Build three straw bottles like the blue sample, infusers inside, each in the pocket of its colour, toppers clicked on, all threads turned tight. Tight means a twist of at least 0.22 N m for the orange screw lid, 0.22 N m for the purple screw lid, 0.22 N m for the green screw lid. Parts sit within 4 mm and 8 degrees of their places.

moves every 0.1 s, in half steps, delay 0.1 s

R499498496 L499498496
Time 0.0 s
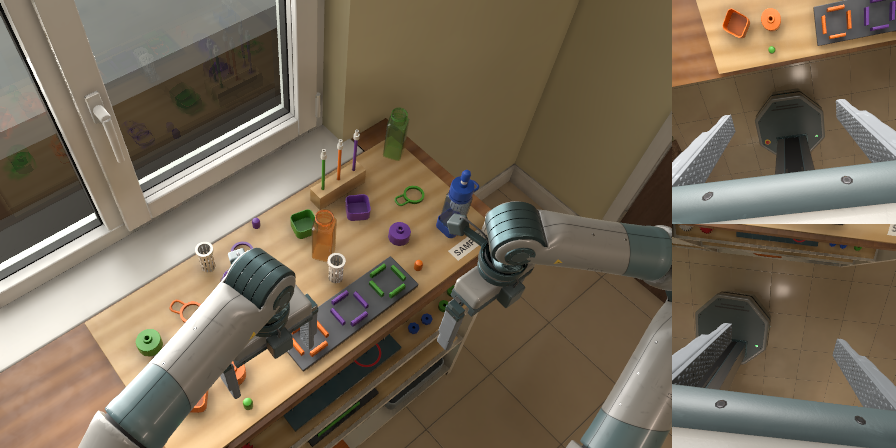C555 R568749369500600500580500560128e649707364 L484746346500600500579500561128e439695275

R499492496 L499494496
R499480496e497482501 L499480496e501484504
R499462497e497464501 L499462497e501466504
R499442497e497446501 L501442498e502448505
R499428496e496438501 L501428496e505440504
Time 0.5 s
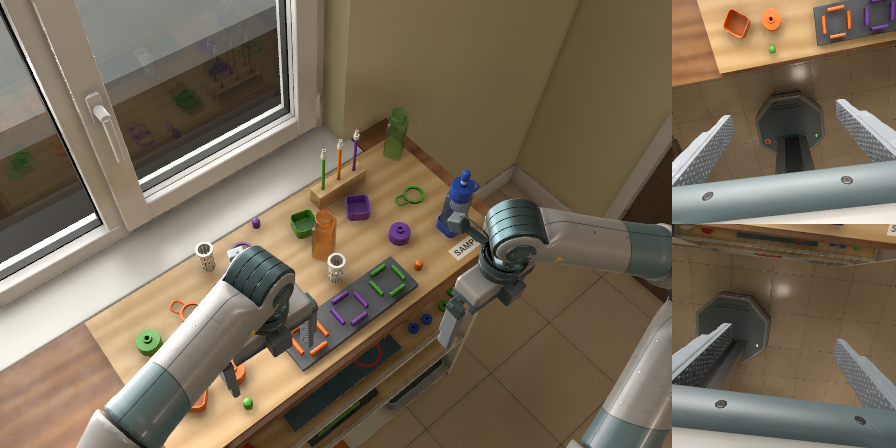C555 R568747369500600499580500560128e649705364 L484744346500600500579500561128e439693275

R499428496e496438501 L501428496e505440504
R499434496e496440501 L499434496e503442503
R499438497e497442503 L499440496e501444504
R499444497e499444504 L499444496e499446504
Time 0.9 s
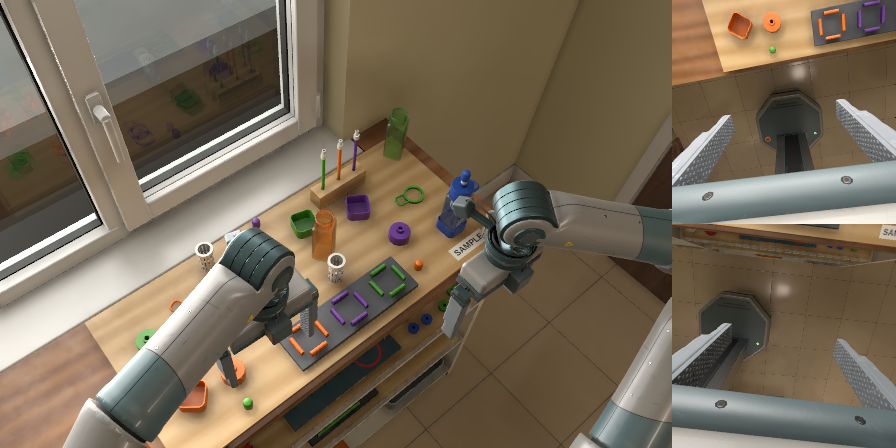C555 R568736369500600500580500560128e649695364 L484734346500600500579500561128e440684275

R499454497e501450504 L499456496e496450505
L499472496
hold
hold
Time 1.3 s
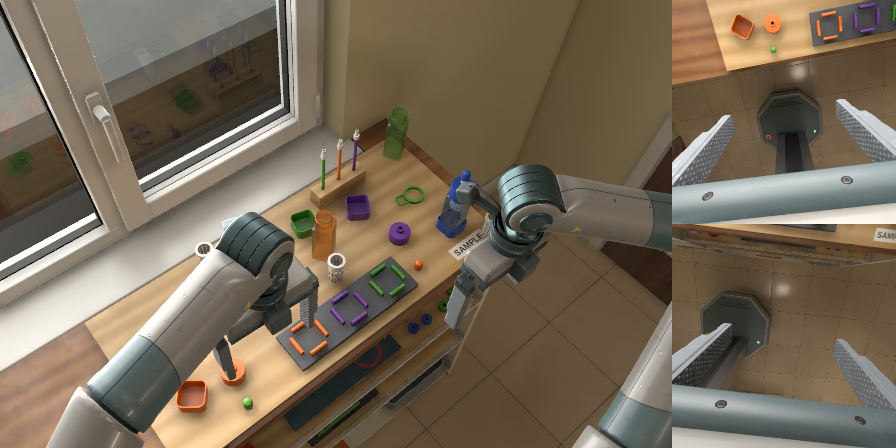C555 R568729369500600500580500560128e649687364 L484726346500600500579500561128e439675276

hold
hold
B502497500
B507491501
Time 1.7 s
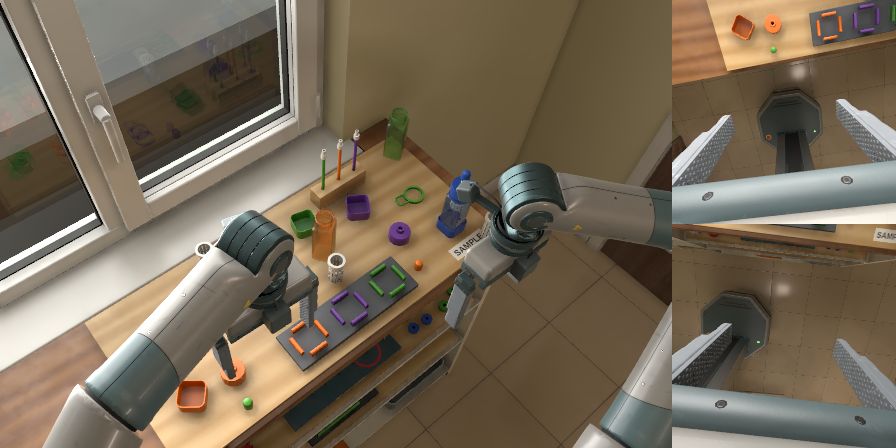C555 R568729369500600499580500560128e649687365 L484726346500600500579500561128e439675276

B513482501
B519473501
B525464502
B531457503
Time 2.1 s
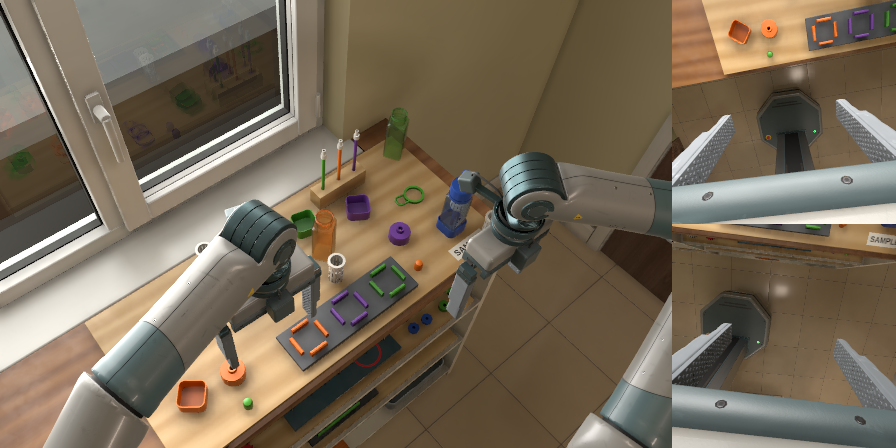C555 R570728375500600500580500560128e651687372 L485726352500600500579500561128e441675283

R506500502 B535451503
B538447502
B540444503
B541443503
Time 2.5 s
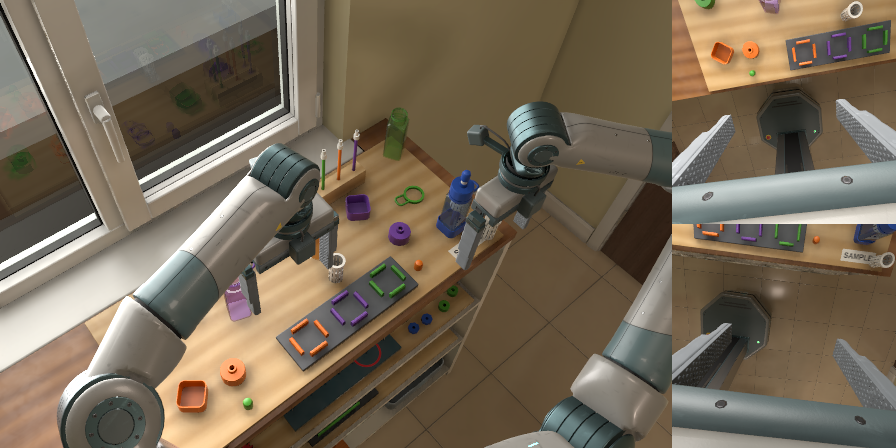C555 R577729403500600500579500561128e659687402 L493726379500600500579500562128e450675311

B542442504
B541443503
B539445503
B536449502
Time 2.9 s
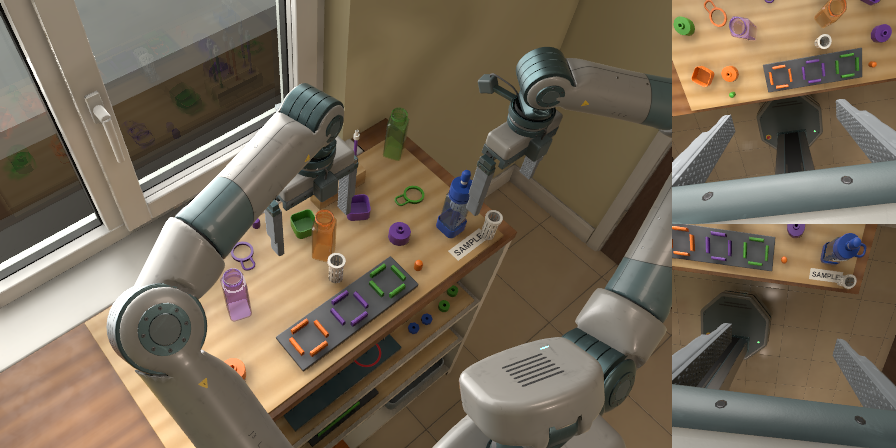C555 R584729431500600499579500562128e666687431 L500726406500600499578500562128e458675337

R499496491 B533454503
B529460502
B523467502
B517476501
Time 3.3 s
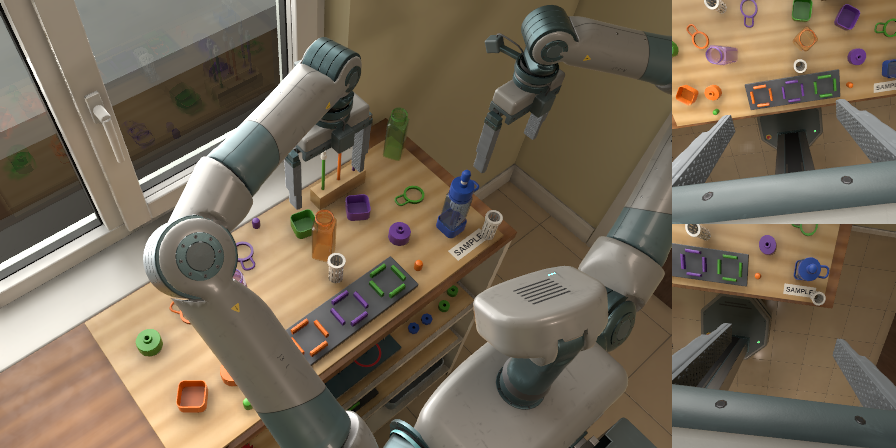C555 R589729451500600499578501562128e670687447 L505726425500600499578500563128e462675353

B511485501
hold
hold
hold
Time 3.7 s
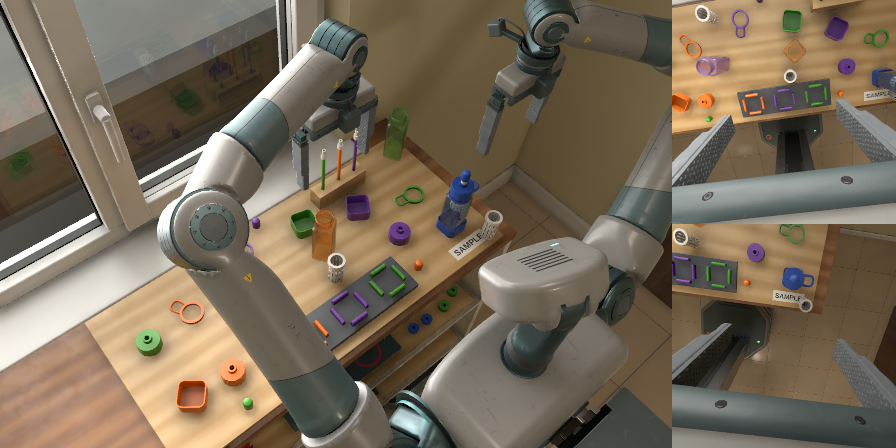C555 R591729459500600499578501562128e672686456 L507726434500600499578500563128e464675361

B500499500 E508506
E530521
E555539
E570550
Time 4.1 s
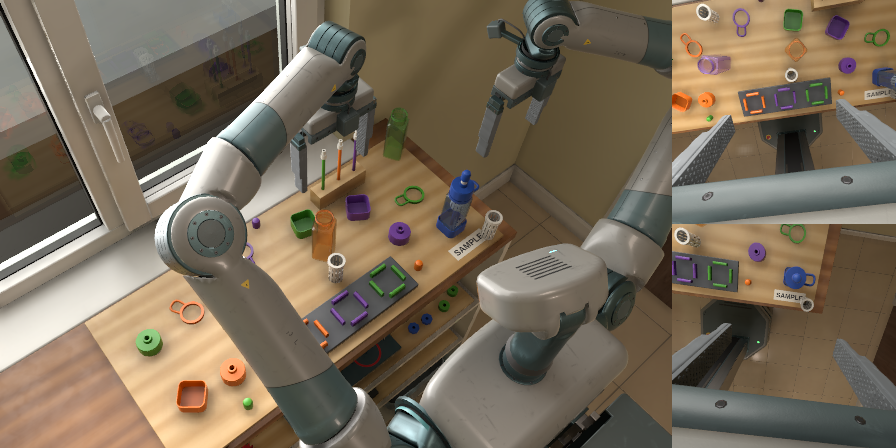C555 R591729458500600500578500562128e672687456 L507726433500600500578500563128e465675362

E563545
hold
hold
hold
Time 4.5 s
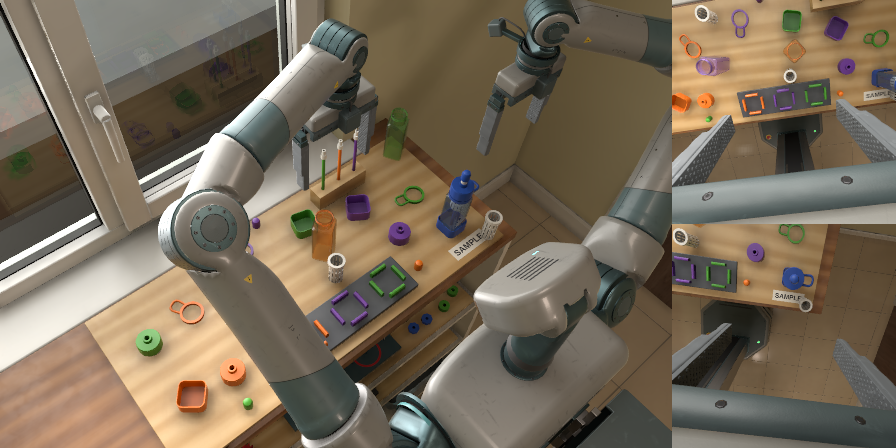C555 R591729459500600499578500562128e672687456 L507726433500600499578500563128e465675361

hold
hold
hold
hold
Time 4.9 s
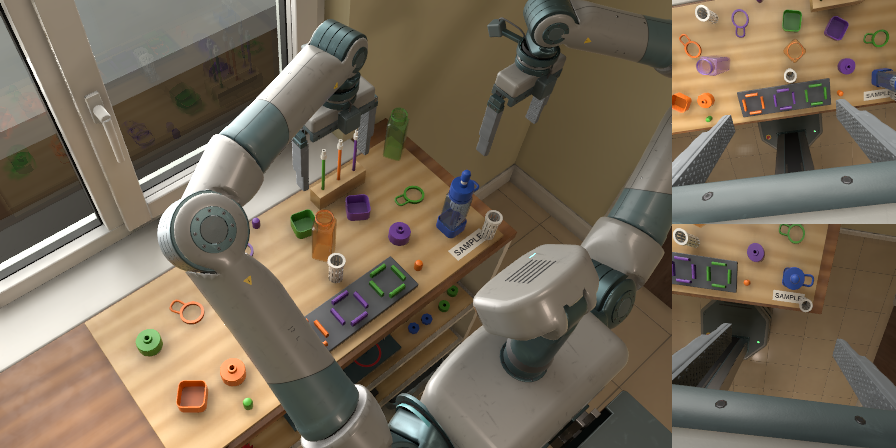C555 R591729459500600499578500562128e672687456 L507726433500600500578500563128e465675361

R495504503500502500500 L497500500500486500500
R488514516500508500500 L493502509500468500500
R476532540500516500500 L489512527500436500500
R464548564500524500500 L484526539500410500500e525494517
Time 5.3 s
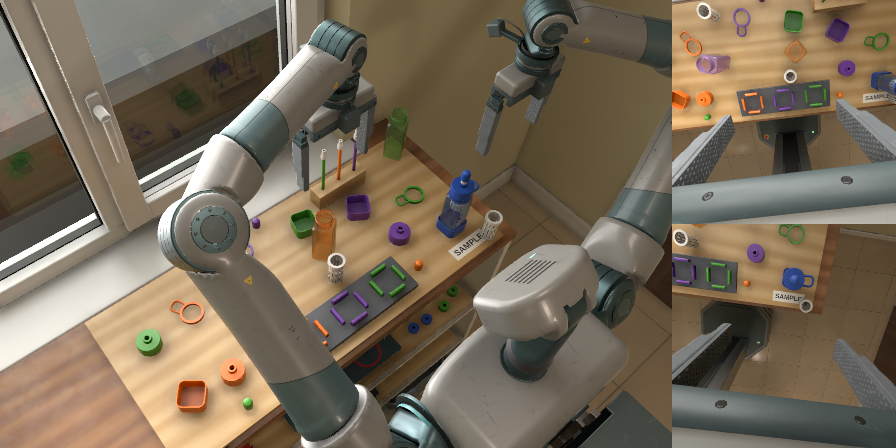C555 R591729459500600499579500562128e672687457 L507726434500600499574500567128e465675362

R450566588500532500500e459510532 L481546549500388500500e527496521
R441580606500538500460e447510537 L476564553502378501460e526500526
R432588617502542501460e436510541 L475582554502374501460e522510530
R430592623503544500460e427512544 L475596554502372501460e520518536
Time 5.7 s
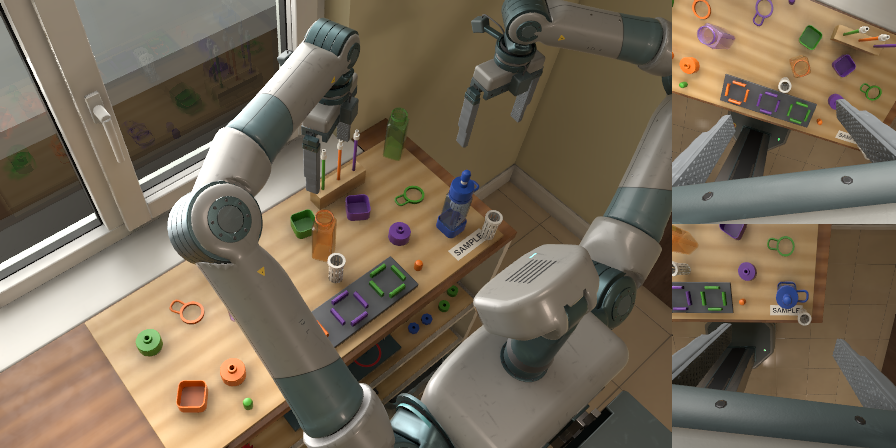C555 R583740473500600498588501547111e664689462 L504734442500600499524501597111e469674365

R427592626503544500476e420522549 L476612555502370501482e519526543
R428592629503546500500e414538557 L476624555502370501500e520532549
R429594630502546501500e410542556 L476636555502370501500e520540552
R429594630503546502500e403540551 L478648554502370501500e521548557
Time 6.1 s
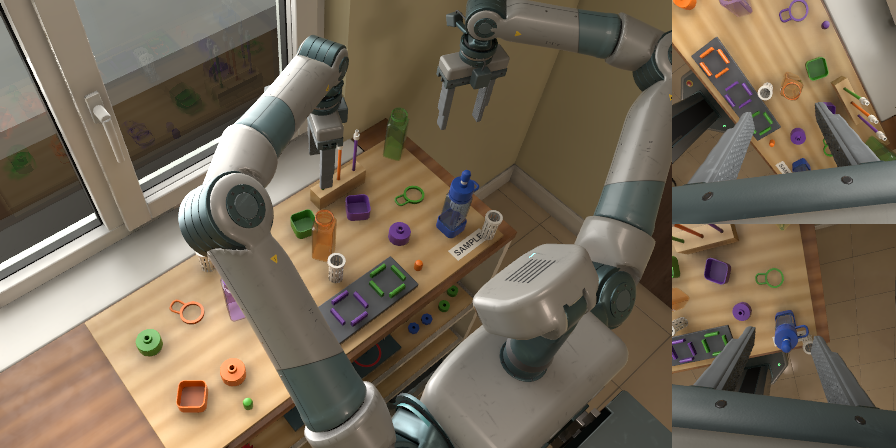C555 R572754493501600498597500525071e651693470 L501751451500600499457501590077e472678372

R428592629504546501500 L478656554503372500500e524554563
R428590629504546501500 L478660554503372500500
R426592628504546501500e383564547 L476664553502374501500e522580571
R429594625504544501500 L476666553502376501500e510602572
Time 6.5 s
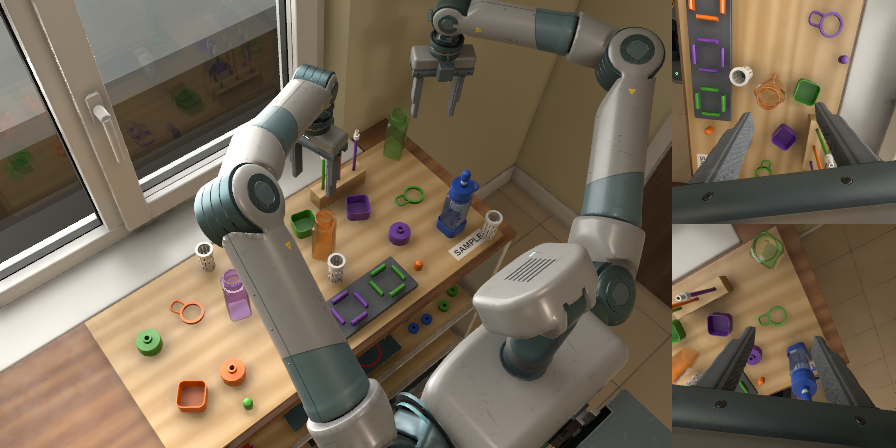C555 R562768513501600499600499502071e636698477 L497774460500600499410501544077e476686381

R436594613502540501500 L480668551502382501500e498624570
R447588596502534501500 L481668549502388501500e489642562
R461570568503526502500 L484656539502404501500e490638554
R475552541504518501500 L488638528503424502500e489630542
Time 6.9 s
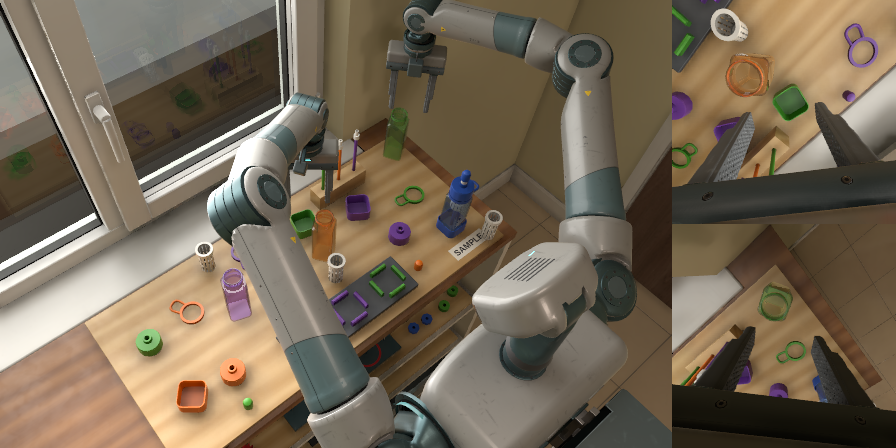C555 R552783530501600498598499481071e620708482 L494800468501600499401500484077e475705391

R487528520 L492604517503448502500
L497572508503468502500
L499542502
hold
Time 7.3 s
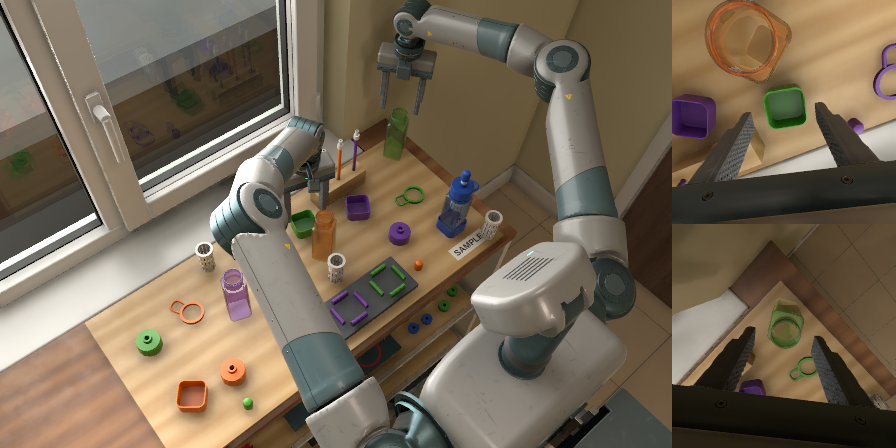C555 R550788534500600500597500475071e618710482 L493816471500600499410500457077e474715394

hold
L498500499501500498500
hold
hold
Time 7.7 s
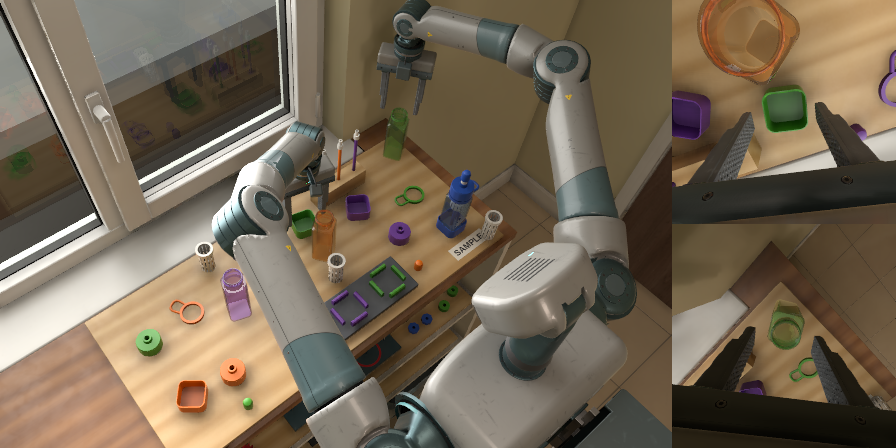C555 R550788534500600500597500475071e617711482 L492819472500600500411500455077e474717394

hold
hold
R499496494
R498494493 L499496494
hold
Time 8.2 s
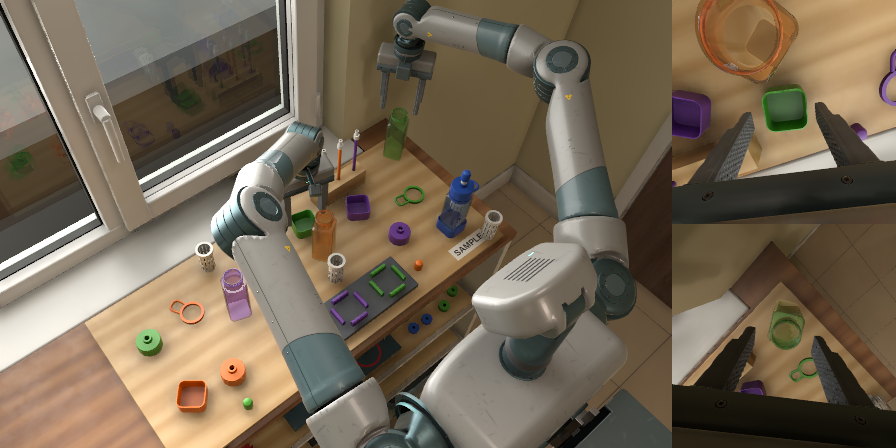C555 R550788534500600500597500475071e617711482 L492818472500600500411500455077e474717394

hold
L499496494
hold
R501498496
hold
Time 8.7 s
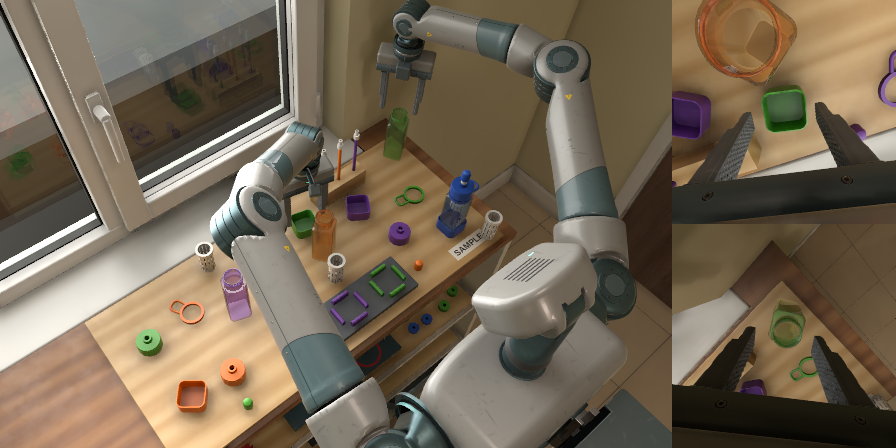C555 R549788534500600500597500475071e617710482 L492818471500600500411500455077e474717394

L500500497
L498506496
L498516496
L498528496500502500500
L498534496
L498534496
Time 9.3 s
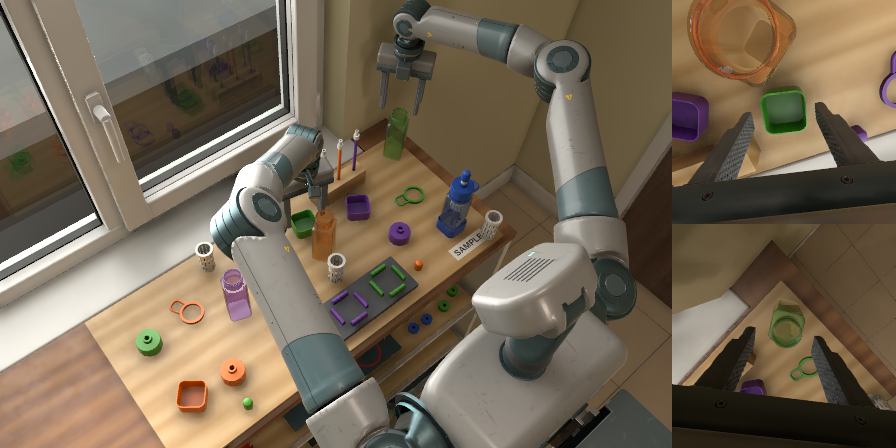C555 R549788534500600500597500475071e618710482 L492820471500600500411500455077e473718394

L498526496
L500516497
L501506496500500500460
L501502496500500500460
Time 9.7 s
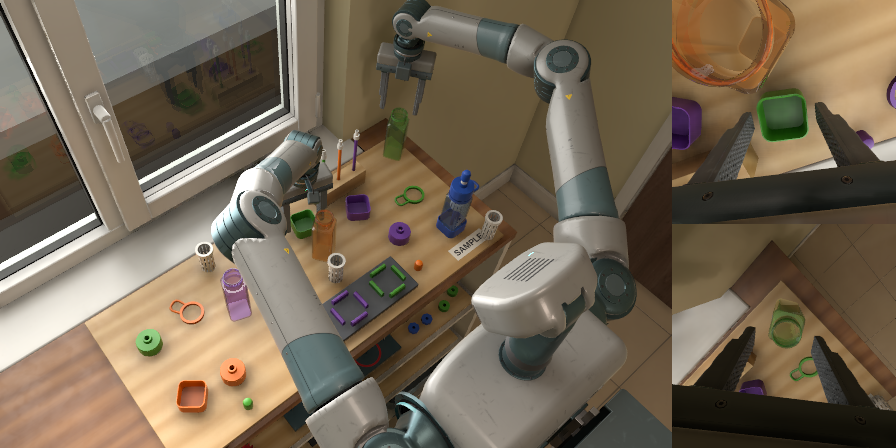C555 R549788534500600500597500475071e618710482 L492825471500600500410500456077e473721395

L501500496500500500460
L501500496500500500490
L501500496500500500490
L501500496500500500490
L501496496
L501484496
L502466497
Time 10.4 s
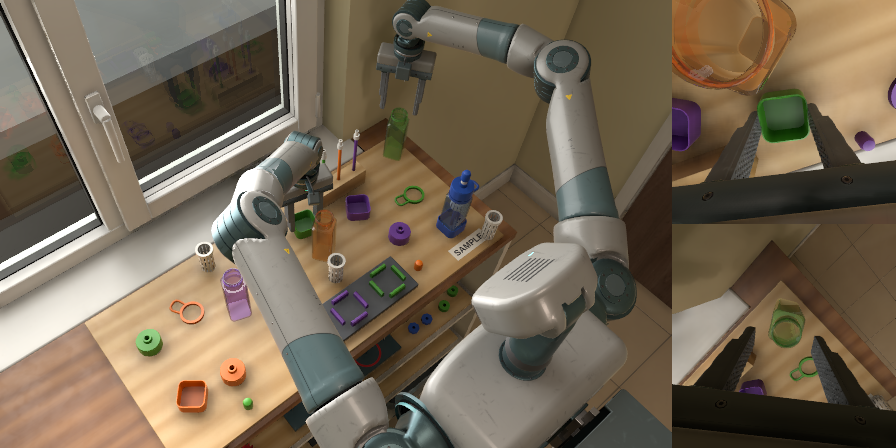C555 R549788534500600500597500475071e618710482 L492825471500600500410500456057e474722395

L506434499
L519408502
L541390510500498500500
L572394516500496500500
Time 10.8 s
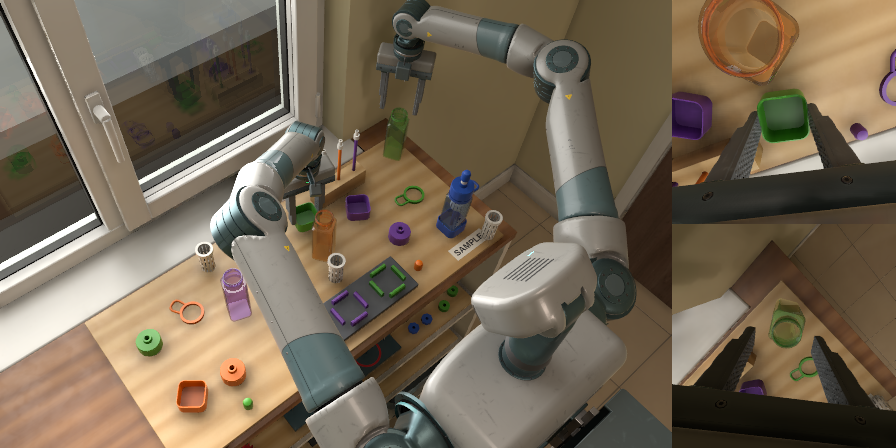C555 R549788534500600500597500475071e618710482 L494814472500600500410500456057e475715394

L606414521500492500500
L633444519500490500500
L653478507500488500500e581500536
L660500489500486500500e575504531
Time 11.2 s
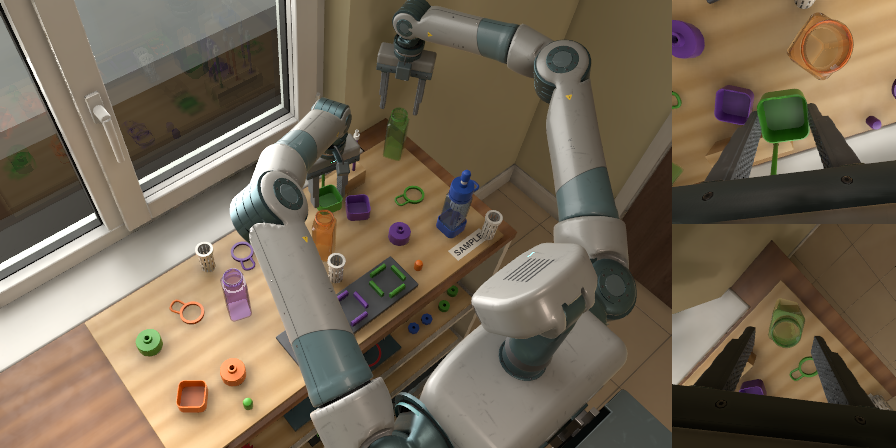C555 R550788534500600500597500475071e618710482 L512804475500600500413500451057e485709398

L656516458500486500500
L642524424501484498500
L616526390501484498500
L588528363501484498500
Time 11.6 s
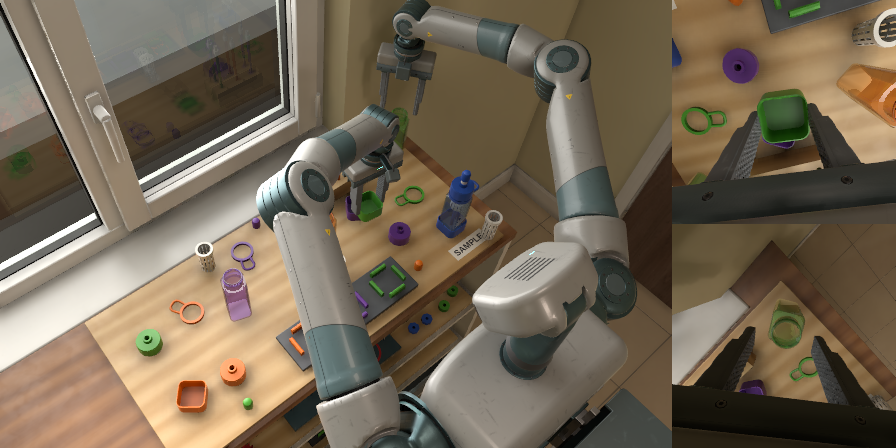C555 R550788534500600500597500475071e617710482 L532806470499600500416500446057e492708400

L558530344498486499500
L533530337498486499500
L513532346498488499500e475458470
L499530366498490499500e463480476
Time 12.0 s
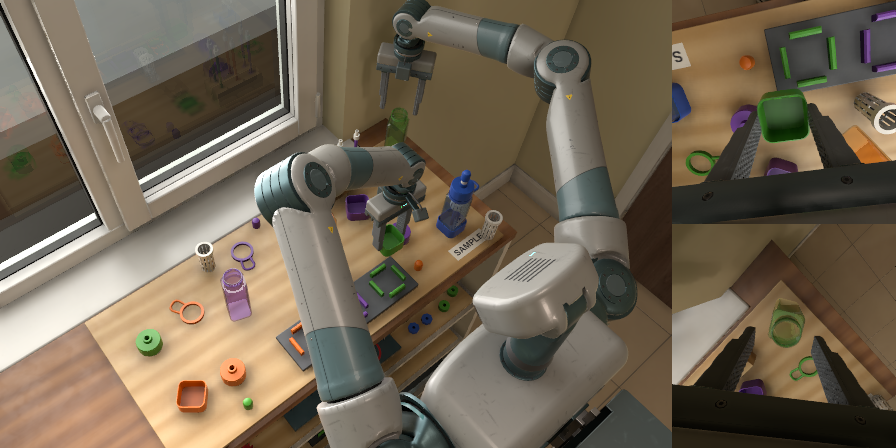C555 R549788534500600500597500475071e617710482 L542812445500600501421500439057e492695395

L497530401e467500487
L496524435e475510496
L497516465
L498508483
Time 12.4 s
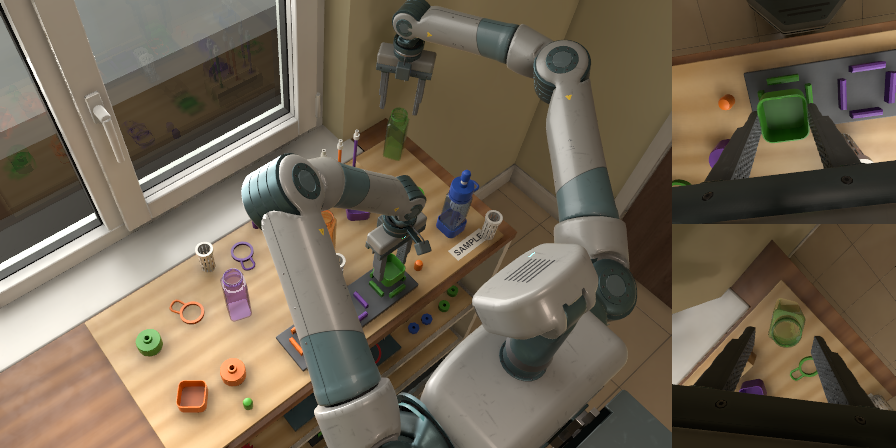C555 R549788534500600500597500475071e617710482 L542815433500600500423500437057e488694393

hold
hold
hold
hold
hold
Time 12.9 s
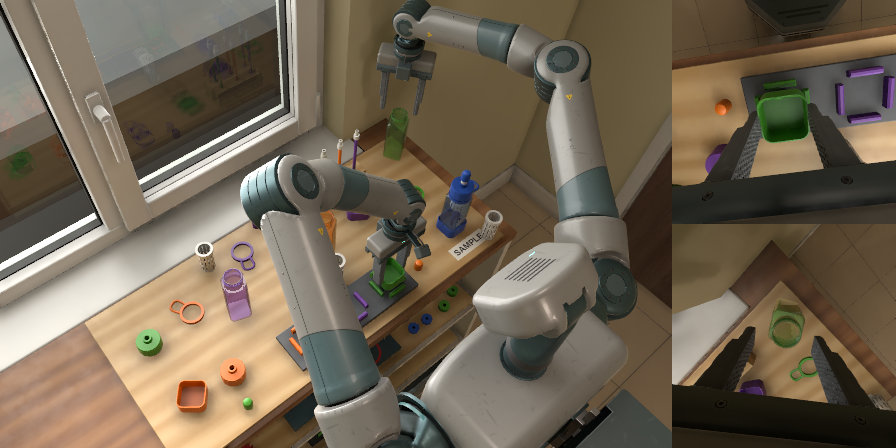C555 R549788534500600500597500475071e617710482 L541816432500600500423500437057e488695393

R502504497500506500500 L500502497
R504516498500512500500 L500508497
R506540499500516500500 L500518497500498500500e495524509
R506560499500516500500 L500528497e490536513
R504572498 L500530497e486544514
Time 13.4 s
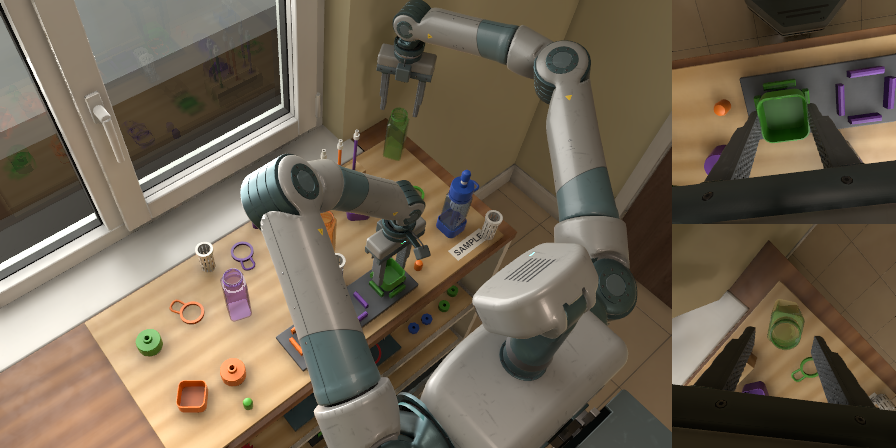C555 R550790534500600500596500471071e618711482 L541817432500600500423500436057e488696393

R502572497 L500530497e484544513
R501560496 Le487536510
R499544494 L501510496500500500520
hold
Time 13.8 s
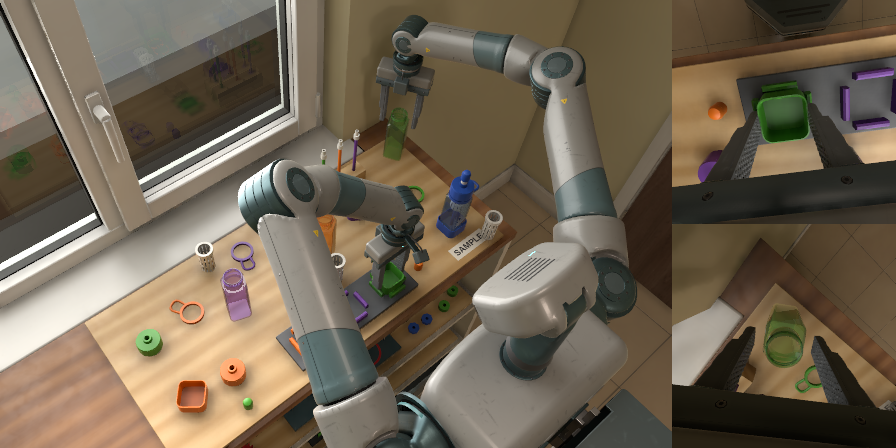C555 R550801534500600500594500467071e618716484 L541822432500600500423500436057e486701395

hold
R500502497
R500500497500500500460 L500498497
R500498497500500500460 L500488497
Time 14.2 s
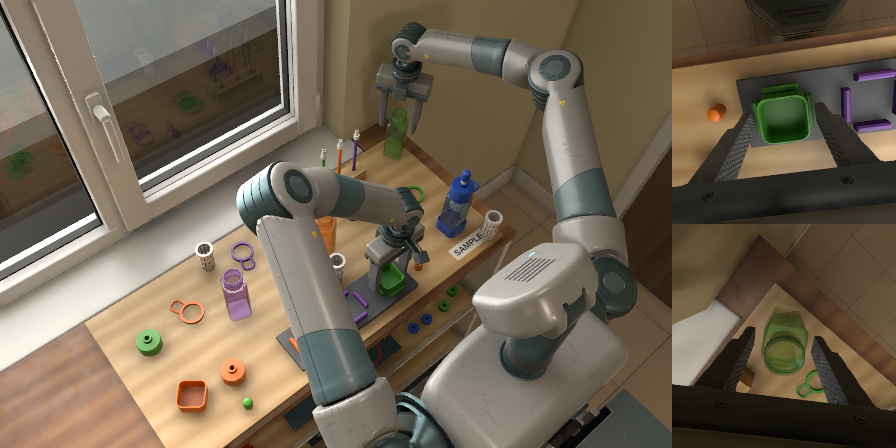C555 R550804534500600500594500467071e617718484 L541822432500600499423500436077e486702395

R500498497500500500460 L498474496
R501498496500500500490 L493450492
R501496496500500500490 L481434485502496501500
R501486496500500500490 L455428467502488501500
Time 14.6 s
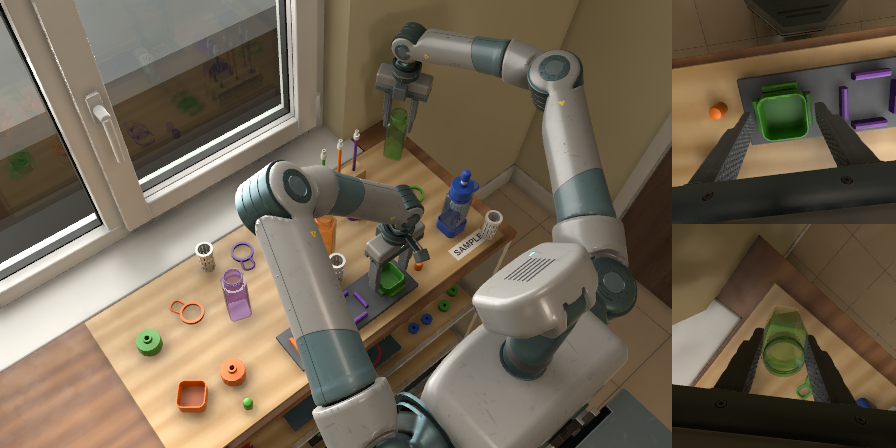C555 R550804534500600500594500467049e617718484 L541819432500600499423500436077e484699393

R501476493 L426436446500480500500
R497464478500496500500 L395450426500474500500
R493458454500488500500 L375466413500470500500
R491454418500478500500 L364482404500466500500e399464399
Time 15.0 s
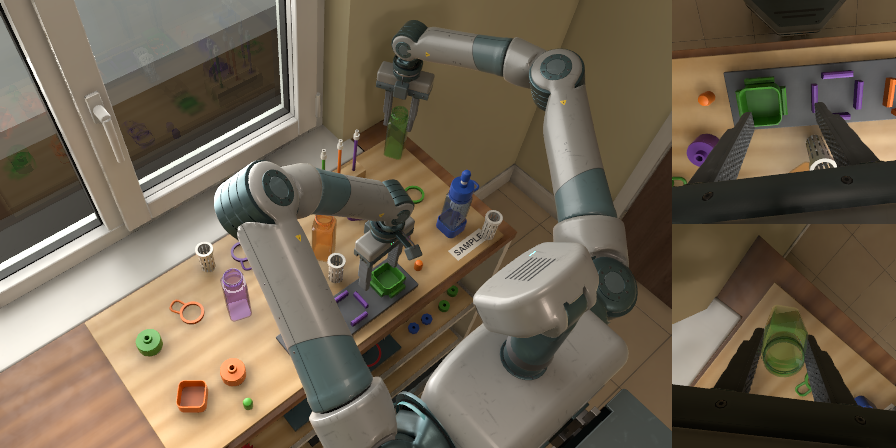C555 R550802533500600500595500467049e619716484 L530809424500600500430500429077e473690382

R490454384500468500500 L362490400500464500500e398470393
R490456359500460500500 L361496399498464499500e399478386
R488460342500456500500 L361498399500464500500e375516375
R485462332498452499500 L359500398499464502500e356552360
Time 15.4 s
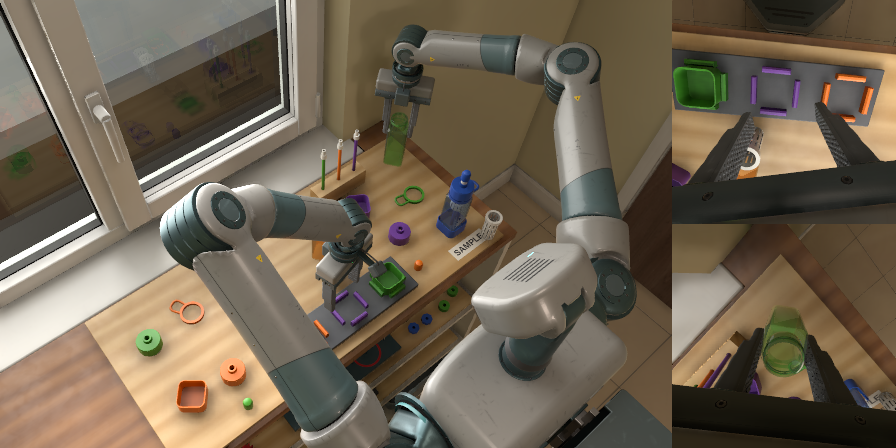C555 R549795517500600501599500483049e626709482 L509808410500600500444501417077e457686364

R483466328498452499500 L358500399499464502500e347584342
R485468327498450499500 L358502399499464502500e360592332
R486470325497450500500 L358502399499462502500e378586319
R488470326497450500500 L359504401499462502500e398592314
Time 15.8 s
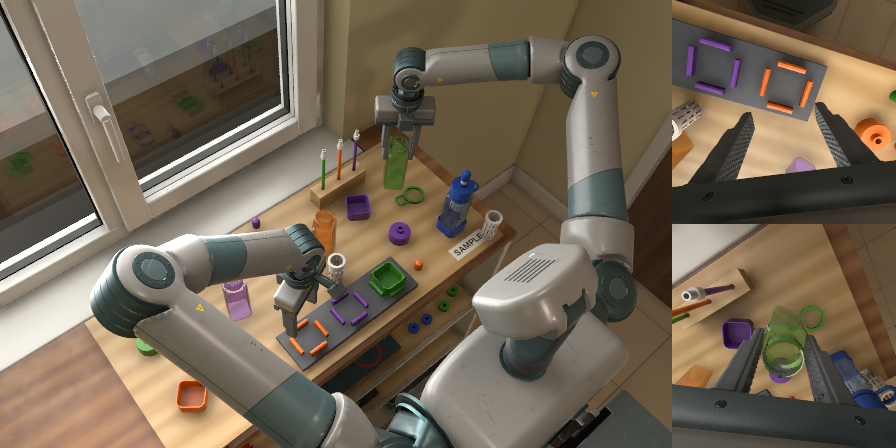C555 R547791495500600501600500505049e629705480 L490808397500600500459501409077e440694346

R488472326497450500500 L359504401499462502500e420586311
R488476326498450499500 L358508399499464502500e437594309
R486480325498450499500 L358512399499464502500e456586311
R486488325498450499500 L359518401499464502500
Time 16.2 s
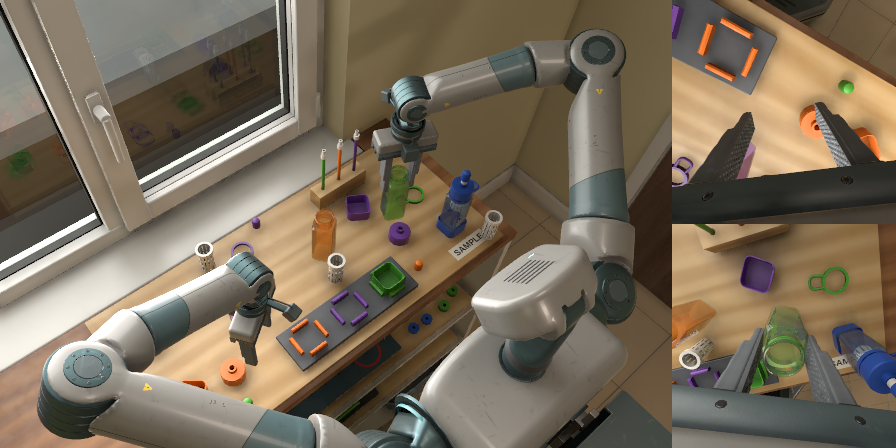C555 R544787469500600501595500531049e627700478 L469808382500600500477500403077e426708317

R486496328498452499500 L362524403499464502500e487584336
R489508343497456500500 L378530413499468502500
R491518367497462500500e418484488 L396536425499474502500
R495528404497472500500 L426538446499482502500
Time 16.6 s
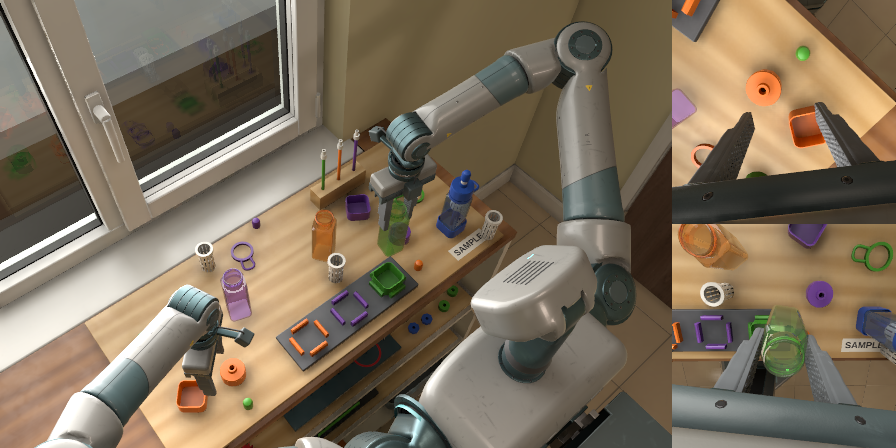C555 R542786444500600501585499553049e617695476 L448812368501600500496500400077e422721290

R497532439 L455536467499488502500
L478524485
L494512495
R504504495499498502500
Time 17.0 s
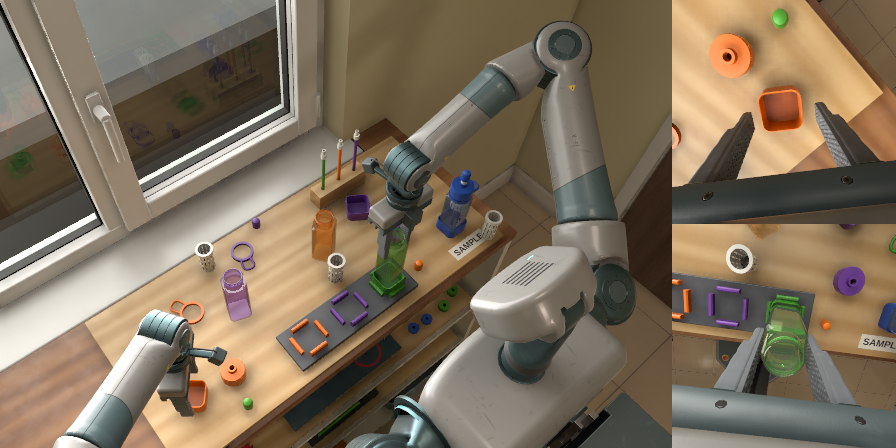C555 R541790432500600500578500563049e608694475 L438818361501600500504500400077e423727280

hold
hold
hold
hold
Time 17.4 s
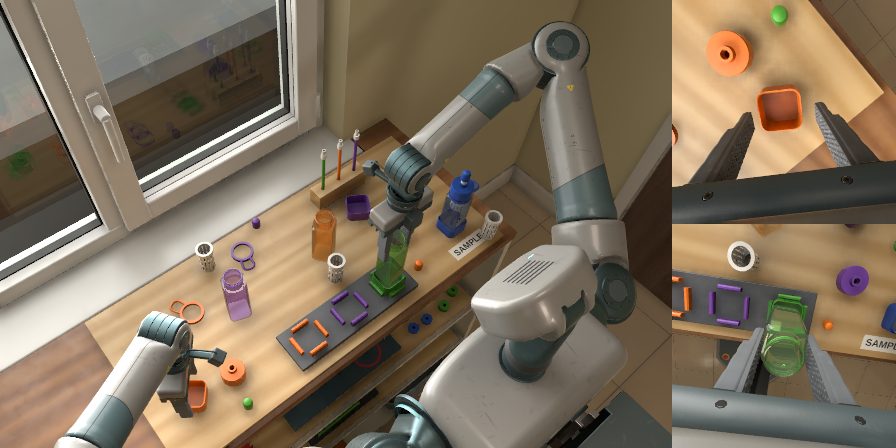C555 R541791431500600500577500564049e608694475 L438818360500600500505500400077e423727280

hold
R504500501 L504498501
R505502504 L506498502
hold
L505498504
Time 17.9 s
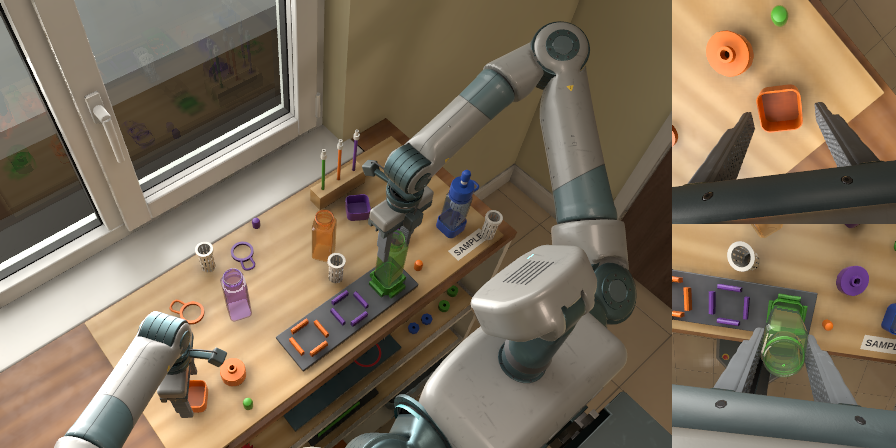C555 R541791431500600500577500564049e608695475 L438818361500600500504500400077e423727280

hold
hold
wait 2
R506502502 L503504500
R508508506 L504512501500502500500
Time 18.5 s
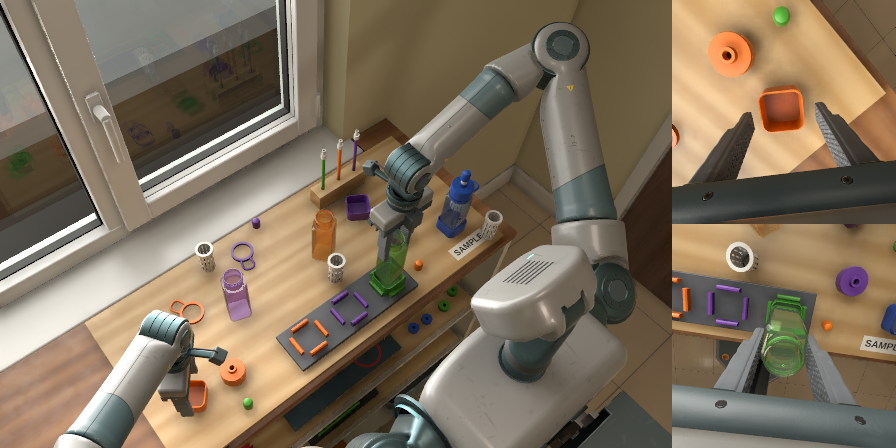C555 R541791432500600500577500564049e608695476 L438818361500600500504500400077e423727281

R508518506 L503524502
R506526505 L505532504500504500500
R503536502 L503532502
R503540500 L503528502
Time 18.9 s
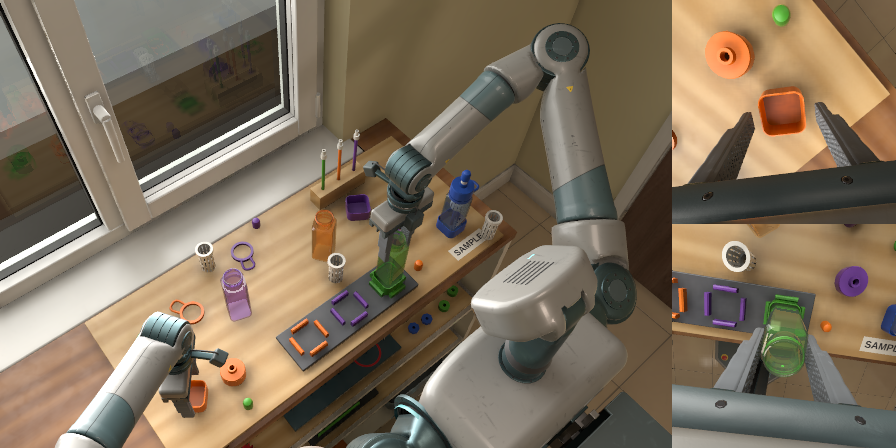C555 R542793433500600500577500564049e609697476 L438821362500600500503500400077e423728282

R503538500e483518505
R504532498e485516503 L503508500502500501460
R503520500 L503502500502500501460
L504500498502500501460
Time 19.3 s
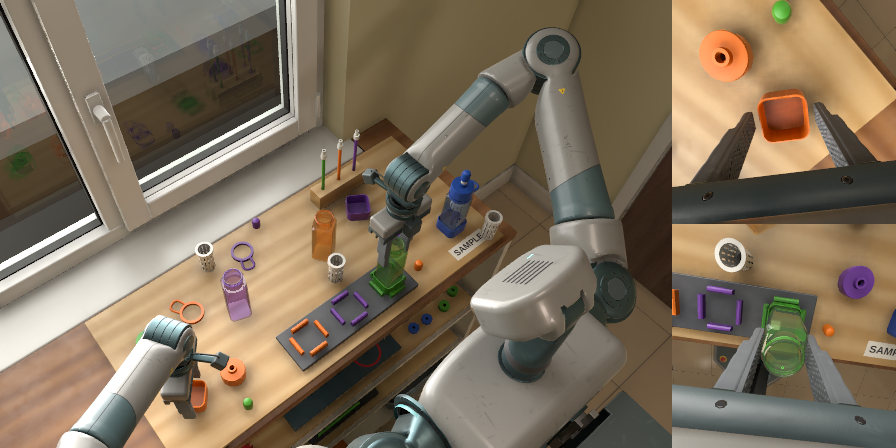C555 R542799433500600500577500564049e607700477 L438825362500600500503500400059e422729283

R503502500 L504500498500500500490
R503500500500500500522 L504500498500500500490
L504500498500500500490
hold
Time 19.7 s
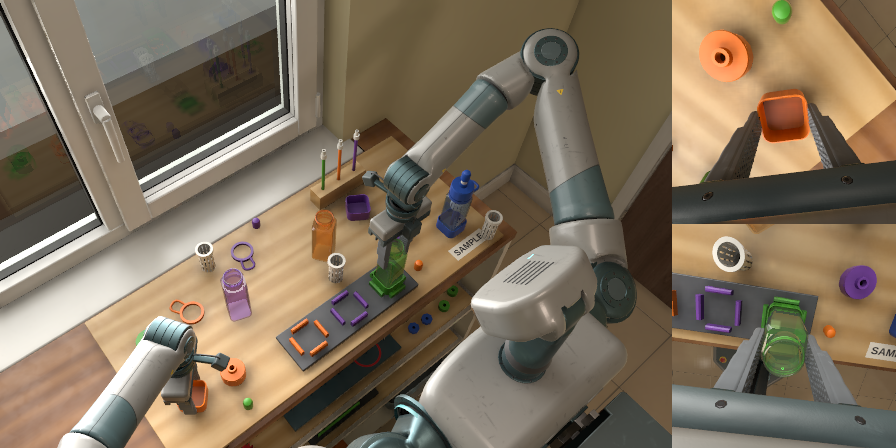C555 R542801433500600500577500564067e606700478 L438825362500600500503500400057e422729283

hold
R503496500 L501498498
R503486500 L503486500
R503472500 L506472499
R503442500 L515444507500506500500
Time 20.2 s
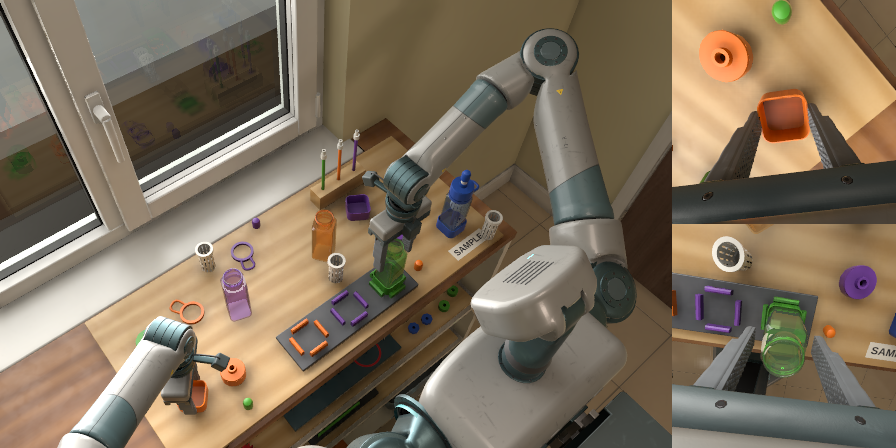C555 R542800433500600500577500564071e607700477 L438825362500600500503500400057e422729283

R503414500 L533422516500512500500e502462517
R496386502500504500500 L567414535500528500500
R488376508500508500500e524436470 L598422553499542502500
R467388519500518500500 L629444569499556502500
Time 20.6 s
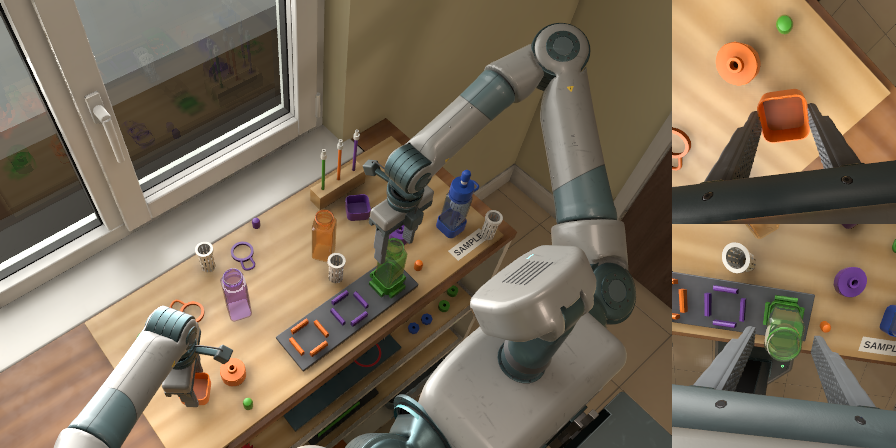C555 R541790433500600500577500563071e610695476 L442816364500600501498501400057e423725284

R441414532500528500500 L644466582498562499500e501450656
R411456547500542500500 L655488585498566499500e507460674
R386490560500554500500 L658502587500568497500e517470685
R371522569500562500500 L659510586501570498500e530480693
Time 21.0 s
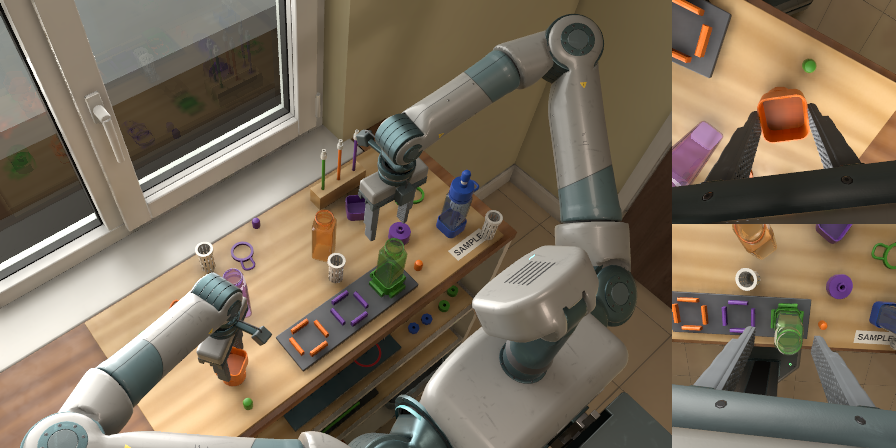C555 R532775438500600500586500551071e606687471 L464809377499600500464499407057e423716312

R367542571500564500500 L658516585501568498500e542492695
R379554565502558501500 L647522579501564498500e547504681
R398558554502550501500 L630528568501556498500e551516661
R428554539503536502500 L598530550501540498500e539518615
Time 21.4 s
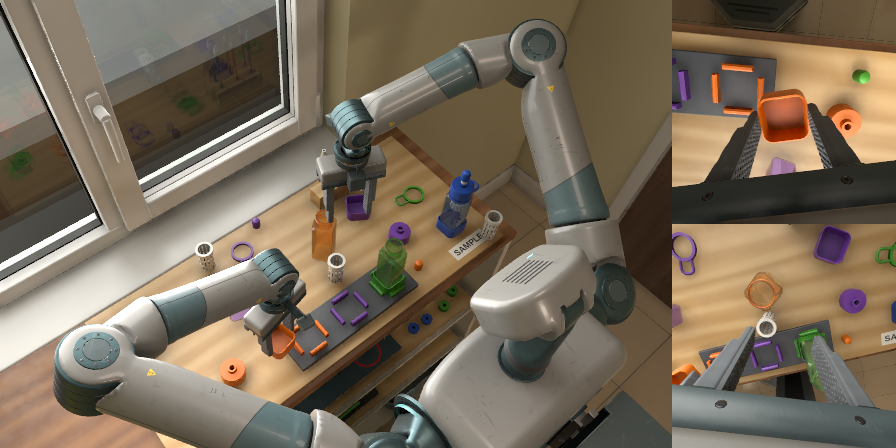C555 R514780447501600499597499524071e593690470 L484811388499600500437499423057e427714334

R454544522503524502500 L565530531501526498500
R478528511 L535520517501514498500
R490514503
L507504501
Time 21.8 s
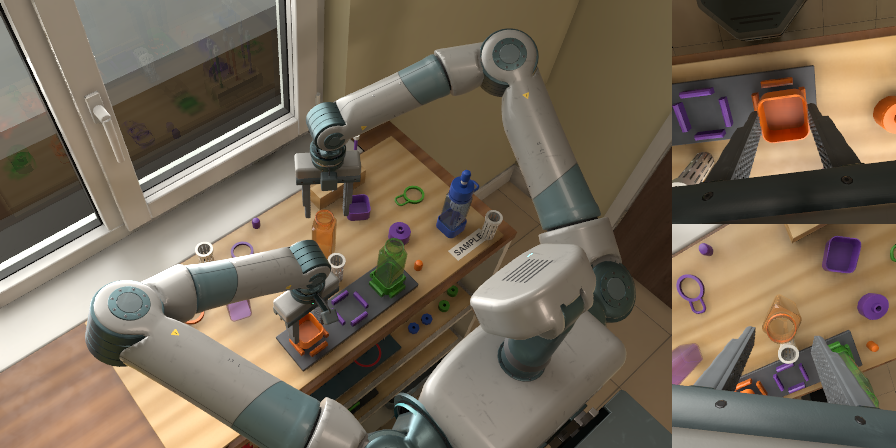C555 R505787452501600500600499508071e584695469 L497816395500600500423500436057e433717350

hold
hold
hold
hold
hold
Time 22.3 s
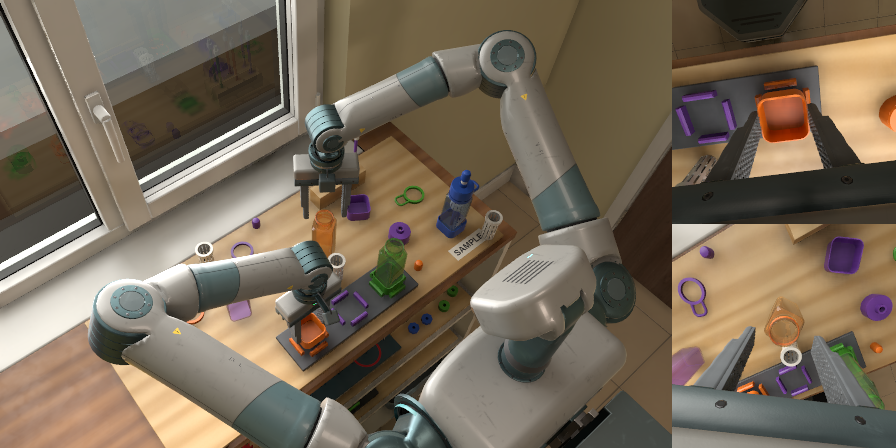C555 R504788452500600500600500507071e584695469 L497816395500600500423500436057e433717350

R502498497
L500498497
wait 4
R501486498500506500500 L504504498
R501472498500514500500 L506510499
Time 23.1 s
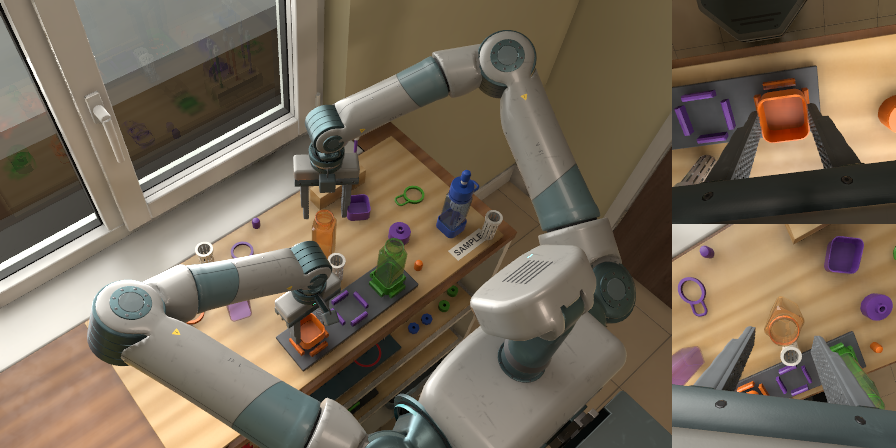C555 R504788452500600500600500507071e584695469 L497816395500600500423500436057e433717350

R502450501500530500500 L506520499
R500434503500544500500 L504526498
R501430506500552500500e506458479 L504530498
R501436506500550500500 L502528497
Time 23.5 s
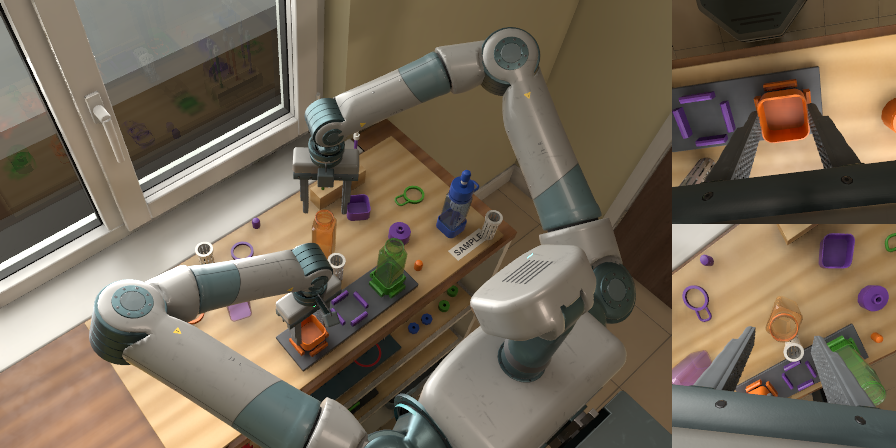C555 R504783453500600500600500496071e585692468 L497819395500600500423500436057e433719351

R500462503500538500500 L501520498
R502492501500524500500 L501510498500500500520
R503532500500514500500
R503566500 L501500498
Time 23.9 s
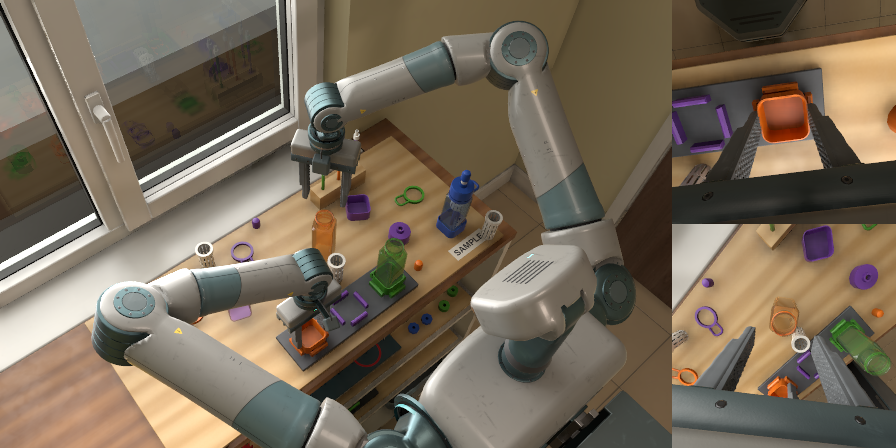C555 R504775453500600500596500473071e586687465 L497822395500600500423500436069e433722352

R501598498e475548518 L501488498
R501618498e469556519 L501474498
R502618497e468558518 L495454493500498500500
R502606497e472556516 L484440482500496500500
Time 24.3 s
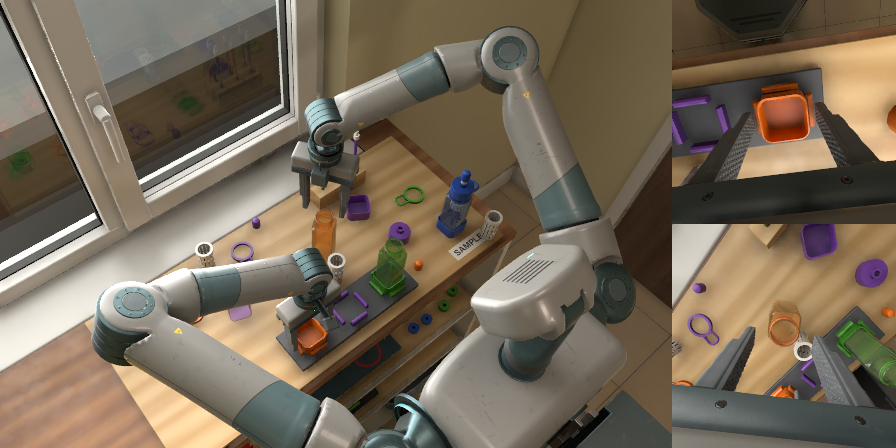C555 R504788454500600500595500470071e583692467 L497821395500600500423500436077e433721352

R502580497e477546513 L457432461500492500500
R502556497e483534509 L429432441500488500500
R502532497 L399438427500484500500
R500516497500500500460 L379444421500480500494
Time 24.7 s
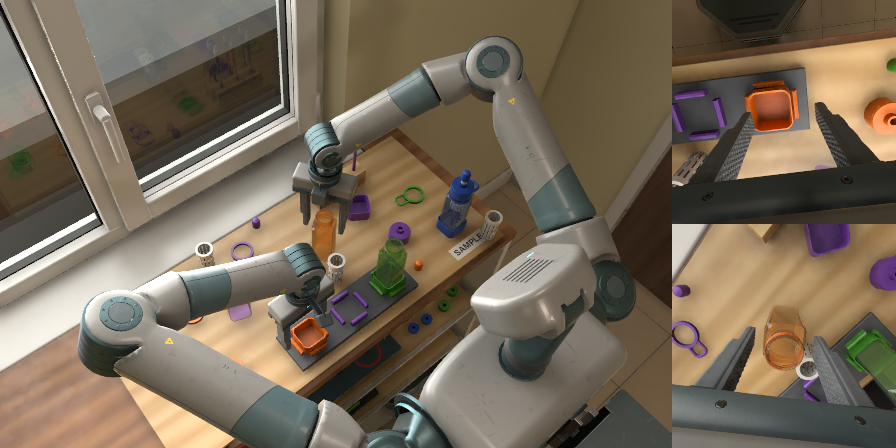C555 R504802454500600500596500470071e580699469 L492812391500600500425500434077e430715342

R501504498500500500460 L362450429500476500500e464494320
R501502498500500500460 L352456446500474500500e476500335
R503500500500500500490 L346460475499470502500
R503498500500500500490 L344466506499468502500
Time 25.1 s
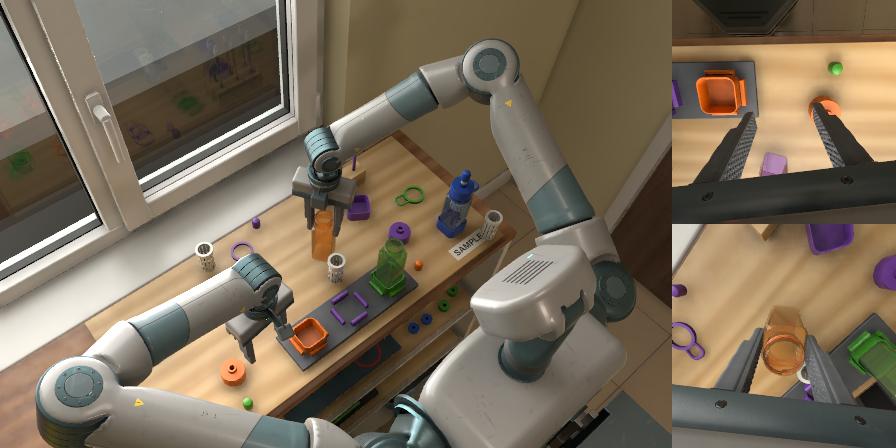C555 R504804453501600500595500470050e579700470 L470804380501600501434501425071e423713310

R503488500500500500490 L351476545499468502500
R503472500 L362488577499468502500
R500442497 L380508606499472502500e502506571
R495412493499496502500 L398530621500474503500
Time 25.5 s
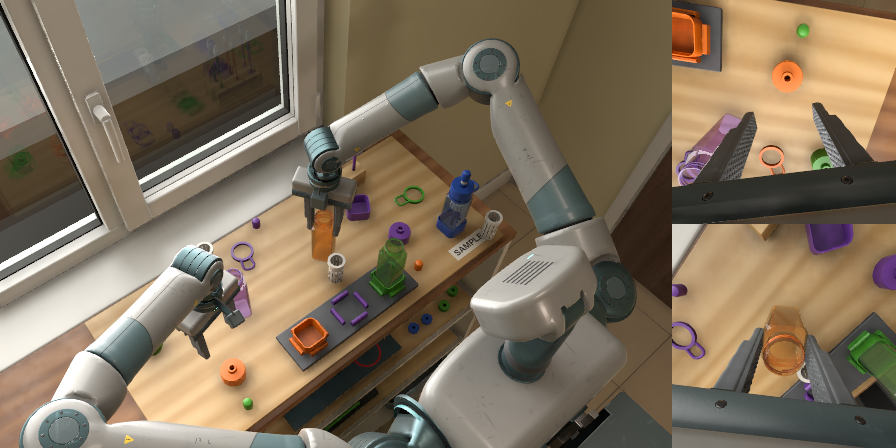C555 R504802453501600500596499470050e580698469 L447800386501600500448501415071e423715308

R480386477499488502500 L417558626500478503500
R464372456500476500500e480450464 L435582620500482503500
R445382425500462500500e452454451 L455600595500486503500
R430402398500448500500e430466444 L472606567
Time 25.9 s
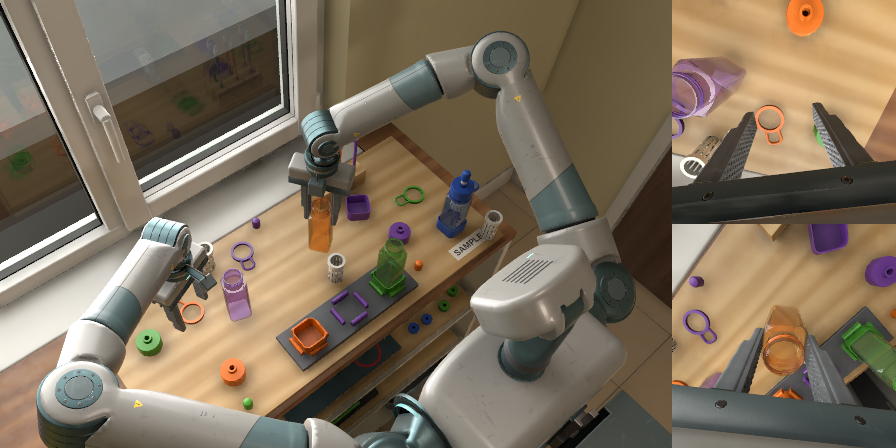C555 R500786450500600500597500477050e579691465 L434809404501600499458500409071e424720324

R430438373500436500500e417484444 L486592540
R441468353500426500500e413498446 L495570522503498502500
R464496340500422500500e419506451 L501540511
R489514335499420502500e430510457
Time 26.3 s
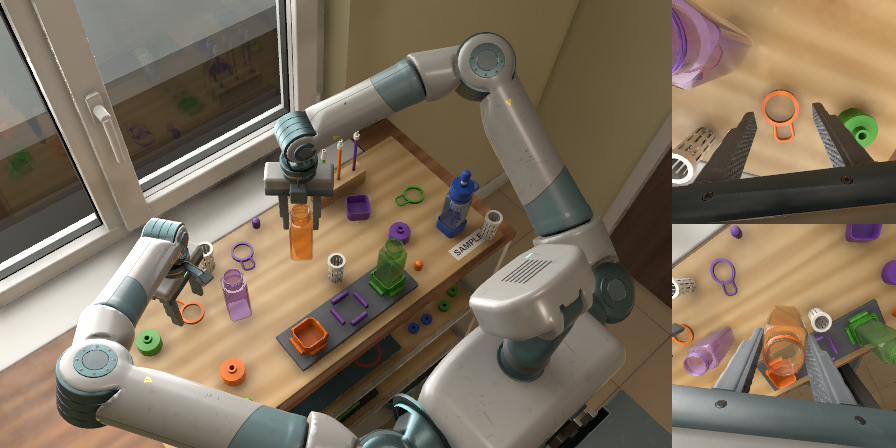C555 R490777431501600500600499510050e567688456 L430823410501600499461500408071e424726331

R516530339499424502500e442512464 L506506502
R537542345499428502500e450514470
R548552367497438500500e458520479
R550558392498450499500e462522483
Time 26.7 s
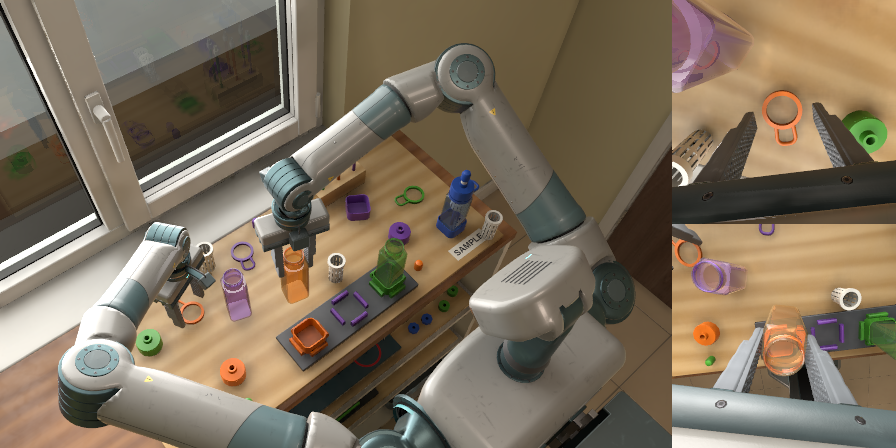C555 R490780410500600501590500544050e560688451 L431824411500600500461500408071e424727331

R540554427498468499500
R526546457498482499500
R516530480
hold
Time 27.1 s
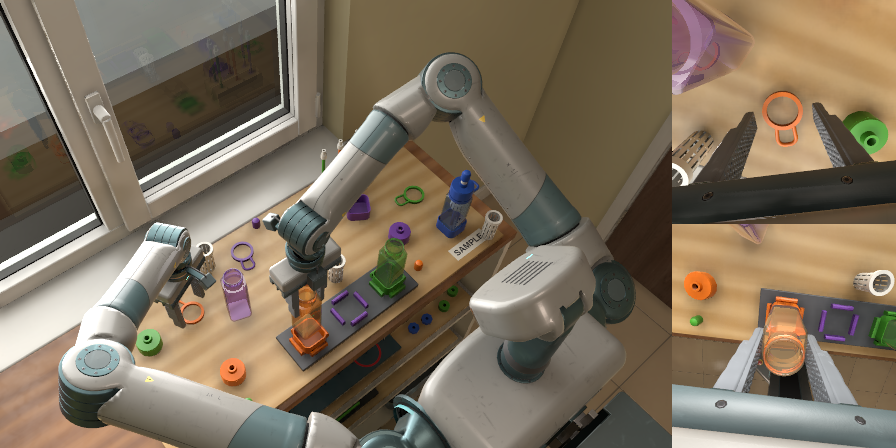C555 R496789396500600500578500563050e555692449 L431824411500600500461500408071e424727331

R507504498500498500500
hold
L503496500
hold
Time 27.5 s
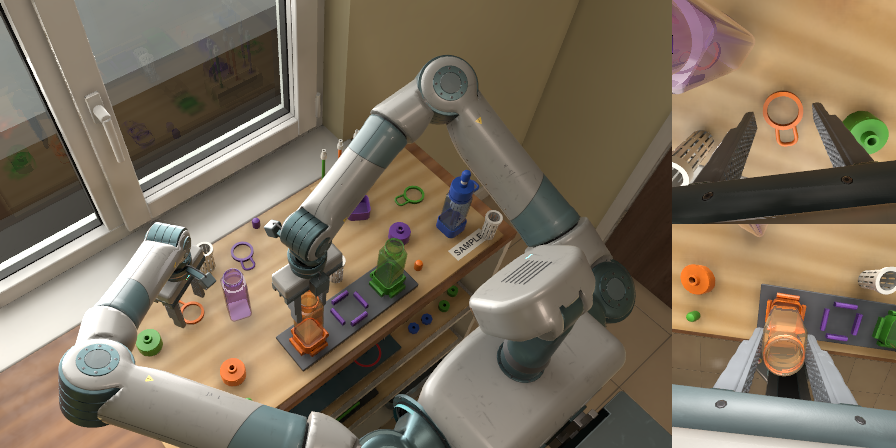C555 R497791395501600500577500564050e555692449 L431824411500600500461500408071e424727331

R503498500
hold
hold
R504500501 L504496501
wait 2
R503502505 L504508501
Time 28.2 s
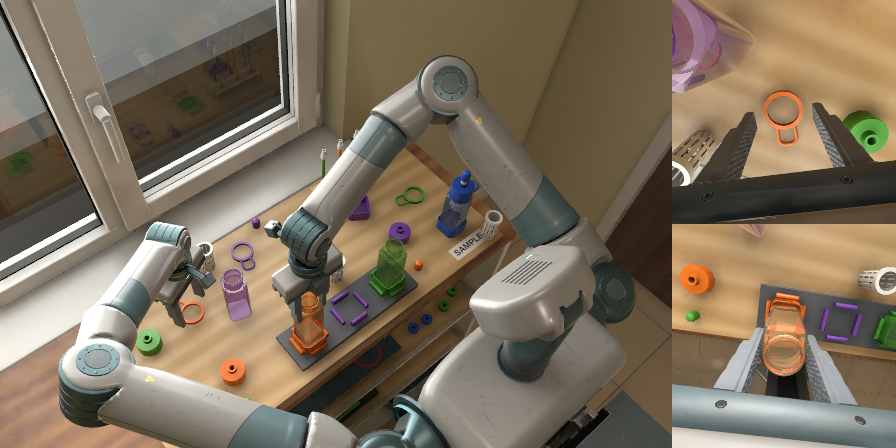C555 R497791395501600500577499564050e555692449 L431824411500600500461500408071e424727331

R504506508 L506520502
R504516508 L506530502
R503524505 L506532499
R503534502 L504522498
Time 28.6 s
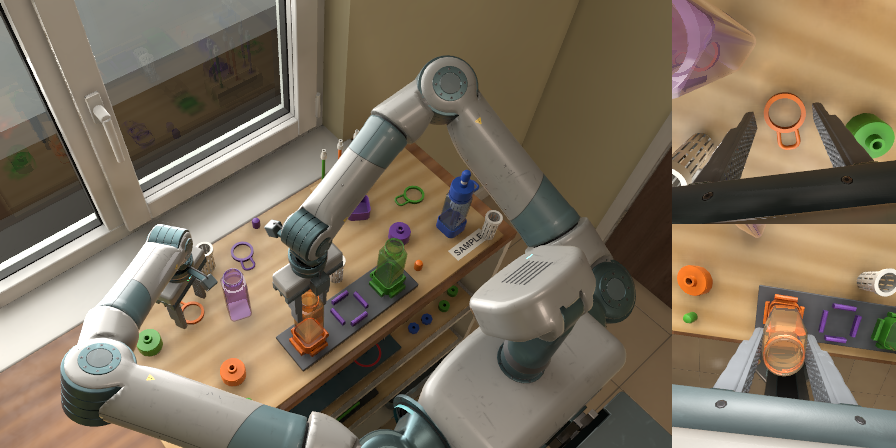C555 R497793396501600500577499564050e555693450 L431828411500600500461500408071e424729332

R503540500 L503510500500500500460
R504540498 L503502500500500500460
R504532501 L503500500500500500460
R503520500 L503500500500500500490
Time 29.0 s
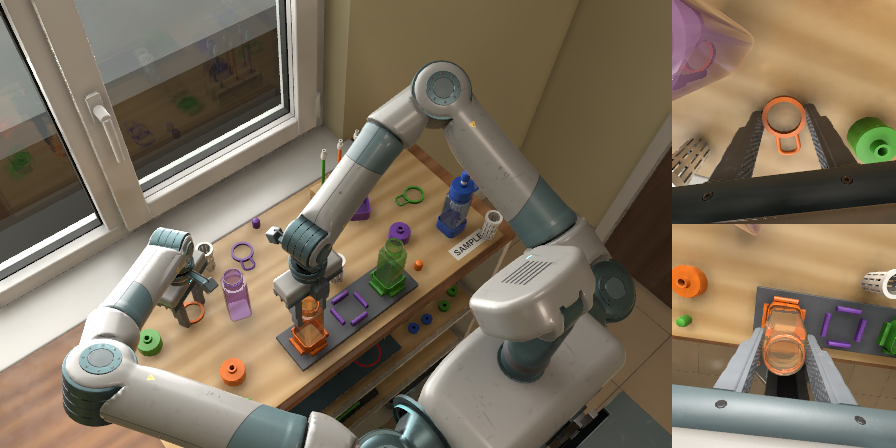C555 R497799396501600500577500564050e553696450 L431829411500600500461500408053e424730332

R503510500500500500521 L503500500500500500490
L503500500500500500490
hold
hold
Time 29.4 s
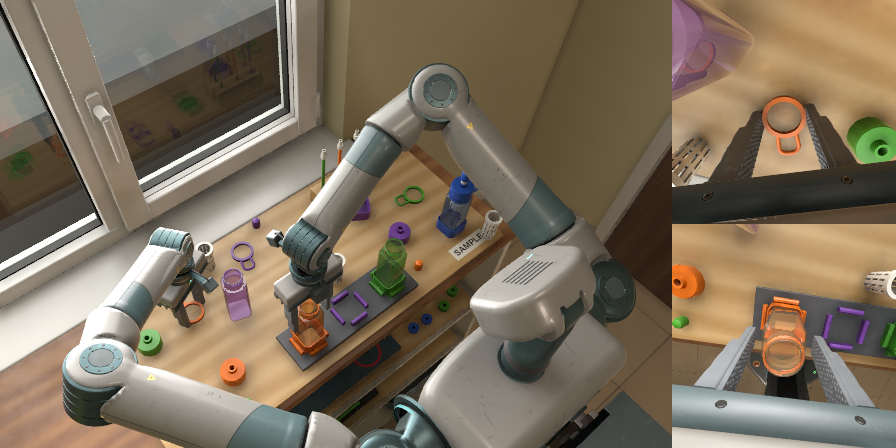C555 R497801396501600500577500564071e552698450 L431829411500600500461500408053e424730332

R503496500 L503498500
R503486500 L503488500
R503468500e510480497 L503470500500502500500
R504434501 L504440495500504500500
R506404502500502500500 L508412486500512503500
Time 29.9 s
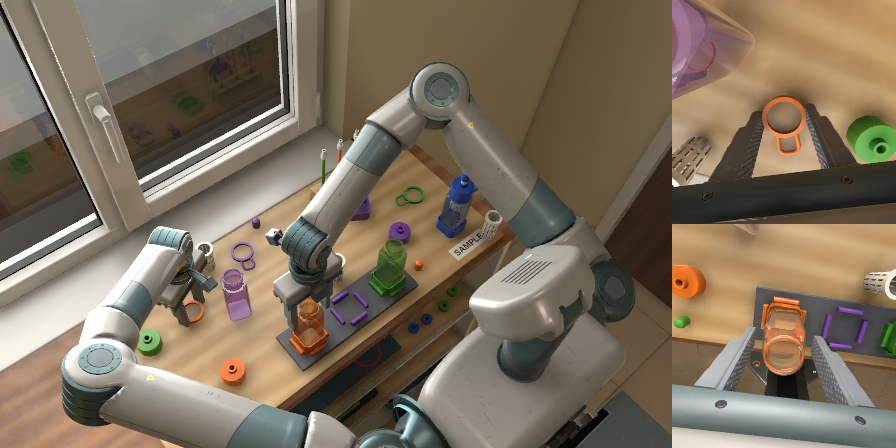C555 R497797397501600500577500564071e553695450 L431827411500600500460500408053e424728332

R510388510500510500500 L520390462499536502500e498444455
R514390527500520500500 L532384434499564502500e495442432
R524410563500544500500 L544390412498592499500e493448413
R535436597500568500500 L554404400498610499500e494458405
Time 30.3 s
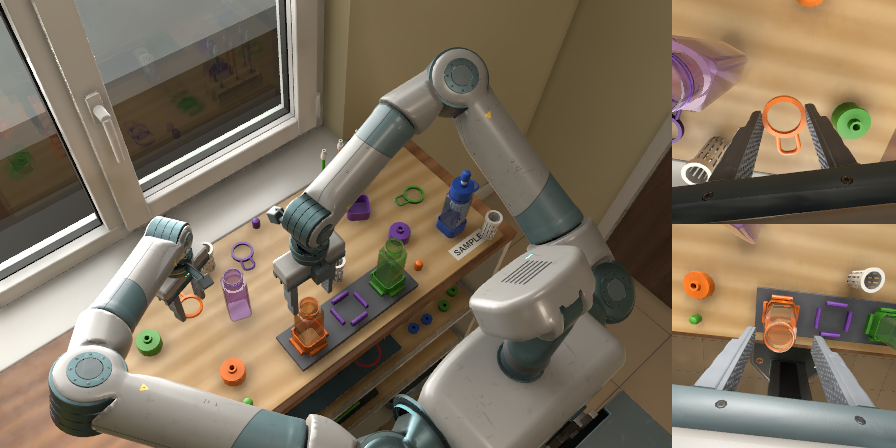C555 R498781400500600500582500557071e561687451 L434810404499600501438500421053e423720322

R545466633500592500500 L561418401498620499500
R553492655500606500506e604480552 L565430406497626500500
R557514666500614500500 L569440417497628500500
R557528669502616501500 L571446426497628500500
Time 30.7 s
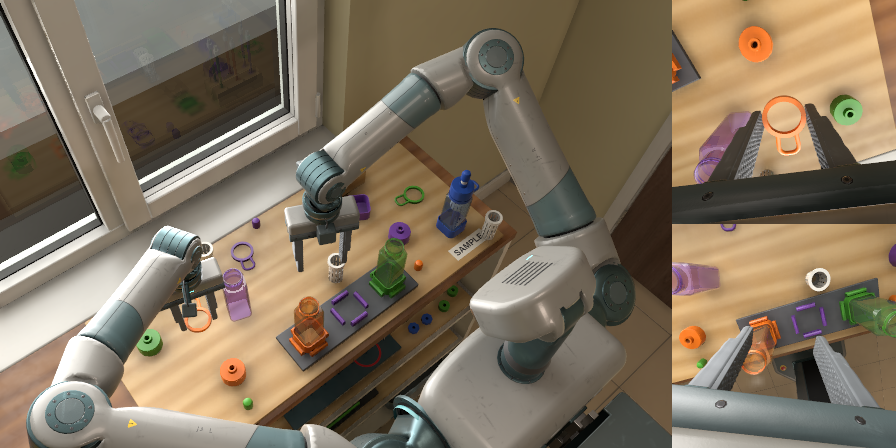C555 R504778418500600499599500517077e572684456 L442800391499600501406500466053e423716311

R559538667502616501500 L574452436498628499500
R557546666503616500500e577514541 L576456446498628499500e503488474
R558552664501616498500e568520539 L579458458498628499500e505484491
R557558663501614498500e565544550 L583460469497628500500e504482508
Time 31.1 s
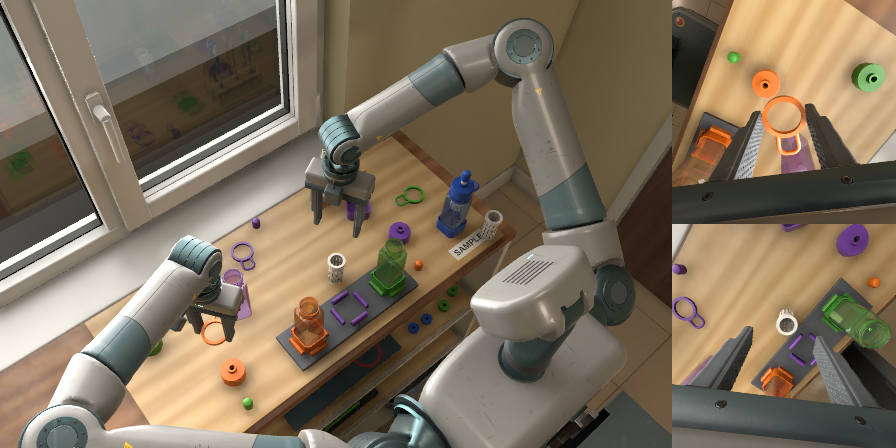C555 R513784446500600499587500450077e590685465 L454792381500600501408499539053e423714302

R556566660500612500500e567576564 L586462482497628500500e506482525
R555576656502608501500e564596567 L587464493497628500500e506482541
R552592649503602500500e556610565 L590466505498628499500e508480555
R546606634503592500500e542608554 L593468515498628499500e509480569
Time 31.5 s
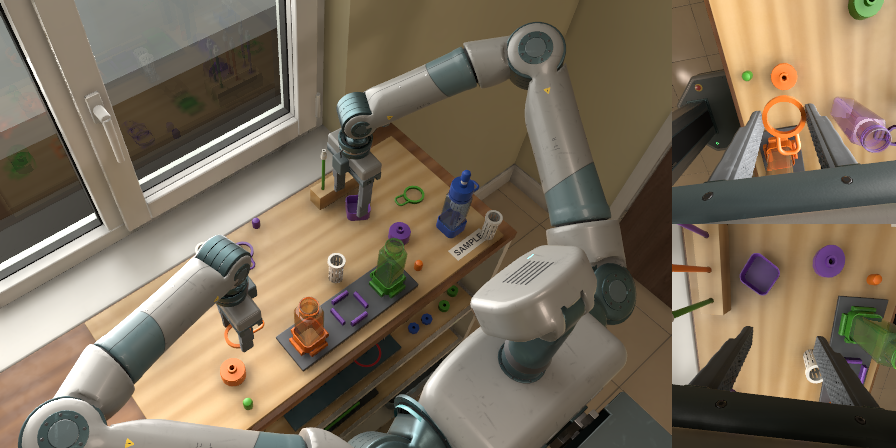C555 R520794467500600499551499414077e598693472 L465787379499600500446500584053e424712305

R539616602503572500500e528614548 L595470525498628499500e512480584
R526616570503550500500e513604536 L598474535500628500500e518482599
R514598537e500582526 L601478547500628500500e523484613
R508574516e492556514 L602484555500626500500e528490622
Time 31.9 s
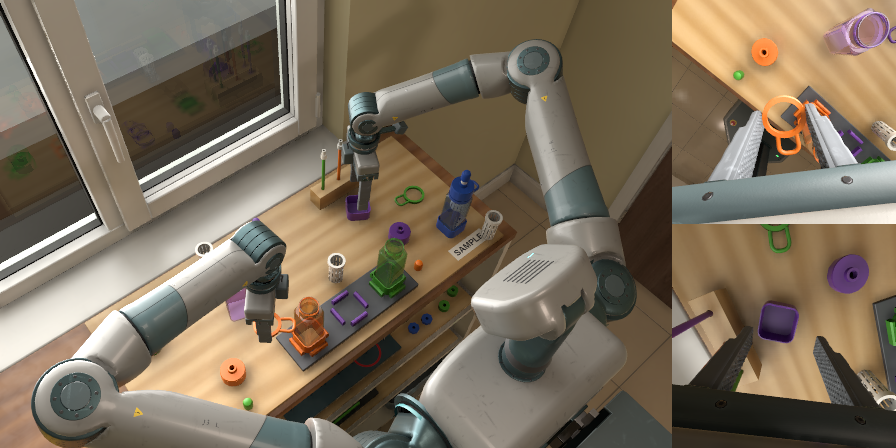C555 R525811483500600499516499401077e604709480 L479783383500600500510500600053e425708316

R503544505502504501500e489530507 L597494562500618500500e531500627
L588506560498606499500e532510620
L567516548500580497500
L545522533501552498500
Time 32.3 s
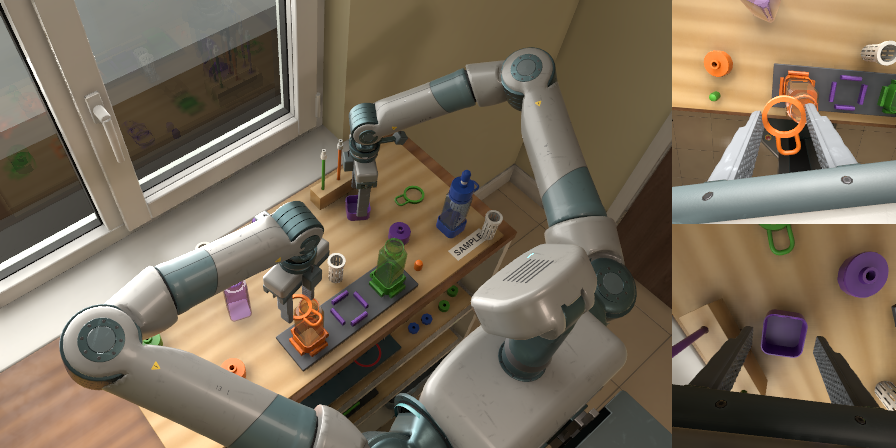C555 R526818485500600500513500401077e603715482 L493782392499600499565501576053e430706335

L525520517
hold
hold
hold
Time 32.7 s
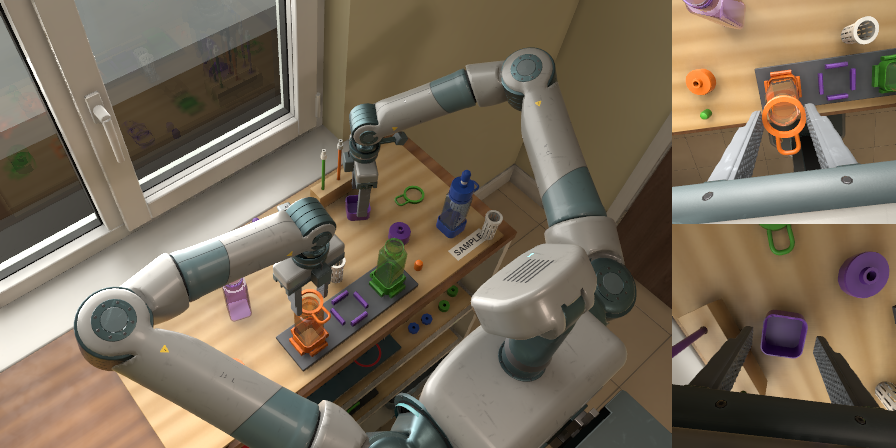C555 R526819485500600500513500401077e603715482 L498785396500600500577500564053e432709343

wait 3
R500498497 L498498496
R499498494
L498500496
hold
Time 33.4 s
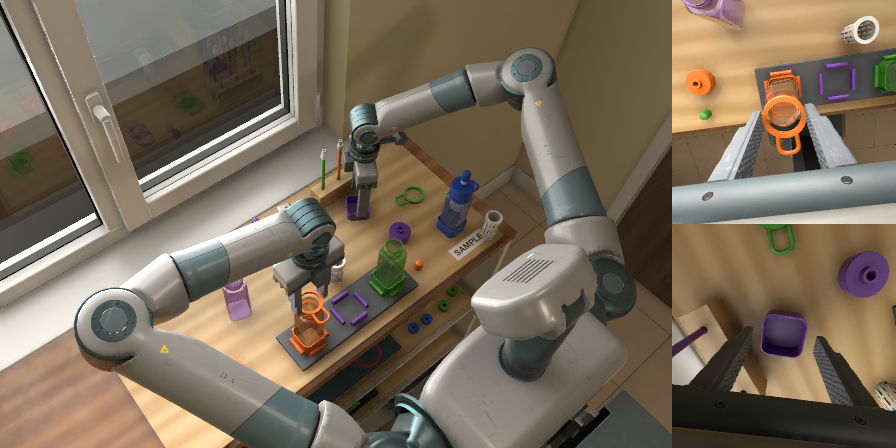C555 R525819485500600500513500401077e603715482 L497785396500600500577500564053e432709343

hold
hold
hold
R500504500500502500500 L501502498
R500512500 L501506498
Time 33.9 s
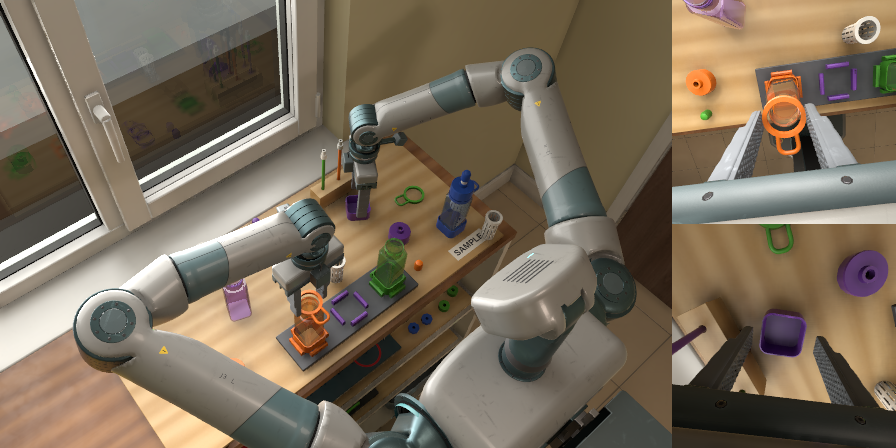C555 R525819485500600500513500401077e603715482 L497785396500600500577500564053e432709342

R500524500 L501516498
R502532501500502500500 L501524498
R502532501 L501532498
R500526500 L501536498
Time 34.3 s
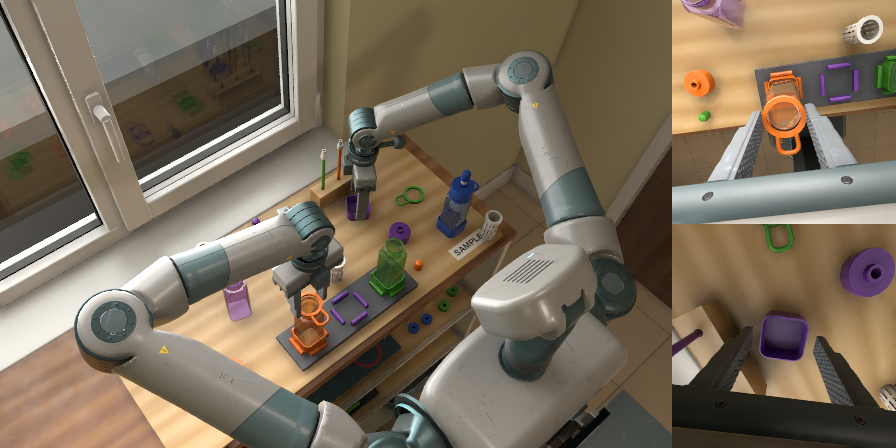C555 R525822485500600500512500401077e602717482 L497788396500600500577500564053e432711343

R501516498 L501536498
R501508498500500500460 L500530497
R501502498500500500460
R501500498500500500460
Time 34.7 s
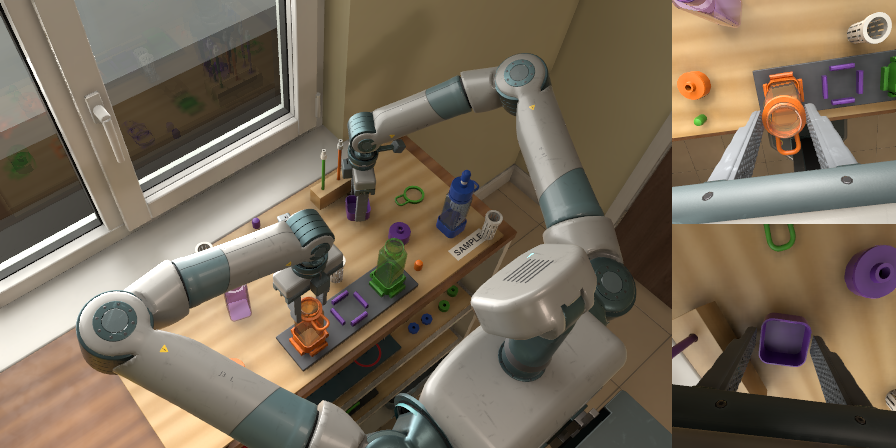C555 R525825485500600500511500401057e602719483 L497794396500600500577500564053e431715344

R501500498500500500490 L502502497
R502500497500500500490 L502502497500500500518
R502498497500500500490
hold
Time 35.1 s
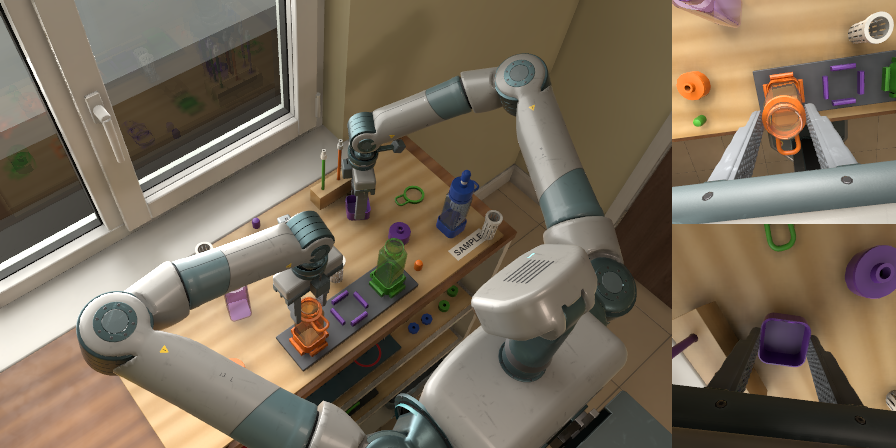C555 R525825485500600500512500401057e602719483 L497794396500600500577500564053e431715344

L501502498
hold
hold
L501496498
R500486497 L501486498
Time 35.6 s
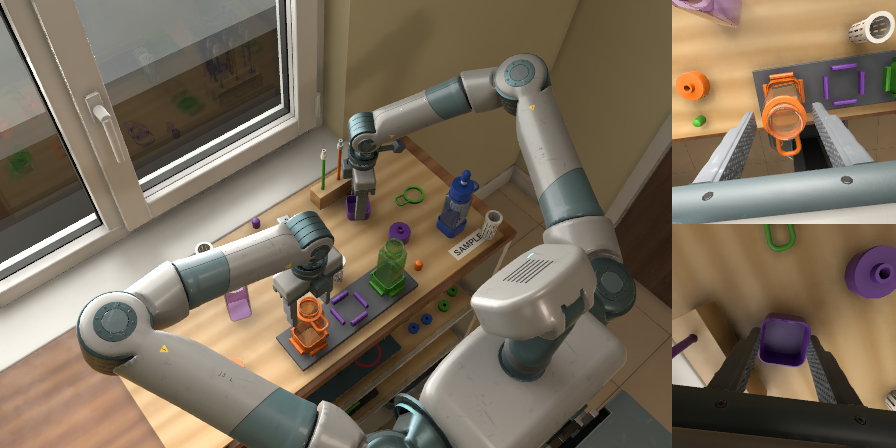C555 R525825485500600500511500401057e602719483 L497794396500600500577500564071e431715344

R500470497 L501472498e504480495
R498438499 L498446499e506466489
R500410497 L496422499500502500500e508454483
R495386491 L482406503500504500500e504454473
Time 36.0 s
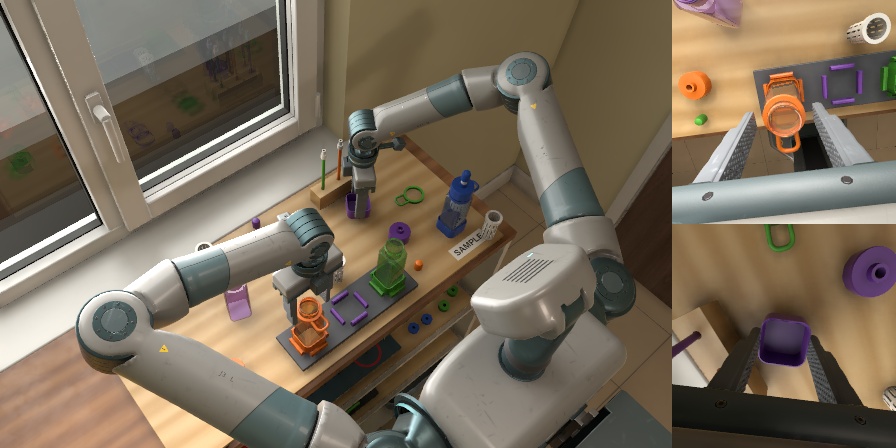C555 R525822485500600500511500401057e602718482 L497791396500600500577500564071e431713344

R487376477500496500500 L467408507500508500500e499464466
R467382451500488500500 L445432515500514500500e492484463
R447396419500480500500 L421462522500518500500e484506462
R433422388501474498500 L394488530500524500500
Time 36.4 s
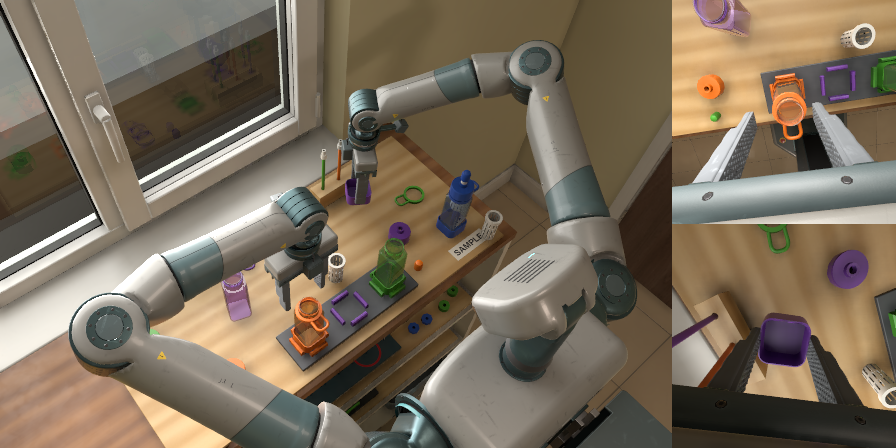C555 R524805483499600500513500401057e604708480 L493778397500600500579500561071e431706339

R429442364500468500500 L370504537500528500500
R440464345498464499500e418466465 L355514541500532500500
R453478335498462499500e421470465 L351522542500534503500
R475492329498460499500e426474464 L362526538500532503500
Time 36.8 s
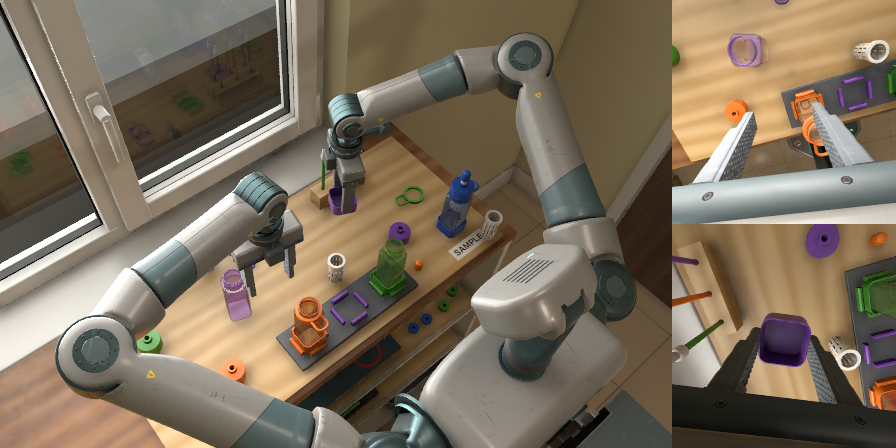C555 R512794462500600500530500405057e591700474 L473777403501600500588499548071e427713331

R495502327500460500500e434480468 L381528533500528503500
R516516329499462502500e441486471 L410526526500520503500
R534530333499462502500e444492474 L439520518500514503500
R547552348497466500500e443506478 L466512511
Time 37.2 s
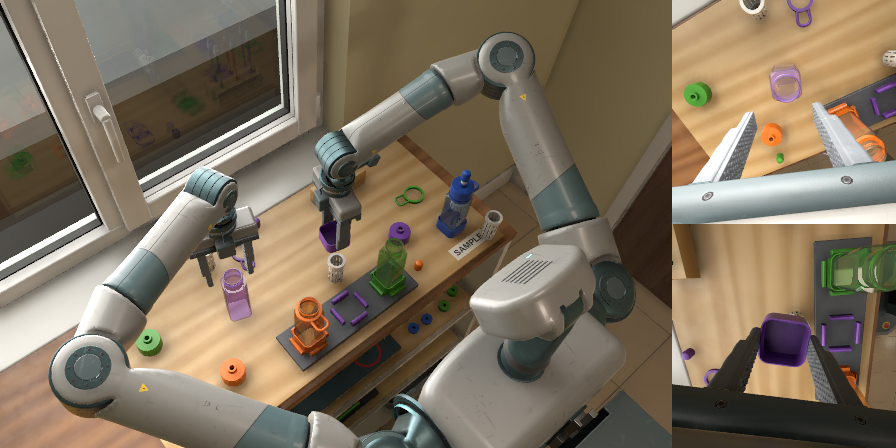C555 R510794439500600501547501412057e583696470 L456781408501600499593499536071e425717329

R553572369497470500500e441520481
R546588401497478500500 L496500502
R534596435
R520586465
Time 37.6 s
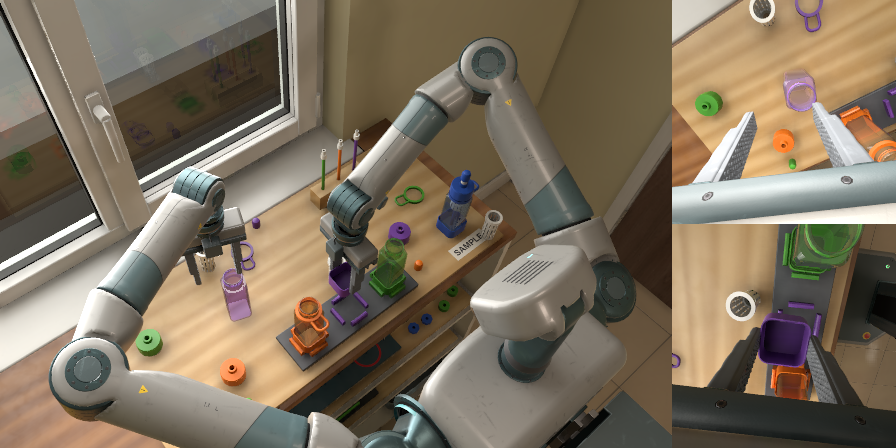C555 R517804418500600501561501421057e575697466 L451783409500600500594500533071e425719329

R512566484
R507540495
hold
hold
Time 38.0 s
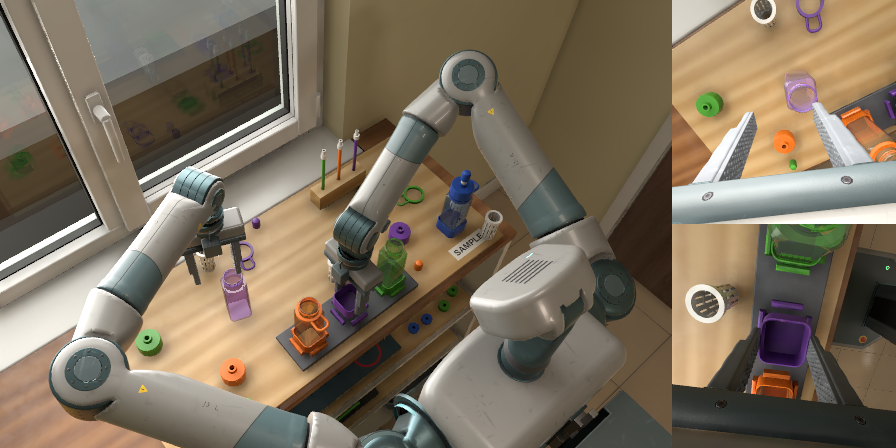C555 R519816414500600500563500422057e569705467 L451783410500600500594500533071e425719329

hold
hold
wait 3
R504498501 L504498501
L507498501
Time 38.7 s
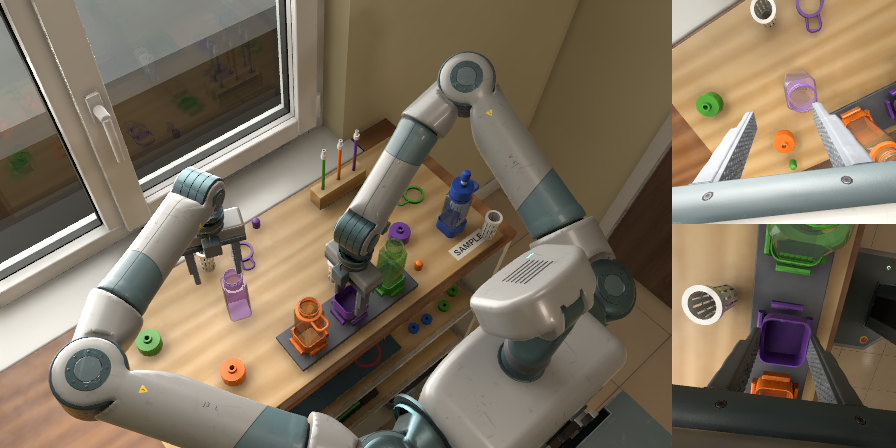C555 R519816414500600500563500422057e569705467 L451783409500600500594500533071e425719329

hold
hold
hold
hold
R504504498500498500500 L512496507500498500500
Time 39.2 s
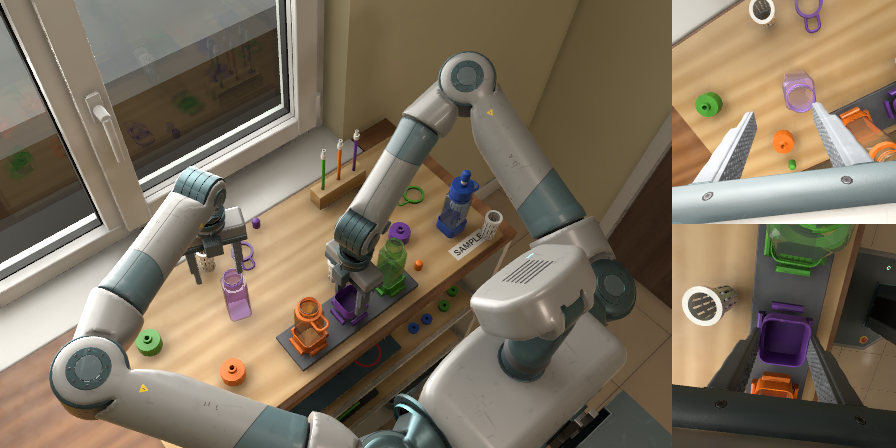C555 R519816414500600500563500422057e569705467 L452783410500600500594500533071e425719329

R506510499 L523498513500494500500
R506520499 L532504521500490500500
R504528501 L537514521500490500500
R503530500 L531524519500492500500
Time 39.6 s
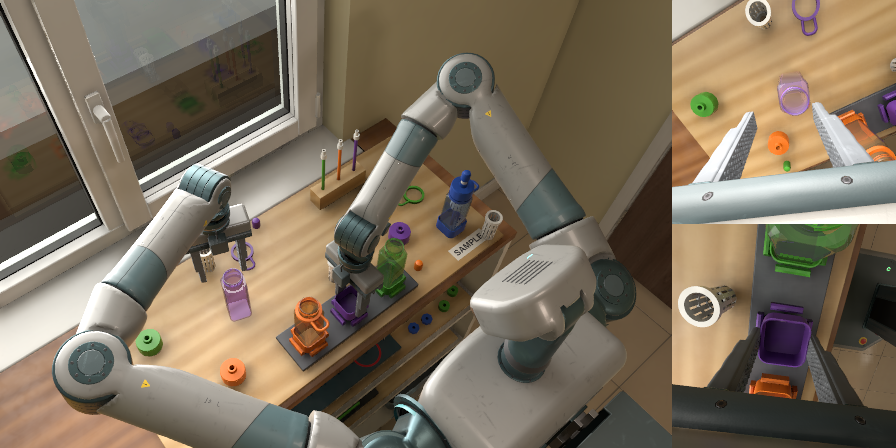C555 R519819414500600500564500423057e569707467 L455784412500600500593500537071e426719333

R503528500 L521530512
R502520497 L512524504
R501510498500500500520
hold
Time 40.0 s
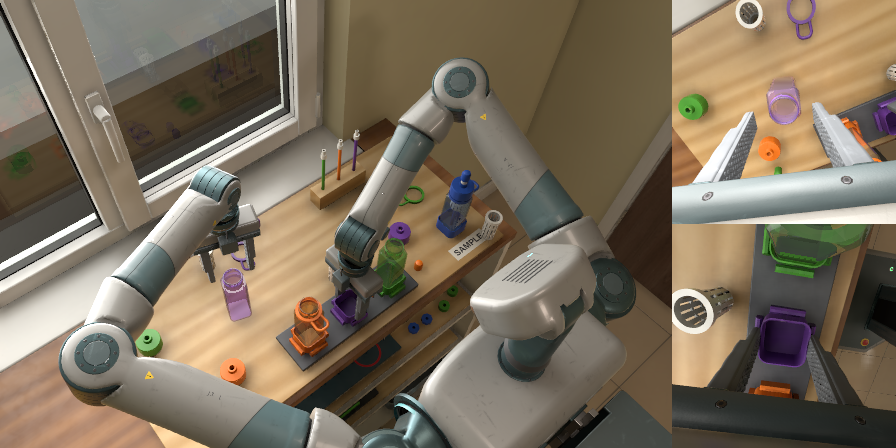C555 R519822414500600500564500423075e567710467 L457788414500600500592500538071e426721335

R503502500
hold
R503498500
R503486500e502488497
R503468500
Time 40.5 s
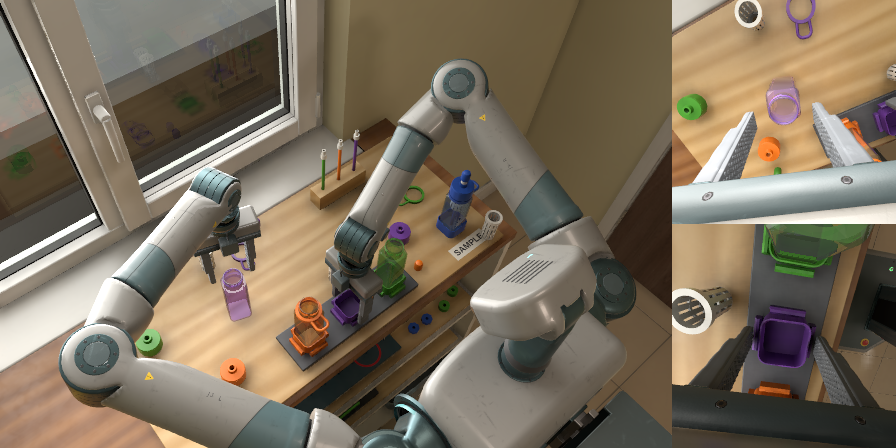C555 R519823414500600500564500423077e567710467 L457788414500600500592500538071e426721335

R503436500
R502406501
R498382512
R494374526e558430498
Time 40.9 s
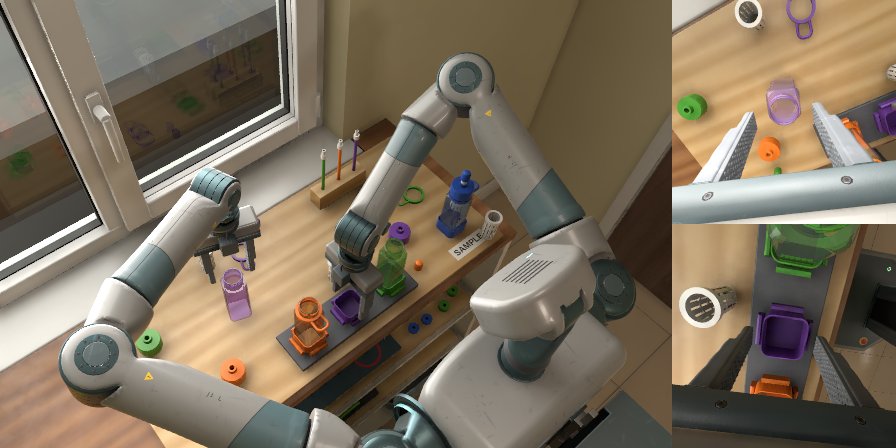C555 R519813414500600500564500423077e572702467 L457788414500600500592500538071e426721335

R487394551 Le502498504
R481424575
R476462607
R477490635
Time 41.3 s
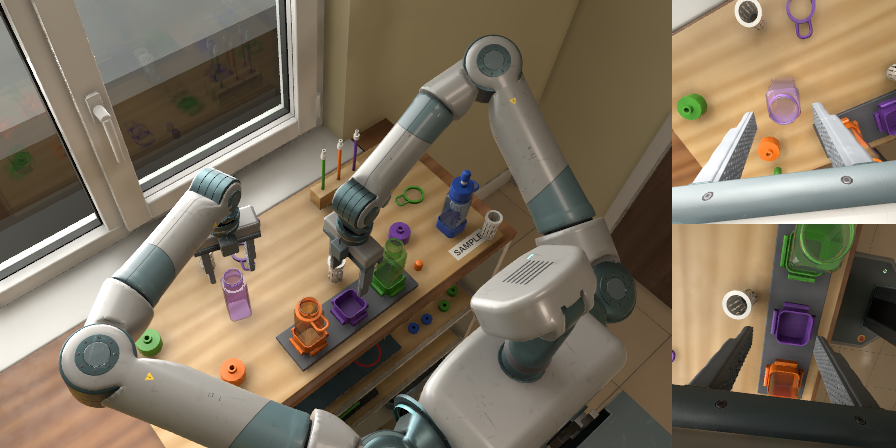C555 R517798422500600500564500423077e581696468 L457788413500600500592500538071e426720335

R482508657
R493516669500498500494e557548541
R511518672
R529520672
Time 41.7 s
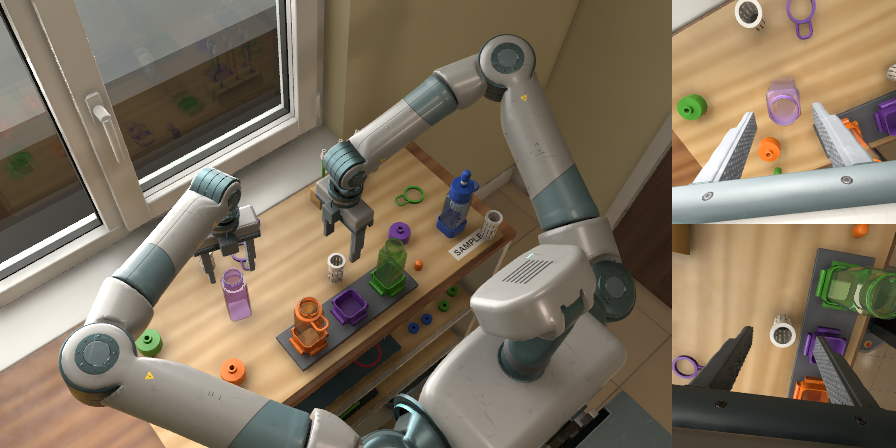C555 R514799445500600499564499423077e590702475 L457788414500600500592500538071e426720335

R552520666
R572524660e591540534
R595528647503500500500e602536530
R612530635e608534525 L503498500
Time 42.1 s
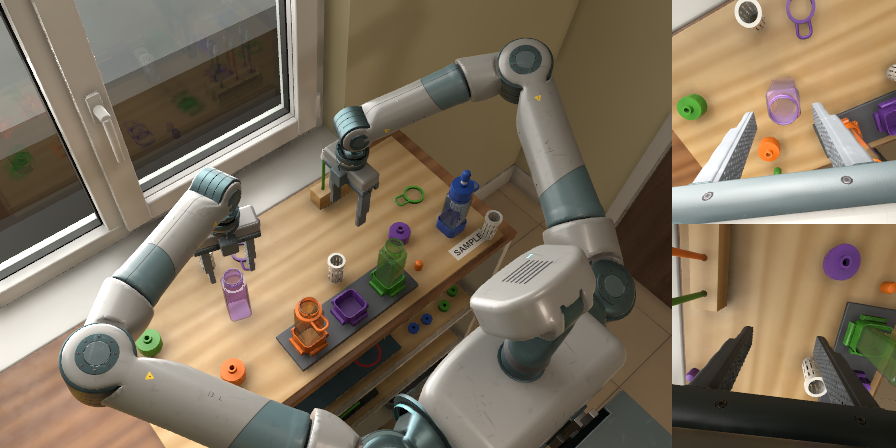C555 R521802470500600499565499424071e604708480 L457788414500600500592500538071e426720335

R627536617e619536521
R638540603e623538516
R645550588e625542510
R646558573e622546505
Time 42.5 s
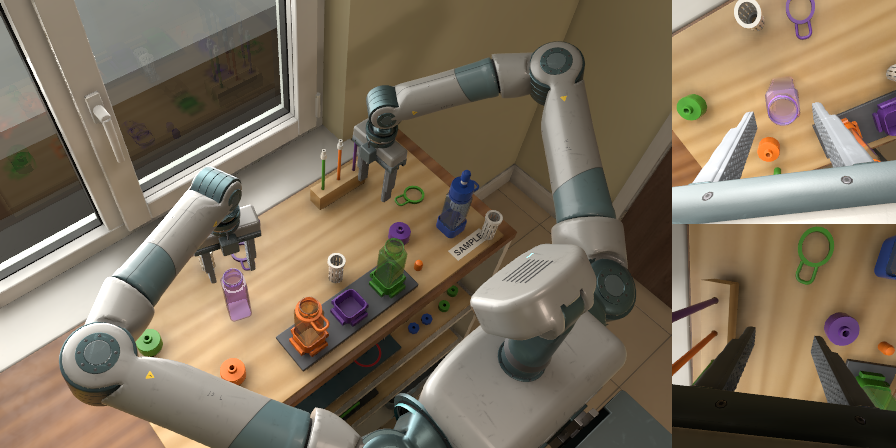C555 R539808489500600499565500424071e623714483 L457788414500600500592500538071e426720335

R632570556e608554502
R611576540e591566501
R575568524e560562502
R546556513
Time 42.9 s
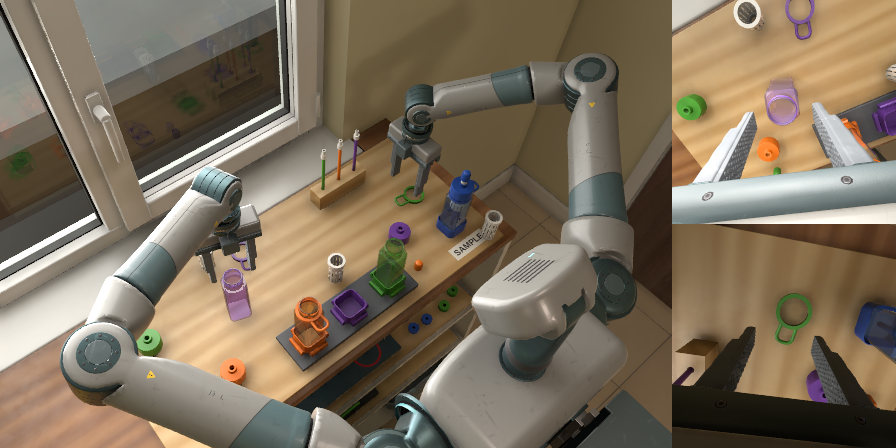C555 R559818498500600499565500424071e639723483 L458788414500600500592500538071e426720335

R521534506
hold
hold
hold
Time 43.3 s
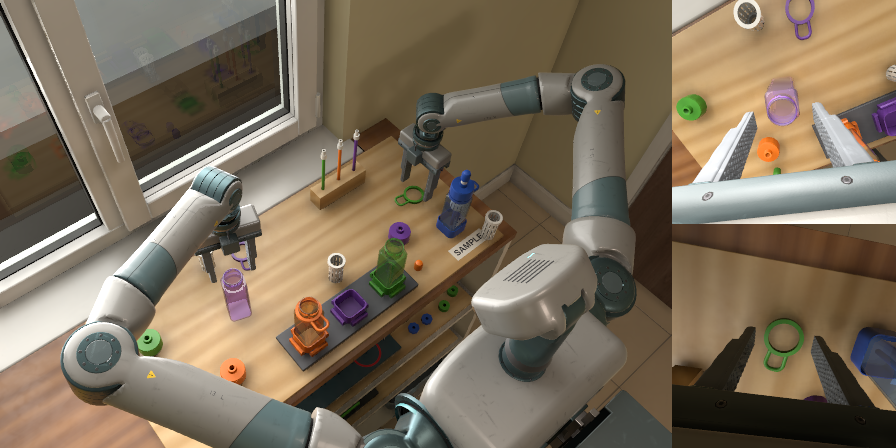C555 R563824499500600500565500424071e641726483 L458788414500600500592500538071e426720335

R501498496
hold
R500498497500498500500
hold
L498498496
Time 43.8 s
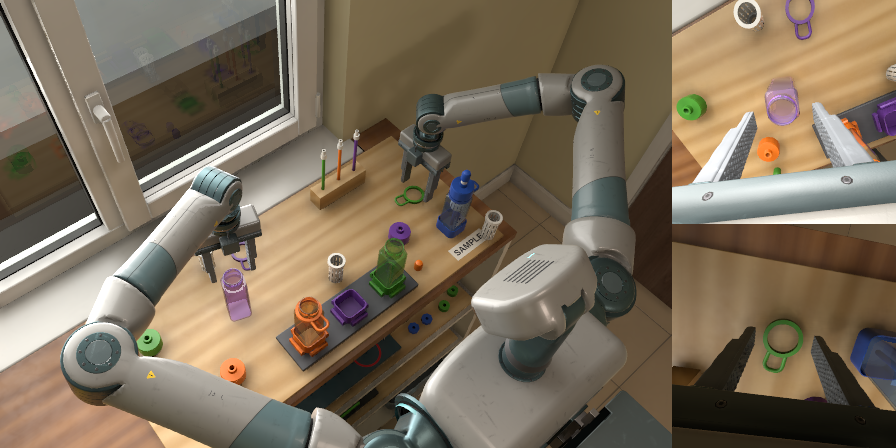C555 R563824499500600500565500424071e641726483 L458788414500600500592500538071e426720335

L497498495
hold
hold
hold
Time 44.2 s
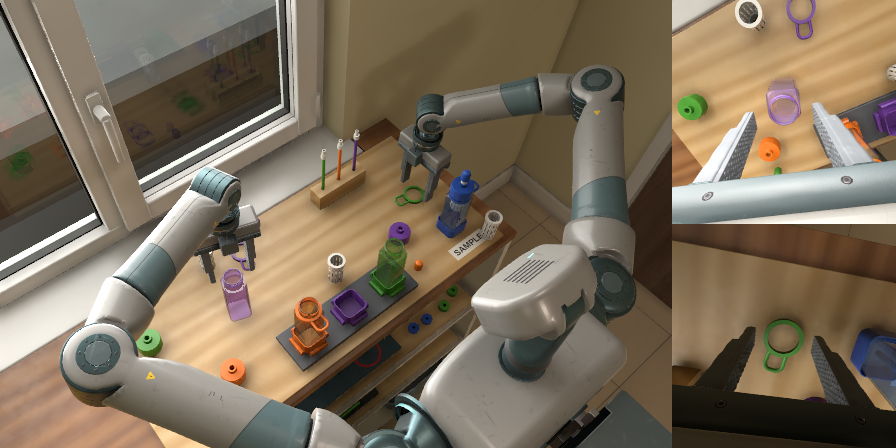C555 R563824499500600500565500424071e641726483 L457788414500600500592500538071e426720334

hold
L501508496502502501500
L501520496502506501500
L501544496500508500500
L500562497501508498500
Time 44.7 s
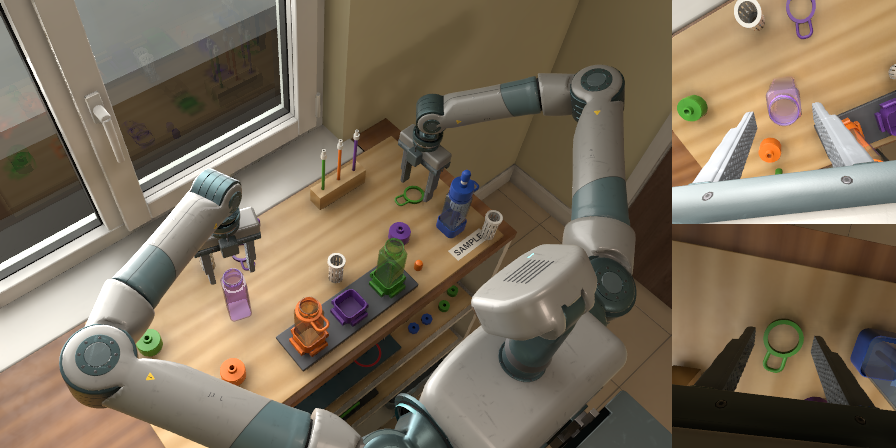C555 R563824499500600500565500424071e641726483 L457789413500600500593500537071e426721334

L501574498e495538506
L501572498
L501558498
L500544497
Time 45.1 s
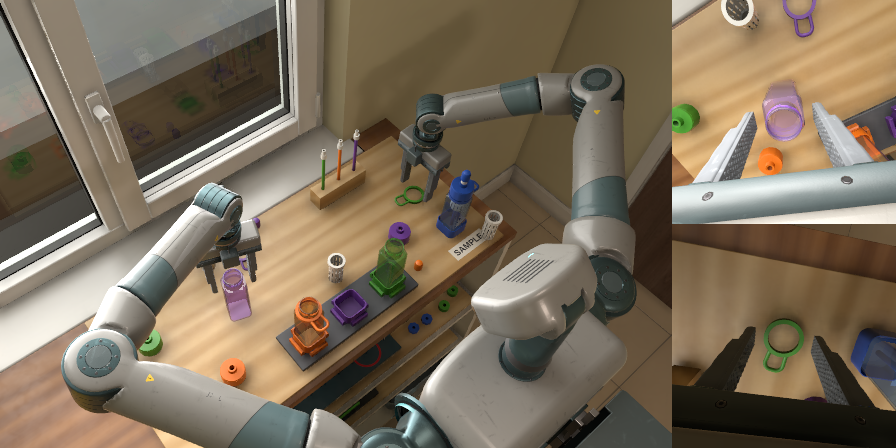C555 R563824499500600500565500424071e641726483 L457801413500600500594500534071e425727335

hold
L500512497500500500460
L500504497500500500460
L500500497500500500460
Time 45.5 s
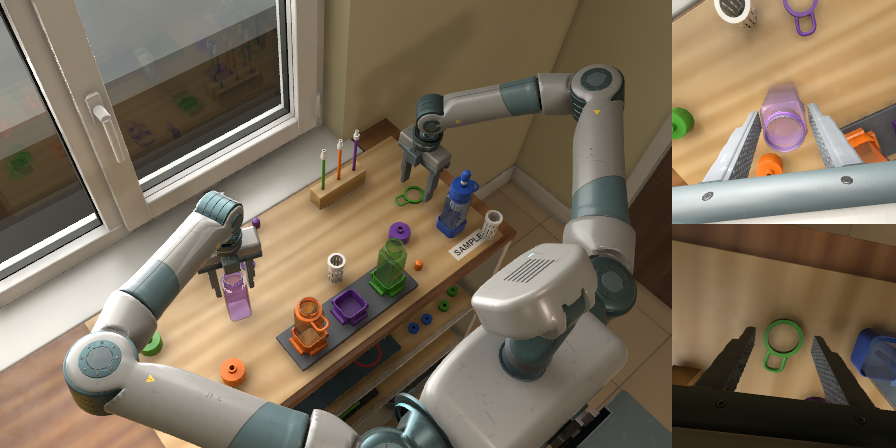C555 R563824499500600500565500424071e641726483 L457804414500600500594500534050e425729335

L500500497500500500490
L500500497500500500490
L500500497500500500490
L501498498
L502488497
L504474498
L512446504
L524422514502498501500
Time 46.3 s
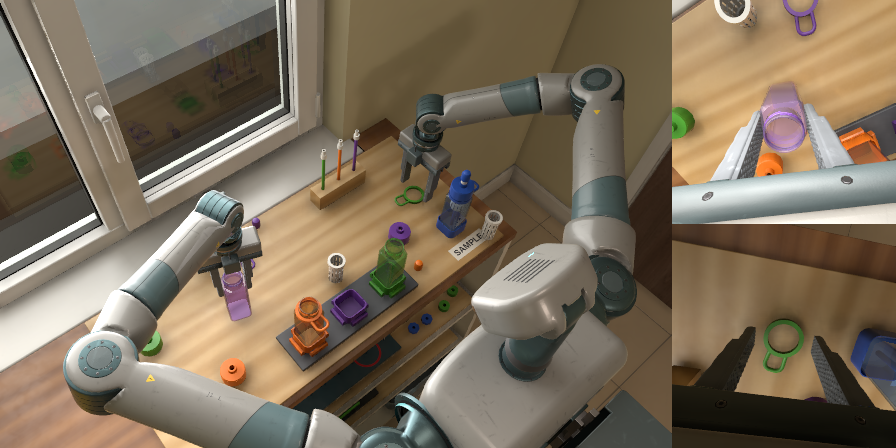C555 R563825499500600500565500424071e641726483 L457803414500600500594500534050e425728335

L552406534500492500500
R502498497 L581404549500488500500e540440575
L610414557500482500500
L632426556500480500500
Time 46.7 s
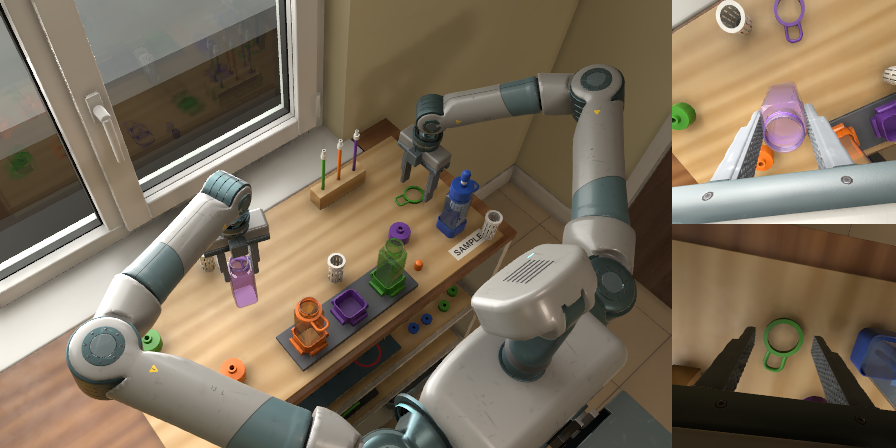C555 R563824499500600500565500424071e641726483 L463791417500600500593500537050e427722340

L648442542500476500500
L658454523500476500500
L664468500501474498500e562454580
L664480477501476498500e559458570
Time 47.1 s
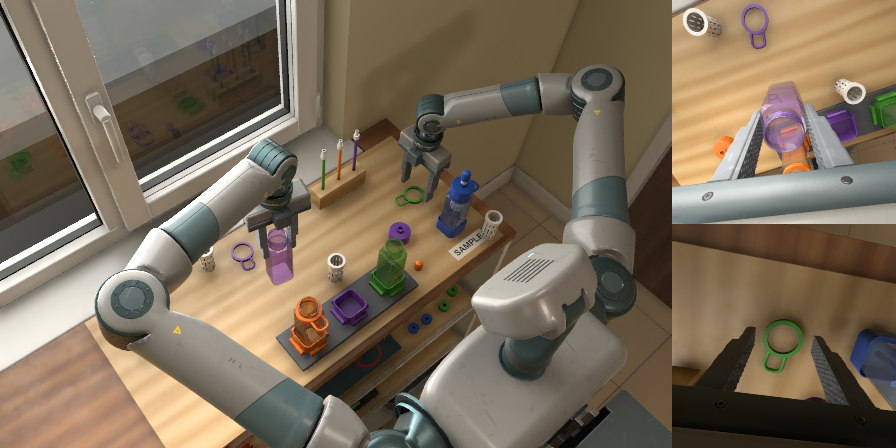C555 R563825499500600500565500424071e641726483 L487781426499600500587501549050e439712358

L657500454501476498500
L644518438501478498500
L617542437498482499500
L586558443500486497500
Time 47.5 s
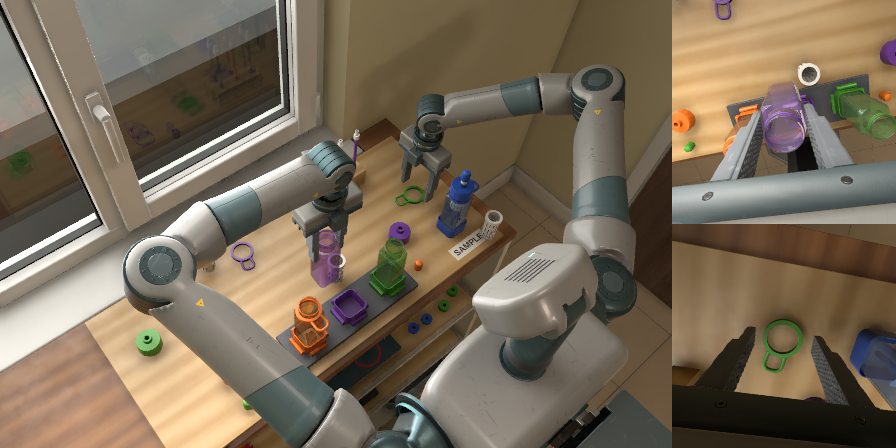C555 R563824499500600500565500424071e641726483 L510781420499600501580500559050e446707366

L552562460
L528552474500494497500
L513532487
L505516494
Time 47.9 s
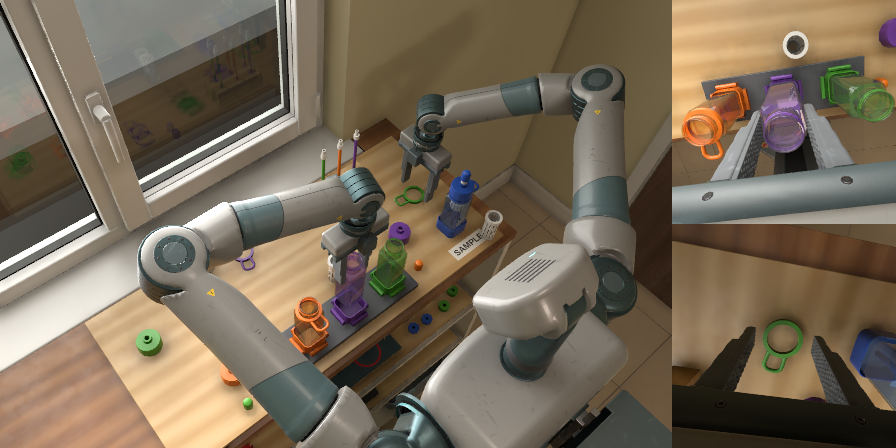C555 R563825499500600500565500424071e641726483 L519790415500600500577500563050e448711370

hold
hold
hold
hold
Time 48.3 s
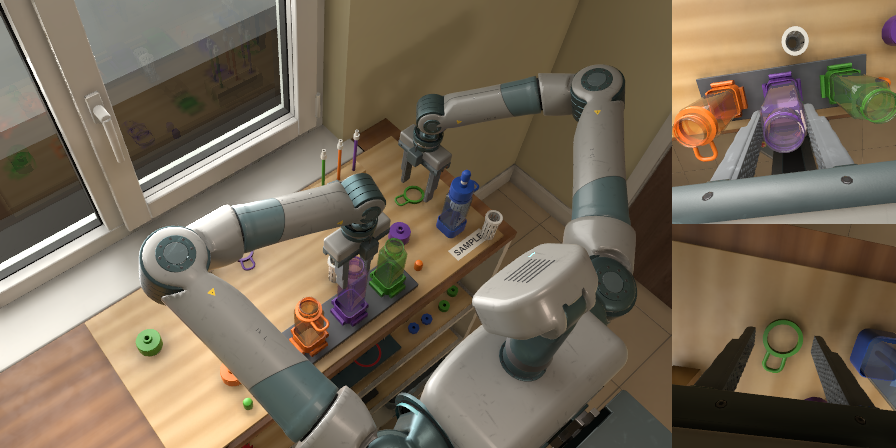C555 R563824499500600500565500424071e641726483 L520791414500600500577500564050e448712370

R497508495 L498502493
R493518492 L497506490e497502498
R493526492 L497516490e496508499
R495528493 L498524493e496514502
R495520496 L499534494e499522507
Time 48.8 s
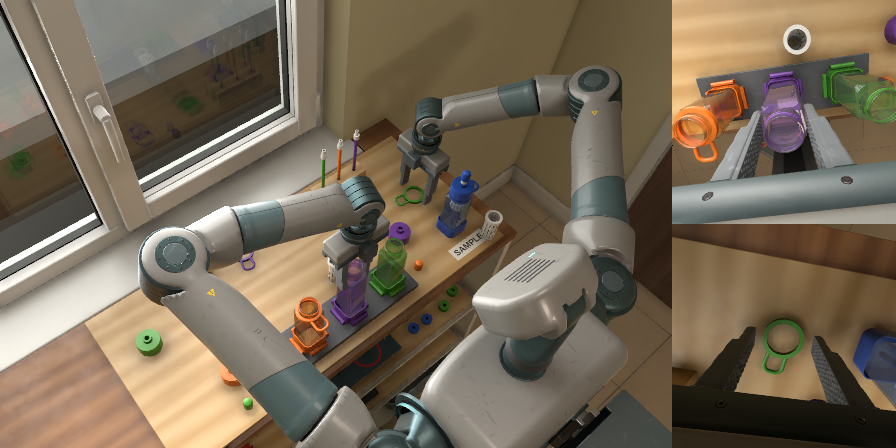C555 R562828499500600500565499424071e639727484 L519793414500600500577500564050e447712370

R498512496502498501460 L500540497
R498502496502500501460 L500538497
R500498497502500501460 L500532497
R500498497500500500490 L500520497
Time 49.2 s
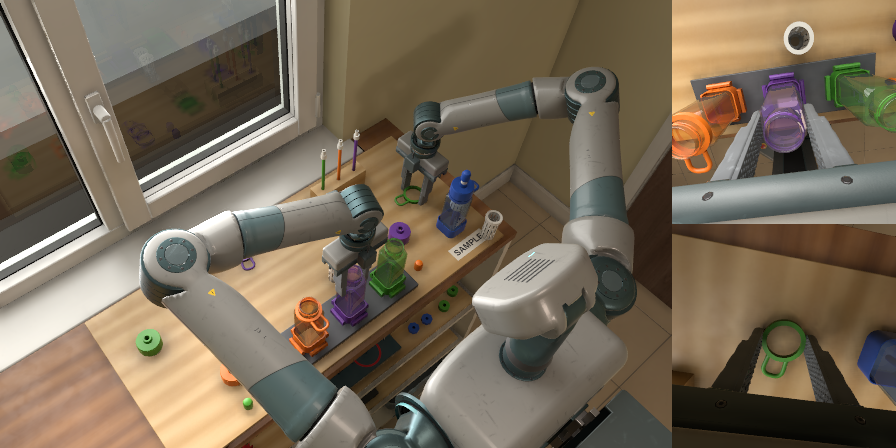C555 R562829499500600500565500424052e639728484 L519799414500600500577500564050e447716371

R500498497500500500490 L500510497500502500522
R500498497500500500490
L500500497
hold
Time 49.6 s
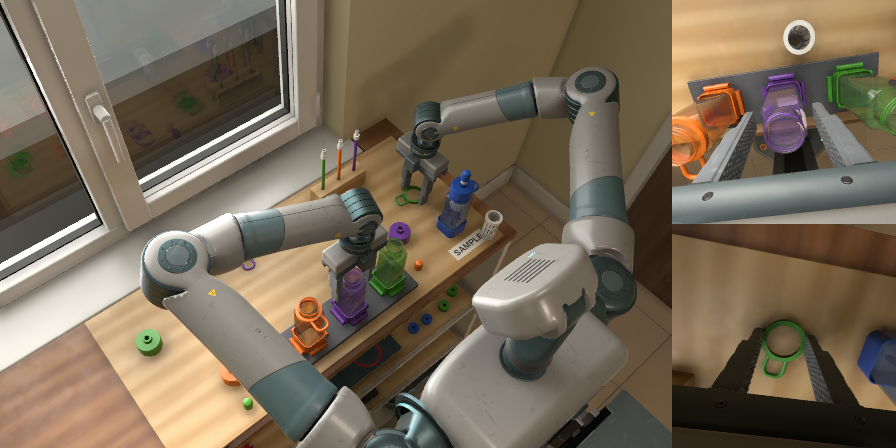C555 R562829499500600500565500424052e639728484 L519801414500600500578500563072e447717372

L500498497
R500486497 L500486497
R500472497 L500470497
R500440497 L500438497
R499410494500498500500 L498412496
R498380486501492498500 L493396499e503440477
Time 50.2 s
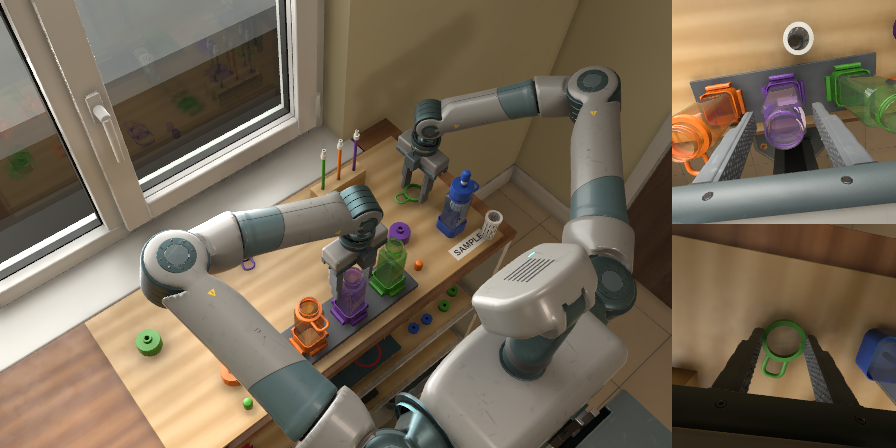C555 R562825499500600500565500424052e641726483 L519796414500600500578500563072e447713370

R493362474501482498500 L483398505
R485358445501462498500e500438487 L459422519500504500500
R475366416498438499500e493434487 L436454536500506500500
R465382387498416499500 L406496553500510500500
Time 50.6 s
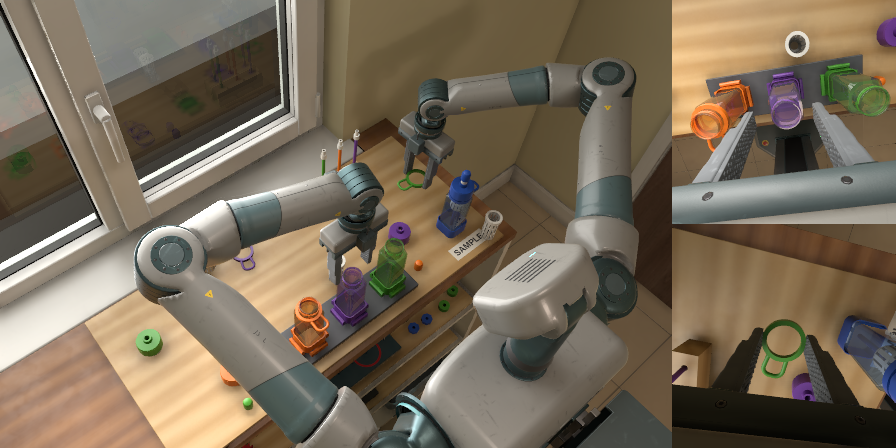C555 R561805494500600501573501432052e643716481 L516782415500600500578500562072e446706366

R459400368498402499500 L386530565500512500500
R455418354498392499500 L373558573502514501500
R454430346498386499500e441456497 L369576575502514501500e472570490
R454440340498382499500e428456497 L370588576502514501500e477570497
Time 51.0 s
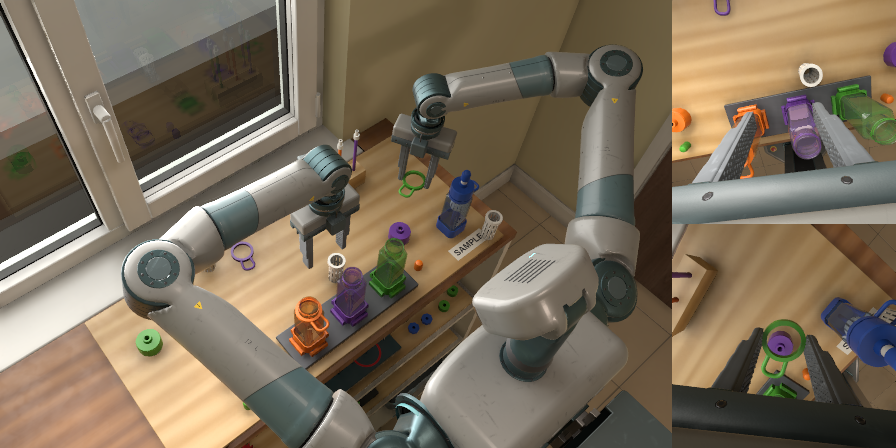C555 R554790475500600501597500476052e637709480 L499785426501600500582499558072e441715363

R453446337498378499500e414456495 L373594573502514501500
R453456337498378499500e404462495 L374598571502514501500
R452468342498382499500e394470495 L374602571502514504500
R457488358498394499500e394482495 L376604572502512504500
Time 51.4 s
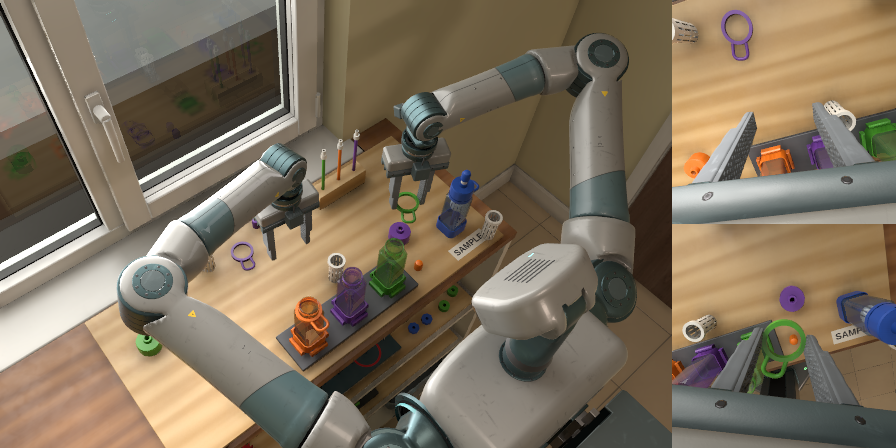C555 R547782452500600501593500538052e624702479 L480799437501600499586499551072e439725363

R465506380497412500500e406494496 L380604570503512502500
R476522414497438500500 L392600562502512501500
R486528448497462500500 L406592553502510501500
R494522472499480502500 L433576539
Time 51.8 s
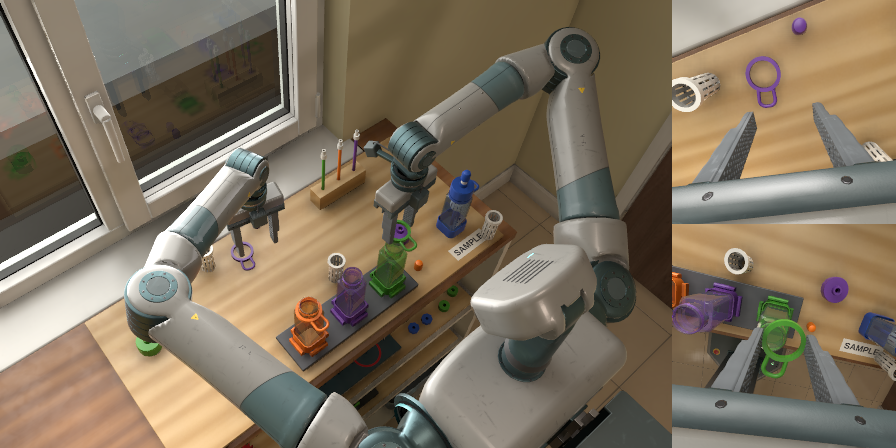C555 R542782436501600501569499572052e614700478 L464813446501600499589499547072e439733366

L459556526503504502500
L479534514
L493516505503502502500
hold
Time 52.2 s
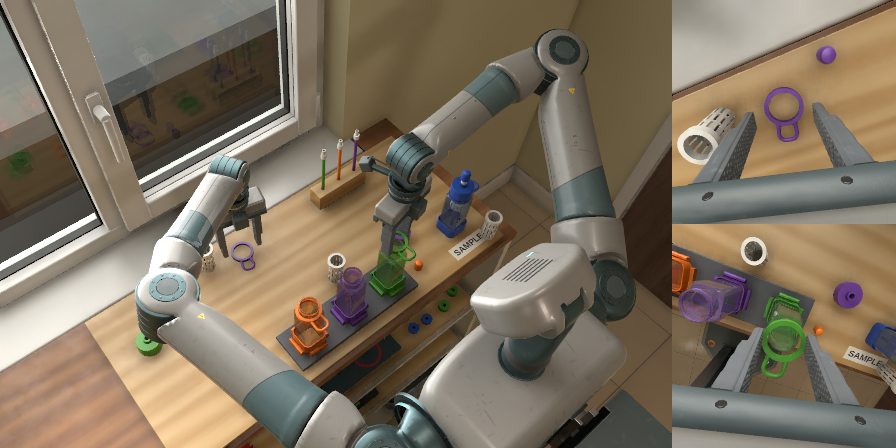C555 R542785433500600500562500578052e611702479 L455824452501600500590500544072e441741369

hold
L501500498
hold
hold
hold
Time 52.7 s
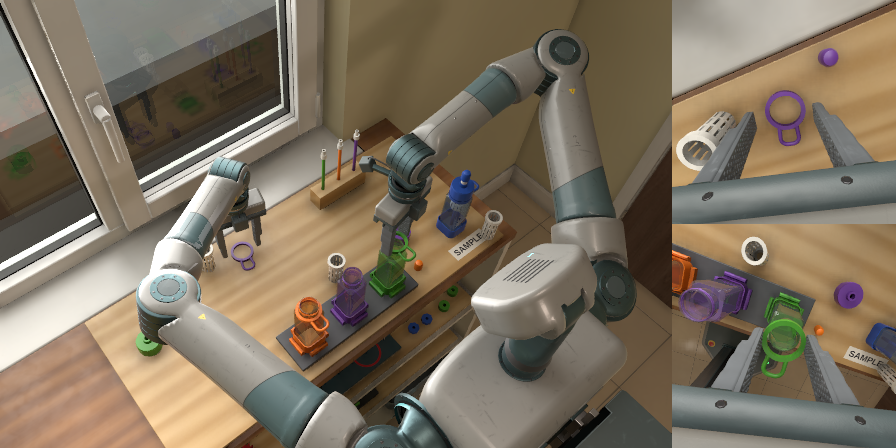C555 R542785433500600500562500578052e611702479 L455824452500600500590500543072e441741369

R500498497
R498498496 L501496498
hold
hold
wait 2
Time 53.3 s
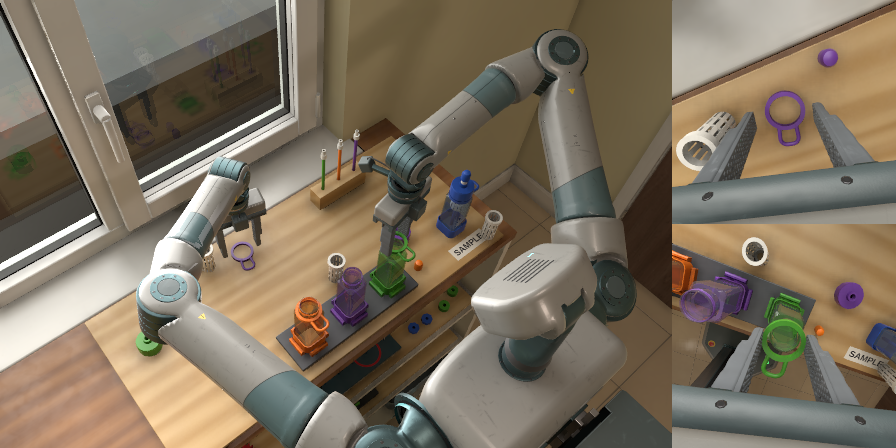C555 R541785432500600500562500578052e610702479 L455824452500600500590500543072e441741369

R503504500 L504510498
R504508501500498500500 L504520498500498500500
R504518501 L504530498
R503526500 L503530500
R502534497 L501522498
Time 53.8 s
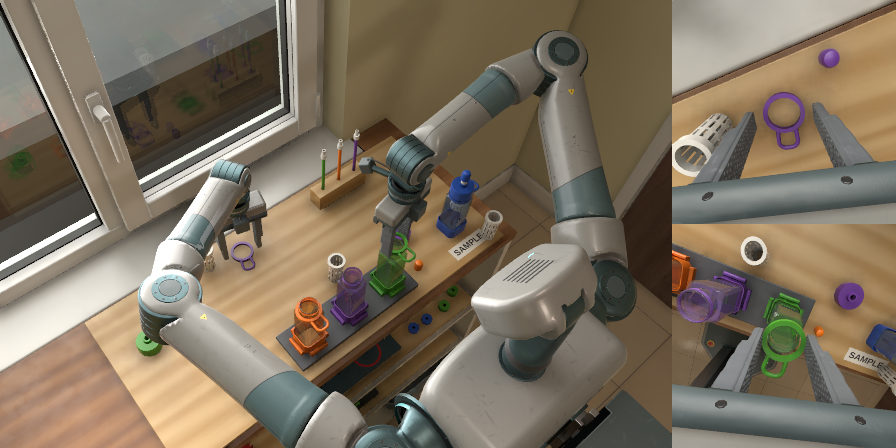C555 R542787433500600500562500579052e610703479 L456828452500600500590500544072e442743369

R501538496 L501512498500500500460
R501534496 L500504497500500500460
R502528497 L501500498500500500460
R501518498 L501500498500500500490
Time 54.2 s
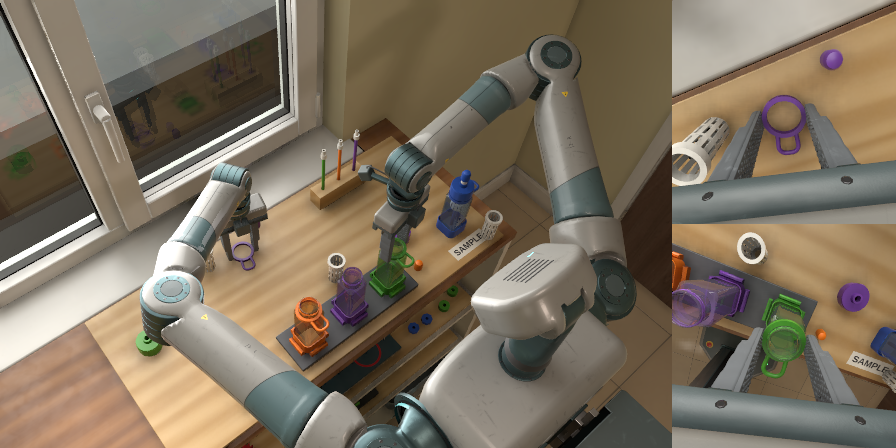C555 R542792433500600500562500579052e609706480 L456830452500600500590500544053e442744370

R501508498500500500519 L501500498500500500490
L500500497500500500490
R500502497
hold
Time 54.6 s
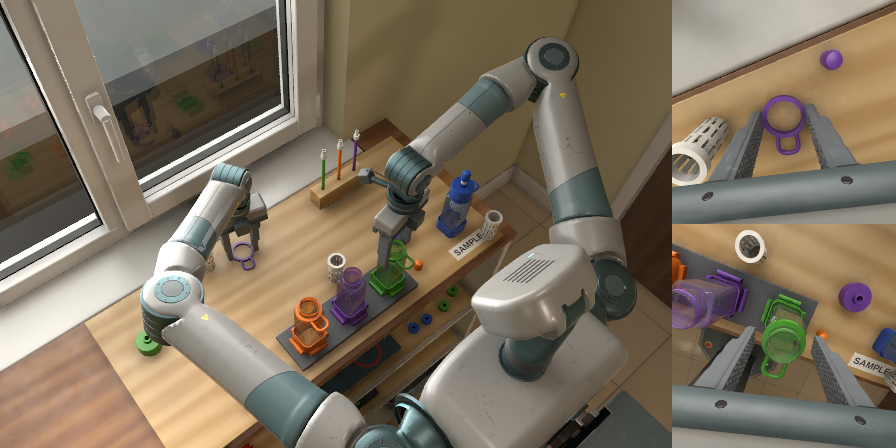C555 R542794433500600500562500579071e609708481 L456830452500600500590500544053e442744370

R500498497 L500498497
R500488497 L500488497
R501472498e505482494 L502472497
R503442500e514464488 L512440492500498500500
R507416501 L525410484
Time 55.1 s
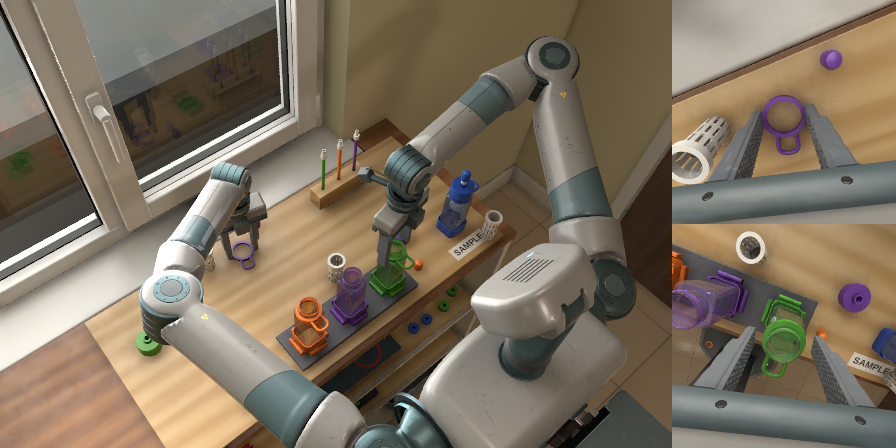C555 R542791433500600500562500579071e610706480 L456827452500600500590500544053e442742369

R516404505 L548386469500494500500
R530408511 L573376453500492500500
R547434522 L593376441500490500500
R565464534e585500499 L608382432498490499500
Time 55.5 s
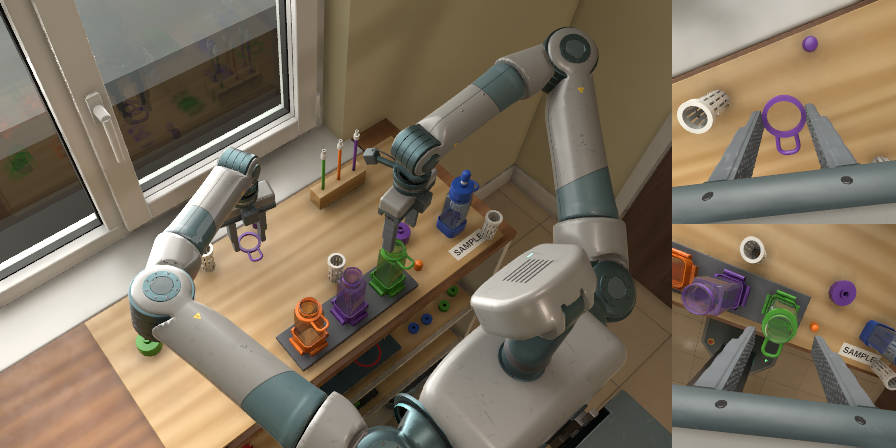C555 R544779434500600500562500579071e614700478 L463812448500600501588500547053e440734367

R591492549e613522503 L617390427498488499500e501424483
R615508561501500498488e641540503 L624398422498488499500
R633516570e666558497 L629404419498486499500
R644518576e678570486 L633410417498486499500
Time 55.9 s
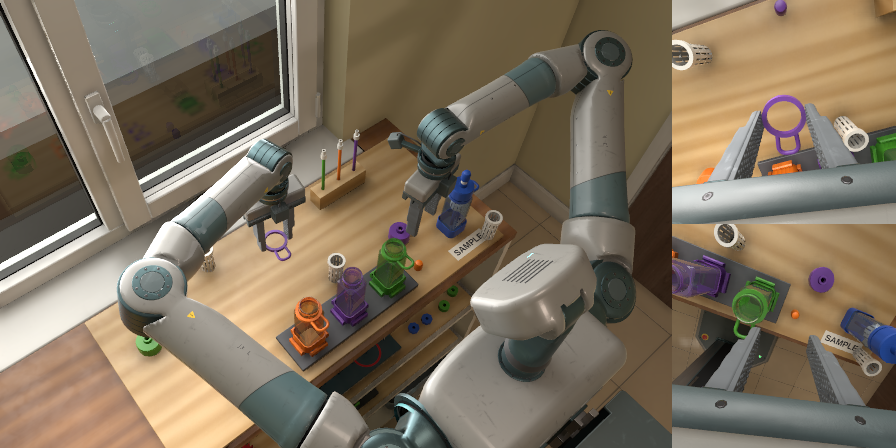C555 R560777443500600500562500579059e637704478 L482794436499600501585500553053e439720363

R648522577e680578473 L634416415497486498500
R648526577e678584460 L635424414497486498500
R645536578e671590449 L635438414497486498500
R642550575e657598441 L631456415498486499500
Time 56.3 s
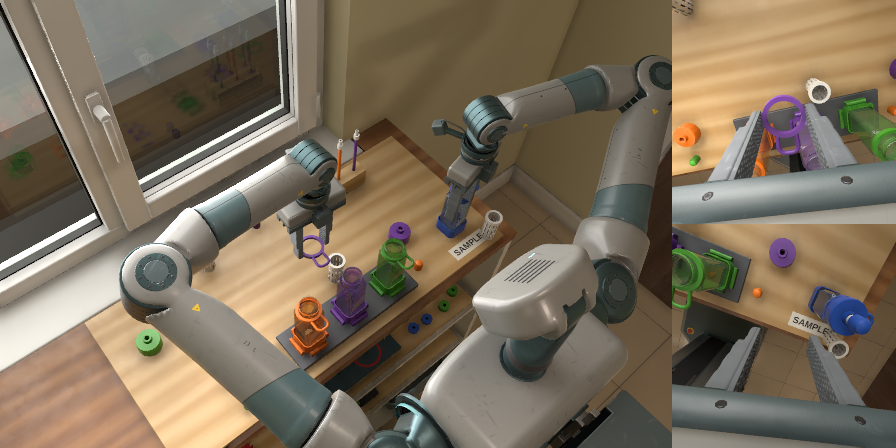C555 R579781454499600500562501579059e658713475 L500783426500600501581500558053e442712363

R633570570e641596436 L611486428498488499500
R618590564 L587514442
R594604549 L557532461498494499500
R565606534 L532538477
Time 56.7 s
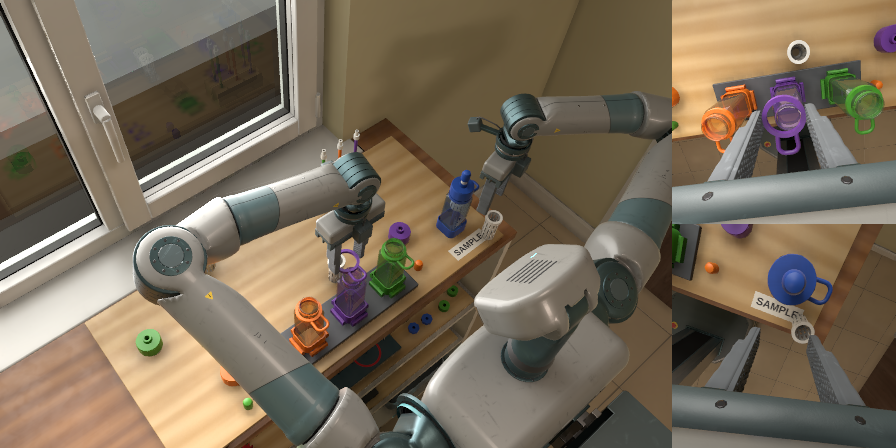C555 R599791465499600499562501579059e682727466 L517780416499600500578500563053e447705366

R538590520 L514530488
R519566508
R507538501
L501500496
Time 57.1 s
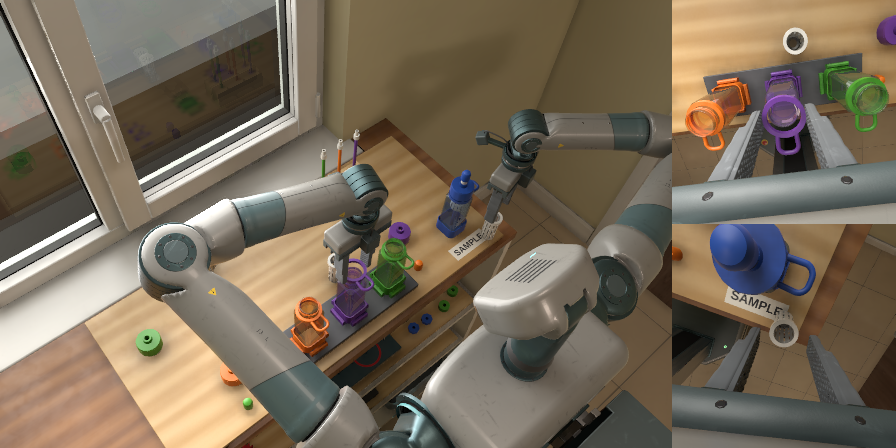C555 R606806469500600500562500579059e690736461 L519785414500600500577500564053e448707369

hold
hold
hold
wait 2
L498498496
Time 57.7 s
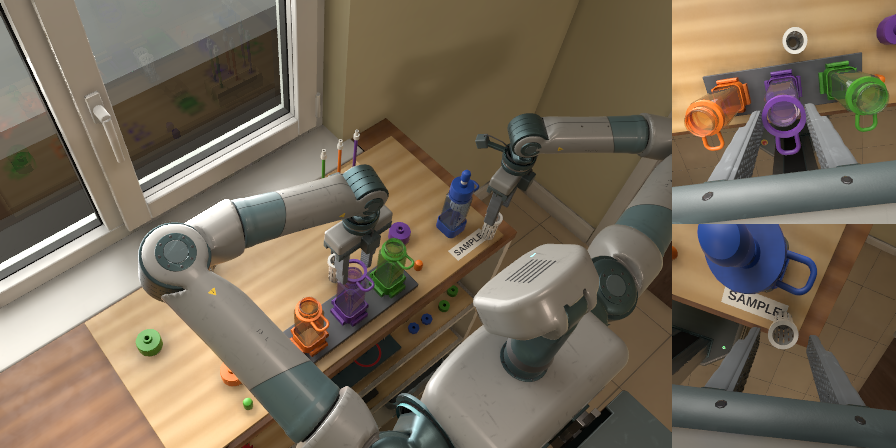C555 R606807469500600500562500579059e690736461 L519785414500600500577500564053e448707369

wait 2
R497510498 L497504495
R495522496 L497510495500498500500
R495532496 L497520495
R497532498 L498526496
R497522498 L498534496
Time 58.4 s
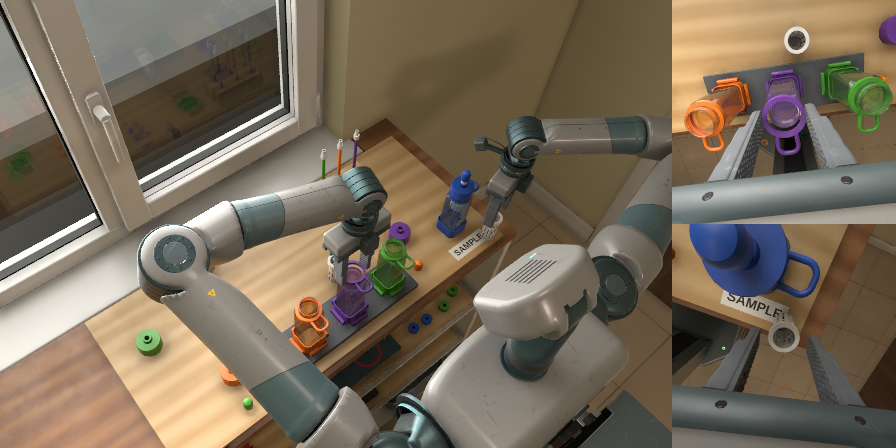C555 R605810469500600500562500579059e689737461 L519787414500600500577500564053e448709369

R500512497500500500460 L499538494
R500504497500500500460 L499536494
R500500497500500500460 L501528496
R500500497500500500490 L501518496
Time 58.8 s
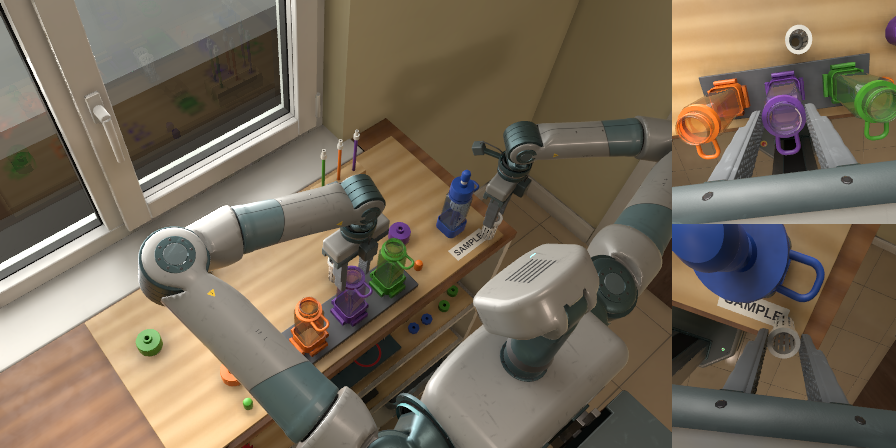C555 R605812469500600500562500579039e689737461 L519792413500600500577500564053e447712370

R500500497500500500490 L500508497500500500518
R500500497500500500490
hold
hold
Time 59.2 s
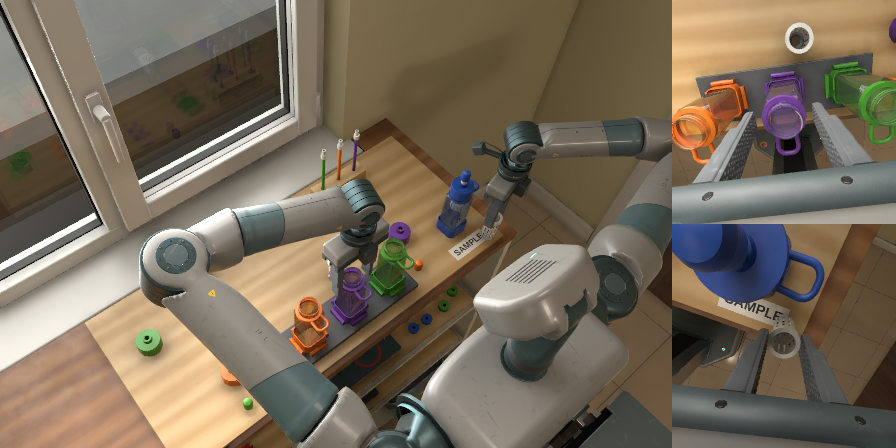C555 R605812469500600500562500579039e689737461 L519794413500600500577500564071e447713370

R500498497 L500496497
R500488497 L500488497e504486498
R500472497 L500472497e502478494
R498440496 L500446497
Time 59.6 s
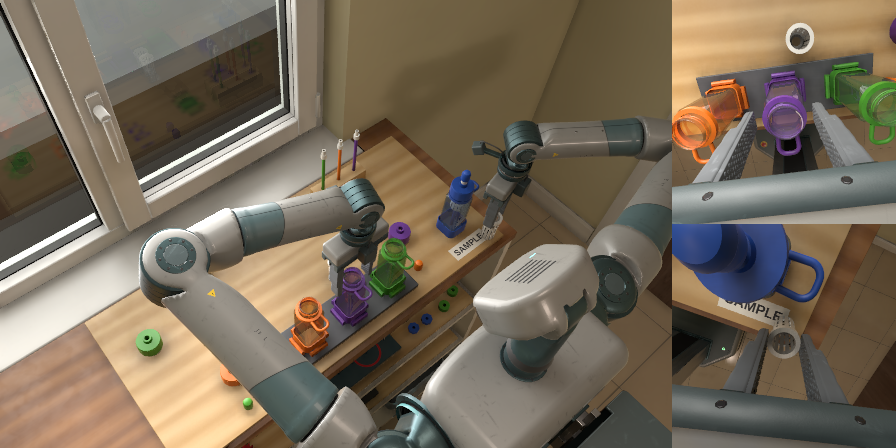C555 R605812469500600500562500579039e689737461 L519794413500600499576501564071e447713370

R498408496 L494422498
R493376492 L476414504
R486352489e480452512 L453420511
R477340484500500500500 L419444525
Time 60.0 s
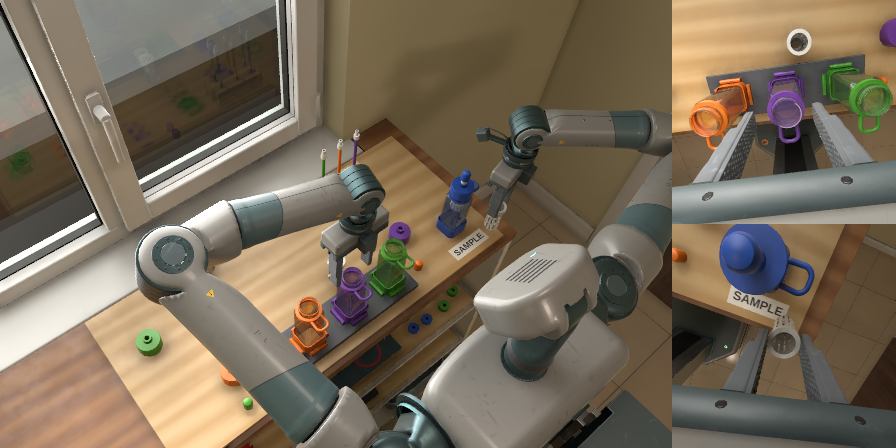C555 R604796468500600500562500579039e689733462 L516782414500600500576500564071e447706366

R465336477 L387468535500500500488
R449340467 L363496544e454526448
R433348459 L349518548e455536451
R411370445e400392538 L346534549
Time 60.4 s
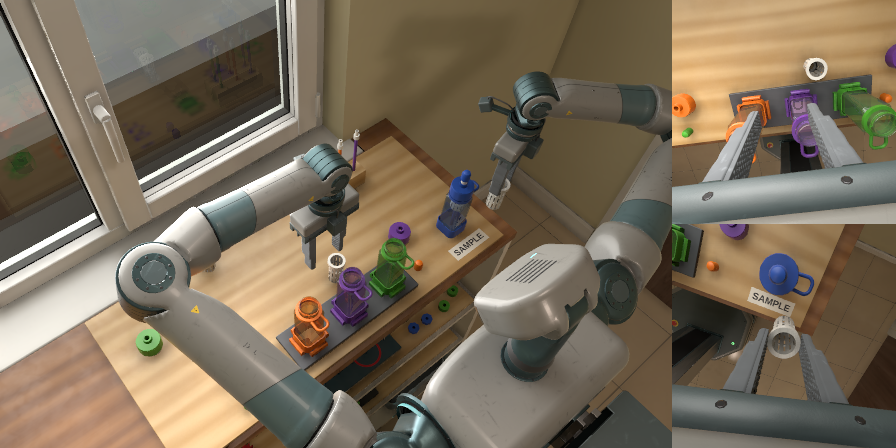C555 R598772465500600500562500579039e681722466 L498779421500600499577500564059e440708358

R392394434e380386538 L346546549
R373430422e363390537 L348552550
R361462417e349402536 L346558549
R354490414e339416532 L349560548
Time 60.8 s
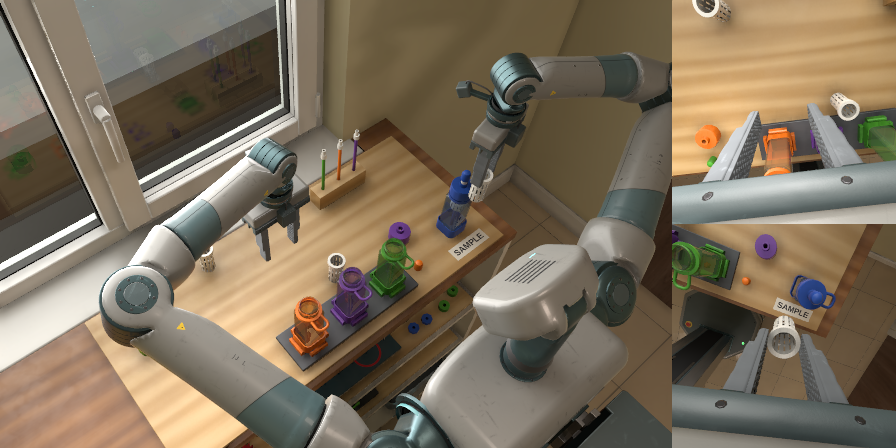C555 R580758455501600500562499579039e662705471 L475786429501600499577500564059e435716354

R351510412e330430528 L349562548
R351524412e323442520 L352566548
R355532412e322454512 L356568549
R367536420e334468506 L370568542
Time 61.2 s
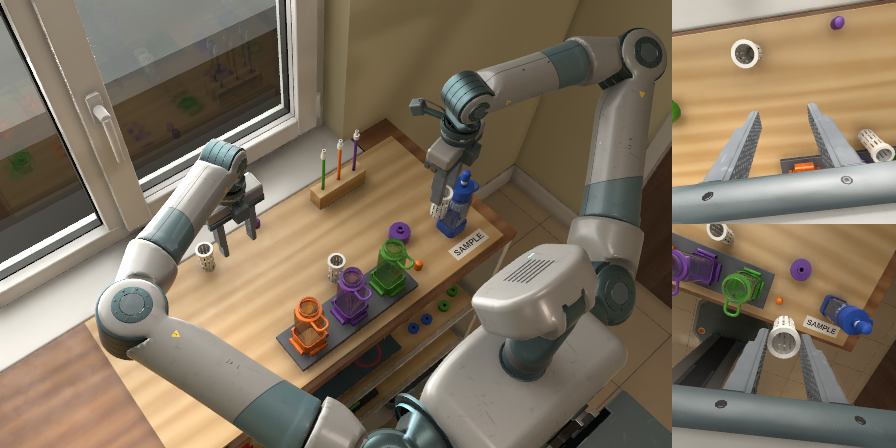C555 R561760444501600501562499579039e642696474 L455794435501600499576500564059e433721353

R384538431e354482501 L389564537
R416538448e389496501 L420552526
R446534465e426506503 L451540517
R474524482e459510503 L475524508
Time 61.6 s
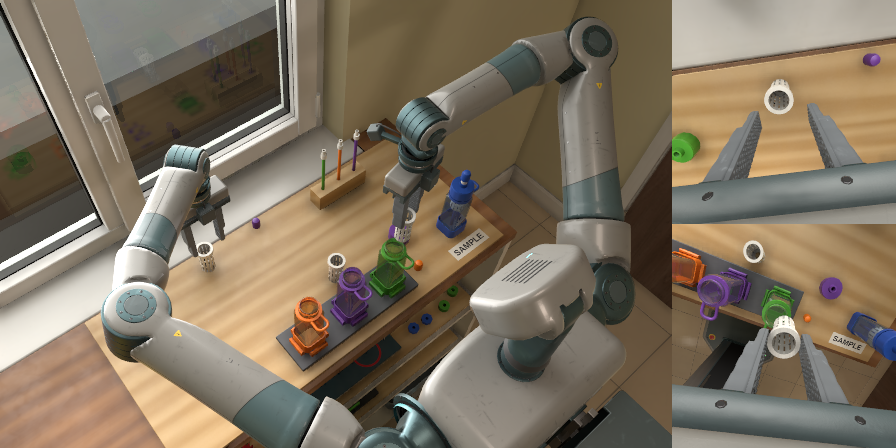C555 R543766433501600500562499579039e616691474 L438805441501600499576500564059e434730356

hold
R498504496
L500500500
hold
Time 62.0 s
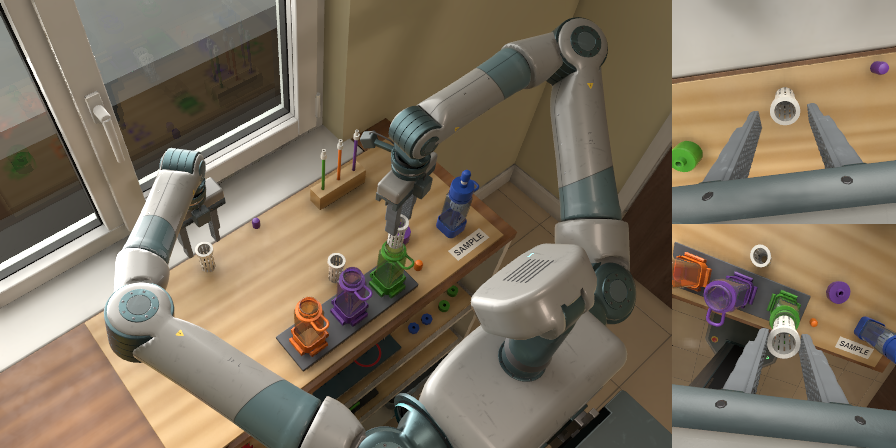C555 R541768432500600500562500579039e614692475 L436807442500600500577500564059e434731356

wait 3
L504498498
R504500498 L506496499
hold
hold
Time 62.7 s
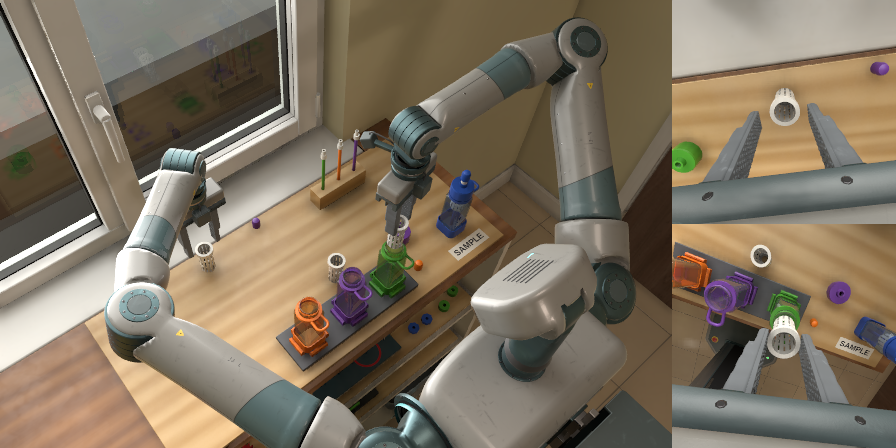C555 R541768433500600500562500579039e614692475 L436807442500600500577500564059e434731357

hold
R501498498
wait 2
R503502500
R503506500
R503516500
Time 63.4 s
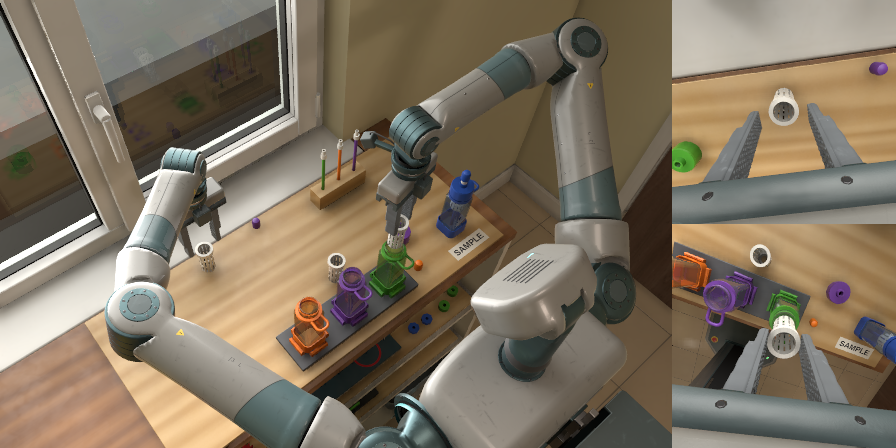C555 R541768433500600500562500579039e614692475 L437807442500600500577500564059e434731357

R501530498
R501550498
R501568498e483536515
R501580498e482540516
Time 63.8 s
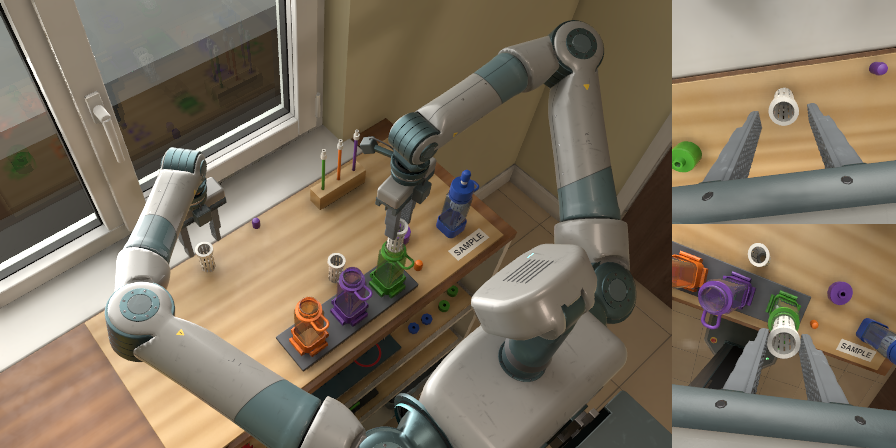C555 R541773433500600500562500579039e614694476 L437807442500600500576500564059e434731357

R501580498
R501566498
R502548497
R501528498
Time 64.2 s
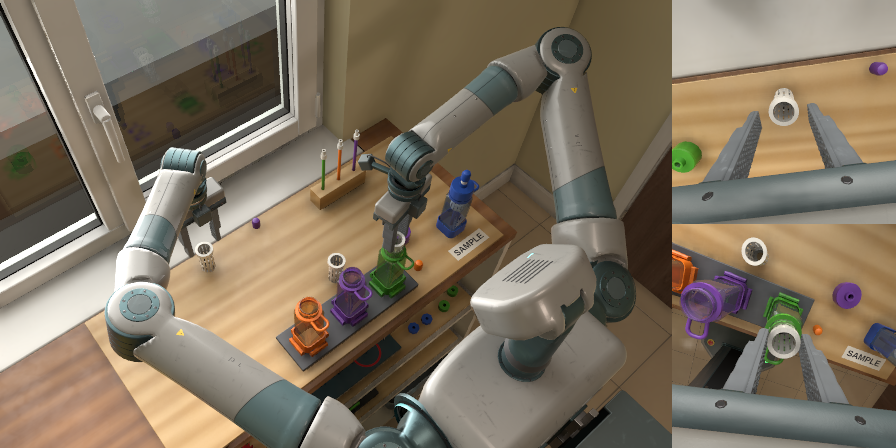C555 R541785433500600500562500579039e611700478 L437807442500600500577500564059e434731357

R501514498500500500520
hold
hold
hold
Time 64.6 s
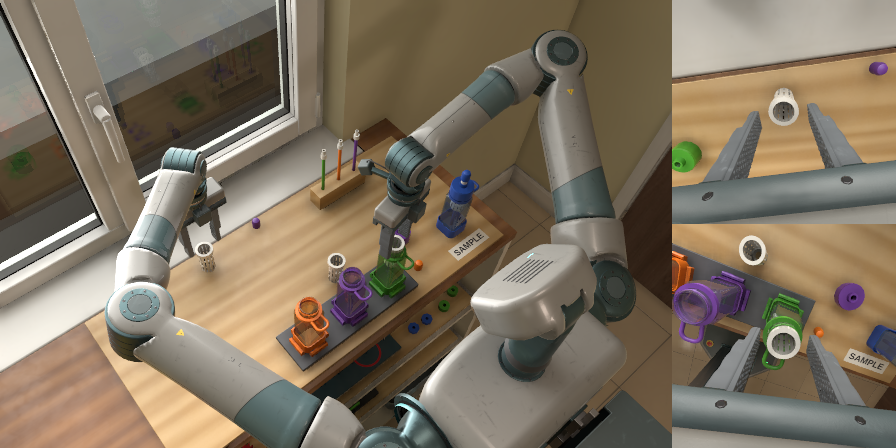C555 R541788433500600500562500579059e610702479 L437807442500600500576500564059e434731357

R502496497
R502486497
R500474497
R493456499
R482446501
R458456502e469478488
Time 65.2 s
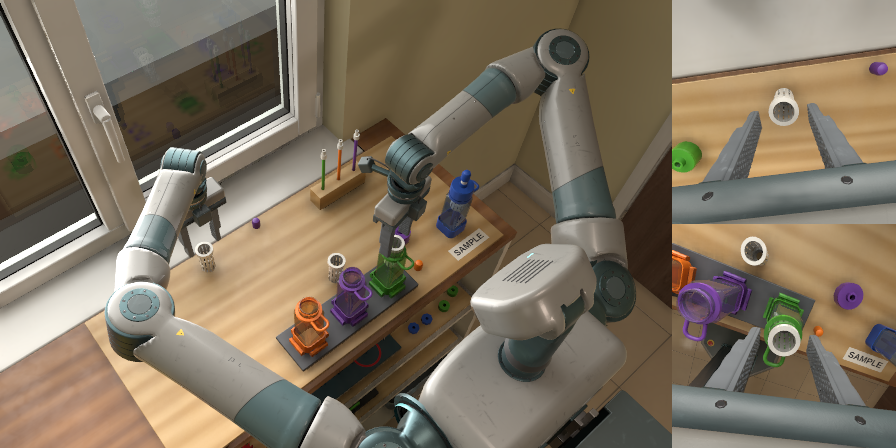C555 R541784433500600500562500579059e611700478 L437807442500600500576500564059e434731357

R431478504e443486488
R403512507
R381544508 L500500497
R377578510
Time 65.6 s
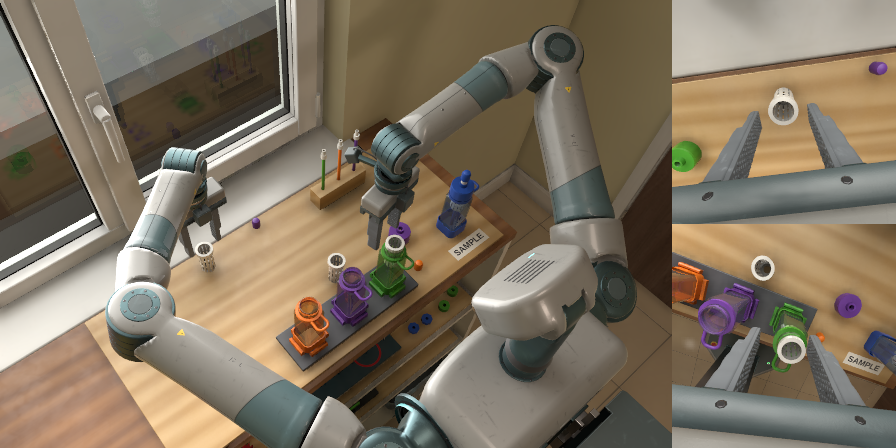C555 R531781434501600500562500579059e600699476 L437806442500600500576500564059e434731357

R387602507
R414614505e407572498
R443612504e432568499
R469590501
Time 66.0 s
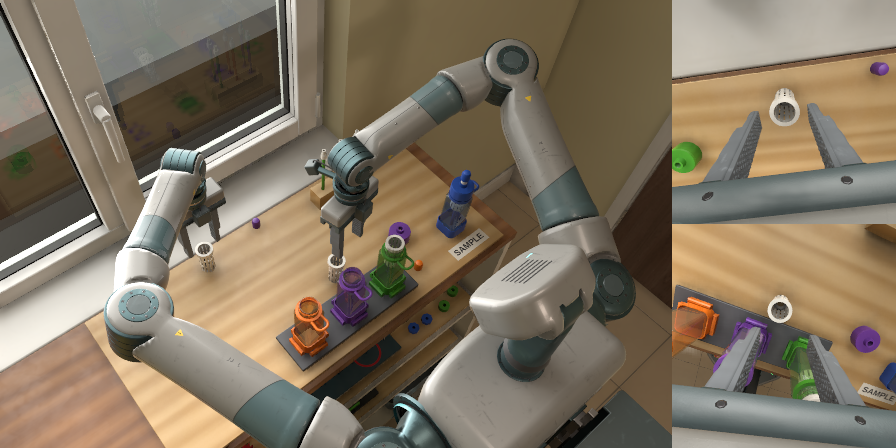C555 R515793435501600500562499579059e587707475 L436807442500600500577500564059e434731357

R487566500
R496538499
hold
hold
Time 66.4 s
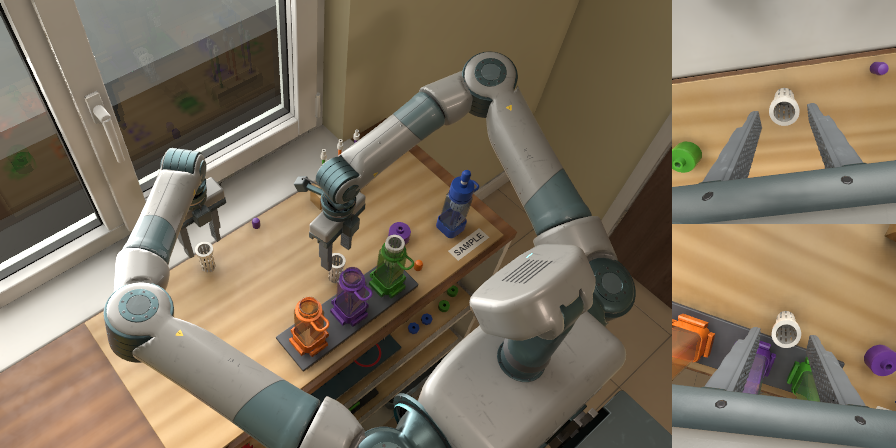C555 R511806436501600500562500579059e582713475 L436807442500600500577500564059e434731357

hold
hold
R504512501
R506524505
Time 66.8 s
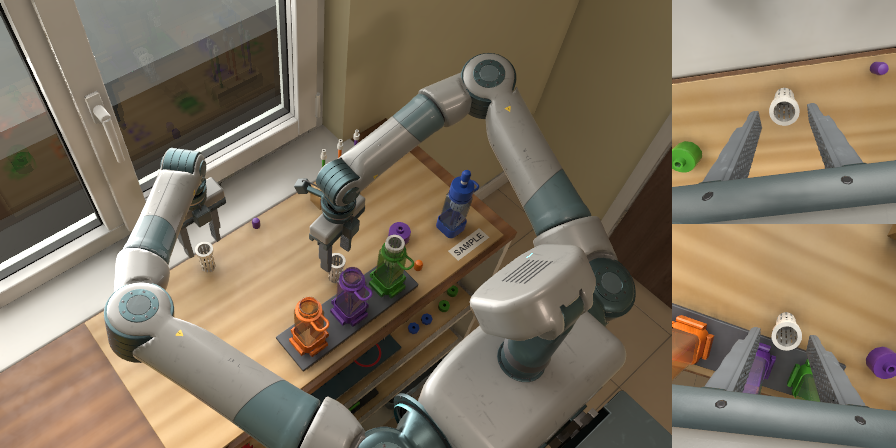C555 R511807436500600500562500579059e581714475 L436807442500600500576500564059e434731357

R506534505
R506534502
R504524501
R503512500502500501460
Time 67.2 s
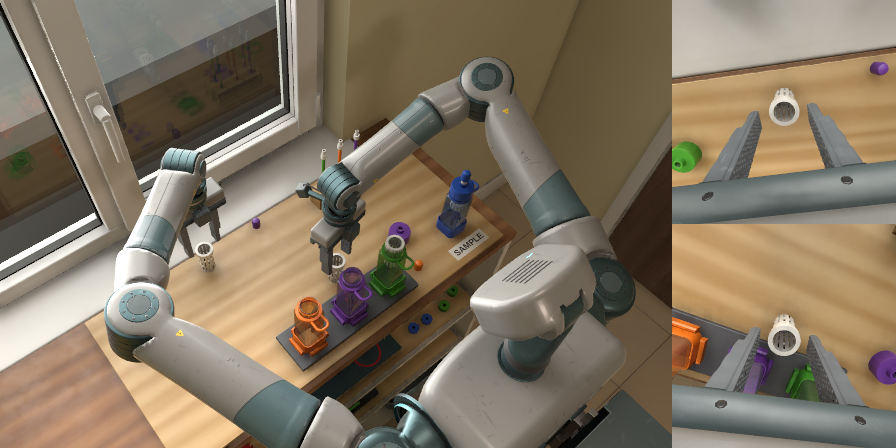C555 R511812436500600500562500579059e581717476 L436807442500600500576500564059e434731357

R501504498500500500460
R502500497500500500460
R502500497500500500490
R502500497499500502490
R501500498499500502490
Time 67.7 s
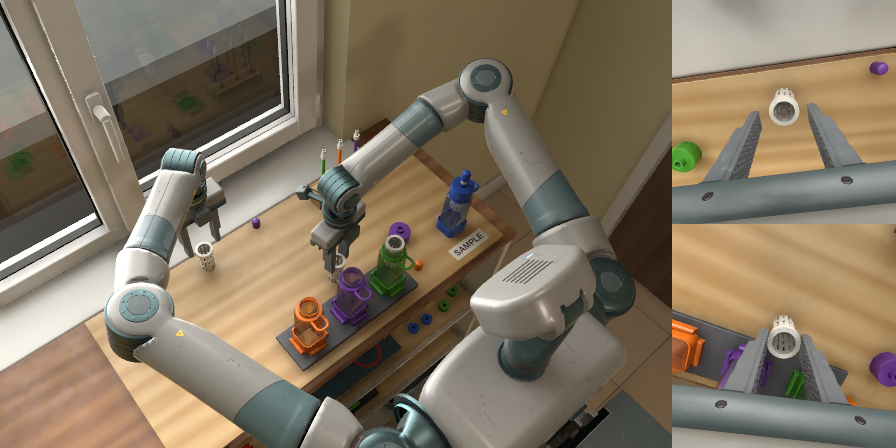C555 R512812436500600500562500579039e581718476 L437807442500600500577500564059e434731357

hold
R501500498
R501498498500500500500
R501488498
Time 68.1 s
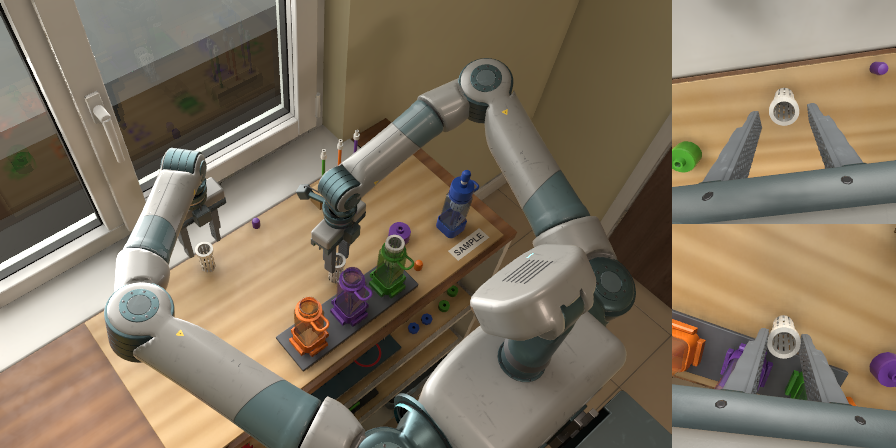C555 R512812437500600500562500579039e581718477 L436807442500600500576500564059e434731357

R502472497
R502442497
R502412497e516446492
R504378495
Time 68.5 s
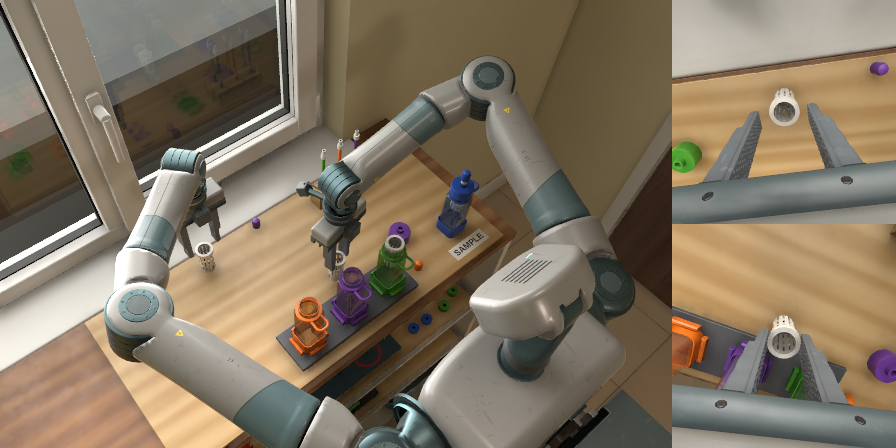C555 R512808436500600500562500579039e582716476 L436807442500600500577500564059e434731357

R505354491
R507338485
R507332478e522412472
R512340466e519414469
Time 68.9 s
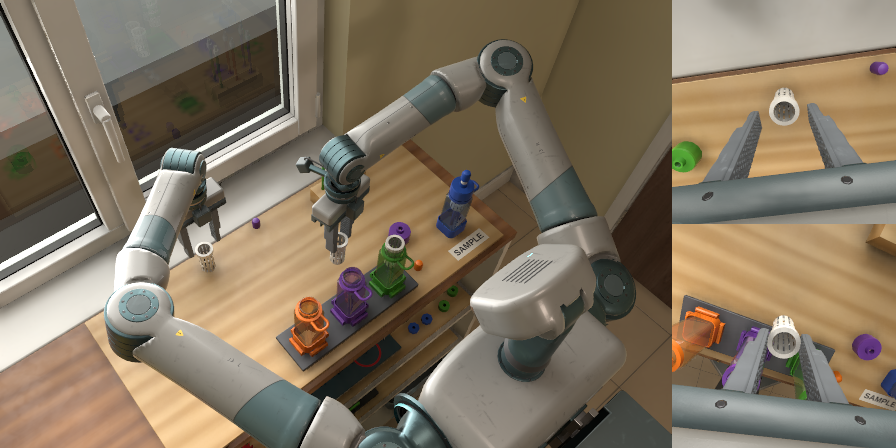C555 R512784435500600500562500579039e587701473 L436807442500600500576500564059e434731357

R517356452e515420466
R523392436e507436469
R528430423e497452472
R533472411e487466477
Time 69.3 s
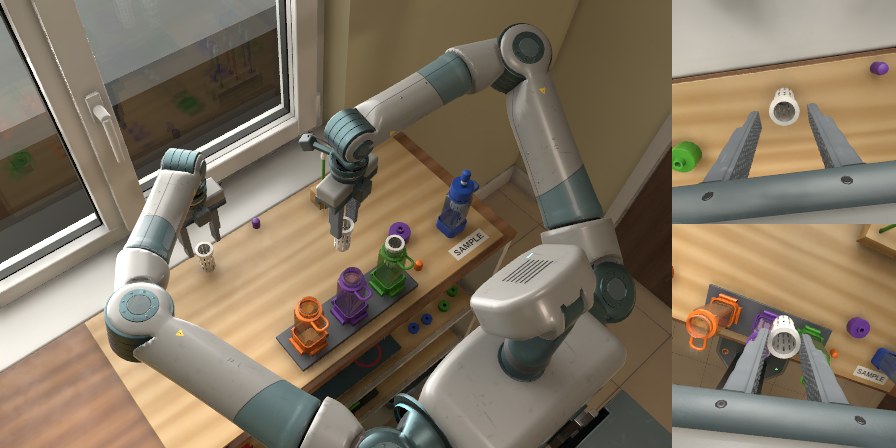C555 R515765427500600500562500579039e589689468 L437807442500600500576500564059e434731357

R534502409e479480481
R529522426e479492488
R518528448
R511522473
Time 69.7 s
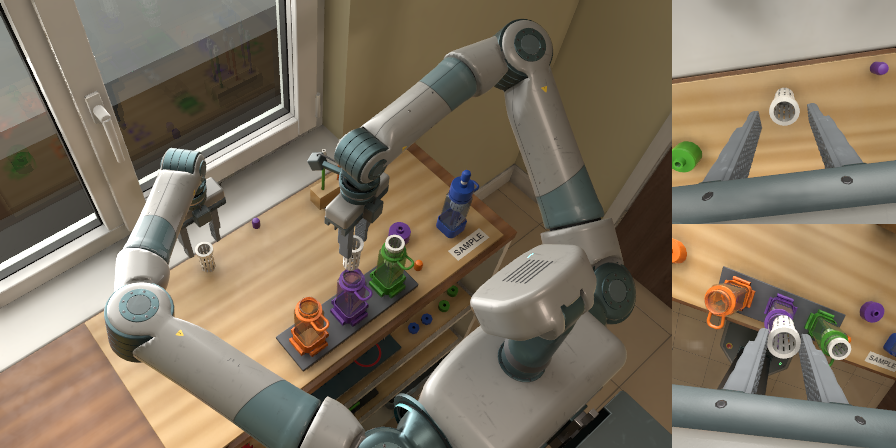C555 R518766416500600501562499579039e587686465 L436807442500600500576500564059e434731357

hold
hold
hold
R502500497
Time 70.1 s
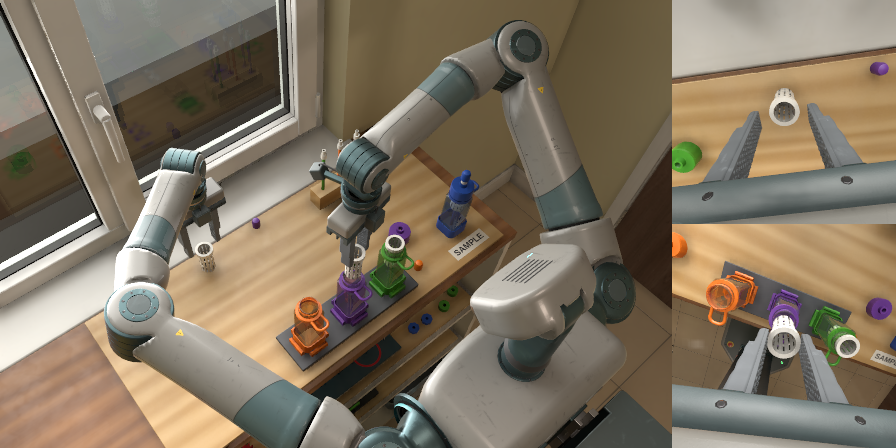C555 R519768414500600500562500579039e585687465 L436807442500600500577500564059e434731357

hold
L501500498
R503504500 L503510500
R502510501 L503522500
R502520501 L503530500
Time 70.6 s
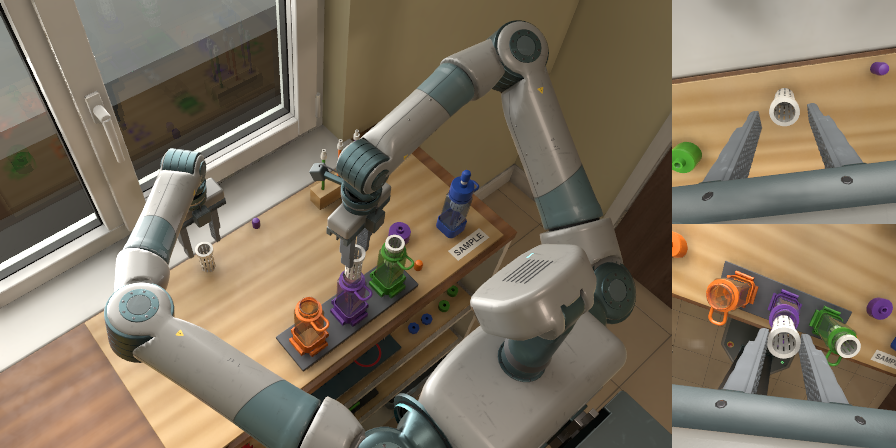C555 R519768414500600500562500579039e585687465 L436807442500600500576500564059e434731357

R502532501 L503532500
R503550500 L503524500
R503568500e482538513 L501512498501500498460
R503580500e479542514 L501504498502500501460
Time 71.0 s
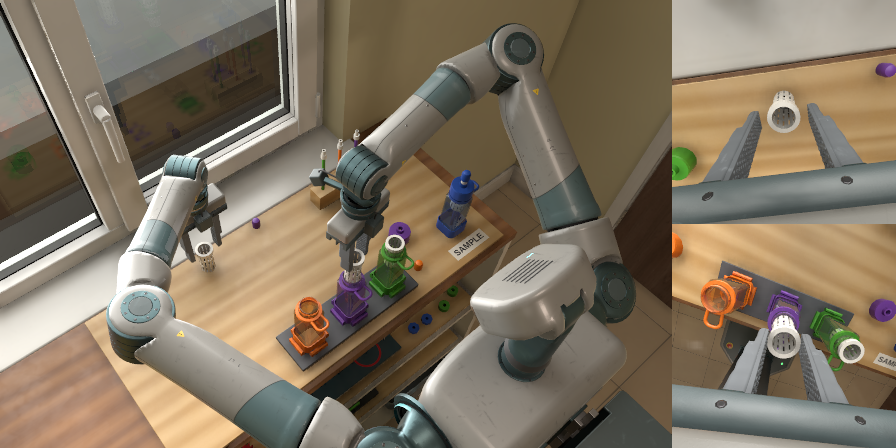C555 R519775414500600500562500579039e583691467 L437812442500600500577500564041e434734357

R501580498 L501500498502500501460
R502566497
R501548498 L501500498500500500500
R503528500
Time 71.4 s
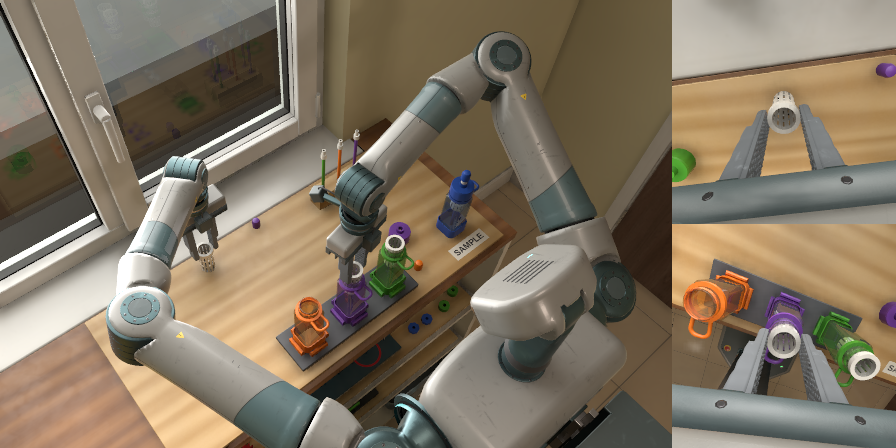C555 R519786414500600500562500579039e580696468 L437812442500600500577500564039e434734357

R503514500500500500520 L501498498
L502488497
R502500497 L504472498
R501486498 L508442493
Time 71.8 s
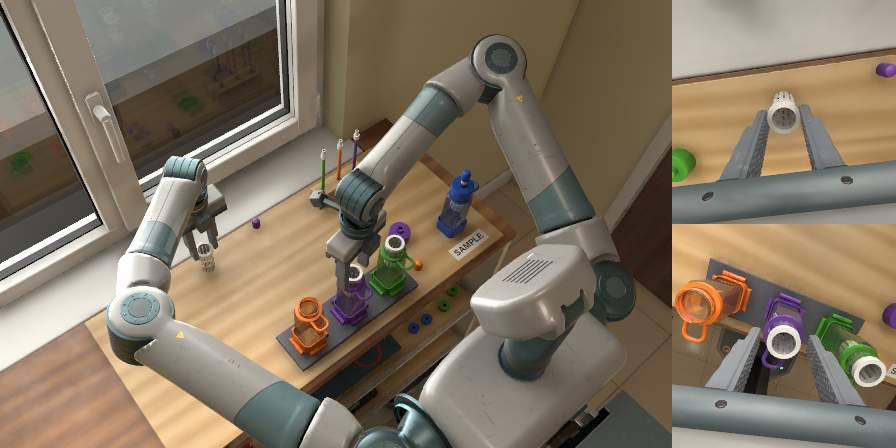C555 R519788414500600500562500579059e579697468 L436812442500600500577500564039e434734357

R503470500 L517412488
R501450511 L536386475
R500440526 L556372458
R501450560500498500500e546492513 L577372441
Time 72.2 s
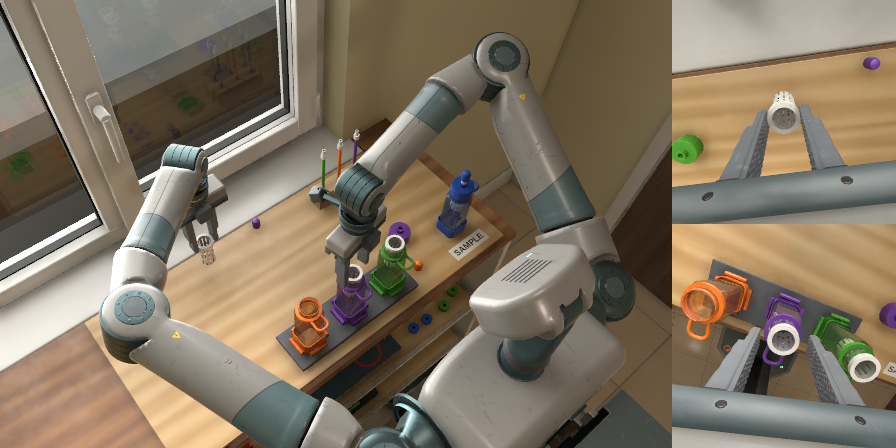C555 R519784415500600500562500579059e580696468 L439800440500600501576500564039e433728355

R500474592500496500512e557512528 L595380430
R511508627500494500500e573538543 L608394420
R524536647e581556552 L617406414e496436456
R546556654502494501500e597568555 L622418408e498440458
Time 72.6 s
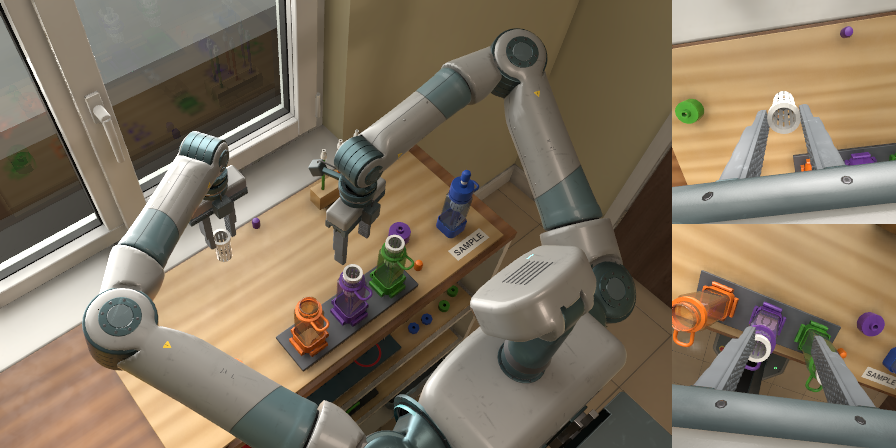C555 R519780428500600500560500580071e588696471 L452782430499600501577500564039e432718348

R567568650502494501500e608570550 L627426405e500444464
R588574637502492501500e619570546 L631434400e505448468
R603580621e625570539 L633440397e509450476
R617590601503494500500e627572530 L635448398e512450484
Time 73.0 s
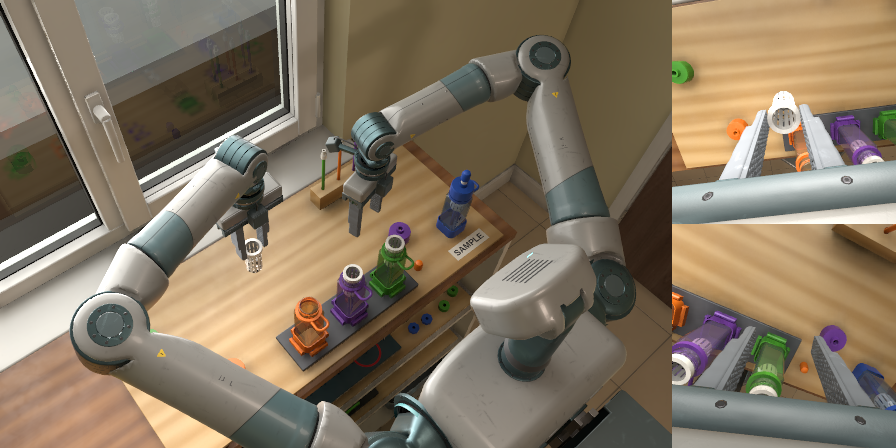C555 R528791451500600499557501582071e604706479 L471771416499600501577500564039e431708341

R619600582503494500500e623572522 L631458400e515454491
R608608560e604572517 L618476410e514462498
R589608543e578568511 L601494422e513474506
R558592523500498500500e548556507 L570512444
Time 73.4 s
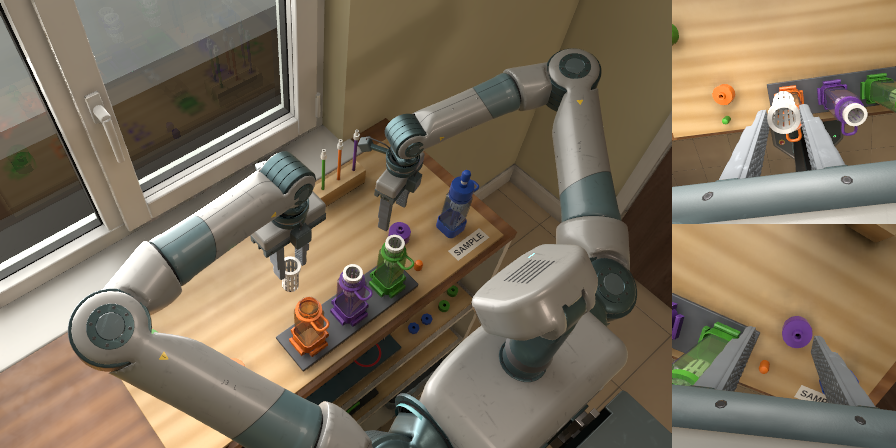C555 R545806464500600500555500584071e624717484 L490765402499600501577500564039e434700338

R534570512 L544524464
R513540503
hold
R501506498 L504504495
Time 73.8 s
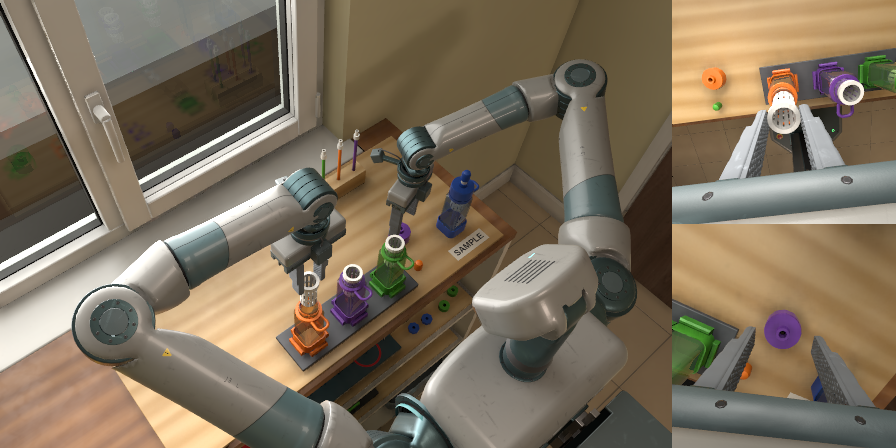C555 R551817467500600500554500584071e630724485 L497768397500600500577500564039e435699340

hold
L502500497
hold
R500498497
hold
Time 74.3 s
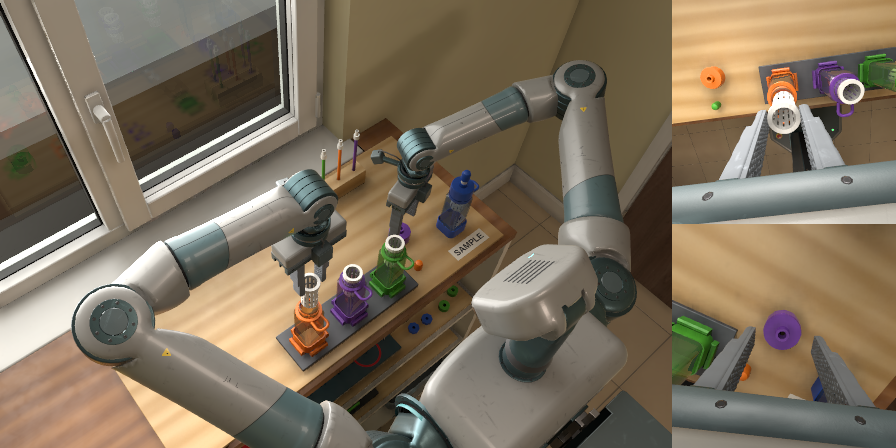C555 R551817467500600500554500584071e630724485 L498768396500600500577500564039e435699340

R498496496 L500500497
R498496496 L498500496
hold
hold
R500498497
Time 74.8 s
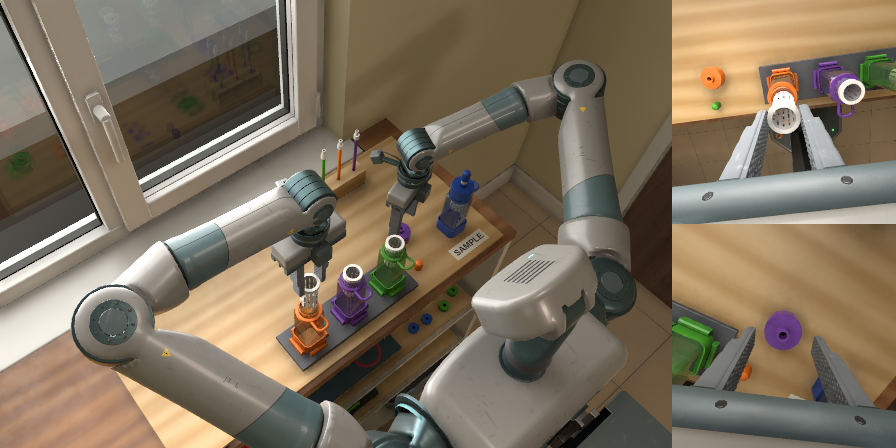C555 R551817466500600500554500584071e630724485 L497768396500600500577500564039e434700340

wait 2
R500510497 L501502496
R498522496 L502506494
R498542496 L501516493
R500556497 L501530496
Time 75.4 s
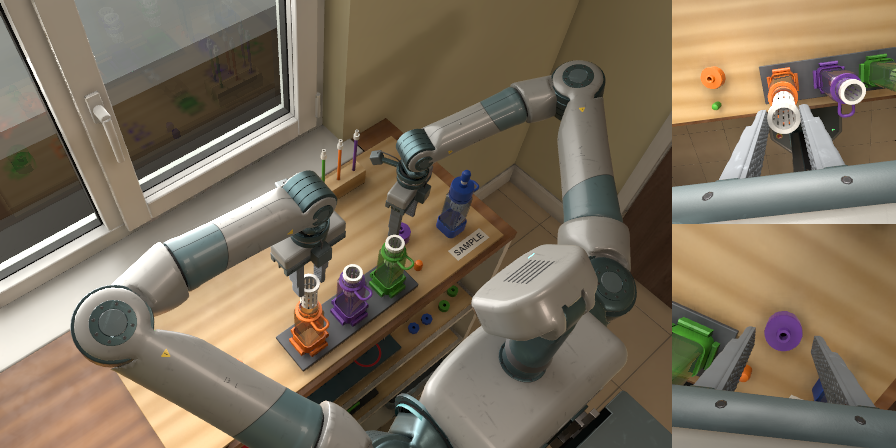C555 R551818466500600500554500584071e630725485 L497768396500600500577500564039e434700339

R500556497 L500550497
R501546498 L500570497e489538514
R500528497 L500580497
R500512497500500500460 L501580496
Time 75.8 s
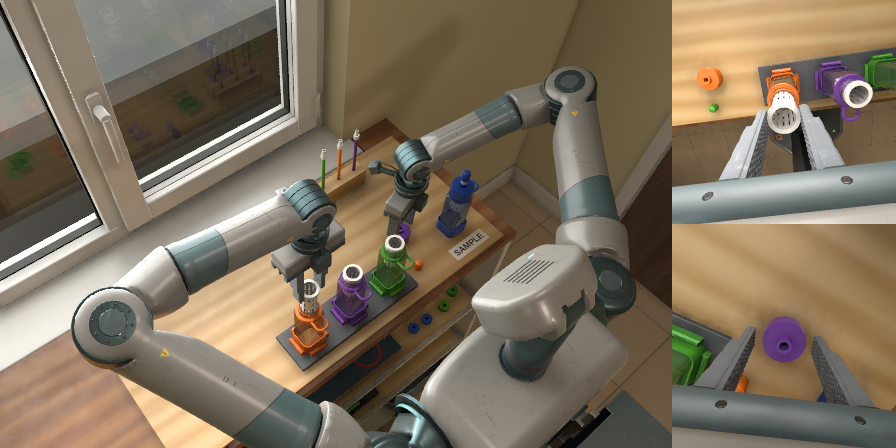C555 R550826466500600500554500584071e628730486 L497775396500600500577500564039e433704341

R500504497501500498460 L502566497
R500500497501500498460 L502548497
R501498498500500500490 L501528498
R501496498500500500490 L500514497500500500520
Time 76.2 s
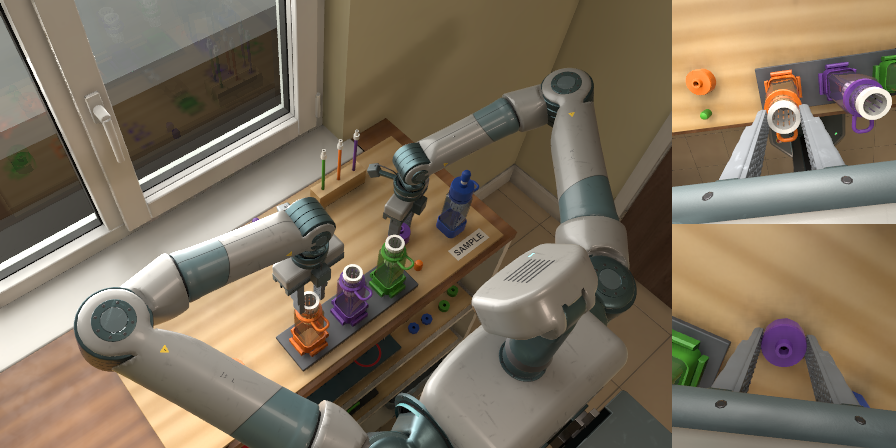C555 R550828466500600500554500584052e627730486 L497787396500600500577500564039e432710343

R501486498500500500490
R500468497 L500498497
R492436494502496501500 L500486497
R480406489502490501500e488446493 L500470497500498500500
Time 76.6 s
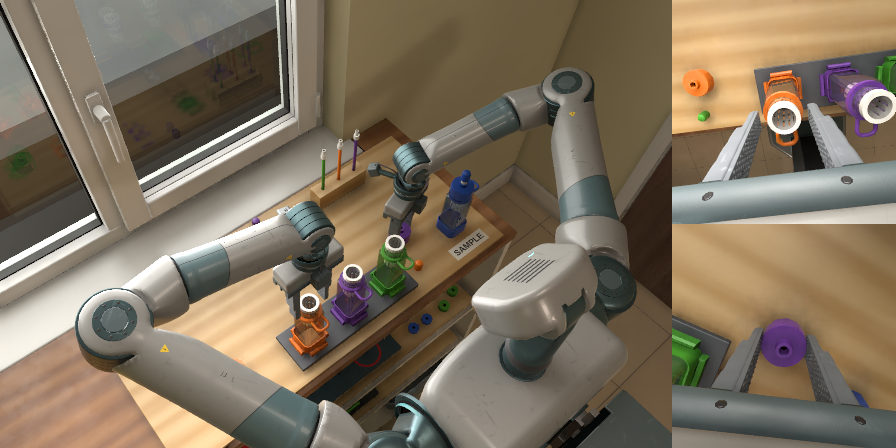C555 R550826466500600500554500584052e628729486 L497788396500600500577500564059e432711343

R456380478500480500500 L497442495502492501500
R433364465500468500500 L489422491502482501500e504454470
R412364447498456499500 L472424483501462498500e499454450
R398370432500446500500 L454446474501442498500e491464434
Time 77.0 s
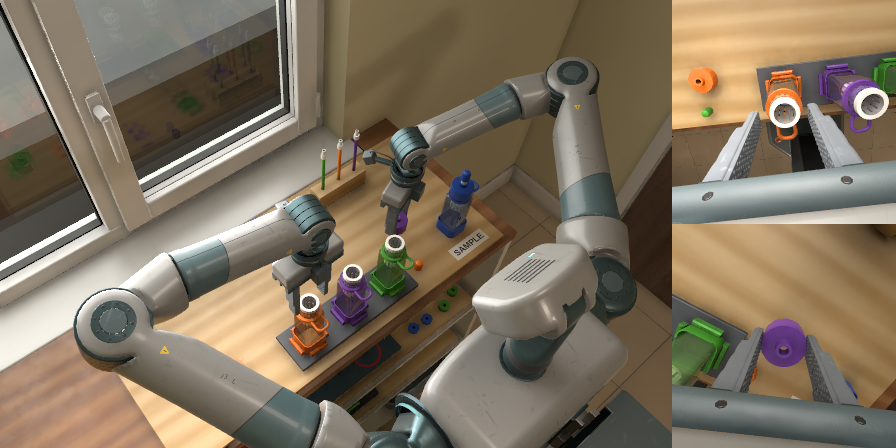C555 R544809464500600500545500589052e622718484 L496780396500600500573500568059e432705340

R393384412500436500500 L435486463500416500500
R396394396500430500500 L421526455500396500512
R408404378500424500500e377446466 L412562450500382500500
R423414362500422500500e382446459 L409586450500374500500
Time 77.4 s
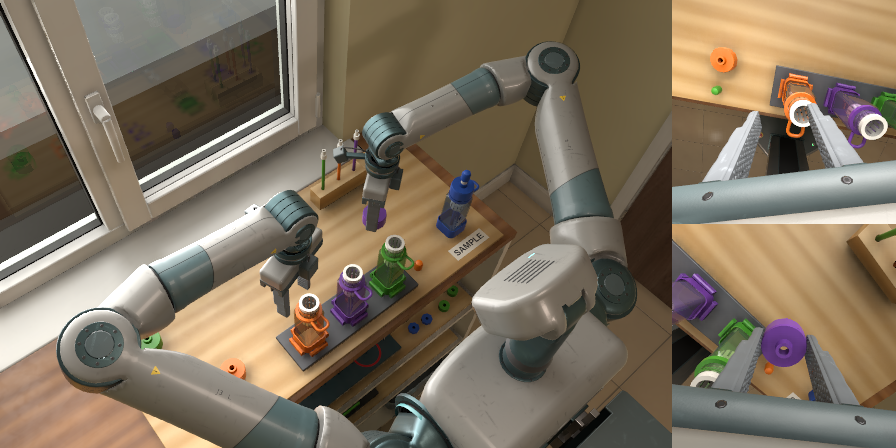C555 R528791451500600500514500599052e604708480 L487778391500600500538500592071e428705327

R443424347500420500500e388452457 L407602449500372500500
R463438340500422500500e397458456 L409612448500372500500
R483460351500430500500e412470460 L409620448500372500500
R498482371498442499500e425482466 L412624450500376500500
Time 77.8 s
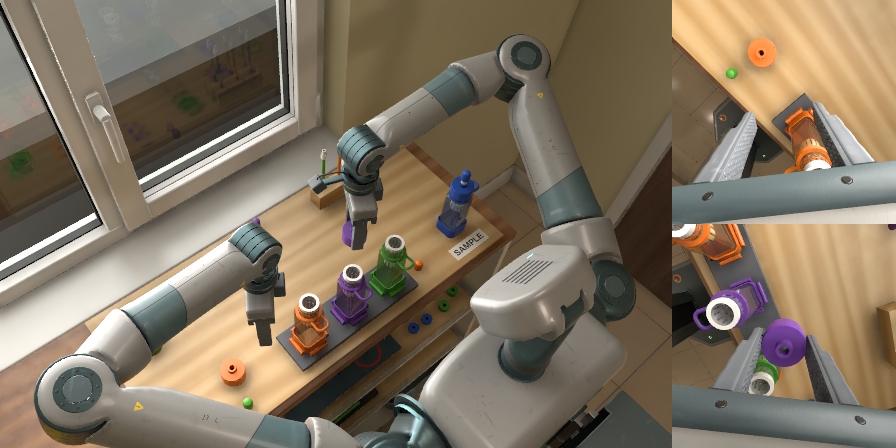C555 R519780429500600501473499596052e588700473 L473793383501600500473500596071e423714313

R505506407497458500500 L420618456500388500500
R509518441497474500500 L433606465500406503500
R508520471 L453584475500432503500
L472560483500456503500
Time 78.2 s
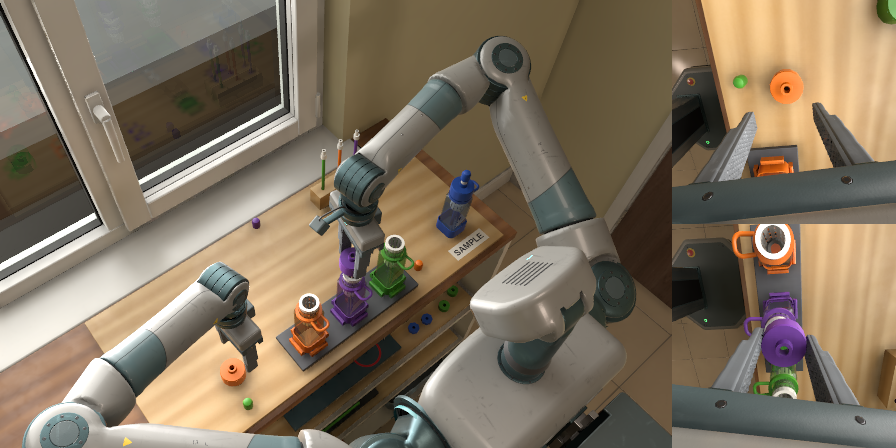C555 R519780415500600501453500588052e581700470 L461809377501600500428501569071e421723305

L486536492
hold
R501498498 L500506497500496500500
Le501494506
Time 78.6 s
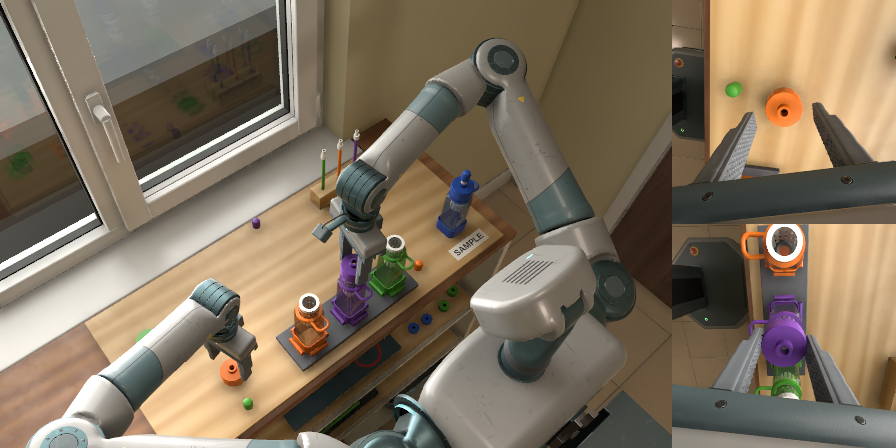C555 R519782413500600500451500587052e580701471 L457817375500600500416500554071e420728302

hold
hold
hold
hold
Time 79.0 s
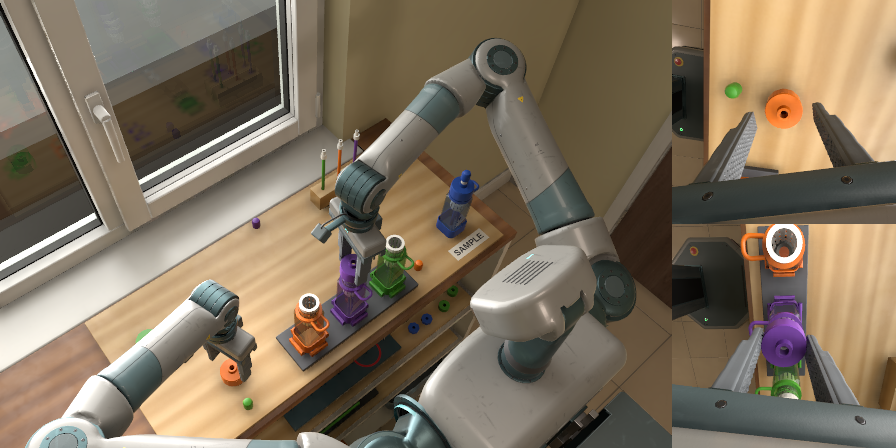C555 R519782413500600500451500587052e580701470 L457817375500600500416500554071e420727302

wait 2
R504498501 L506496499
R506500502 L507496501
hold
R507500501
hold
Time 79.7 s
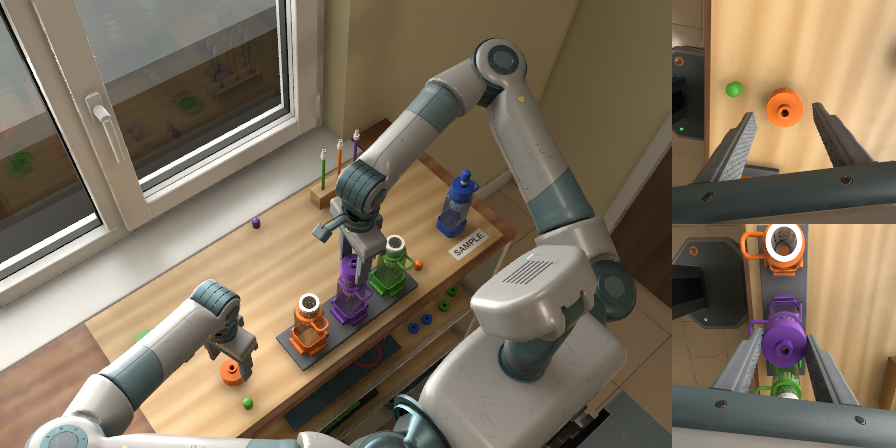C555 R519782414500600500451500587052e580701471 L458817375500600500416500554071e420727302

hold
R503498500
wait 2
R502502501
R500508503
R500516503
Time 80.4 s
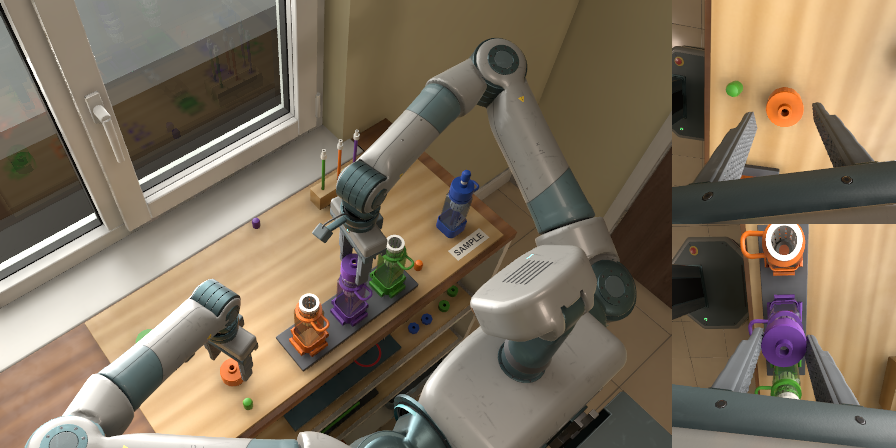C555 R519782414500600500451500587052e580701471 L458817375500600500416500554071e420727302

R502524501
R503528500
R504530498
R503526500
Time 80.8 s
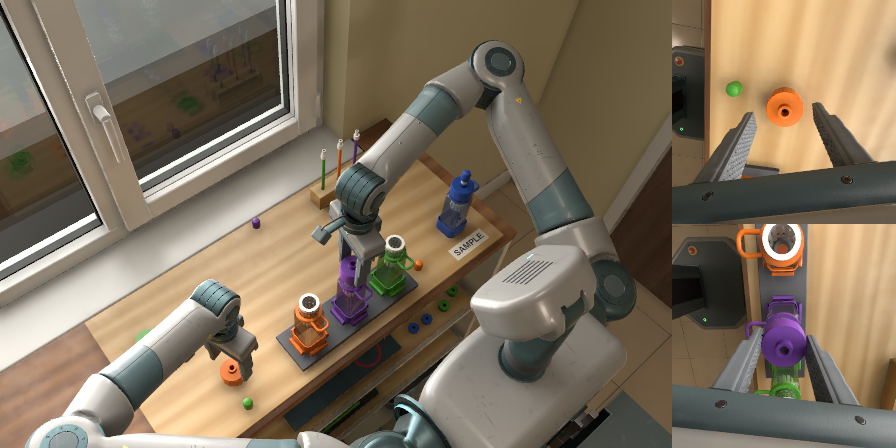C555 R519785414500600500451500587052e579704472 L458817375500600500416500554071e420727302

R503520500500508500500
R503512500500528500500e497498498
R503506500500558500500e498486493
R504504498500594500500
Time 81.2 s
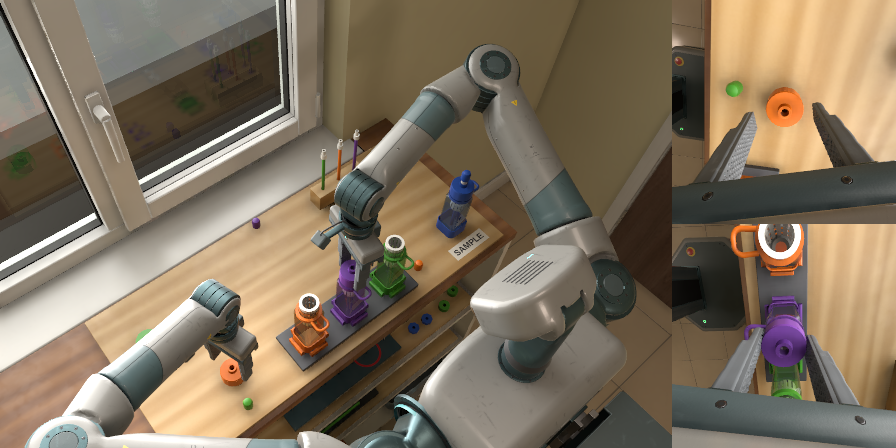C555 R519788414500600500454500589052e579705472 L458817375500600500416500554071e420727302

R504504498500624500500e500470487
R504504498500644500500
R503504500500652500500e499460482
R503504500500656500500
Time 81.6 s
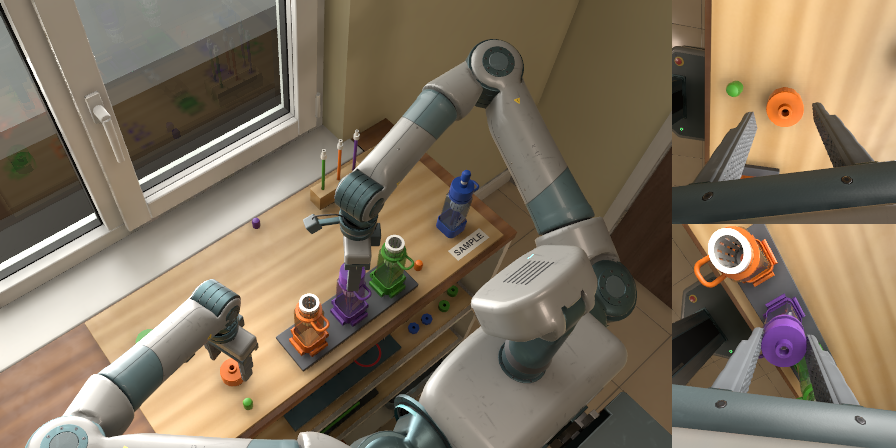C555 R519789414500600500517500599052e579699469 L458817375500600500416500554071e420727302

R503504500500656500500e499456476
R504504498500658500500
R504504498500658500500e498454473
R504504498500658500500
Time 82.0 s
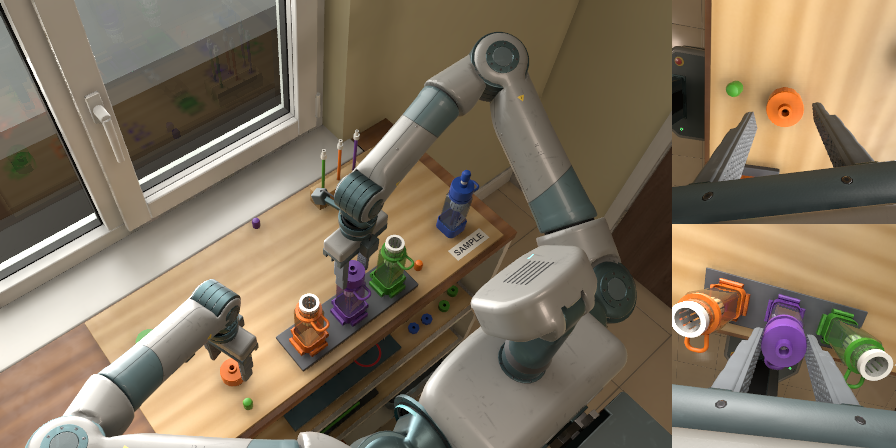C555 R519789414500600501583500556052e579692465 L458817375500600500416500554071e420727302

R504504498499658502500e497452469
R504504498499656502500
R504504498499656502500e496448463
R504506498499656502500
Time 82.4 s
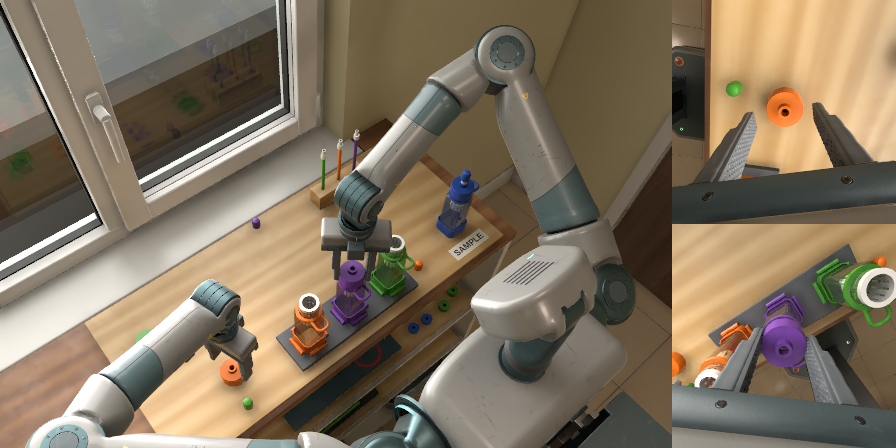C555 R519789414500600501599500488052e579686462 L458817375500600500416500554071e420727302

R503506500499658502500e492446453
R503506500500658500500
R503506500500658500500e488444442
R503506500500658500500
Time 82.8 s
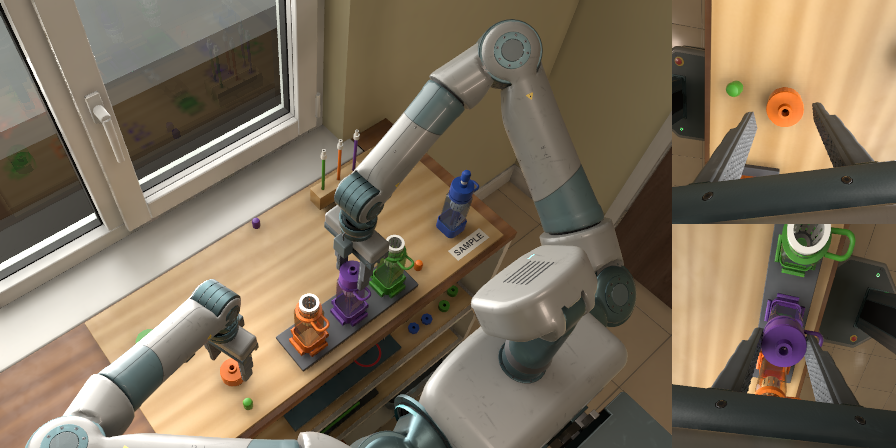C555 R519789414500600501551500414052e578675453 L458817375500600500416500554071e420727303

R504506498499658502500e484442431
R504506498499658502500
R504506498500658500500
R503506500500658500500
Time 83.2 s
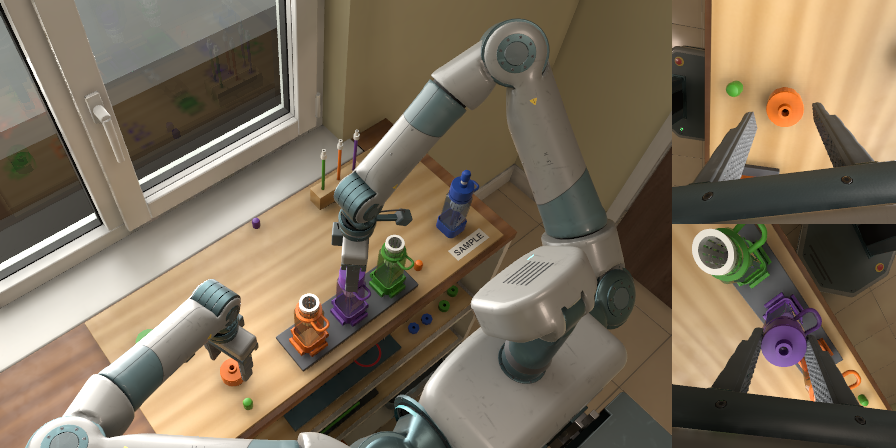C555 R519789414500600500472500404052e576665442 L458817375500600500416500554071e420727303

R503506500500656500500e470450409
R503506500500656500500
R503506500500656500500
R503506500500658500500
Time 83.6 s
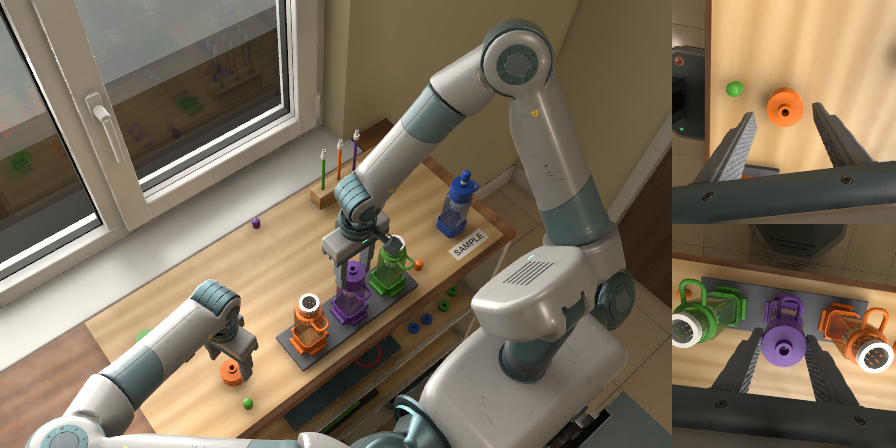C555 R519789414500600500411500454052e573657428 L458817375500600500416500554071e420727303

R503506500500650500500
R503506500502628501500e475486442
R503506500502598501500e484498472
R503506500500560500500
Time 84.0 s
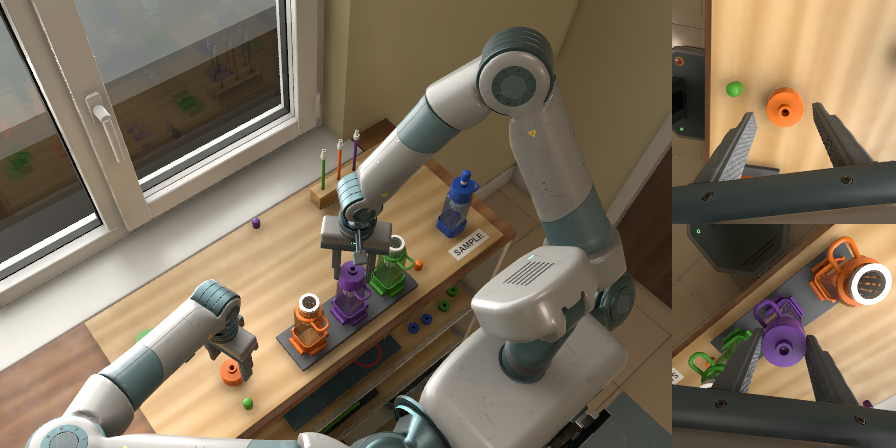C555 R519789414500600500404500526052e570654417 L458817375500600500416500554071e420727303

R504506501500532500514e496510512
hold
Re498510519
hold
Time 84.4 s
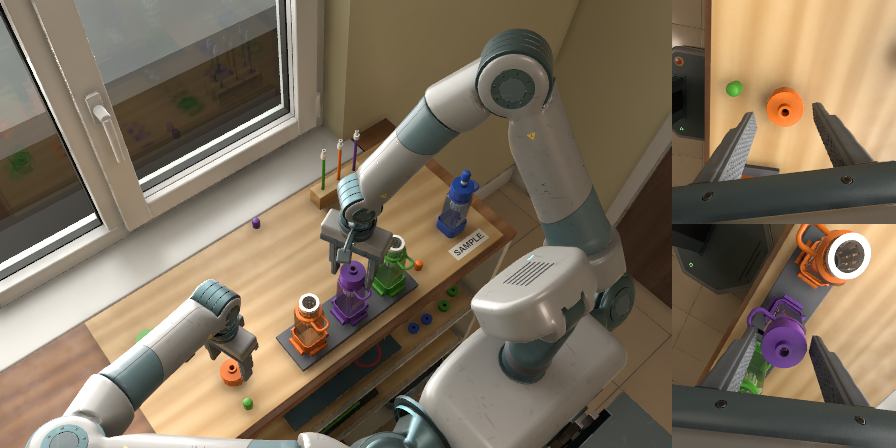C555 R519790414500600500410500544066e570654418 L458817375500600500416500554071e420727303

R502496497500490500500
R503496500500464500500e508516542
R503498500500430500500
R502498501499394502500
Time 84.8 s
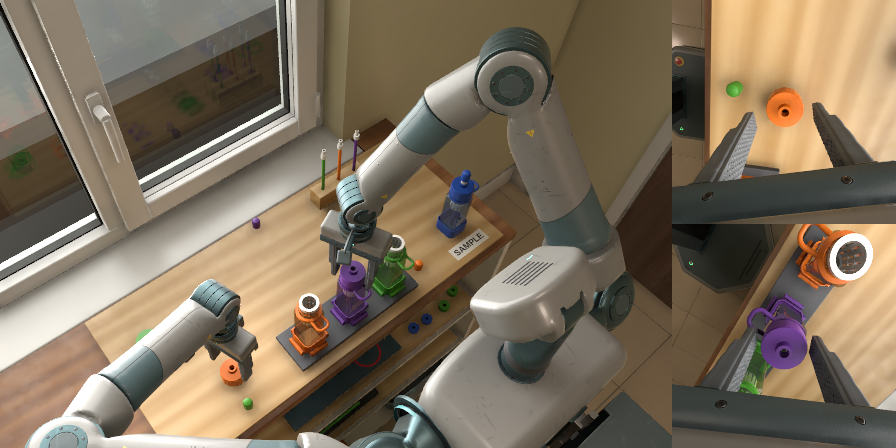C555 R519790414501600500407500537066e571656423 L458817375500600500416500554071e420727303

R502500501499364502500
R502498501499348502500
R503498500500340500500
R503498500500338500500
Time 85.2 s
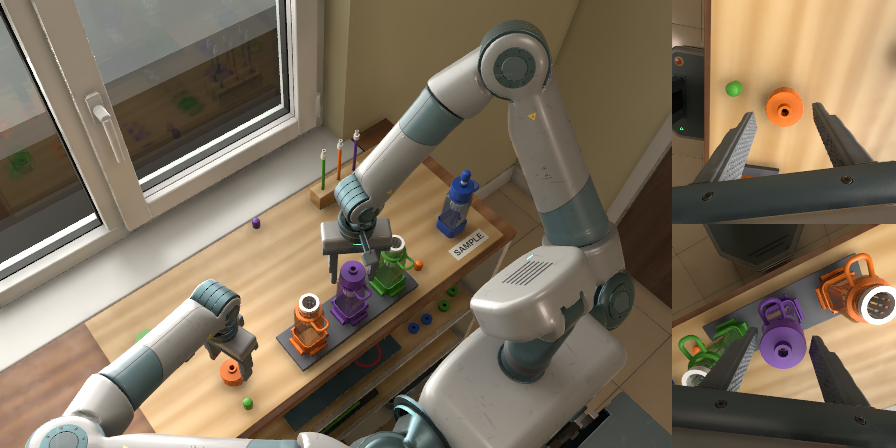C555 R519790414500600500402500480066e574660433 L458817375500600500416500554071e420727303

R503498500500336500500
R502498501499336502500e515572586
R502498501499336502500
R502498501499336502500
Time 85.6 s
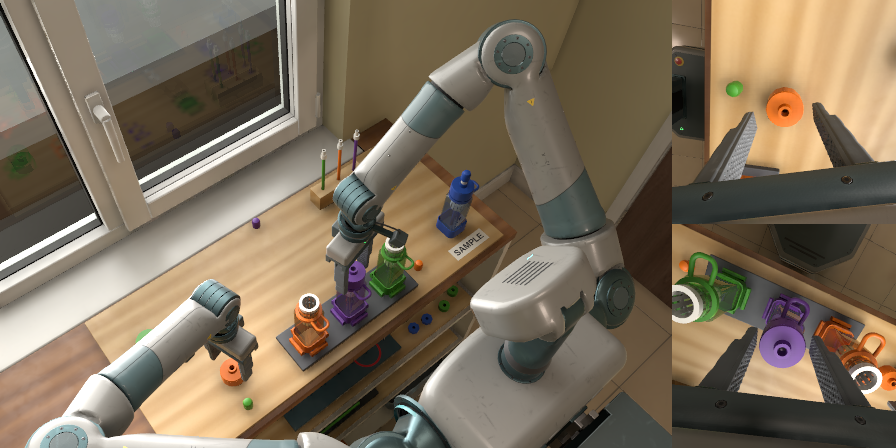C555 R519790414501600500461500408066e577673450 L458817375500600500416500554071e420727302

R503498500499334502500e509568563
R503498500500334500500
R503498500500334500500
R503498500500334500500e502564545
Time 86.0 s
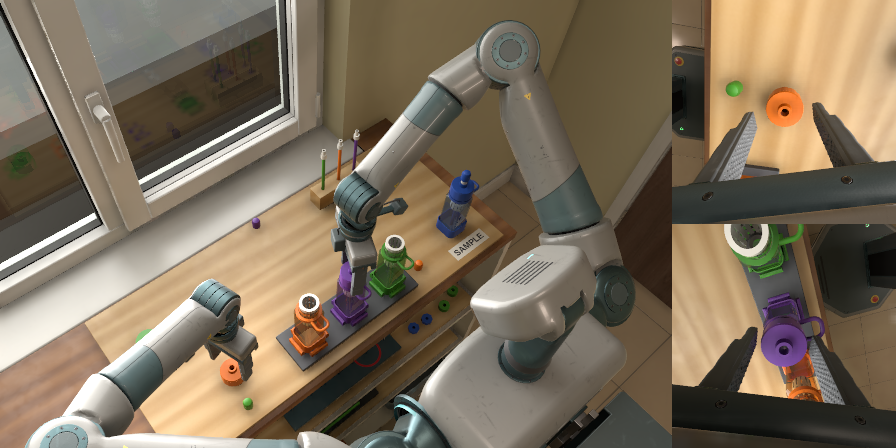C555 R519790414500600500535500406066e579680457 L458817375500600500416500554071e420727302

R503498500500336500500
R503498500500336500500e503558538
R504498498500336500500
R503498500500334500500e501556531
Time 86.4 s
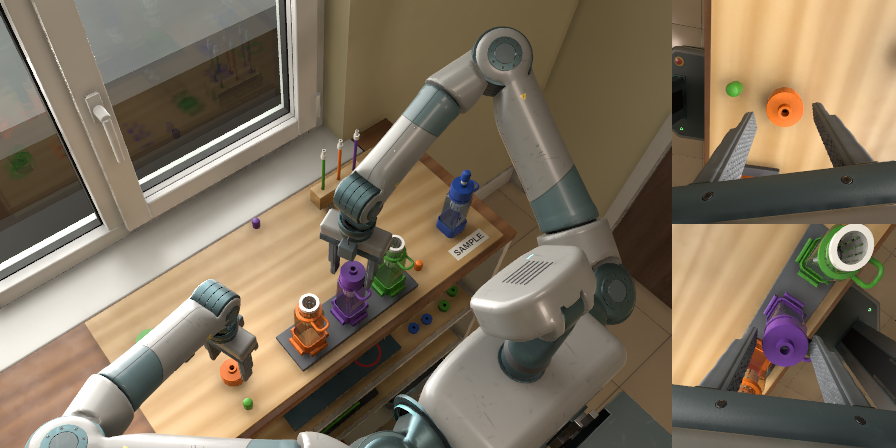C555 R519790414500600500597500476066e579691465 L458817375500600500416500554071e420727302

R503498500500342500500
R503498500500362500500
R503498500500392500500e499534517
R503498500500432500500
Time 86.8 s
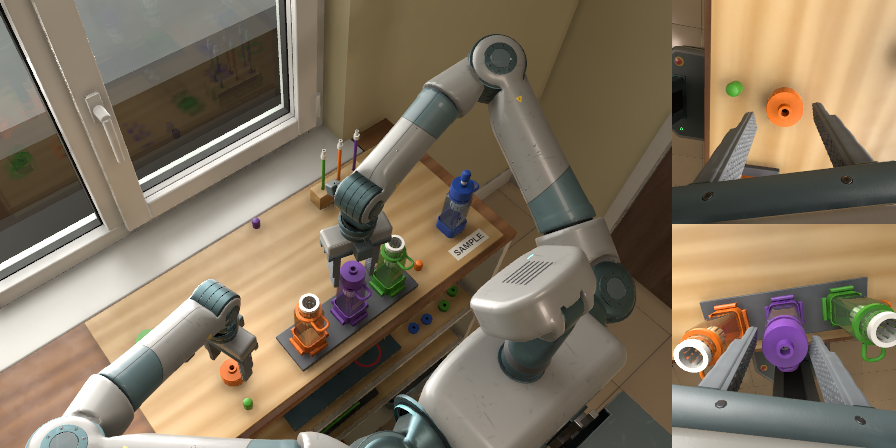C555 R519789414500600500585500553066e579699469 L458817375500600500416500554071e420727302

R503498500500464500460
R503498500500486500460
R503500500500496500460
R503500500500500500490
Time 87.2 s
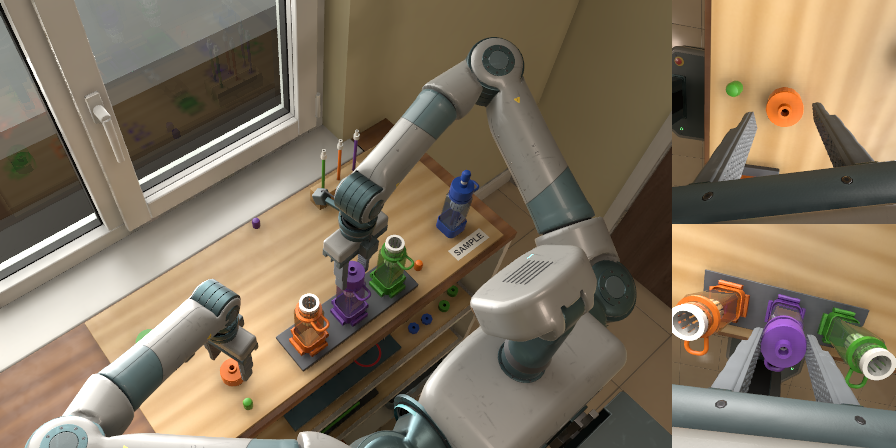C555 R519789414500600500571500570052e579699469 L458817375500600500416500554071e420727302

R506500499500500500490
R506500499500500500490
hold
hold
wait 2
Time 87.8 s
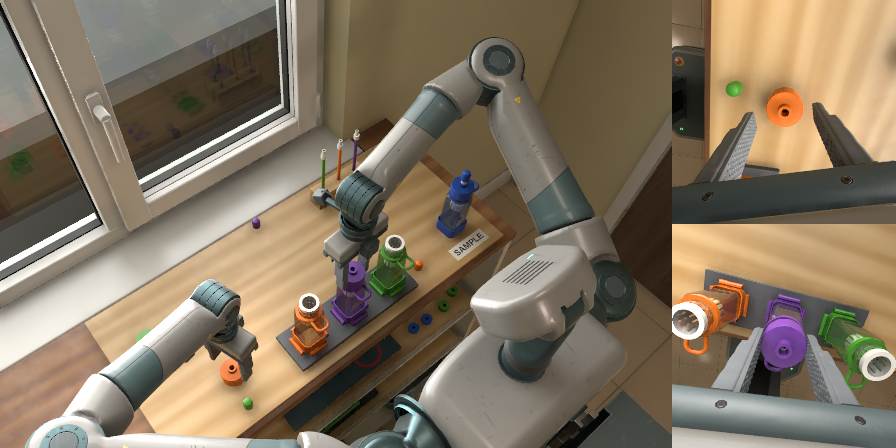C555 R519789414500600500571500570052e579699469 L458817375500600500416500554071e420727302

R503500500500524500500
R503500500500550500500
R503500500500590500500e497478488
R503500500500620500500
R503500500500642500500e497456475
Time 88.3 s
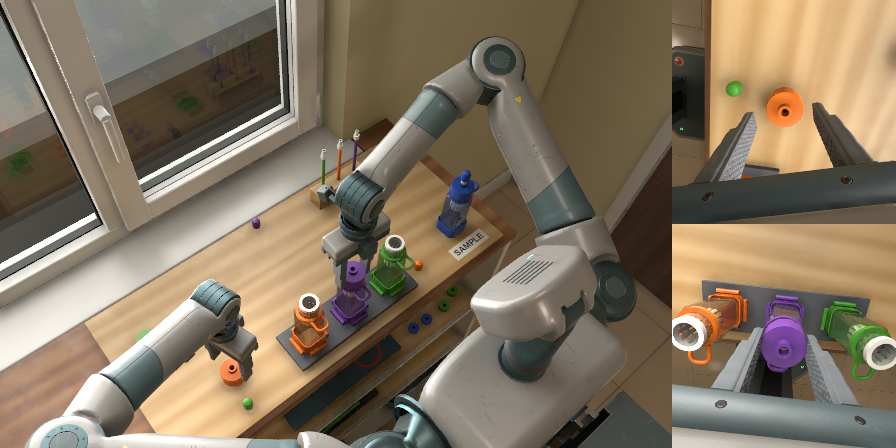C555 R519790414500600500588500548052e579697468 L458817375500600500416500554071e420727302

R503502500500654500500
R503502500500658500500e497450469
R504502498500660500500
R504502498500660500500e496450466
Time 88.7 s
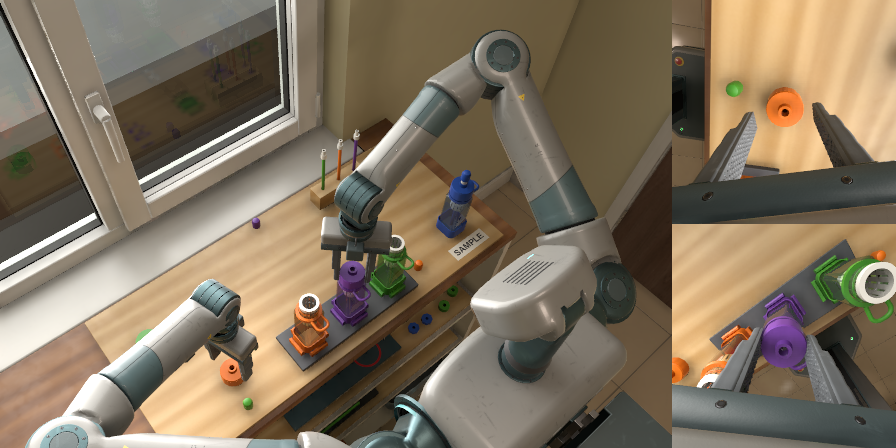C555 R519790414500600500598500482052e579691465 L458817375500600500416500554071e420727302

R504502498500660500500
R503502500500660500500e494446459
R501502498500660500500
R501504498500660500500
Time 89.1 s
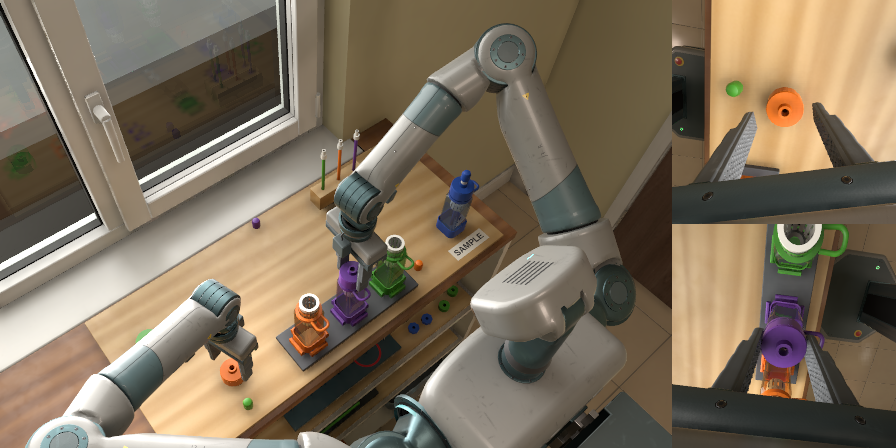C555 R519790414501600500544500410052e578680458 L458817375500600500416500554071e420727302

R502504497500660500500e488442444
R502504497500660503500
R502504497500660503500
R501504498500660503500
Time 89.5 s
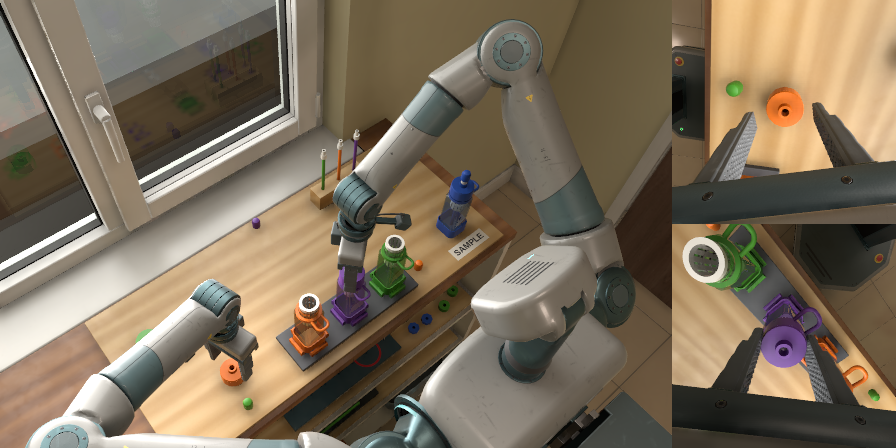C555 R519790414501600500472501404052e577673451 L458817375500600500416500554071e420727302

R501504498499660502500e478444421
R501504498500660500500
R501504498500656500500
R501504498502636501500
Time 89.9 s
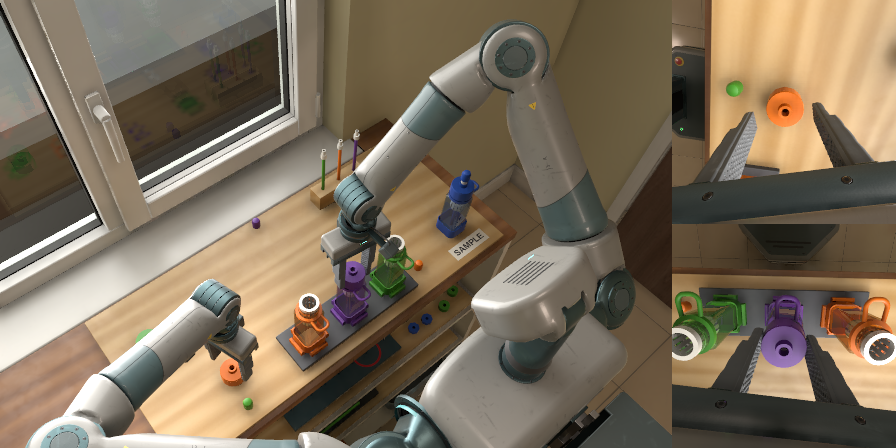C555 R519790414501600500406501466052e574662436 L458817375500600500416500554071e420727303

R503504500502610501500
R502504501502572501500
hold
hold
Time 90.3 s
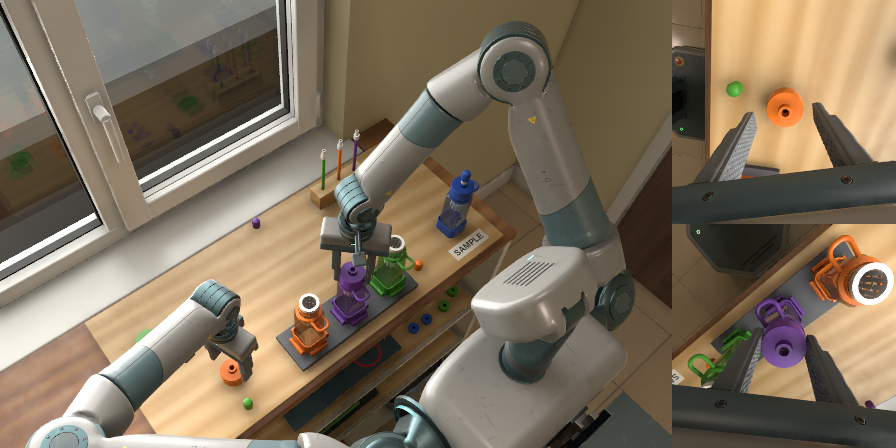C555 R519790414500600500402500519053e572658427 L458817375500600500416500554071e420727303

R503504500
hold
hold
R501502498500496500500 L502510501
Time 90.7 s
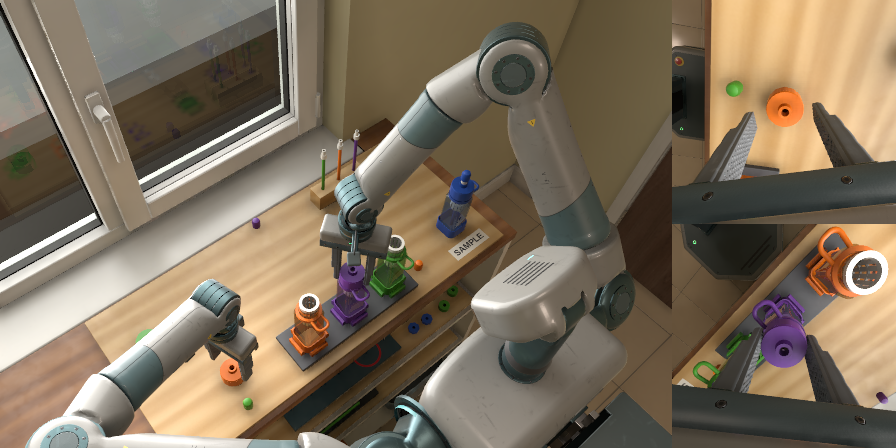C555 R519790414500600500403500524052e572657427 L458817375500600500416500554071e420727303

R501502498500488500500 L502522501
R501502498500482500500 L502542501
R503500500499478502500 L502554501
R504500498499482502500 L502554501
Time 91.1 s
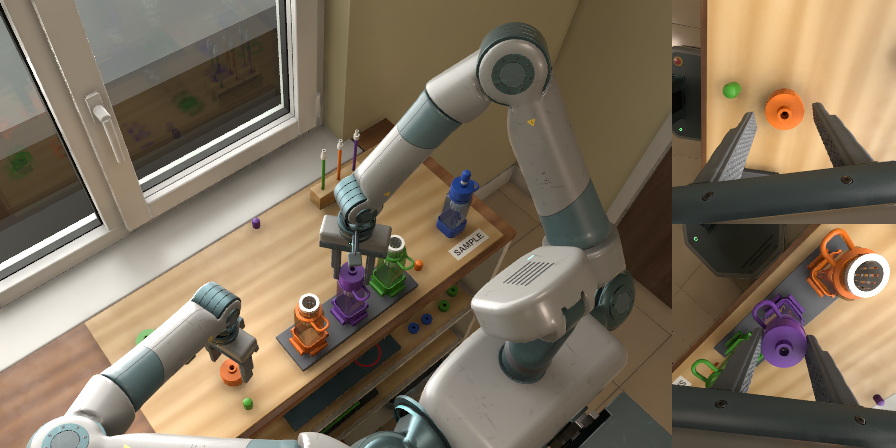C555 R519790414501600500402501518052e572658428 L458822376500600500416500554071e420729304

R504500498499488502519 L503546500
L504528501
R504500498500496500500
hold
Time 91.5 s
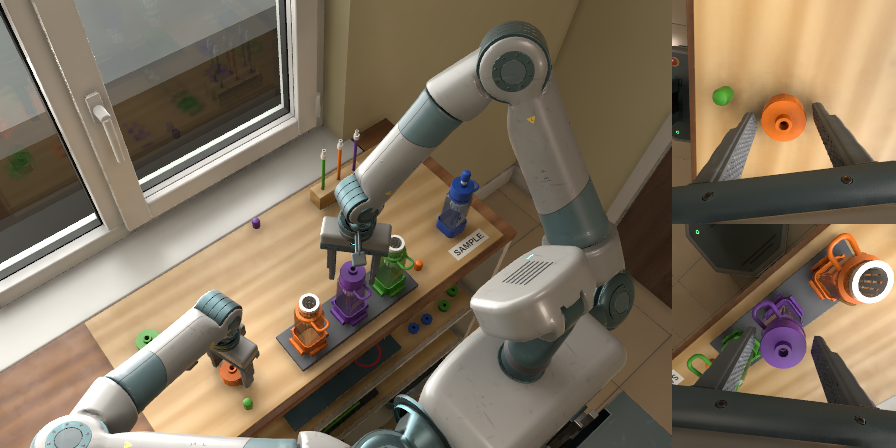C555 R519790414500600500401500513071e573658429 L458828376500600500416500554071e420733305

R504496498 L503498500502500501460
R504486498 L503498500500500500460
R503470500 L503498500500500500460
R503450500 L503498500500500500490
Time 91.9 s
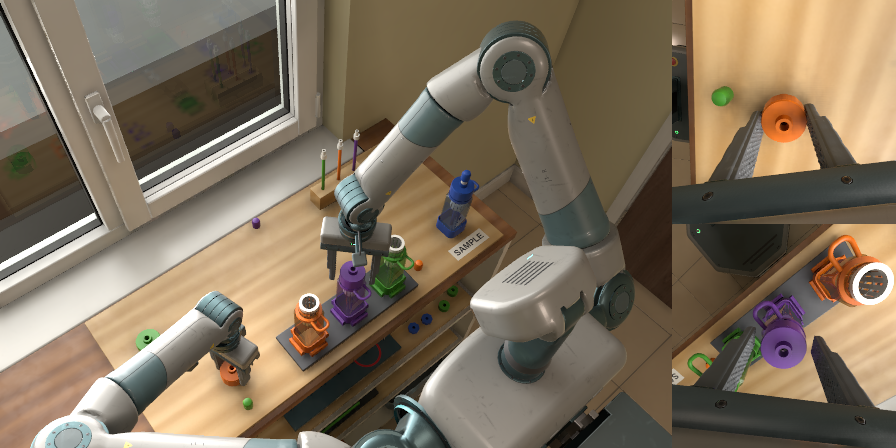C555 R519789414500600500401500512071e574658429 L458828376500600500416500554052e420733305

R503438505 L503496500500500500490
R502438527500504500500e548496533 L503486500500500500490
R499446556500508500500e552518567 L503468502500498500500
R495458596500514500500e560552614 L508440516499486502500
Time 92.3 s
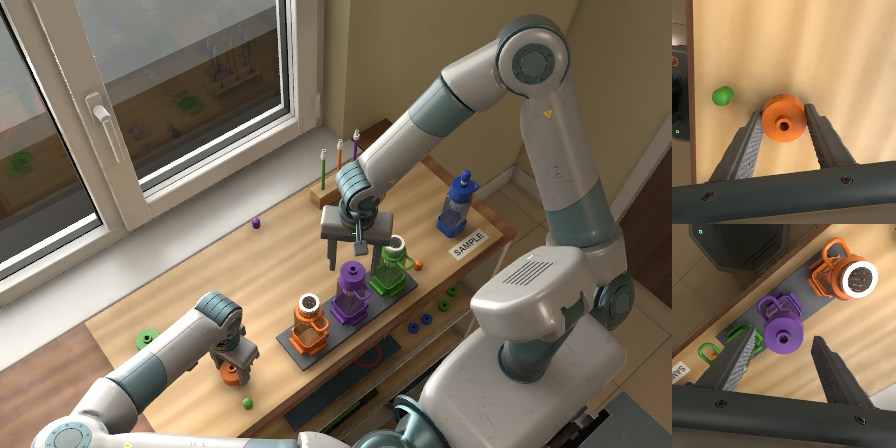C555 R519781416500600500401500513071e579656430 L458827376501600500416500554052e420733305

R494470633499520502463e566582642 L514414537499468502500e506450531
R494478661500524500500e568602649 L527390562499440502500e509434559
R494484677500526500500e562602631 L538374581500416500500e517422578
R495486683502528501500e553602614 L554366589500394500500e525416591
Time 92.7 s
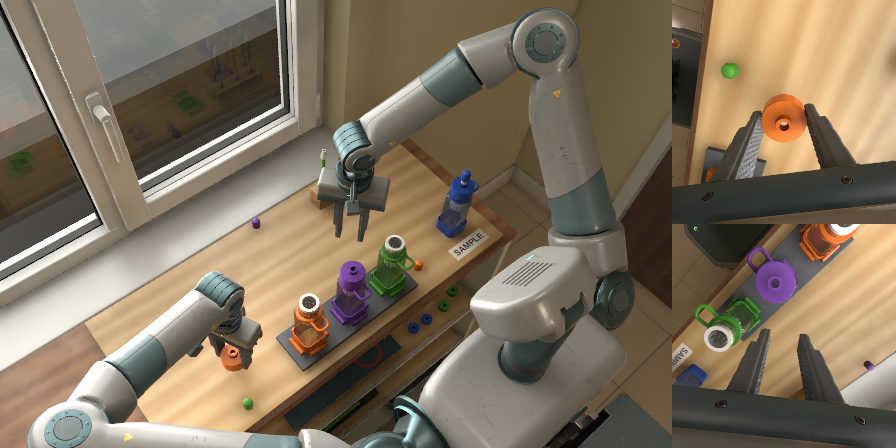C555 R517776438500600499403500524034e591669453 L460813383500600500405500532052e421724311

R493490681502528501500e538588587 L565366585500382500500e532410595
R492492680503528500500e529590576 L577370574500374500500e539408592
R493494681503528500500e514584562 L587376561500372500500e545404585
R493496681503528500500 L595382545501370498500e549402573
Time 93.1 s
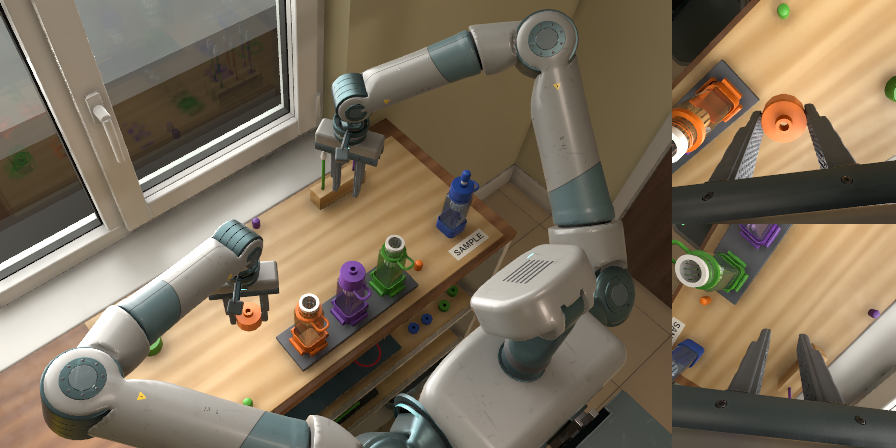C555 R515775462500600499407500536034e596679463 L468795394500600500402500478052e425713322

R495500680502526501500 L604392530501370498500e555400562
R493506666502524501500 L612408510501370498500
R492512647502522501500e469566526 L615428494500376500500
R494518610503516500500e470566525 L603462483500392500500
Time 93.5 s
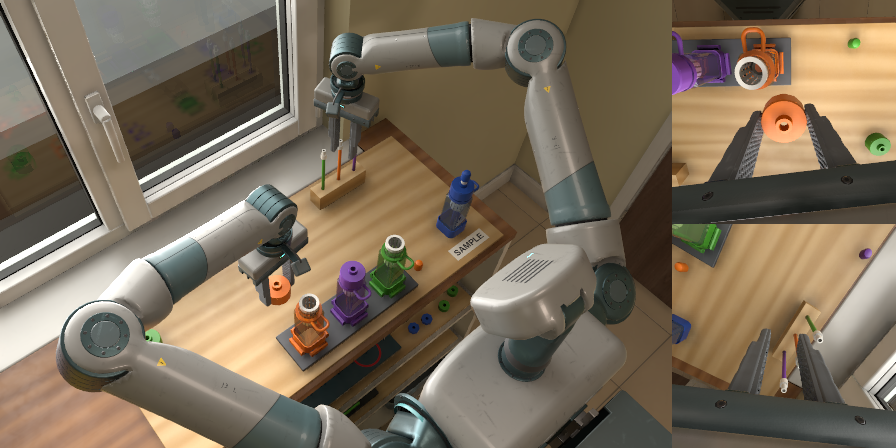C555 R514775489500600499413501549034e596690470 L484780399500600500438500422052e432698331

R495520573503512500500e475556521 L586496479500414500500
R497516539 L559524481500442497500
R498508516 L534534486
L515528491500484497500
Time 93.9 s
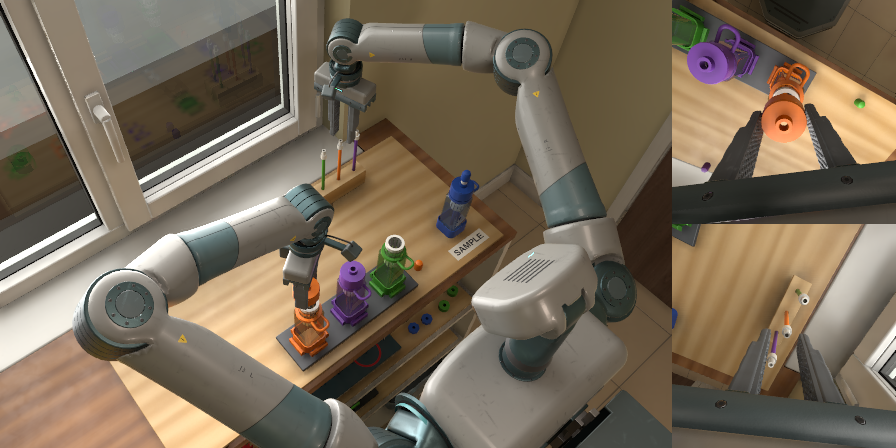C555 R514778501501600499416501554034e594698474 L497778397499600500478500403052e440688338

R497498498 L505516494500494500500
hold
hold
hold
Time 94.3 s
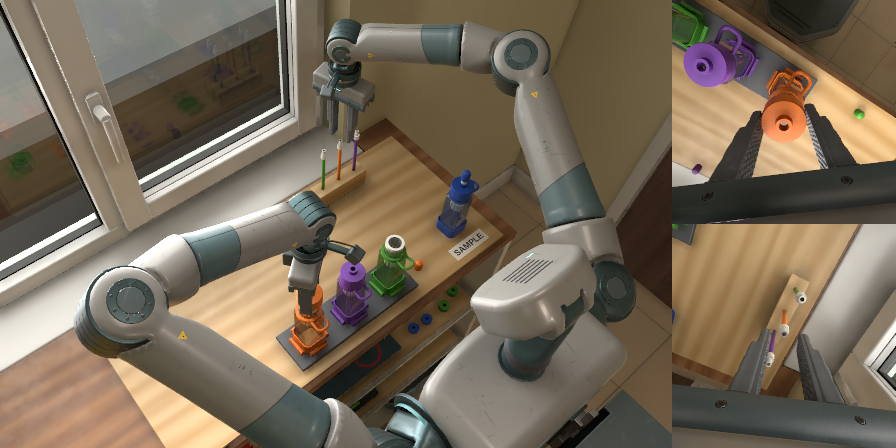C555 R513778502500600500416501555034e593698474 L497781396500600500482500402052e440688339

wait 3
L500500497
R499498494
L500500497
hold
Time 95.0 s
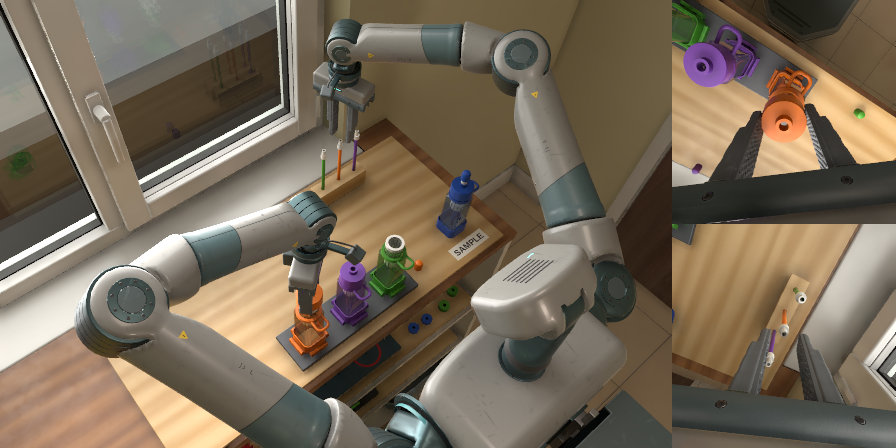C555 R513778502500600500416500555034e593698474 L497781396500600500482500402052e440688339

hold
hold
L501502496
L501506493
L501516493
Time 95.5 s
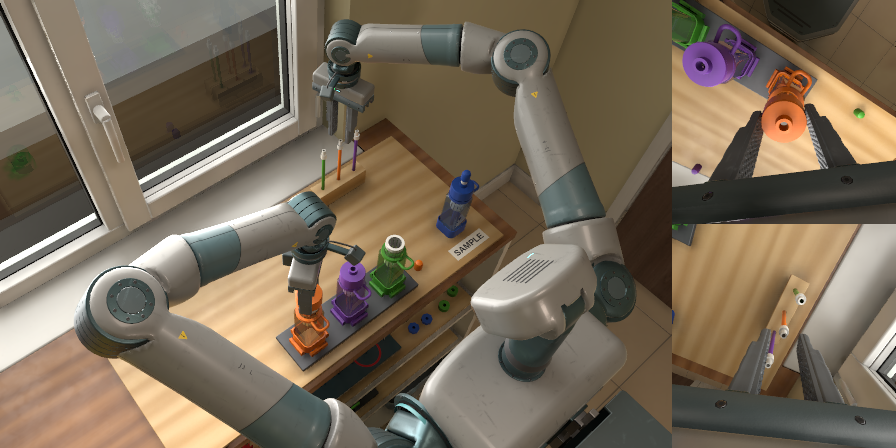C555 R513778501500600500416500555034e593698474 L497782396500600500482500402052e440689339

L499522494
L500528497
L500528497
L501528498
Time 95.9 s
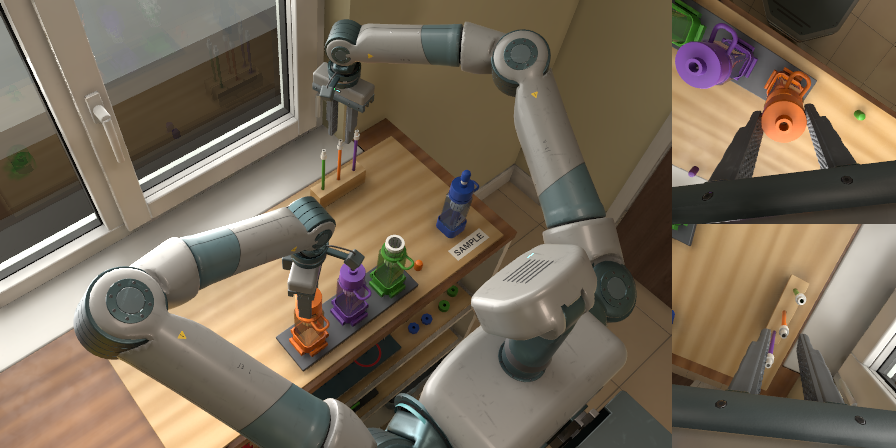C555 R513778501500600500416500555034e593698474 L497785396500600500482500402052e439690340

L501524498500504500500
L501516498500522500500
L501508498500546500500
R501496498 L502504497500584500500e488526503
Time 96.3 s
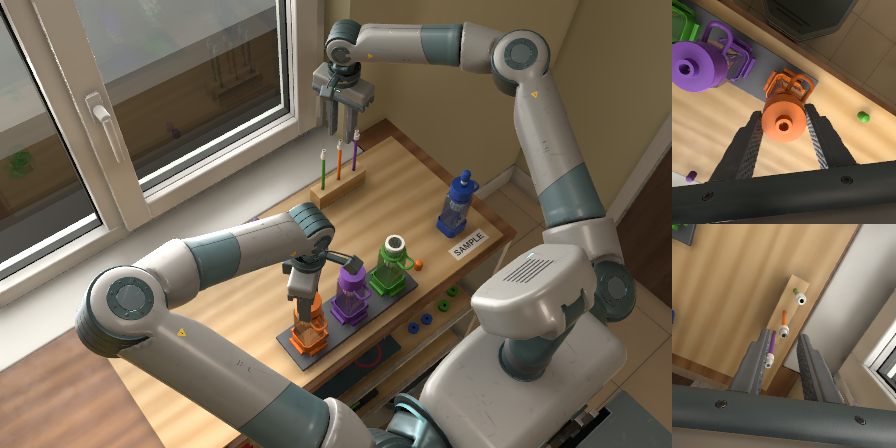C555 R513778501500600500416500555034e593698474 L497788396500600500480500402052e439692341

L500504497500614500500
L500504497500638500500
L500504497500648500500e482542503
L500504497500654500500
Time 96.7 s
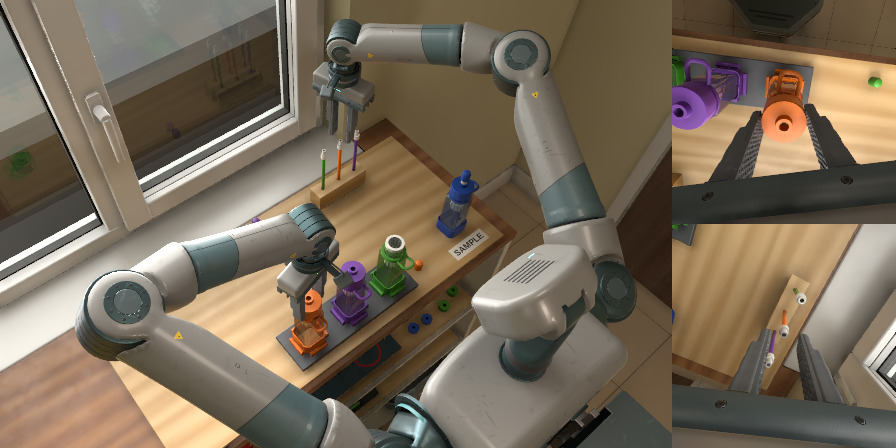C555 R513778502500600500416500555034e593698474 L497789396500600500435500424052e437696342

L501504496499654502500
L501504496499656502500e485540506
L500504497499656502500
L500504497499656502500
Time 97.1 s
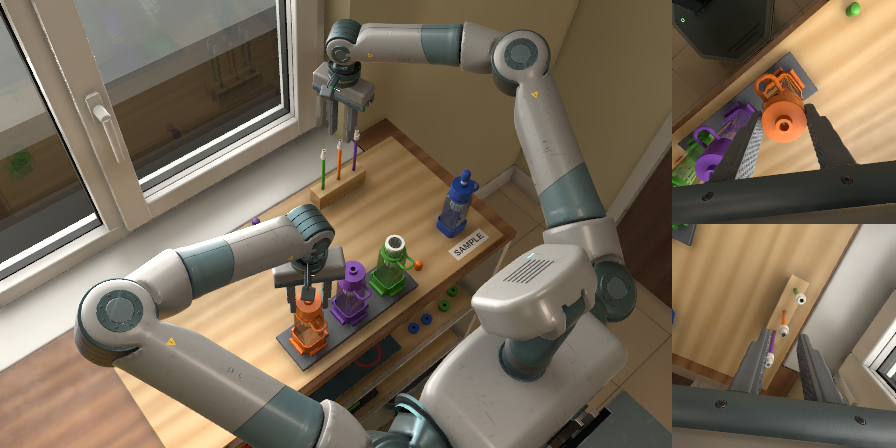C555 R513778502500600500416500555034e593698474 L497789396500600501400500503052e434703342

L500504497499654502500e490542510
L500504497499654502500
L500504497499654502500e491536508
L500504497499656502500
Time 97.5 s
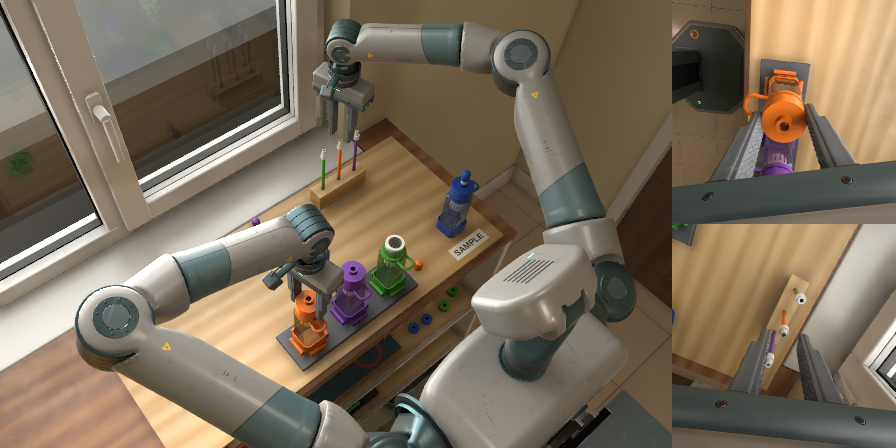C555 R513778502500600500416500555034e593698474 L497789396500600500433500574052e432709343

L500504497500656503500e492532507
L500504497500656503500
L498504499500656503500
L498504499500656503500e494534508
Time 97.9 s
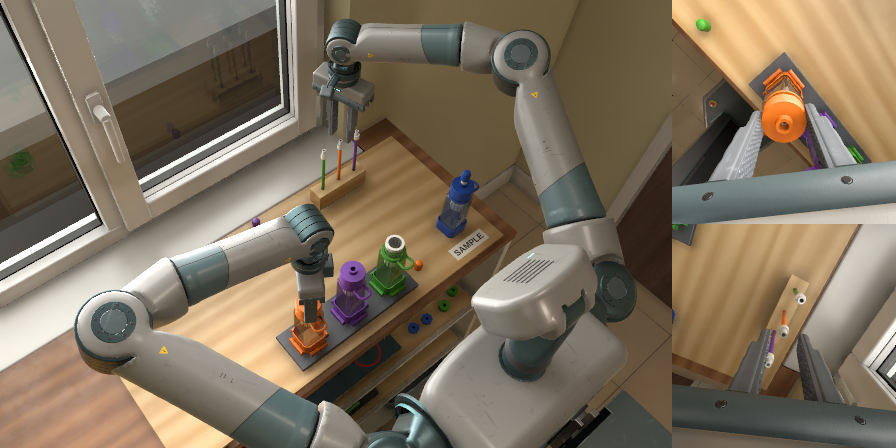C555 R513778501500600500416500555034e593698474 L497789396501600500507500600052e431713343

L498504499500656503500
L498504499502654501500e495530503
L500504497502654501500
L500504497502654501500
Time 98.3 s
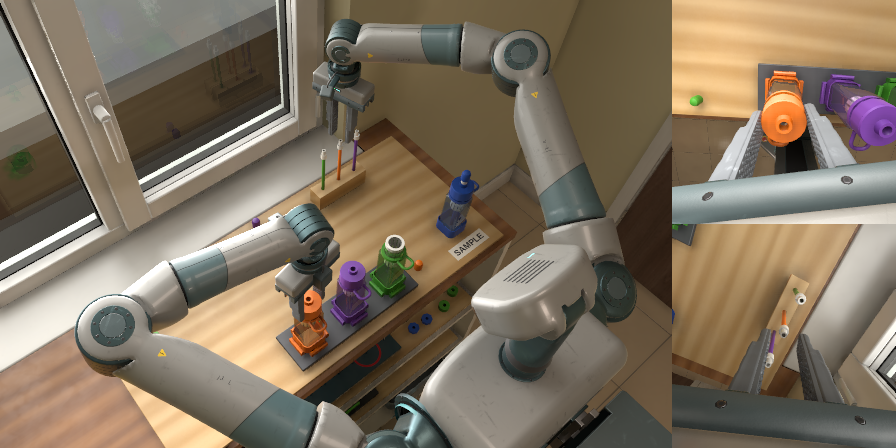C555 R513778502500600500416500555034e593698474 L497789396500600500570500572052e430717344

L501504498502656501500e497534508
L500504500502656501500
L500504500502652501500e498528506
L500504500502632501500
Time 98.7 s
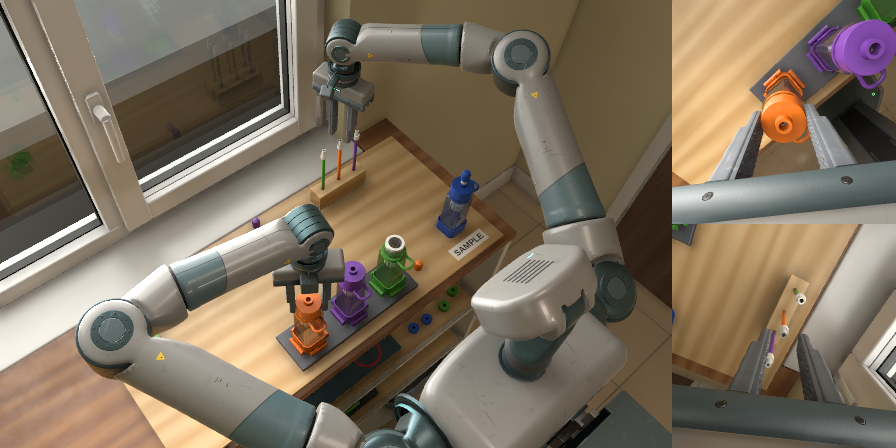C555 R513778501500600500416500555034e593698474 L497789396500600500599500490052e429722345

L501504498502606501500
L501504498502570501500
L501504498502538501514
hold
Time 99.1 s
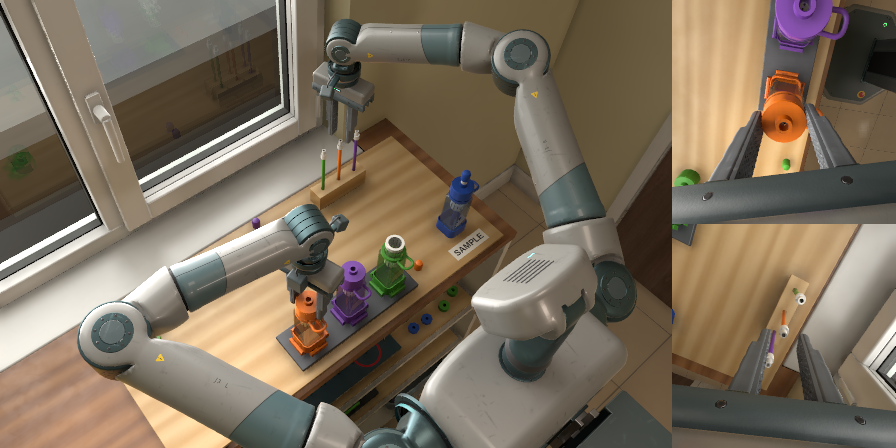C555 R513778501500600500416500555034e593698474 L497789396500600500580500440052e429724345

hold
hold
hold
hold
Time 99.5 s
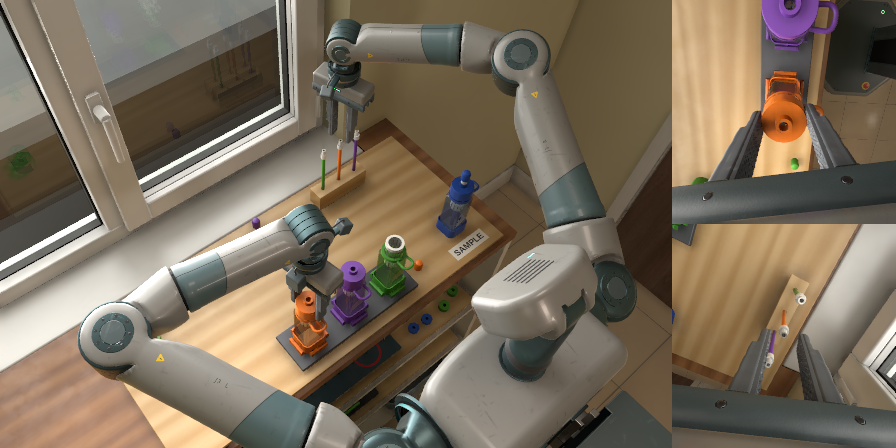C555 R513778501500600500416500555034e593698474 L497790396500600500578500437065e429724346

L501500498500496500500
R502498497 L501498498500474500500
L501496498500444500500e500492497
L501496498501402498500
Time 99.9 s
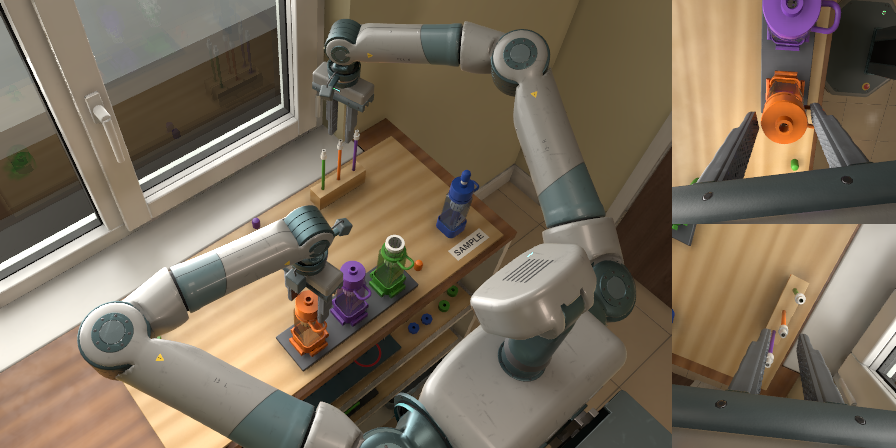C555 R513778502500600500416500555034e593698474 L497790396500600500579500439066e429724346

L501498498501370498500e503474492
L501498498500348500500
L501498498500340500500
L501498498500336500500e502472494
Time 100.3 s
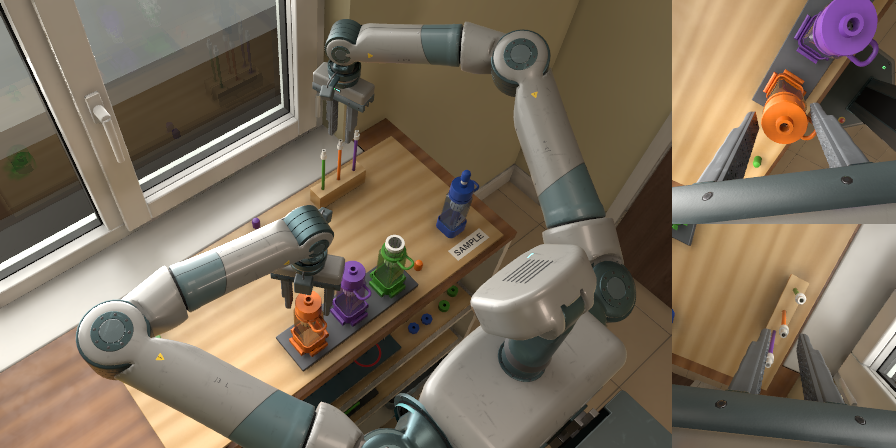C555 R513778502500600500416500555034e593698474 L497790396500600500600500492066e430721345

L501498498500334500500
L502498497501334498500
L502498497500334500500e504472495
L502498497501334498500
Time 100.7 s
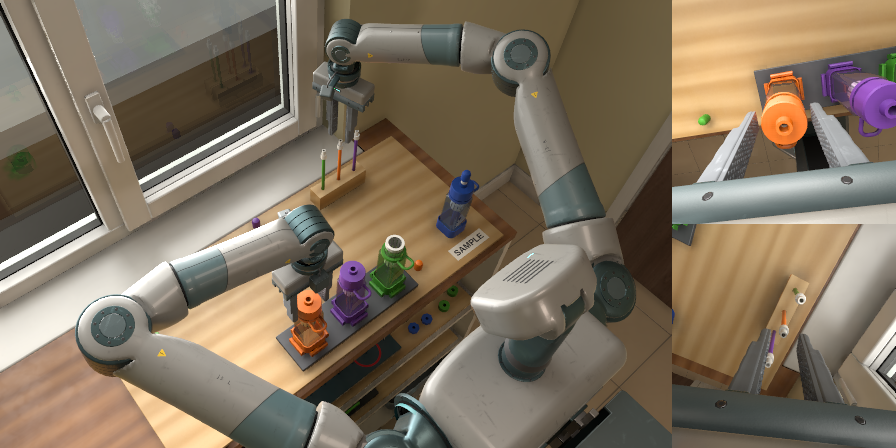C555 R513778502500600500416500555034e593698474 L497790396500600500571500570066e430717344

L501498498500332500500
L501496498500332500500e507470495
L501498498500332500500
L501496498500334500500e508464493
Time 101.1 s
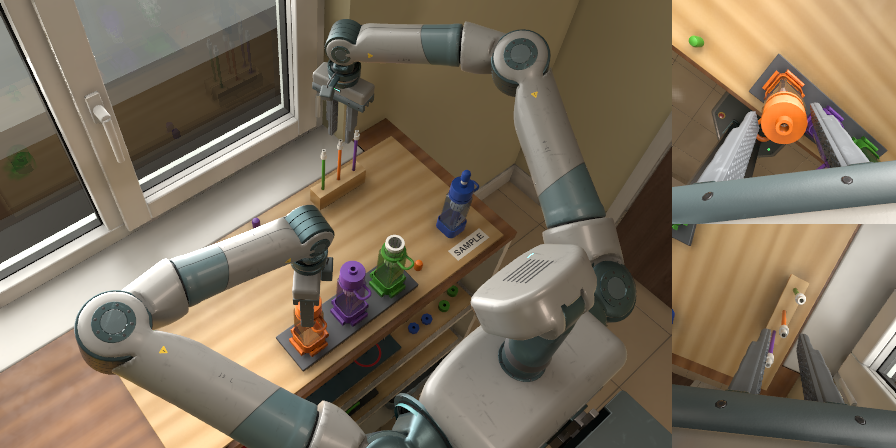C555 R513778501500600500416500555034e593698474 L497790396500600500492500600066e431712344

L501498498503334500500
L501496498502334501500
L502498497500334500500e510470497
L501498498500332500500
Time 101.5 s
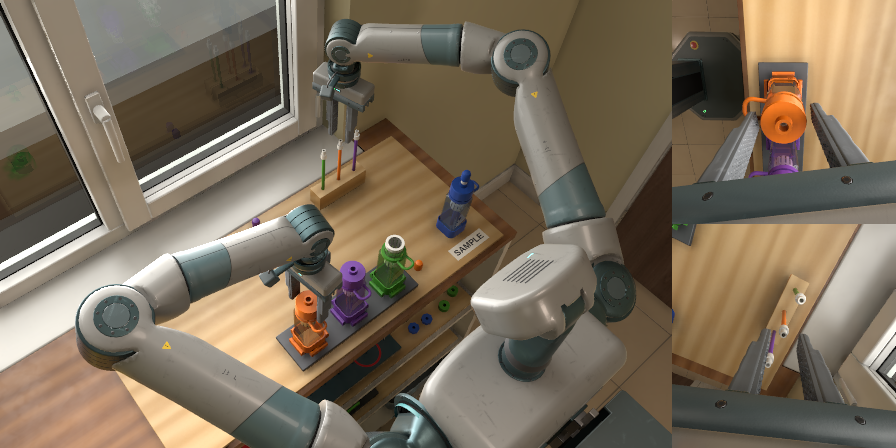C555 R513778502500600500416500555034e593698474 L497790396500600500413500549066e433706343

L501498498501332498500e512464494
L501498498500332500500
L502498497502338501500
L502498497500354500500e514466498
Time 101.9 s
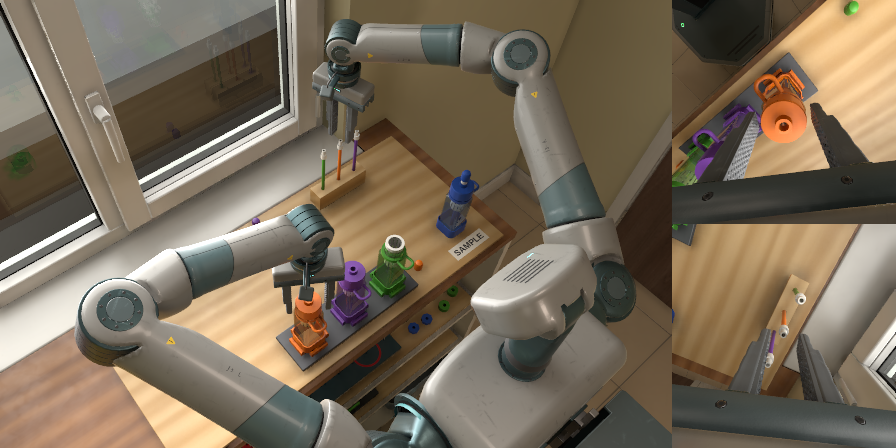C555 R513778502500600500416500555034e593698474 L497790396500600500407500464066e435700342

L500498497502380501500
L501496498500420500500
L500498497500456500460
L501498498500480500460
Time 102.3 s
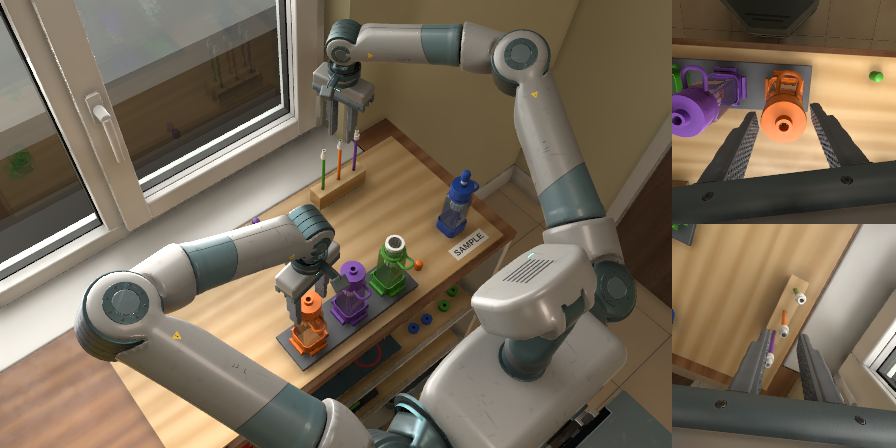C555 R513778502500600500416500555034e593698474 L497789396500600500444500417063e437696342

L501500498500492500460
L501500498500498500490
L501500498500500500490
L501500498500500500490
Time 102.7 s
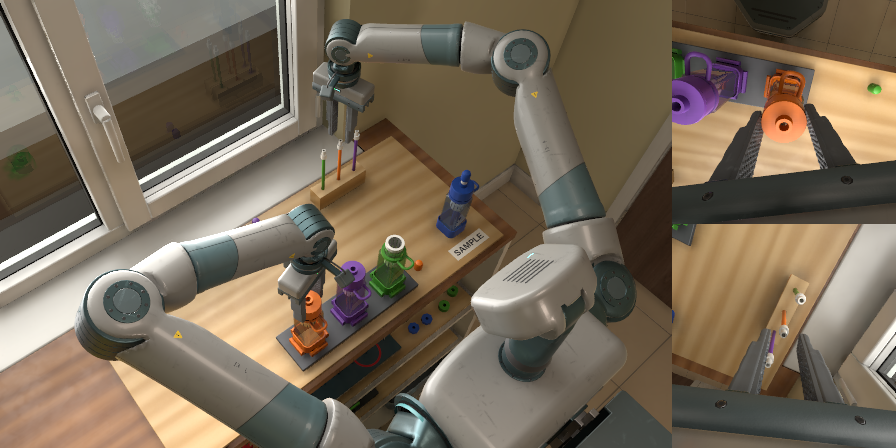C555 R513778502500600500416500555034e593698474 L497789396500600500448500414052e437696342

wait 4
L502500497500520500500
L502500497500544500500
L502500497500582500500
L500500497500612500500e486532502
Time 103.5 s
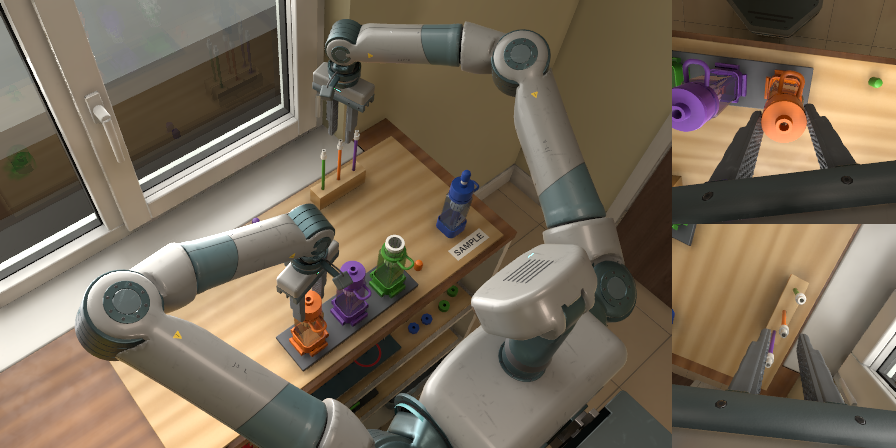C555 R513778502500600500416500555034e593698474 L497789396500600500434500424052e436697342

L500502497500634500500
L500502497500644500500
L501502498500646500500e486538504
L501502498500648500500
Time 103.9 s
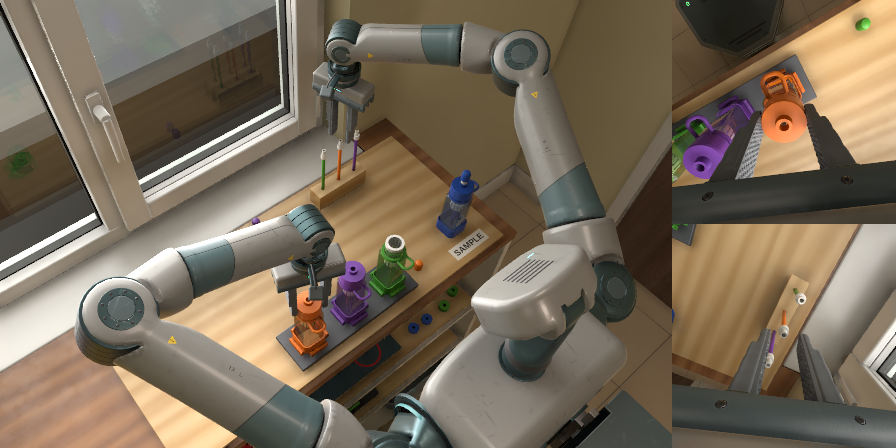C555 R513778502500600500416500555034e593698474 L497789396500600500401500486052e434702342

L501502498500648500500
L501502498500650500500e488538506
L500502497500650500500
L500502497500650500500e492534507
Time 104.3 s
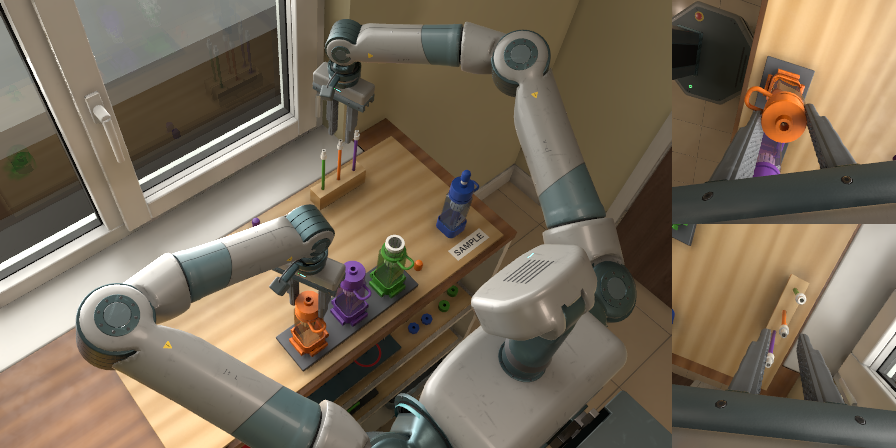C555 R513778502500600500416500555034e593698474 L497790396500600500414500551052e433706343

L500504497502650501500
L500504497500650503500e492534507
L498504499500650503500
L500504500500650503500e494532508
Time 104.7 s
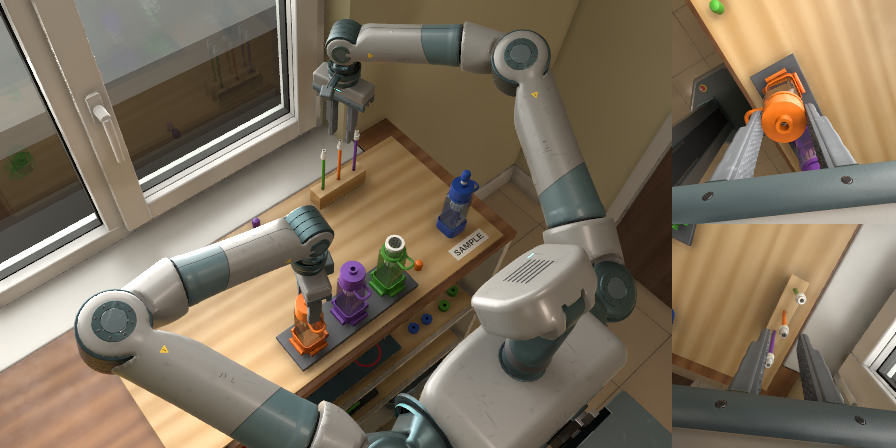C555 R513778501500600500416500555034e593698474 L497790395500600500475500597052e431711343

L500504500499648502500
L500504500499648502500e494530508
L498504499502650501500
L500504497502650501500e495530503
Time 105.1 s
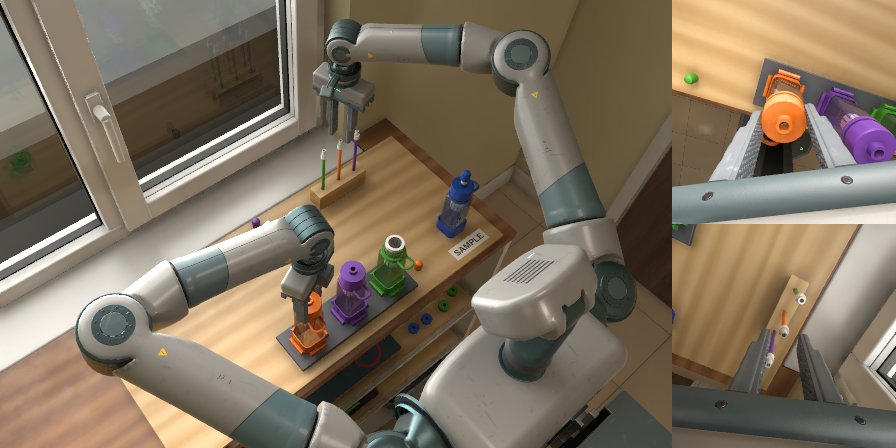C555 R513778502500600500416500555034e593698474 L497790396500600500550500587052e431715344

L500504497502650501500
L501506498502650501500e498526506
L500506500500650503500
L500506500500646503500
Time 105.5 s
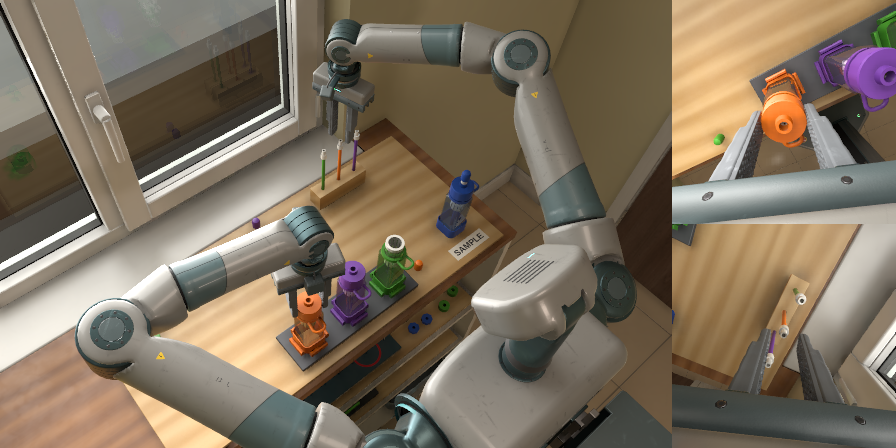C555 R513778501500600500416500555034e593698474 L497790395501600500596499527052e430719344

L500506500500626503500
L500506500502600501500
L498506499502564501500e499514502
L498506499502536501500
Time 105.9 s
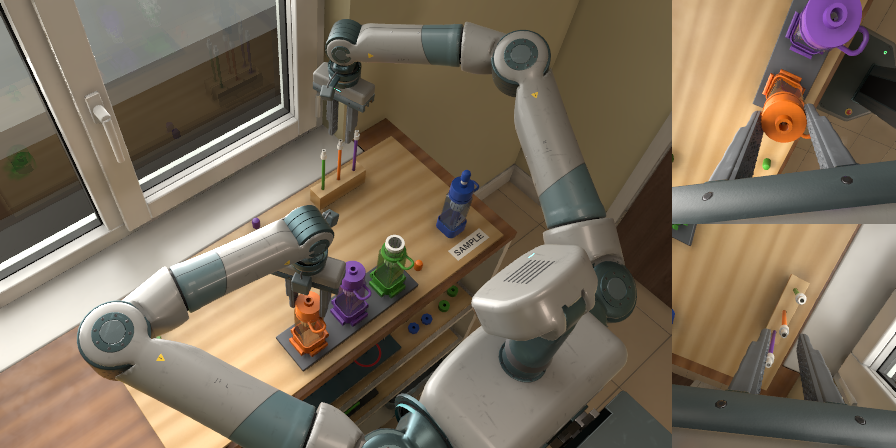C555 R513778501500600500416500555034e593698474 L497790396500600500593499464052e429723345

hold
hold
hold
hold
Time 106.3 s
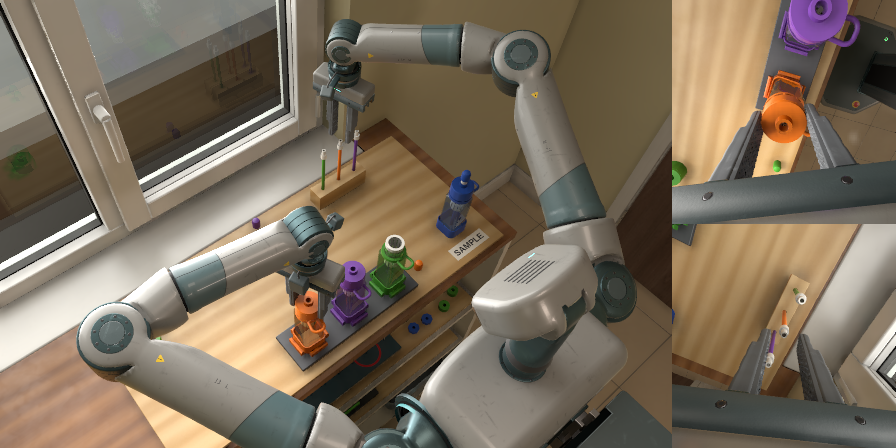C555 R513778502500600500416500555034e593698474 L497790396501600500590500456052e429723345

R500508497 L501504498499498502500
R499518494 L501502498499490502500
R499534494 L501502498499484502500
R501546496 L500500497500478500500
R500546497502500501500
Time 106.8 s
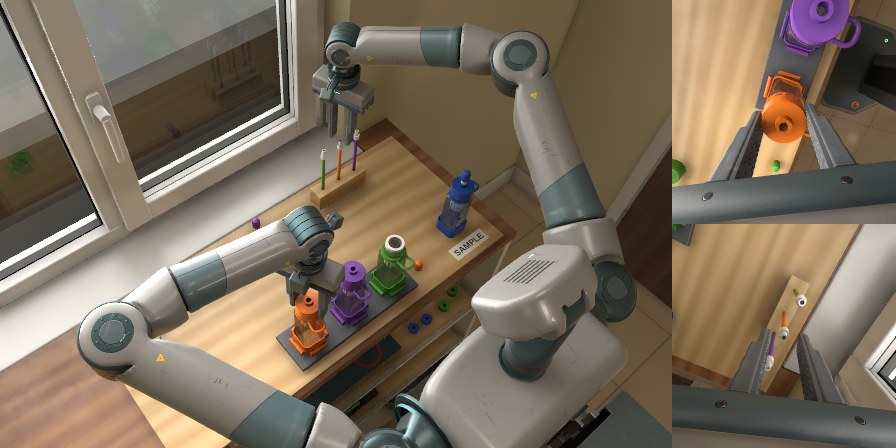C555 R513781501501600500416501555034e593700475 L497790396500600500592500460052e429723345

R500538497 L500500497500488500519
R500524497
hold
hold
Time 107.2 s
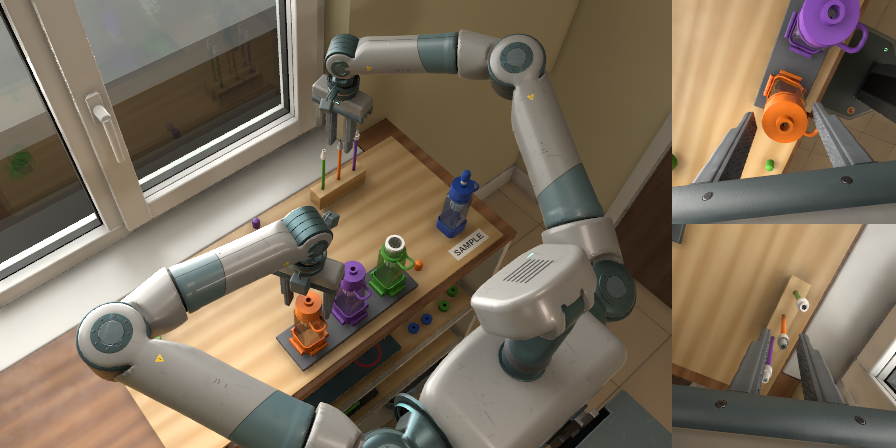C555 R513787501500600500416500554034e593702475 L497790396501600500594499465071e429723345

R502500497500500500466
L501486498
L501470498
L501446498
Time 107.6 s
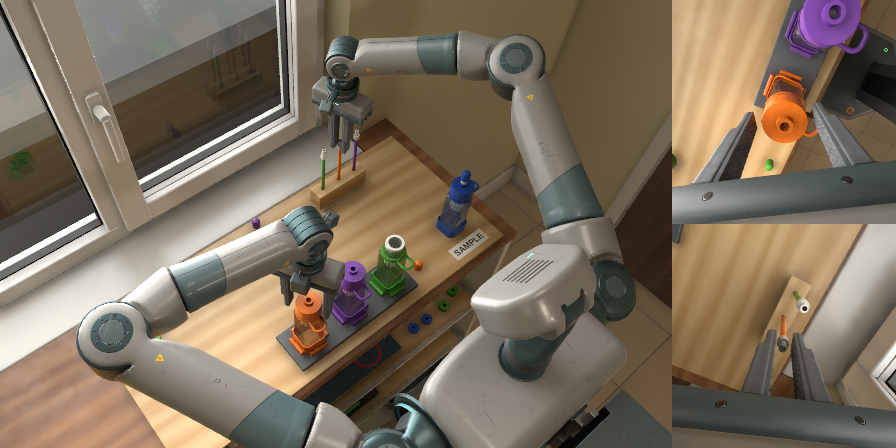C555 R513788501500600500416500554013e593702476 L497790396500600500594500466071e429722345

R502496497 L494430498502498501500
R502484497 L473430496502490501500e497462469
R502468497 L443442495500480500500e485472445
R501436498 L401466493500466500500
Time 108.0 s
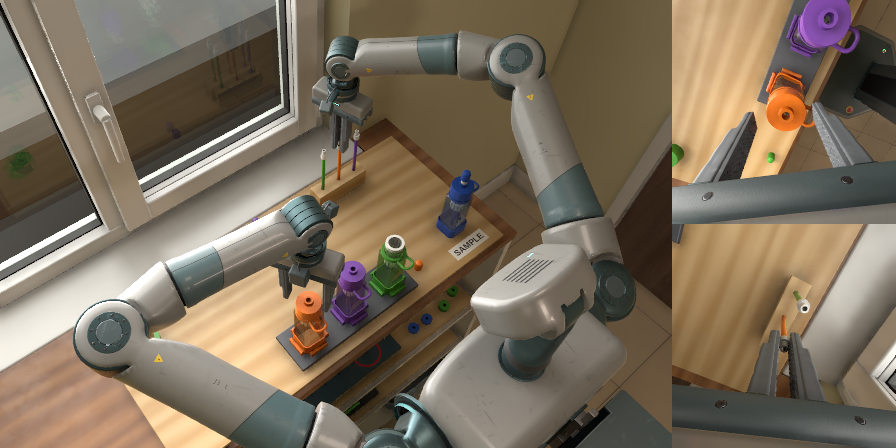C555 R513787501500600500416500554012e593702475 L495780396500600501595500468071e429716341

R500412497 L367488491500456500500
R499402494 L341510488500448500500
R503406487 L329524489500444500500e468538395
R512420466500498500500 L325534488499442502500e473538402
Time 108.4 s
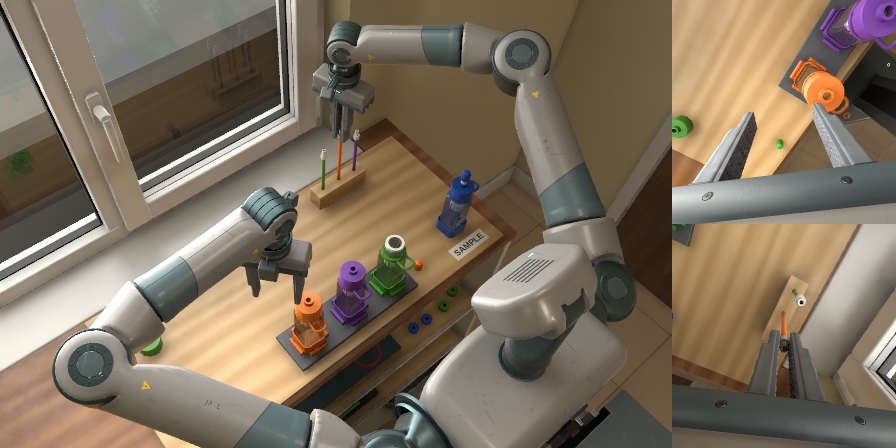C555 R513775501500600500416500555012e594696473 L476778395501600500599499490071e424720325

R519430438500496500500 L325540488499440502500e480538415
R526434403500494500500 L327546490500442503500e485540426
R531432371500492500500 L329554489500442503500e487542439
R528430349498492499500 L332564489500444503500e490544451
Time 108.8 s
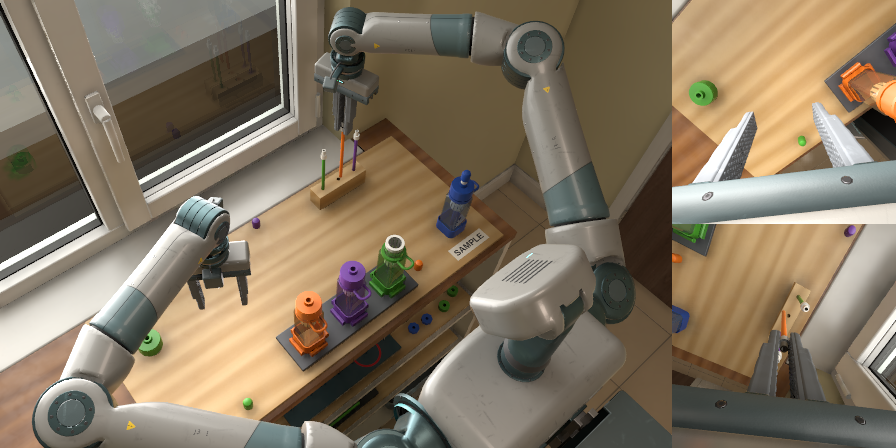C555 R514766494500600501415499553012e597691471 L452784394501600500599499517071e421724315

R526432336498490499500 L337574490500444503500e493542464
R517434332498490499500e512434456 L347592490500448503500
R508436330498490499500e500434452 L360606493500454503500
R499438328498490499500e484434446 L388616495500462503500
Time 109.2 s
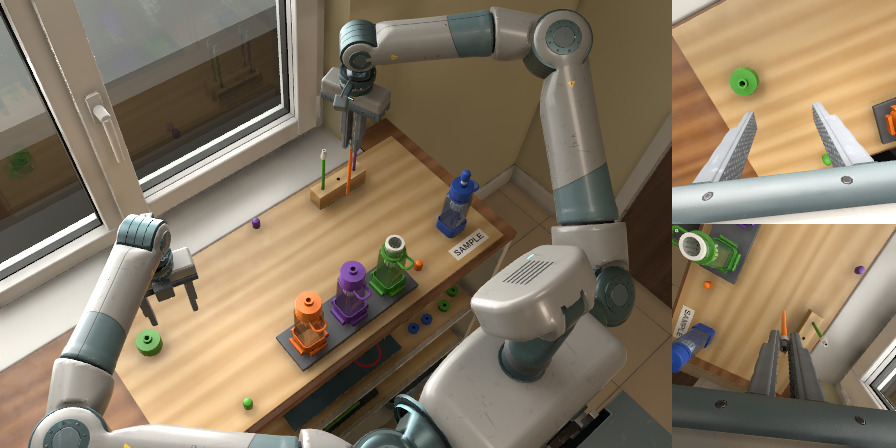C555 R518755471500600501413499549012e603680466 L427794392501600500590499544071e420730307

R492440327497490500500e471438444 L418616496500472503500
R482440327497490500500 L451600497
R472442330497490500500 L476576498
R461444331498490499500 L492544501
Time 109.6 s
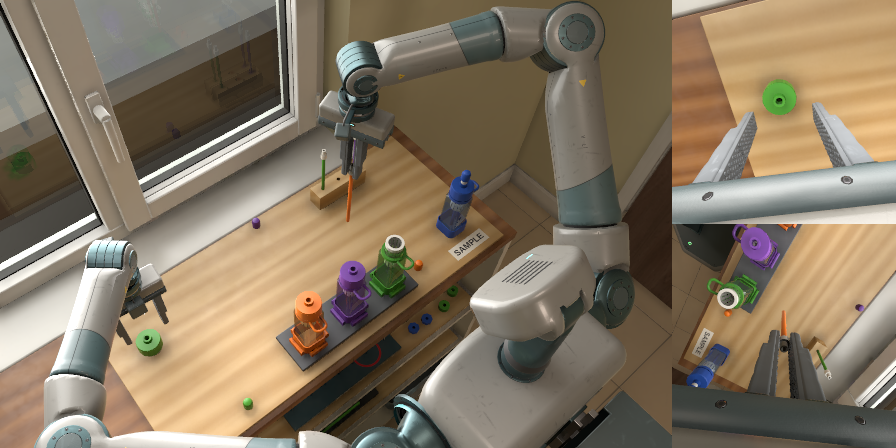C555 R516746445500600501410499545012e601669457 L412812391501600499580499559071e420737307

R453448332498490499500
R441454333498490499500
R435462338497490500500
R432476354497490500500
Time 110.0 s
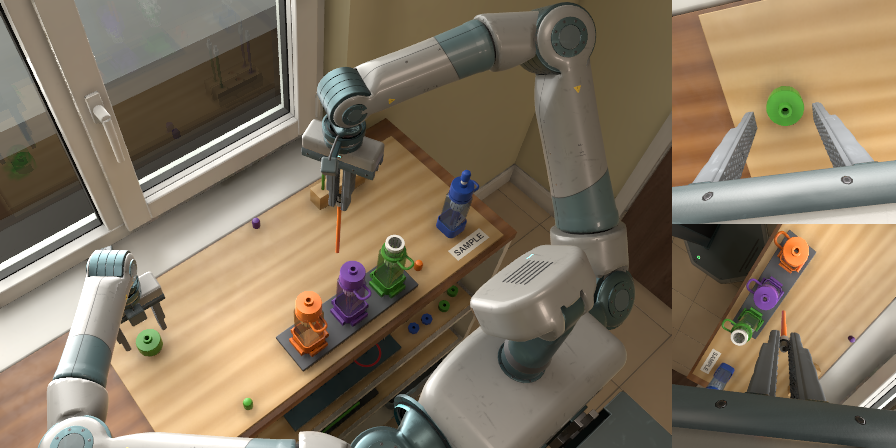C555 R508737417500600501408500539012e587660442 L411817391500600500580500560071e420740307

R439492375 L504498501
R453508409499494502500
R469518442
R487518472
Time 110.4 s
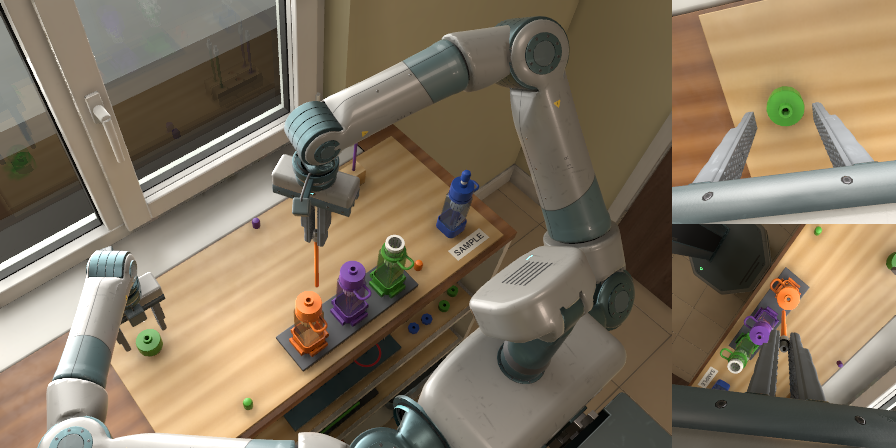C555 R499736398501600501407500536012e575659432 L411818391500600500580500560071e420740307

R497512488
hold
hold
hold
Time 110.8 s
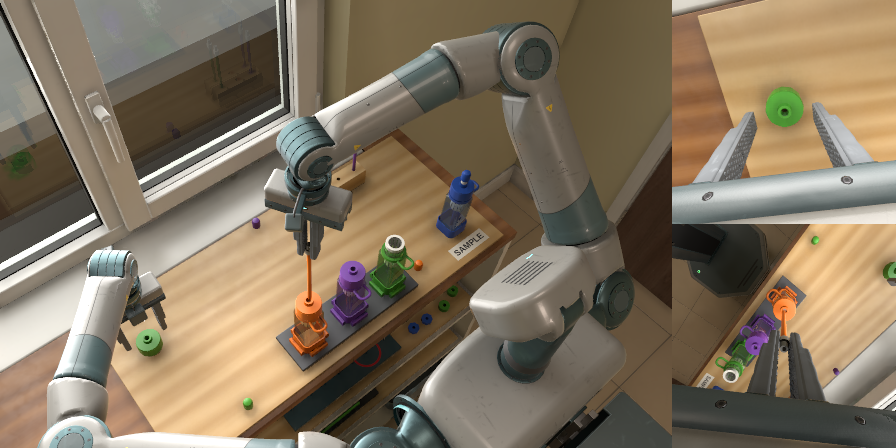C555 R497738396500600500406500535012e574659431 L411817391500600500580500560071e420740307

hold
hold
R506498502
L504496501
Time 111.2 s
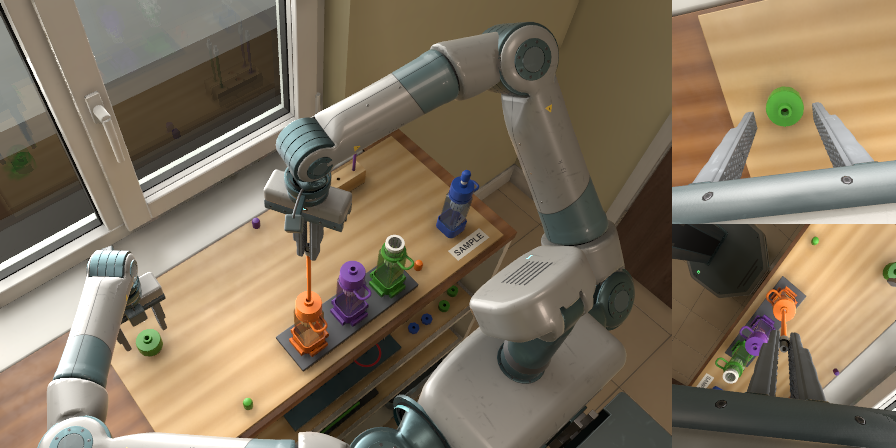C555 R497738396500600500406500535012e574659431 L411817391500600500580500560071e420740307

R506498502
hold
hold
hold
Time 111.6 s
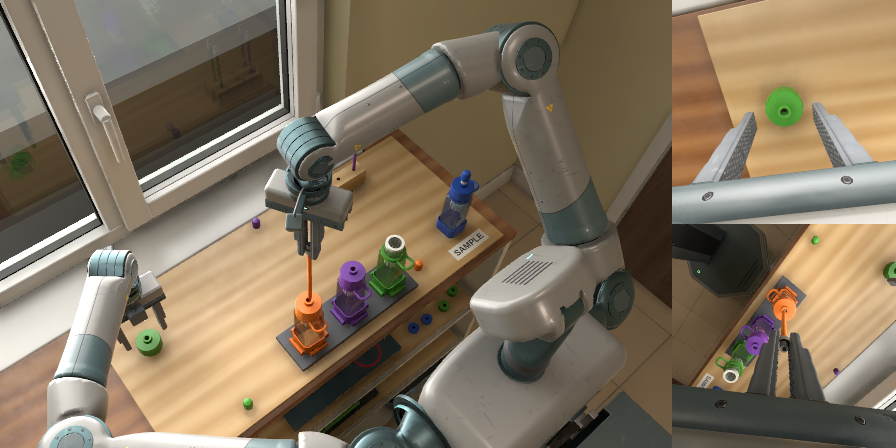C555 R497738396500600500406500535012e574659432 L411817391500600500580500560071e420740307

R501502498
R500506500
R498512499
R501518498
R503518500
R503518500
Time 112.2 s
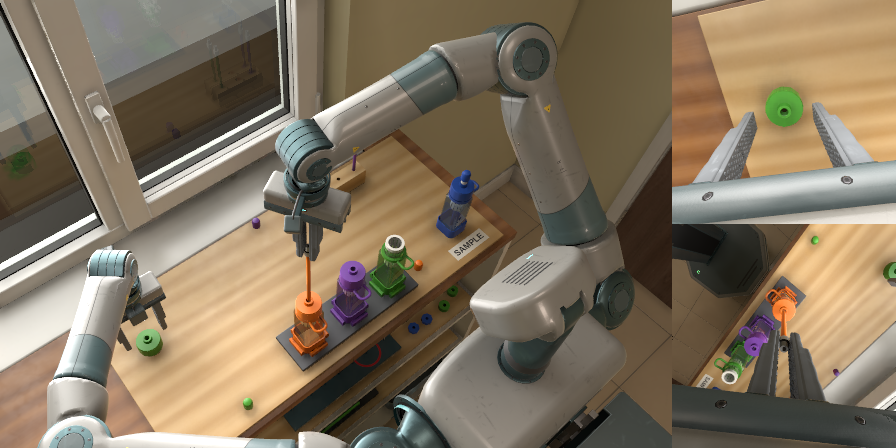C555 R497740396500600500406500535012e573660432 L411817391500600500580500560071e420740307

hold
hold
hold
hold
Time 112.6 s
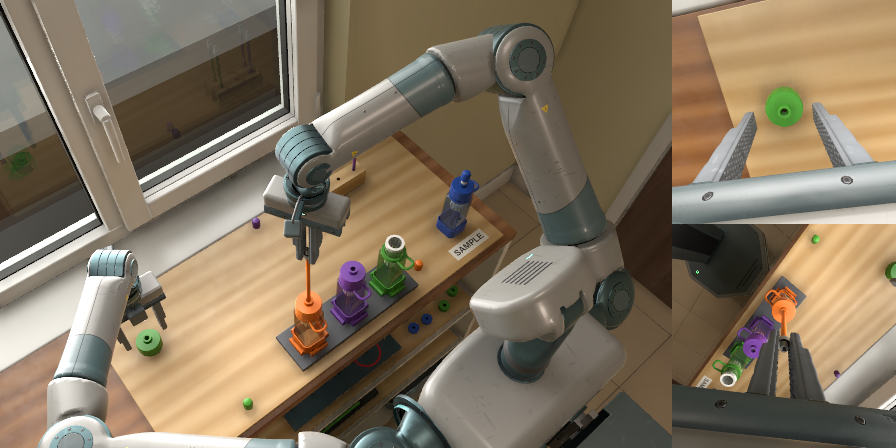C555 R497742396500600500406500535012e573660432 L411817392500600500580500560071e420740307

R506510499 L506508499
R506524499 L504522501
R506552499 L504540501
R503578500 L503554500
R503604500 L503554500
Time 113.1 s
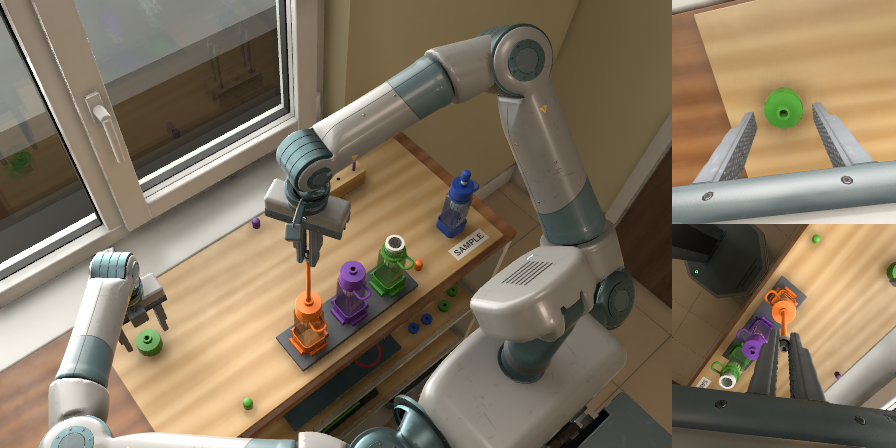C555 R497745396500600500406500535012e572661433 L411820392500600500580500560071e420741308

R503622500 L503544500
R504630498 L503526500
R506630499 L504512498502498501460
R506616499 L503502500502498501460
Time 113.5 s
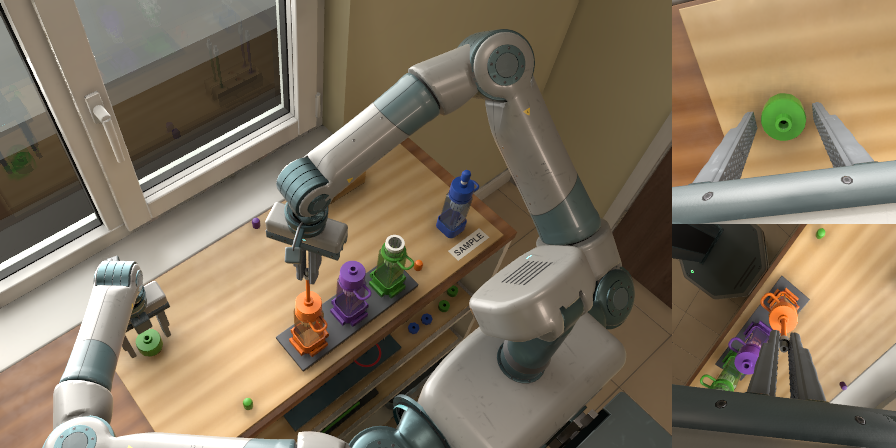C555 R496765396500600500406500535012e565668435 L411828392500600500580500560068e420745308

R506598499 L503498500502500501460
R504572498 L503498500500500500490
R504548498 L503498500500500500490
R503528500 L503498500500500500490
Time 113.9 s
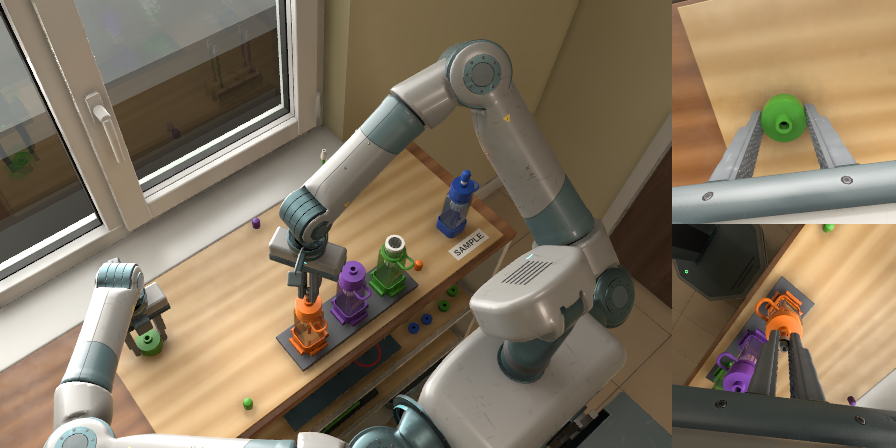C555 R497779396500600500406500535012e561672436 L411828392500600500580500560052e420745308

R504512498500500500522
R503504500
hold
hold
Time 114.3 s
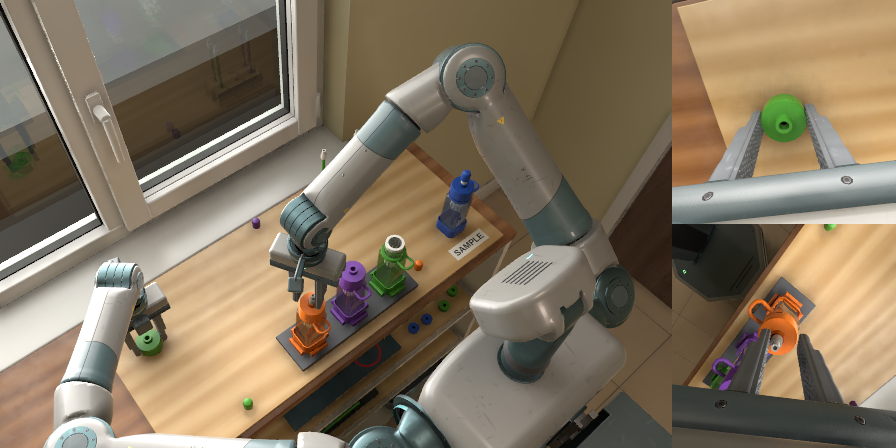C555 R497782396500600500406500535034e559673436 L411828392500600500580500560052e420745308

R504500501
R504490501 L503488500
R504476501 L507474501500496500500
R504456501 L523458506500482500500
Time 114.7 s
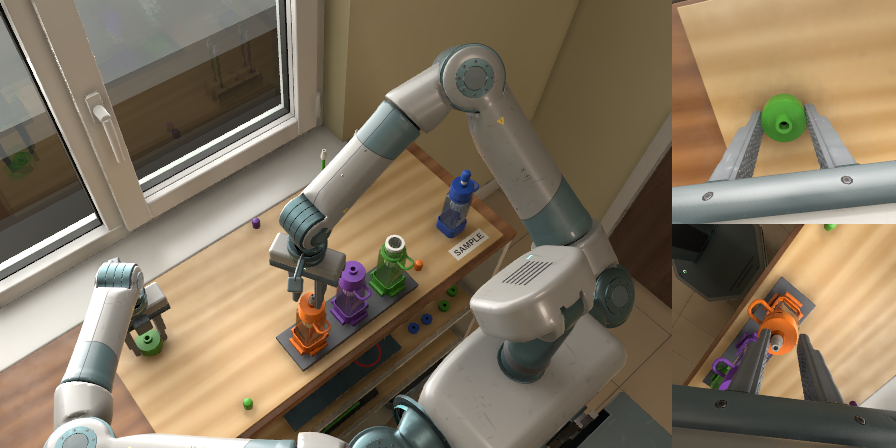C555 R497782396500600500406500535034e560673436 L411828392500600500580500560052e420745308

R505440507 L546446513500462500500
R508440529 L578436521500434500500
R508450560 L606430531500412500500
R510466597 L624426537500396500500e504466544
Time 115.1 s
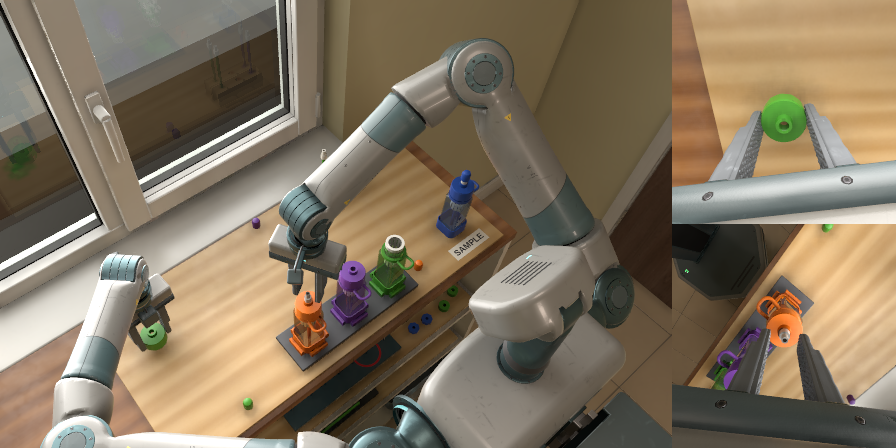C555 R497775397500600500406500535034e563670436 L416822393500600500569500572052e420742309

R511480624 L631426541500388500500e506460556
R513492644e554530571 L634428540500382497500
R514498652 L634430540500380497500
R515500655 L635428539500380497500
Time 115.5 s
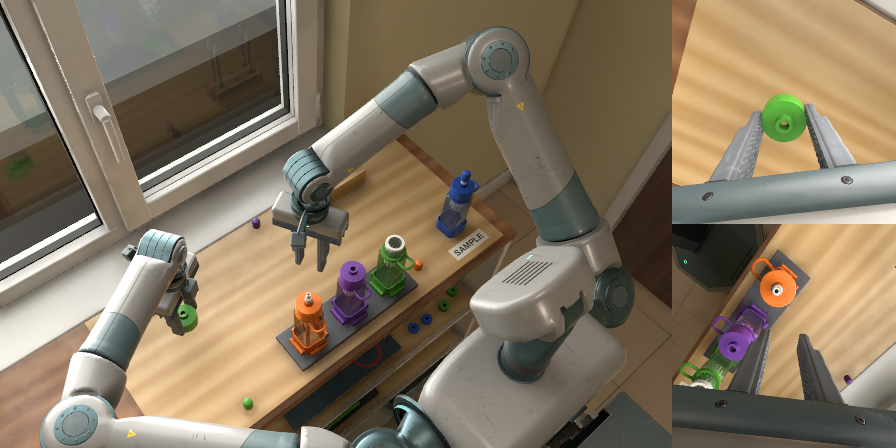C555 R498771416500600500406500535034e573673448 L437810400499600500513500599052e421735318

R515502655 L635430539501382498500
R515504658 L635432539501380498500
R517506659 L637432540501378498500
R514506662 L640434540501376498500
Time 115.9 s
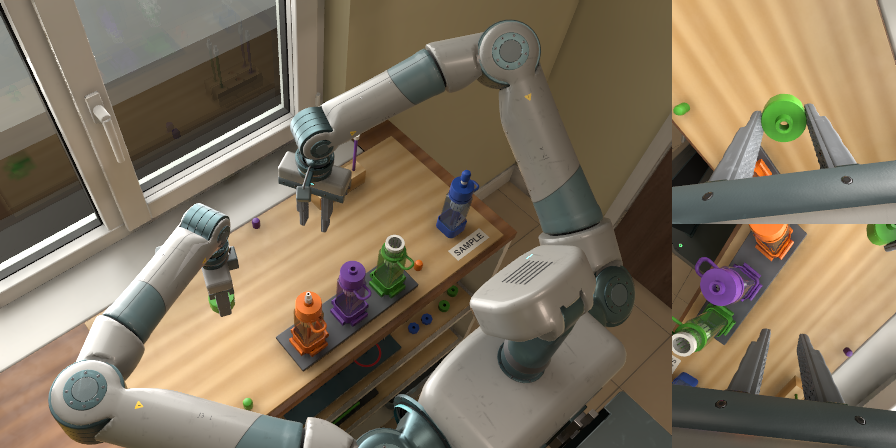C555 R499771440500600500406500535034e580679458 L457799406500600500453499588052e423729330

R516508663 L641432541500376500500
R516508663 L643434542498376499500e550438607
R516510666 L644434543500374497500e559430606
R516514663 L647434543501372498500
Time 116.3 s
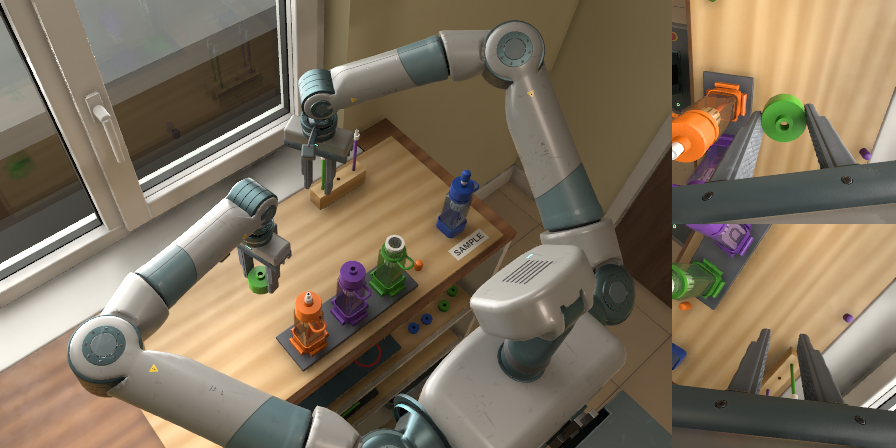C555 R501773465500600500406500535034e585687465 L477789413499600500409500542052e430719346

R514518649 L648436542501370498500
R513522628 L648440542501370498500
R510524593 L648444542501368498500
R507522559502500501500 L647448543501368498500e602422594
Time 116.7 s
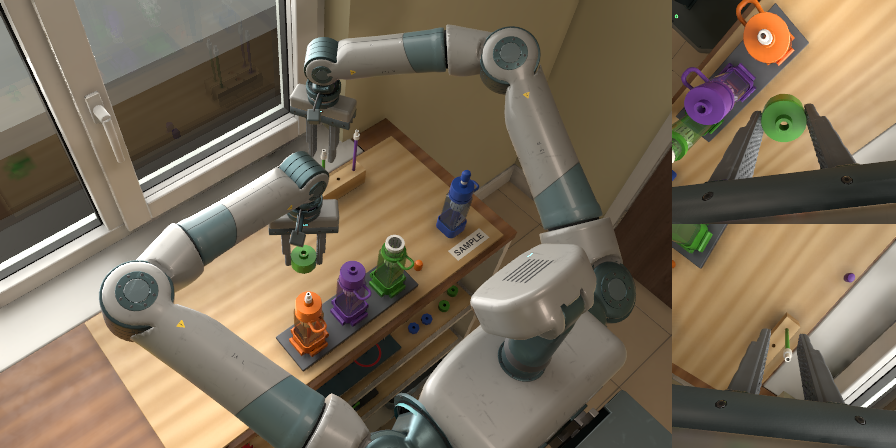C555 R503776487500600499406501535034e585695470 L499780420500600500403500476052e442707361

R503516528 L647454540500368500500e609422587
R501506511 L647464540501370498500e616426582
L645478539501370498500e620436578
L638496538501376498500e619448572
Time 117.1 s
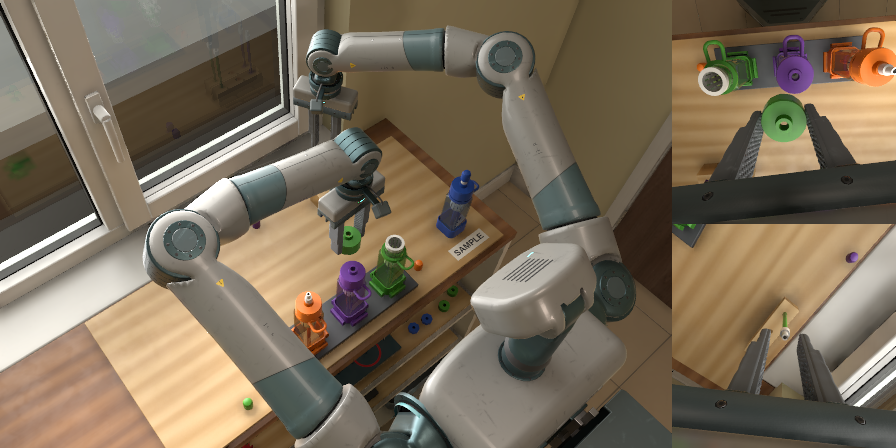C555 R503778493500600500406500535034e585697471 L522773427500600500440500420052e460695374

L619522534501394498500
L591542527501416498500
L557550515501446498500
L531544507501470498500
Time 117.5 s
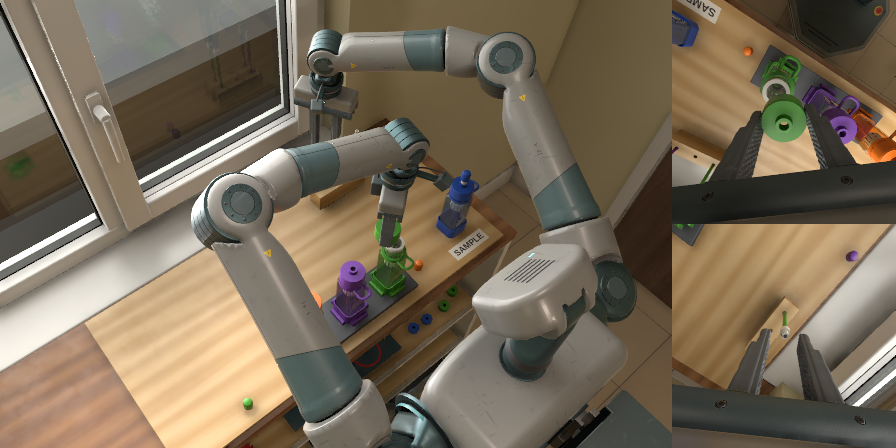C555 R504778493500600500406500535034e585697471 L538775432499600500486499401052e472691382

L513530500
hold
hold
hold
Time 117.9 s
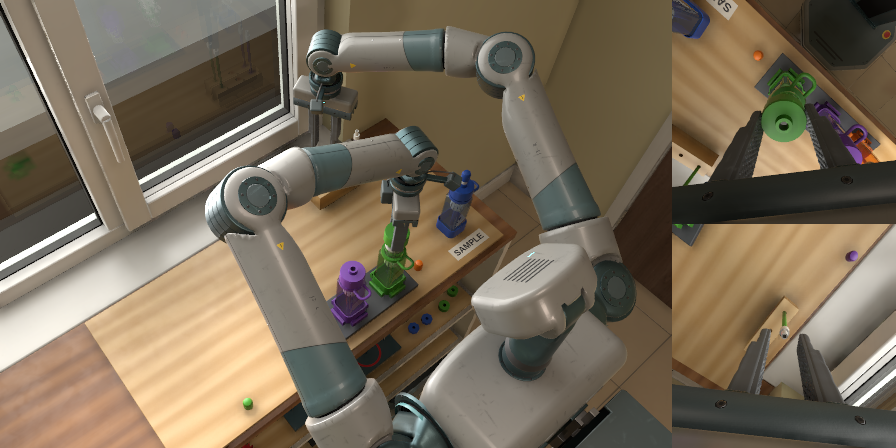C555 R503778493500600500406500535034e585697471 L542781433500600500499500400052e476692385

hold
hold
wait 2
R499498494 L497498495
R498498493
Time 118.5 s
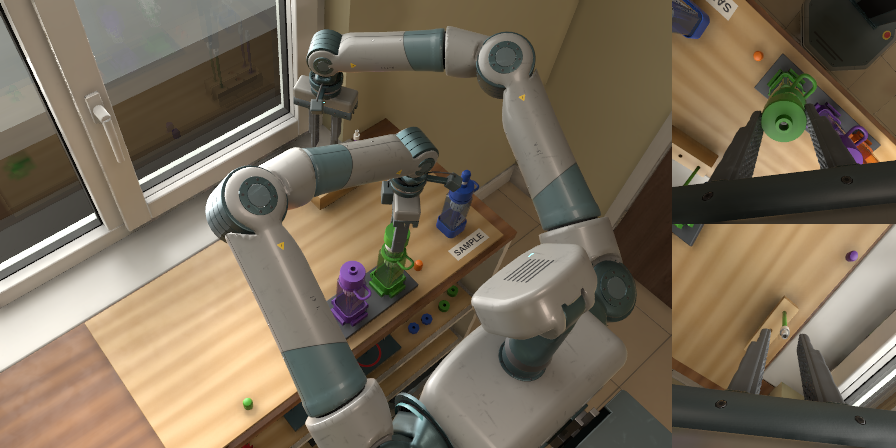C555 R503778493500600500406500535034e585697471 L542782433500600500499500400052e476693385

L497498495
R497496495
hold
hold
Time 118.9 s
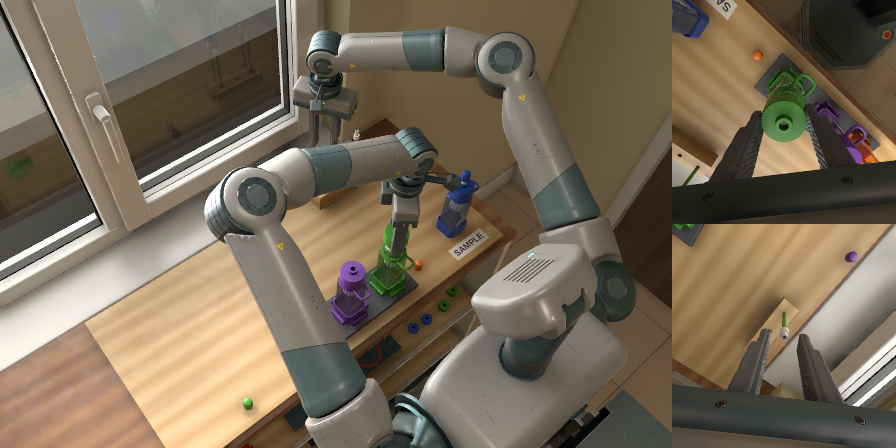C555 R503778493500600500406500535034e585697471 L542782433500600500499500400052e475692385

hold
L498502493
L499506489
L499514489
L499522492
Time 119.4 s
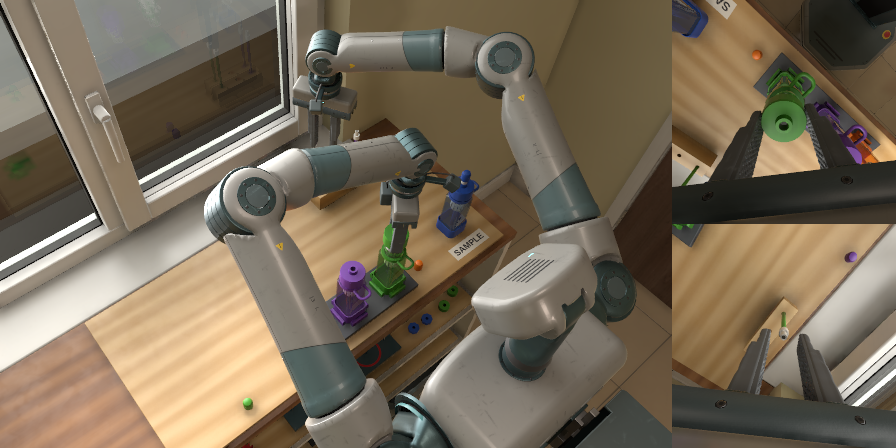C555 R503778493500600500406500535034e585697471 L541782432500600500499500400052e475693385

L499526494
L500528497
L500526497
L500522497500502500500
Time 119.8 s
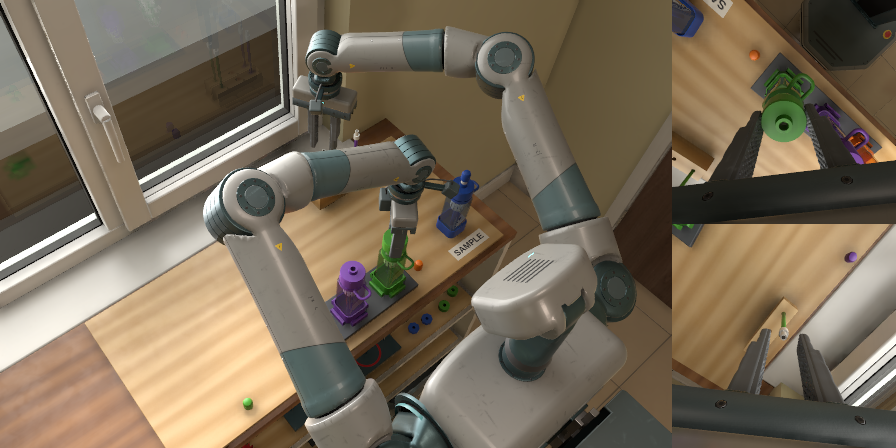C555 R503778493500600500406500535034e585697471 L541786432500600500499500400052e475695386

L500516497502520501500
L500508497502544501500
L501504496500582500500
L500504497500614500500
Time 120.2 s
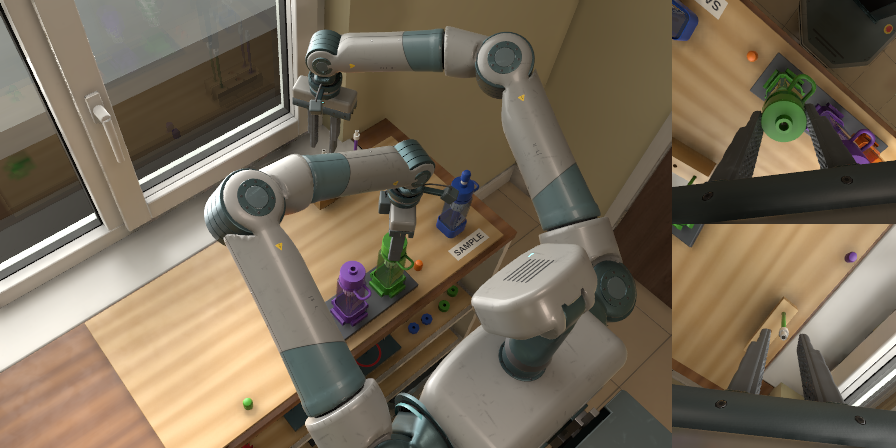C555 R503778493500600500406500535034e585697471 L541788432500600500492500400052e474696386

R500500497 L500504497500636500500
L500504497500646500500
L498504496500650500500
L498504496500652500500
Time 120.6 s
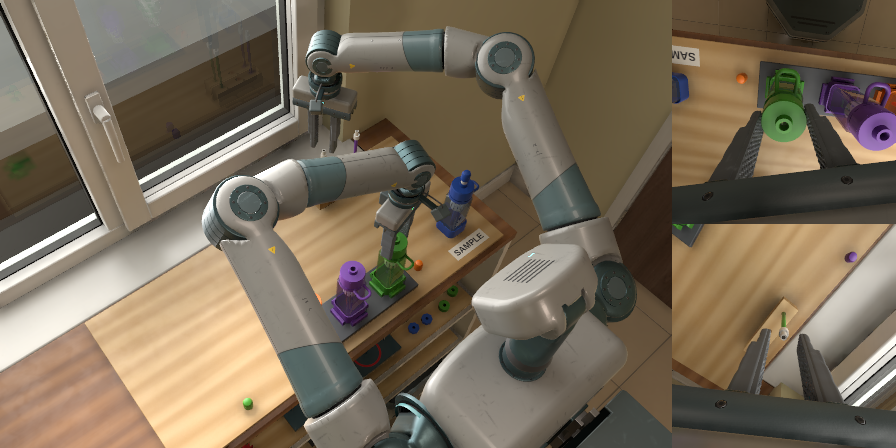C555 R503778493500600500406500535034e585697471 L542788432500600500435500424052e472702388

L498504496499654502500
L498504496499654502500
L498506496499654502500
L498504496499652502500
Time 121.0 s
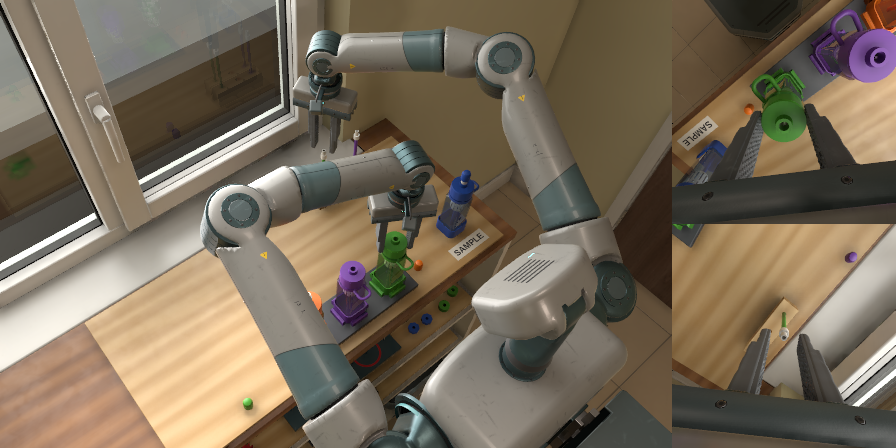C555 R503778493500600500406500535034e585697471 L542789432500600501400500493052e469709389

L498506496499652502500e494538508
L498504496499652502500
L498506496500654503500
L498506496500654503500
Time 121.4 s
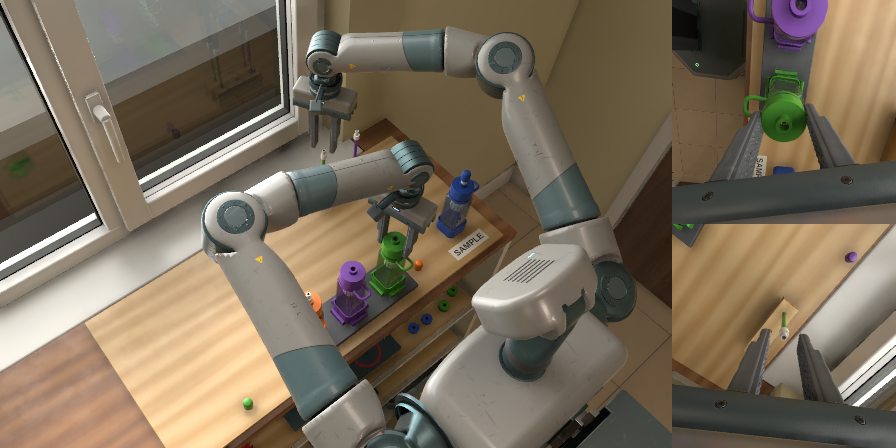C555 R503778493500600500406500535034e585697471 L542789432501600500431500573052e468716390

L498506496500654503500
L497506498500654503500
L498506499502654501500
L498506499502654501500
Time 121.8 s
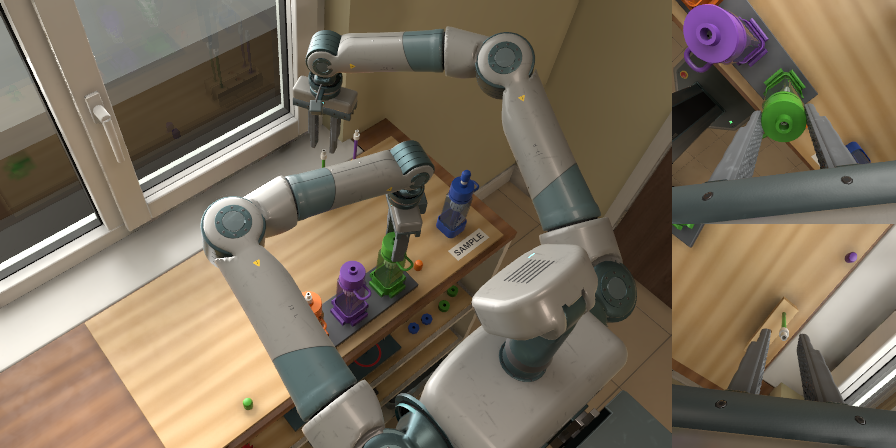C555 R503778493500600500406500535034e585697471 L542789432500600500504500600052e467721391

L498506499502652501500
L498506499502652501500
L500506497502652501500
L500506497500654500500
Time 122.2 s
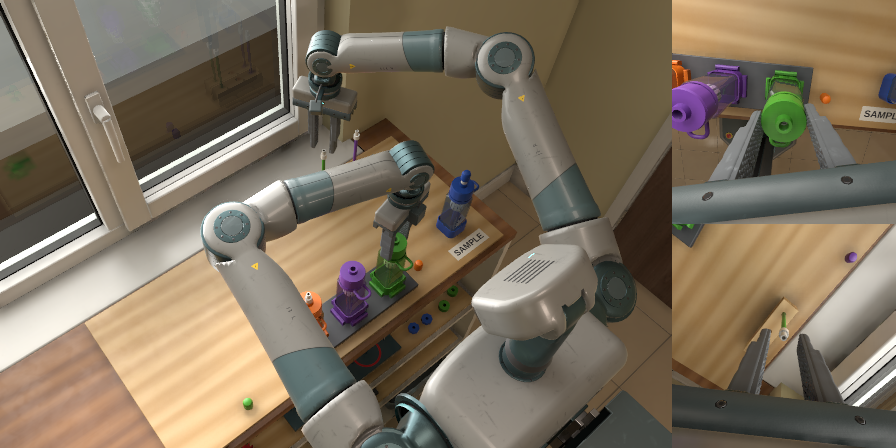C555 R503778493500600500406500535034e585697471 L541789432500600500567500574052e467724392

L500506497500654500500e496526502
L500506497500654500500
L500506497500654500500
L500506497500650500500
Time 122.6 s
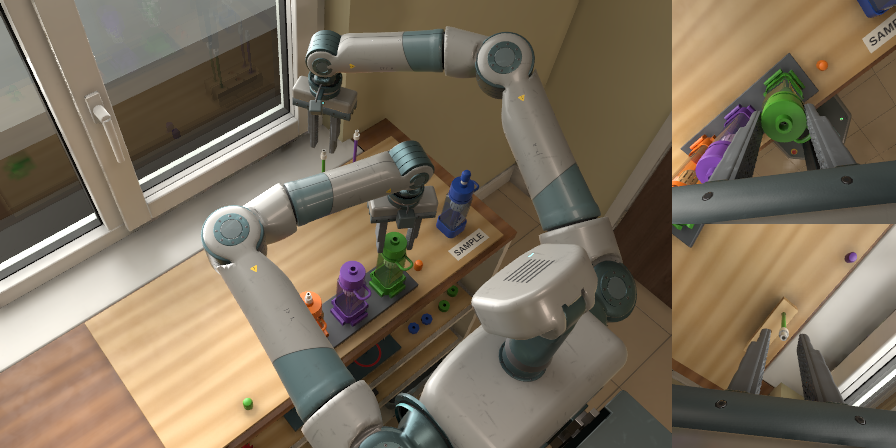C555 R503778493500600500406500535034e585697471 L541789432500600500600500504052e467728392

R500498497 L500506497500630500500
L500506497500604500500
L500504497500568500500
L500504497500538500514
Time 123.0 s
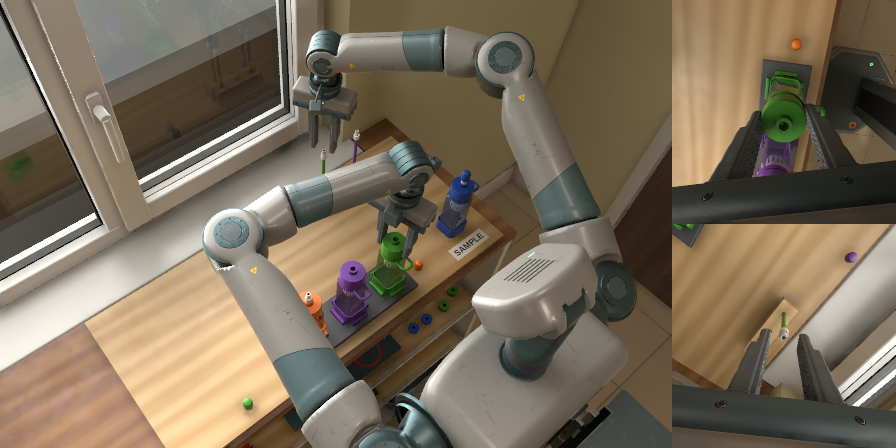C555 R503778493500600500406500535034e585697471 L541789432500600500575500434052e467731393

hold
hold
hold
L499498494502496501500
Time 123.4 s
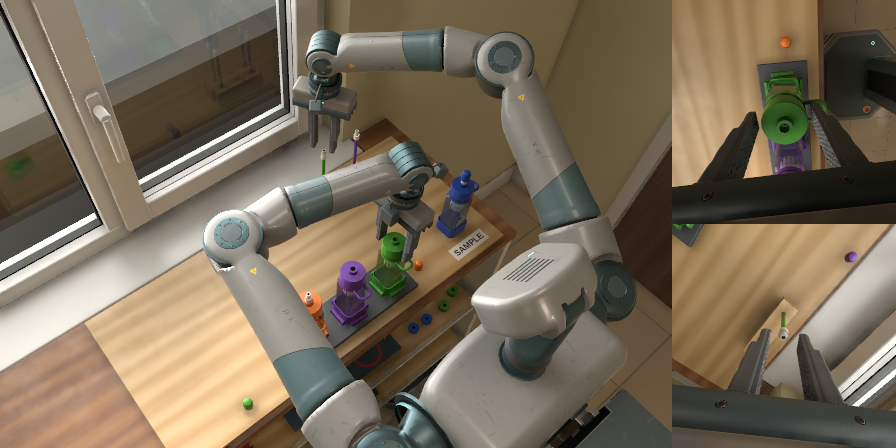C555 R503778493500600500406500535034e585697471 L541790432500600500567500426066e467731393

L501498496502476501500
L500498497500448500500
L500498497501410498500
L500498497501380498500
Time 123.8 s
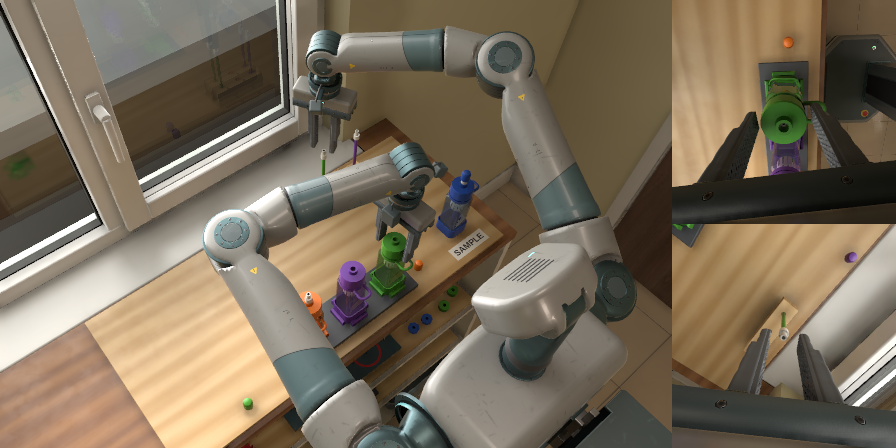C555 R503778493500600500406500535034e585697471 L541790432500600500574500433066e467731393

L498498496501358498500e497480495
L498498496500350500500
L500498497500346500500
L500498497500344500500
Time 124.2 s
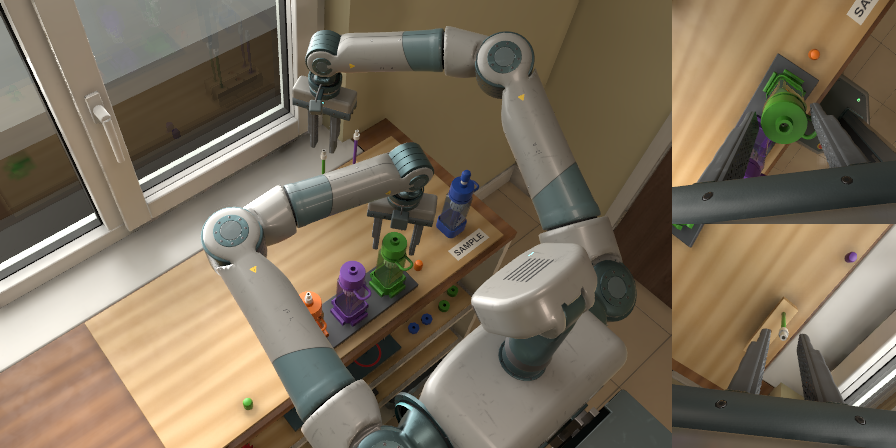C555 R503778493500600500406500535034e585697471 L541790432500600500600500493066e467728392

L500498497501344498500
L500498497501342498500
L500496497501344498500
L501496496501344498500e499474494
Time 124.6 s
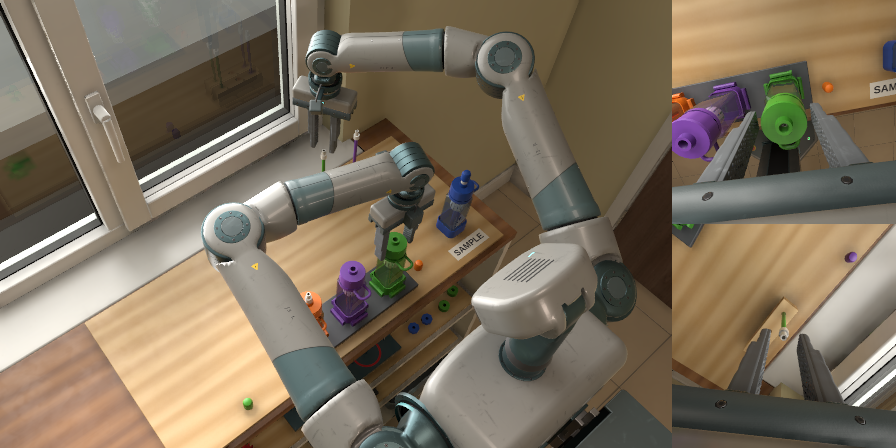C555 R503778493500600500406500535034e585697471 L541790432500600500566500575066e467724392

L501496496501344498500
L501498496500344500500
L500498497500342500500
L500498497500342500500
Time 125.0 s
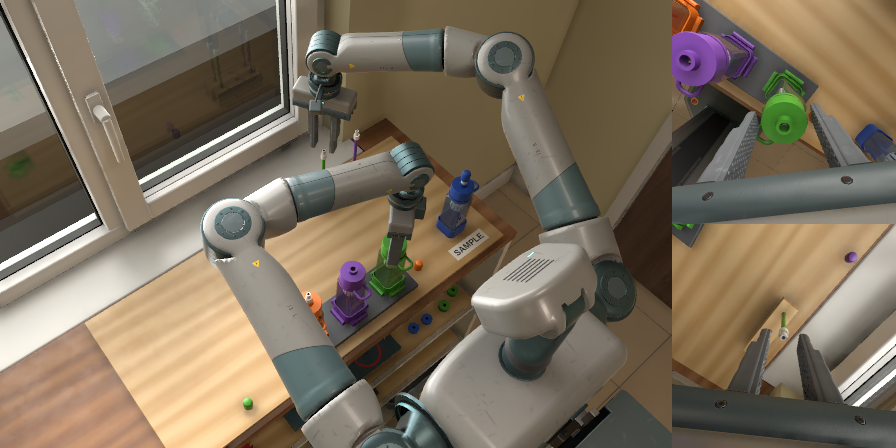C555 R503778493500600500406500535034e585697471 L541790432500600500501500600066e467721391

L500498497501342498500
L500498497501344498500e503466492
L500498497501344498500
L500496497501344498500
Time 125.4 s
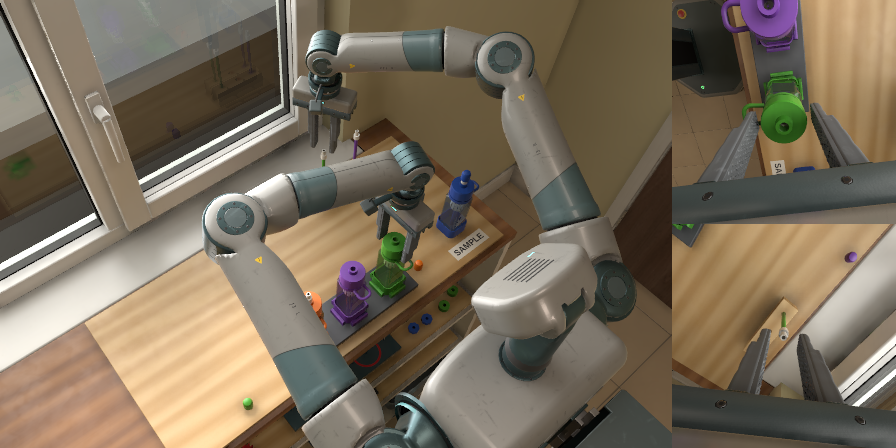C555 R503778493500600500406500535034e585697471 L541790432500600500421500561066e468714390

L501496496500344500500
L500496497500348500500
L500498497500364500500
L500498497500388500500
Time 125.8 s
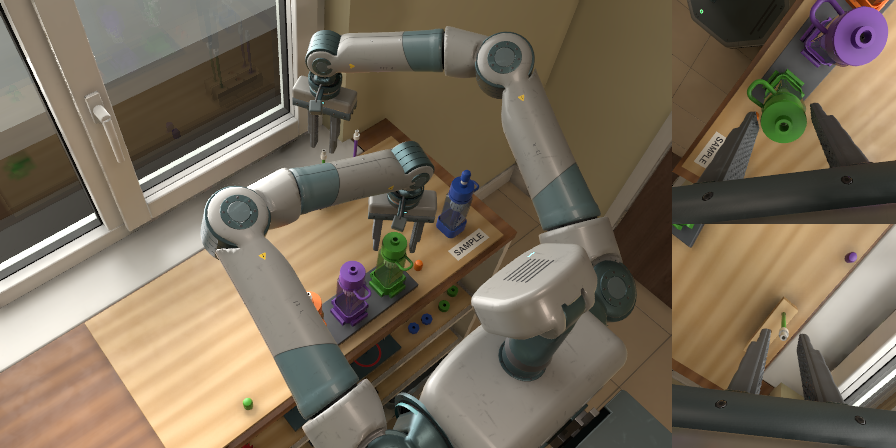C555 R503778493500600500406500535034e585697471 L541790432500600500401500485066e470709389

L500498497502426501500
L500498497500460500460
L501498496500484500460
L500498497501494498460
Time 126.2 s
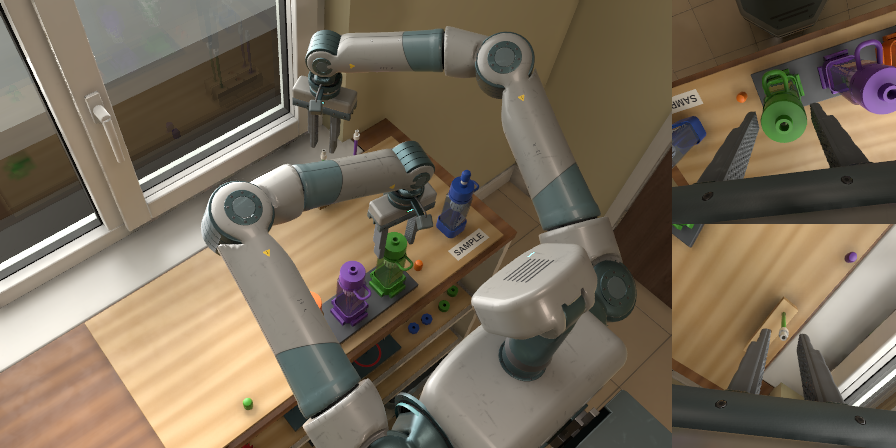C555 R503778493500600500406500535034e585697471 L541790432500600500414500448061e471707389

L500498497500498500490
L500498497500500500490
L500498497500500500490
hold
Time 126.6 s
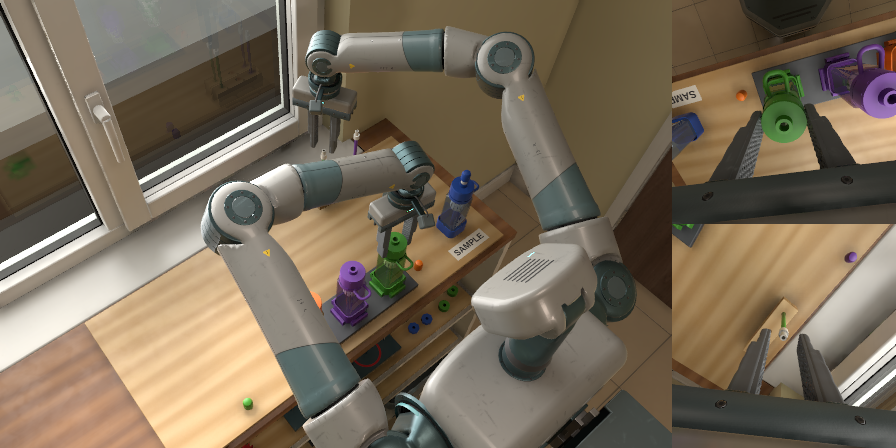C555 R503778493500600500406500535034e585697471 L541790432500600500416500446052e471706389

hold
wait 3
L501498496500522500500
L501498496500546500500
L500500497500582500500
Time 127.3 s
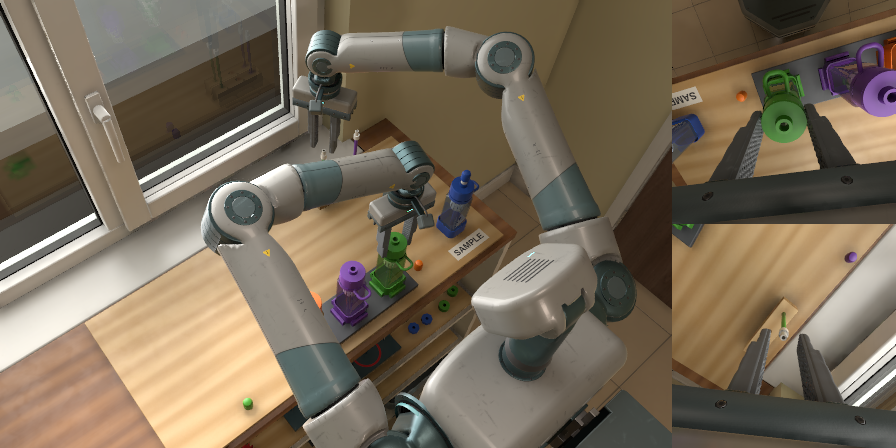C555 R503778493500600500406500535034e585697471 L541789432500600500413500450052e470707389

L500500497500612500500
L498500496500634500500
L498500496500646500500
L498500496500650500500e489536504
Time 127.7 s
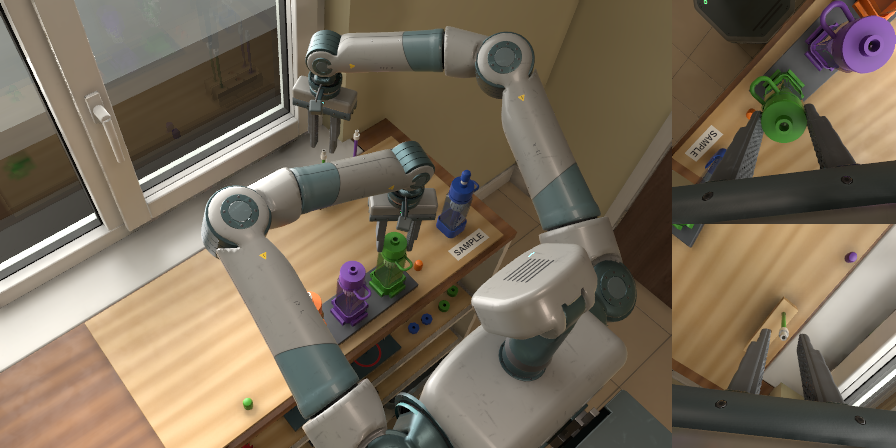C555 R503778493500600500406500535034e585697471 L541790432500600500401500514052e469712390

L500500497500650500500
L500502497500650500500
L500502497500650503500
L500502497502652501500
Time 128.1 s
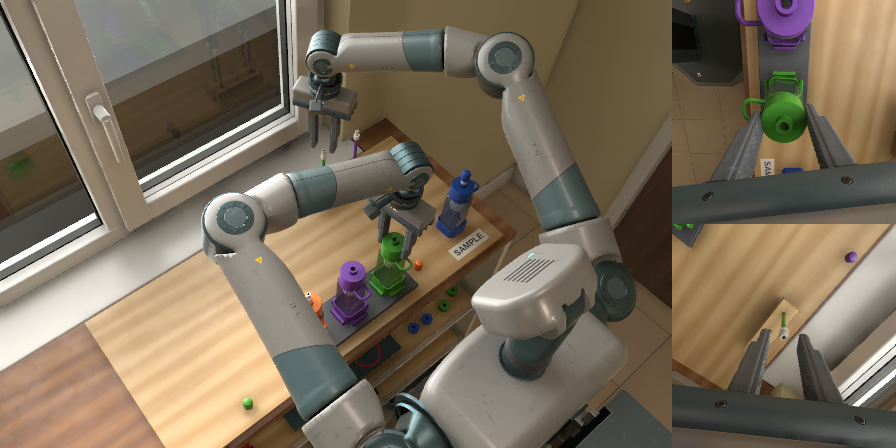C555 R503778493500600500406500535034e585697471 L541790432500600500432500573052e468716390

L498502496502652501500
L498502496500652500500
L498502496500652503500
L500502497500652503500
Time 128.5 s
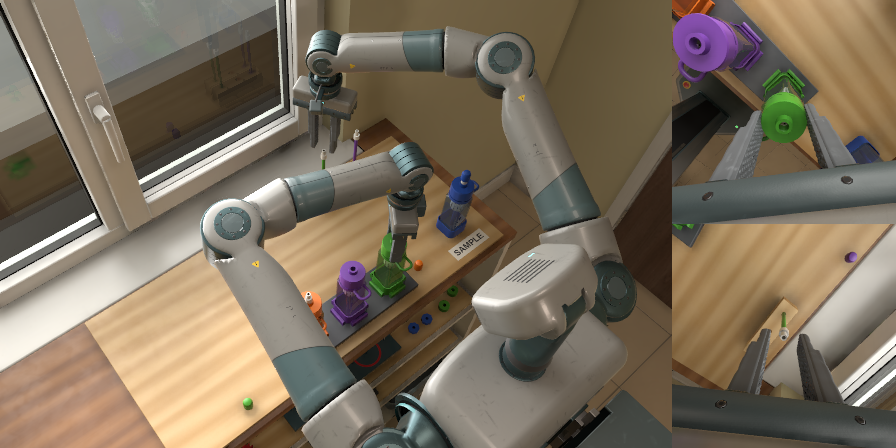C555 R503778493500600500406500535034e585697471 L541790432501600500504500600052e467721391

L500502497500652503500
L500502497500652503500
L500504497500652500500e496524502
L500504497500652500500
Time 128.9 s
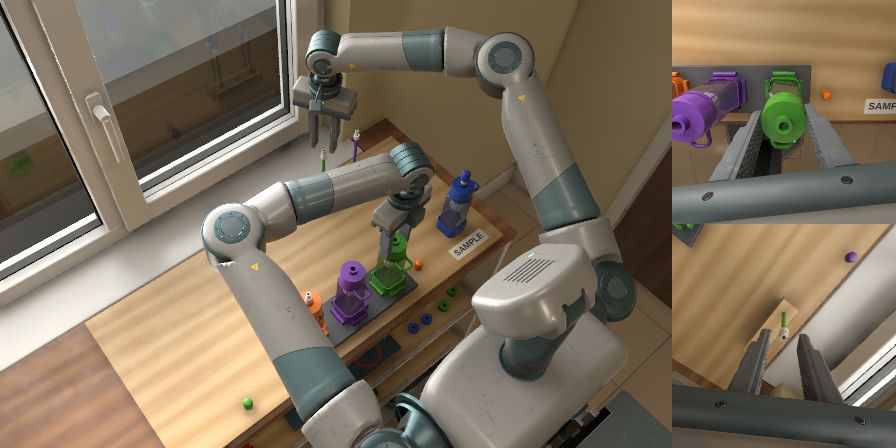C555 R503778493500600500406500535034e585697471 L542790432500600500581500559052e467726392

L500504497500650500500
L500504497500650500500
L500504497500646503500
L500504497502628501500
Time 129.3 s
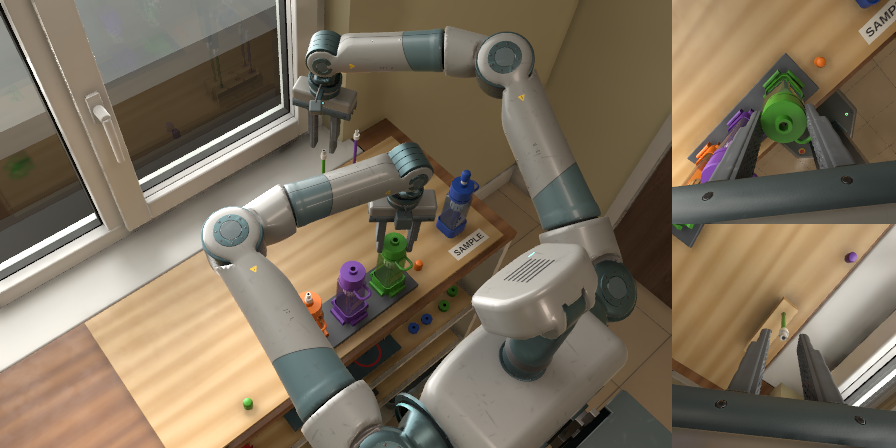C555 R503778493500600500406500535034e585697471 L541790432500600500600500495051e467728392

L500504497502602501500
L500504497500566500500
hold
hold
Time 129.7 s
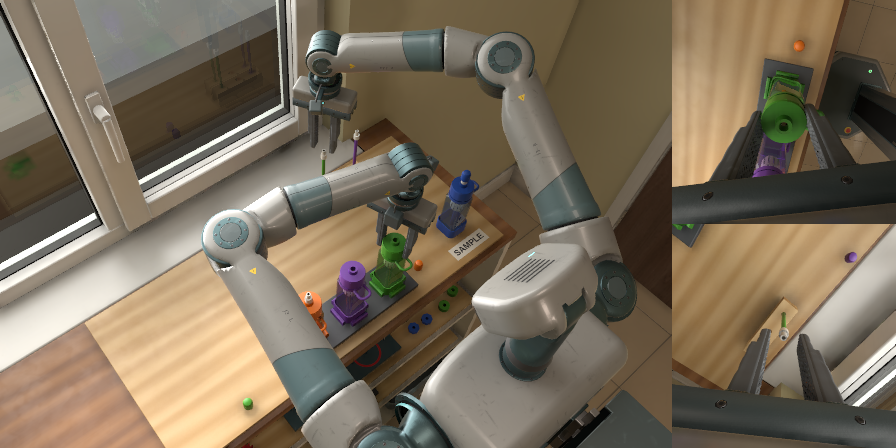C555 R503778493500600500406500535034e585697471 L541790432500600500585500447052e467730393

hold
L498504496502510501500
hold
hold
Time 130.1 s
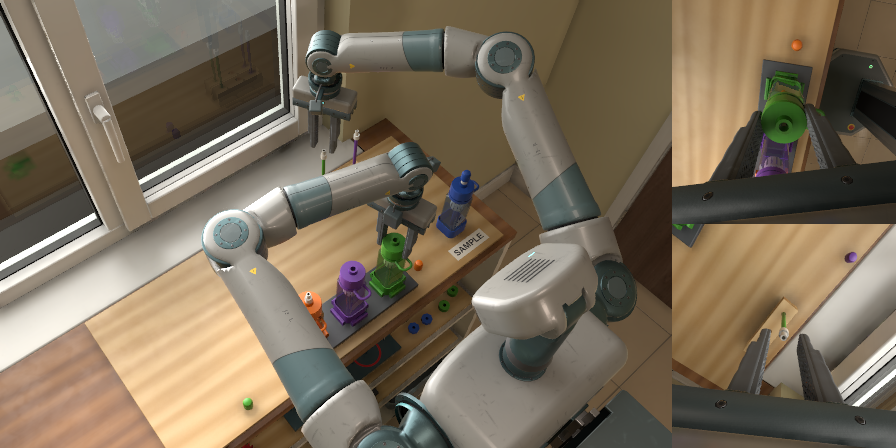C555 R503778493500600500406500535034e585697471 L541790432500600500583500445051e467731393

R500508497 L498502496502500501500
R501518498 L500502497499492502500
R500536500 L500500497499484502500
R500546500 L500500497499480502500
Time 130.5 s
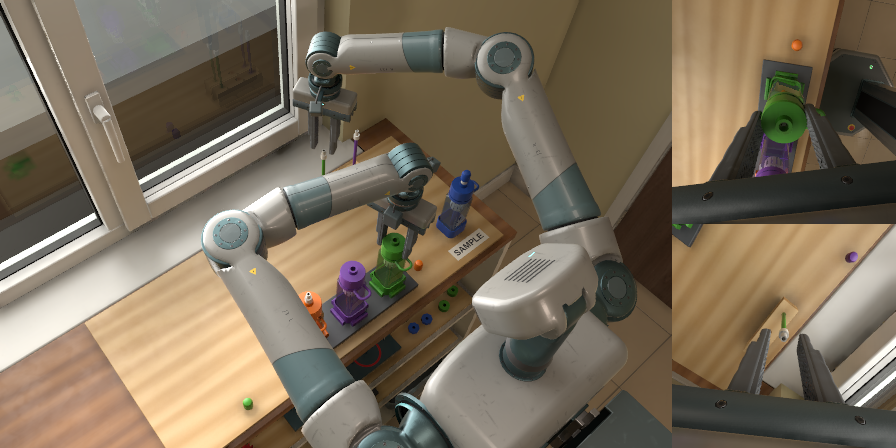C555 R503780493500600500406500535034e585697471 L541790432500600500584500446051e467731392

R501546498
R501538498 L498500496502488501520
R501524496
R501512496
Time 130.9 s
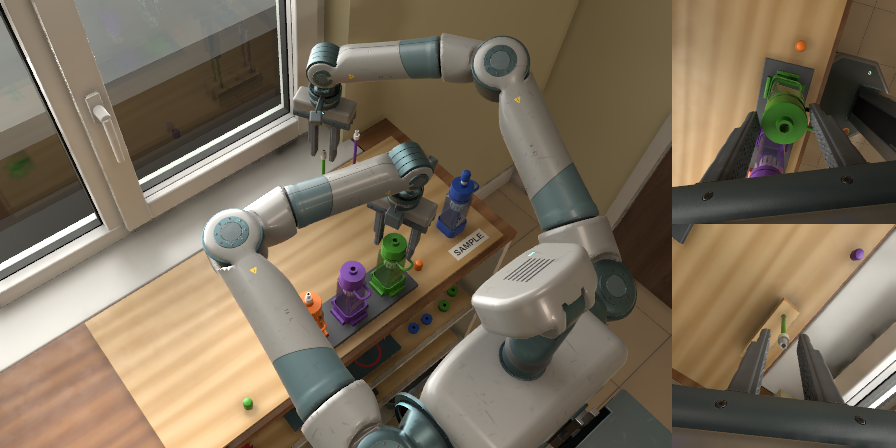C555 R503787493500600500406500535034e584701472 L541791432500600500588500452071e467730393

L501498496500498500500
R500498497500500500466 L501496496
L501486496
R500498497 L500472497
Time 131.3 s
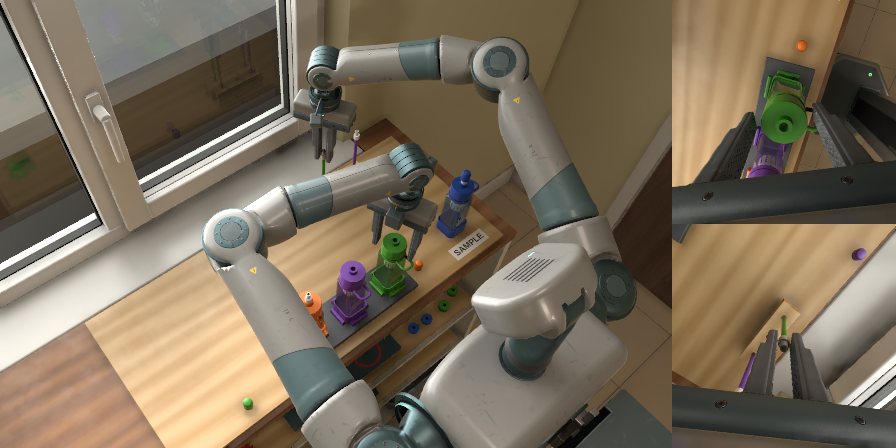C555 R503788493500600500406500535013e584701472 L541790432500600500588500453071e467730393

L500452497
R501496496 L497438495
R501486496 L483436479500498500500
R501470496 L466442463500494500500
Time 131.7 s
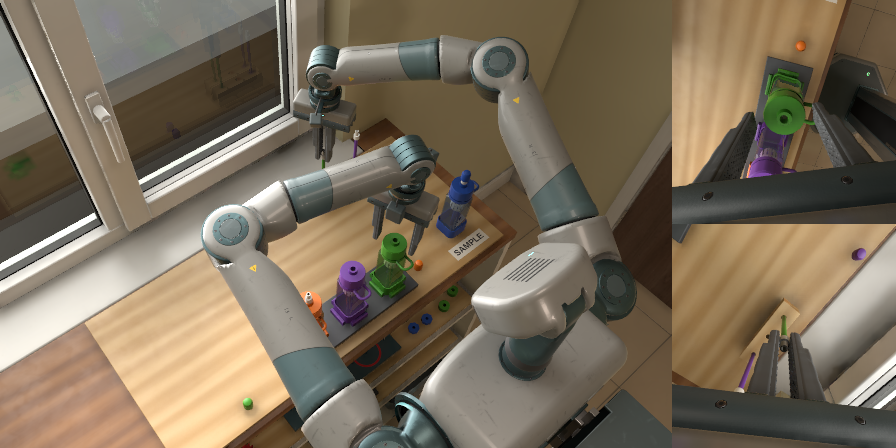C555 R503788493500600500406500535013e584701472 L541784432500600500588500453071e467727392

R498438496 L437452435500490500500
R499408494 L412456412500486500500
R500390490e497452475 L392460391500482500500e392480398
R508382483501500498500e503446474 L381464380500480500468e385482381
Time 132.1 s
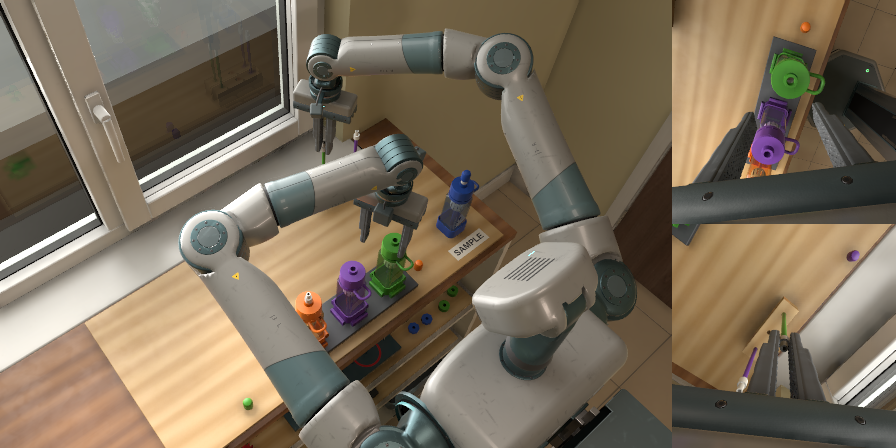C555 R503779493500600500406500535013e585699471 L532776423500600500591500458071e460722386

R524386457 L378468374500478500500e385484368
R543388430 L376470373498478499500e389494357
R561398401 L375474375497478500500e394496347
R576406382 L376476373497478500500
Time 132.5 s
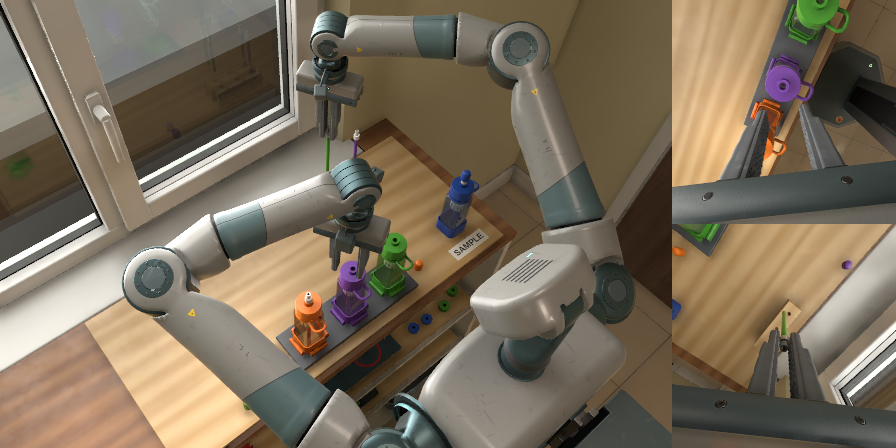C555 R508760485500600501406500535013e591685466 L511771403501600501595500469039e439719361

R583416370 L375486372499478502500
R588424363 L375496372499478502500
R589430359 L375516375499478502500e429536310
R591436357 L378536377497480500500
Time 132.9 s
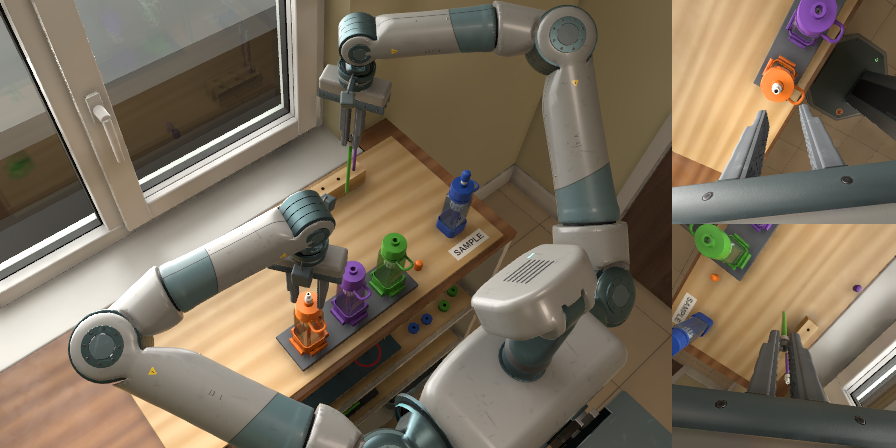C555 R518749468500600501406499535013e602677463 L495769386500600501598500479039e429720342

R592440356e578440457 L385564385497480500500
R593444357 L395588394497482500500
R588454368 L413614410499484502500
R578466383 L429634425499488502500
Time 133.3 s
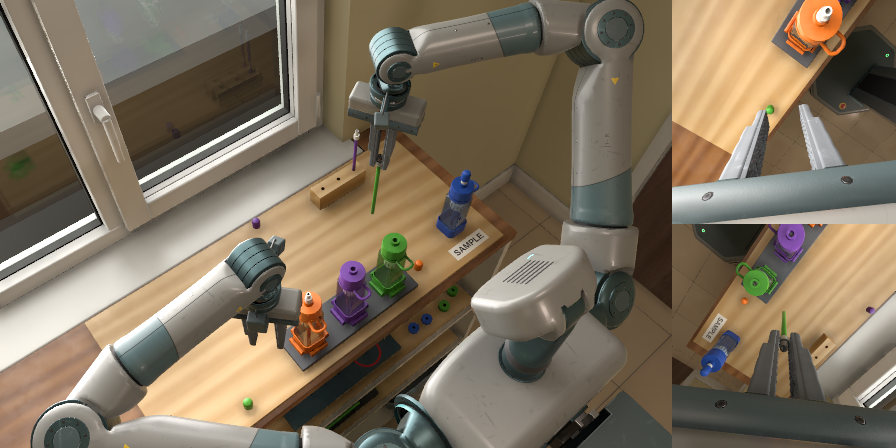C555 R533739444500600501406499535013e618665455 L475781367501600501600499490039e420733306

R560484412e532482479 L445652444499490502500e503588387
R542498441e522486485 L461660459e507582411
R523506467e509494492 L474654472499496502500
Re504496495 L485638483
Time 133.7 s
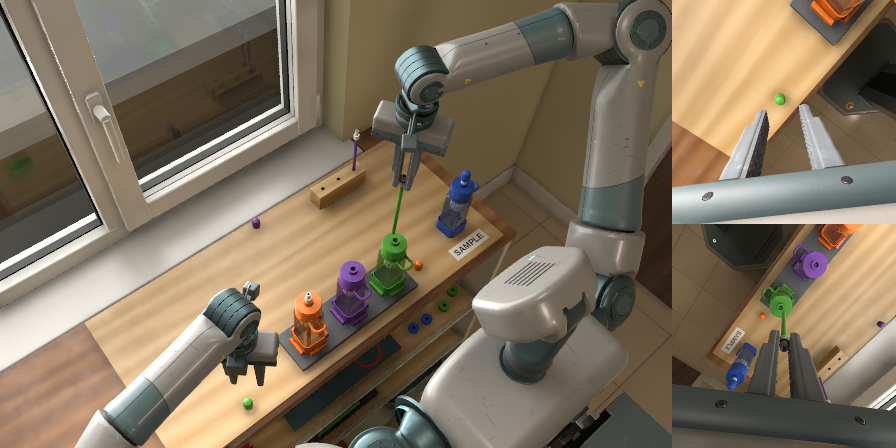C555 R541738433500600500406500535013e623662452 L468805360501600500600499495039e421746290

L493608489
R505500497 L499576494
L502544497
hold
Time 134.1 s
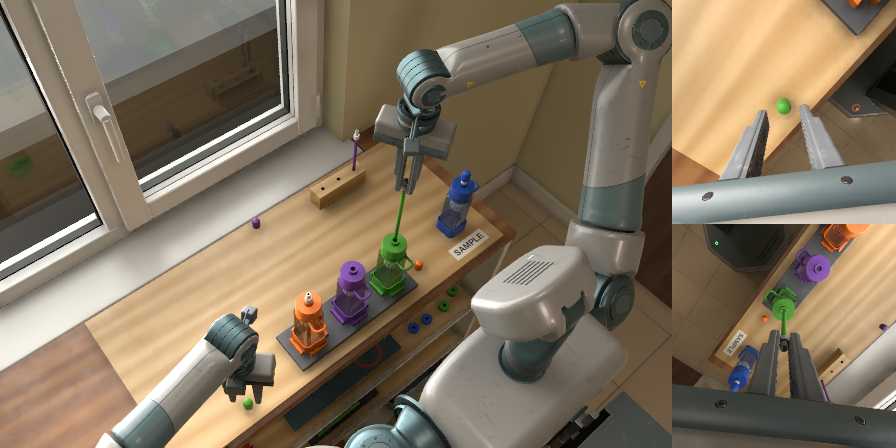C555 R541738432500600500406500535013e624662451 L467819359501600500600499495039e421752288

hold
hold
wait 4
R506500502 L504498501
L506498502
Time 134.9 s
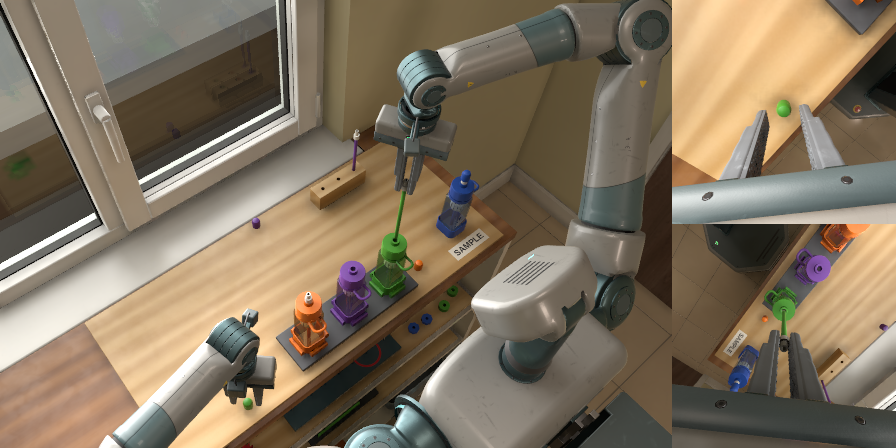C555 R541738432500600500406500535013e624661451 L467820359500600500600500495039e422753287

hold
hold
hold
R504498498
hold
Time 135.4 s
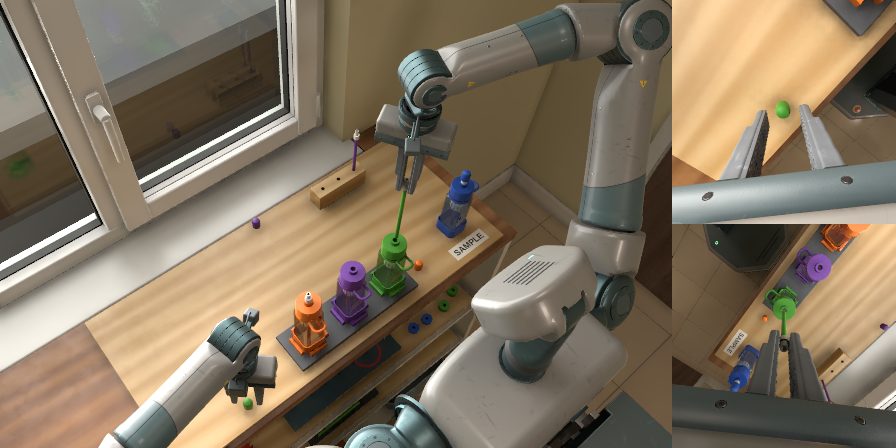C555 R542738433500600500406500535013e624662452 L467820359500600500600500495039e421753288

hold
R502500497
R501504496
R501510496
R500516497
R501518498
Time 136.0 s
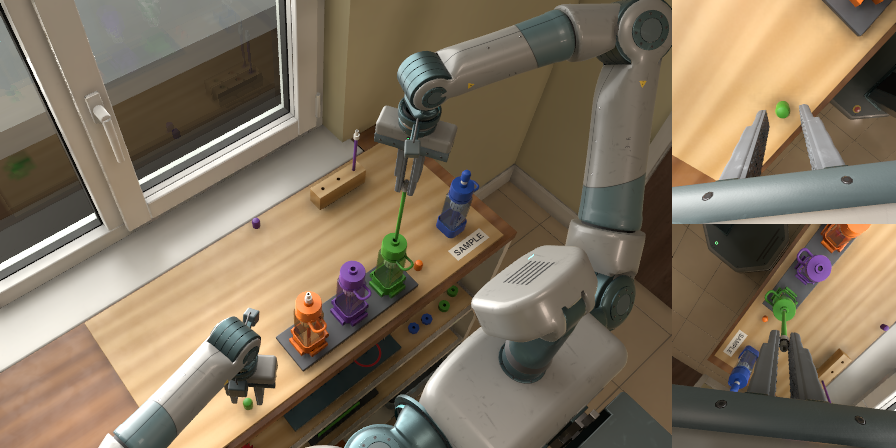C555 R541739432500600500406500535013e624662452 L467820359500600500600500495039e421753288

R503518500
R503514500
hold
hold
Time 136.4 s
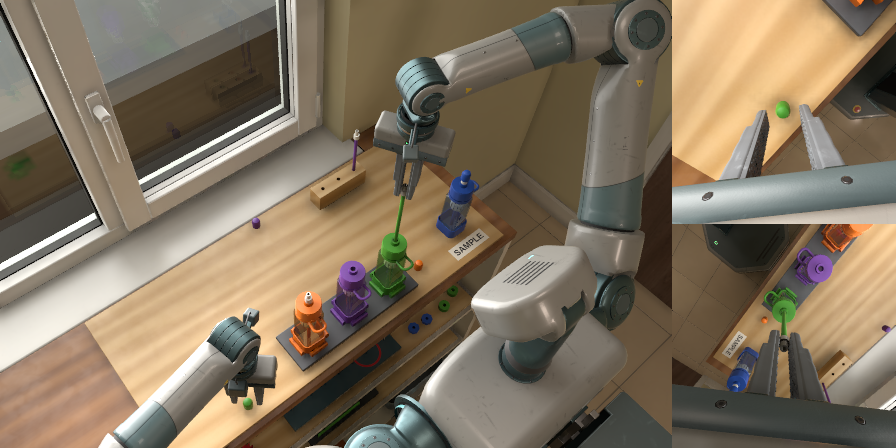C555 R541742432501600500406501535013e623662452 L467820359500600500600500495039e421753288

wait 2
R504510498 L501506498
R504524498 L501516498
R503552500 L500530497
R503578500 L498542499
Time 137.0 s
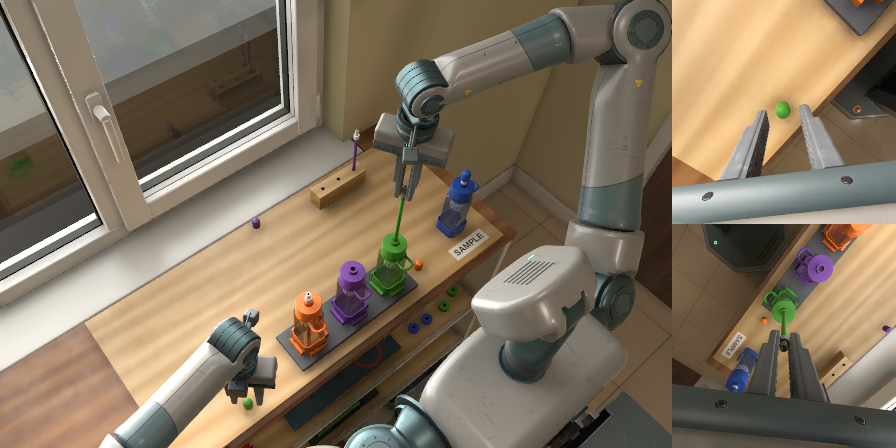C555 R541743432500600500406500535013e623663453 L467821359500600500600500495039e422754288

R503604500 L500542500
R503622500 L501536498
R503630500 L503522500
R506630499 L503510500502500501461
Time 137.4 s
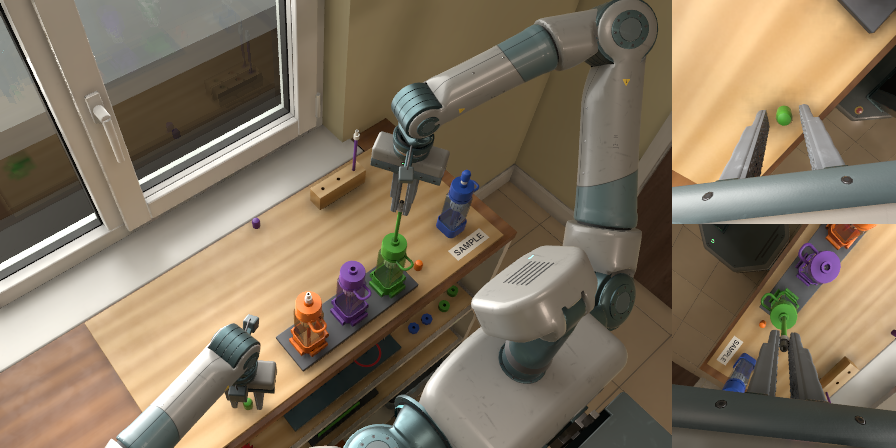C555 R541760432501600500406501535013e617668458 L467828359500600500600500495039e422757287

R504616498e455536528
R504598498
R504572498
R504550498
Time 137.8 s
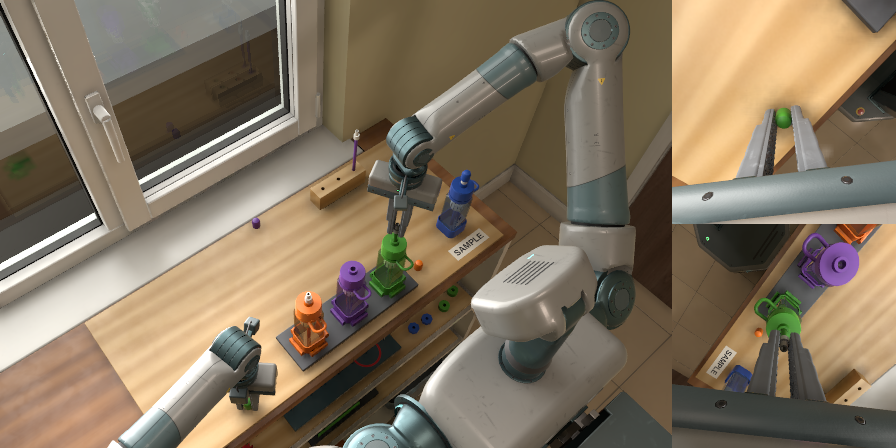C555 R541776432501600500406501535013e612672461 L467829359500600500600500495019e422757287

L503488500
R503512500502500501522 L503472502
L503446515
R503498500 L505424535
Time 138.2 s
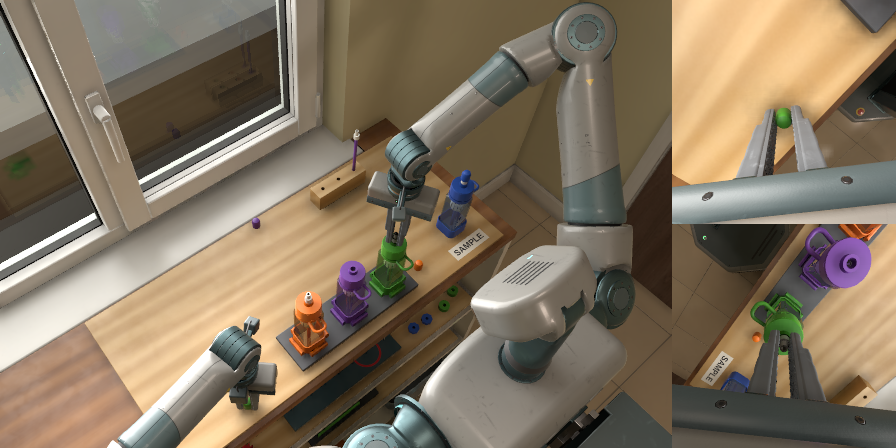C555 R541782432500600500406500535030e609674463 L467827359500600501600500495019e422756287

R503486500 L509406566
R503472500 L512398597e488458618
R502452504 L519398620e492454645
R500438513 L526402634
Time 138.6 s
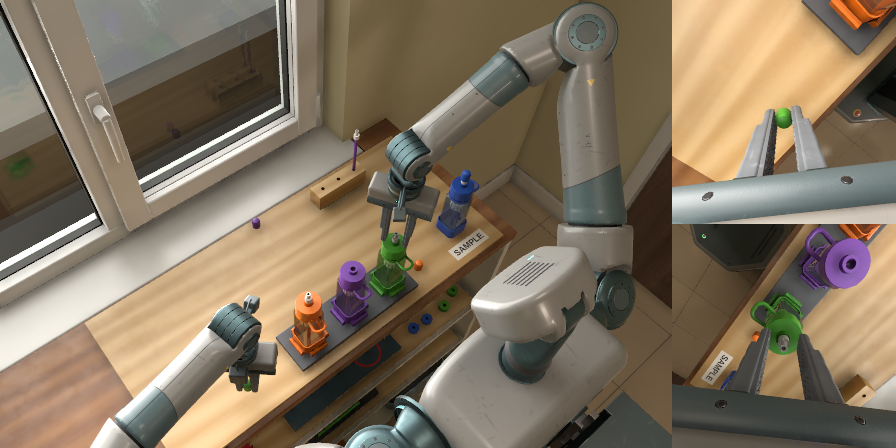C555 R541781432500600501406500535035e610674462 L467816367500600501600500495019e420753296

R494440539 L538408638
R485452573 L547412640
R476470614 L558418639
R467486645 L568420636
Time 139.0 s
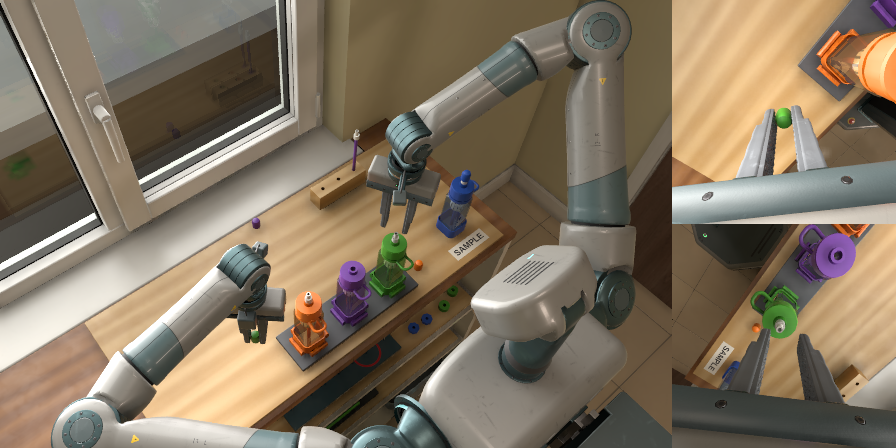C555 R540772438500600501406500535035e615674463 L472800390500600500600500495019e422744327

R463498665e497552539 L580422630e552446659
R461504674500500500500e486554537 L594424623e561420648
R460506678e474554536 L605426612e570412640
R459506677e463556534 L617428601e578418634
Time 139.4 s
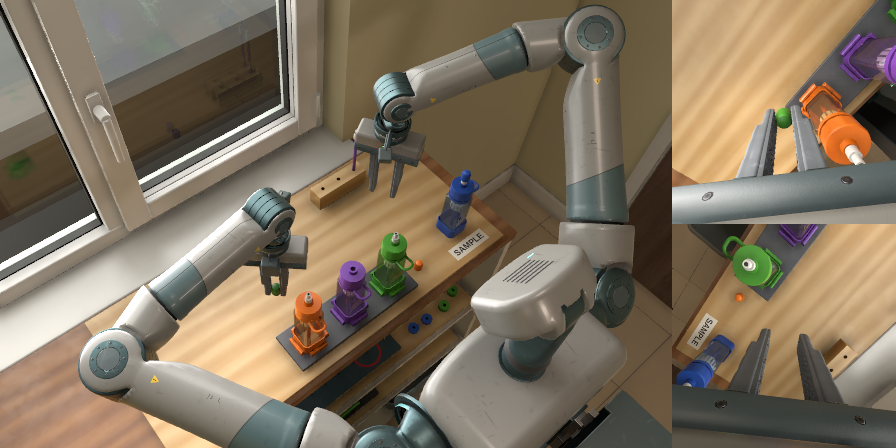C555 R534771460501600500406501535035e616680467 L482790408500600500600500495019e428738345

R459510677e452558531 L627432588
R460514675 L635436577
R462520664 L644440563
R465524646 L653444553
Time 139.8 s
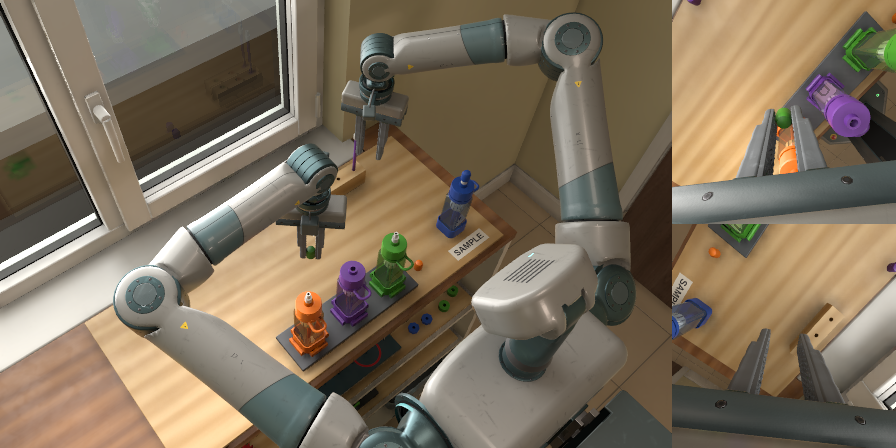C555 R527773490501600499406501535035e608690473 L503779424499600500600501495019e444724370

R472528608 L658450539
R481526572 L660460528
R491520537 L648474516
R494510513 L631488509e591478565
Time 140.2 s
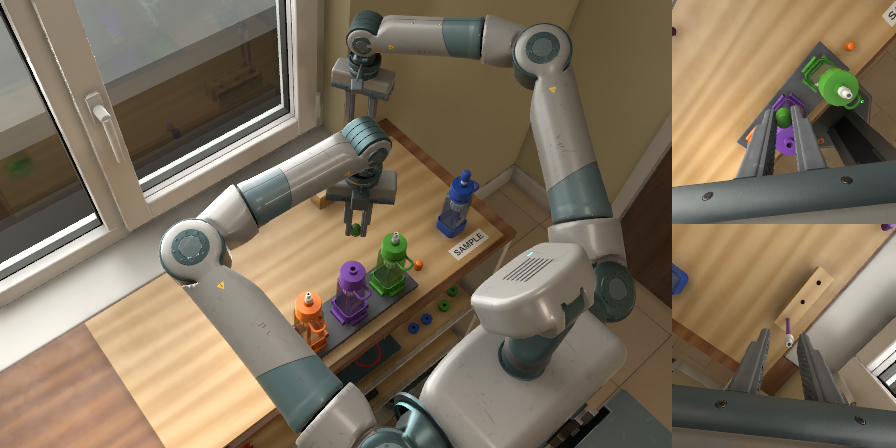C555 R523777507501600499406501535035e601697475 L526771431499600500600501495019e460717385

L594504504
L560514499
L531516497
hold
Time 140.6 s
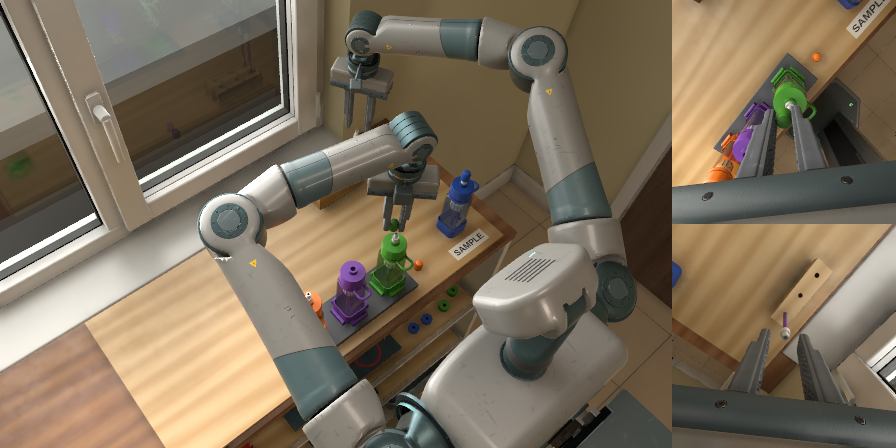C555 R523778508500600500406500535035e600698475 L541772433499600500600501495019e469716391

hold
hold
hold
hold
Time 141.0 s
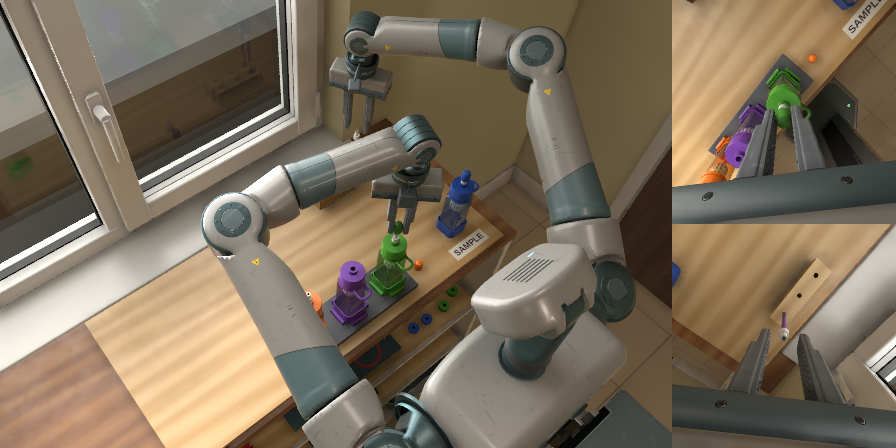C555 R522778508500600500406500535035e601698475 L542773433500600500600500495019e469716391

hold
R498496496 L495498496
R497496495 L494498495
hold
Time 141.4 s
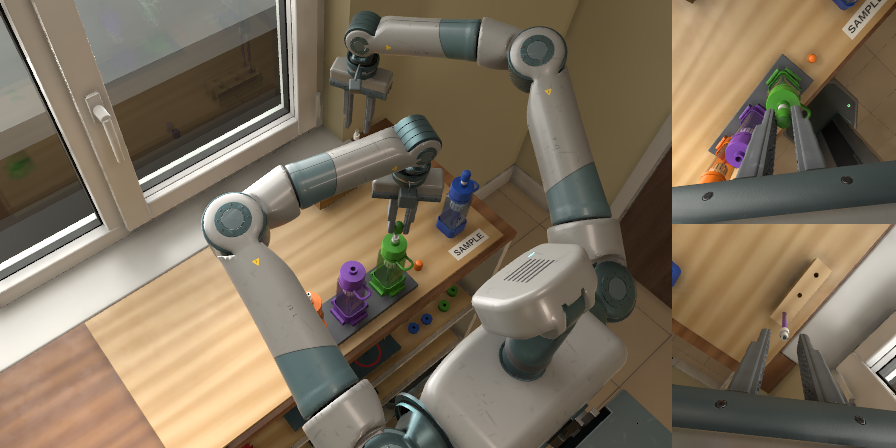C555 R522778508500600500406500535035e600698475 L542773432500600500600500495019e469717391

hold
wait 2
L499502494
L501508493
L501516493
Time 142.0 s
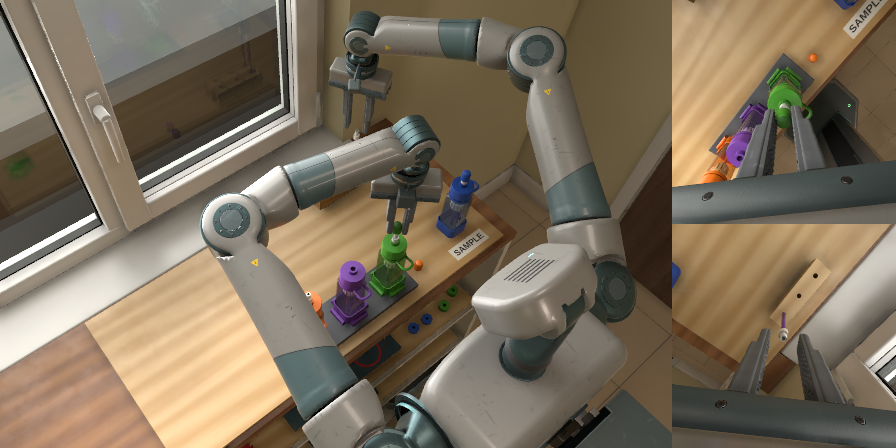C555 R522778508500600500406500535035e600697475 L541773432500600500600500495019e469717391

L499524494
L501528496
L501526496
L501518496
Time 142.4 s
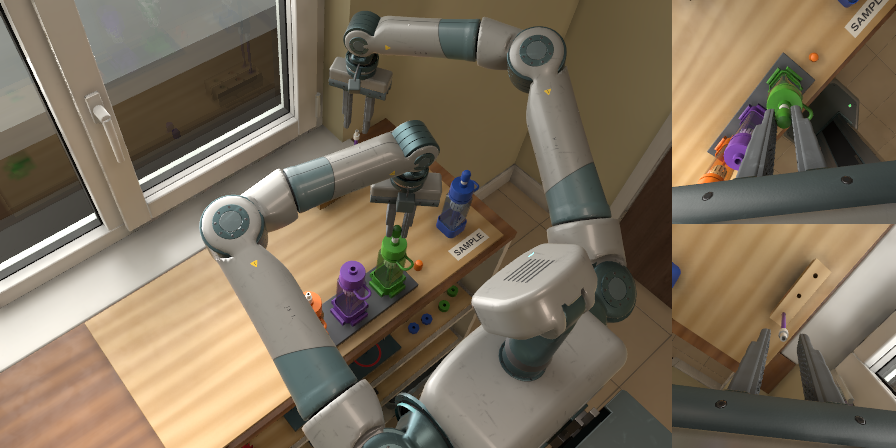C555 R522778508500600500406500535035e600697475 L541777432500600500600500495019e468719391

L500510497500500500520
hold
hold
hold
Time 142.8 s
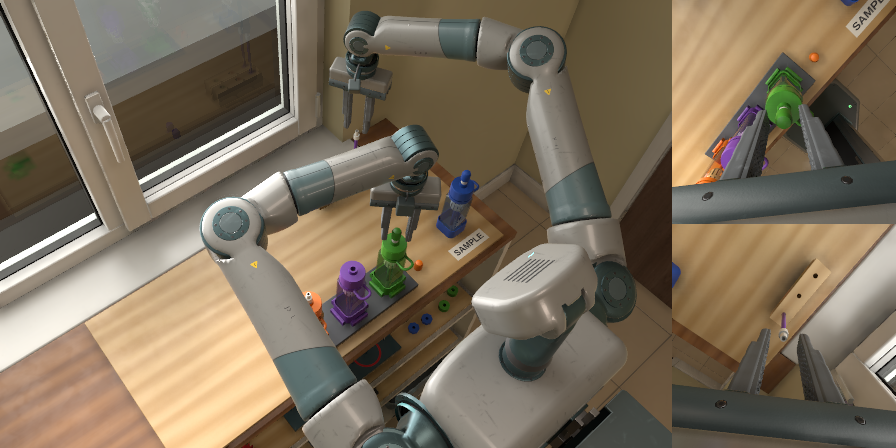C555 R522778508500600500406500535035e600697475 L541779432500600500600500495039e468720391

hold
L499492494
L499484494
L499470494
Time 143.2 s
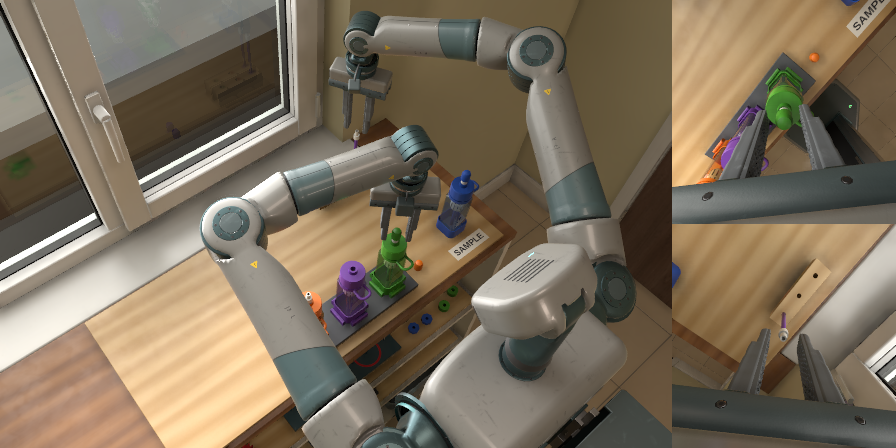C555 R522778508500600500406500535035e600697475 L541778432500600500600500495039e468720391

L500458497
L500458497
L501464496
L500476497
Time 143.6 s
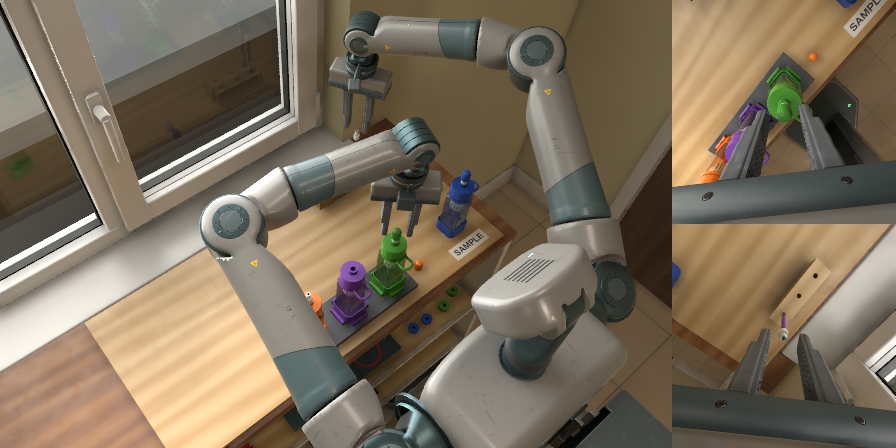C555 R522778508500600500406500535035e600697475 L541773432500600500600500495039e468717391

L500486497500500500461
hold
hold
hold
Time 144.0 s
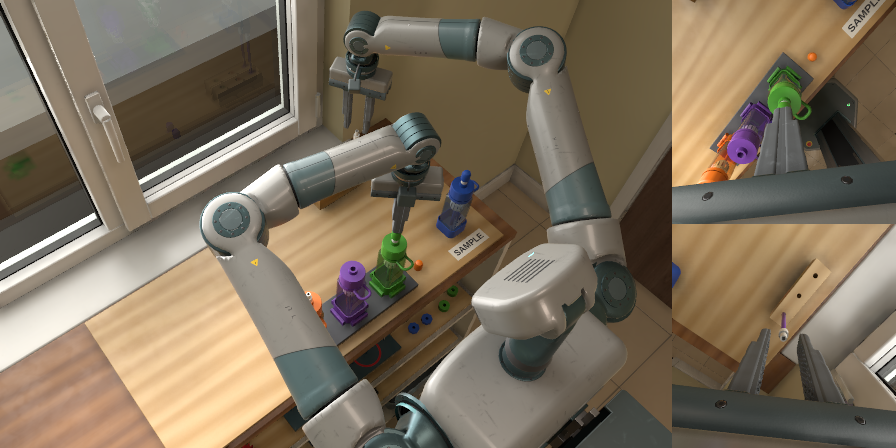C555 R522778508500600500406500535035e600697475 L541771432500600500600500495000e469716391

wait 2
L501500496
L501506496
L501512496
L500520497
L498522496
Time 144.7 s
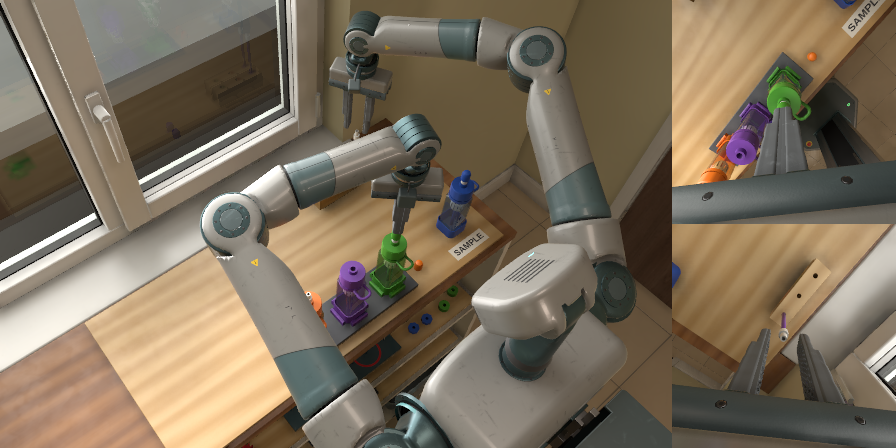C555 R522778508500600500406500535035e600697475 L541773432500600500600500495000e469717391

L498524496
L498528496
L498528499
hold
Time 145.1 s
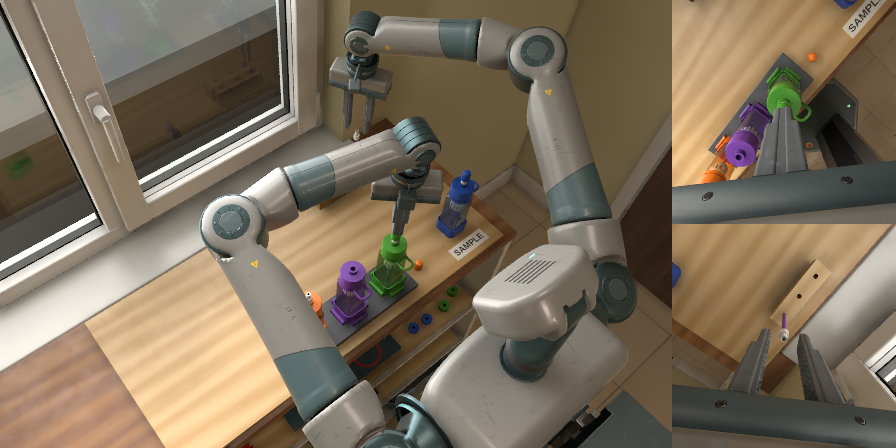C555 R522778508500600500406500535035e600698475 L541773432500600501600500495000e468717391

L498518499
L498508496
L498498496
L498490496
L500488497
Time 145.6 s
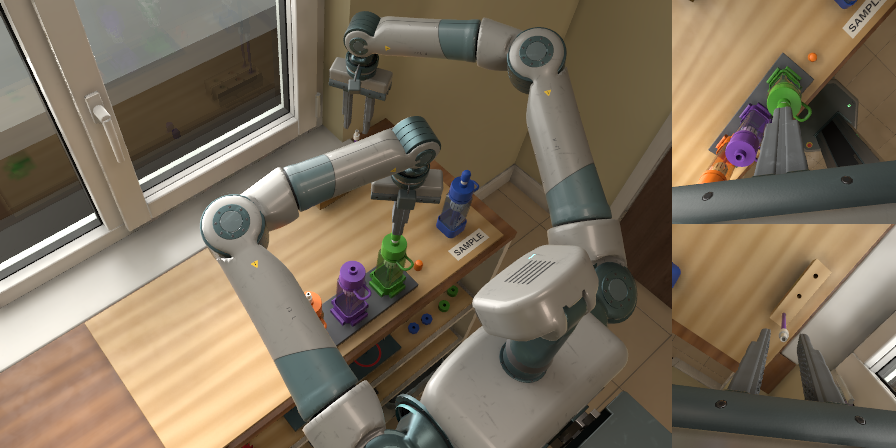C555 R522778508500600500406500535035e600698475 L541773432500600500600500495000e468717391

L501488496500500500539
hold
hold
L500498497
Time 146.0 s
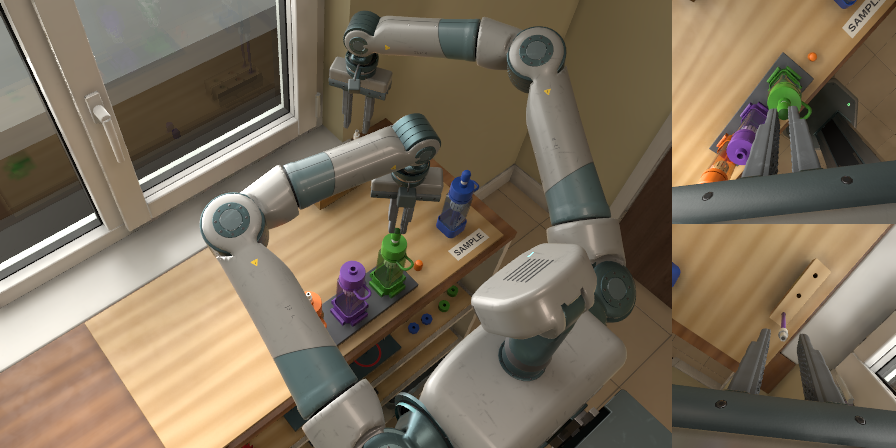C555 R522778508500600500406500535035e600698475 L541772432500600500600500495028e469716391

hold
hold
L498502496
L499512494
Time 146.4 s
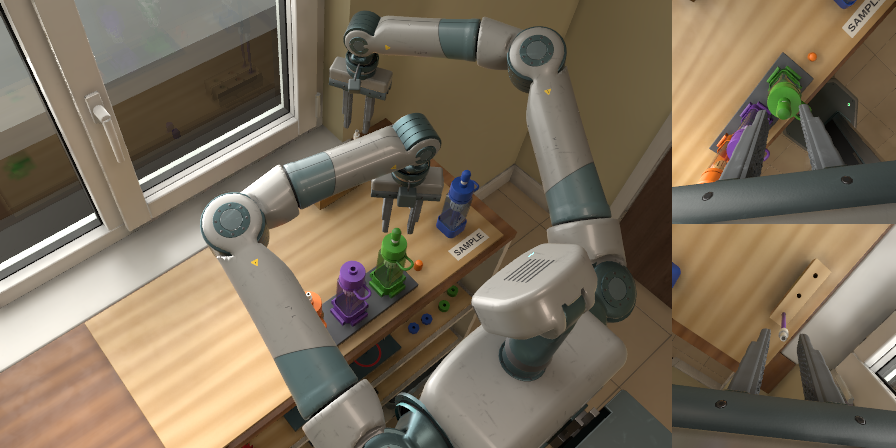C555 R522778508500600500406500535035e600697475 L541772432500600500600500495039e469716391

L499524494
L500534497
L500536497
L500528497
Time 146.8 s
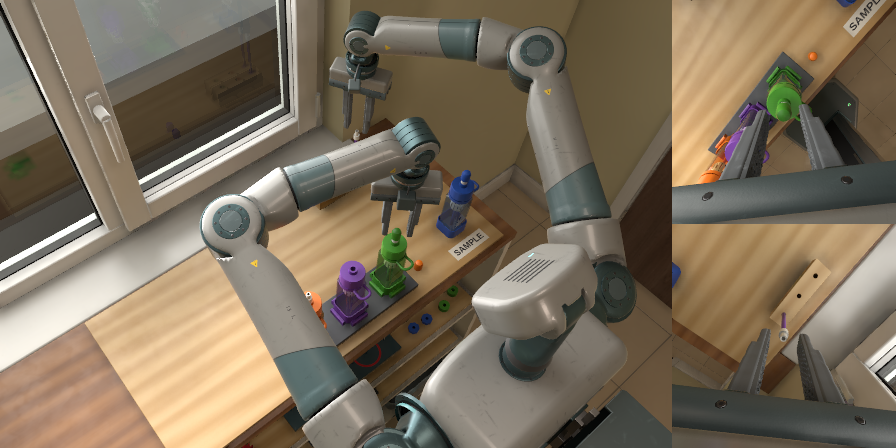C555 R522778508500600500406500535035e600697475 L541775432500600500600500495039e468718391

L501516496500500500461
hold
hold
hold
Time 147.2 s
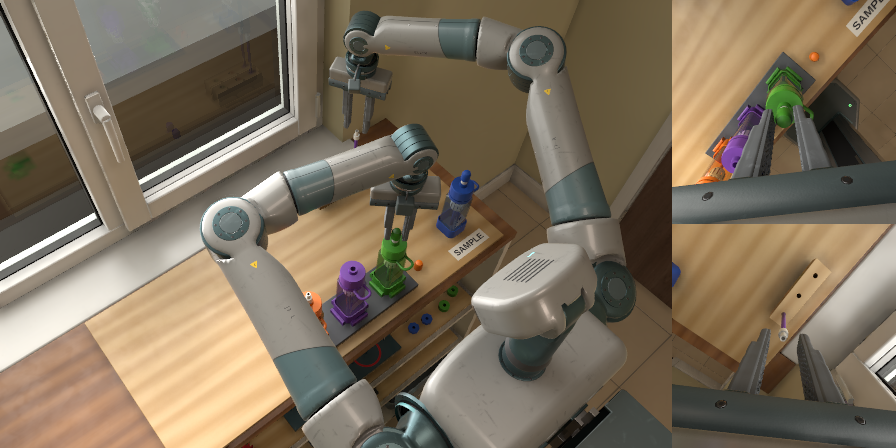C555 R522778508500600500406500535035e600697475 L541778432500600500600500495020e468720391

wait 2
L500498497
L500494497
L500490497
L500486497
L500484497
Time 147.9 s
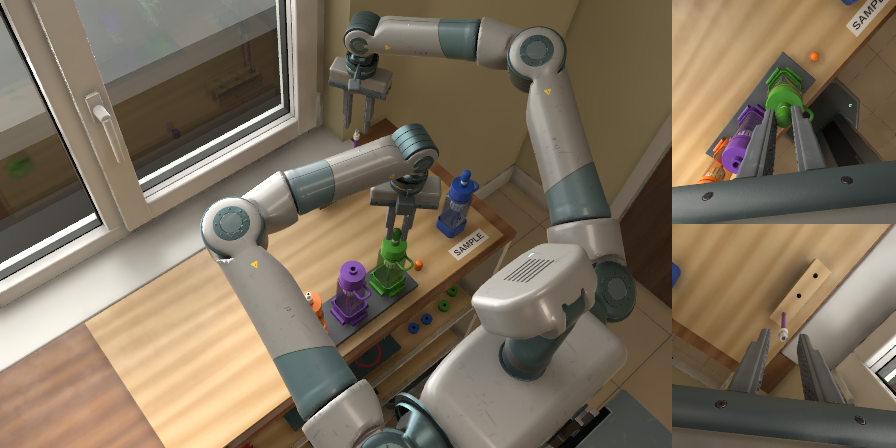C555 R522778508500600500406500535035e600698475 L541778432500600500600500495019e468720391

hold
hold
hold
hold
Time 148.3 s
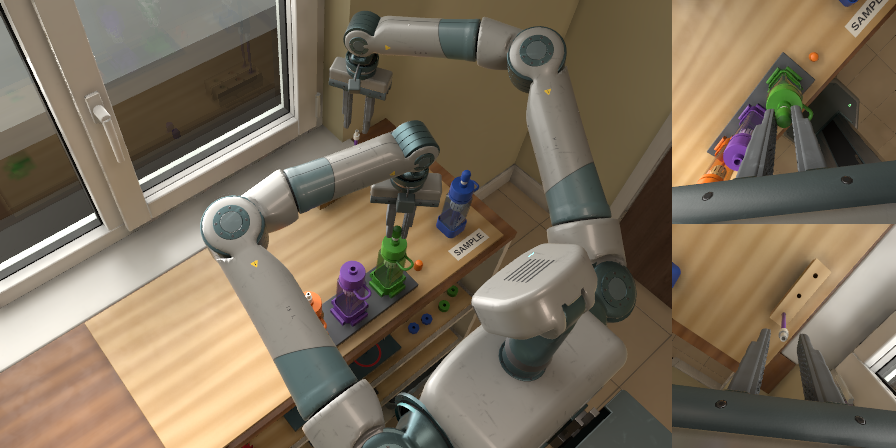C555 R522778508500600500406500535035e600697475 L541776432500600500600500495019e468719391

R500508497 L501502496
R501518498 L501506496
R502536501e499540517 L501512496
R502548501 L500514497
R502548501
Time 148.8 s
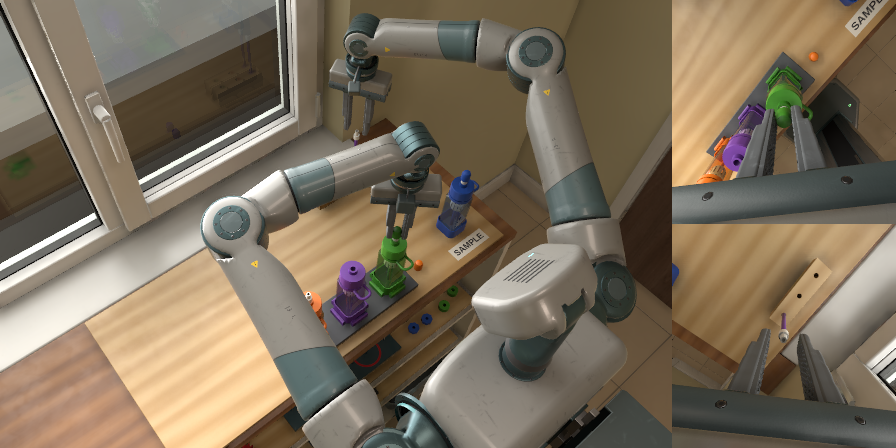C555 R522781508500600500406500535035e601701477 L541777432500600500600500495019e468720391

R501540498 L498506499500500500520
R500522497
hold
hold
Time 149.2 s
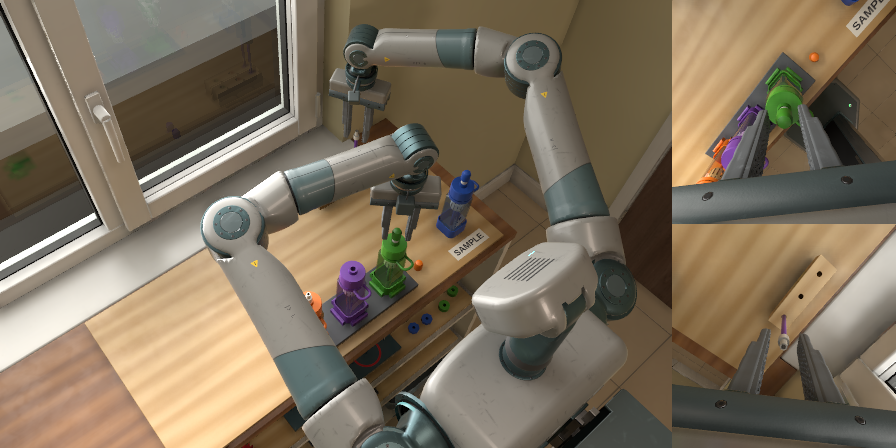C555 R522787509500600500406500535035e601704478 L541778432500600500600500495039e468720392

R500500497500500500466 L499496494
L501486496
L500470497
L496444499501498498500
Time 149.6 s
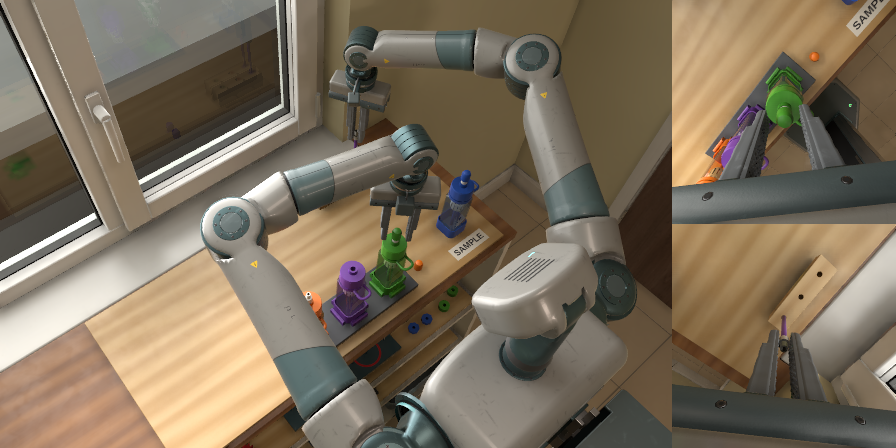C555 R522788509500600500406500535013e601704478 L541778432500600500600500495039e468720391

R501496496 L488428503501496498500
R501486496 L463434514500490500500
R501470496 L436456529500484500500
R500440497 L405494545500476500500e460502470
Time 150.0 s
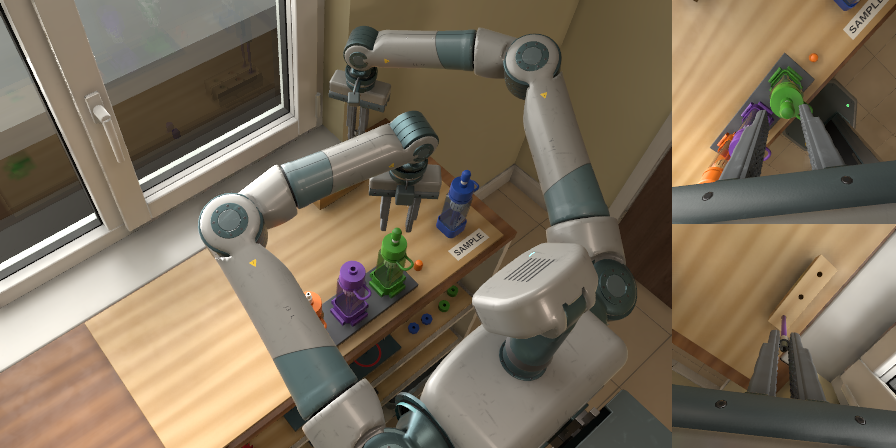C555 R523787509500600500406500535013e601704478 L539769433500600500600500498039e467715389

R498414496 L378528556500470500500
R498396493 L362556564500466500500
R500390484 L357574567502464501500
R500396459 L357586567502464501500
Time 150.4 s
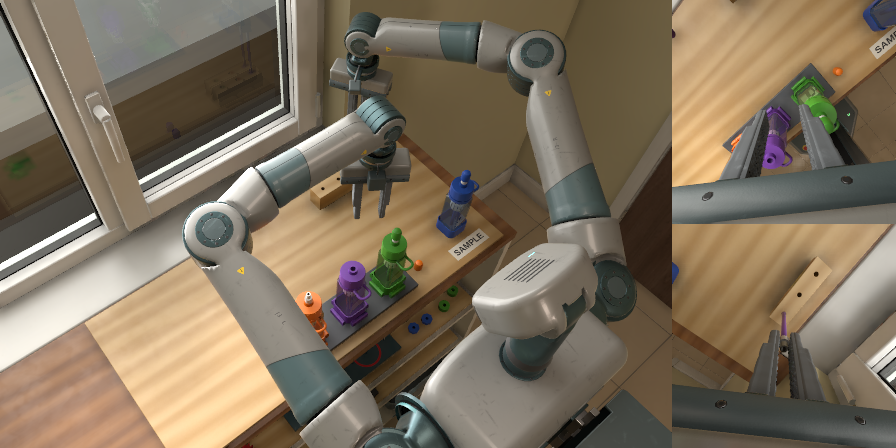C555 R522777509500600500406500535013e601700477 L524771441500600499599500511039e461717385

R499402428 L360594567502464501500
R498412391 L361598566502464501500
R496418364e515432466 L364600565502466501500
R494426347 L362602564502466501500
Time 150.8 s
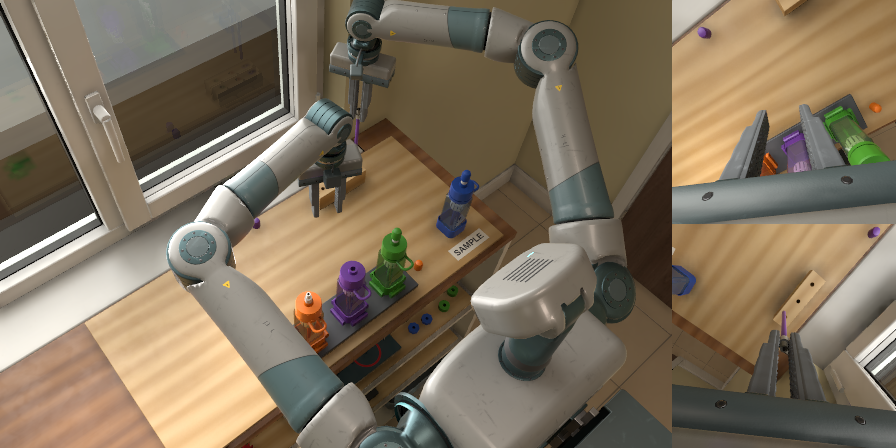C555 R522761499500600501406500535013e604689472 L500786453501600499595500531039e454729382

R494432337 L364604565503466502500
R494440334 L365606564503466502500
R494444331 L369608565503468502500
R494448331 L380604558502470501500
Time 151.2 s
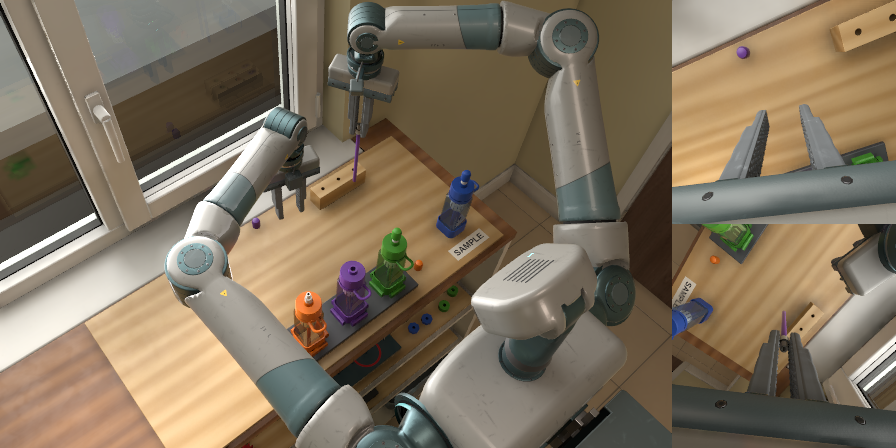C555 R521751475500600501406500535013e606678465 L479802463501600499588500548039e453738382

R495450330 L396596550502474501500
R495452330e478440447 L423578536502480501500
R495454327 L450558524503486502500
R495456327 L474534513
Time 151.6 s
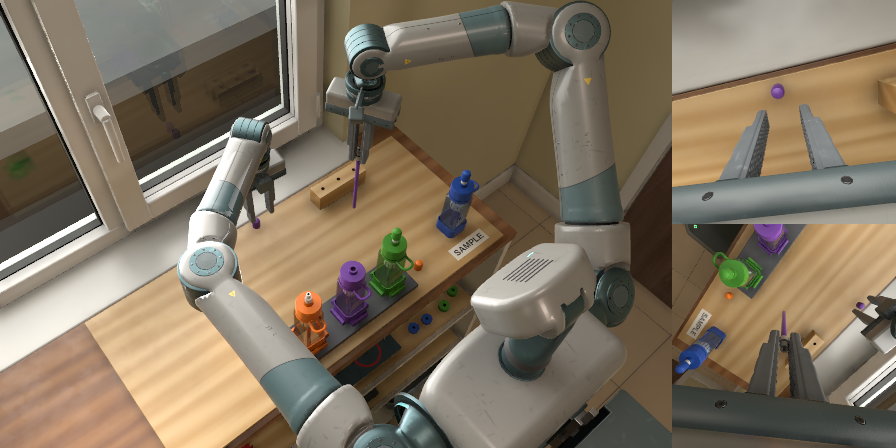C555 R520743450500600501406500535013e604669457 L464817470501600499581500559039e457746386

R493460329 L489516504
R493468341
R494478360
R497492395
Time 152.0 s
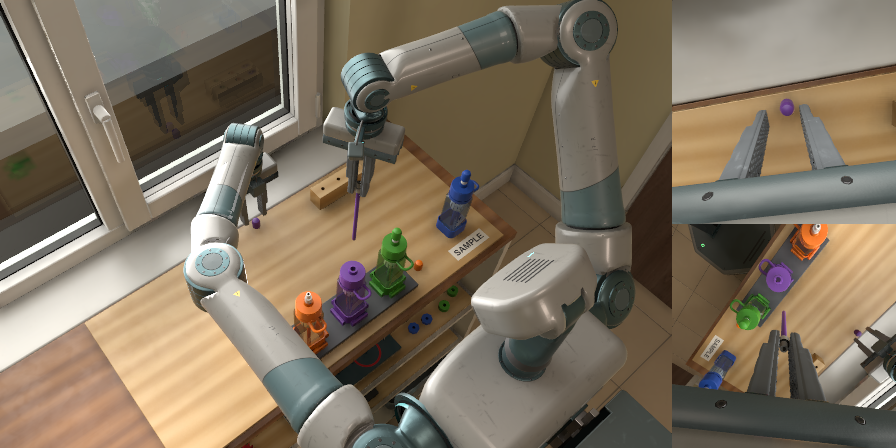C555 R519738428500600501406500535013e601662450 L462820471500600500579500561039e458747386

R499502428
R501506460 L503498500
hold
R502502491
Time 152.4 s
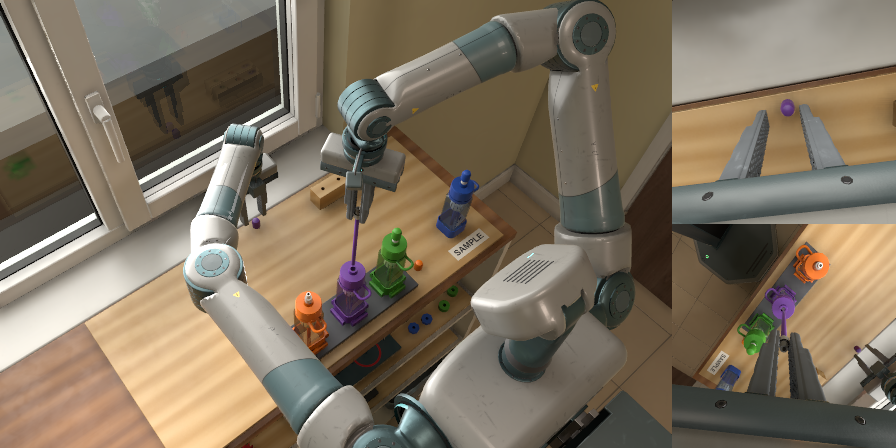C555 R519738414500600500406500535013e597658444 L461820472500600500579500561039e458747386

hold
hold
hold
hold
hold
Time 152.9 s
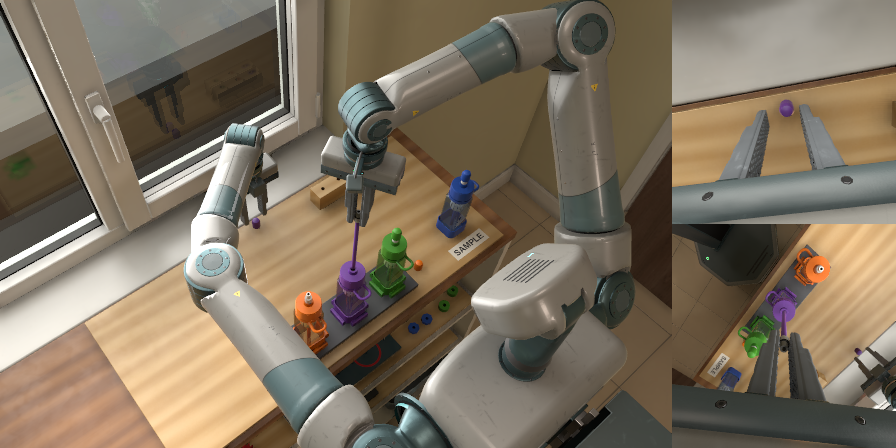C555 R519738414500600500406500535013e597658444 L462820472500600500579500561039e458747386

hold
R503500500 L504498498
hold
hold
R501498498
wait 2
R501502498
R500506500
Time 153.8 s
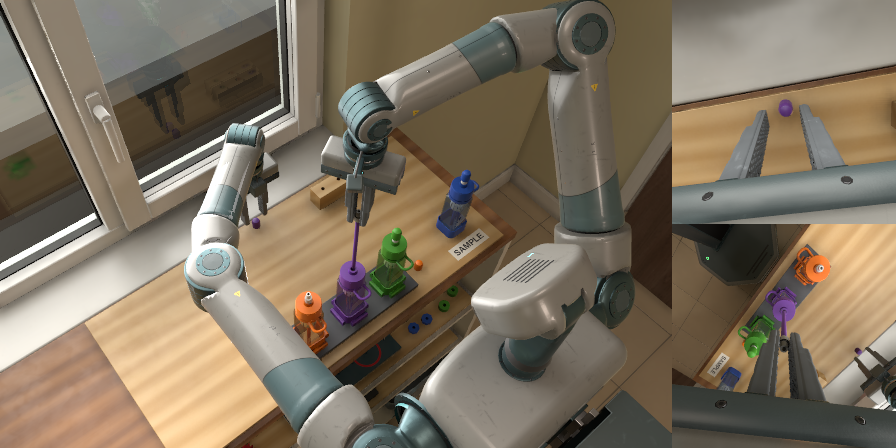C555 R519738414500600500406500535013e597658444 L462820472500600500579500561039e458747386

R500512500
R500518500
R501520498
R502518497
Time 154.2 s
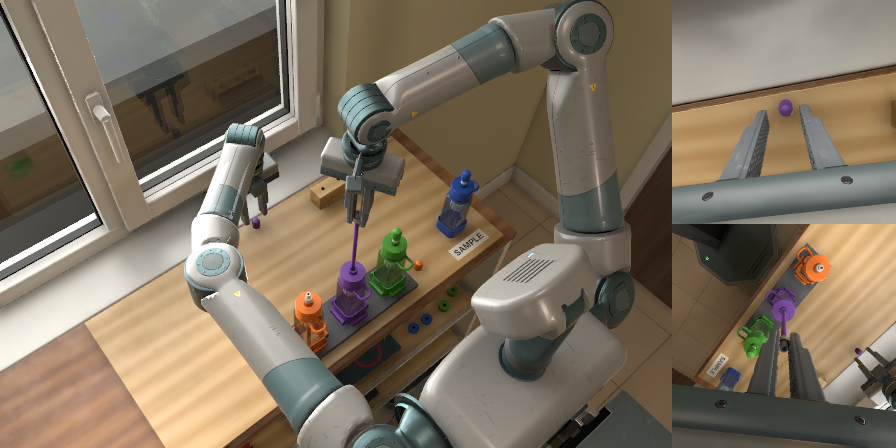C555 R519740414500600500406500535013e597659445 L462820472500600500579500561039e458747386

hold
hold
R500502497
R500500497
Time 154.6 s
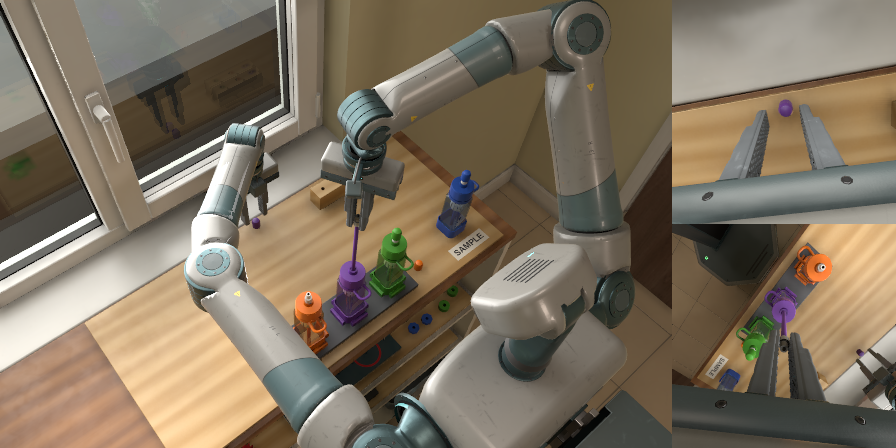C555 R519742414500600500406500535013e596659445 L462820472500600500579500561039e458747386

hold
hold
R501508498 L501506498
R502522497 L503516500
R502550497 L504532501
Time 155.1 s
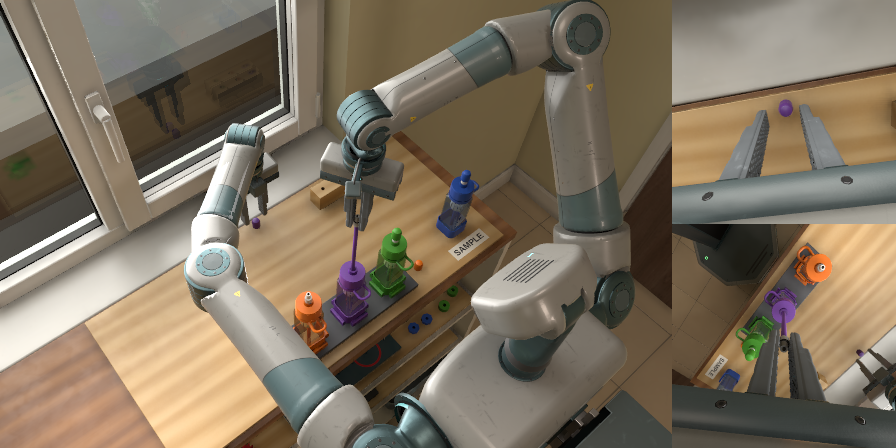C555 R519742414500600500406500535013e596660445 L462820472500600500579500561039e458747386

R501578498 L504544501
R501604498 L503544500499500502500
R501622498e458536520 L501536498
R501632498 L501522496
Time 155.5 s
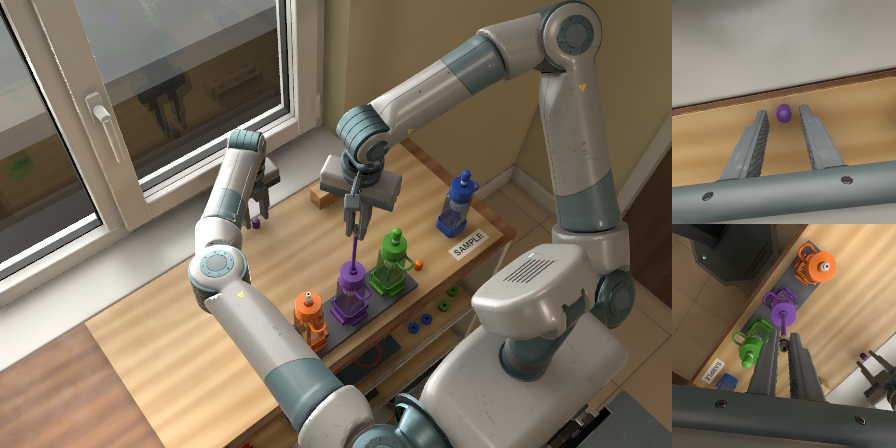C555 R519752414500600500406500535013e593662447 L462826472500600500579500561039e460750387

R502632497 L501510496500500500461
R502616497
R504596495
R502570497
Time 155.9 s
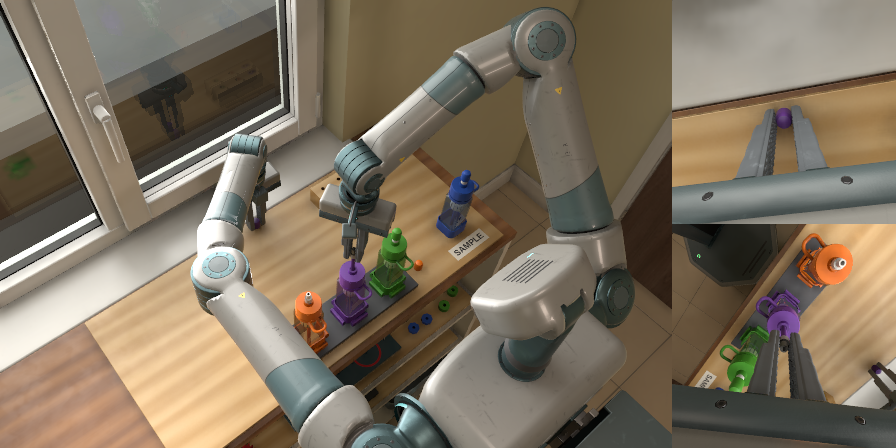C555 R519774414501600500406500535013e584669450 L462829472500600500579500561019e460752387

R502550497
hold
R501512498500500500522
hold
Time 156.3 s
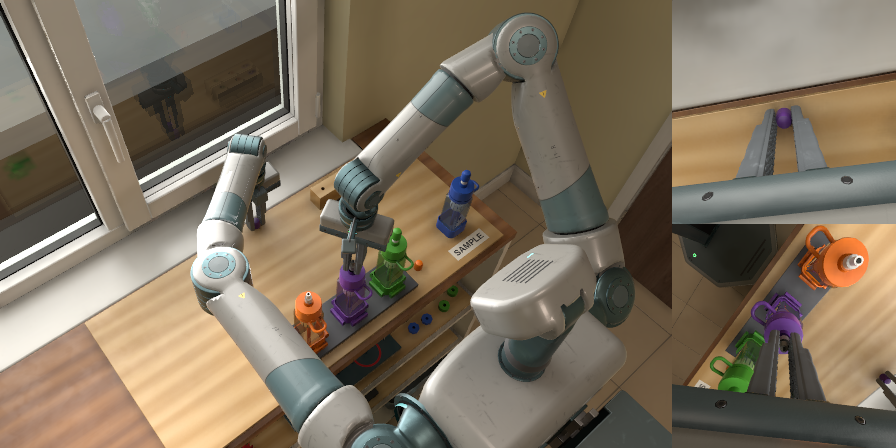C555 R519782414500600500406500535013e582671451 L462829472500600500579500561019e460752387

R500500497
hold
R501498498
R501486498
R501470498
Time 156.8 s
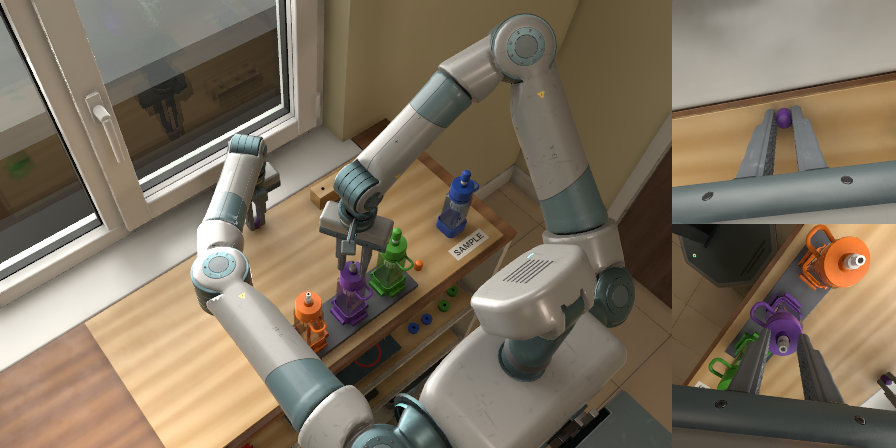C555 R519782414500600500406500535035e581671451 L462829472500600500579500561019e460752387

R504444501502494501500
R512426504502482501500
R524422514500450500500
R541428525500418500500
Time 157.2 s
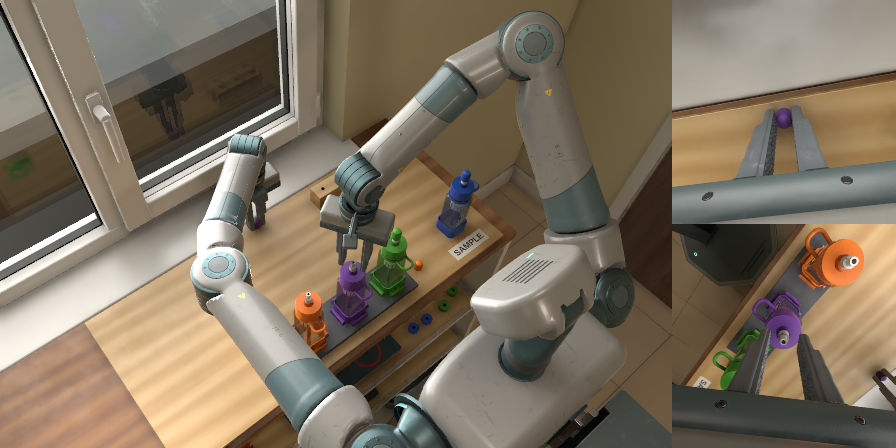C555 R519774415500600500405500530035e587669451 L462829472500600500579500561019e460752387

R552446534500392500500 L502486497
R560460540500378500505 L505470497
R562474541500372500500e570556566 L515440484
R562480541501370498500 L532416467
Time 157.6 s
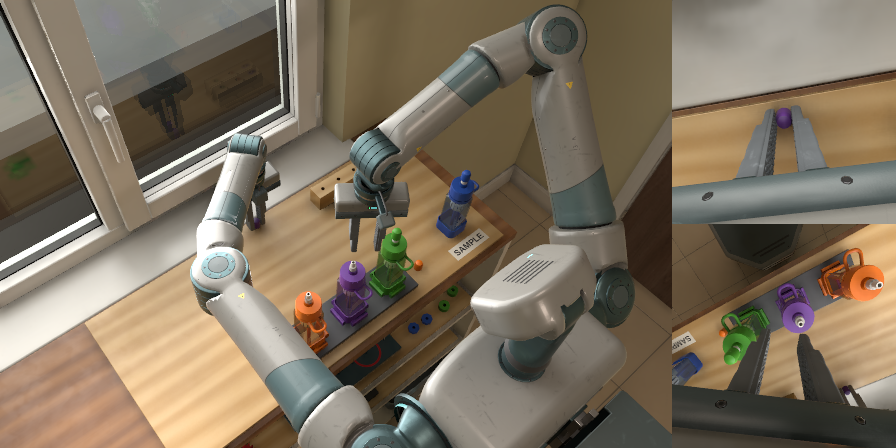C555 R527766420500600500403500477040e599675461 L462827472500600500579500561019e459750387

R562486541501370498500 L552396442
R561490539501370498500 L572384422
R563492540500370500500 L585382406
R562496541500370500500e567570548 L594384398
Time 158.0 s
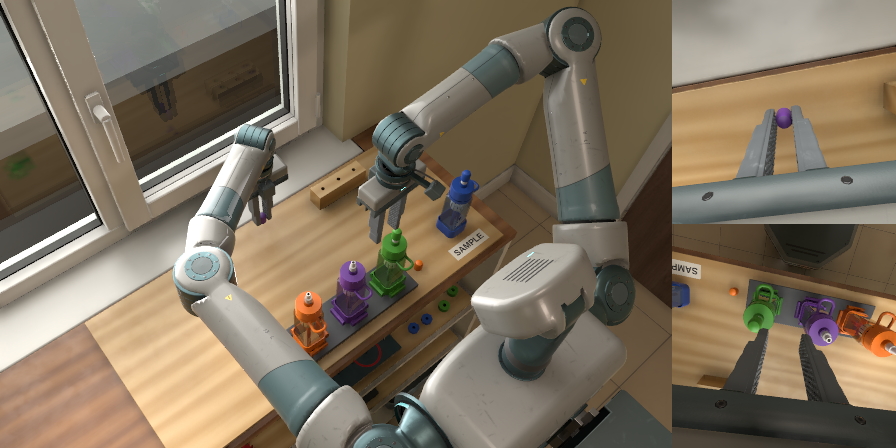C555 R536764426500600500439500421040e609684470 L470812464499600501579500561019e451741380

R563504543500370500500e566568542 L600388393
R562514541501370498500e566568540 L603392390
R563528540501370498500e563576537 L604394389
R560544540501370498500e558584536 L605398387
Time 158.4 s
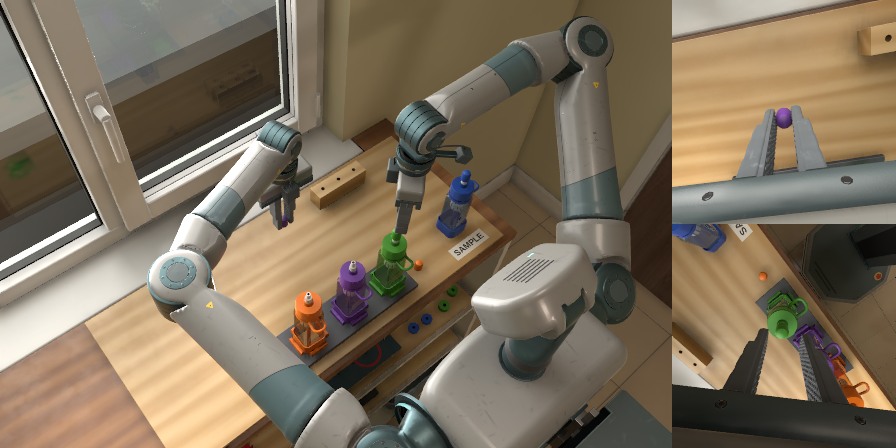C555 R544765432500600500494500400040e617692475 L483797451499600501579500561019e446734374

R560572540501370498500e560596537 L607400385
R558598539501374498500e558606536 L608404384
R554628535500386500500e553616532 L608408384
R546650529500402500500e544618528 L608418384
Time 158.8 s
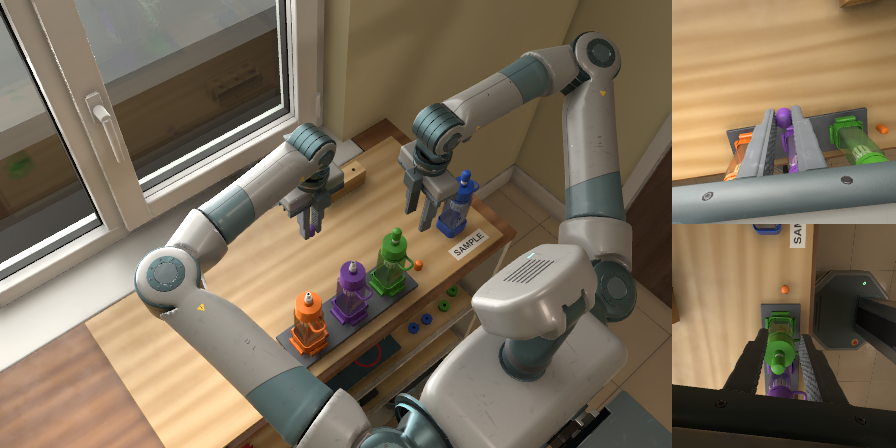C555 R554776440500600500564500423040e629710481 L501781433499600501579500561019e444722370

R535664520500426500500e530618524 L598436394e516444500
R526670513502444501500e518614519 L585458406e516454502
R518662507502464501500e506604515 L562486432e511480506
R510644503502478501500 L541506456e507498508
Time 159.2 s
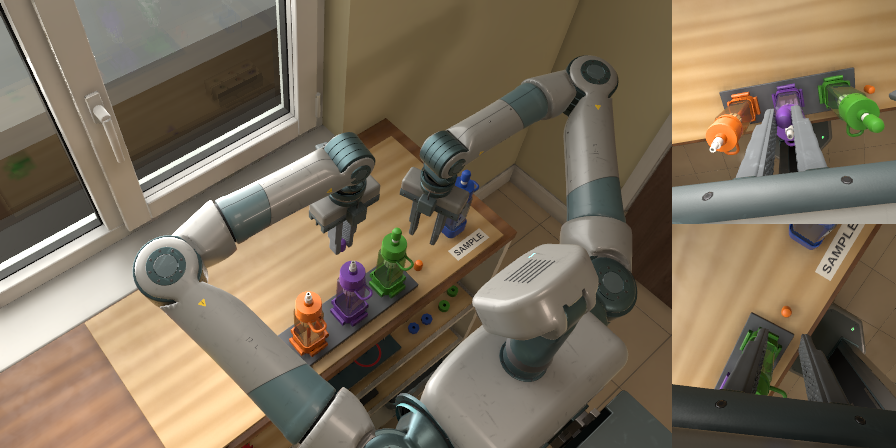C555 R559801444500600500589500454040e633727485 L515771418499600500579501561019e447714370

R506612499 L522512476
R501578498
R500544497500498500500
R500520497
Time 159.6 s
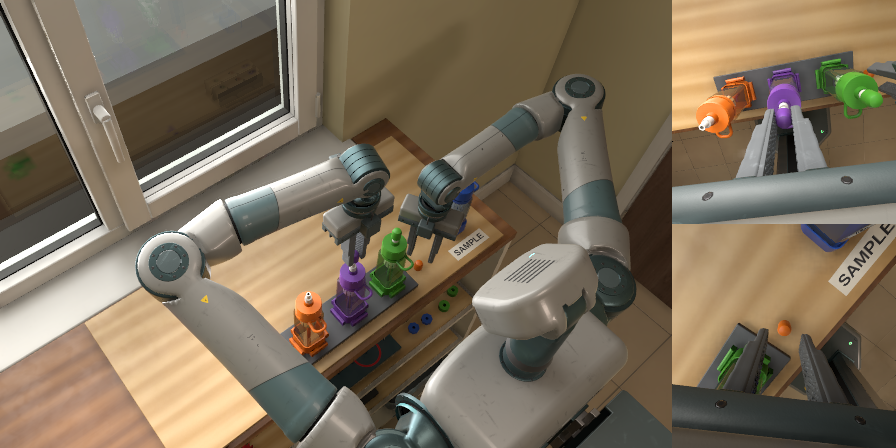C555 R560818444500600500592500461040e633736486 L519773414500600499579501561019e447715371

hold
hold
hold
hold
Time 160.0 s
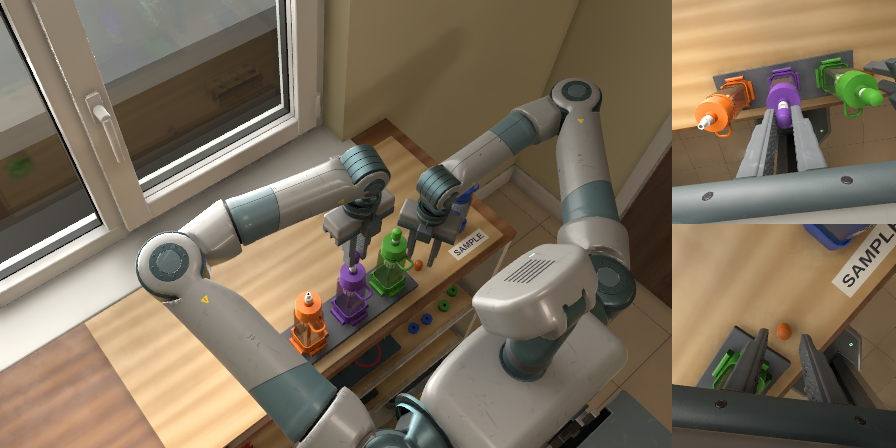C555 R561820444500600500592500461040e633737486 L519773414500600499579500561019e447715371

hold
R498498496 L498500496
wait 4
L498502496
L498506496
L498516496
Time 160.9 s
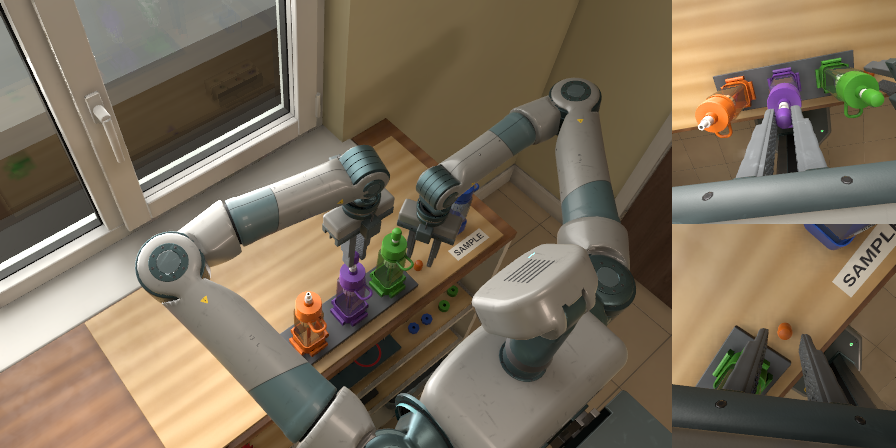C555 R560820444500600500592500461040e632737486 L519773414500600499579500561019e447715371

L498524496
L498528496
L498528496
hold
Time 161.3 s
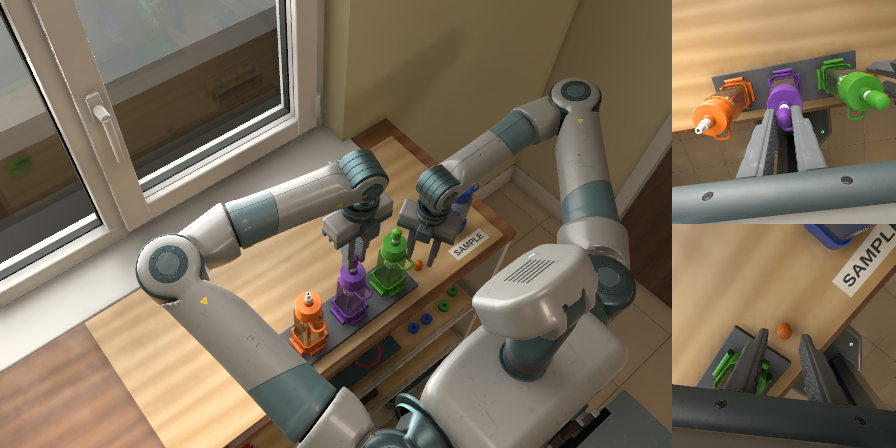C555 R560820444500600500592500461040e632737486 L519776414500600499579501561019e447717371

L500510497500500500520
hold
hold
hold
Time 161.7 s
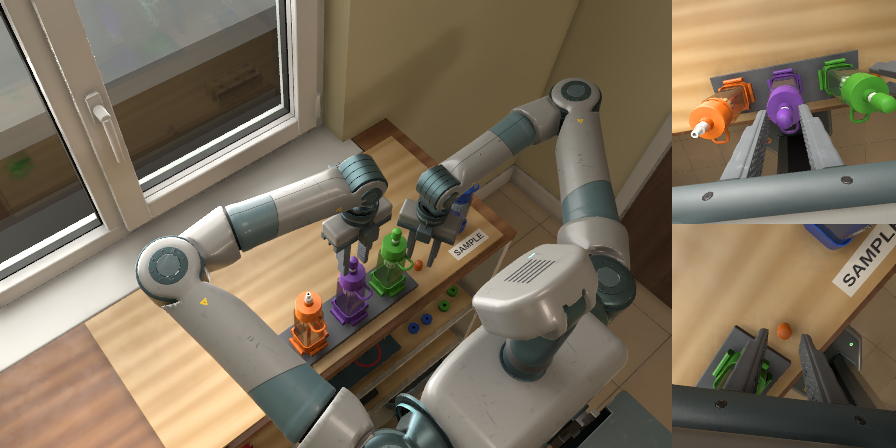C555 R560820444500600500592500461040e632737486 L519779414500600499579501561039e446719371

hold
L500492497
L500484497
L500468497
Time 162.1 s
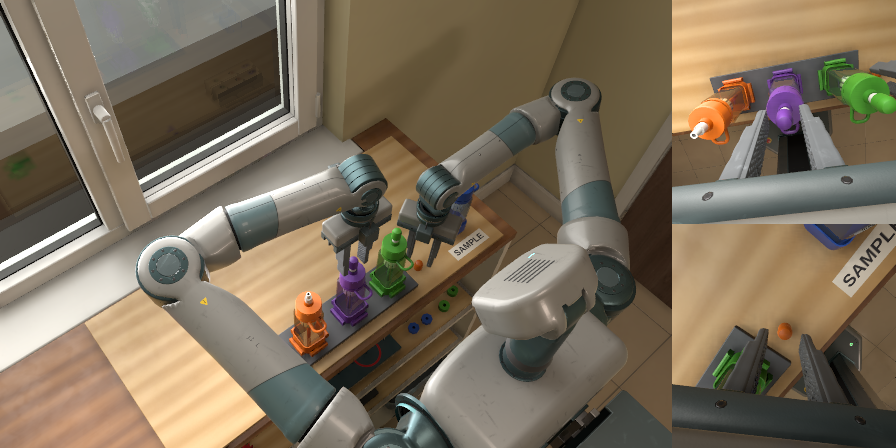C555 R560820444500600500592500461040e632737486 L519778414500600499579501561039e446719371

L500458497
L500458497
L501466496
L501478496
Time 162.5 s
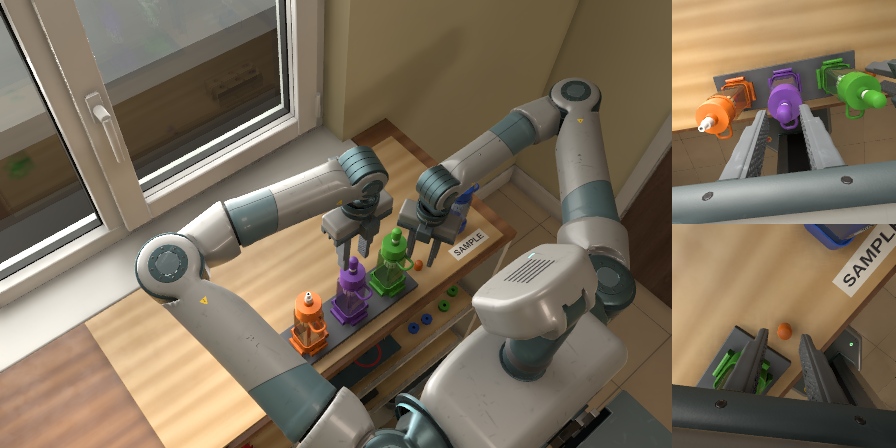C555 R560820444500600500592500461040e632737486 L519773414500600499579501561039e447716371

L500486497501500498461
hold
hold
hold
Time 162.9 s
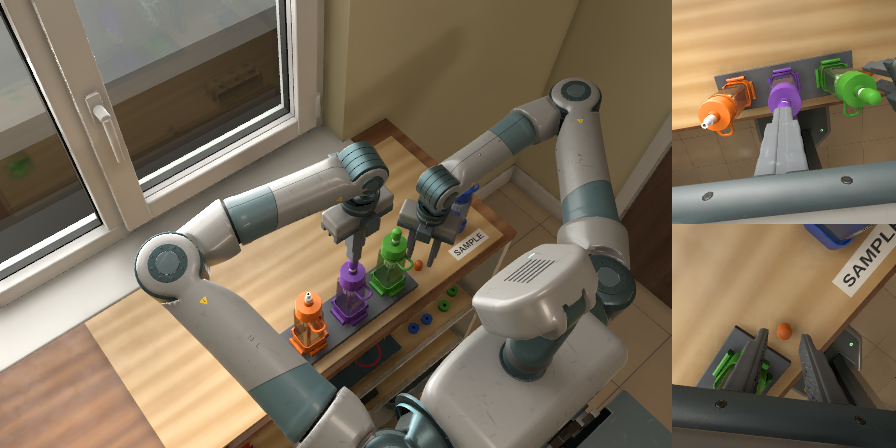C555 R560820444500600500592500461040e632737486 L519771414500600500579500561000e447715371

L501500496
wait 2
L500506497
L500512497
L500520497
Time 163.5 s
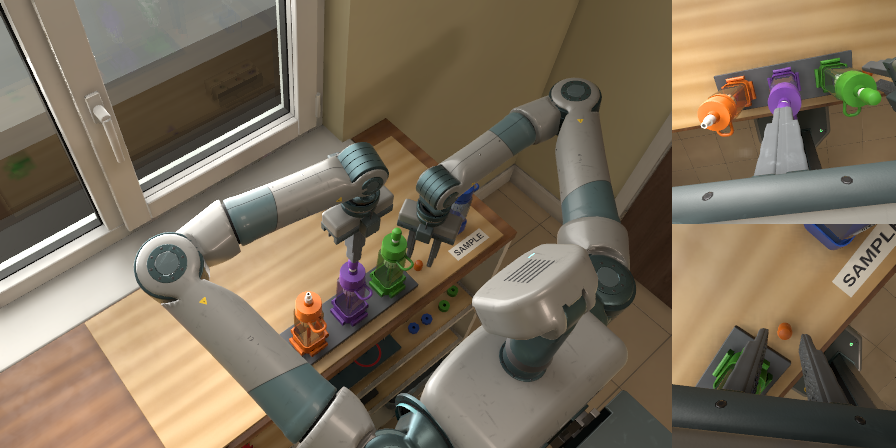C555 R560820444500600500592500461040e632737486 L519772414500600500579500561000e447715371

L498524496
L498524496
L499528494
L498528496499500502500
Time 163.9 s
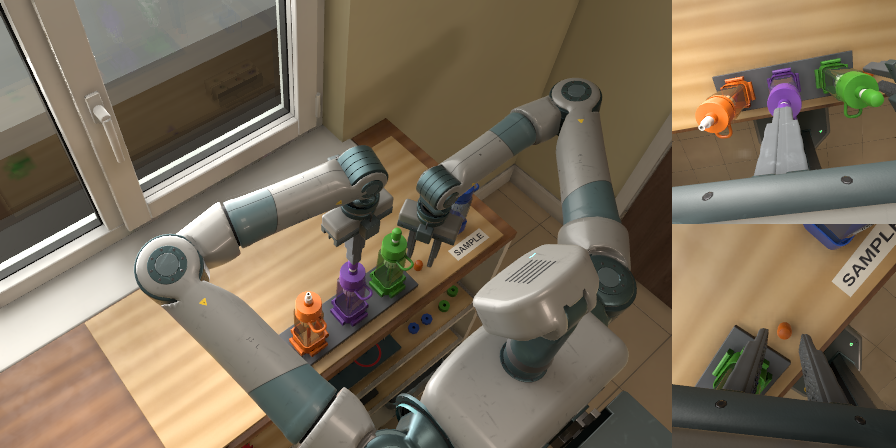C555 R561820444500600500592500461040e632737486 L519773414500600500579499561000e446716371

hold
L498518496
L498508496
L498498496
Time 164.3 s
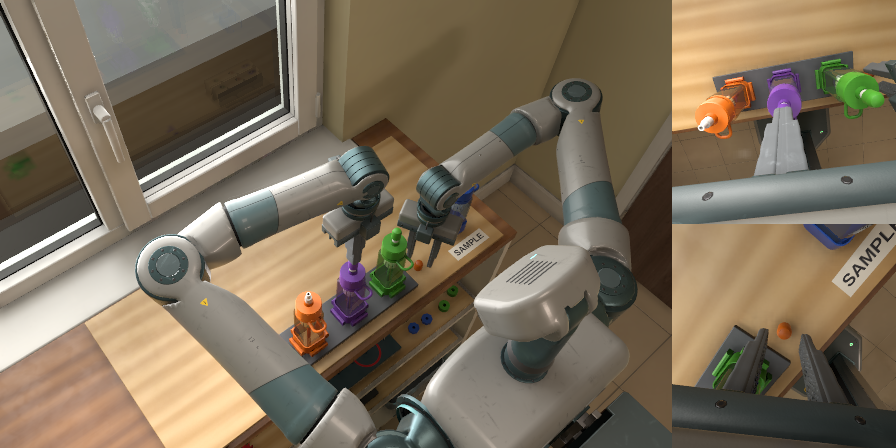C555 R560820444500600500592500461040e632737486 L519773414500600500579500561000e447716371

L498488496
hold
L501488496500500500539
hold
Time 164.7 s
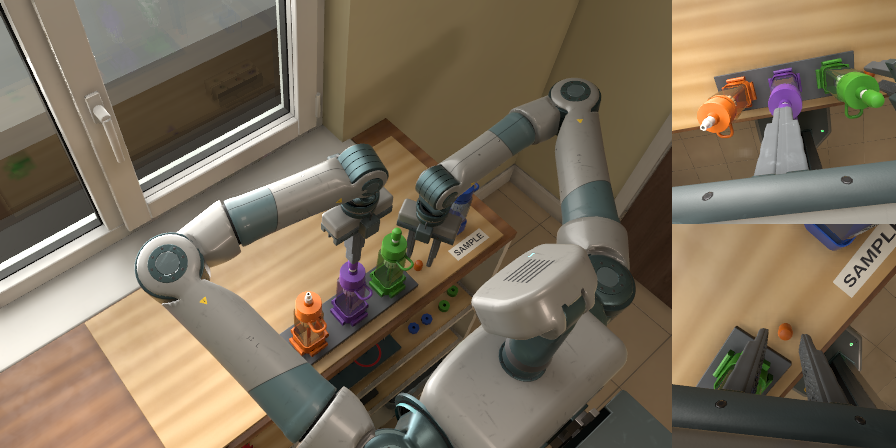C555 R560820444500600500592500461040e632737486 L518772414500600499579501561000e447716371

hold
R500498497
hold
hold
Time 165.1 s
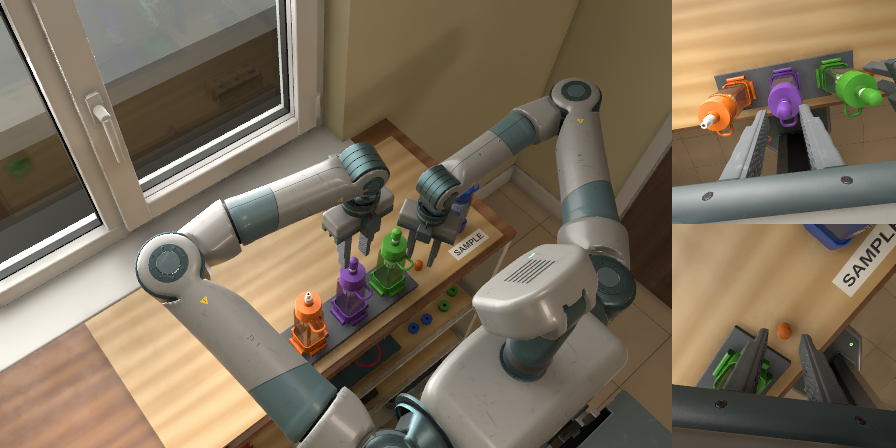C555 R560820444500600500592500461040e632737486 L519772414500600499579501561039e447715371

L500500497
L501510496e497502498
L501524496
L498534496
L498538496
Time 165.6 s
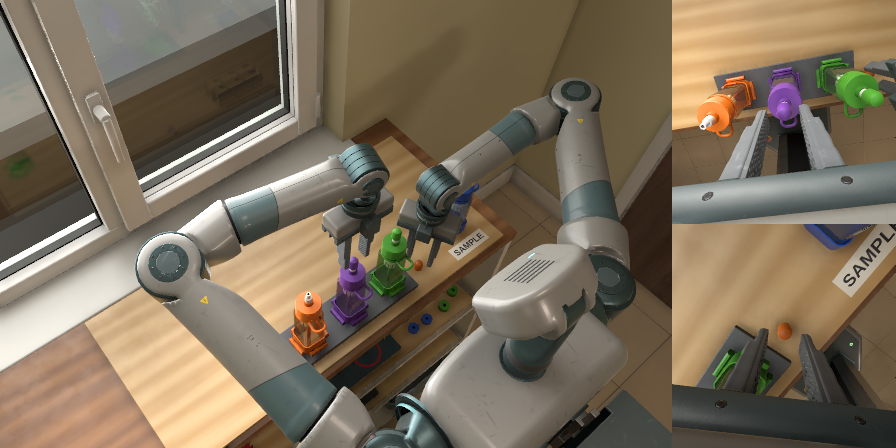C555 R560820444500600500592500461040e632737486 L519773414500600499579501561039e447715371

L498528496
L500516497500500500461
hold
hold
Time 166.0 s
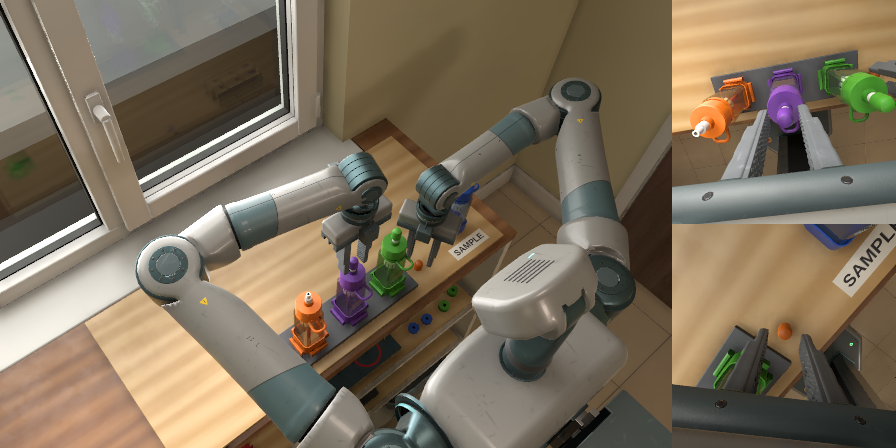C555 R560820444500600500592500461040e632737486 L519778414500600499579501561020e446718371

hold
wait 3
L501496496
L501492496
L500486497
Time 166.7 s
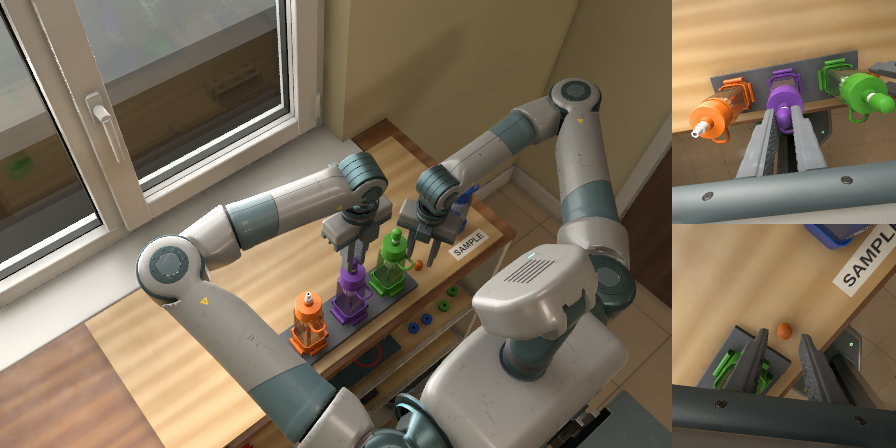C555 R560820444500600500592500461040e632737486 L519778414500600499579501561019e447718371

L500484497
L498486496
hold
hold
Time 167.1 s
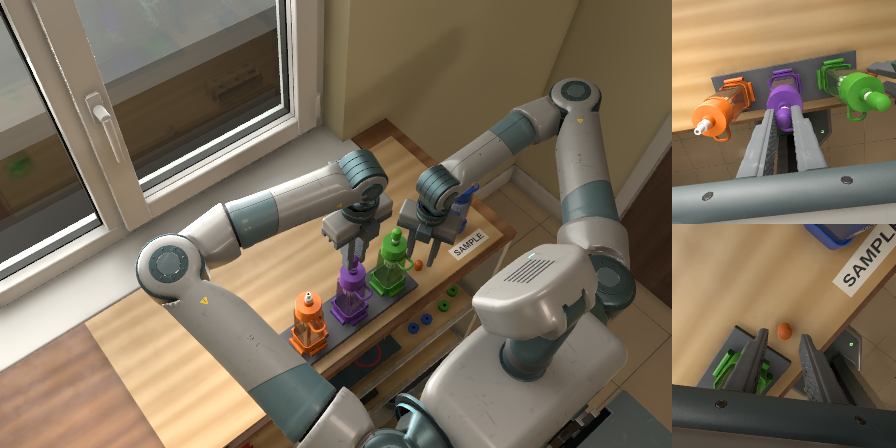C555 R560820444500600500592500461040e632737486 L519776414500600499579501561019e447717371

hold
hold
R500486497 L500504497
R500472497500498500500 L500508497
R500442497502494501500 L501514496
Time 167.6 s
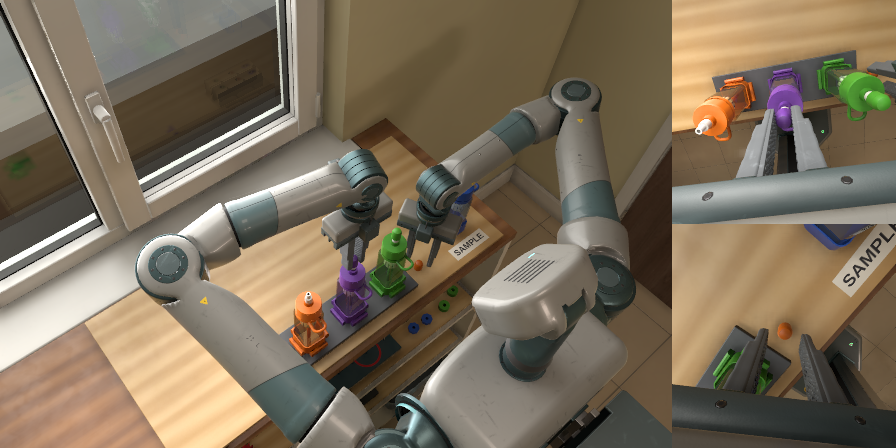C555 R560819444500600500592500461040e632737486 L519776414500600499579501561019e447717371

R501414496500484500500 L501514496
R500386497501462498500e509432495
R501372496501436498500e507424491 L500504497503500500520
R500384497501410498500e509434492 L500502497
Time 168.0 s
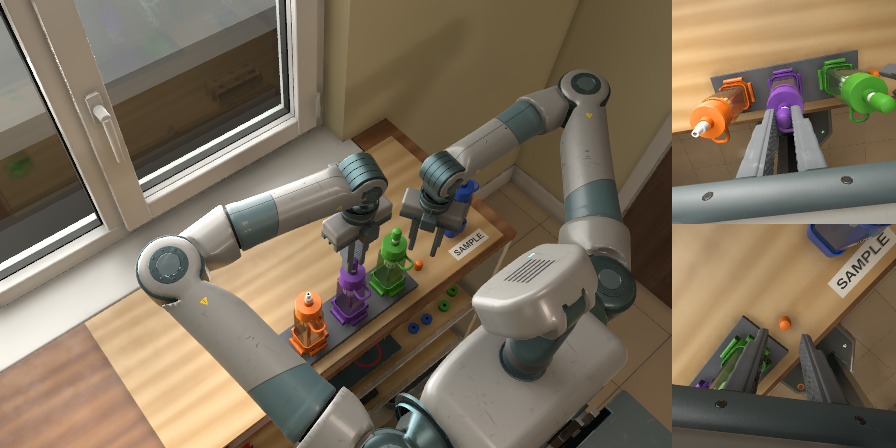C555 R560807444500600500596500471040e634731485 L519778414500600499579501561019e446718371

R501406496500394500500e509454492 L500500497
R502436497501384498500e504474495 L500488497
R501458498500380500500e502488497 L500474497
R501476498501378498500 L497454498
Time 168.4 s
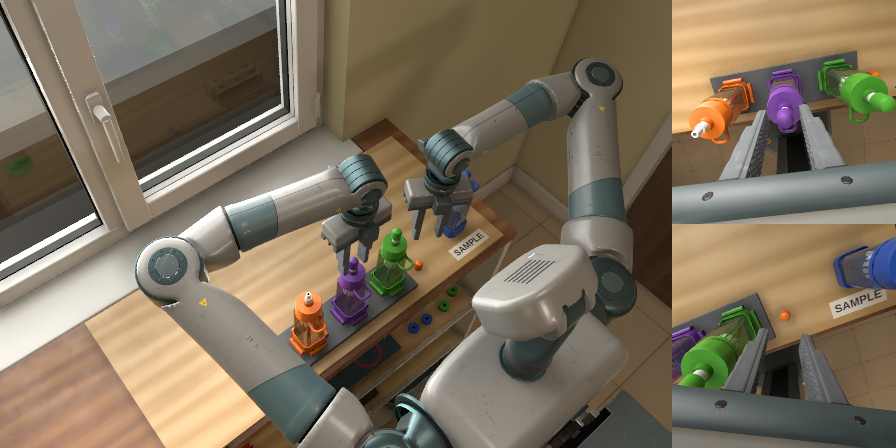C555 R560793444500600500597500524040e635722484 L519778414500600500579500561039e446718371

R500490497501378498500 L490442500
R500502497501378498500 L465442508
R500512497500376500500e495524503 L436450516
R500528497500376500500e501530506 L398468529
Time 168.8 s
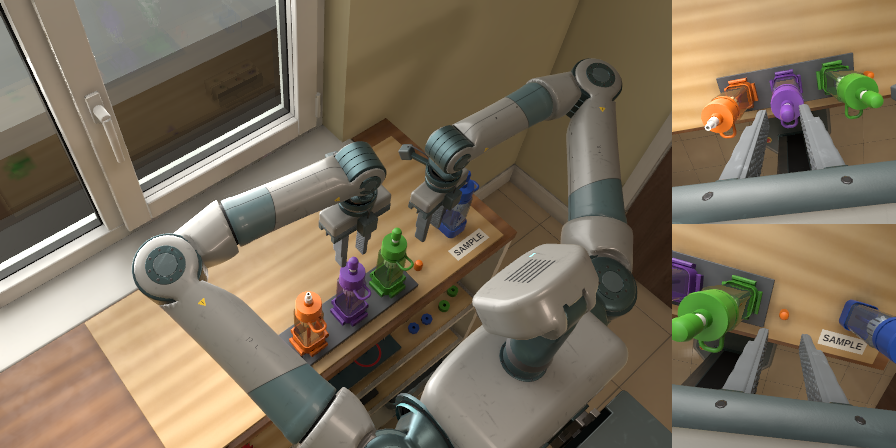C555 R561792444500600500557500582040e635724484 L515769415500600500579500561039e445714368

R500544497500378500500e496536505 L369482536
R500574497500382500500 L350492541e454504435
R500602497501392498500 L340498544e460494435
R501628498500414500500 L337500547e466494443
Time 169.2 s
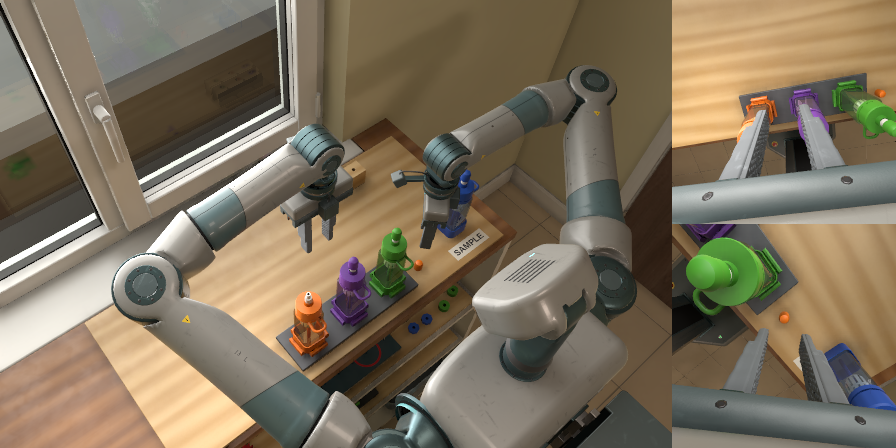C555 R560801444500600500498500600040e635730485 L494767421501600500579500561039e439715359

R502642497502438501500 L337504547
R502632497502464501500 L337510547
R502612497 L339516545
R500582497 L352520541
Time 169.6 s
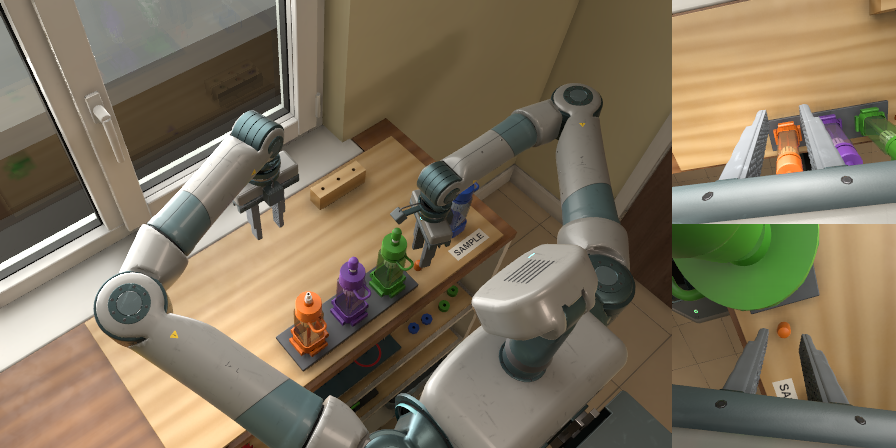C555 R561819444500600500473500596040e634740486 L473768428501600500579499561039e435715354

R500556497 L370520535
R500532497 L403518525
R501514498500500500461 L432514518
R501504498 L461508510
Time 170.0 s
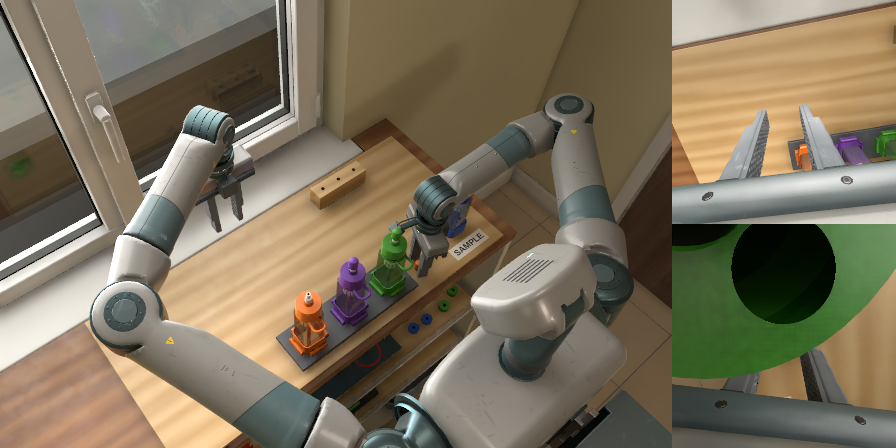C555 R561829444500600500471500596022e633748485 L452771434501600500579499561039e433720352

hold
hold
hold
hold
hold
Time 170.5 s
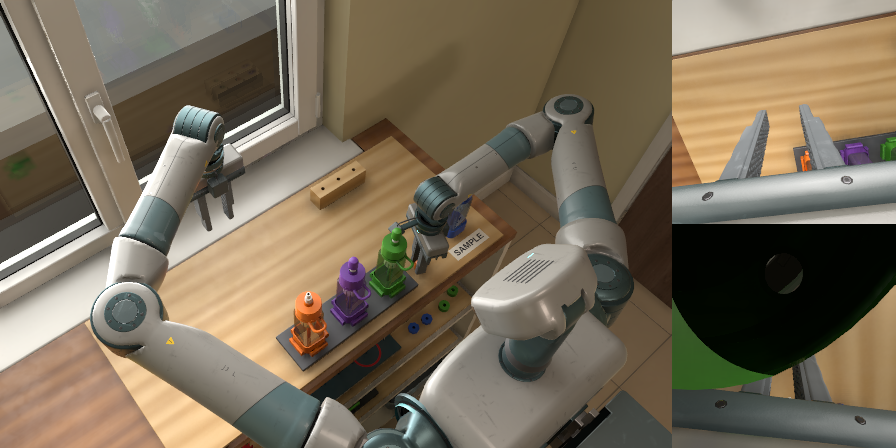C555 R561829444500600500471500596019e633748485 L450772435500600500579500561039e433720352

R502488497
R502472497
R500440497
R500410497e500444503
R497378495e497422500
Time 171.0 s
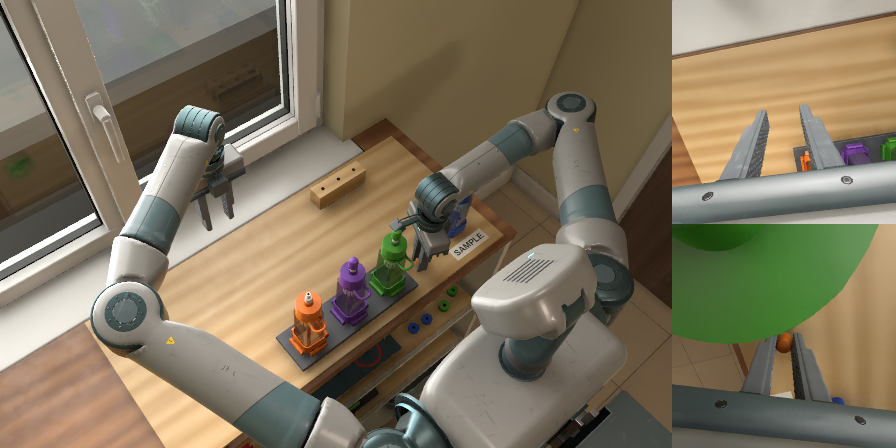C555 R561822444500600500471500596019e634744486 L450772435500600500579500561039e433720352

R496352492e498406499
R490338490e492402497
R487330484e485398493
R479330481e472398490
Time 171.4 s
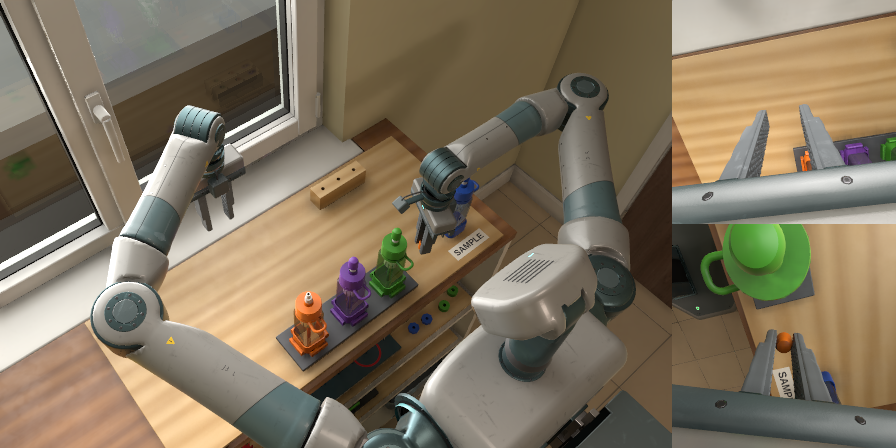C555 R559800444500600500471500596019e633729485 L450772435500600500579500561039e433720352

R473332473e462398487
R459342462e443400485
R443358452e420406482
R425388437e395418480
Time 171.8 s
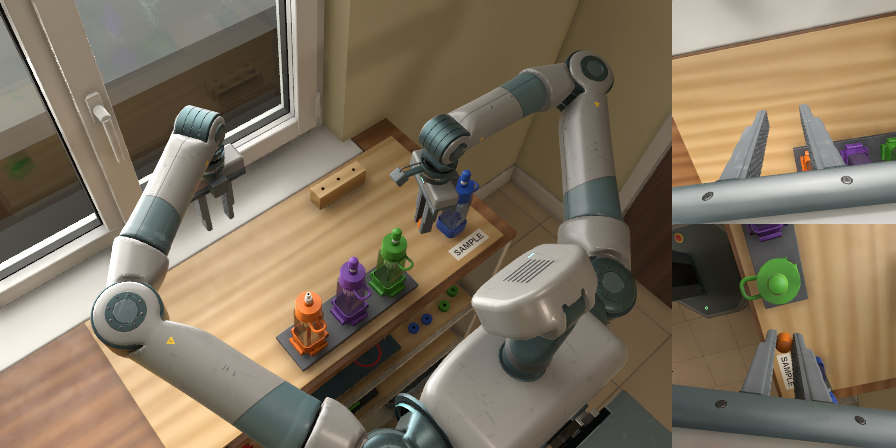C555 R555778440500600500471500596019e629718484 L450772435500600500579500561039e433720352

R408420426e375432477
R391448413e356442472
R378464403e341450462
R370470397e334456452
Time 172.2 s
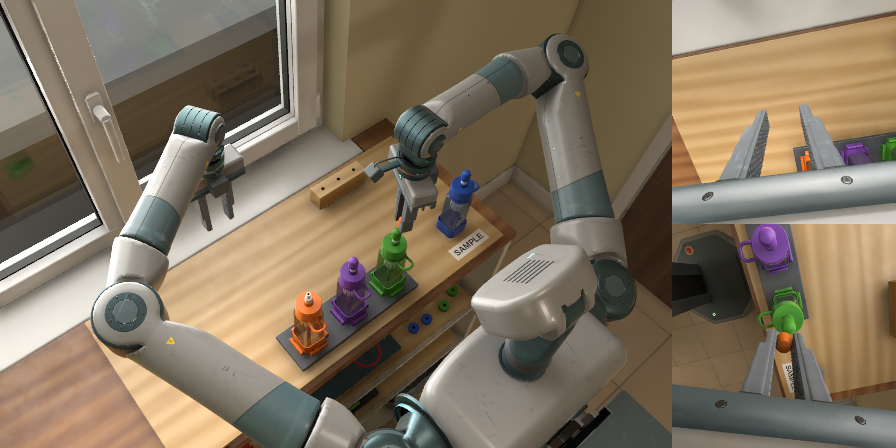C555 R539765428501600500471500596019e605703478 L450772435500600500579500561039e433720352

R367474394e334464442
R366480393e337472434
R365488393e344480427
R367502394e350490422
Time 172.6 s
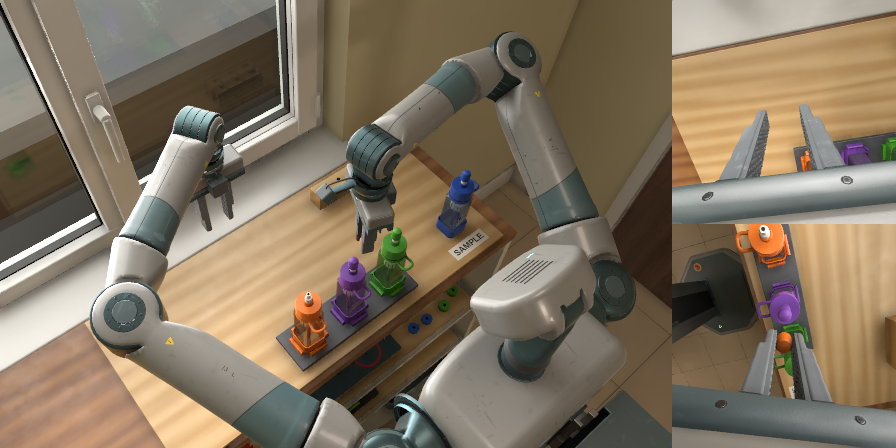C555 R518761412501600500471500596019e580697469 L450772434500600500579500561039e433720352

R373518399e359502421
R392540414e380518432
R416556433
R447560458
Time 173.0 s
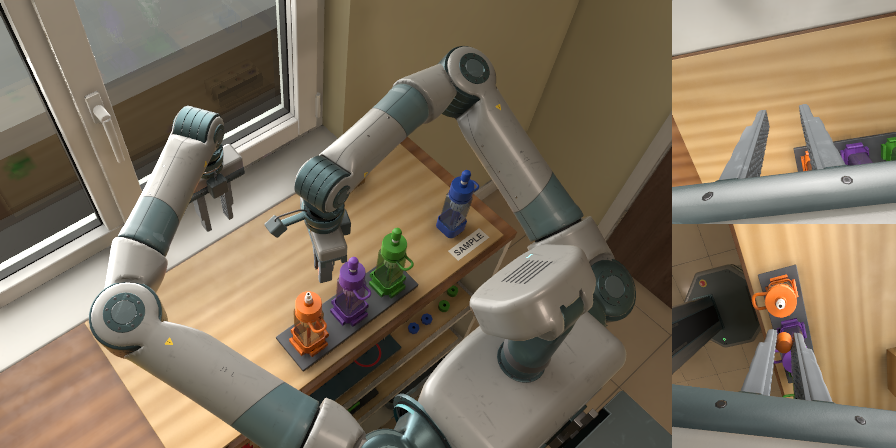C555 R502765399501600501471500596019e564697459 L450772434500600500579500561039e433720352

R472552478
R492534491
hold
hold
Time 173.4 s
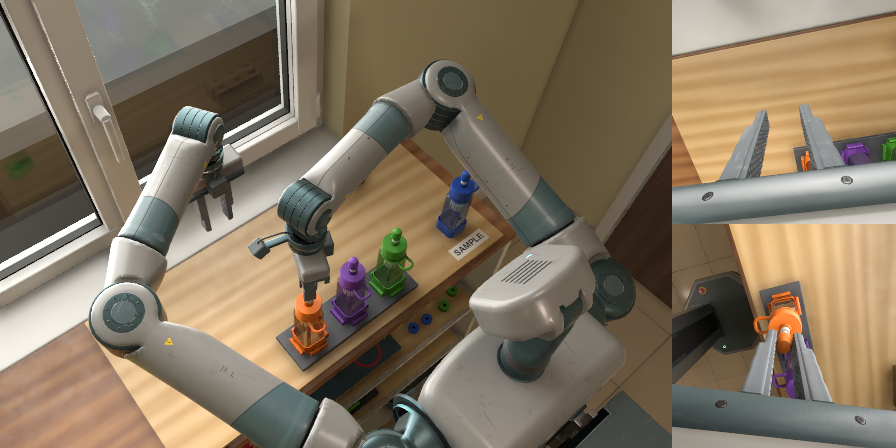C555 R497773395500600500471500596019e555702455 L450772435500600500579500561039e433720352

hold
hold
hold
hold
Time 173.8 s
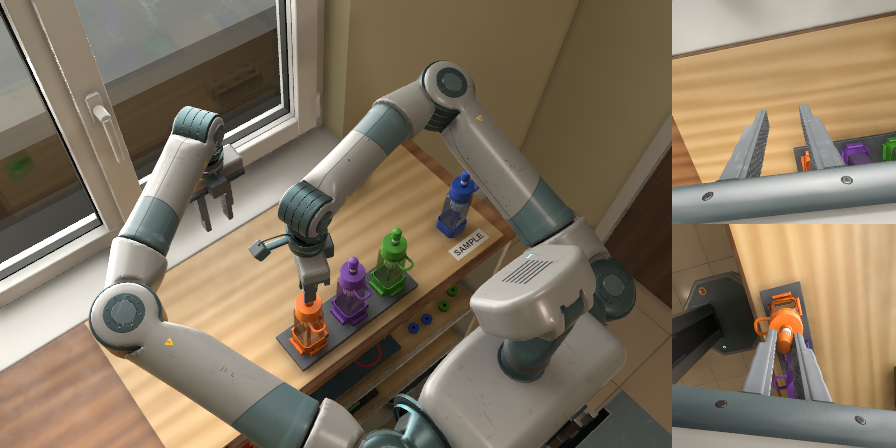C555 R496773395500600500471500596019e555702455 L450772434500600500579500561039e433720352

hold
R506498502 L506496499
R508498503 L509496502
hold
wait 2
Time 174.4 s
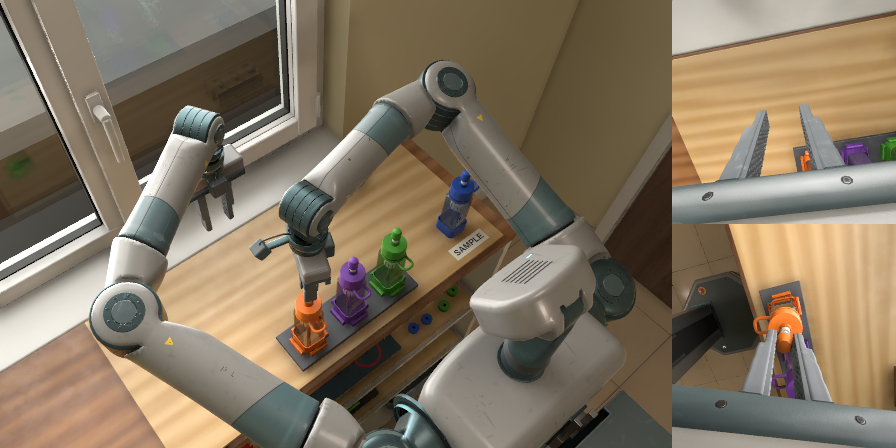C555 R497773395500600500471500596019e556702456 L450772435500600500579500561039e433720353

hold
hold
R502502501
R500506503
R500516503
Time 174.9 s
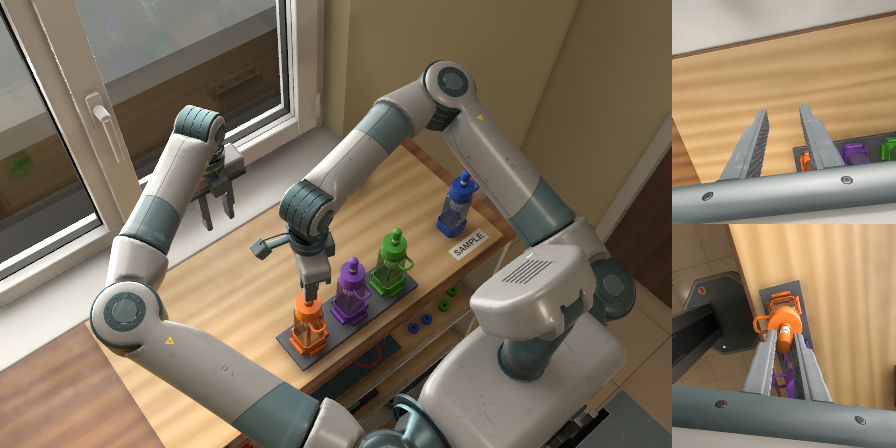C555 R497773396500600500471500596019e556702456 L450772435500600500579500561039e433720353

R502524501
R503528500
R504526498
hold
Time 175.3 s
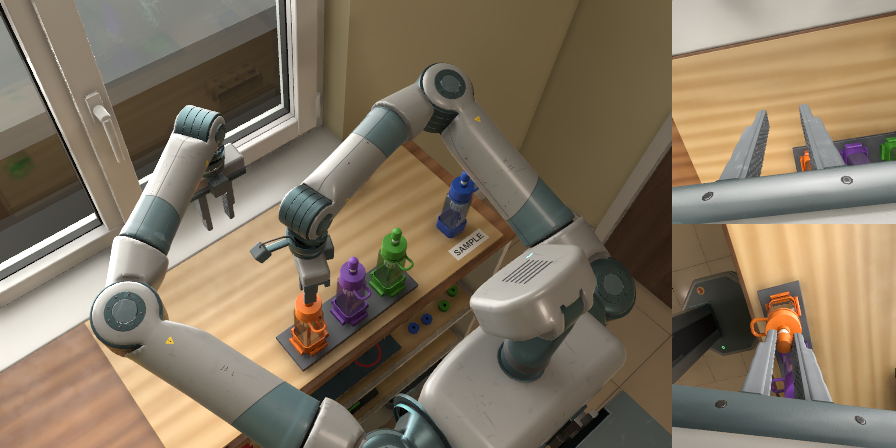C555 R497777396500600500471500596019e555705457 L450772435500600500579500561039e433720353

R503508500500500500520
R503504500
hold
hold
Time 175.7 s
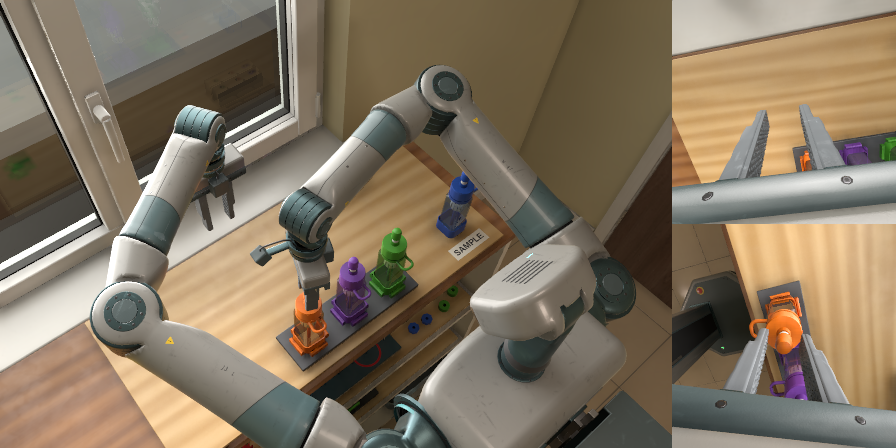C555 R497779396501600500471500596039e555705457 L450772435500600500579500561039e433720353

hold
R504492498
R504482498
R503468500
R503458500
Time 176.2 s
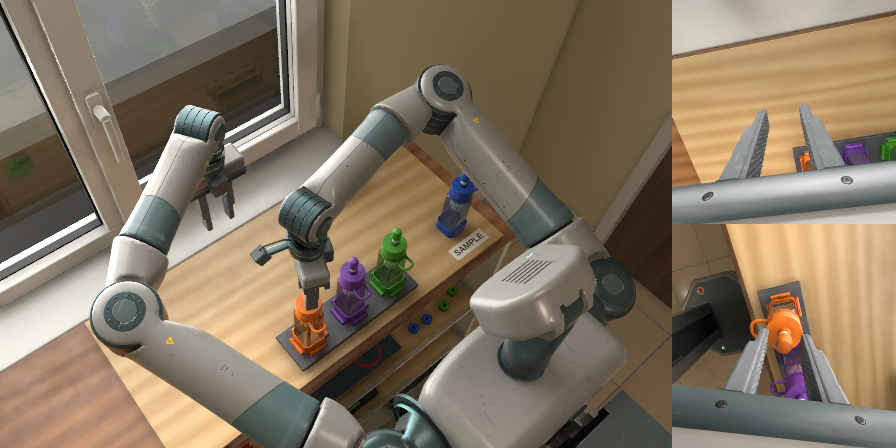C555 R497777396501600500471500596039e555705456 L450772435500600500579500561039e433720353

R503458500e510478497
R504466498
R506478499
R503486500500500500461
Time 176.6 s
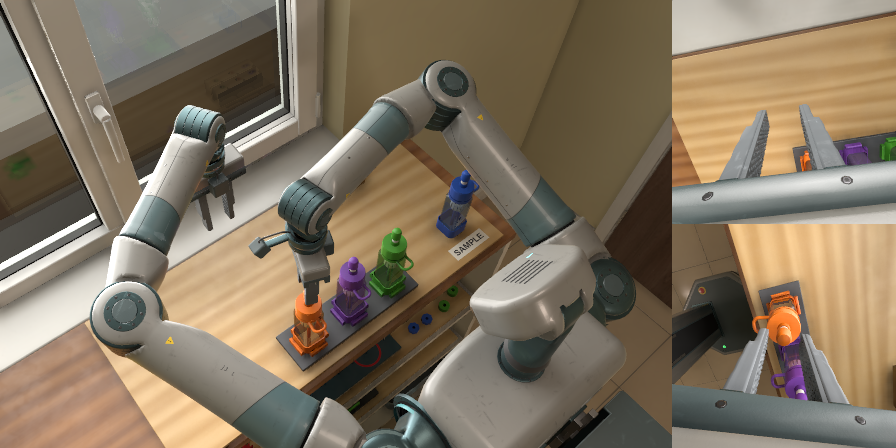C555 R497772396501600500471500596039e556702456 L450772435500600500579500561039e433720353

R503494500
hold
hold
hold
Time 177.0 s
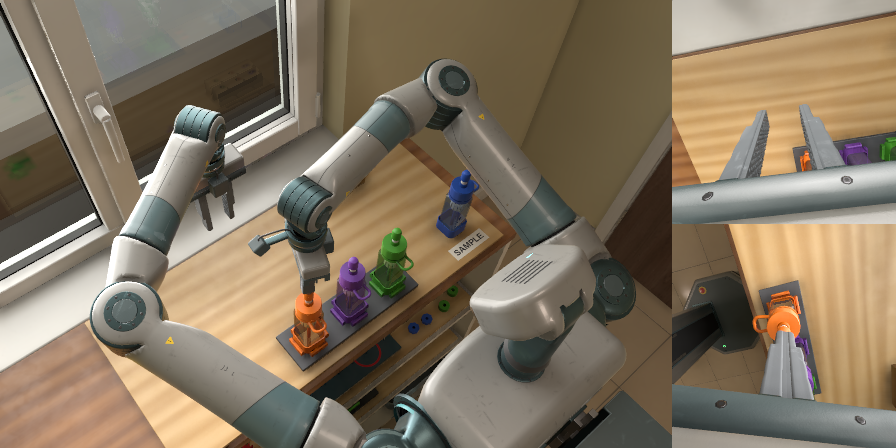C555 R497771396501600500471500596000e556701455 L450772435500600500579500561039e433720353

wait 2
R504504501
R504512501
R504520501
R503524500
R503524500
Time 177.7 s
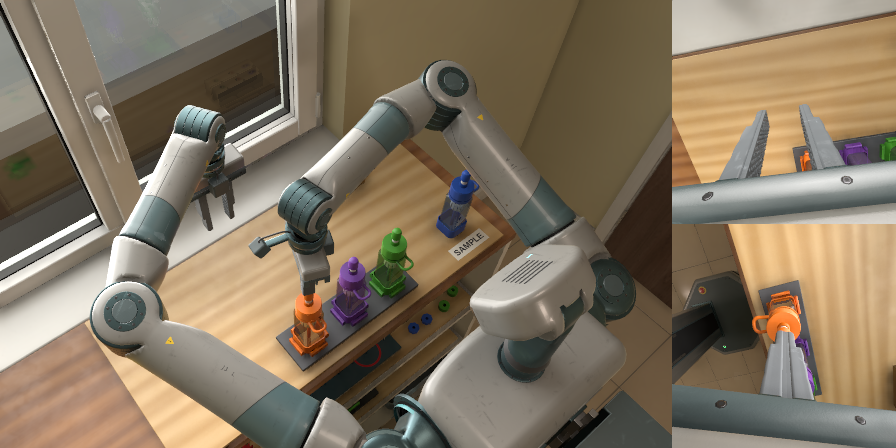C555 R497773396501600500471500596000e556702456 L450772435500600500579500561039e433720353

R504528498
hold
R503526500500498500500
R503516500
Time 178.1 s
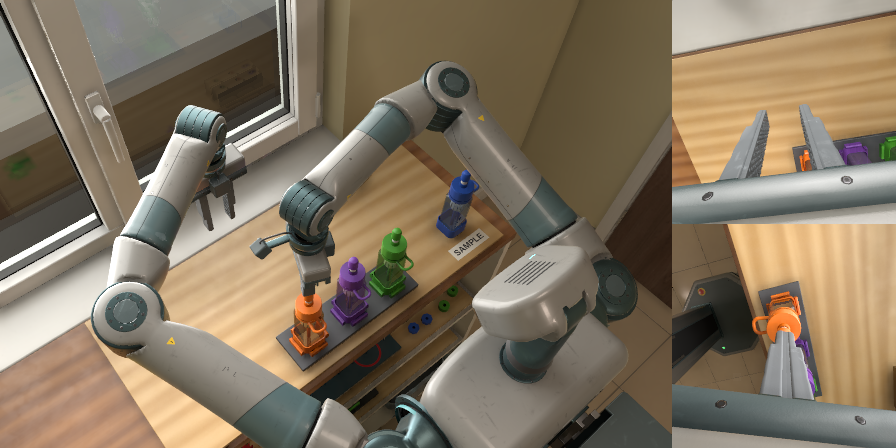C555 R497773396500600500471500596000e556702456 L451772435500600500579500561039e434720353

R504508501
R504498501
R504488501
hold
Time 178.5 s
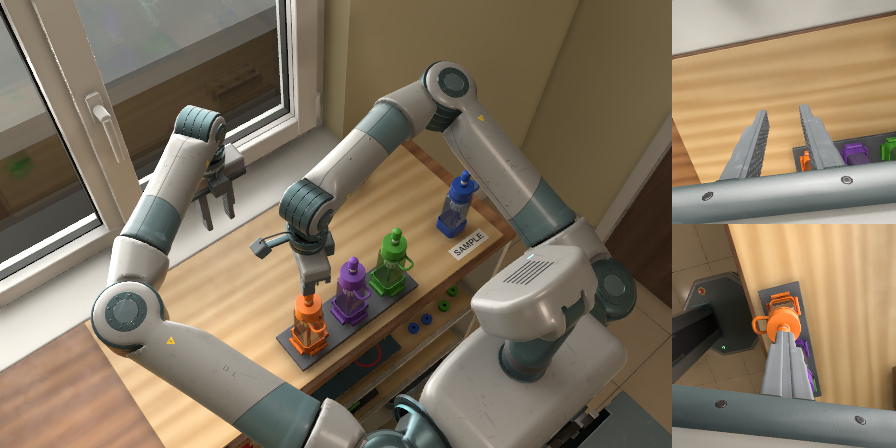C555 R497773396500600500470500596000e556703456 L450772435500600500579500561039e434720353

R504488498500500500539
R504490498
hold
hold
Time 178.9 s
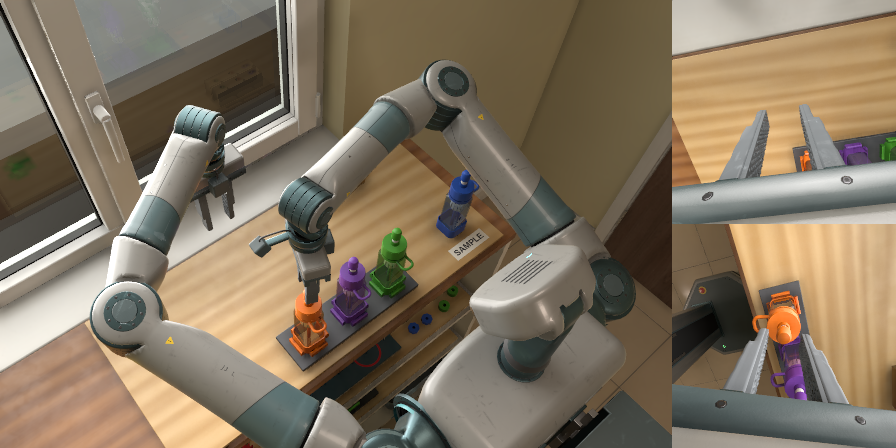C555 R497772396500600500470500596039e556702456 L450772435500600500579500561039e433720353

hold
hold
R503502500
R504512498
R504524498
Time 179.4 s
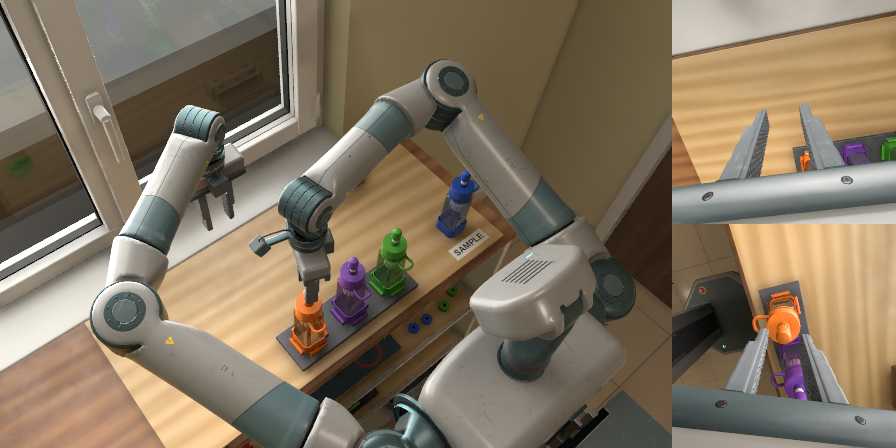C555 R497772396500600500470500596039e556702456 L450772435500600500579500561039e433720353

R503534500e496516505
R503536500e496518505
R503528500
R504516498500500500461
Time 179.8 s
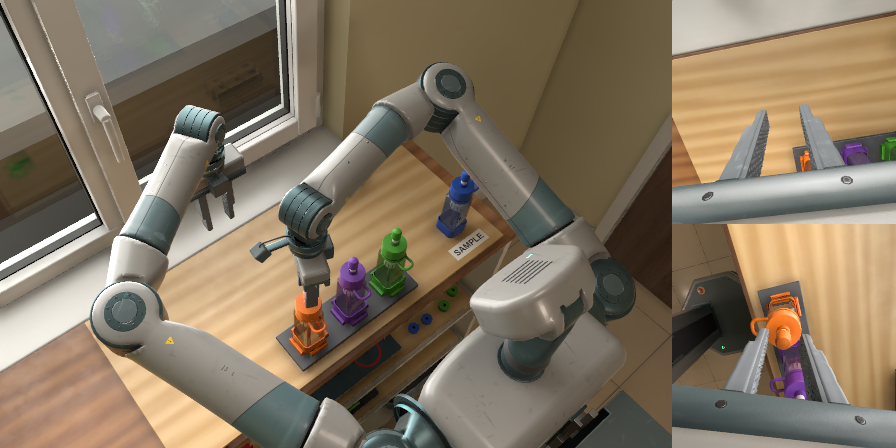C555 R497777396500600500470500595039e555704456 L450772435500600500579500561039e434720353

hold
hold
hold
hold
hold
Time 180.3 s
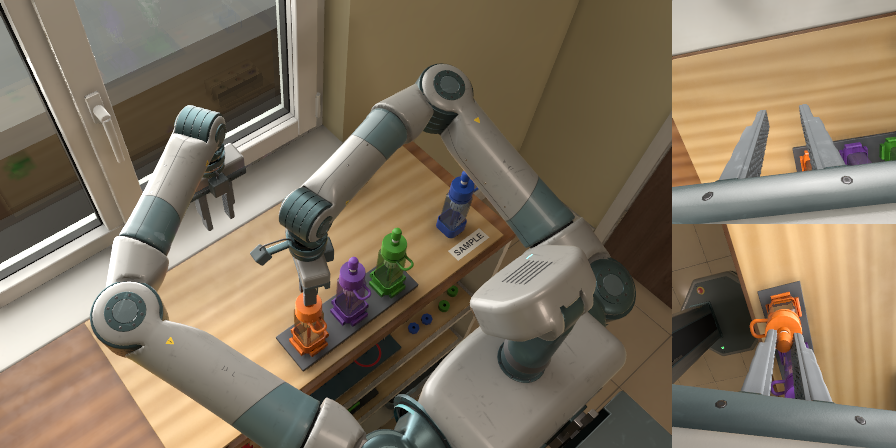C555 R497778396500600500470500595019e555704456 L450772435500600500579500561039e434720353

hold
R503496500
R503492500
R503488500
R503484500
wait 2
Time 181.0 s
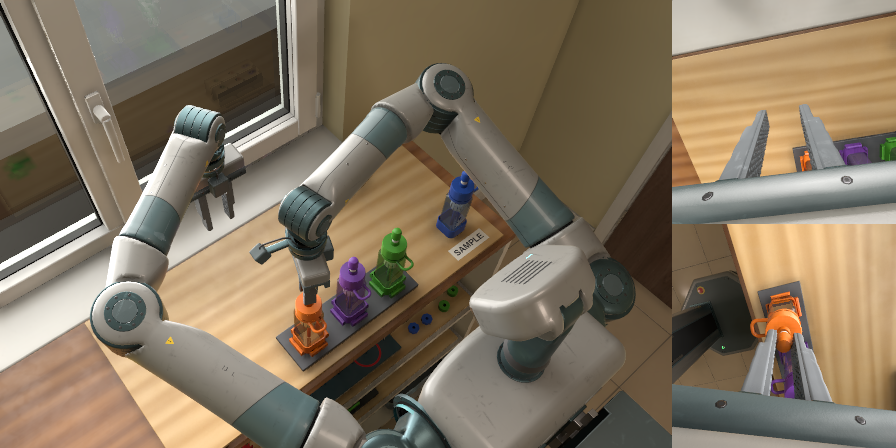C555 R497777396501600500470500595019e555704456 L450772435500600500579500561039e434720353

hold
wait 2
R503502500
R503508500
R503512500
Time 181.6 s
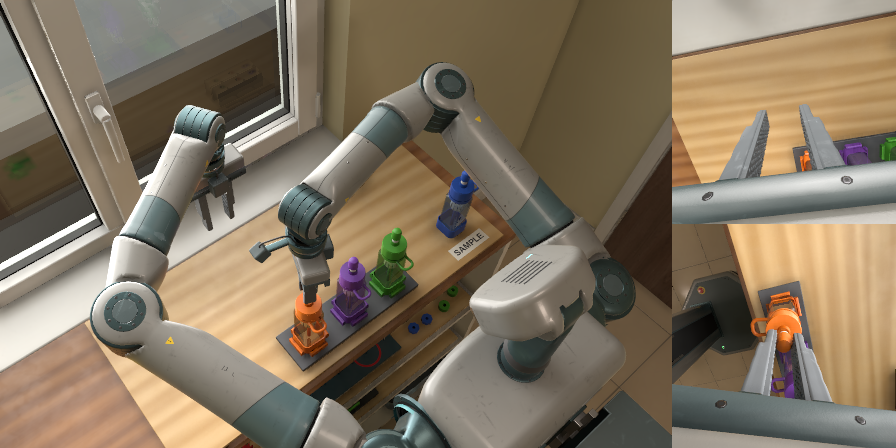C555 R497776396501600500470500596019e555704456 L450772435500600500579500561039e434720353

R504514498
hold
R504506501502500501520
R504502501
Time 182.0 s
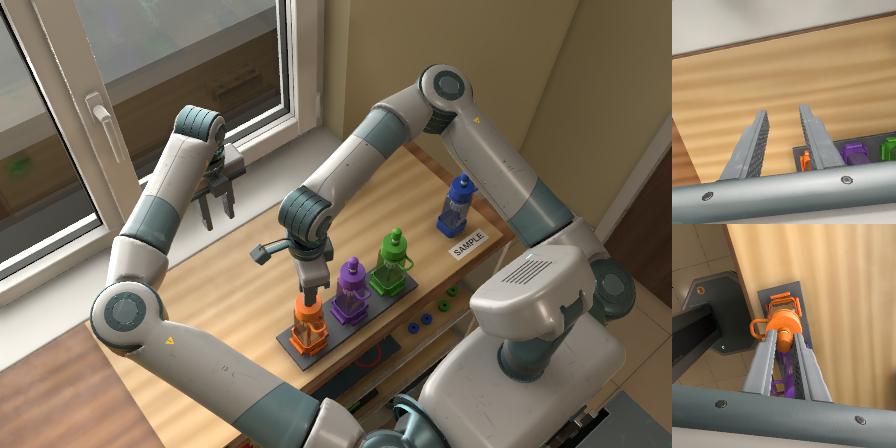C555 R497778396501600500470500596019e555705456 L450772435500600500579500561039e434720353

hold
hold
R503496500
R503488500
R504472498
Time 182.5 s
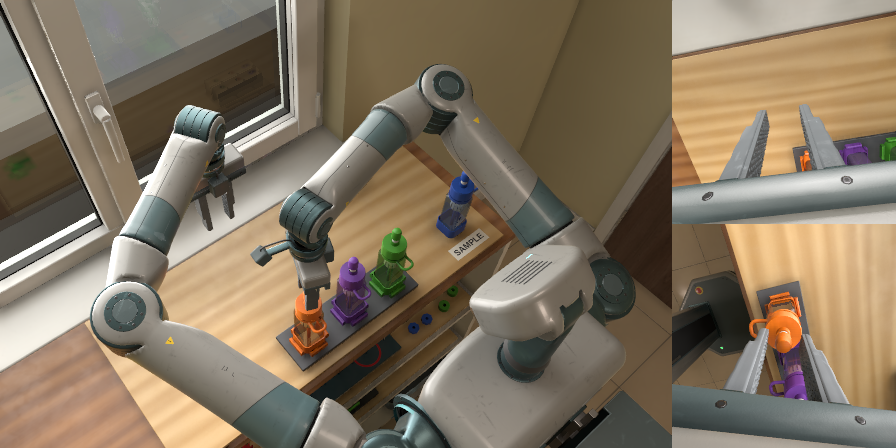C555 R497778396500600501470499595039e555705456 L450772435500600500579500561039e434720353

R504446498499504502500
R507422495499514502500
R512418489500538500500e517444485
R517430482500564500515e519436479
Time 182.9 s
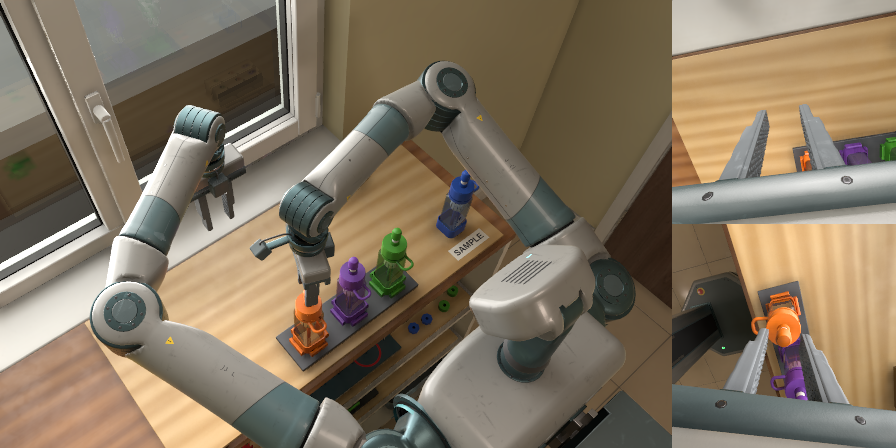C555 R497770396500600500474500596039e557699455 L450772435500600500579500561039e434720353

R523460475500590500500e517438478
R525490472500606500500e515446478
R528526471500616500500e508460481
R528554471500616500500e502472481
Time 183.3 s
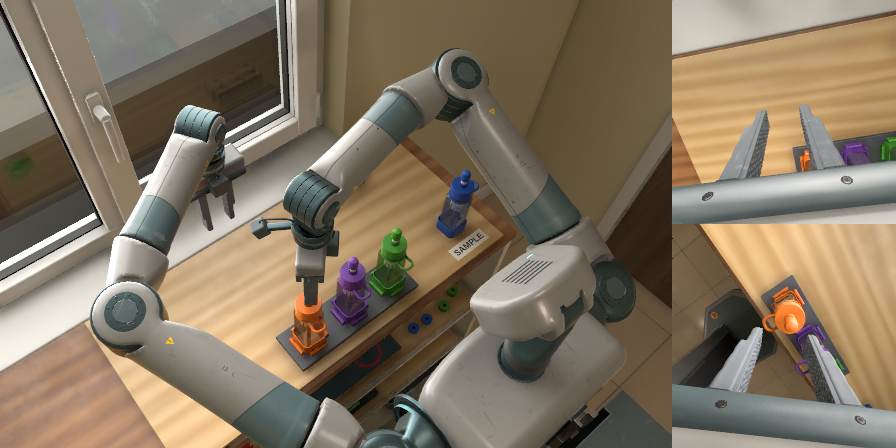C555 R499764393500600501511499599054e559692452 L450772435500600500579500561039e433720353

R527574473499606502500e494488485
R523584477497590500500e487500487
R518574484499568502500e485508493
R512556489500546500500e487510497
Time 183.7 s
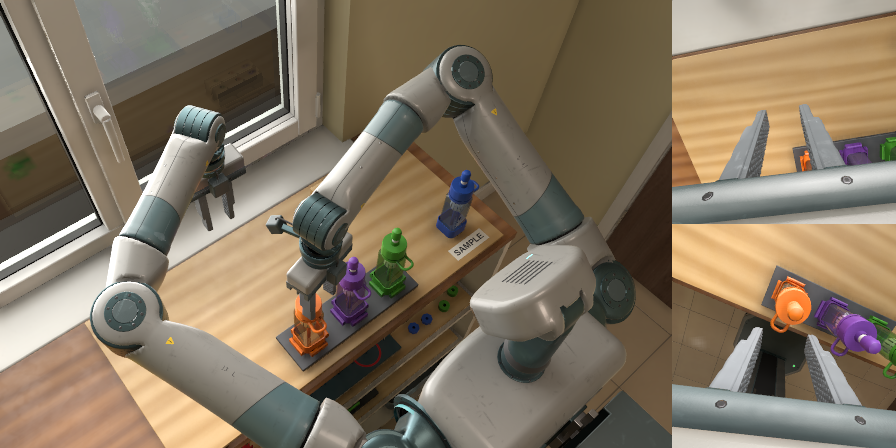C555 R503775388500600501567500575054e558688449 L450772435500600500579500561039e434720353

R508534493e490510500
Re496508502
hold
hold
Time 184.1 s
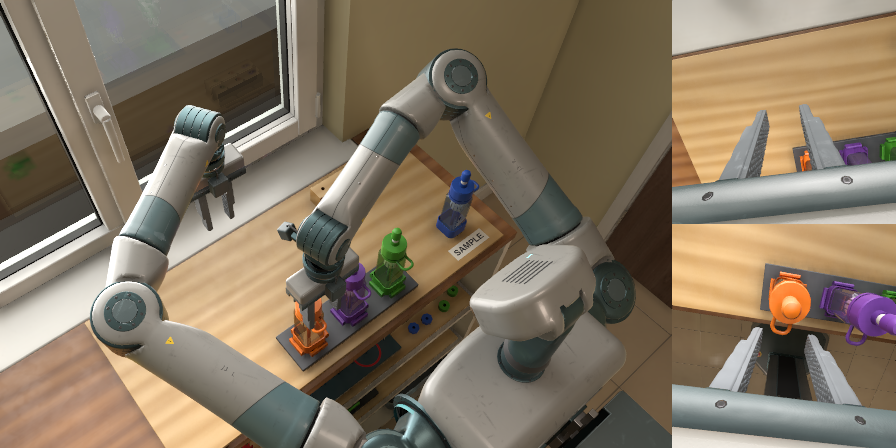C555 R504781387500600501577499564054e557688448 L450772435500600500579500561039e433720353

hold
R503510500
R504526501
R503552502
R503568502
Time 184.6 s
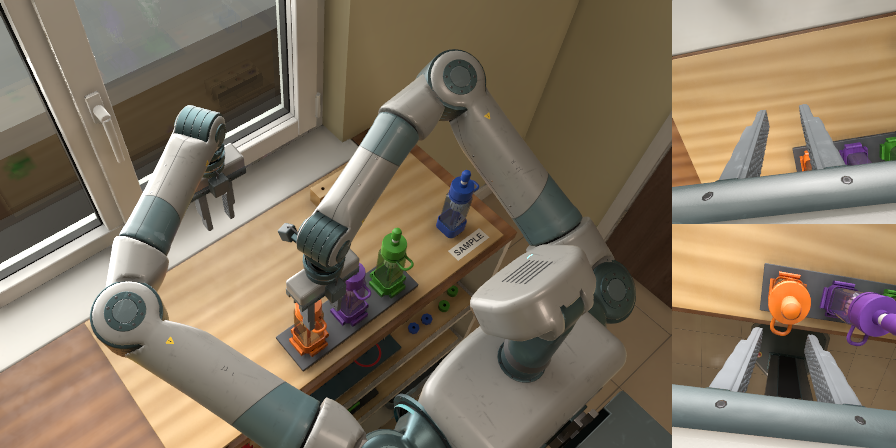C555 R504783388500600501577499564054e556690448 L450772435500600500579500561039e434720353

R503570502e480540509
R504558501499500502500e485530506
Re492518504
R504518498499500502478
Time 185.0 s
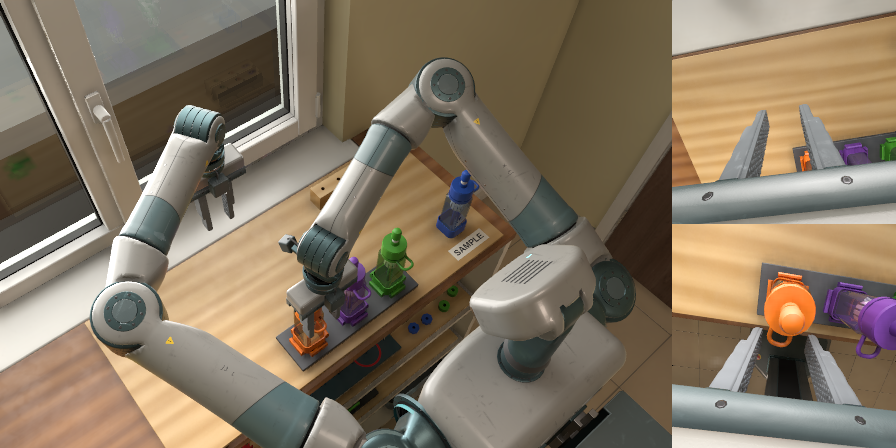C555 R504793388500600501577499564054e553694449 L450772435500600500579500561039e433720353

hold
hold
hold
hold
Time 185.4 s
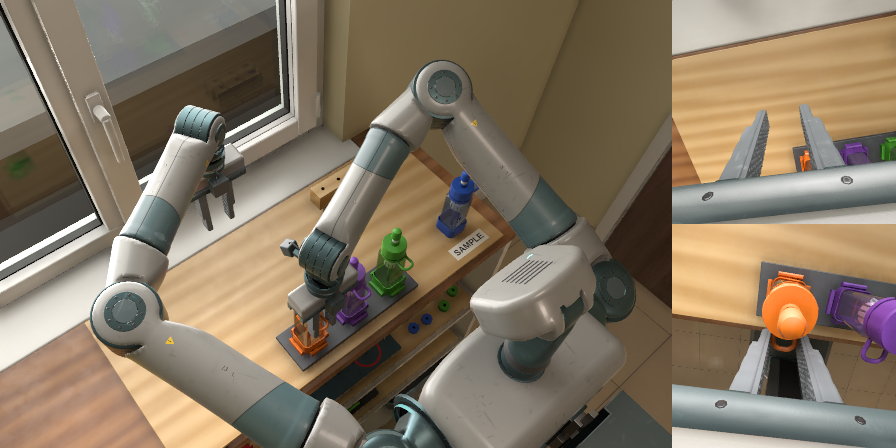C555 R504795388500600500577500564032e553695449 L450772435500600500579500561039e433720353

hold
R503498500500500500522
hold
hold
hold
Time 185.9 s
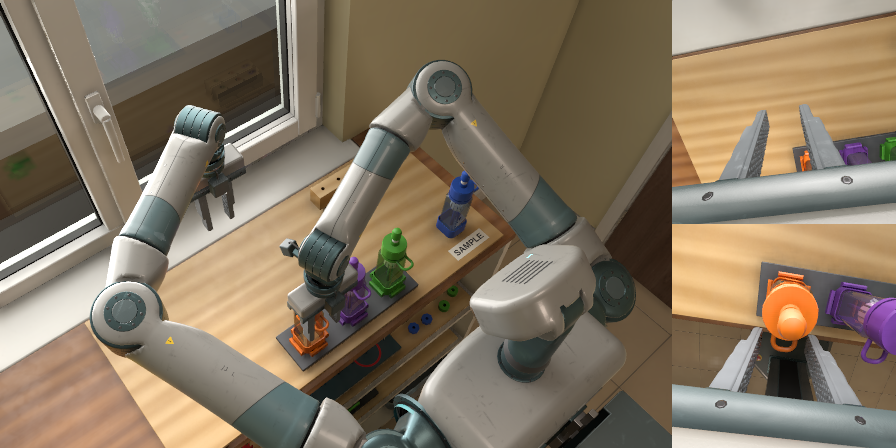C555 R504795388500600500577500564054e553695449 L450772435500600500579500561039e433720353

R503496500
R504488501
R504474501
R504446501
R503420500
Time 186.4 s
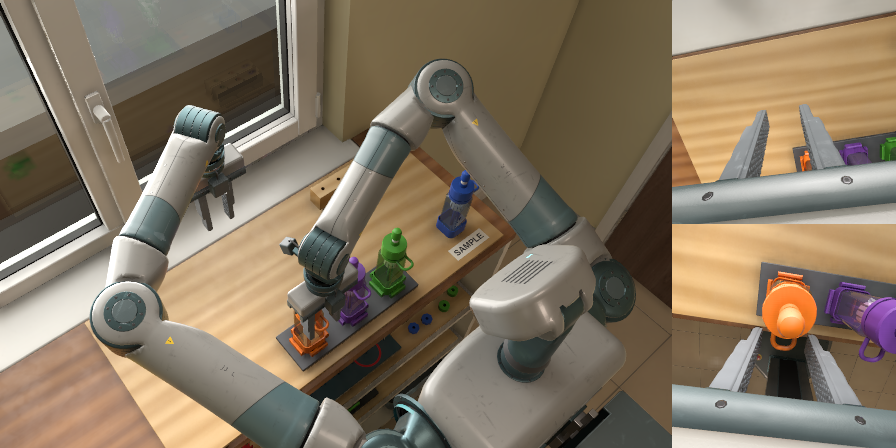C555 R504793388500600500577500564054e553695449 L450772435500600500579500561039e433720353

R502394497
R504380498e536446493
R510382503e541446494
R518394509
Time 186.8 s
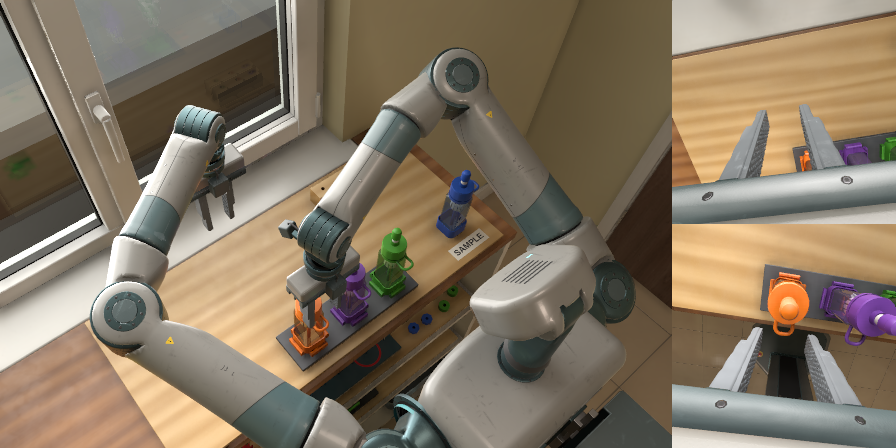C555 R504776388500600500577500564054e559686448 L450772435500600500579500561039e433720353

R540406530
R565412550500500500523
R588418570e611472553
R604426581e628478558
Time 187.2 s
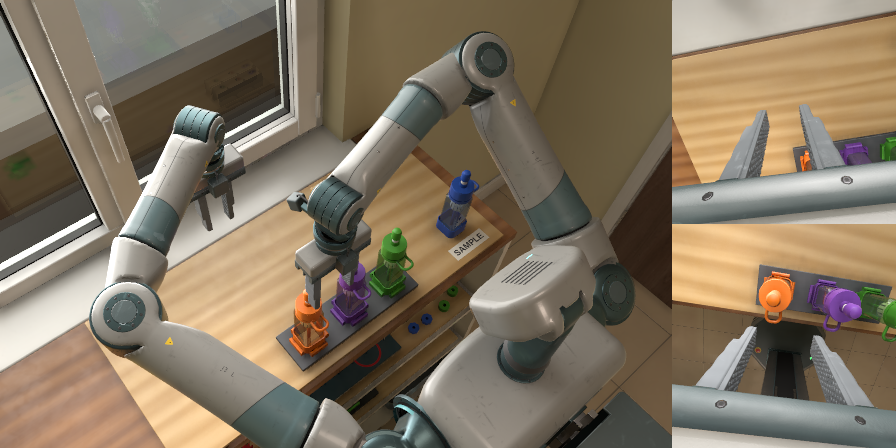C555 R509764392500600500577500564077e566681451 L450772435500600500579500561039e433720353

R604442581
R596456572
R573474556
R553486540
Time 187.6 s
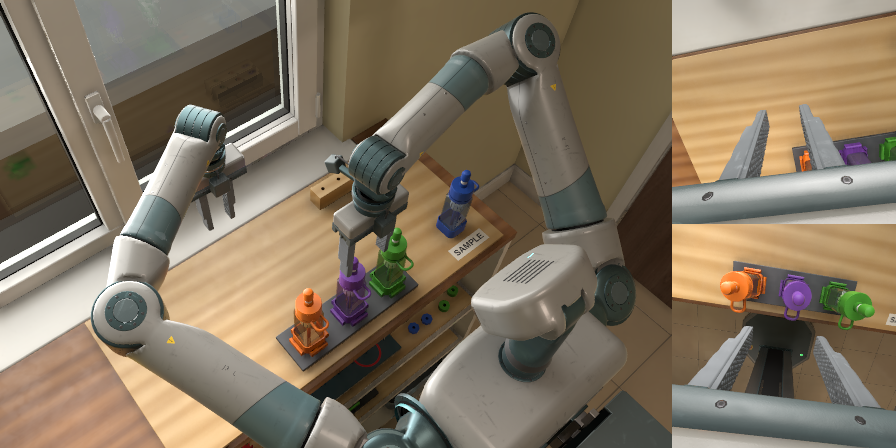C555 R524755404499600500577501564077e586678459 L451772435500600500579500561039e433720353

R531494522
hold
hold
R503498500
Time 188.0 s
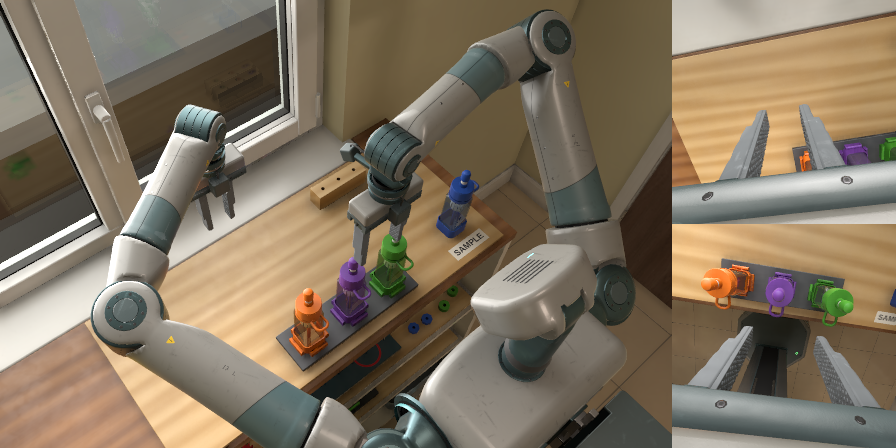C555 R529754408499600500577501564077e593679463 L450772435500600500579500561039e433720353

hold
L503498500
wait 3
R501498496
hold
hold
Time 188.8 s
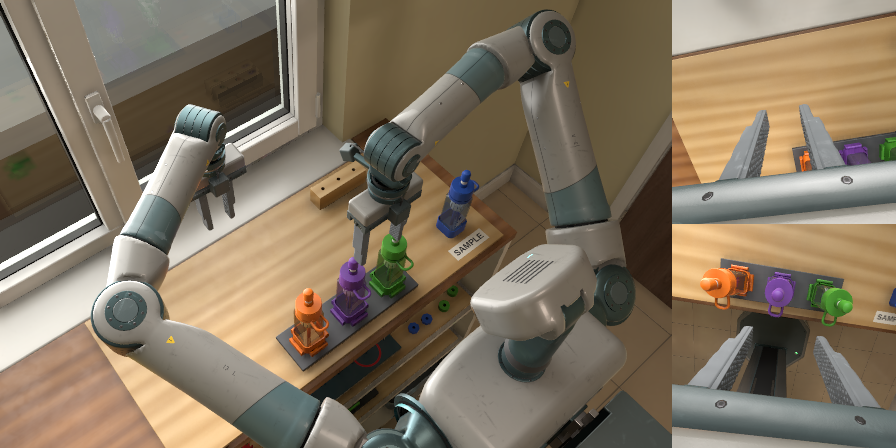C555 R529754409500600500577500564077e593679463 L450772435500600500579500561039e434720353

R501500498
hold
hold
hold
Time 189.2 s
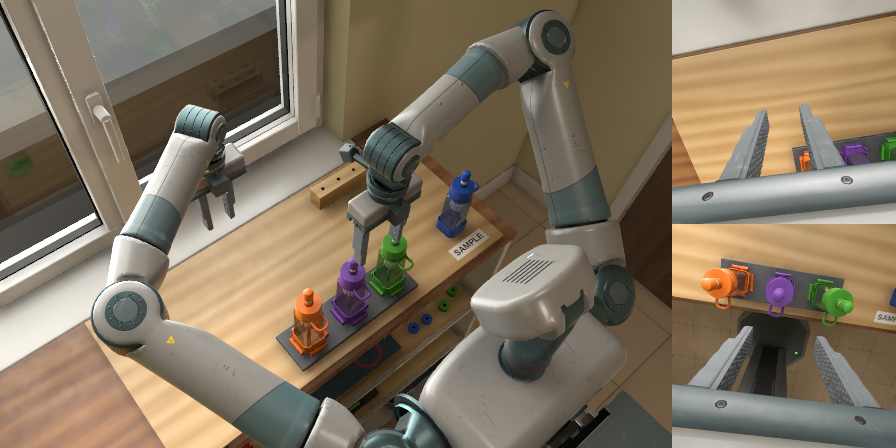C555 R529754408500600500577500564077e593679463 L450772435500600500579500561039e434720353

hold
hold
hold
hold
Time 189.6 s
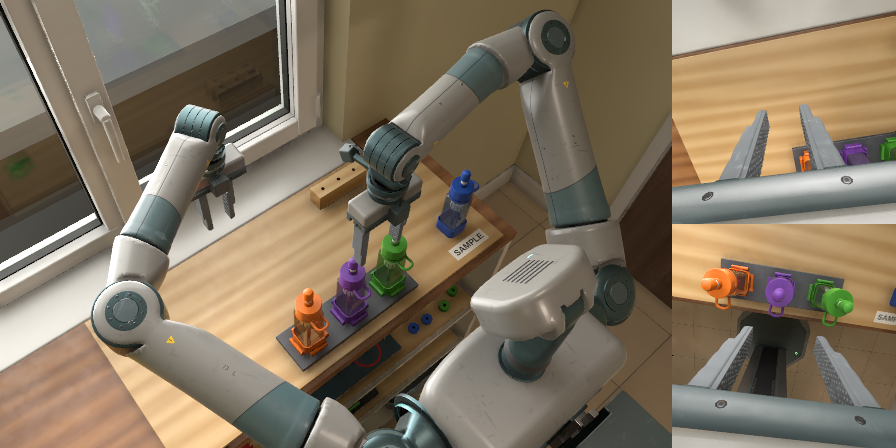C555 R529754408500600500577500564077e593679463 L450772435500600500579500561039e434720353

done
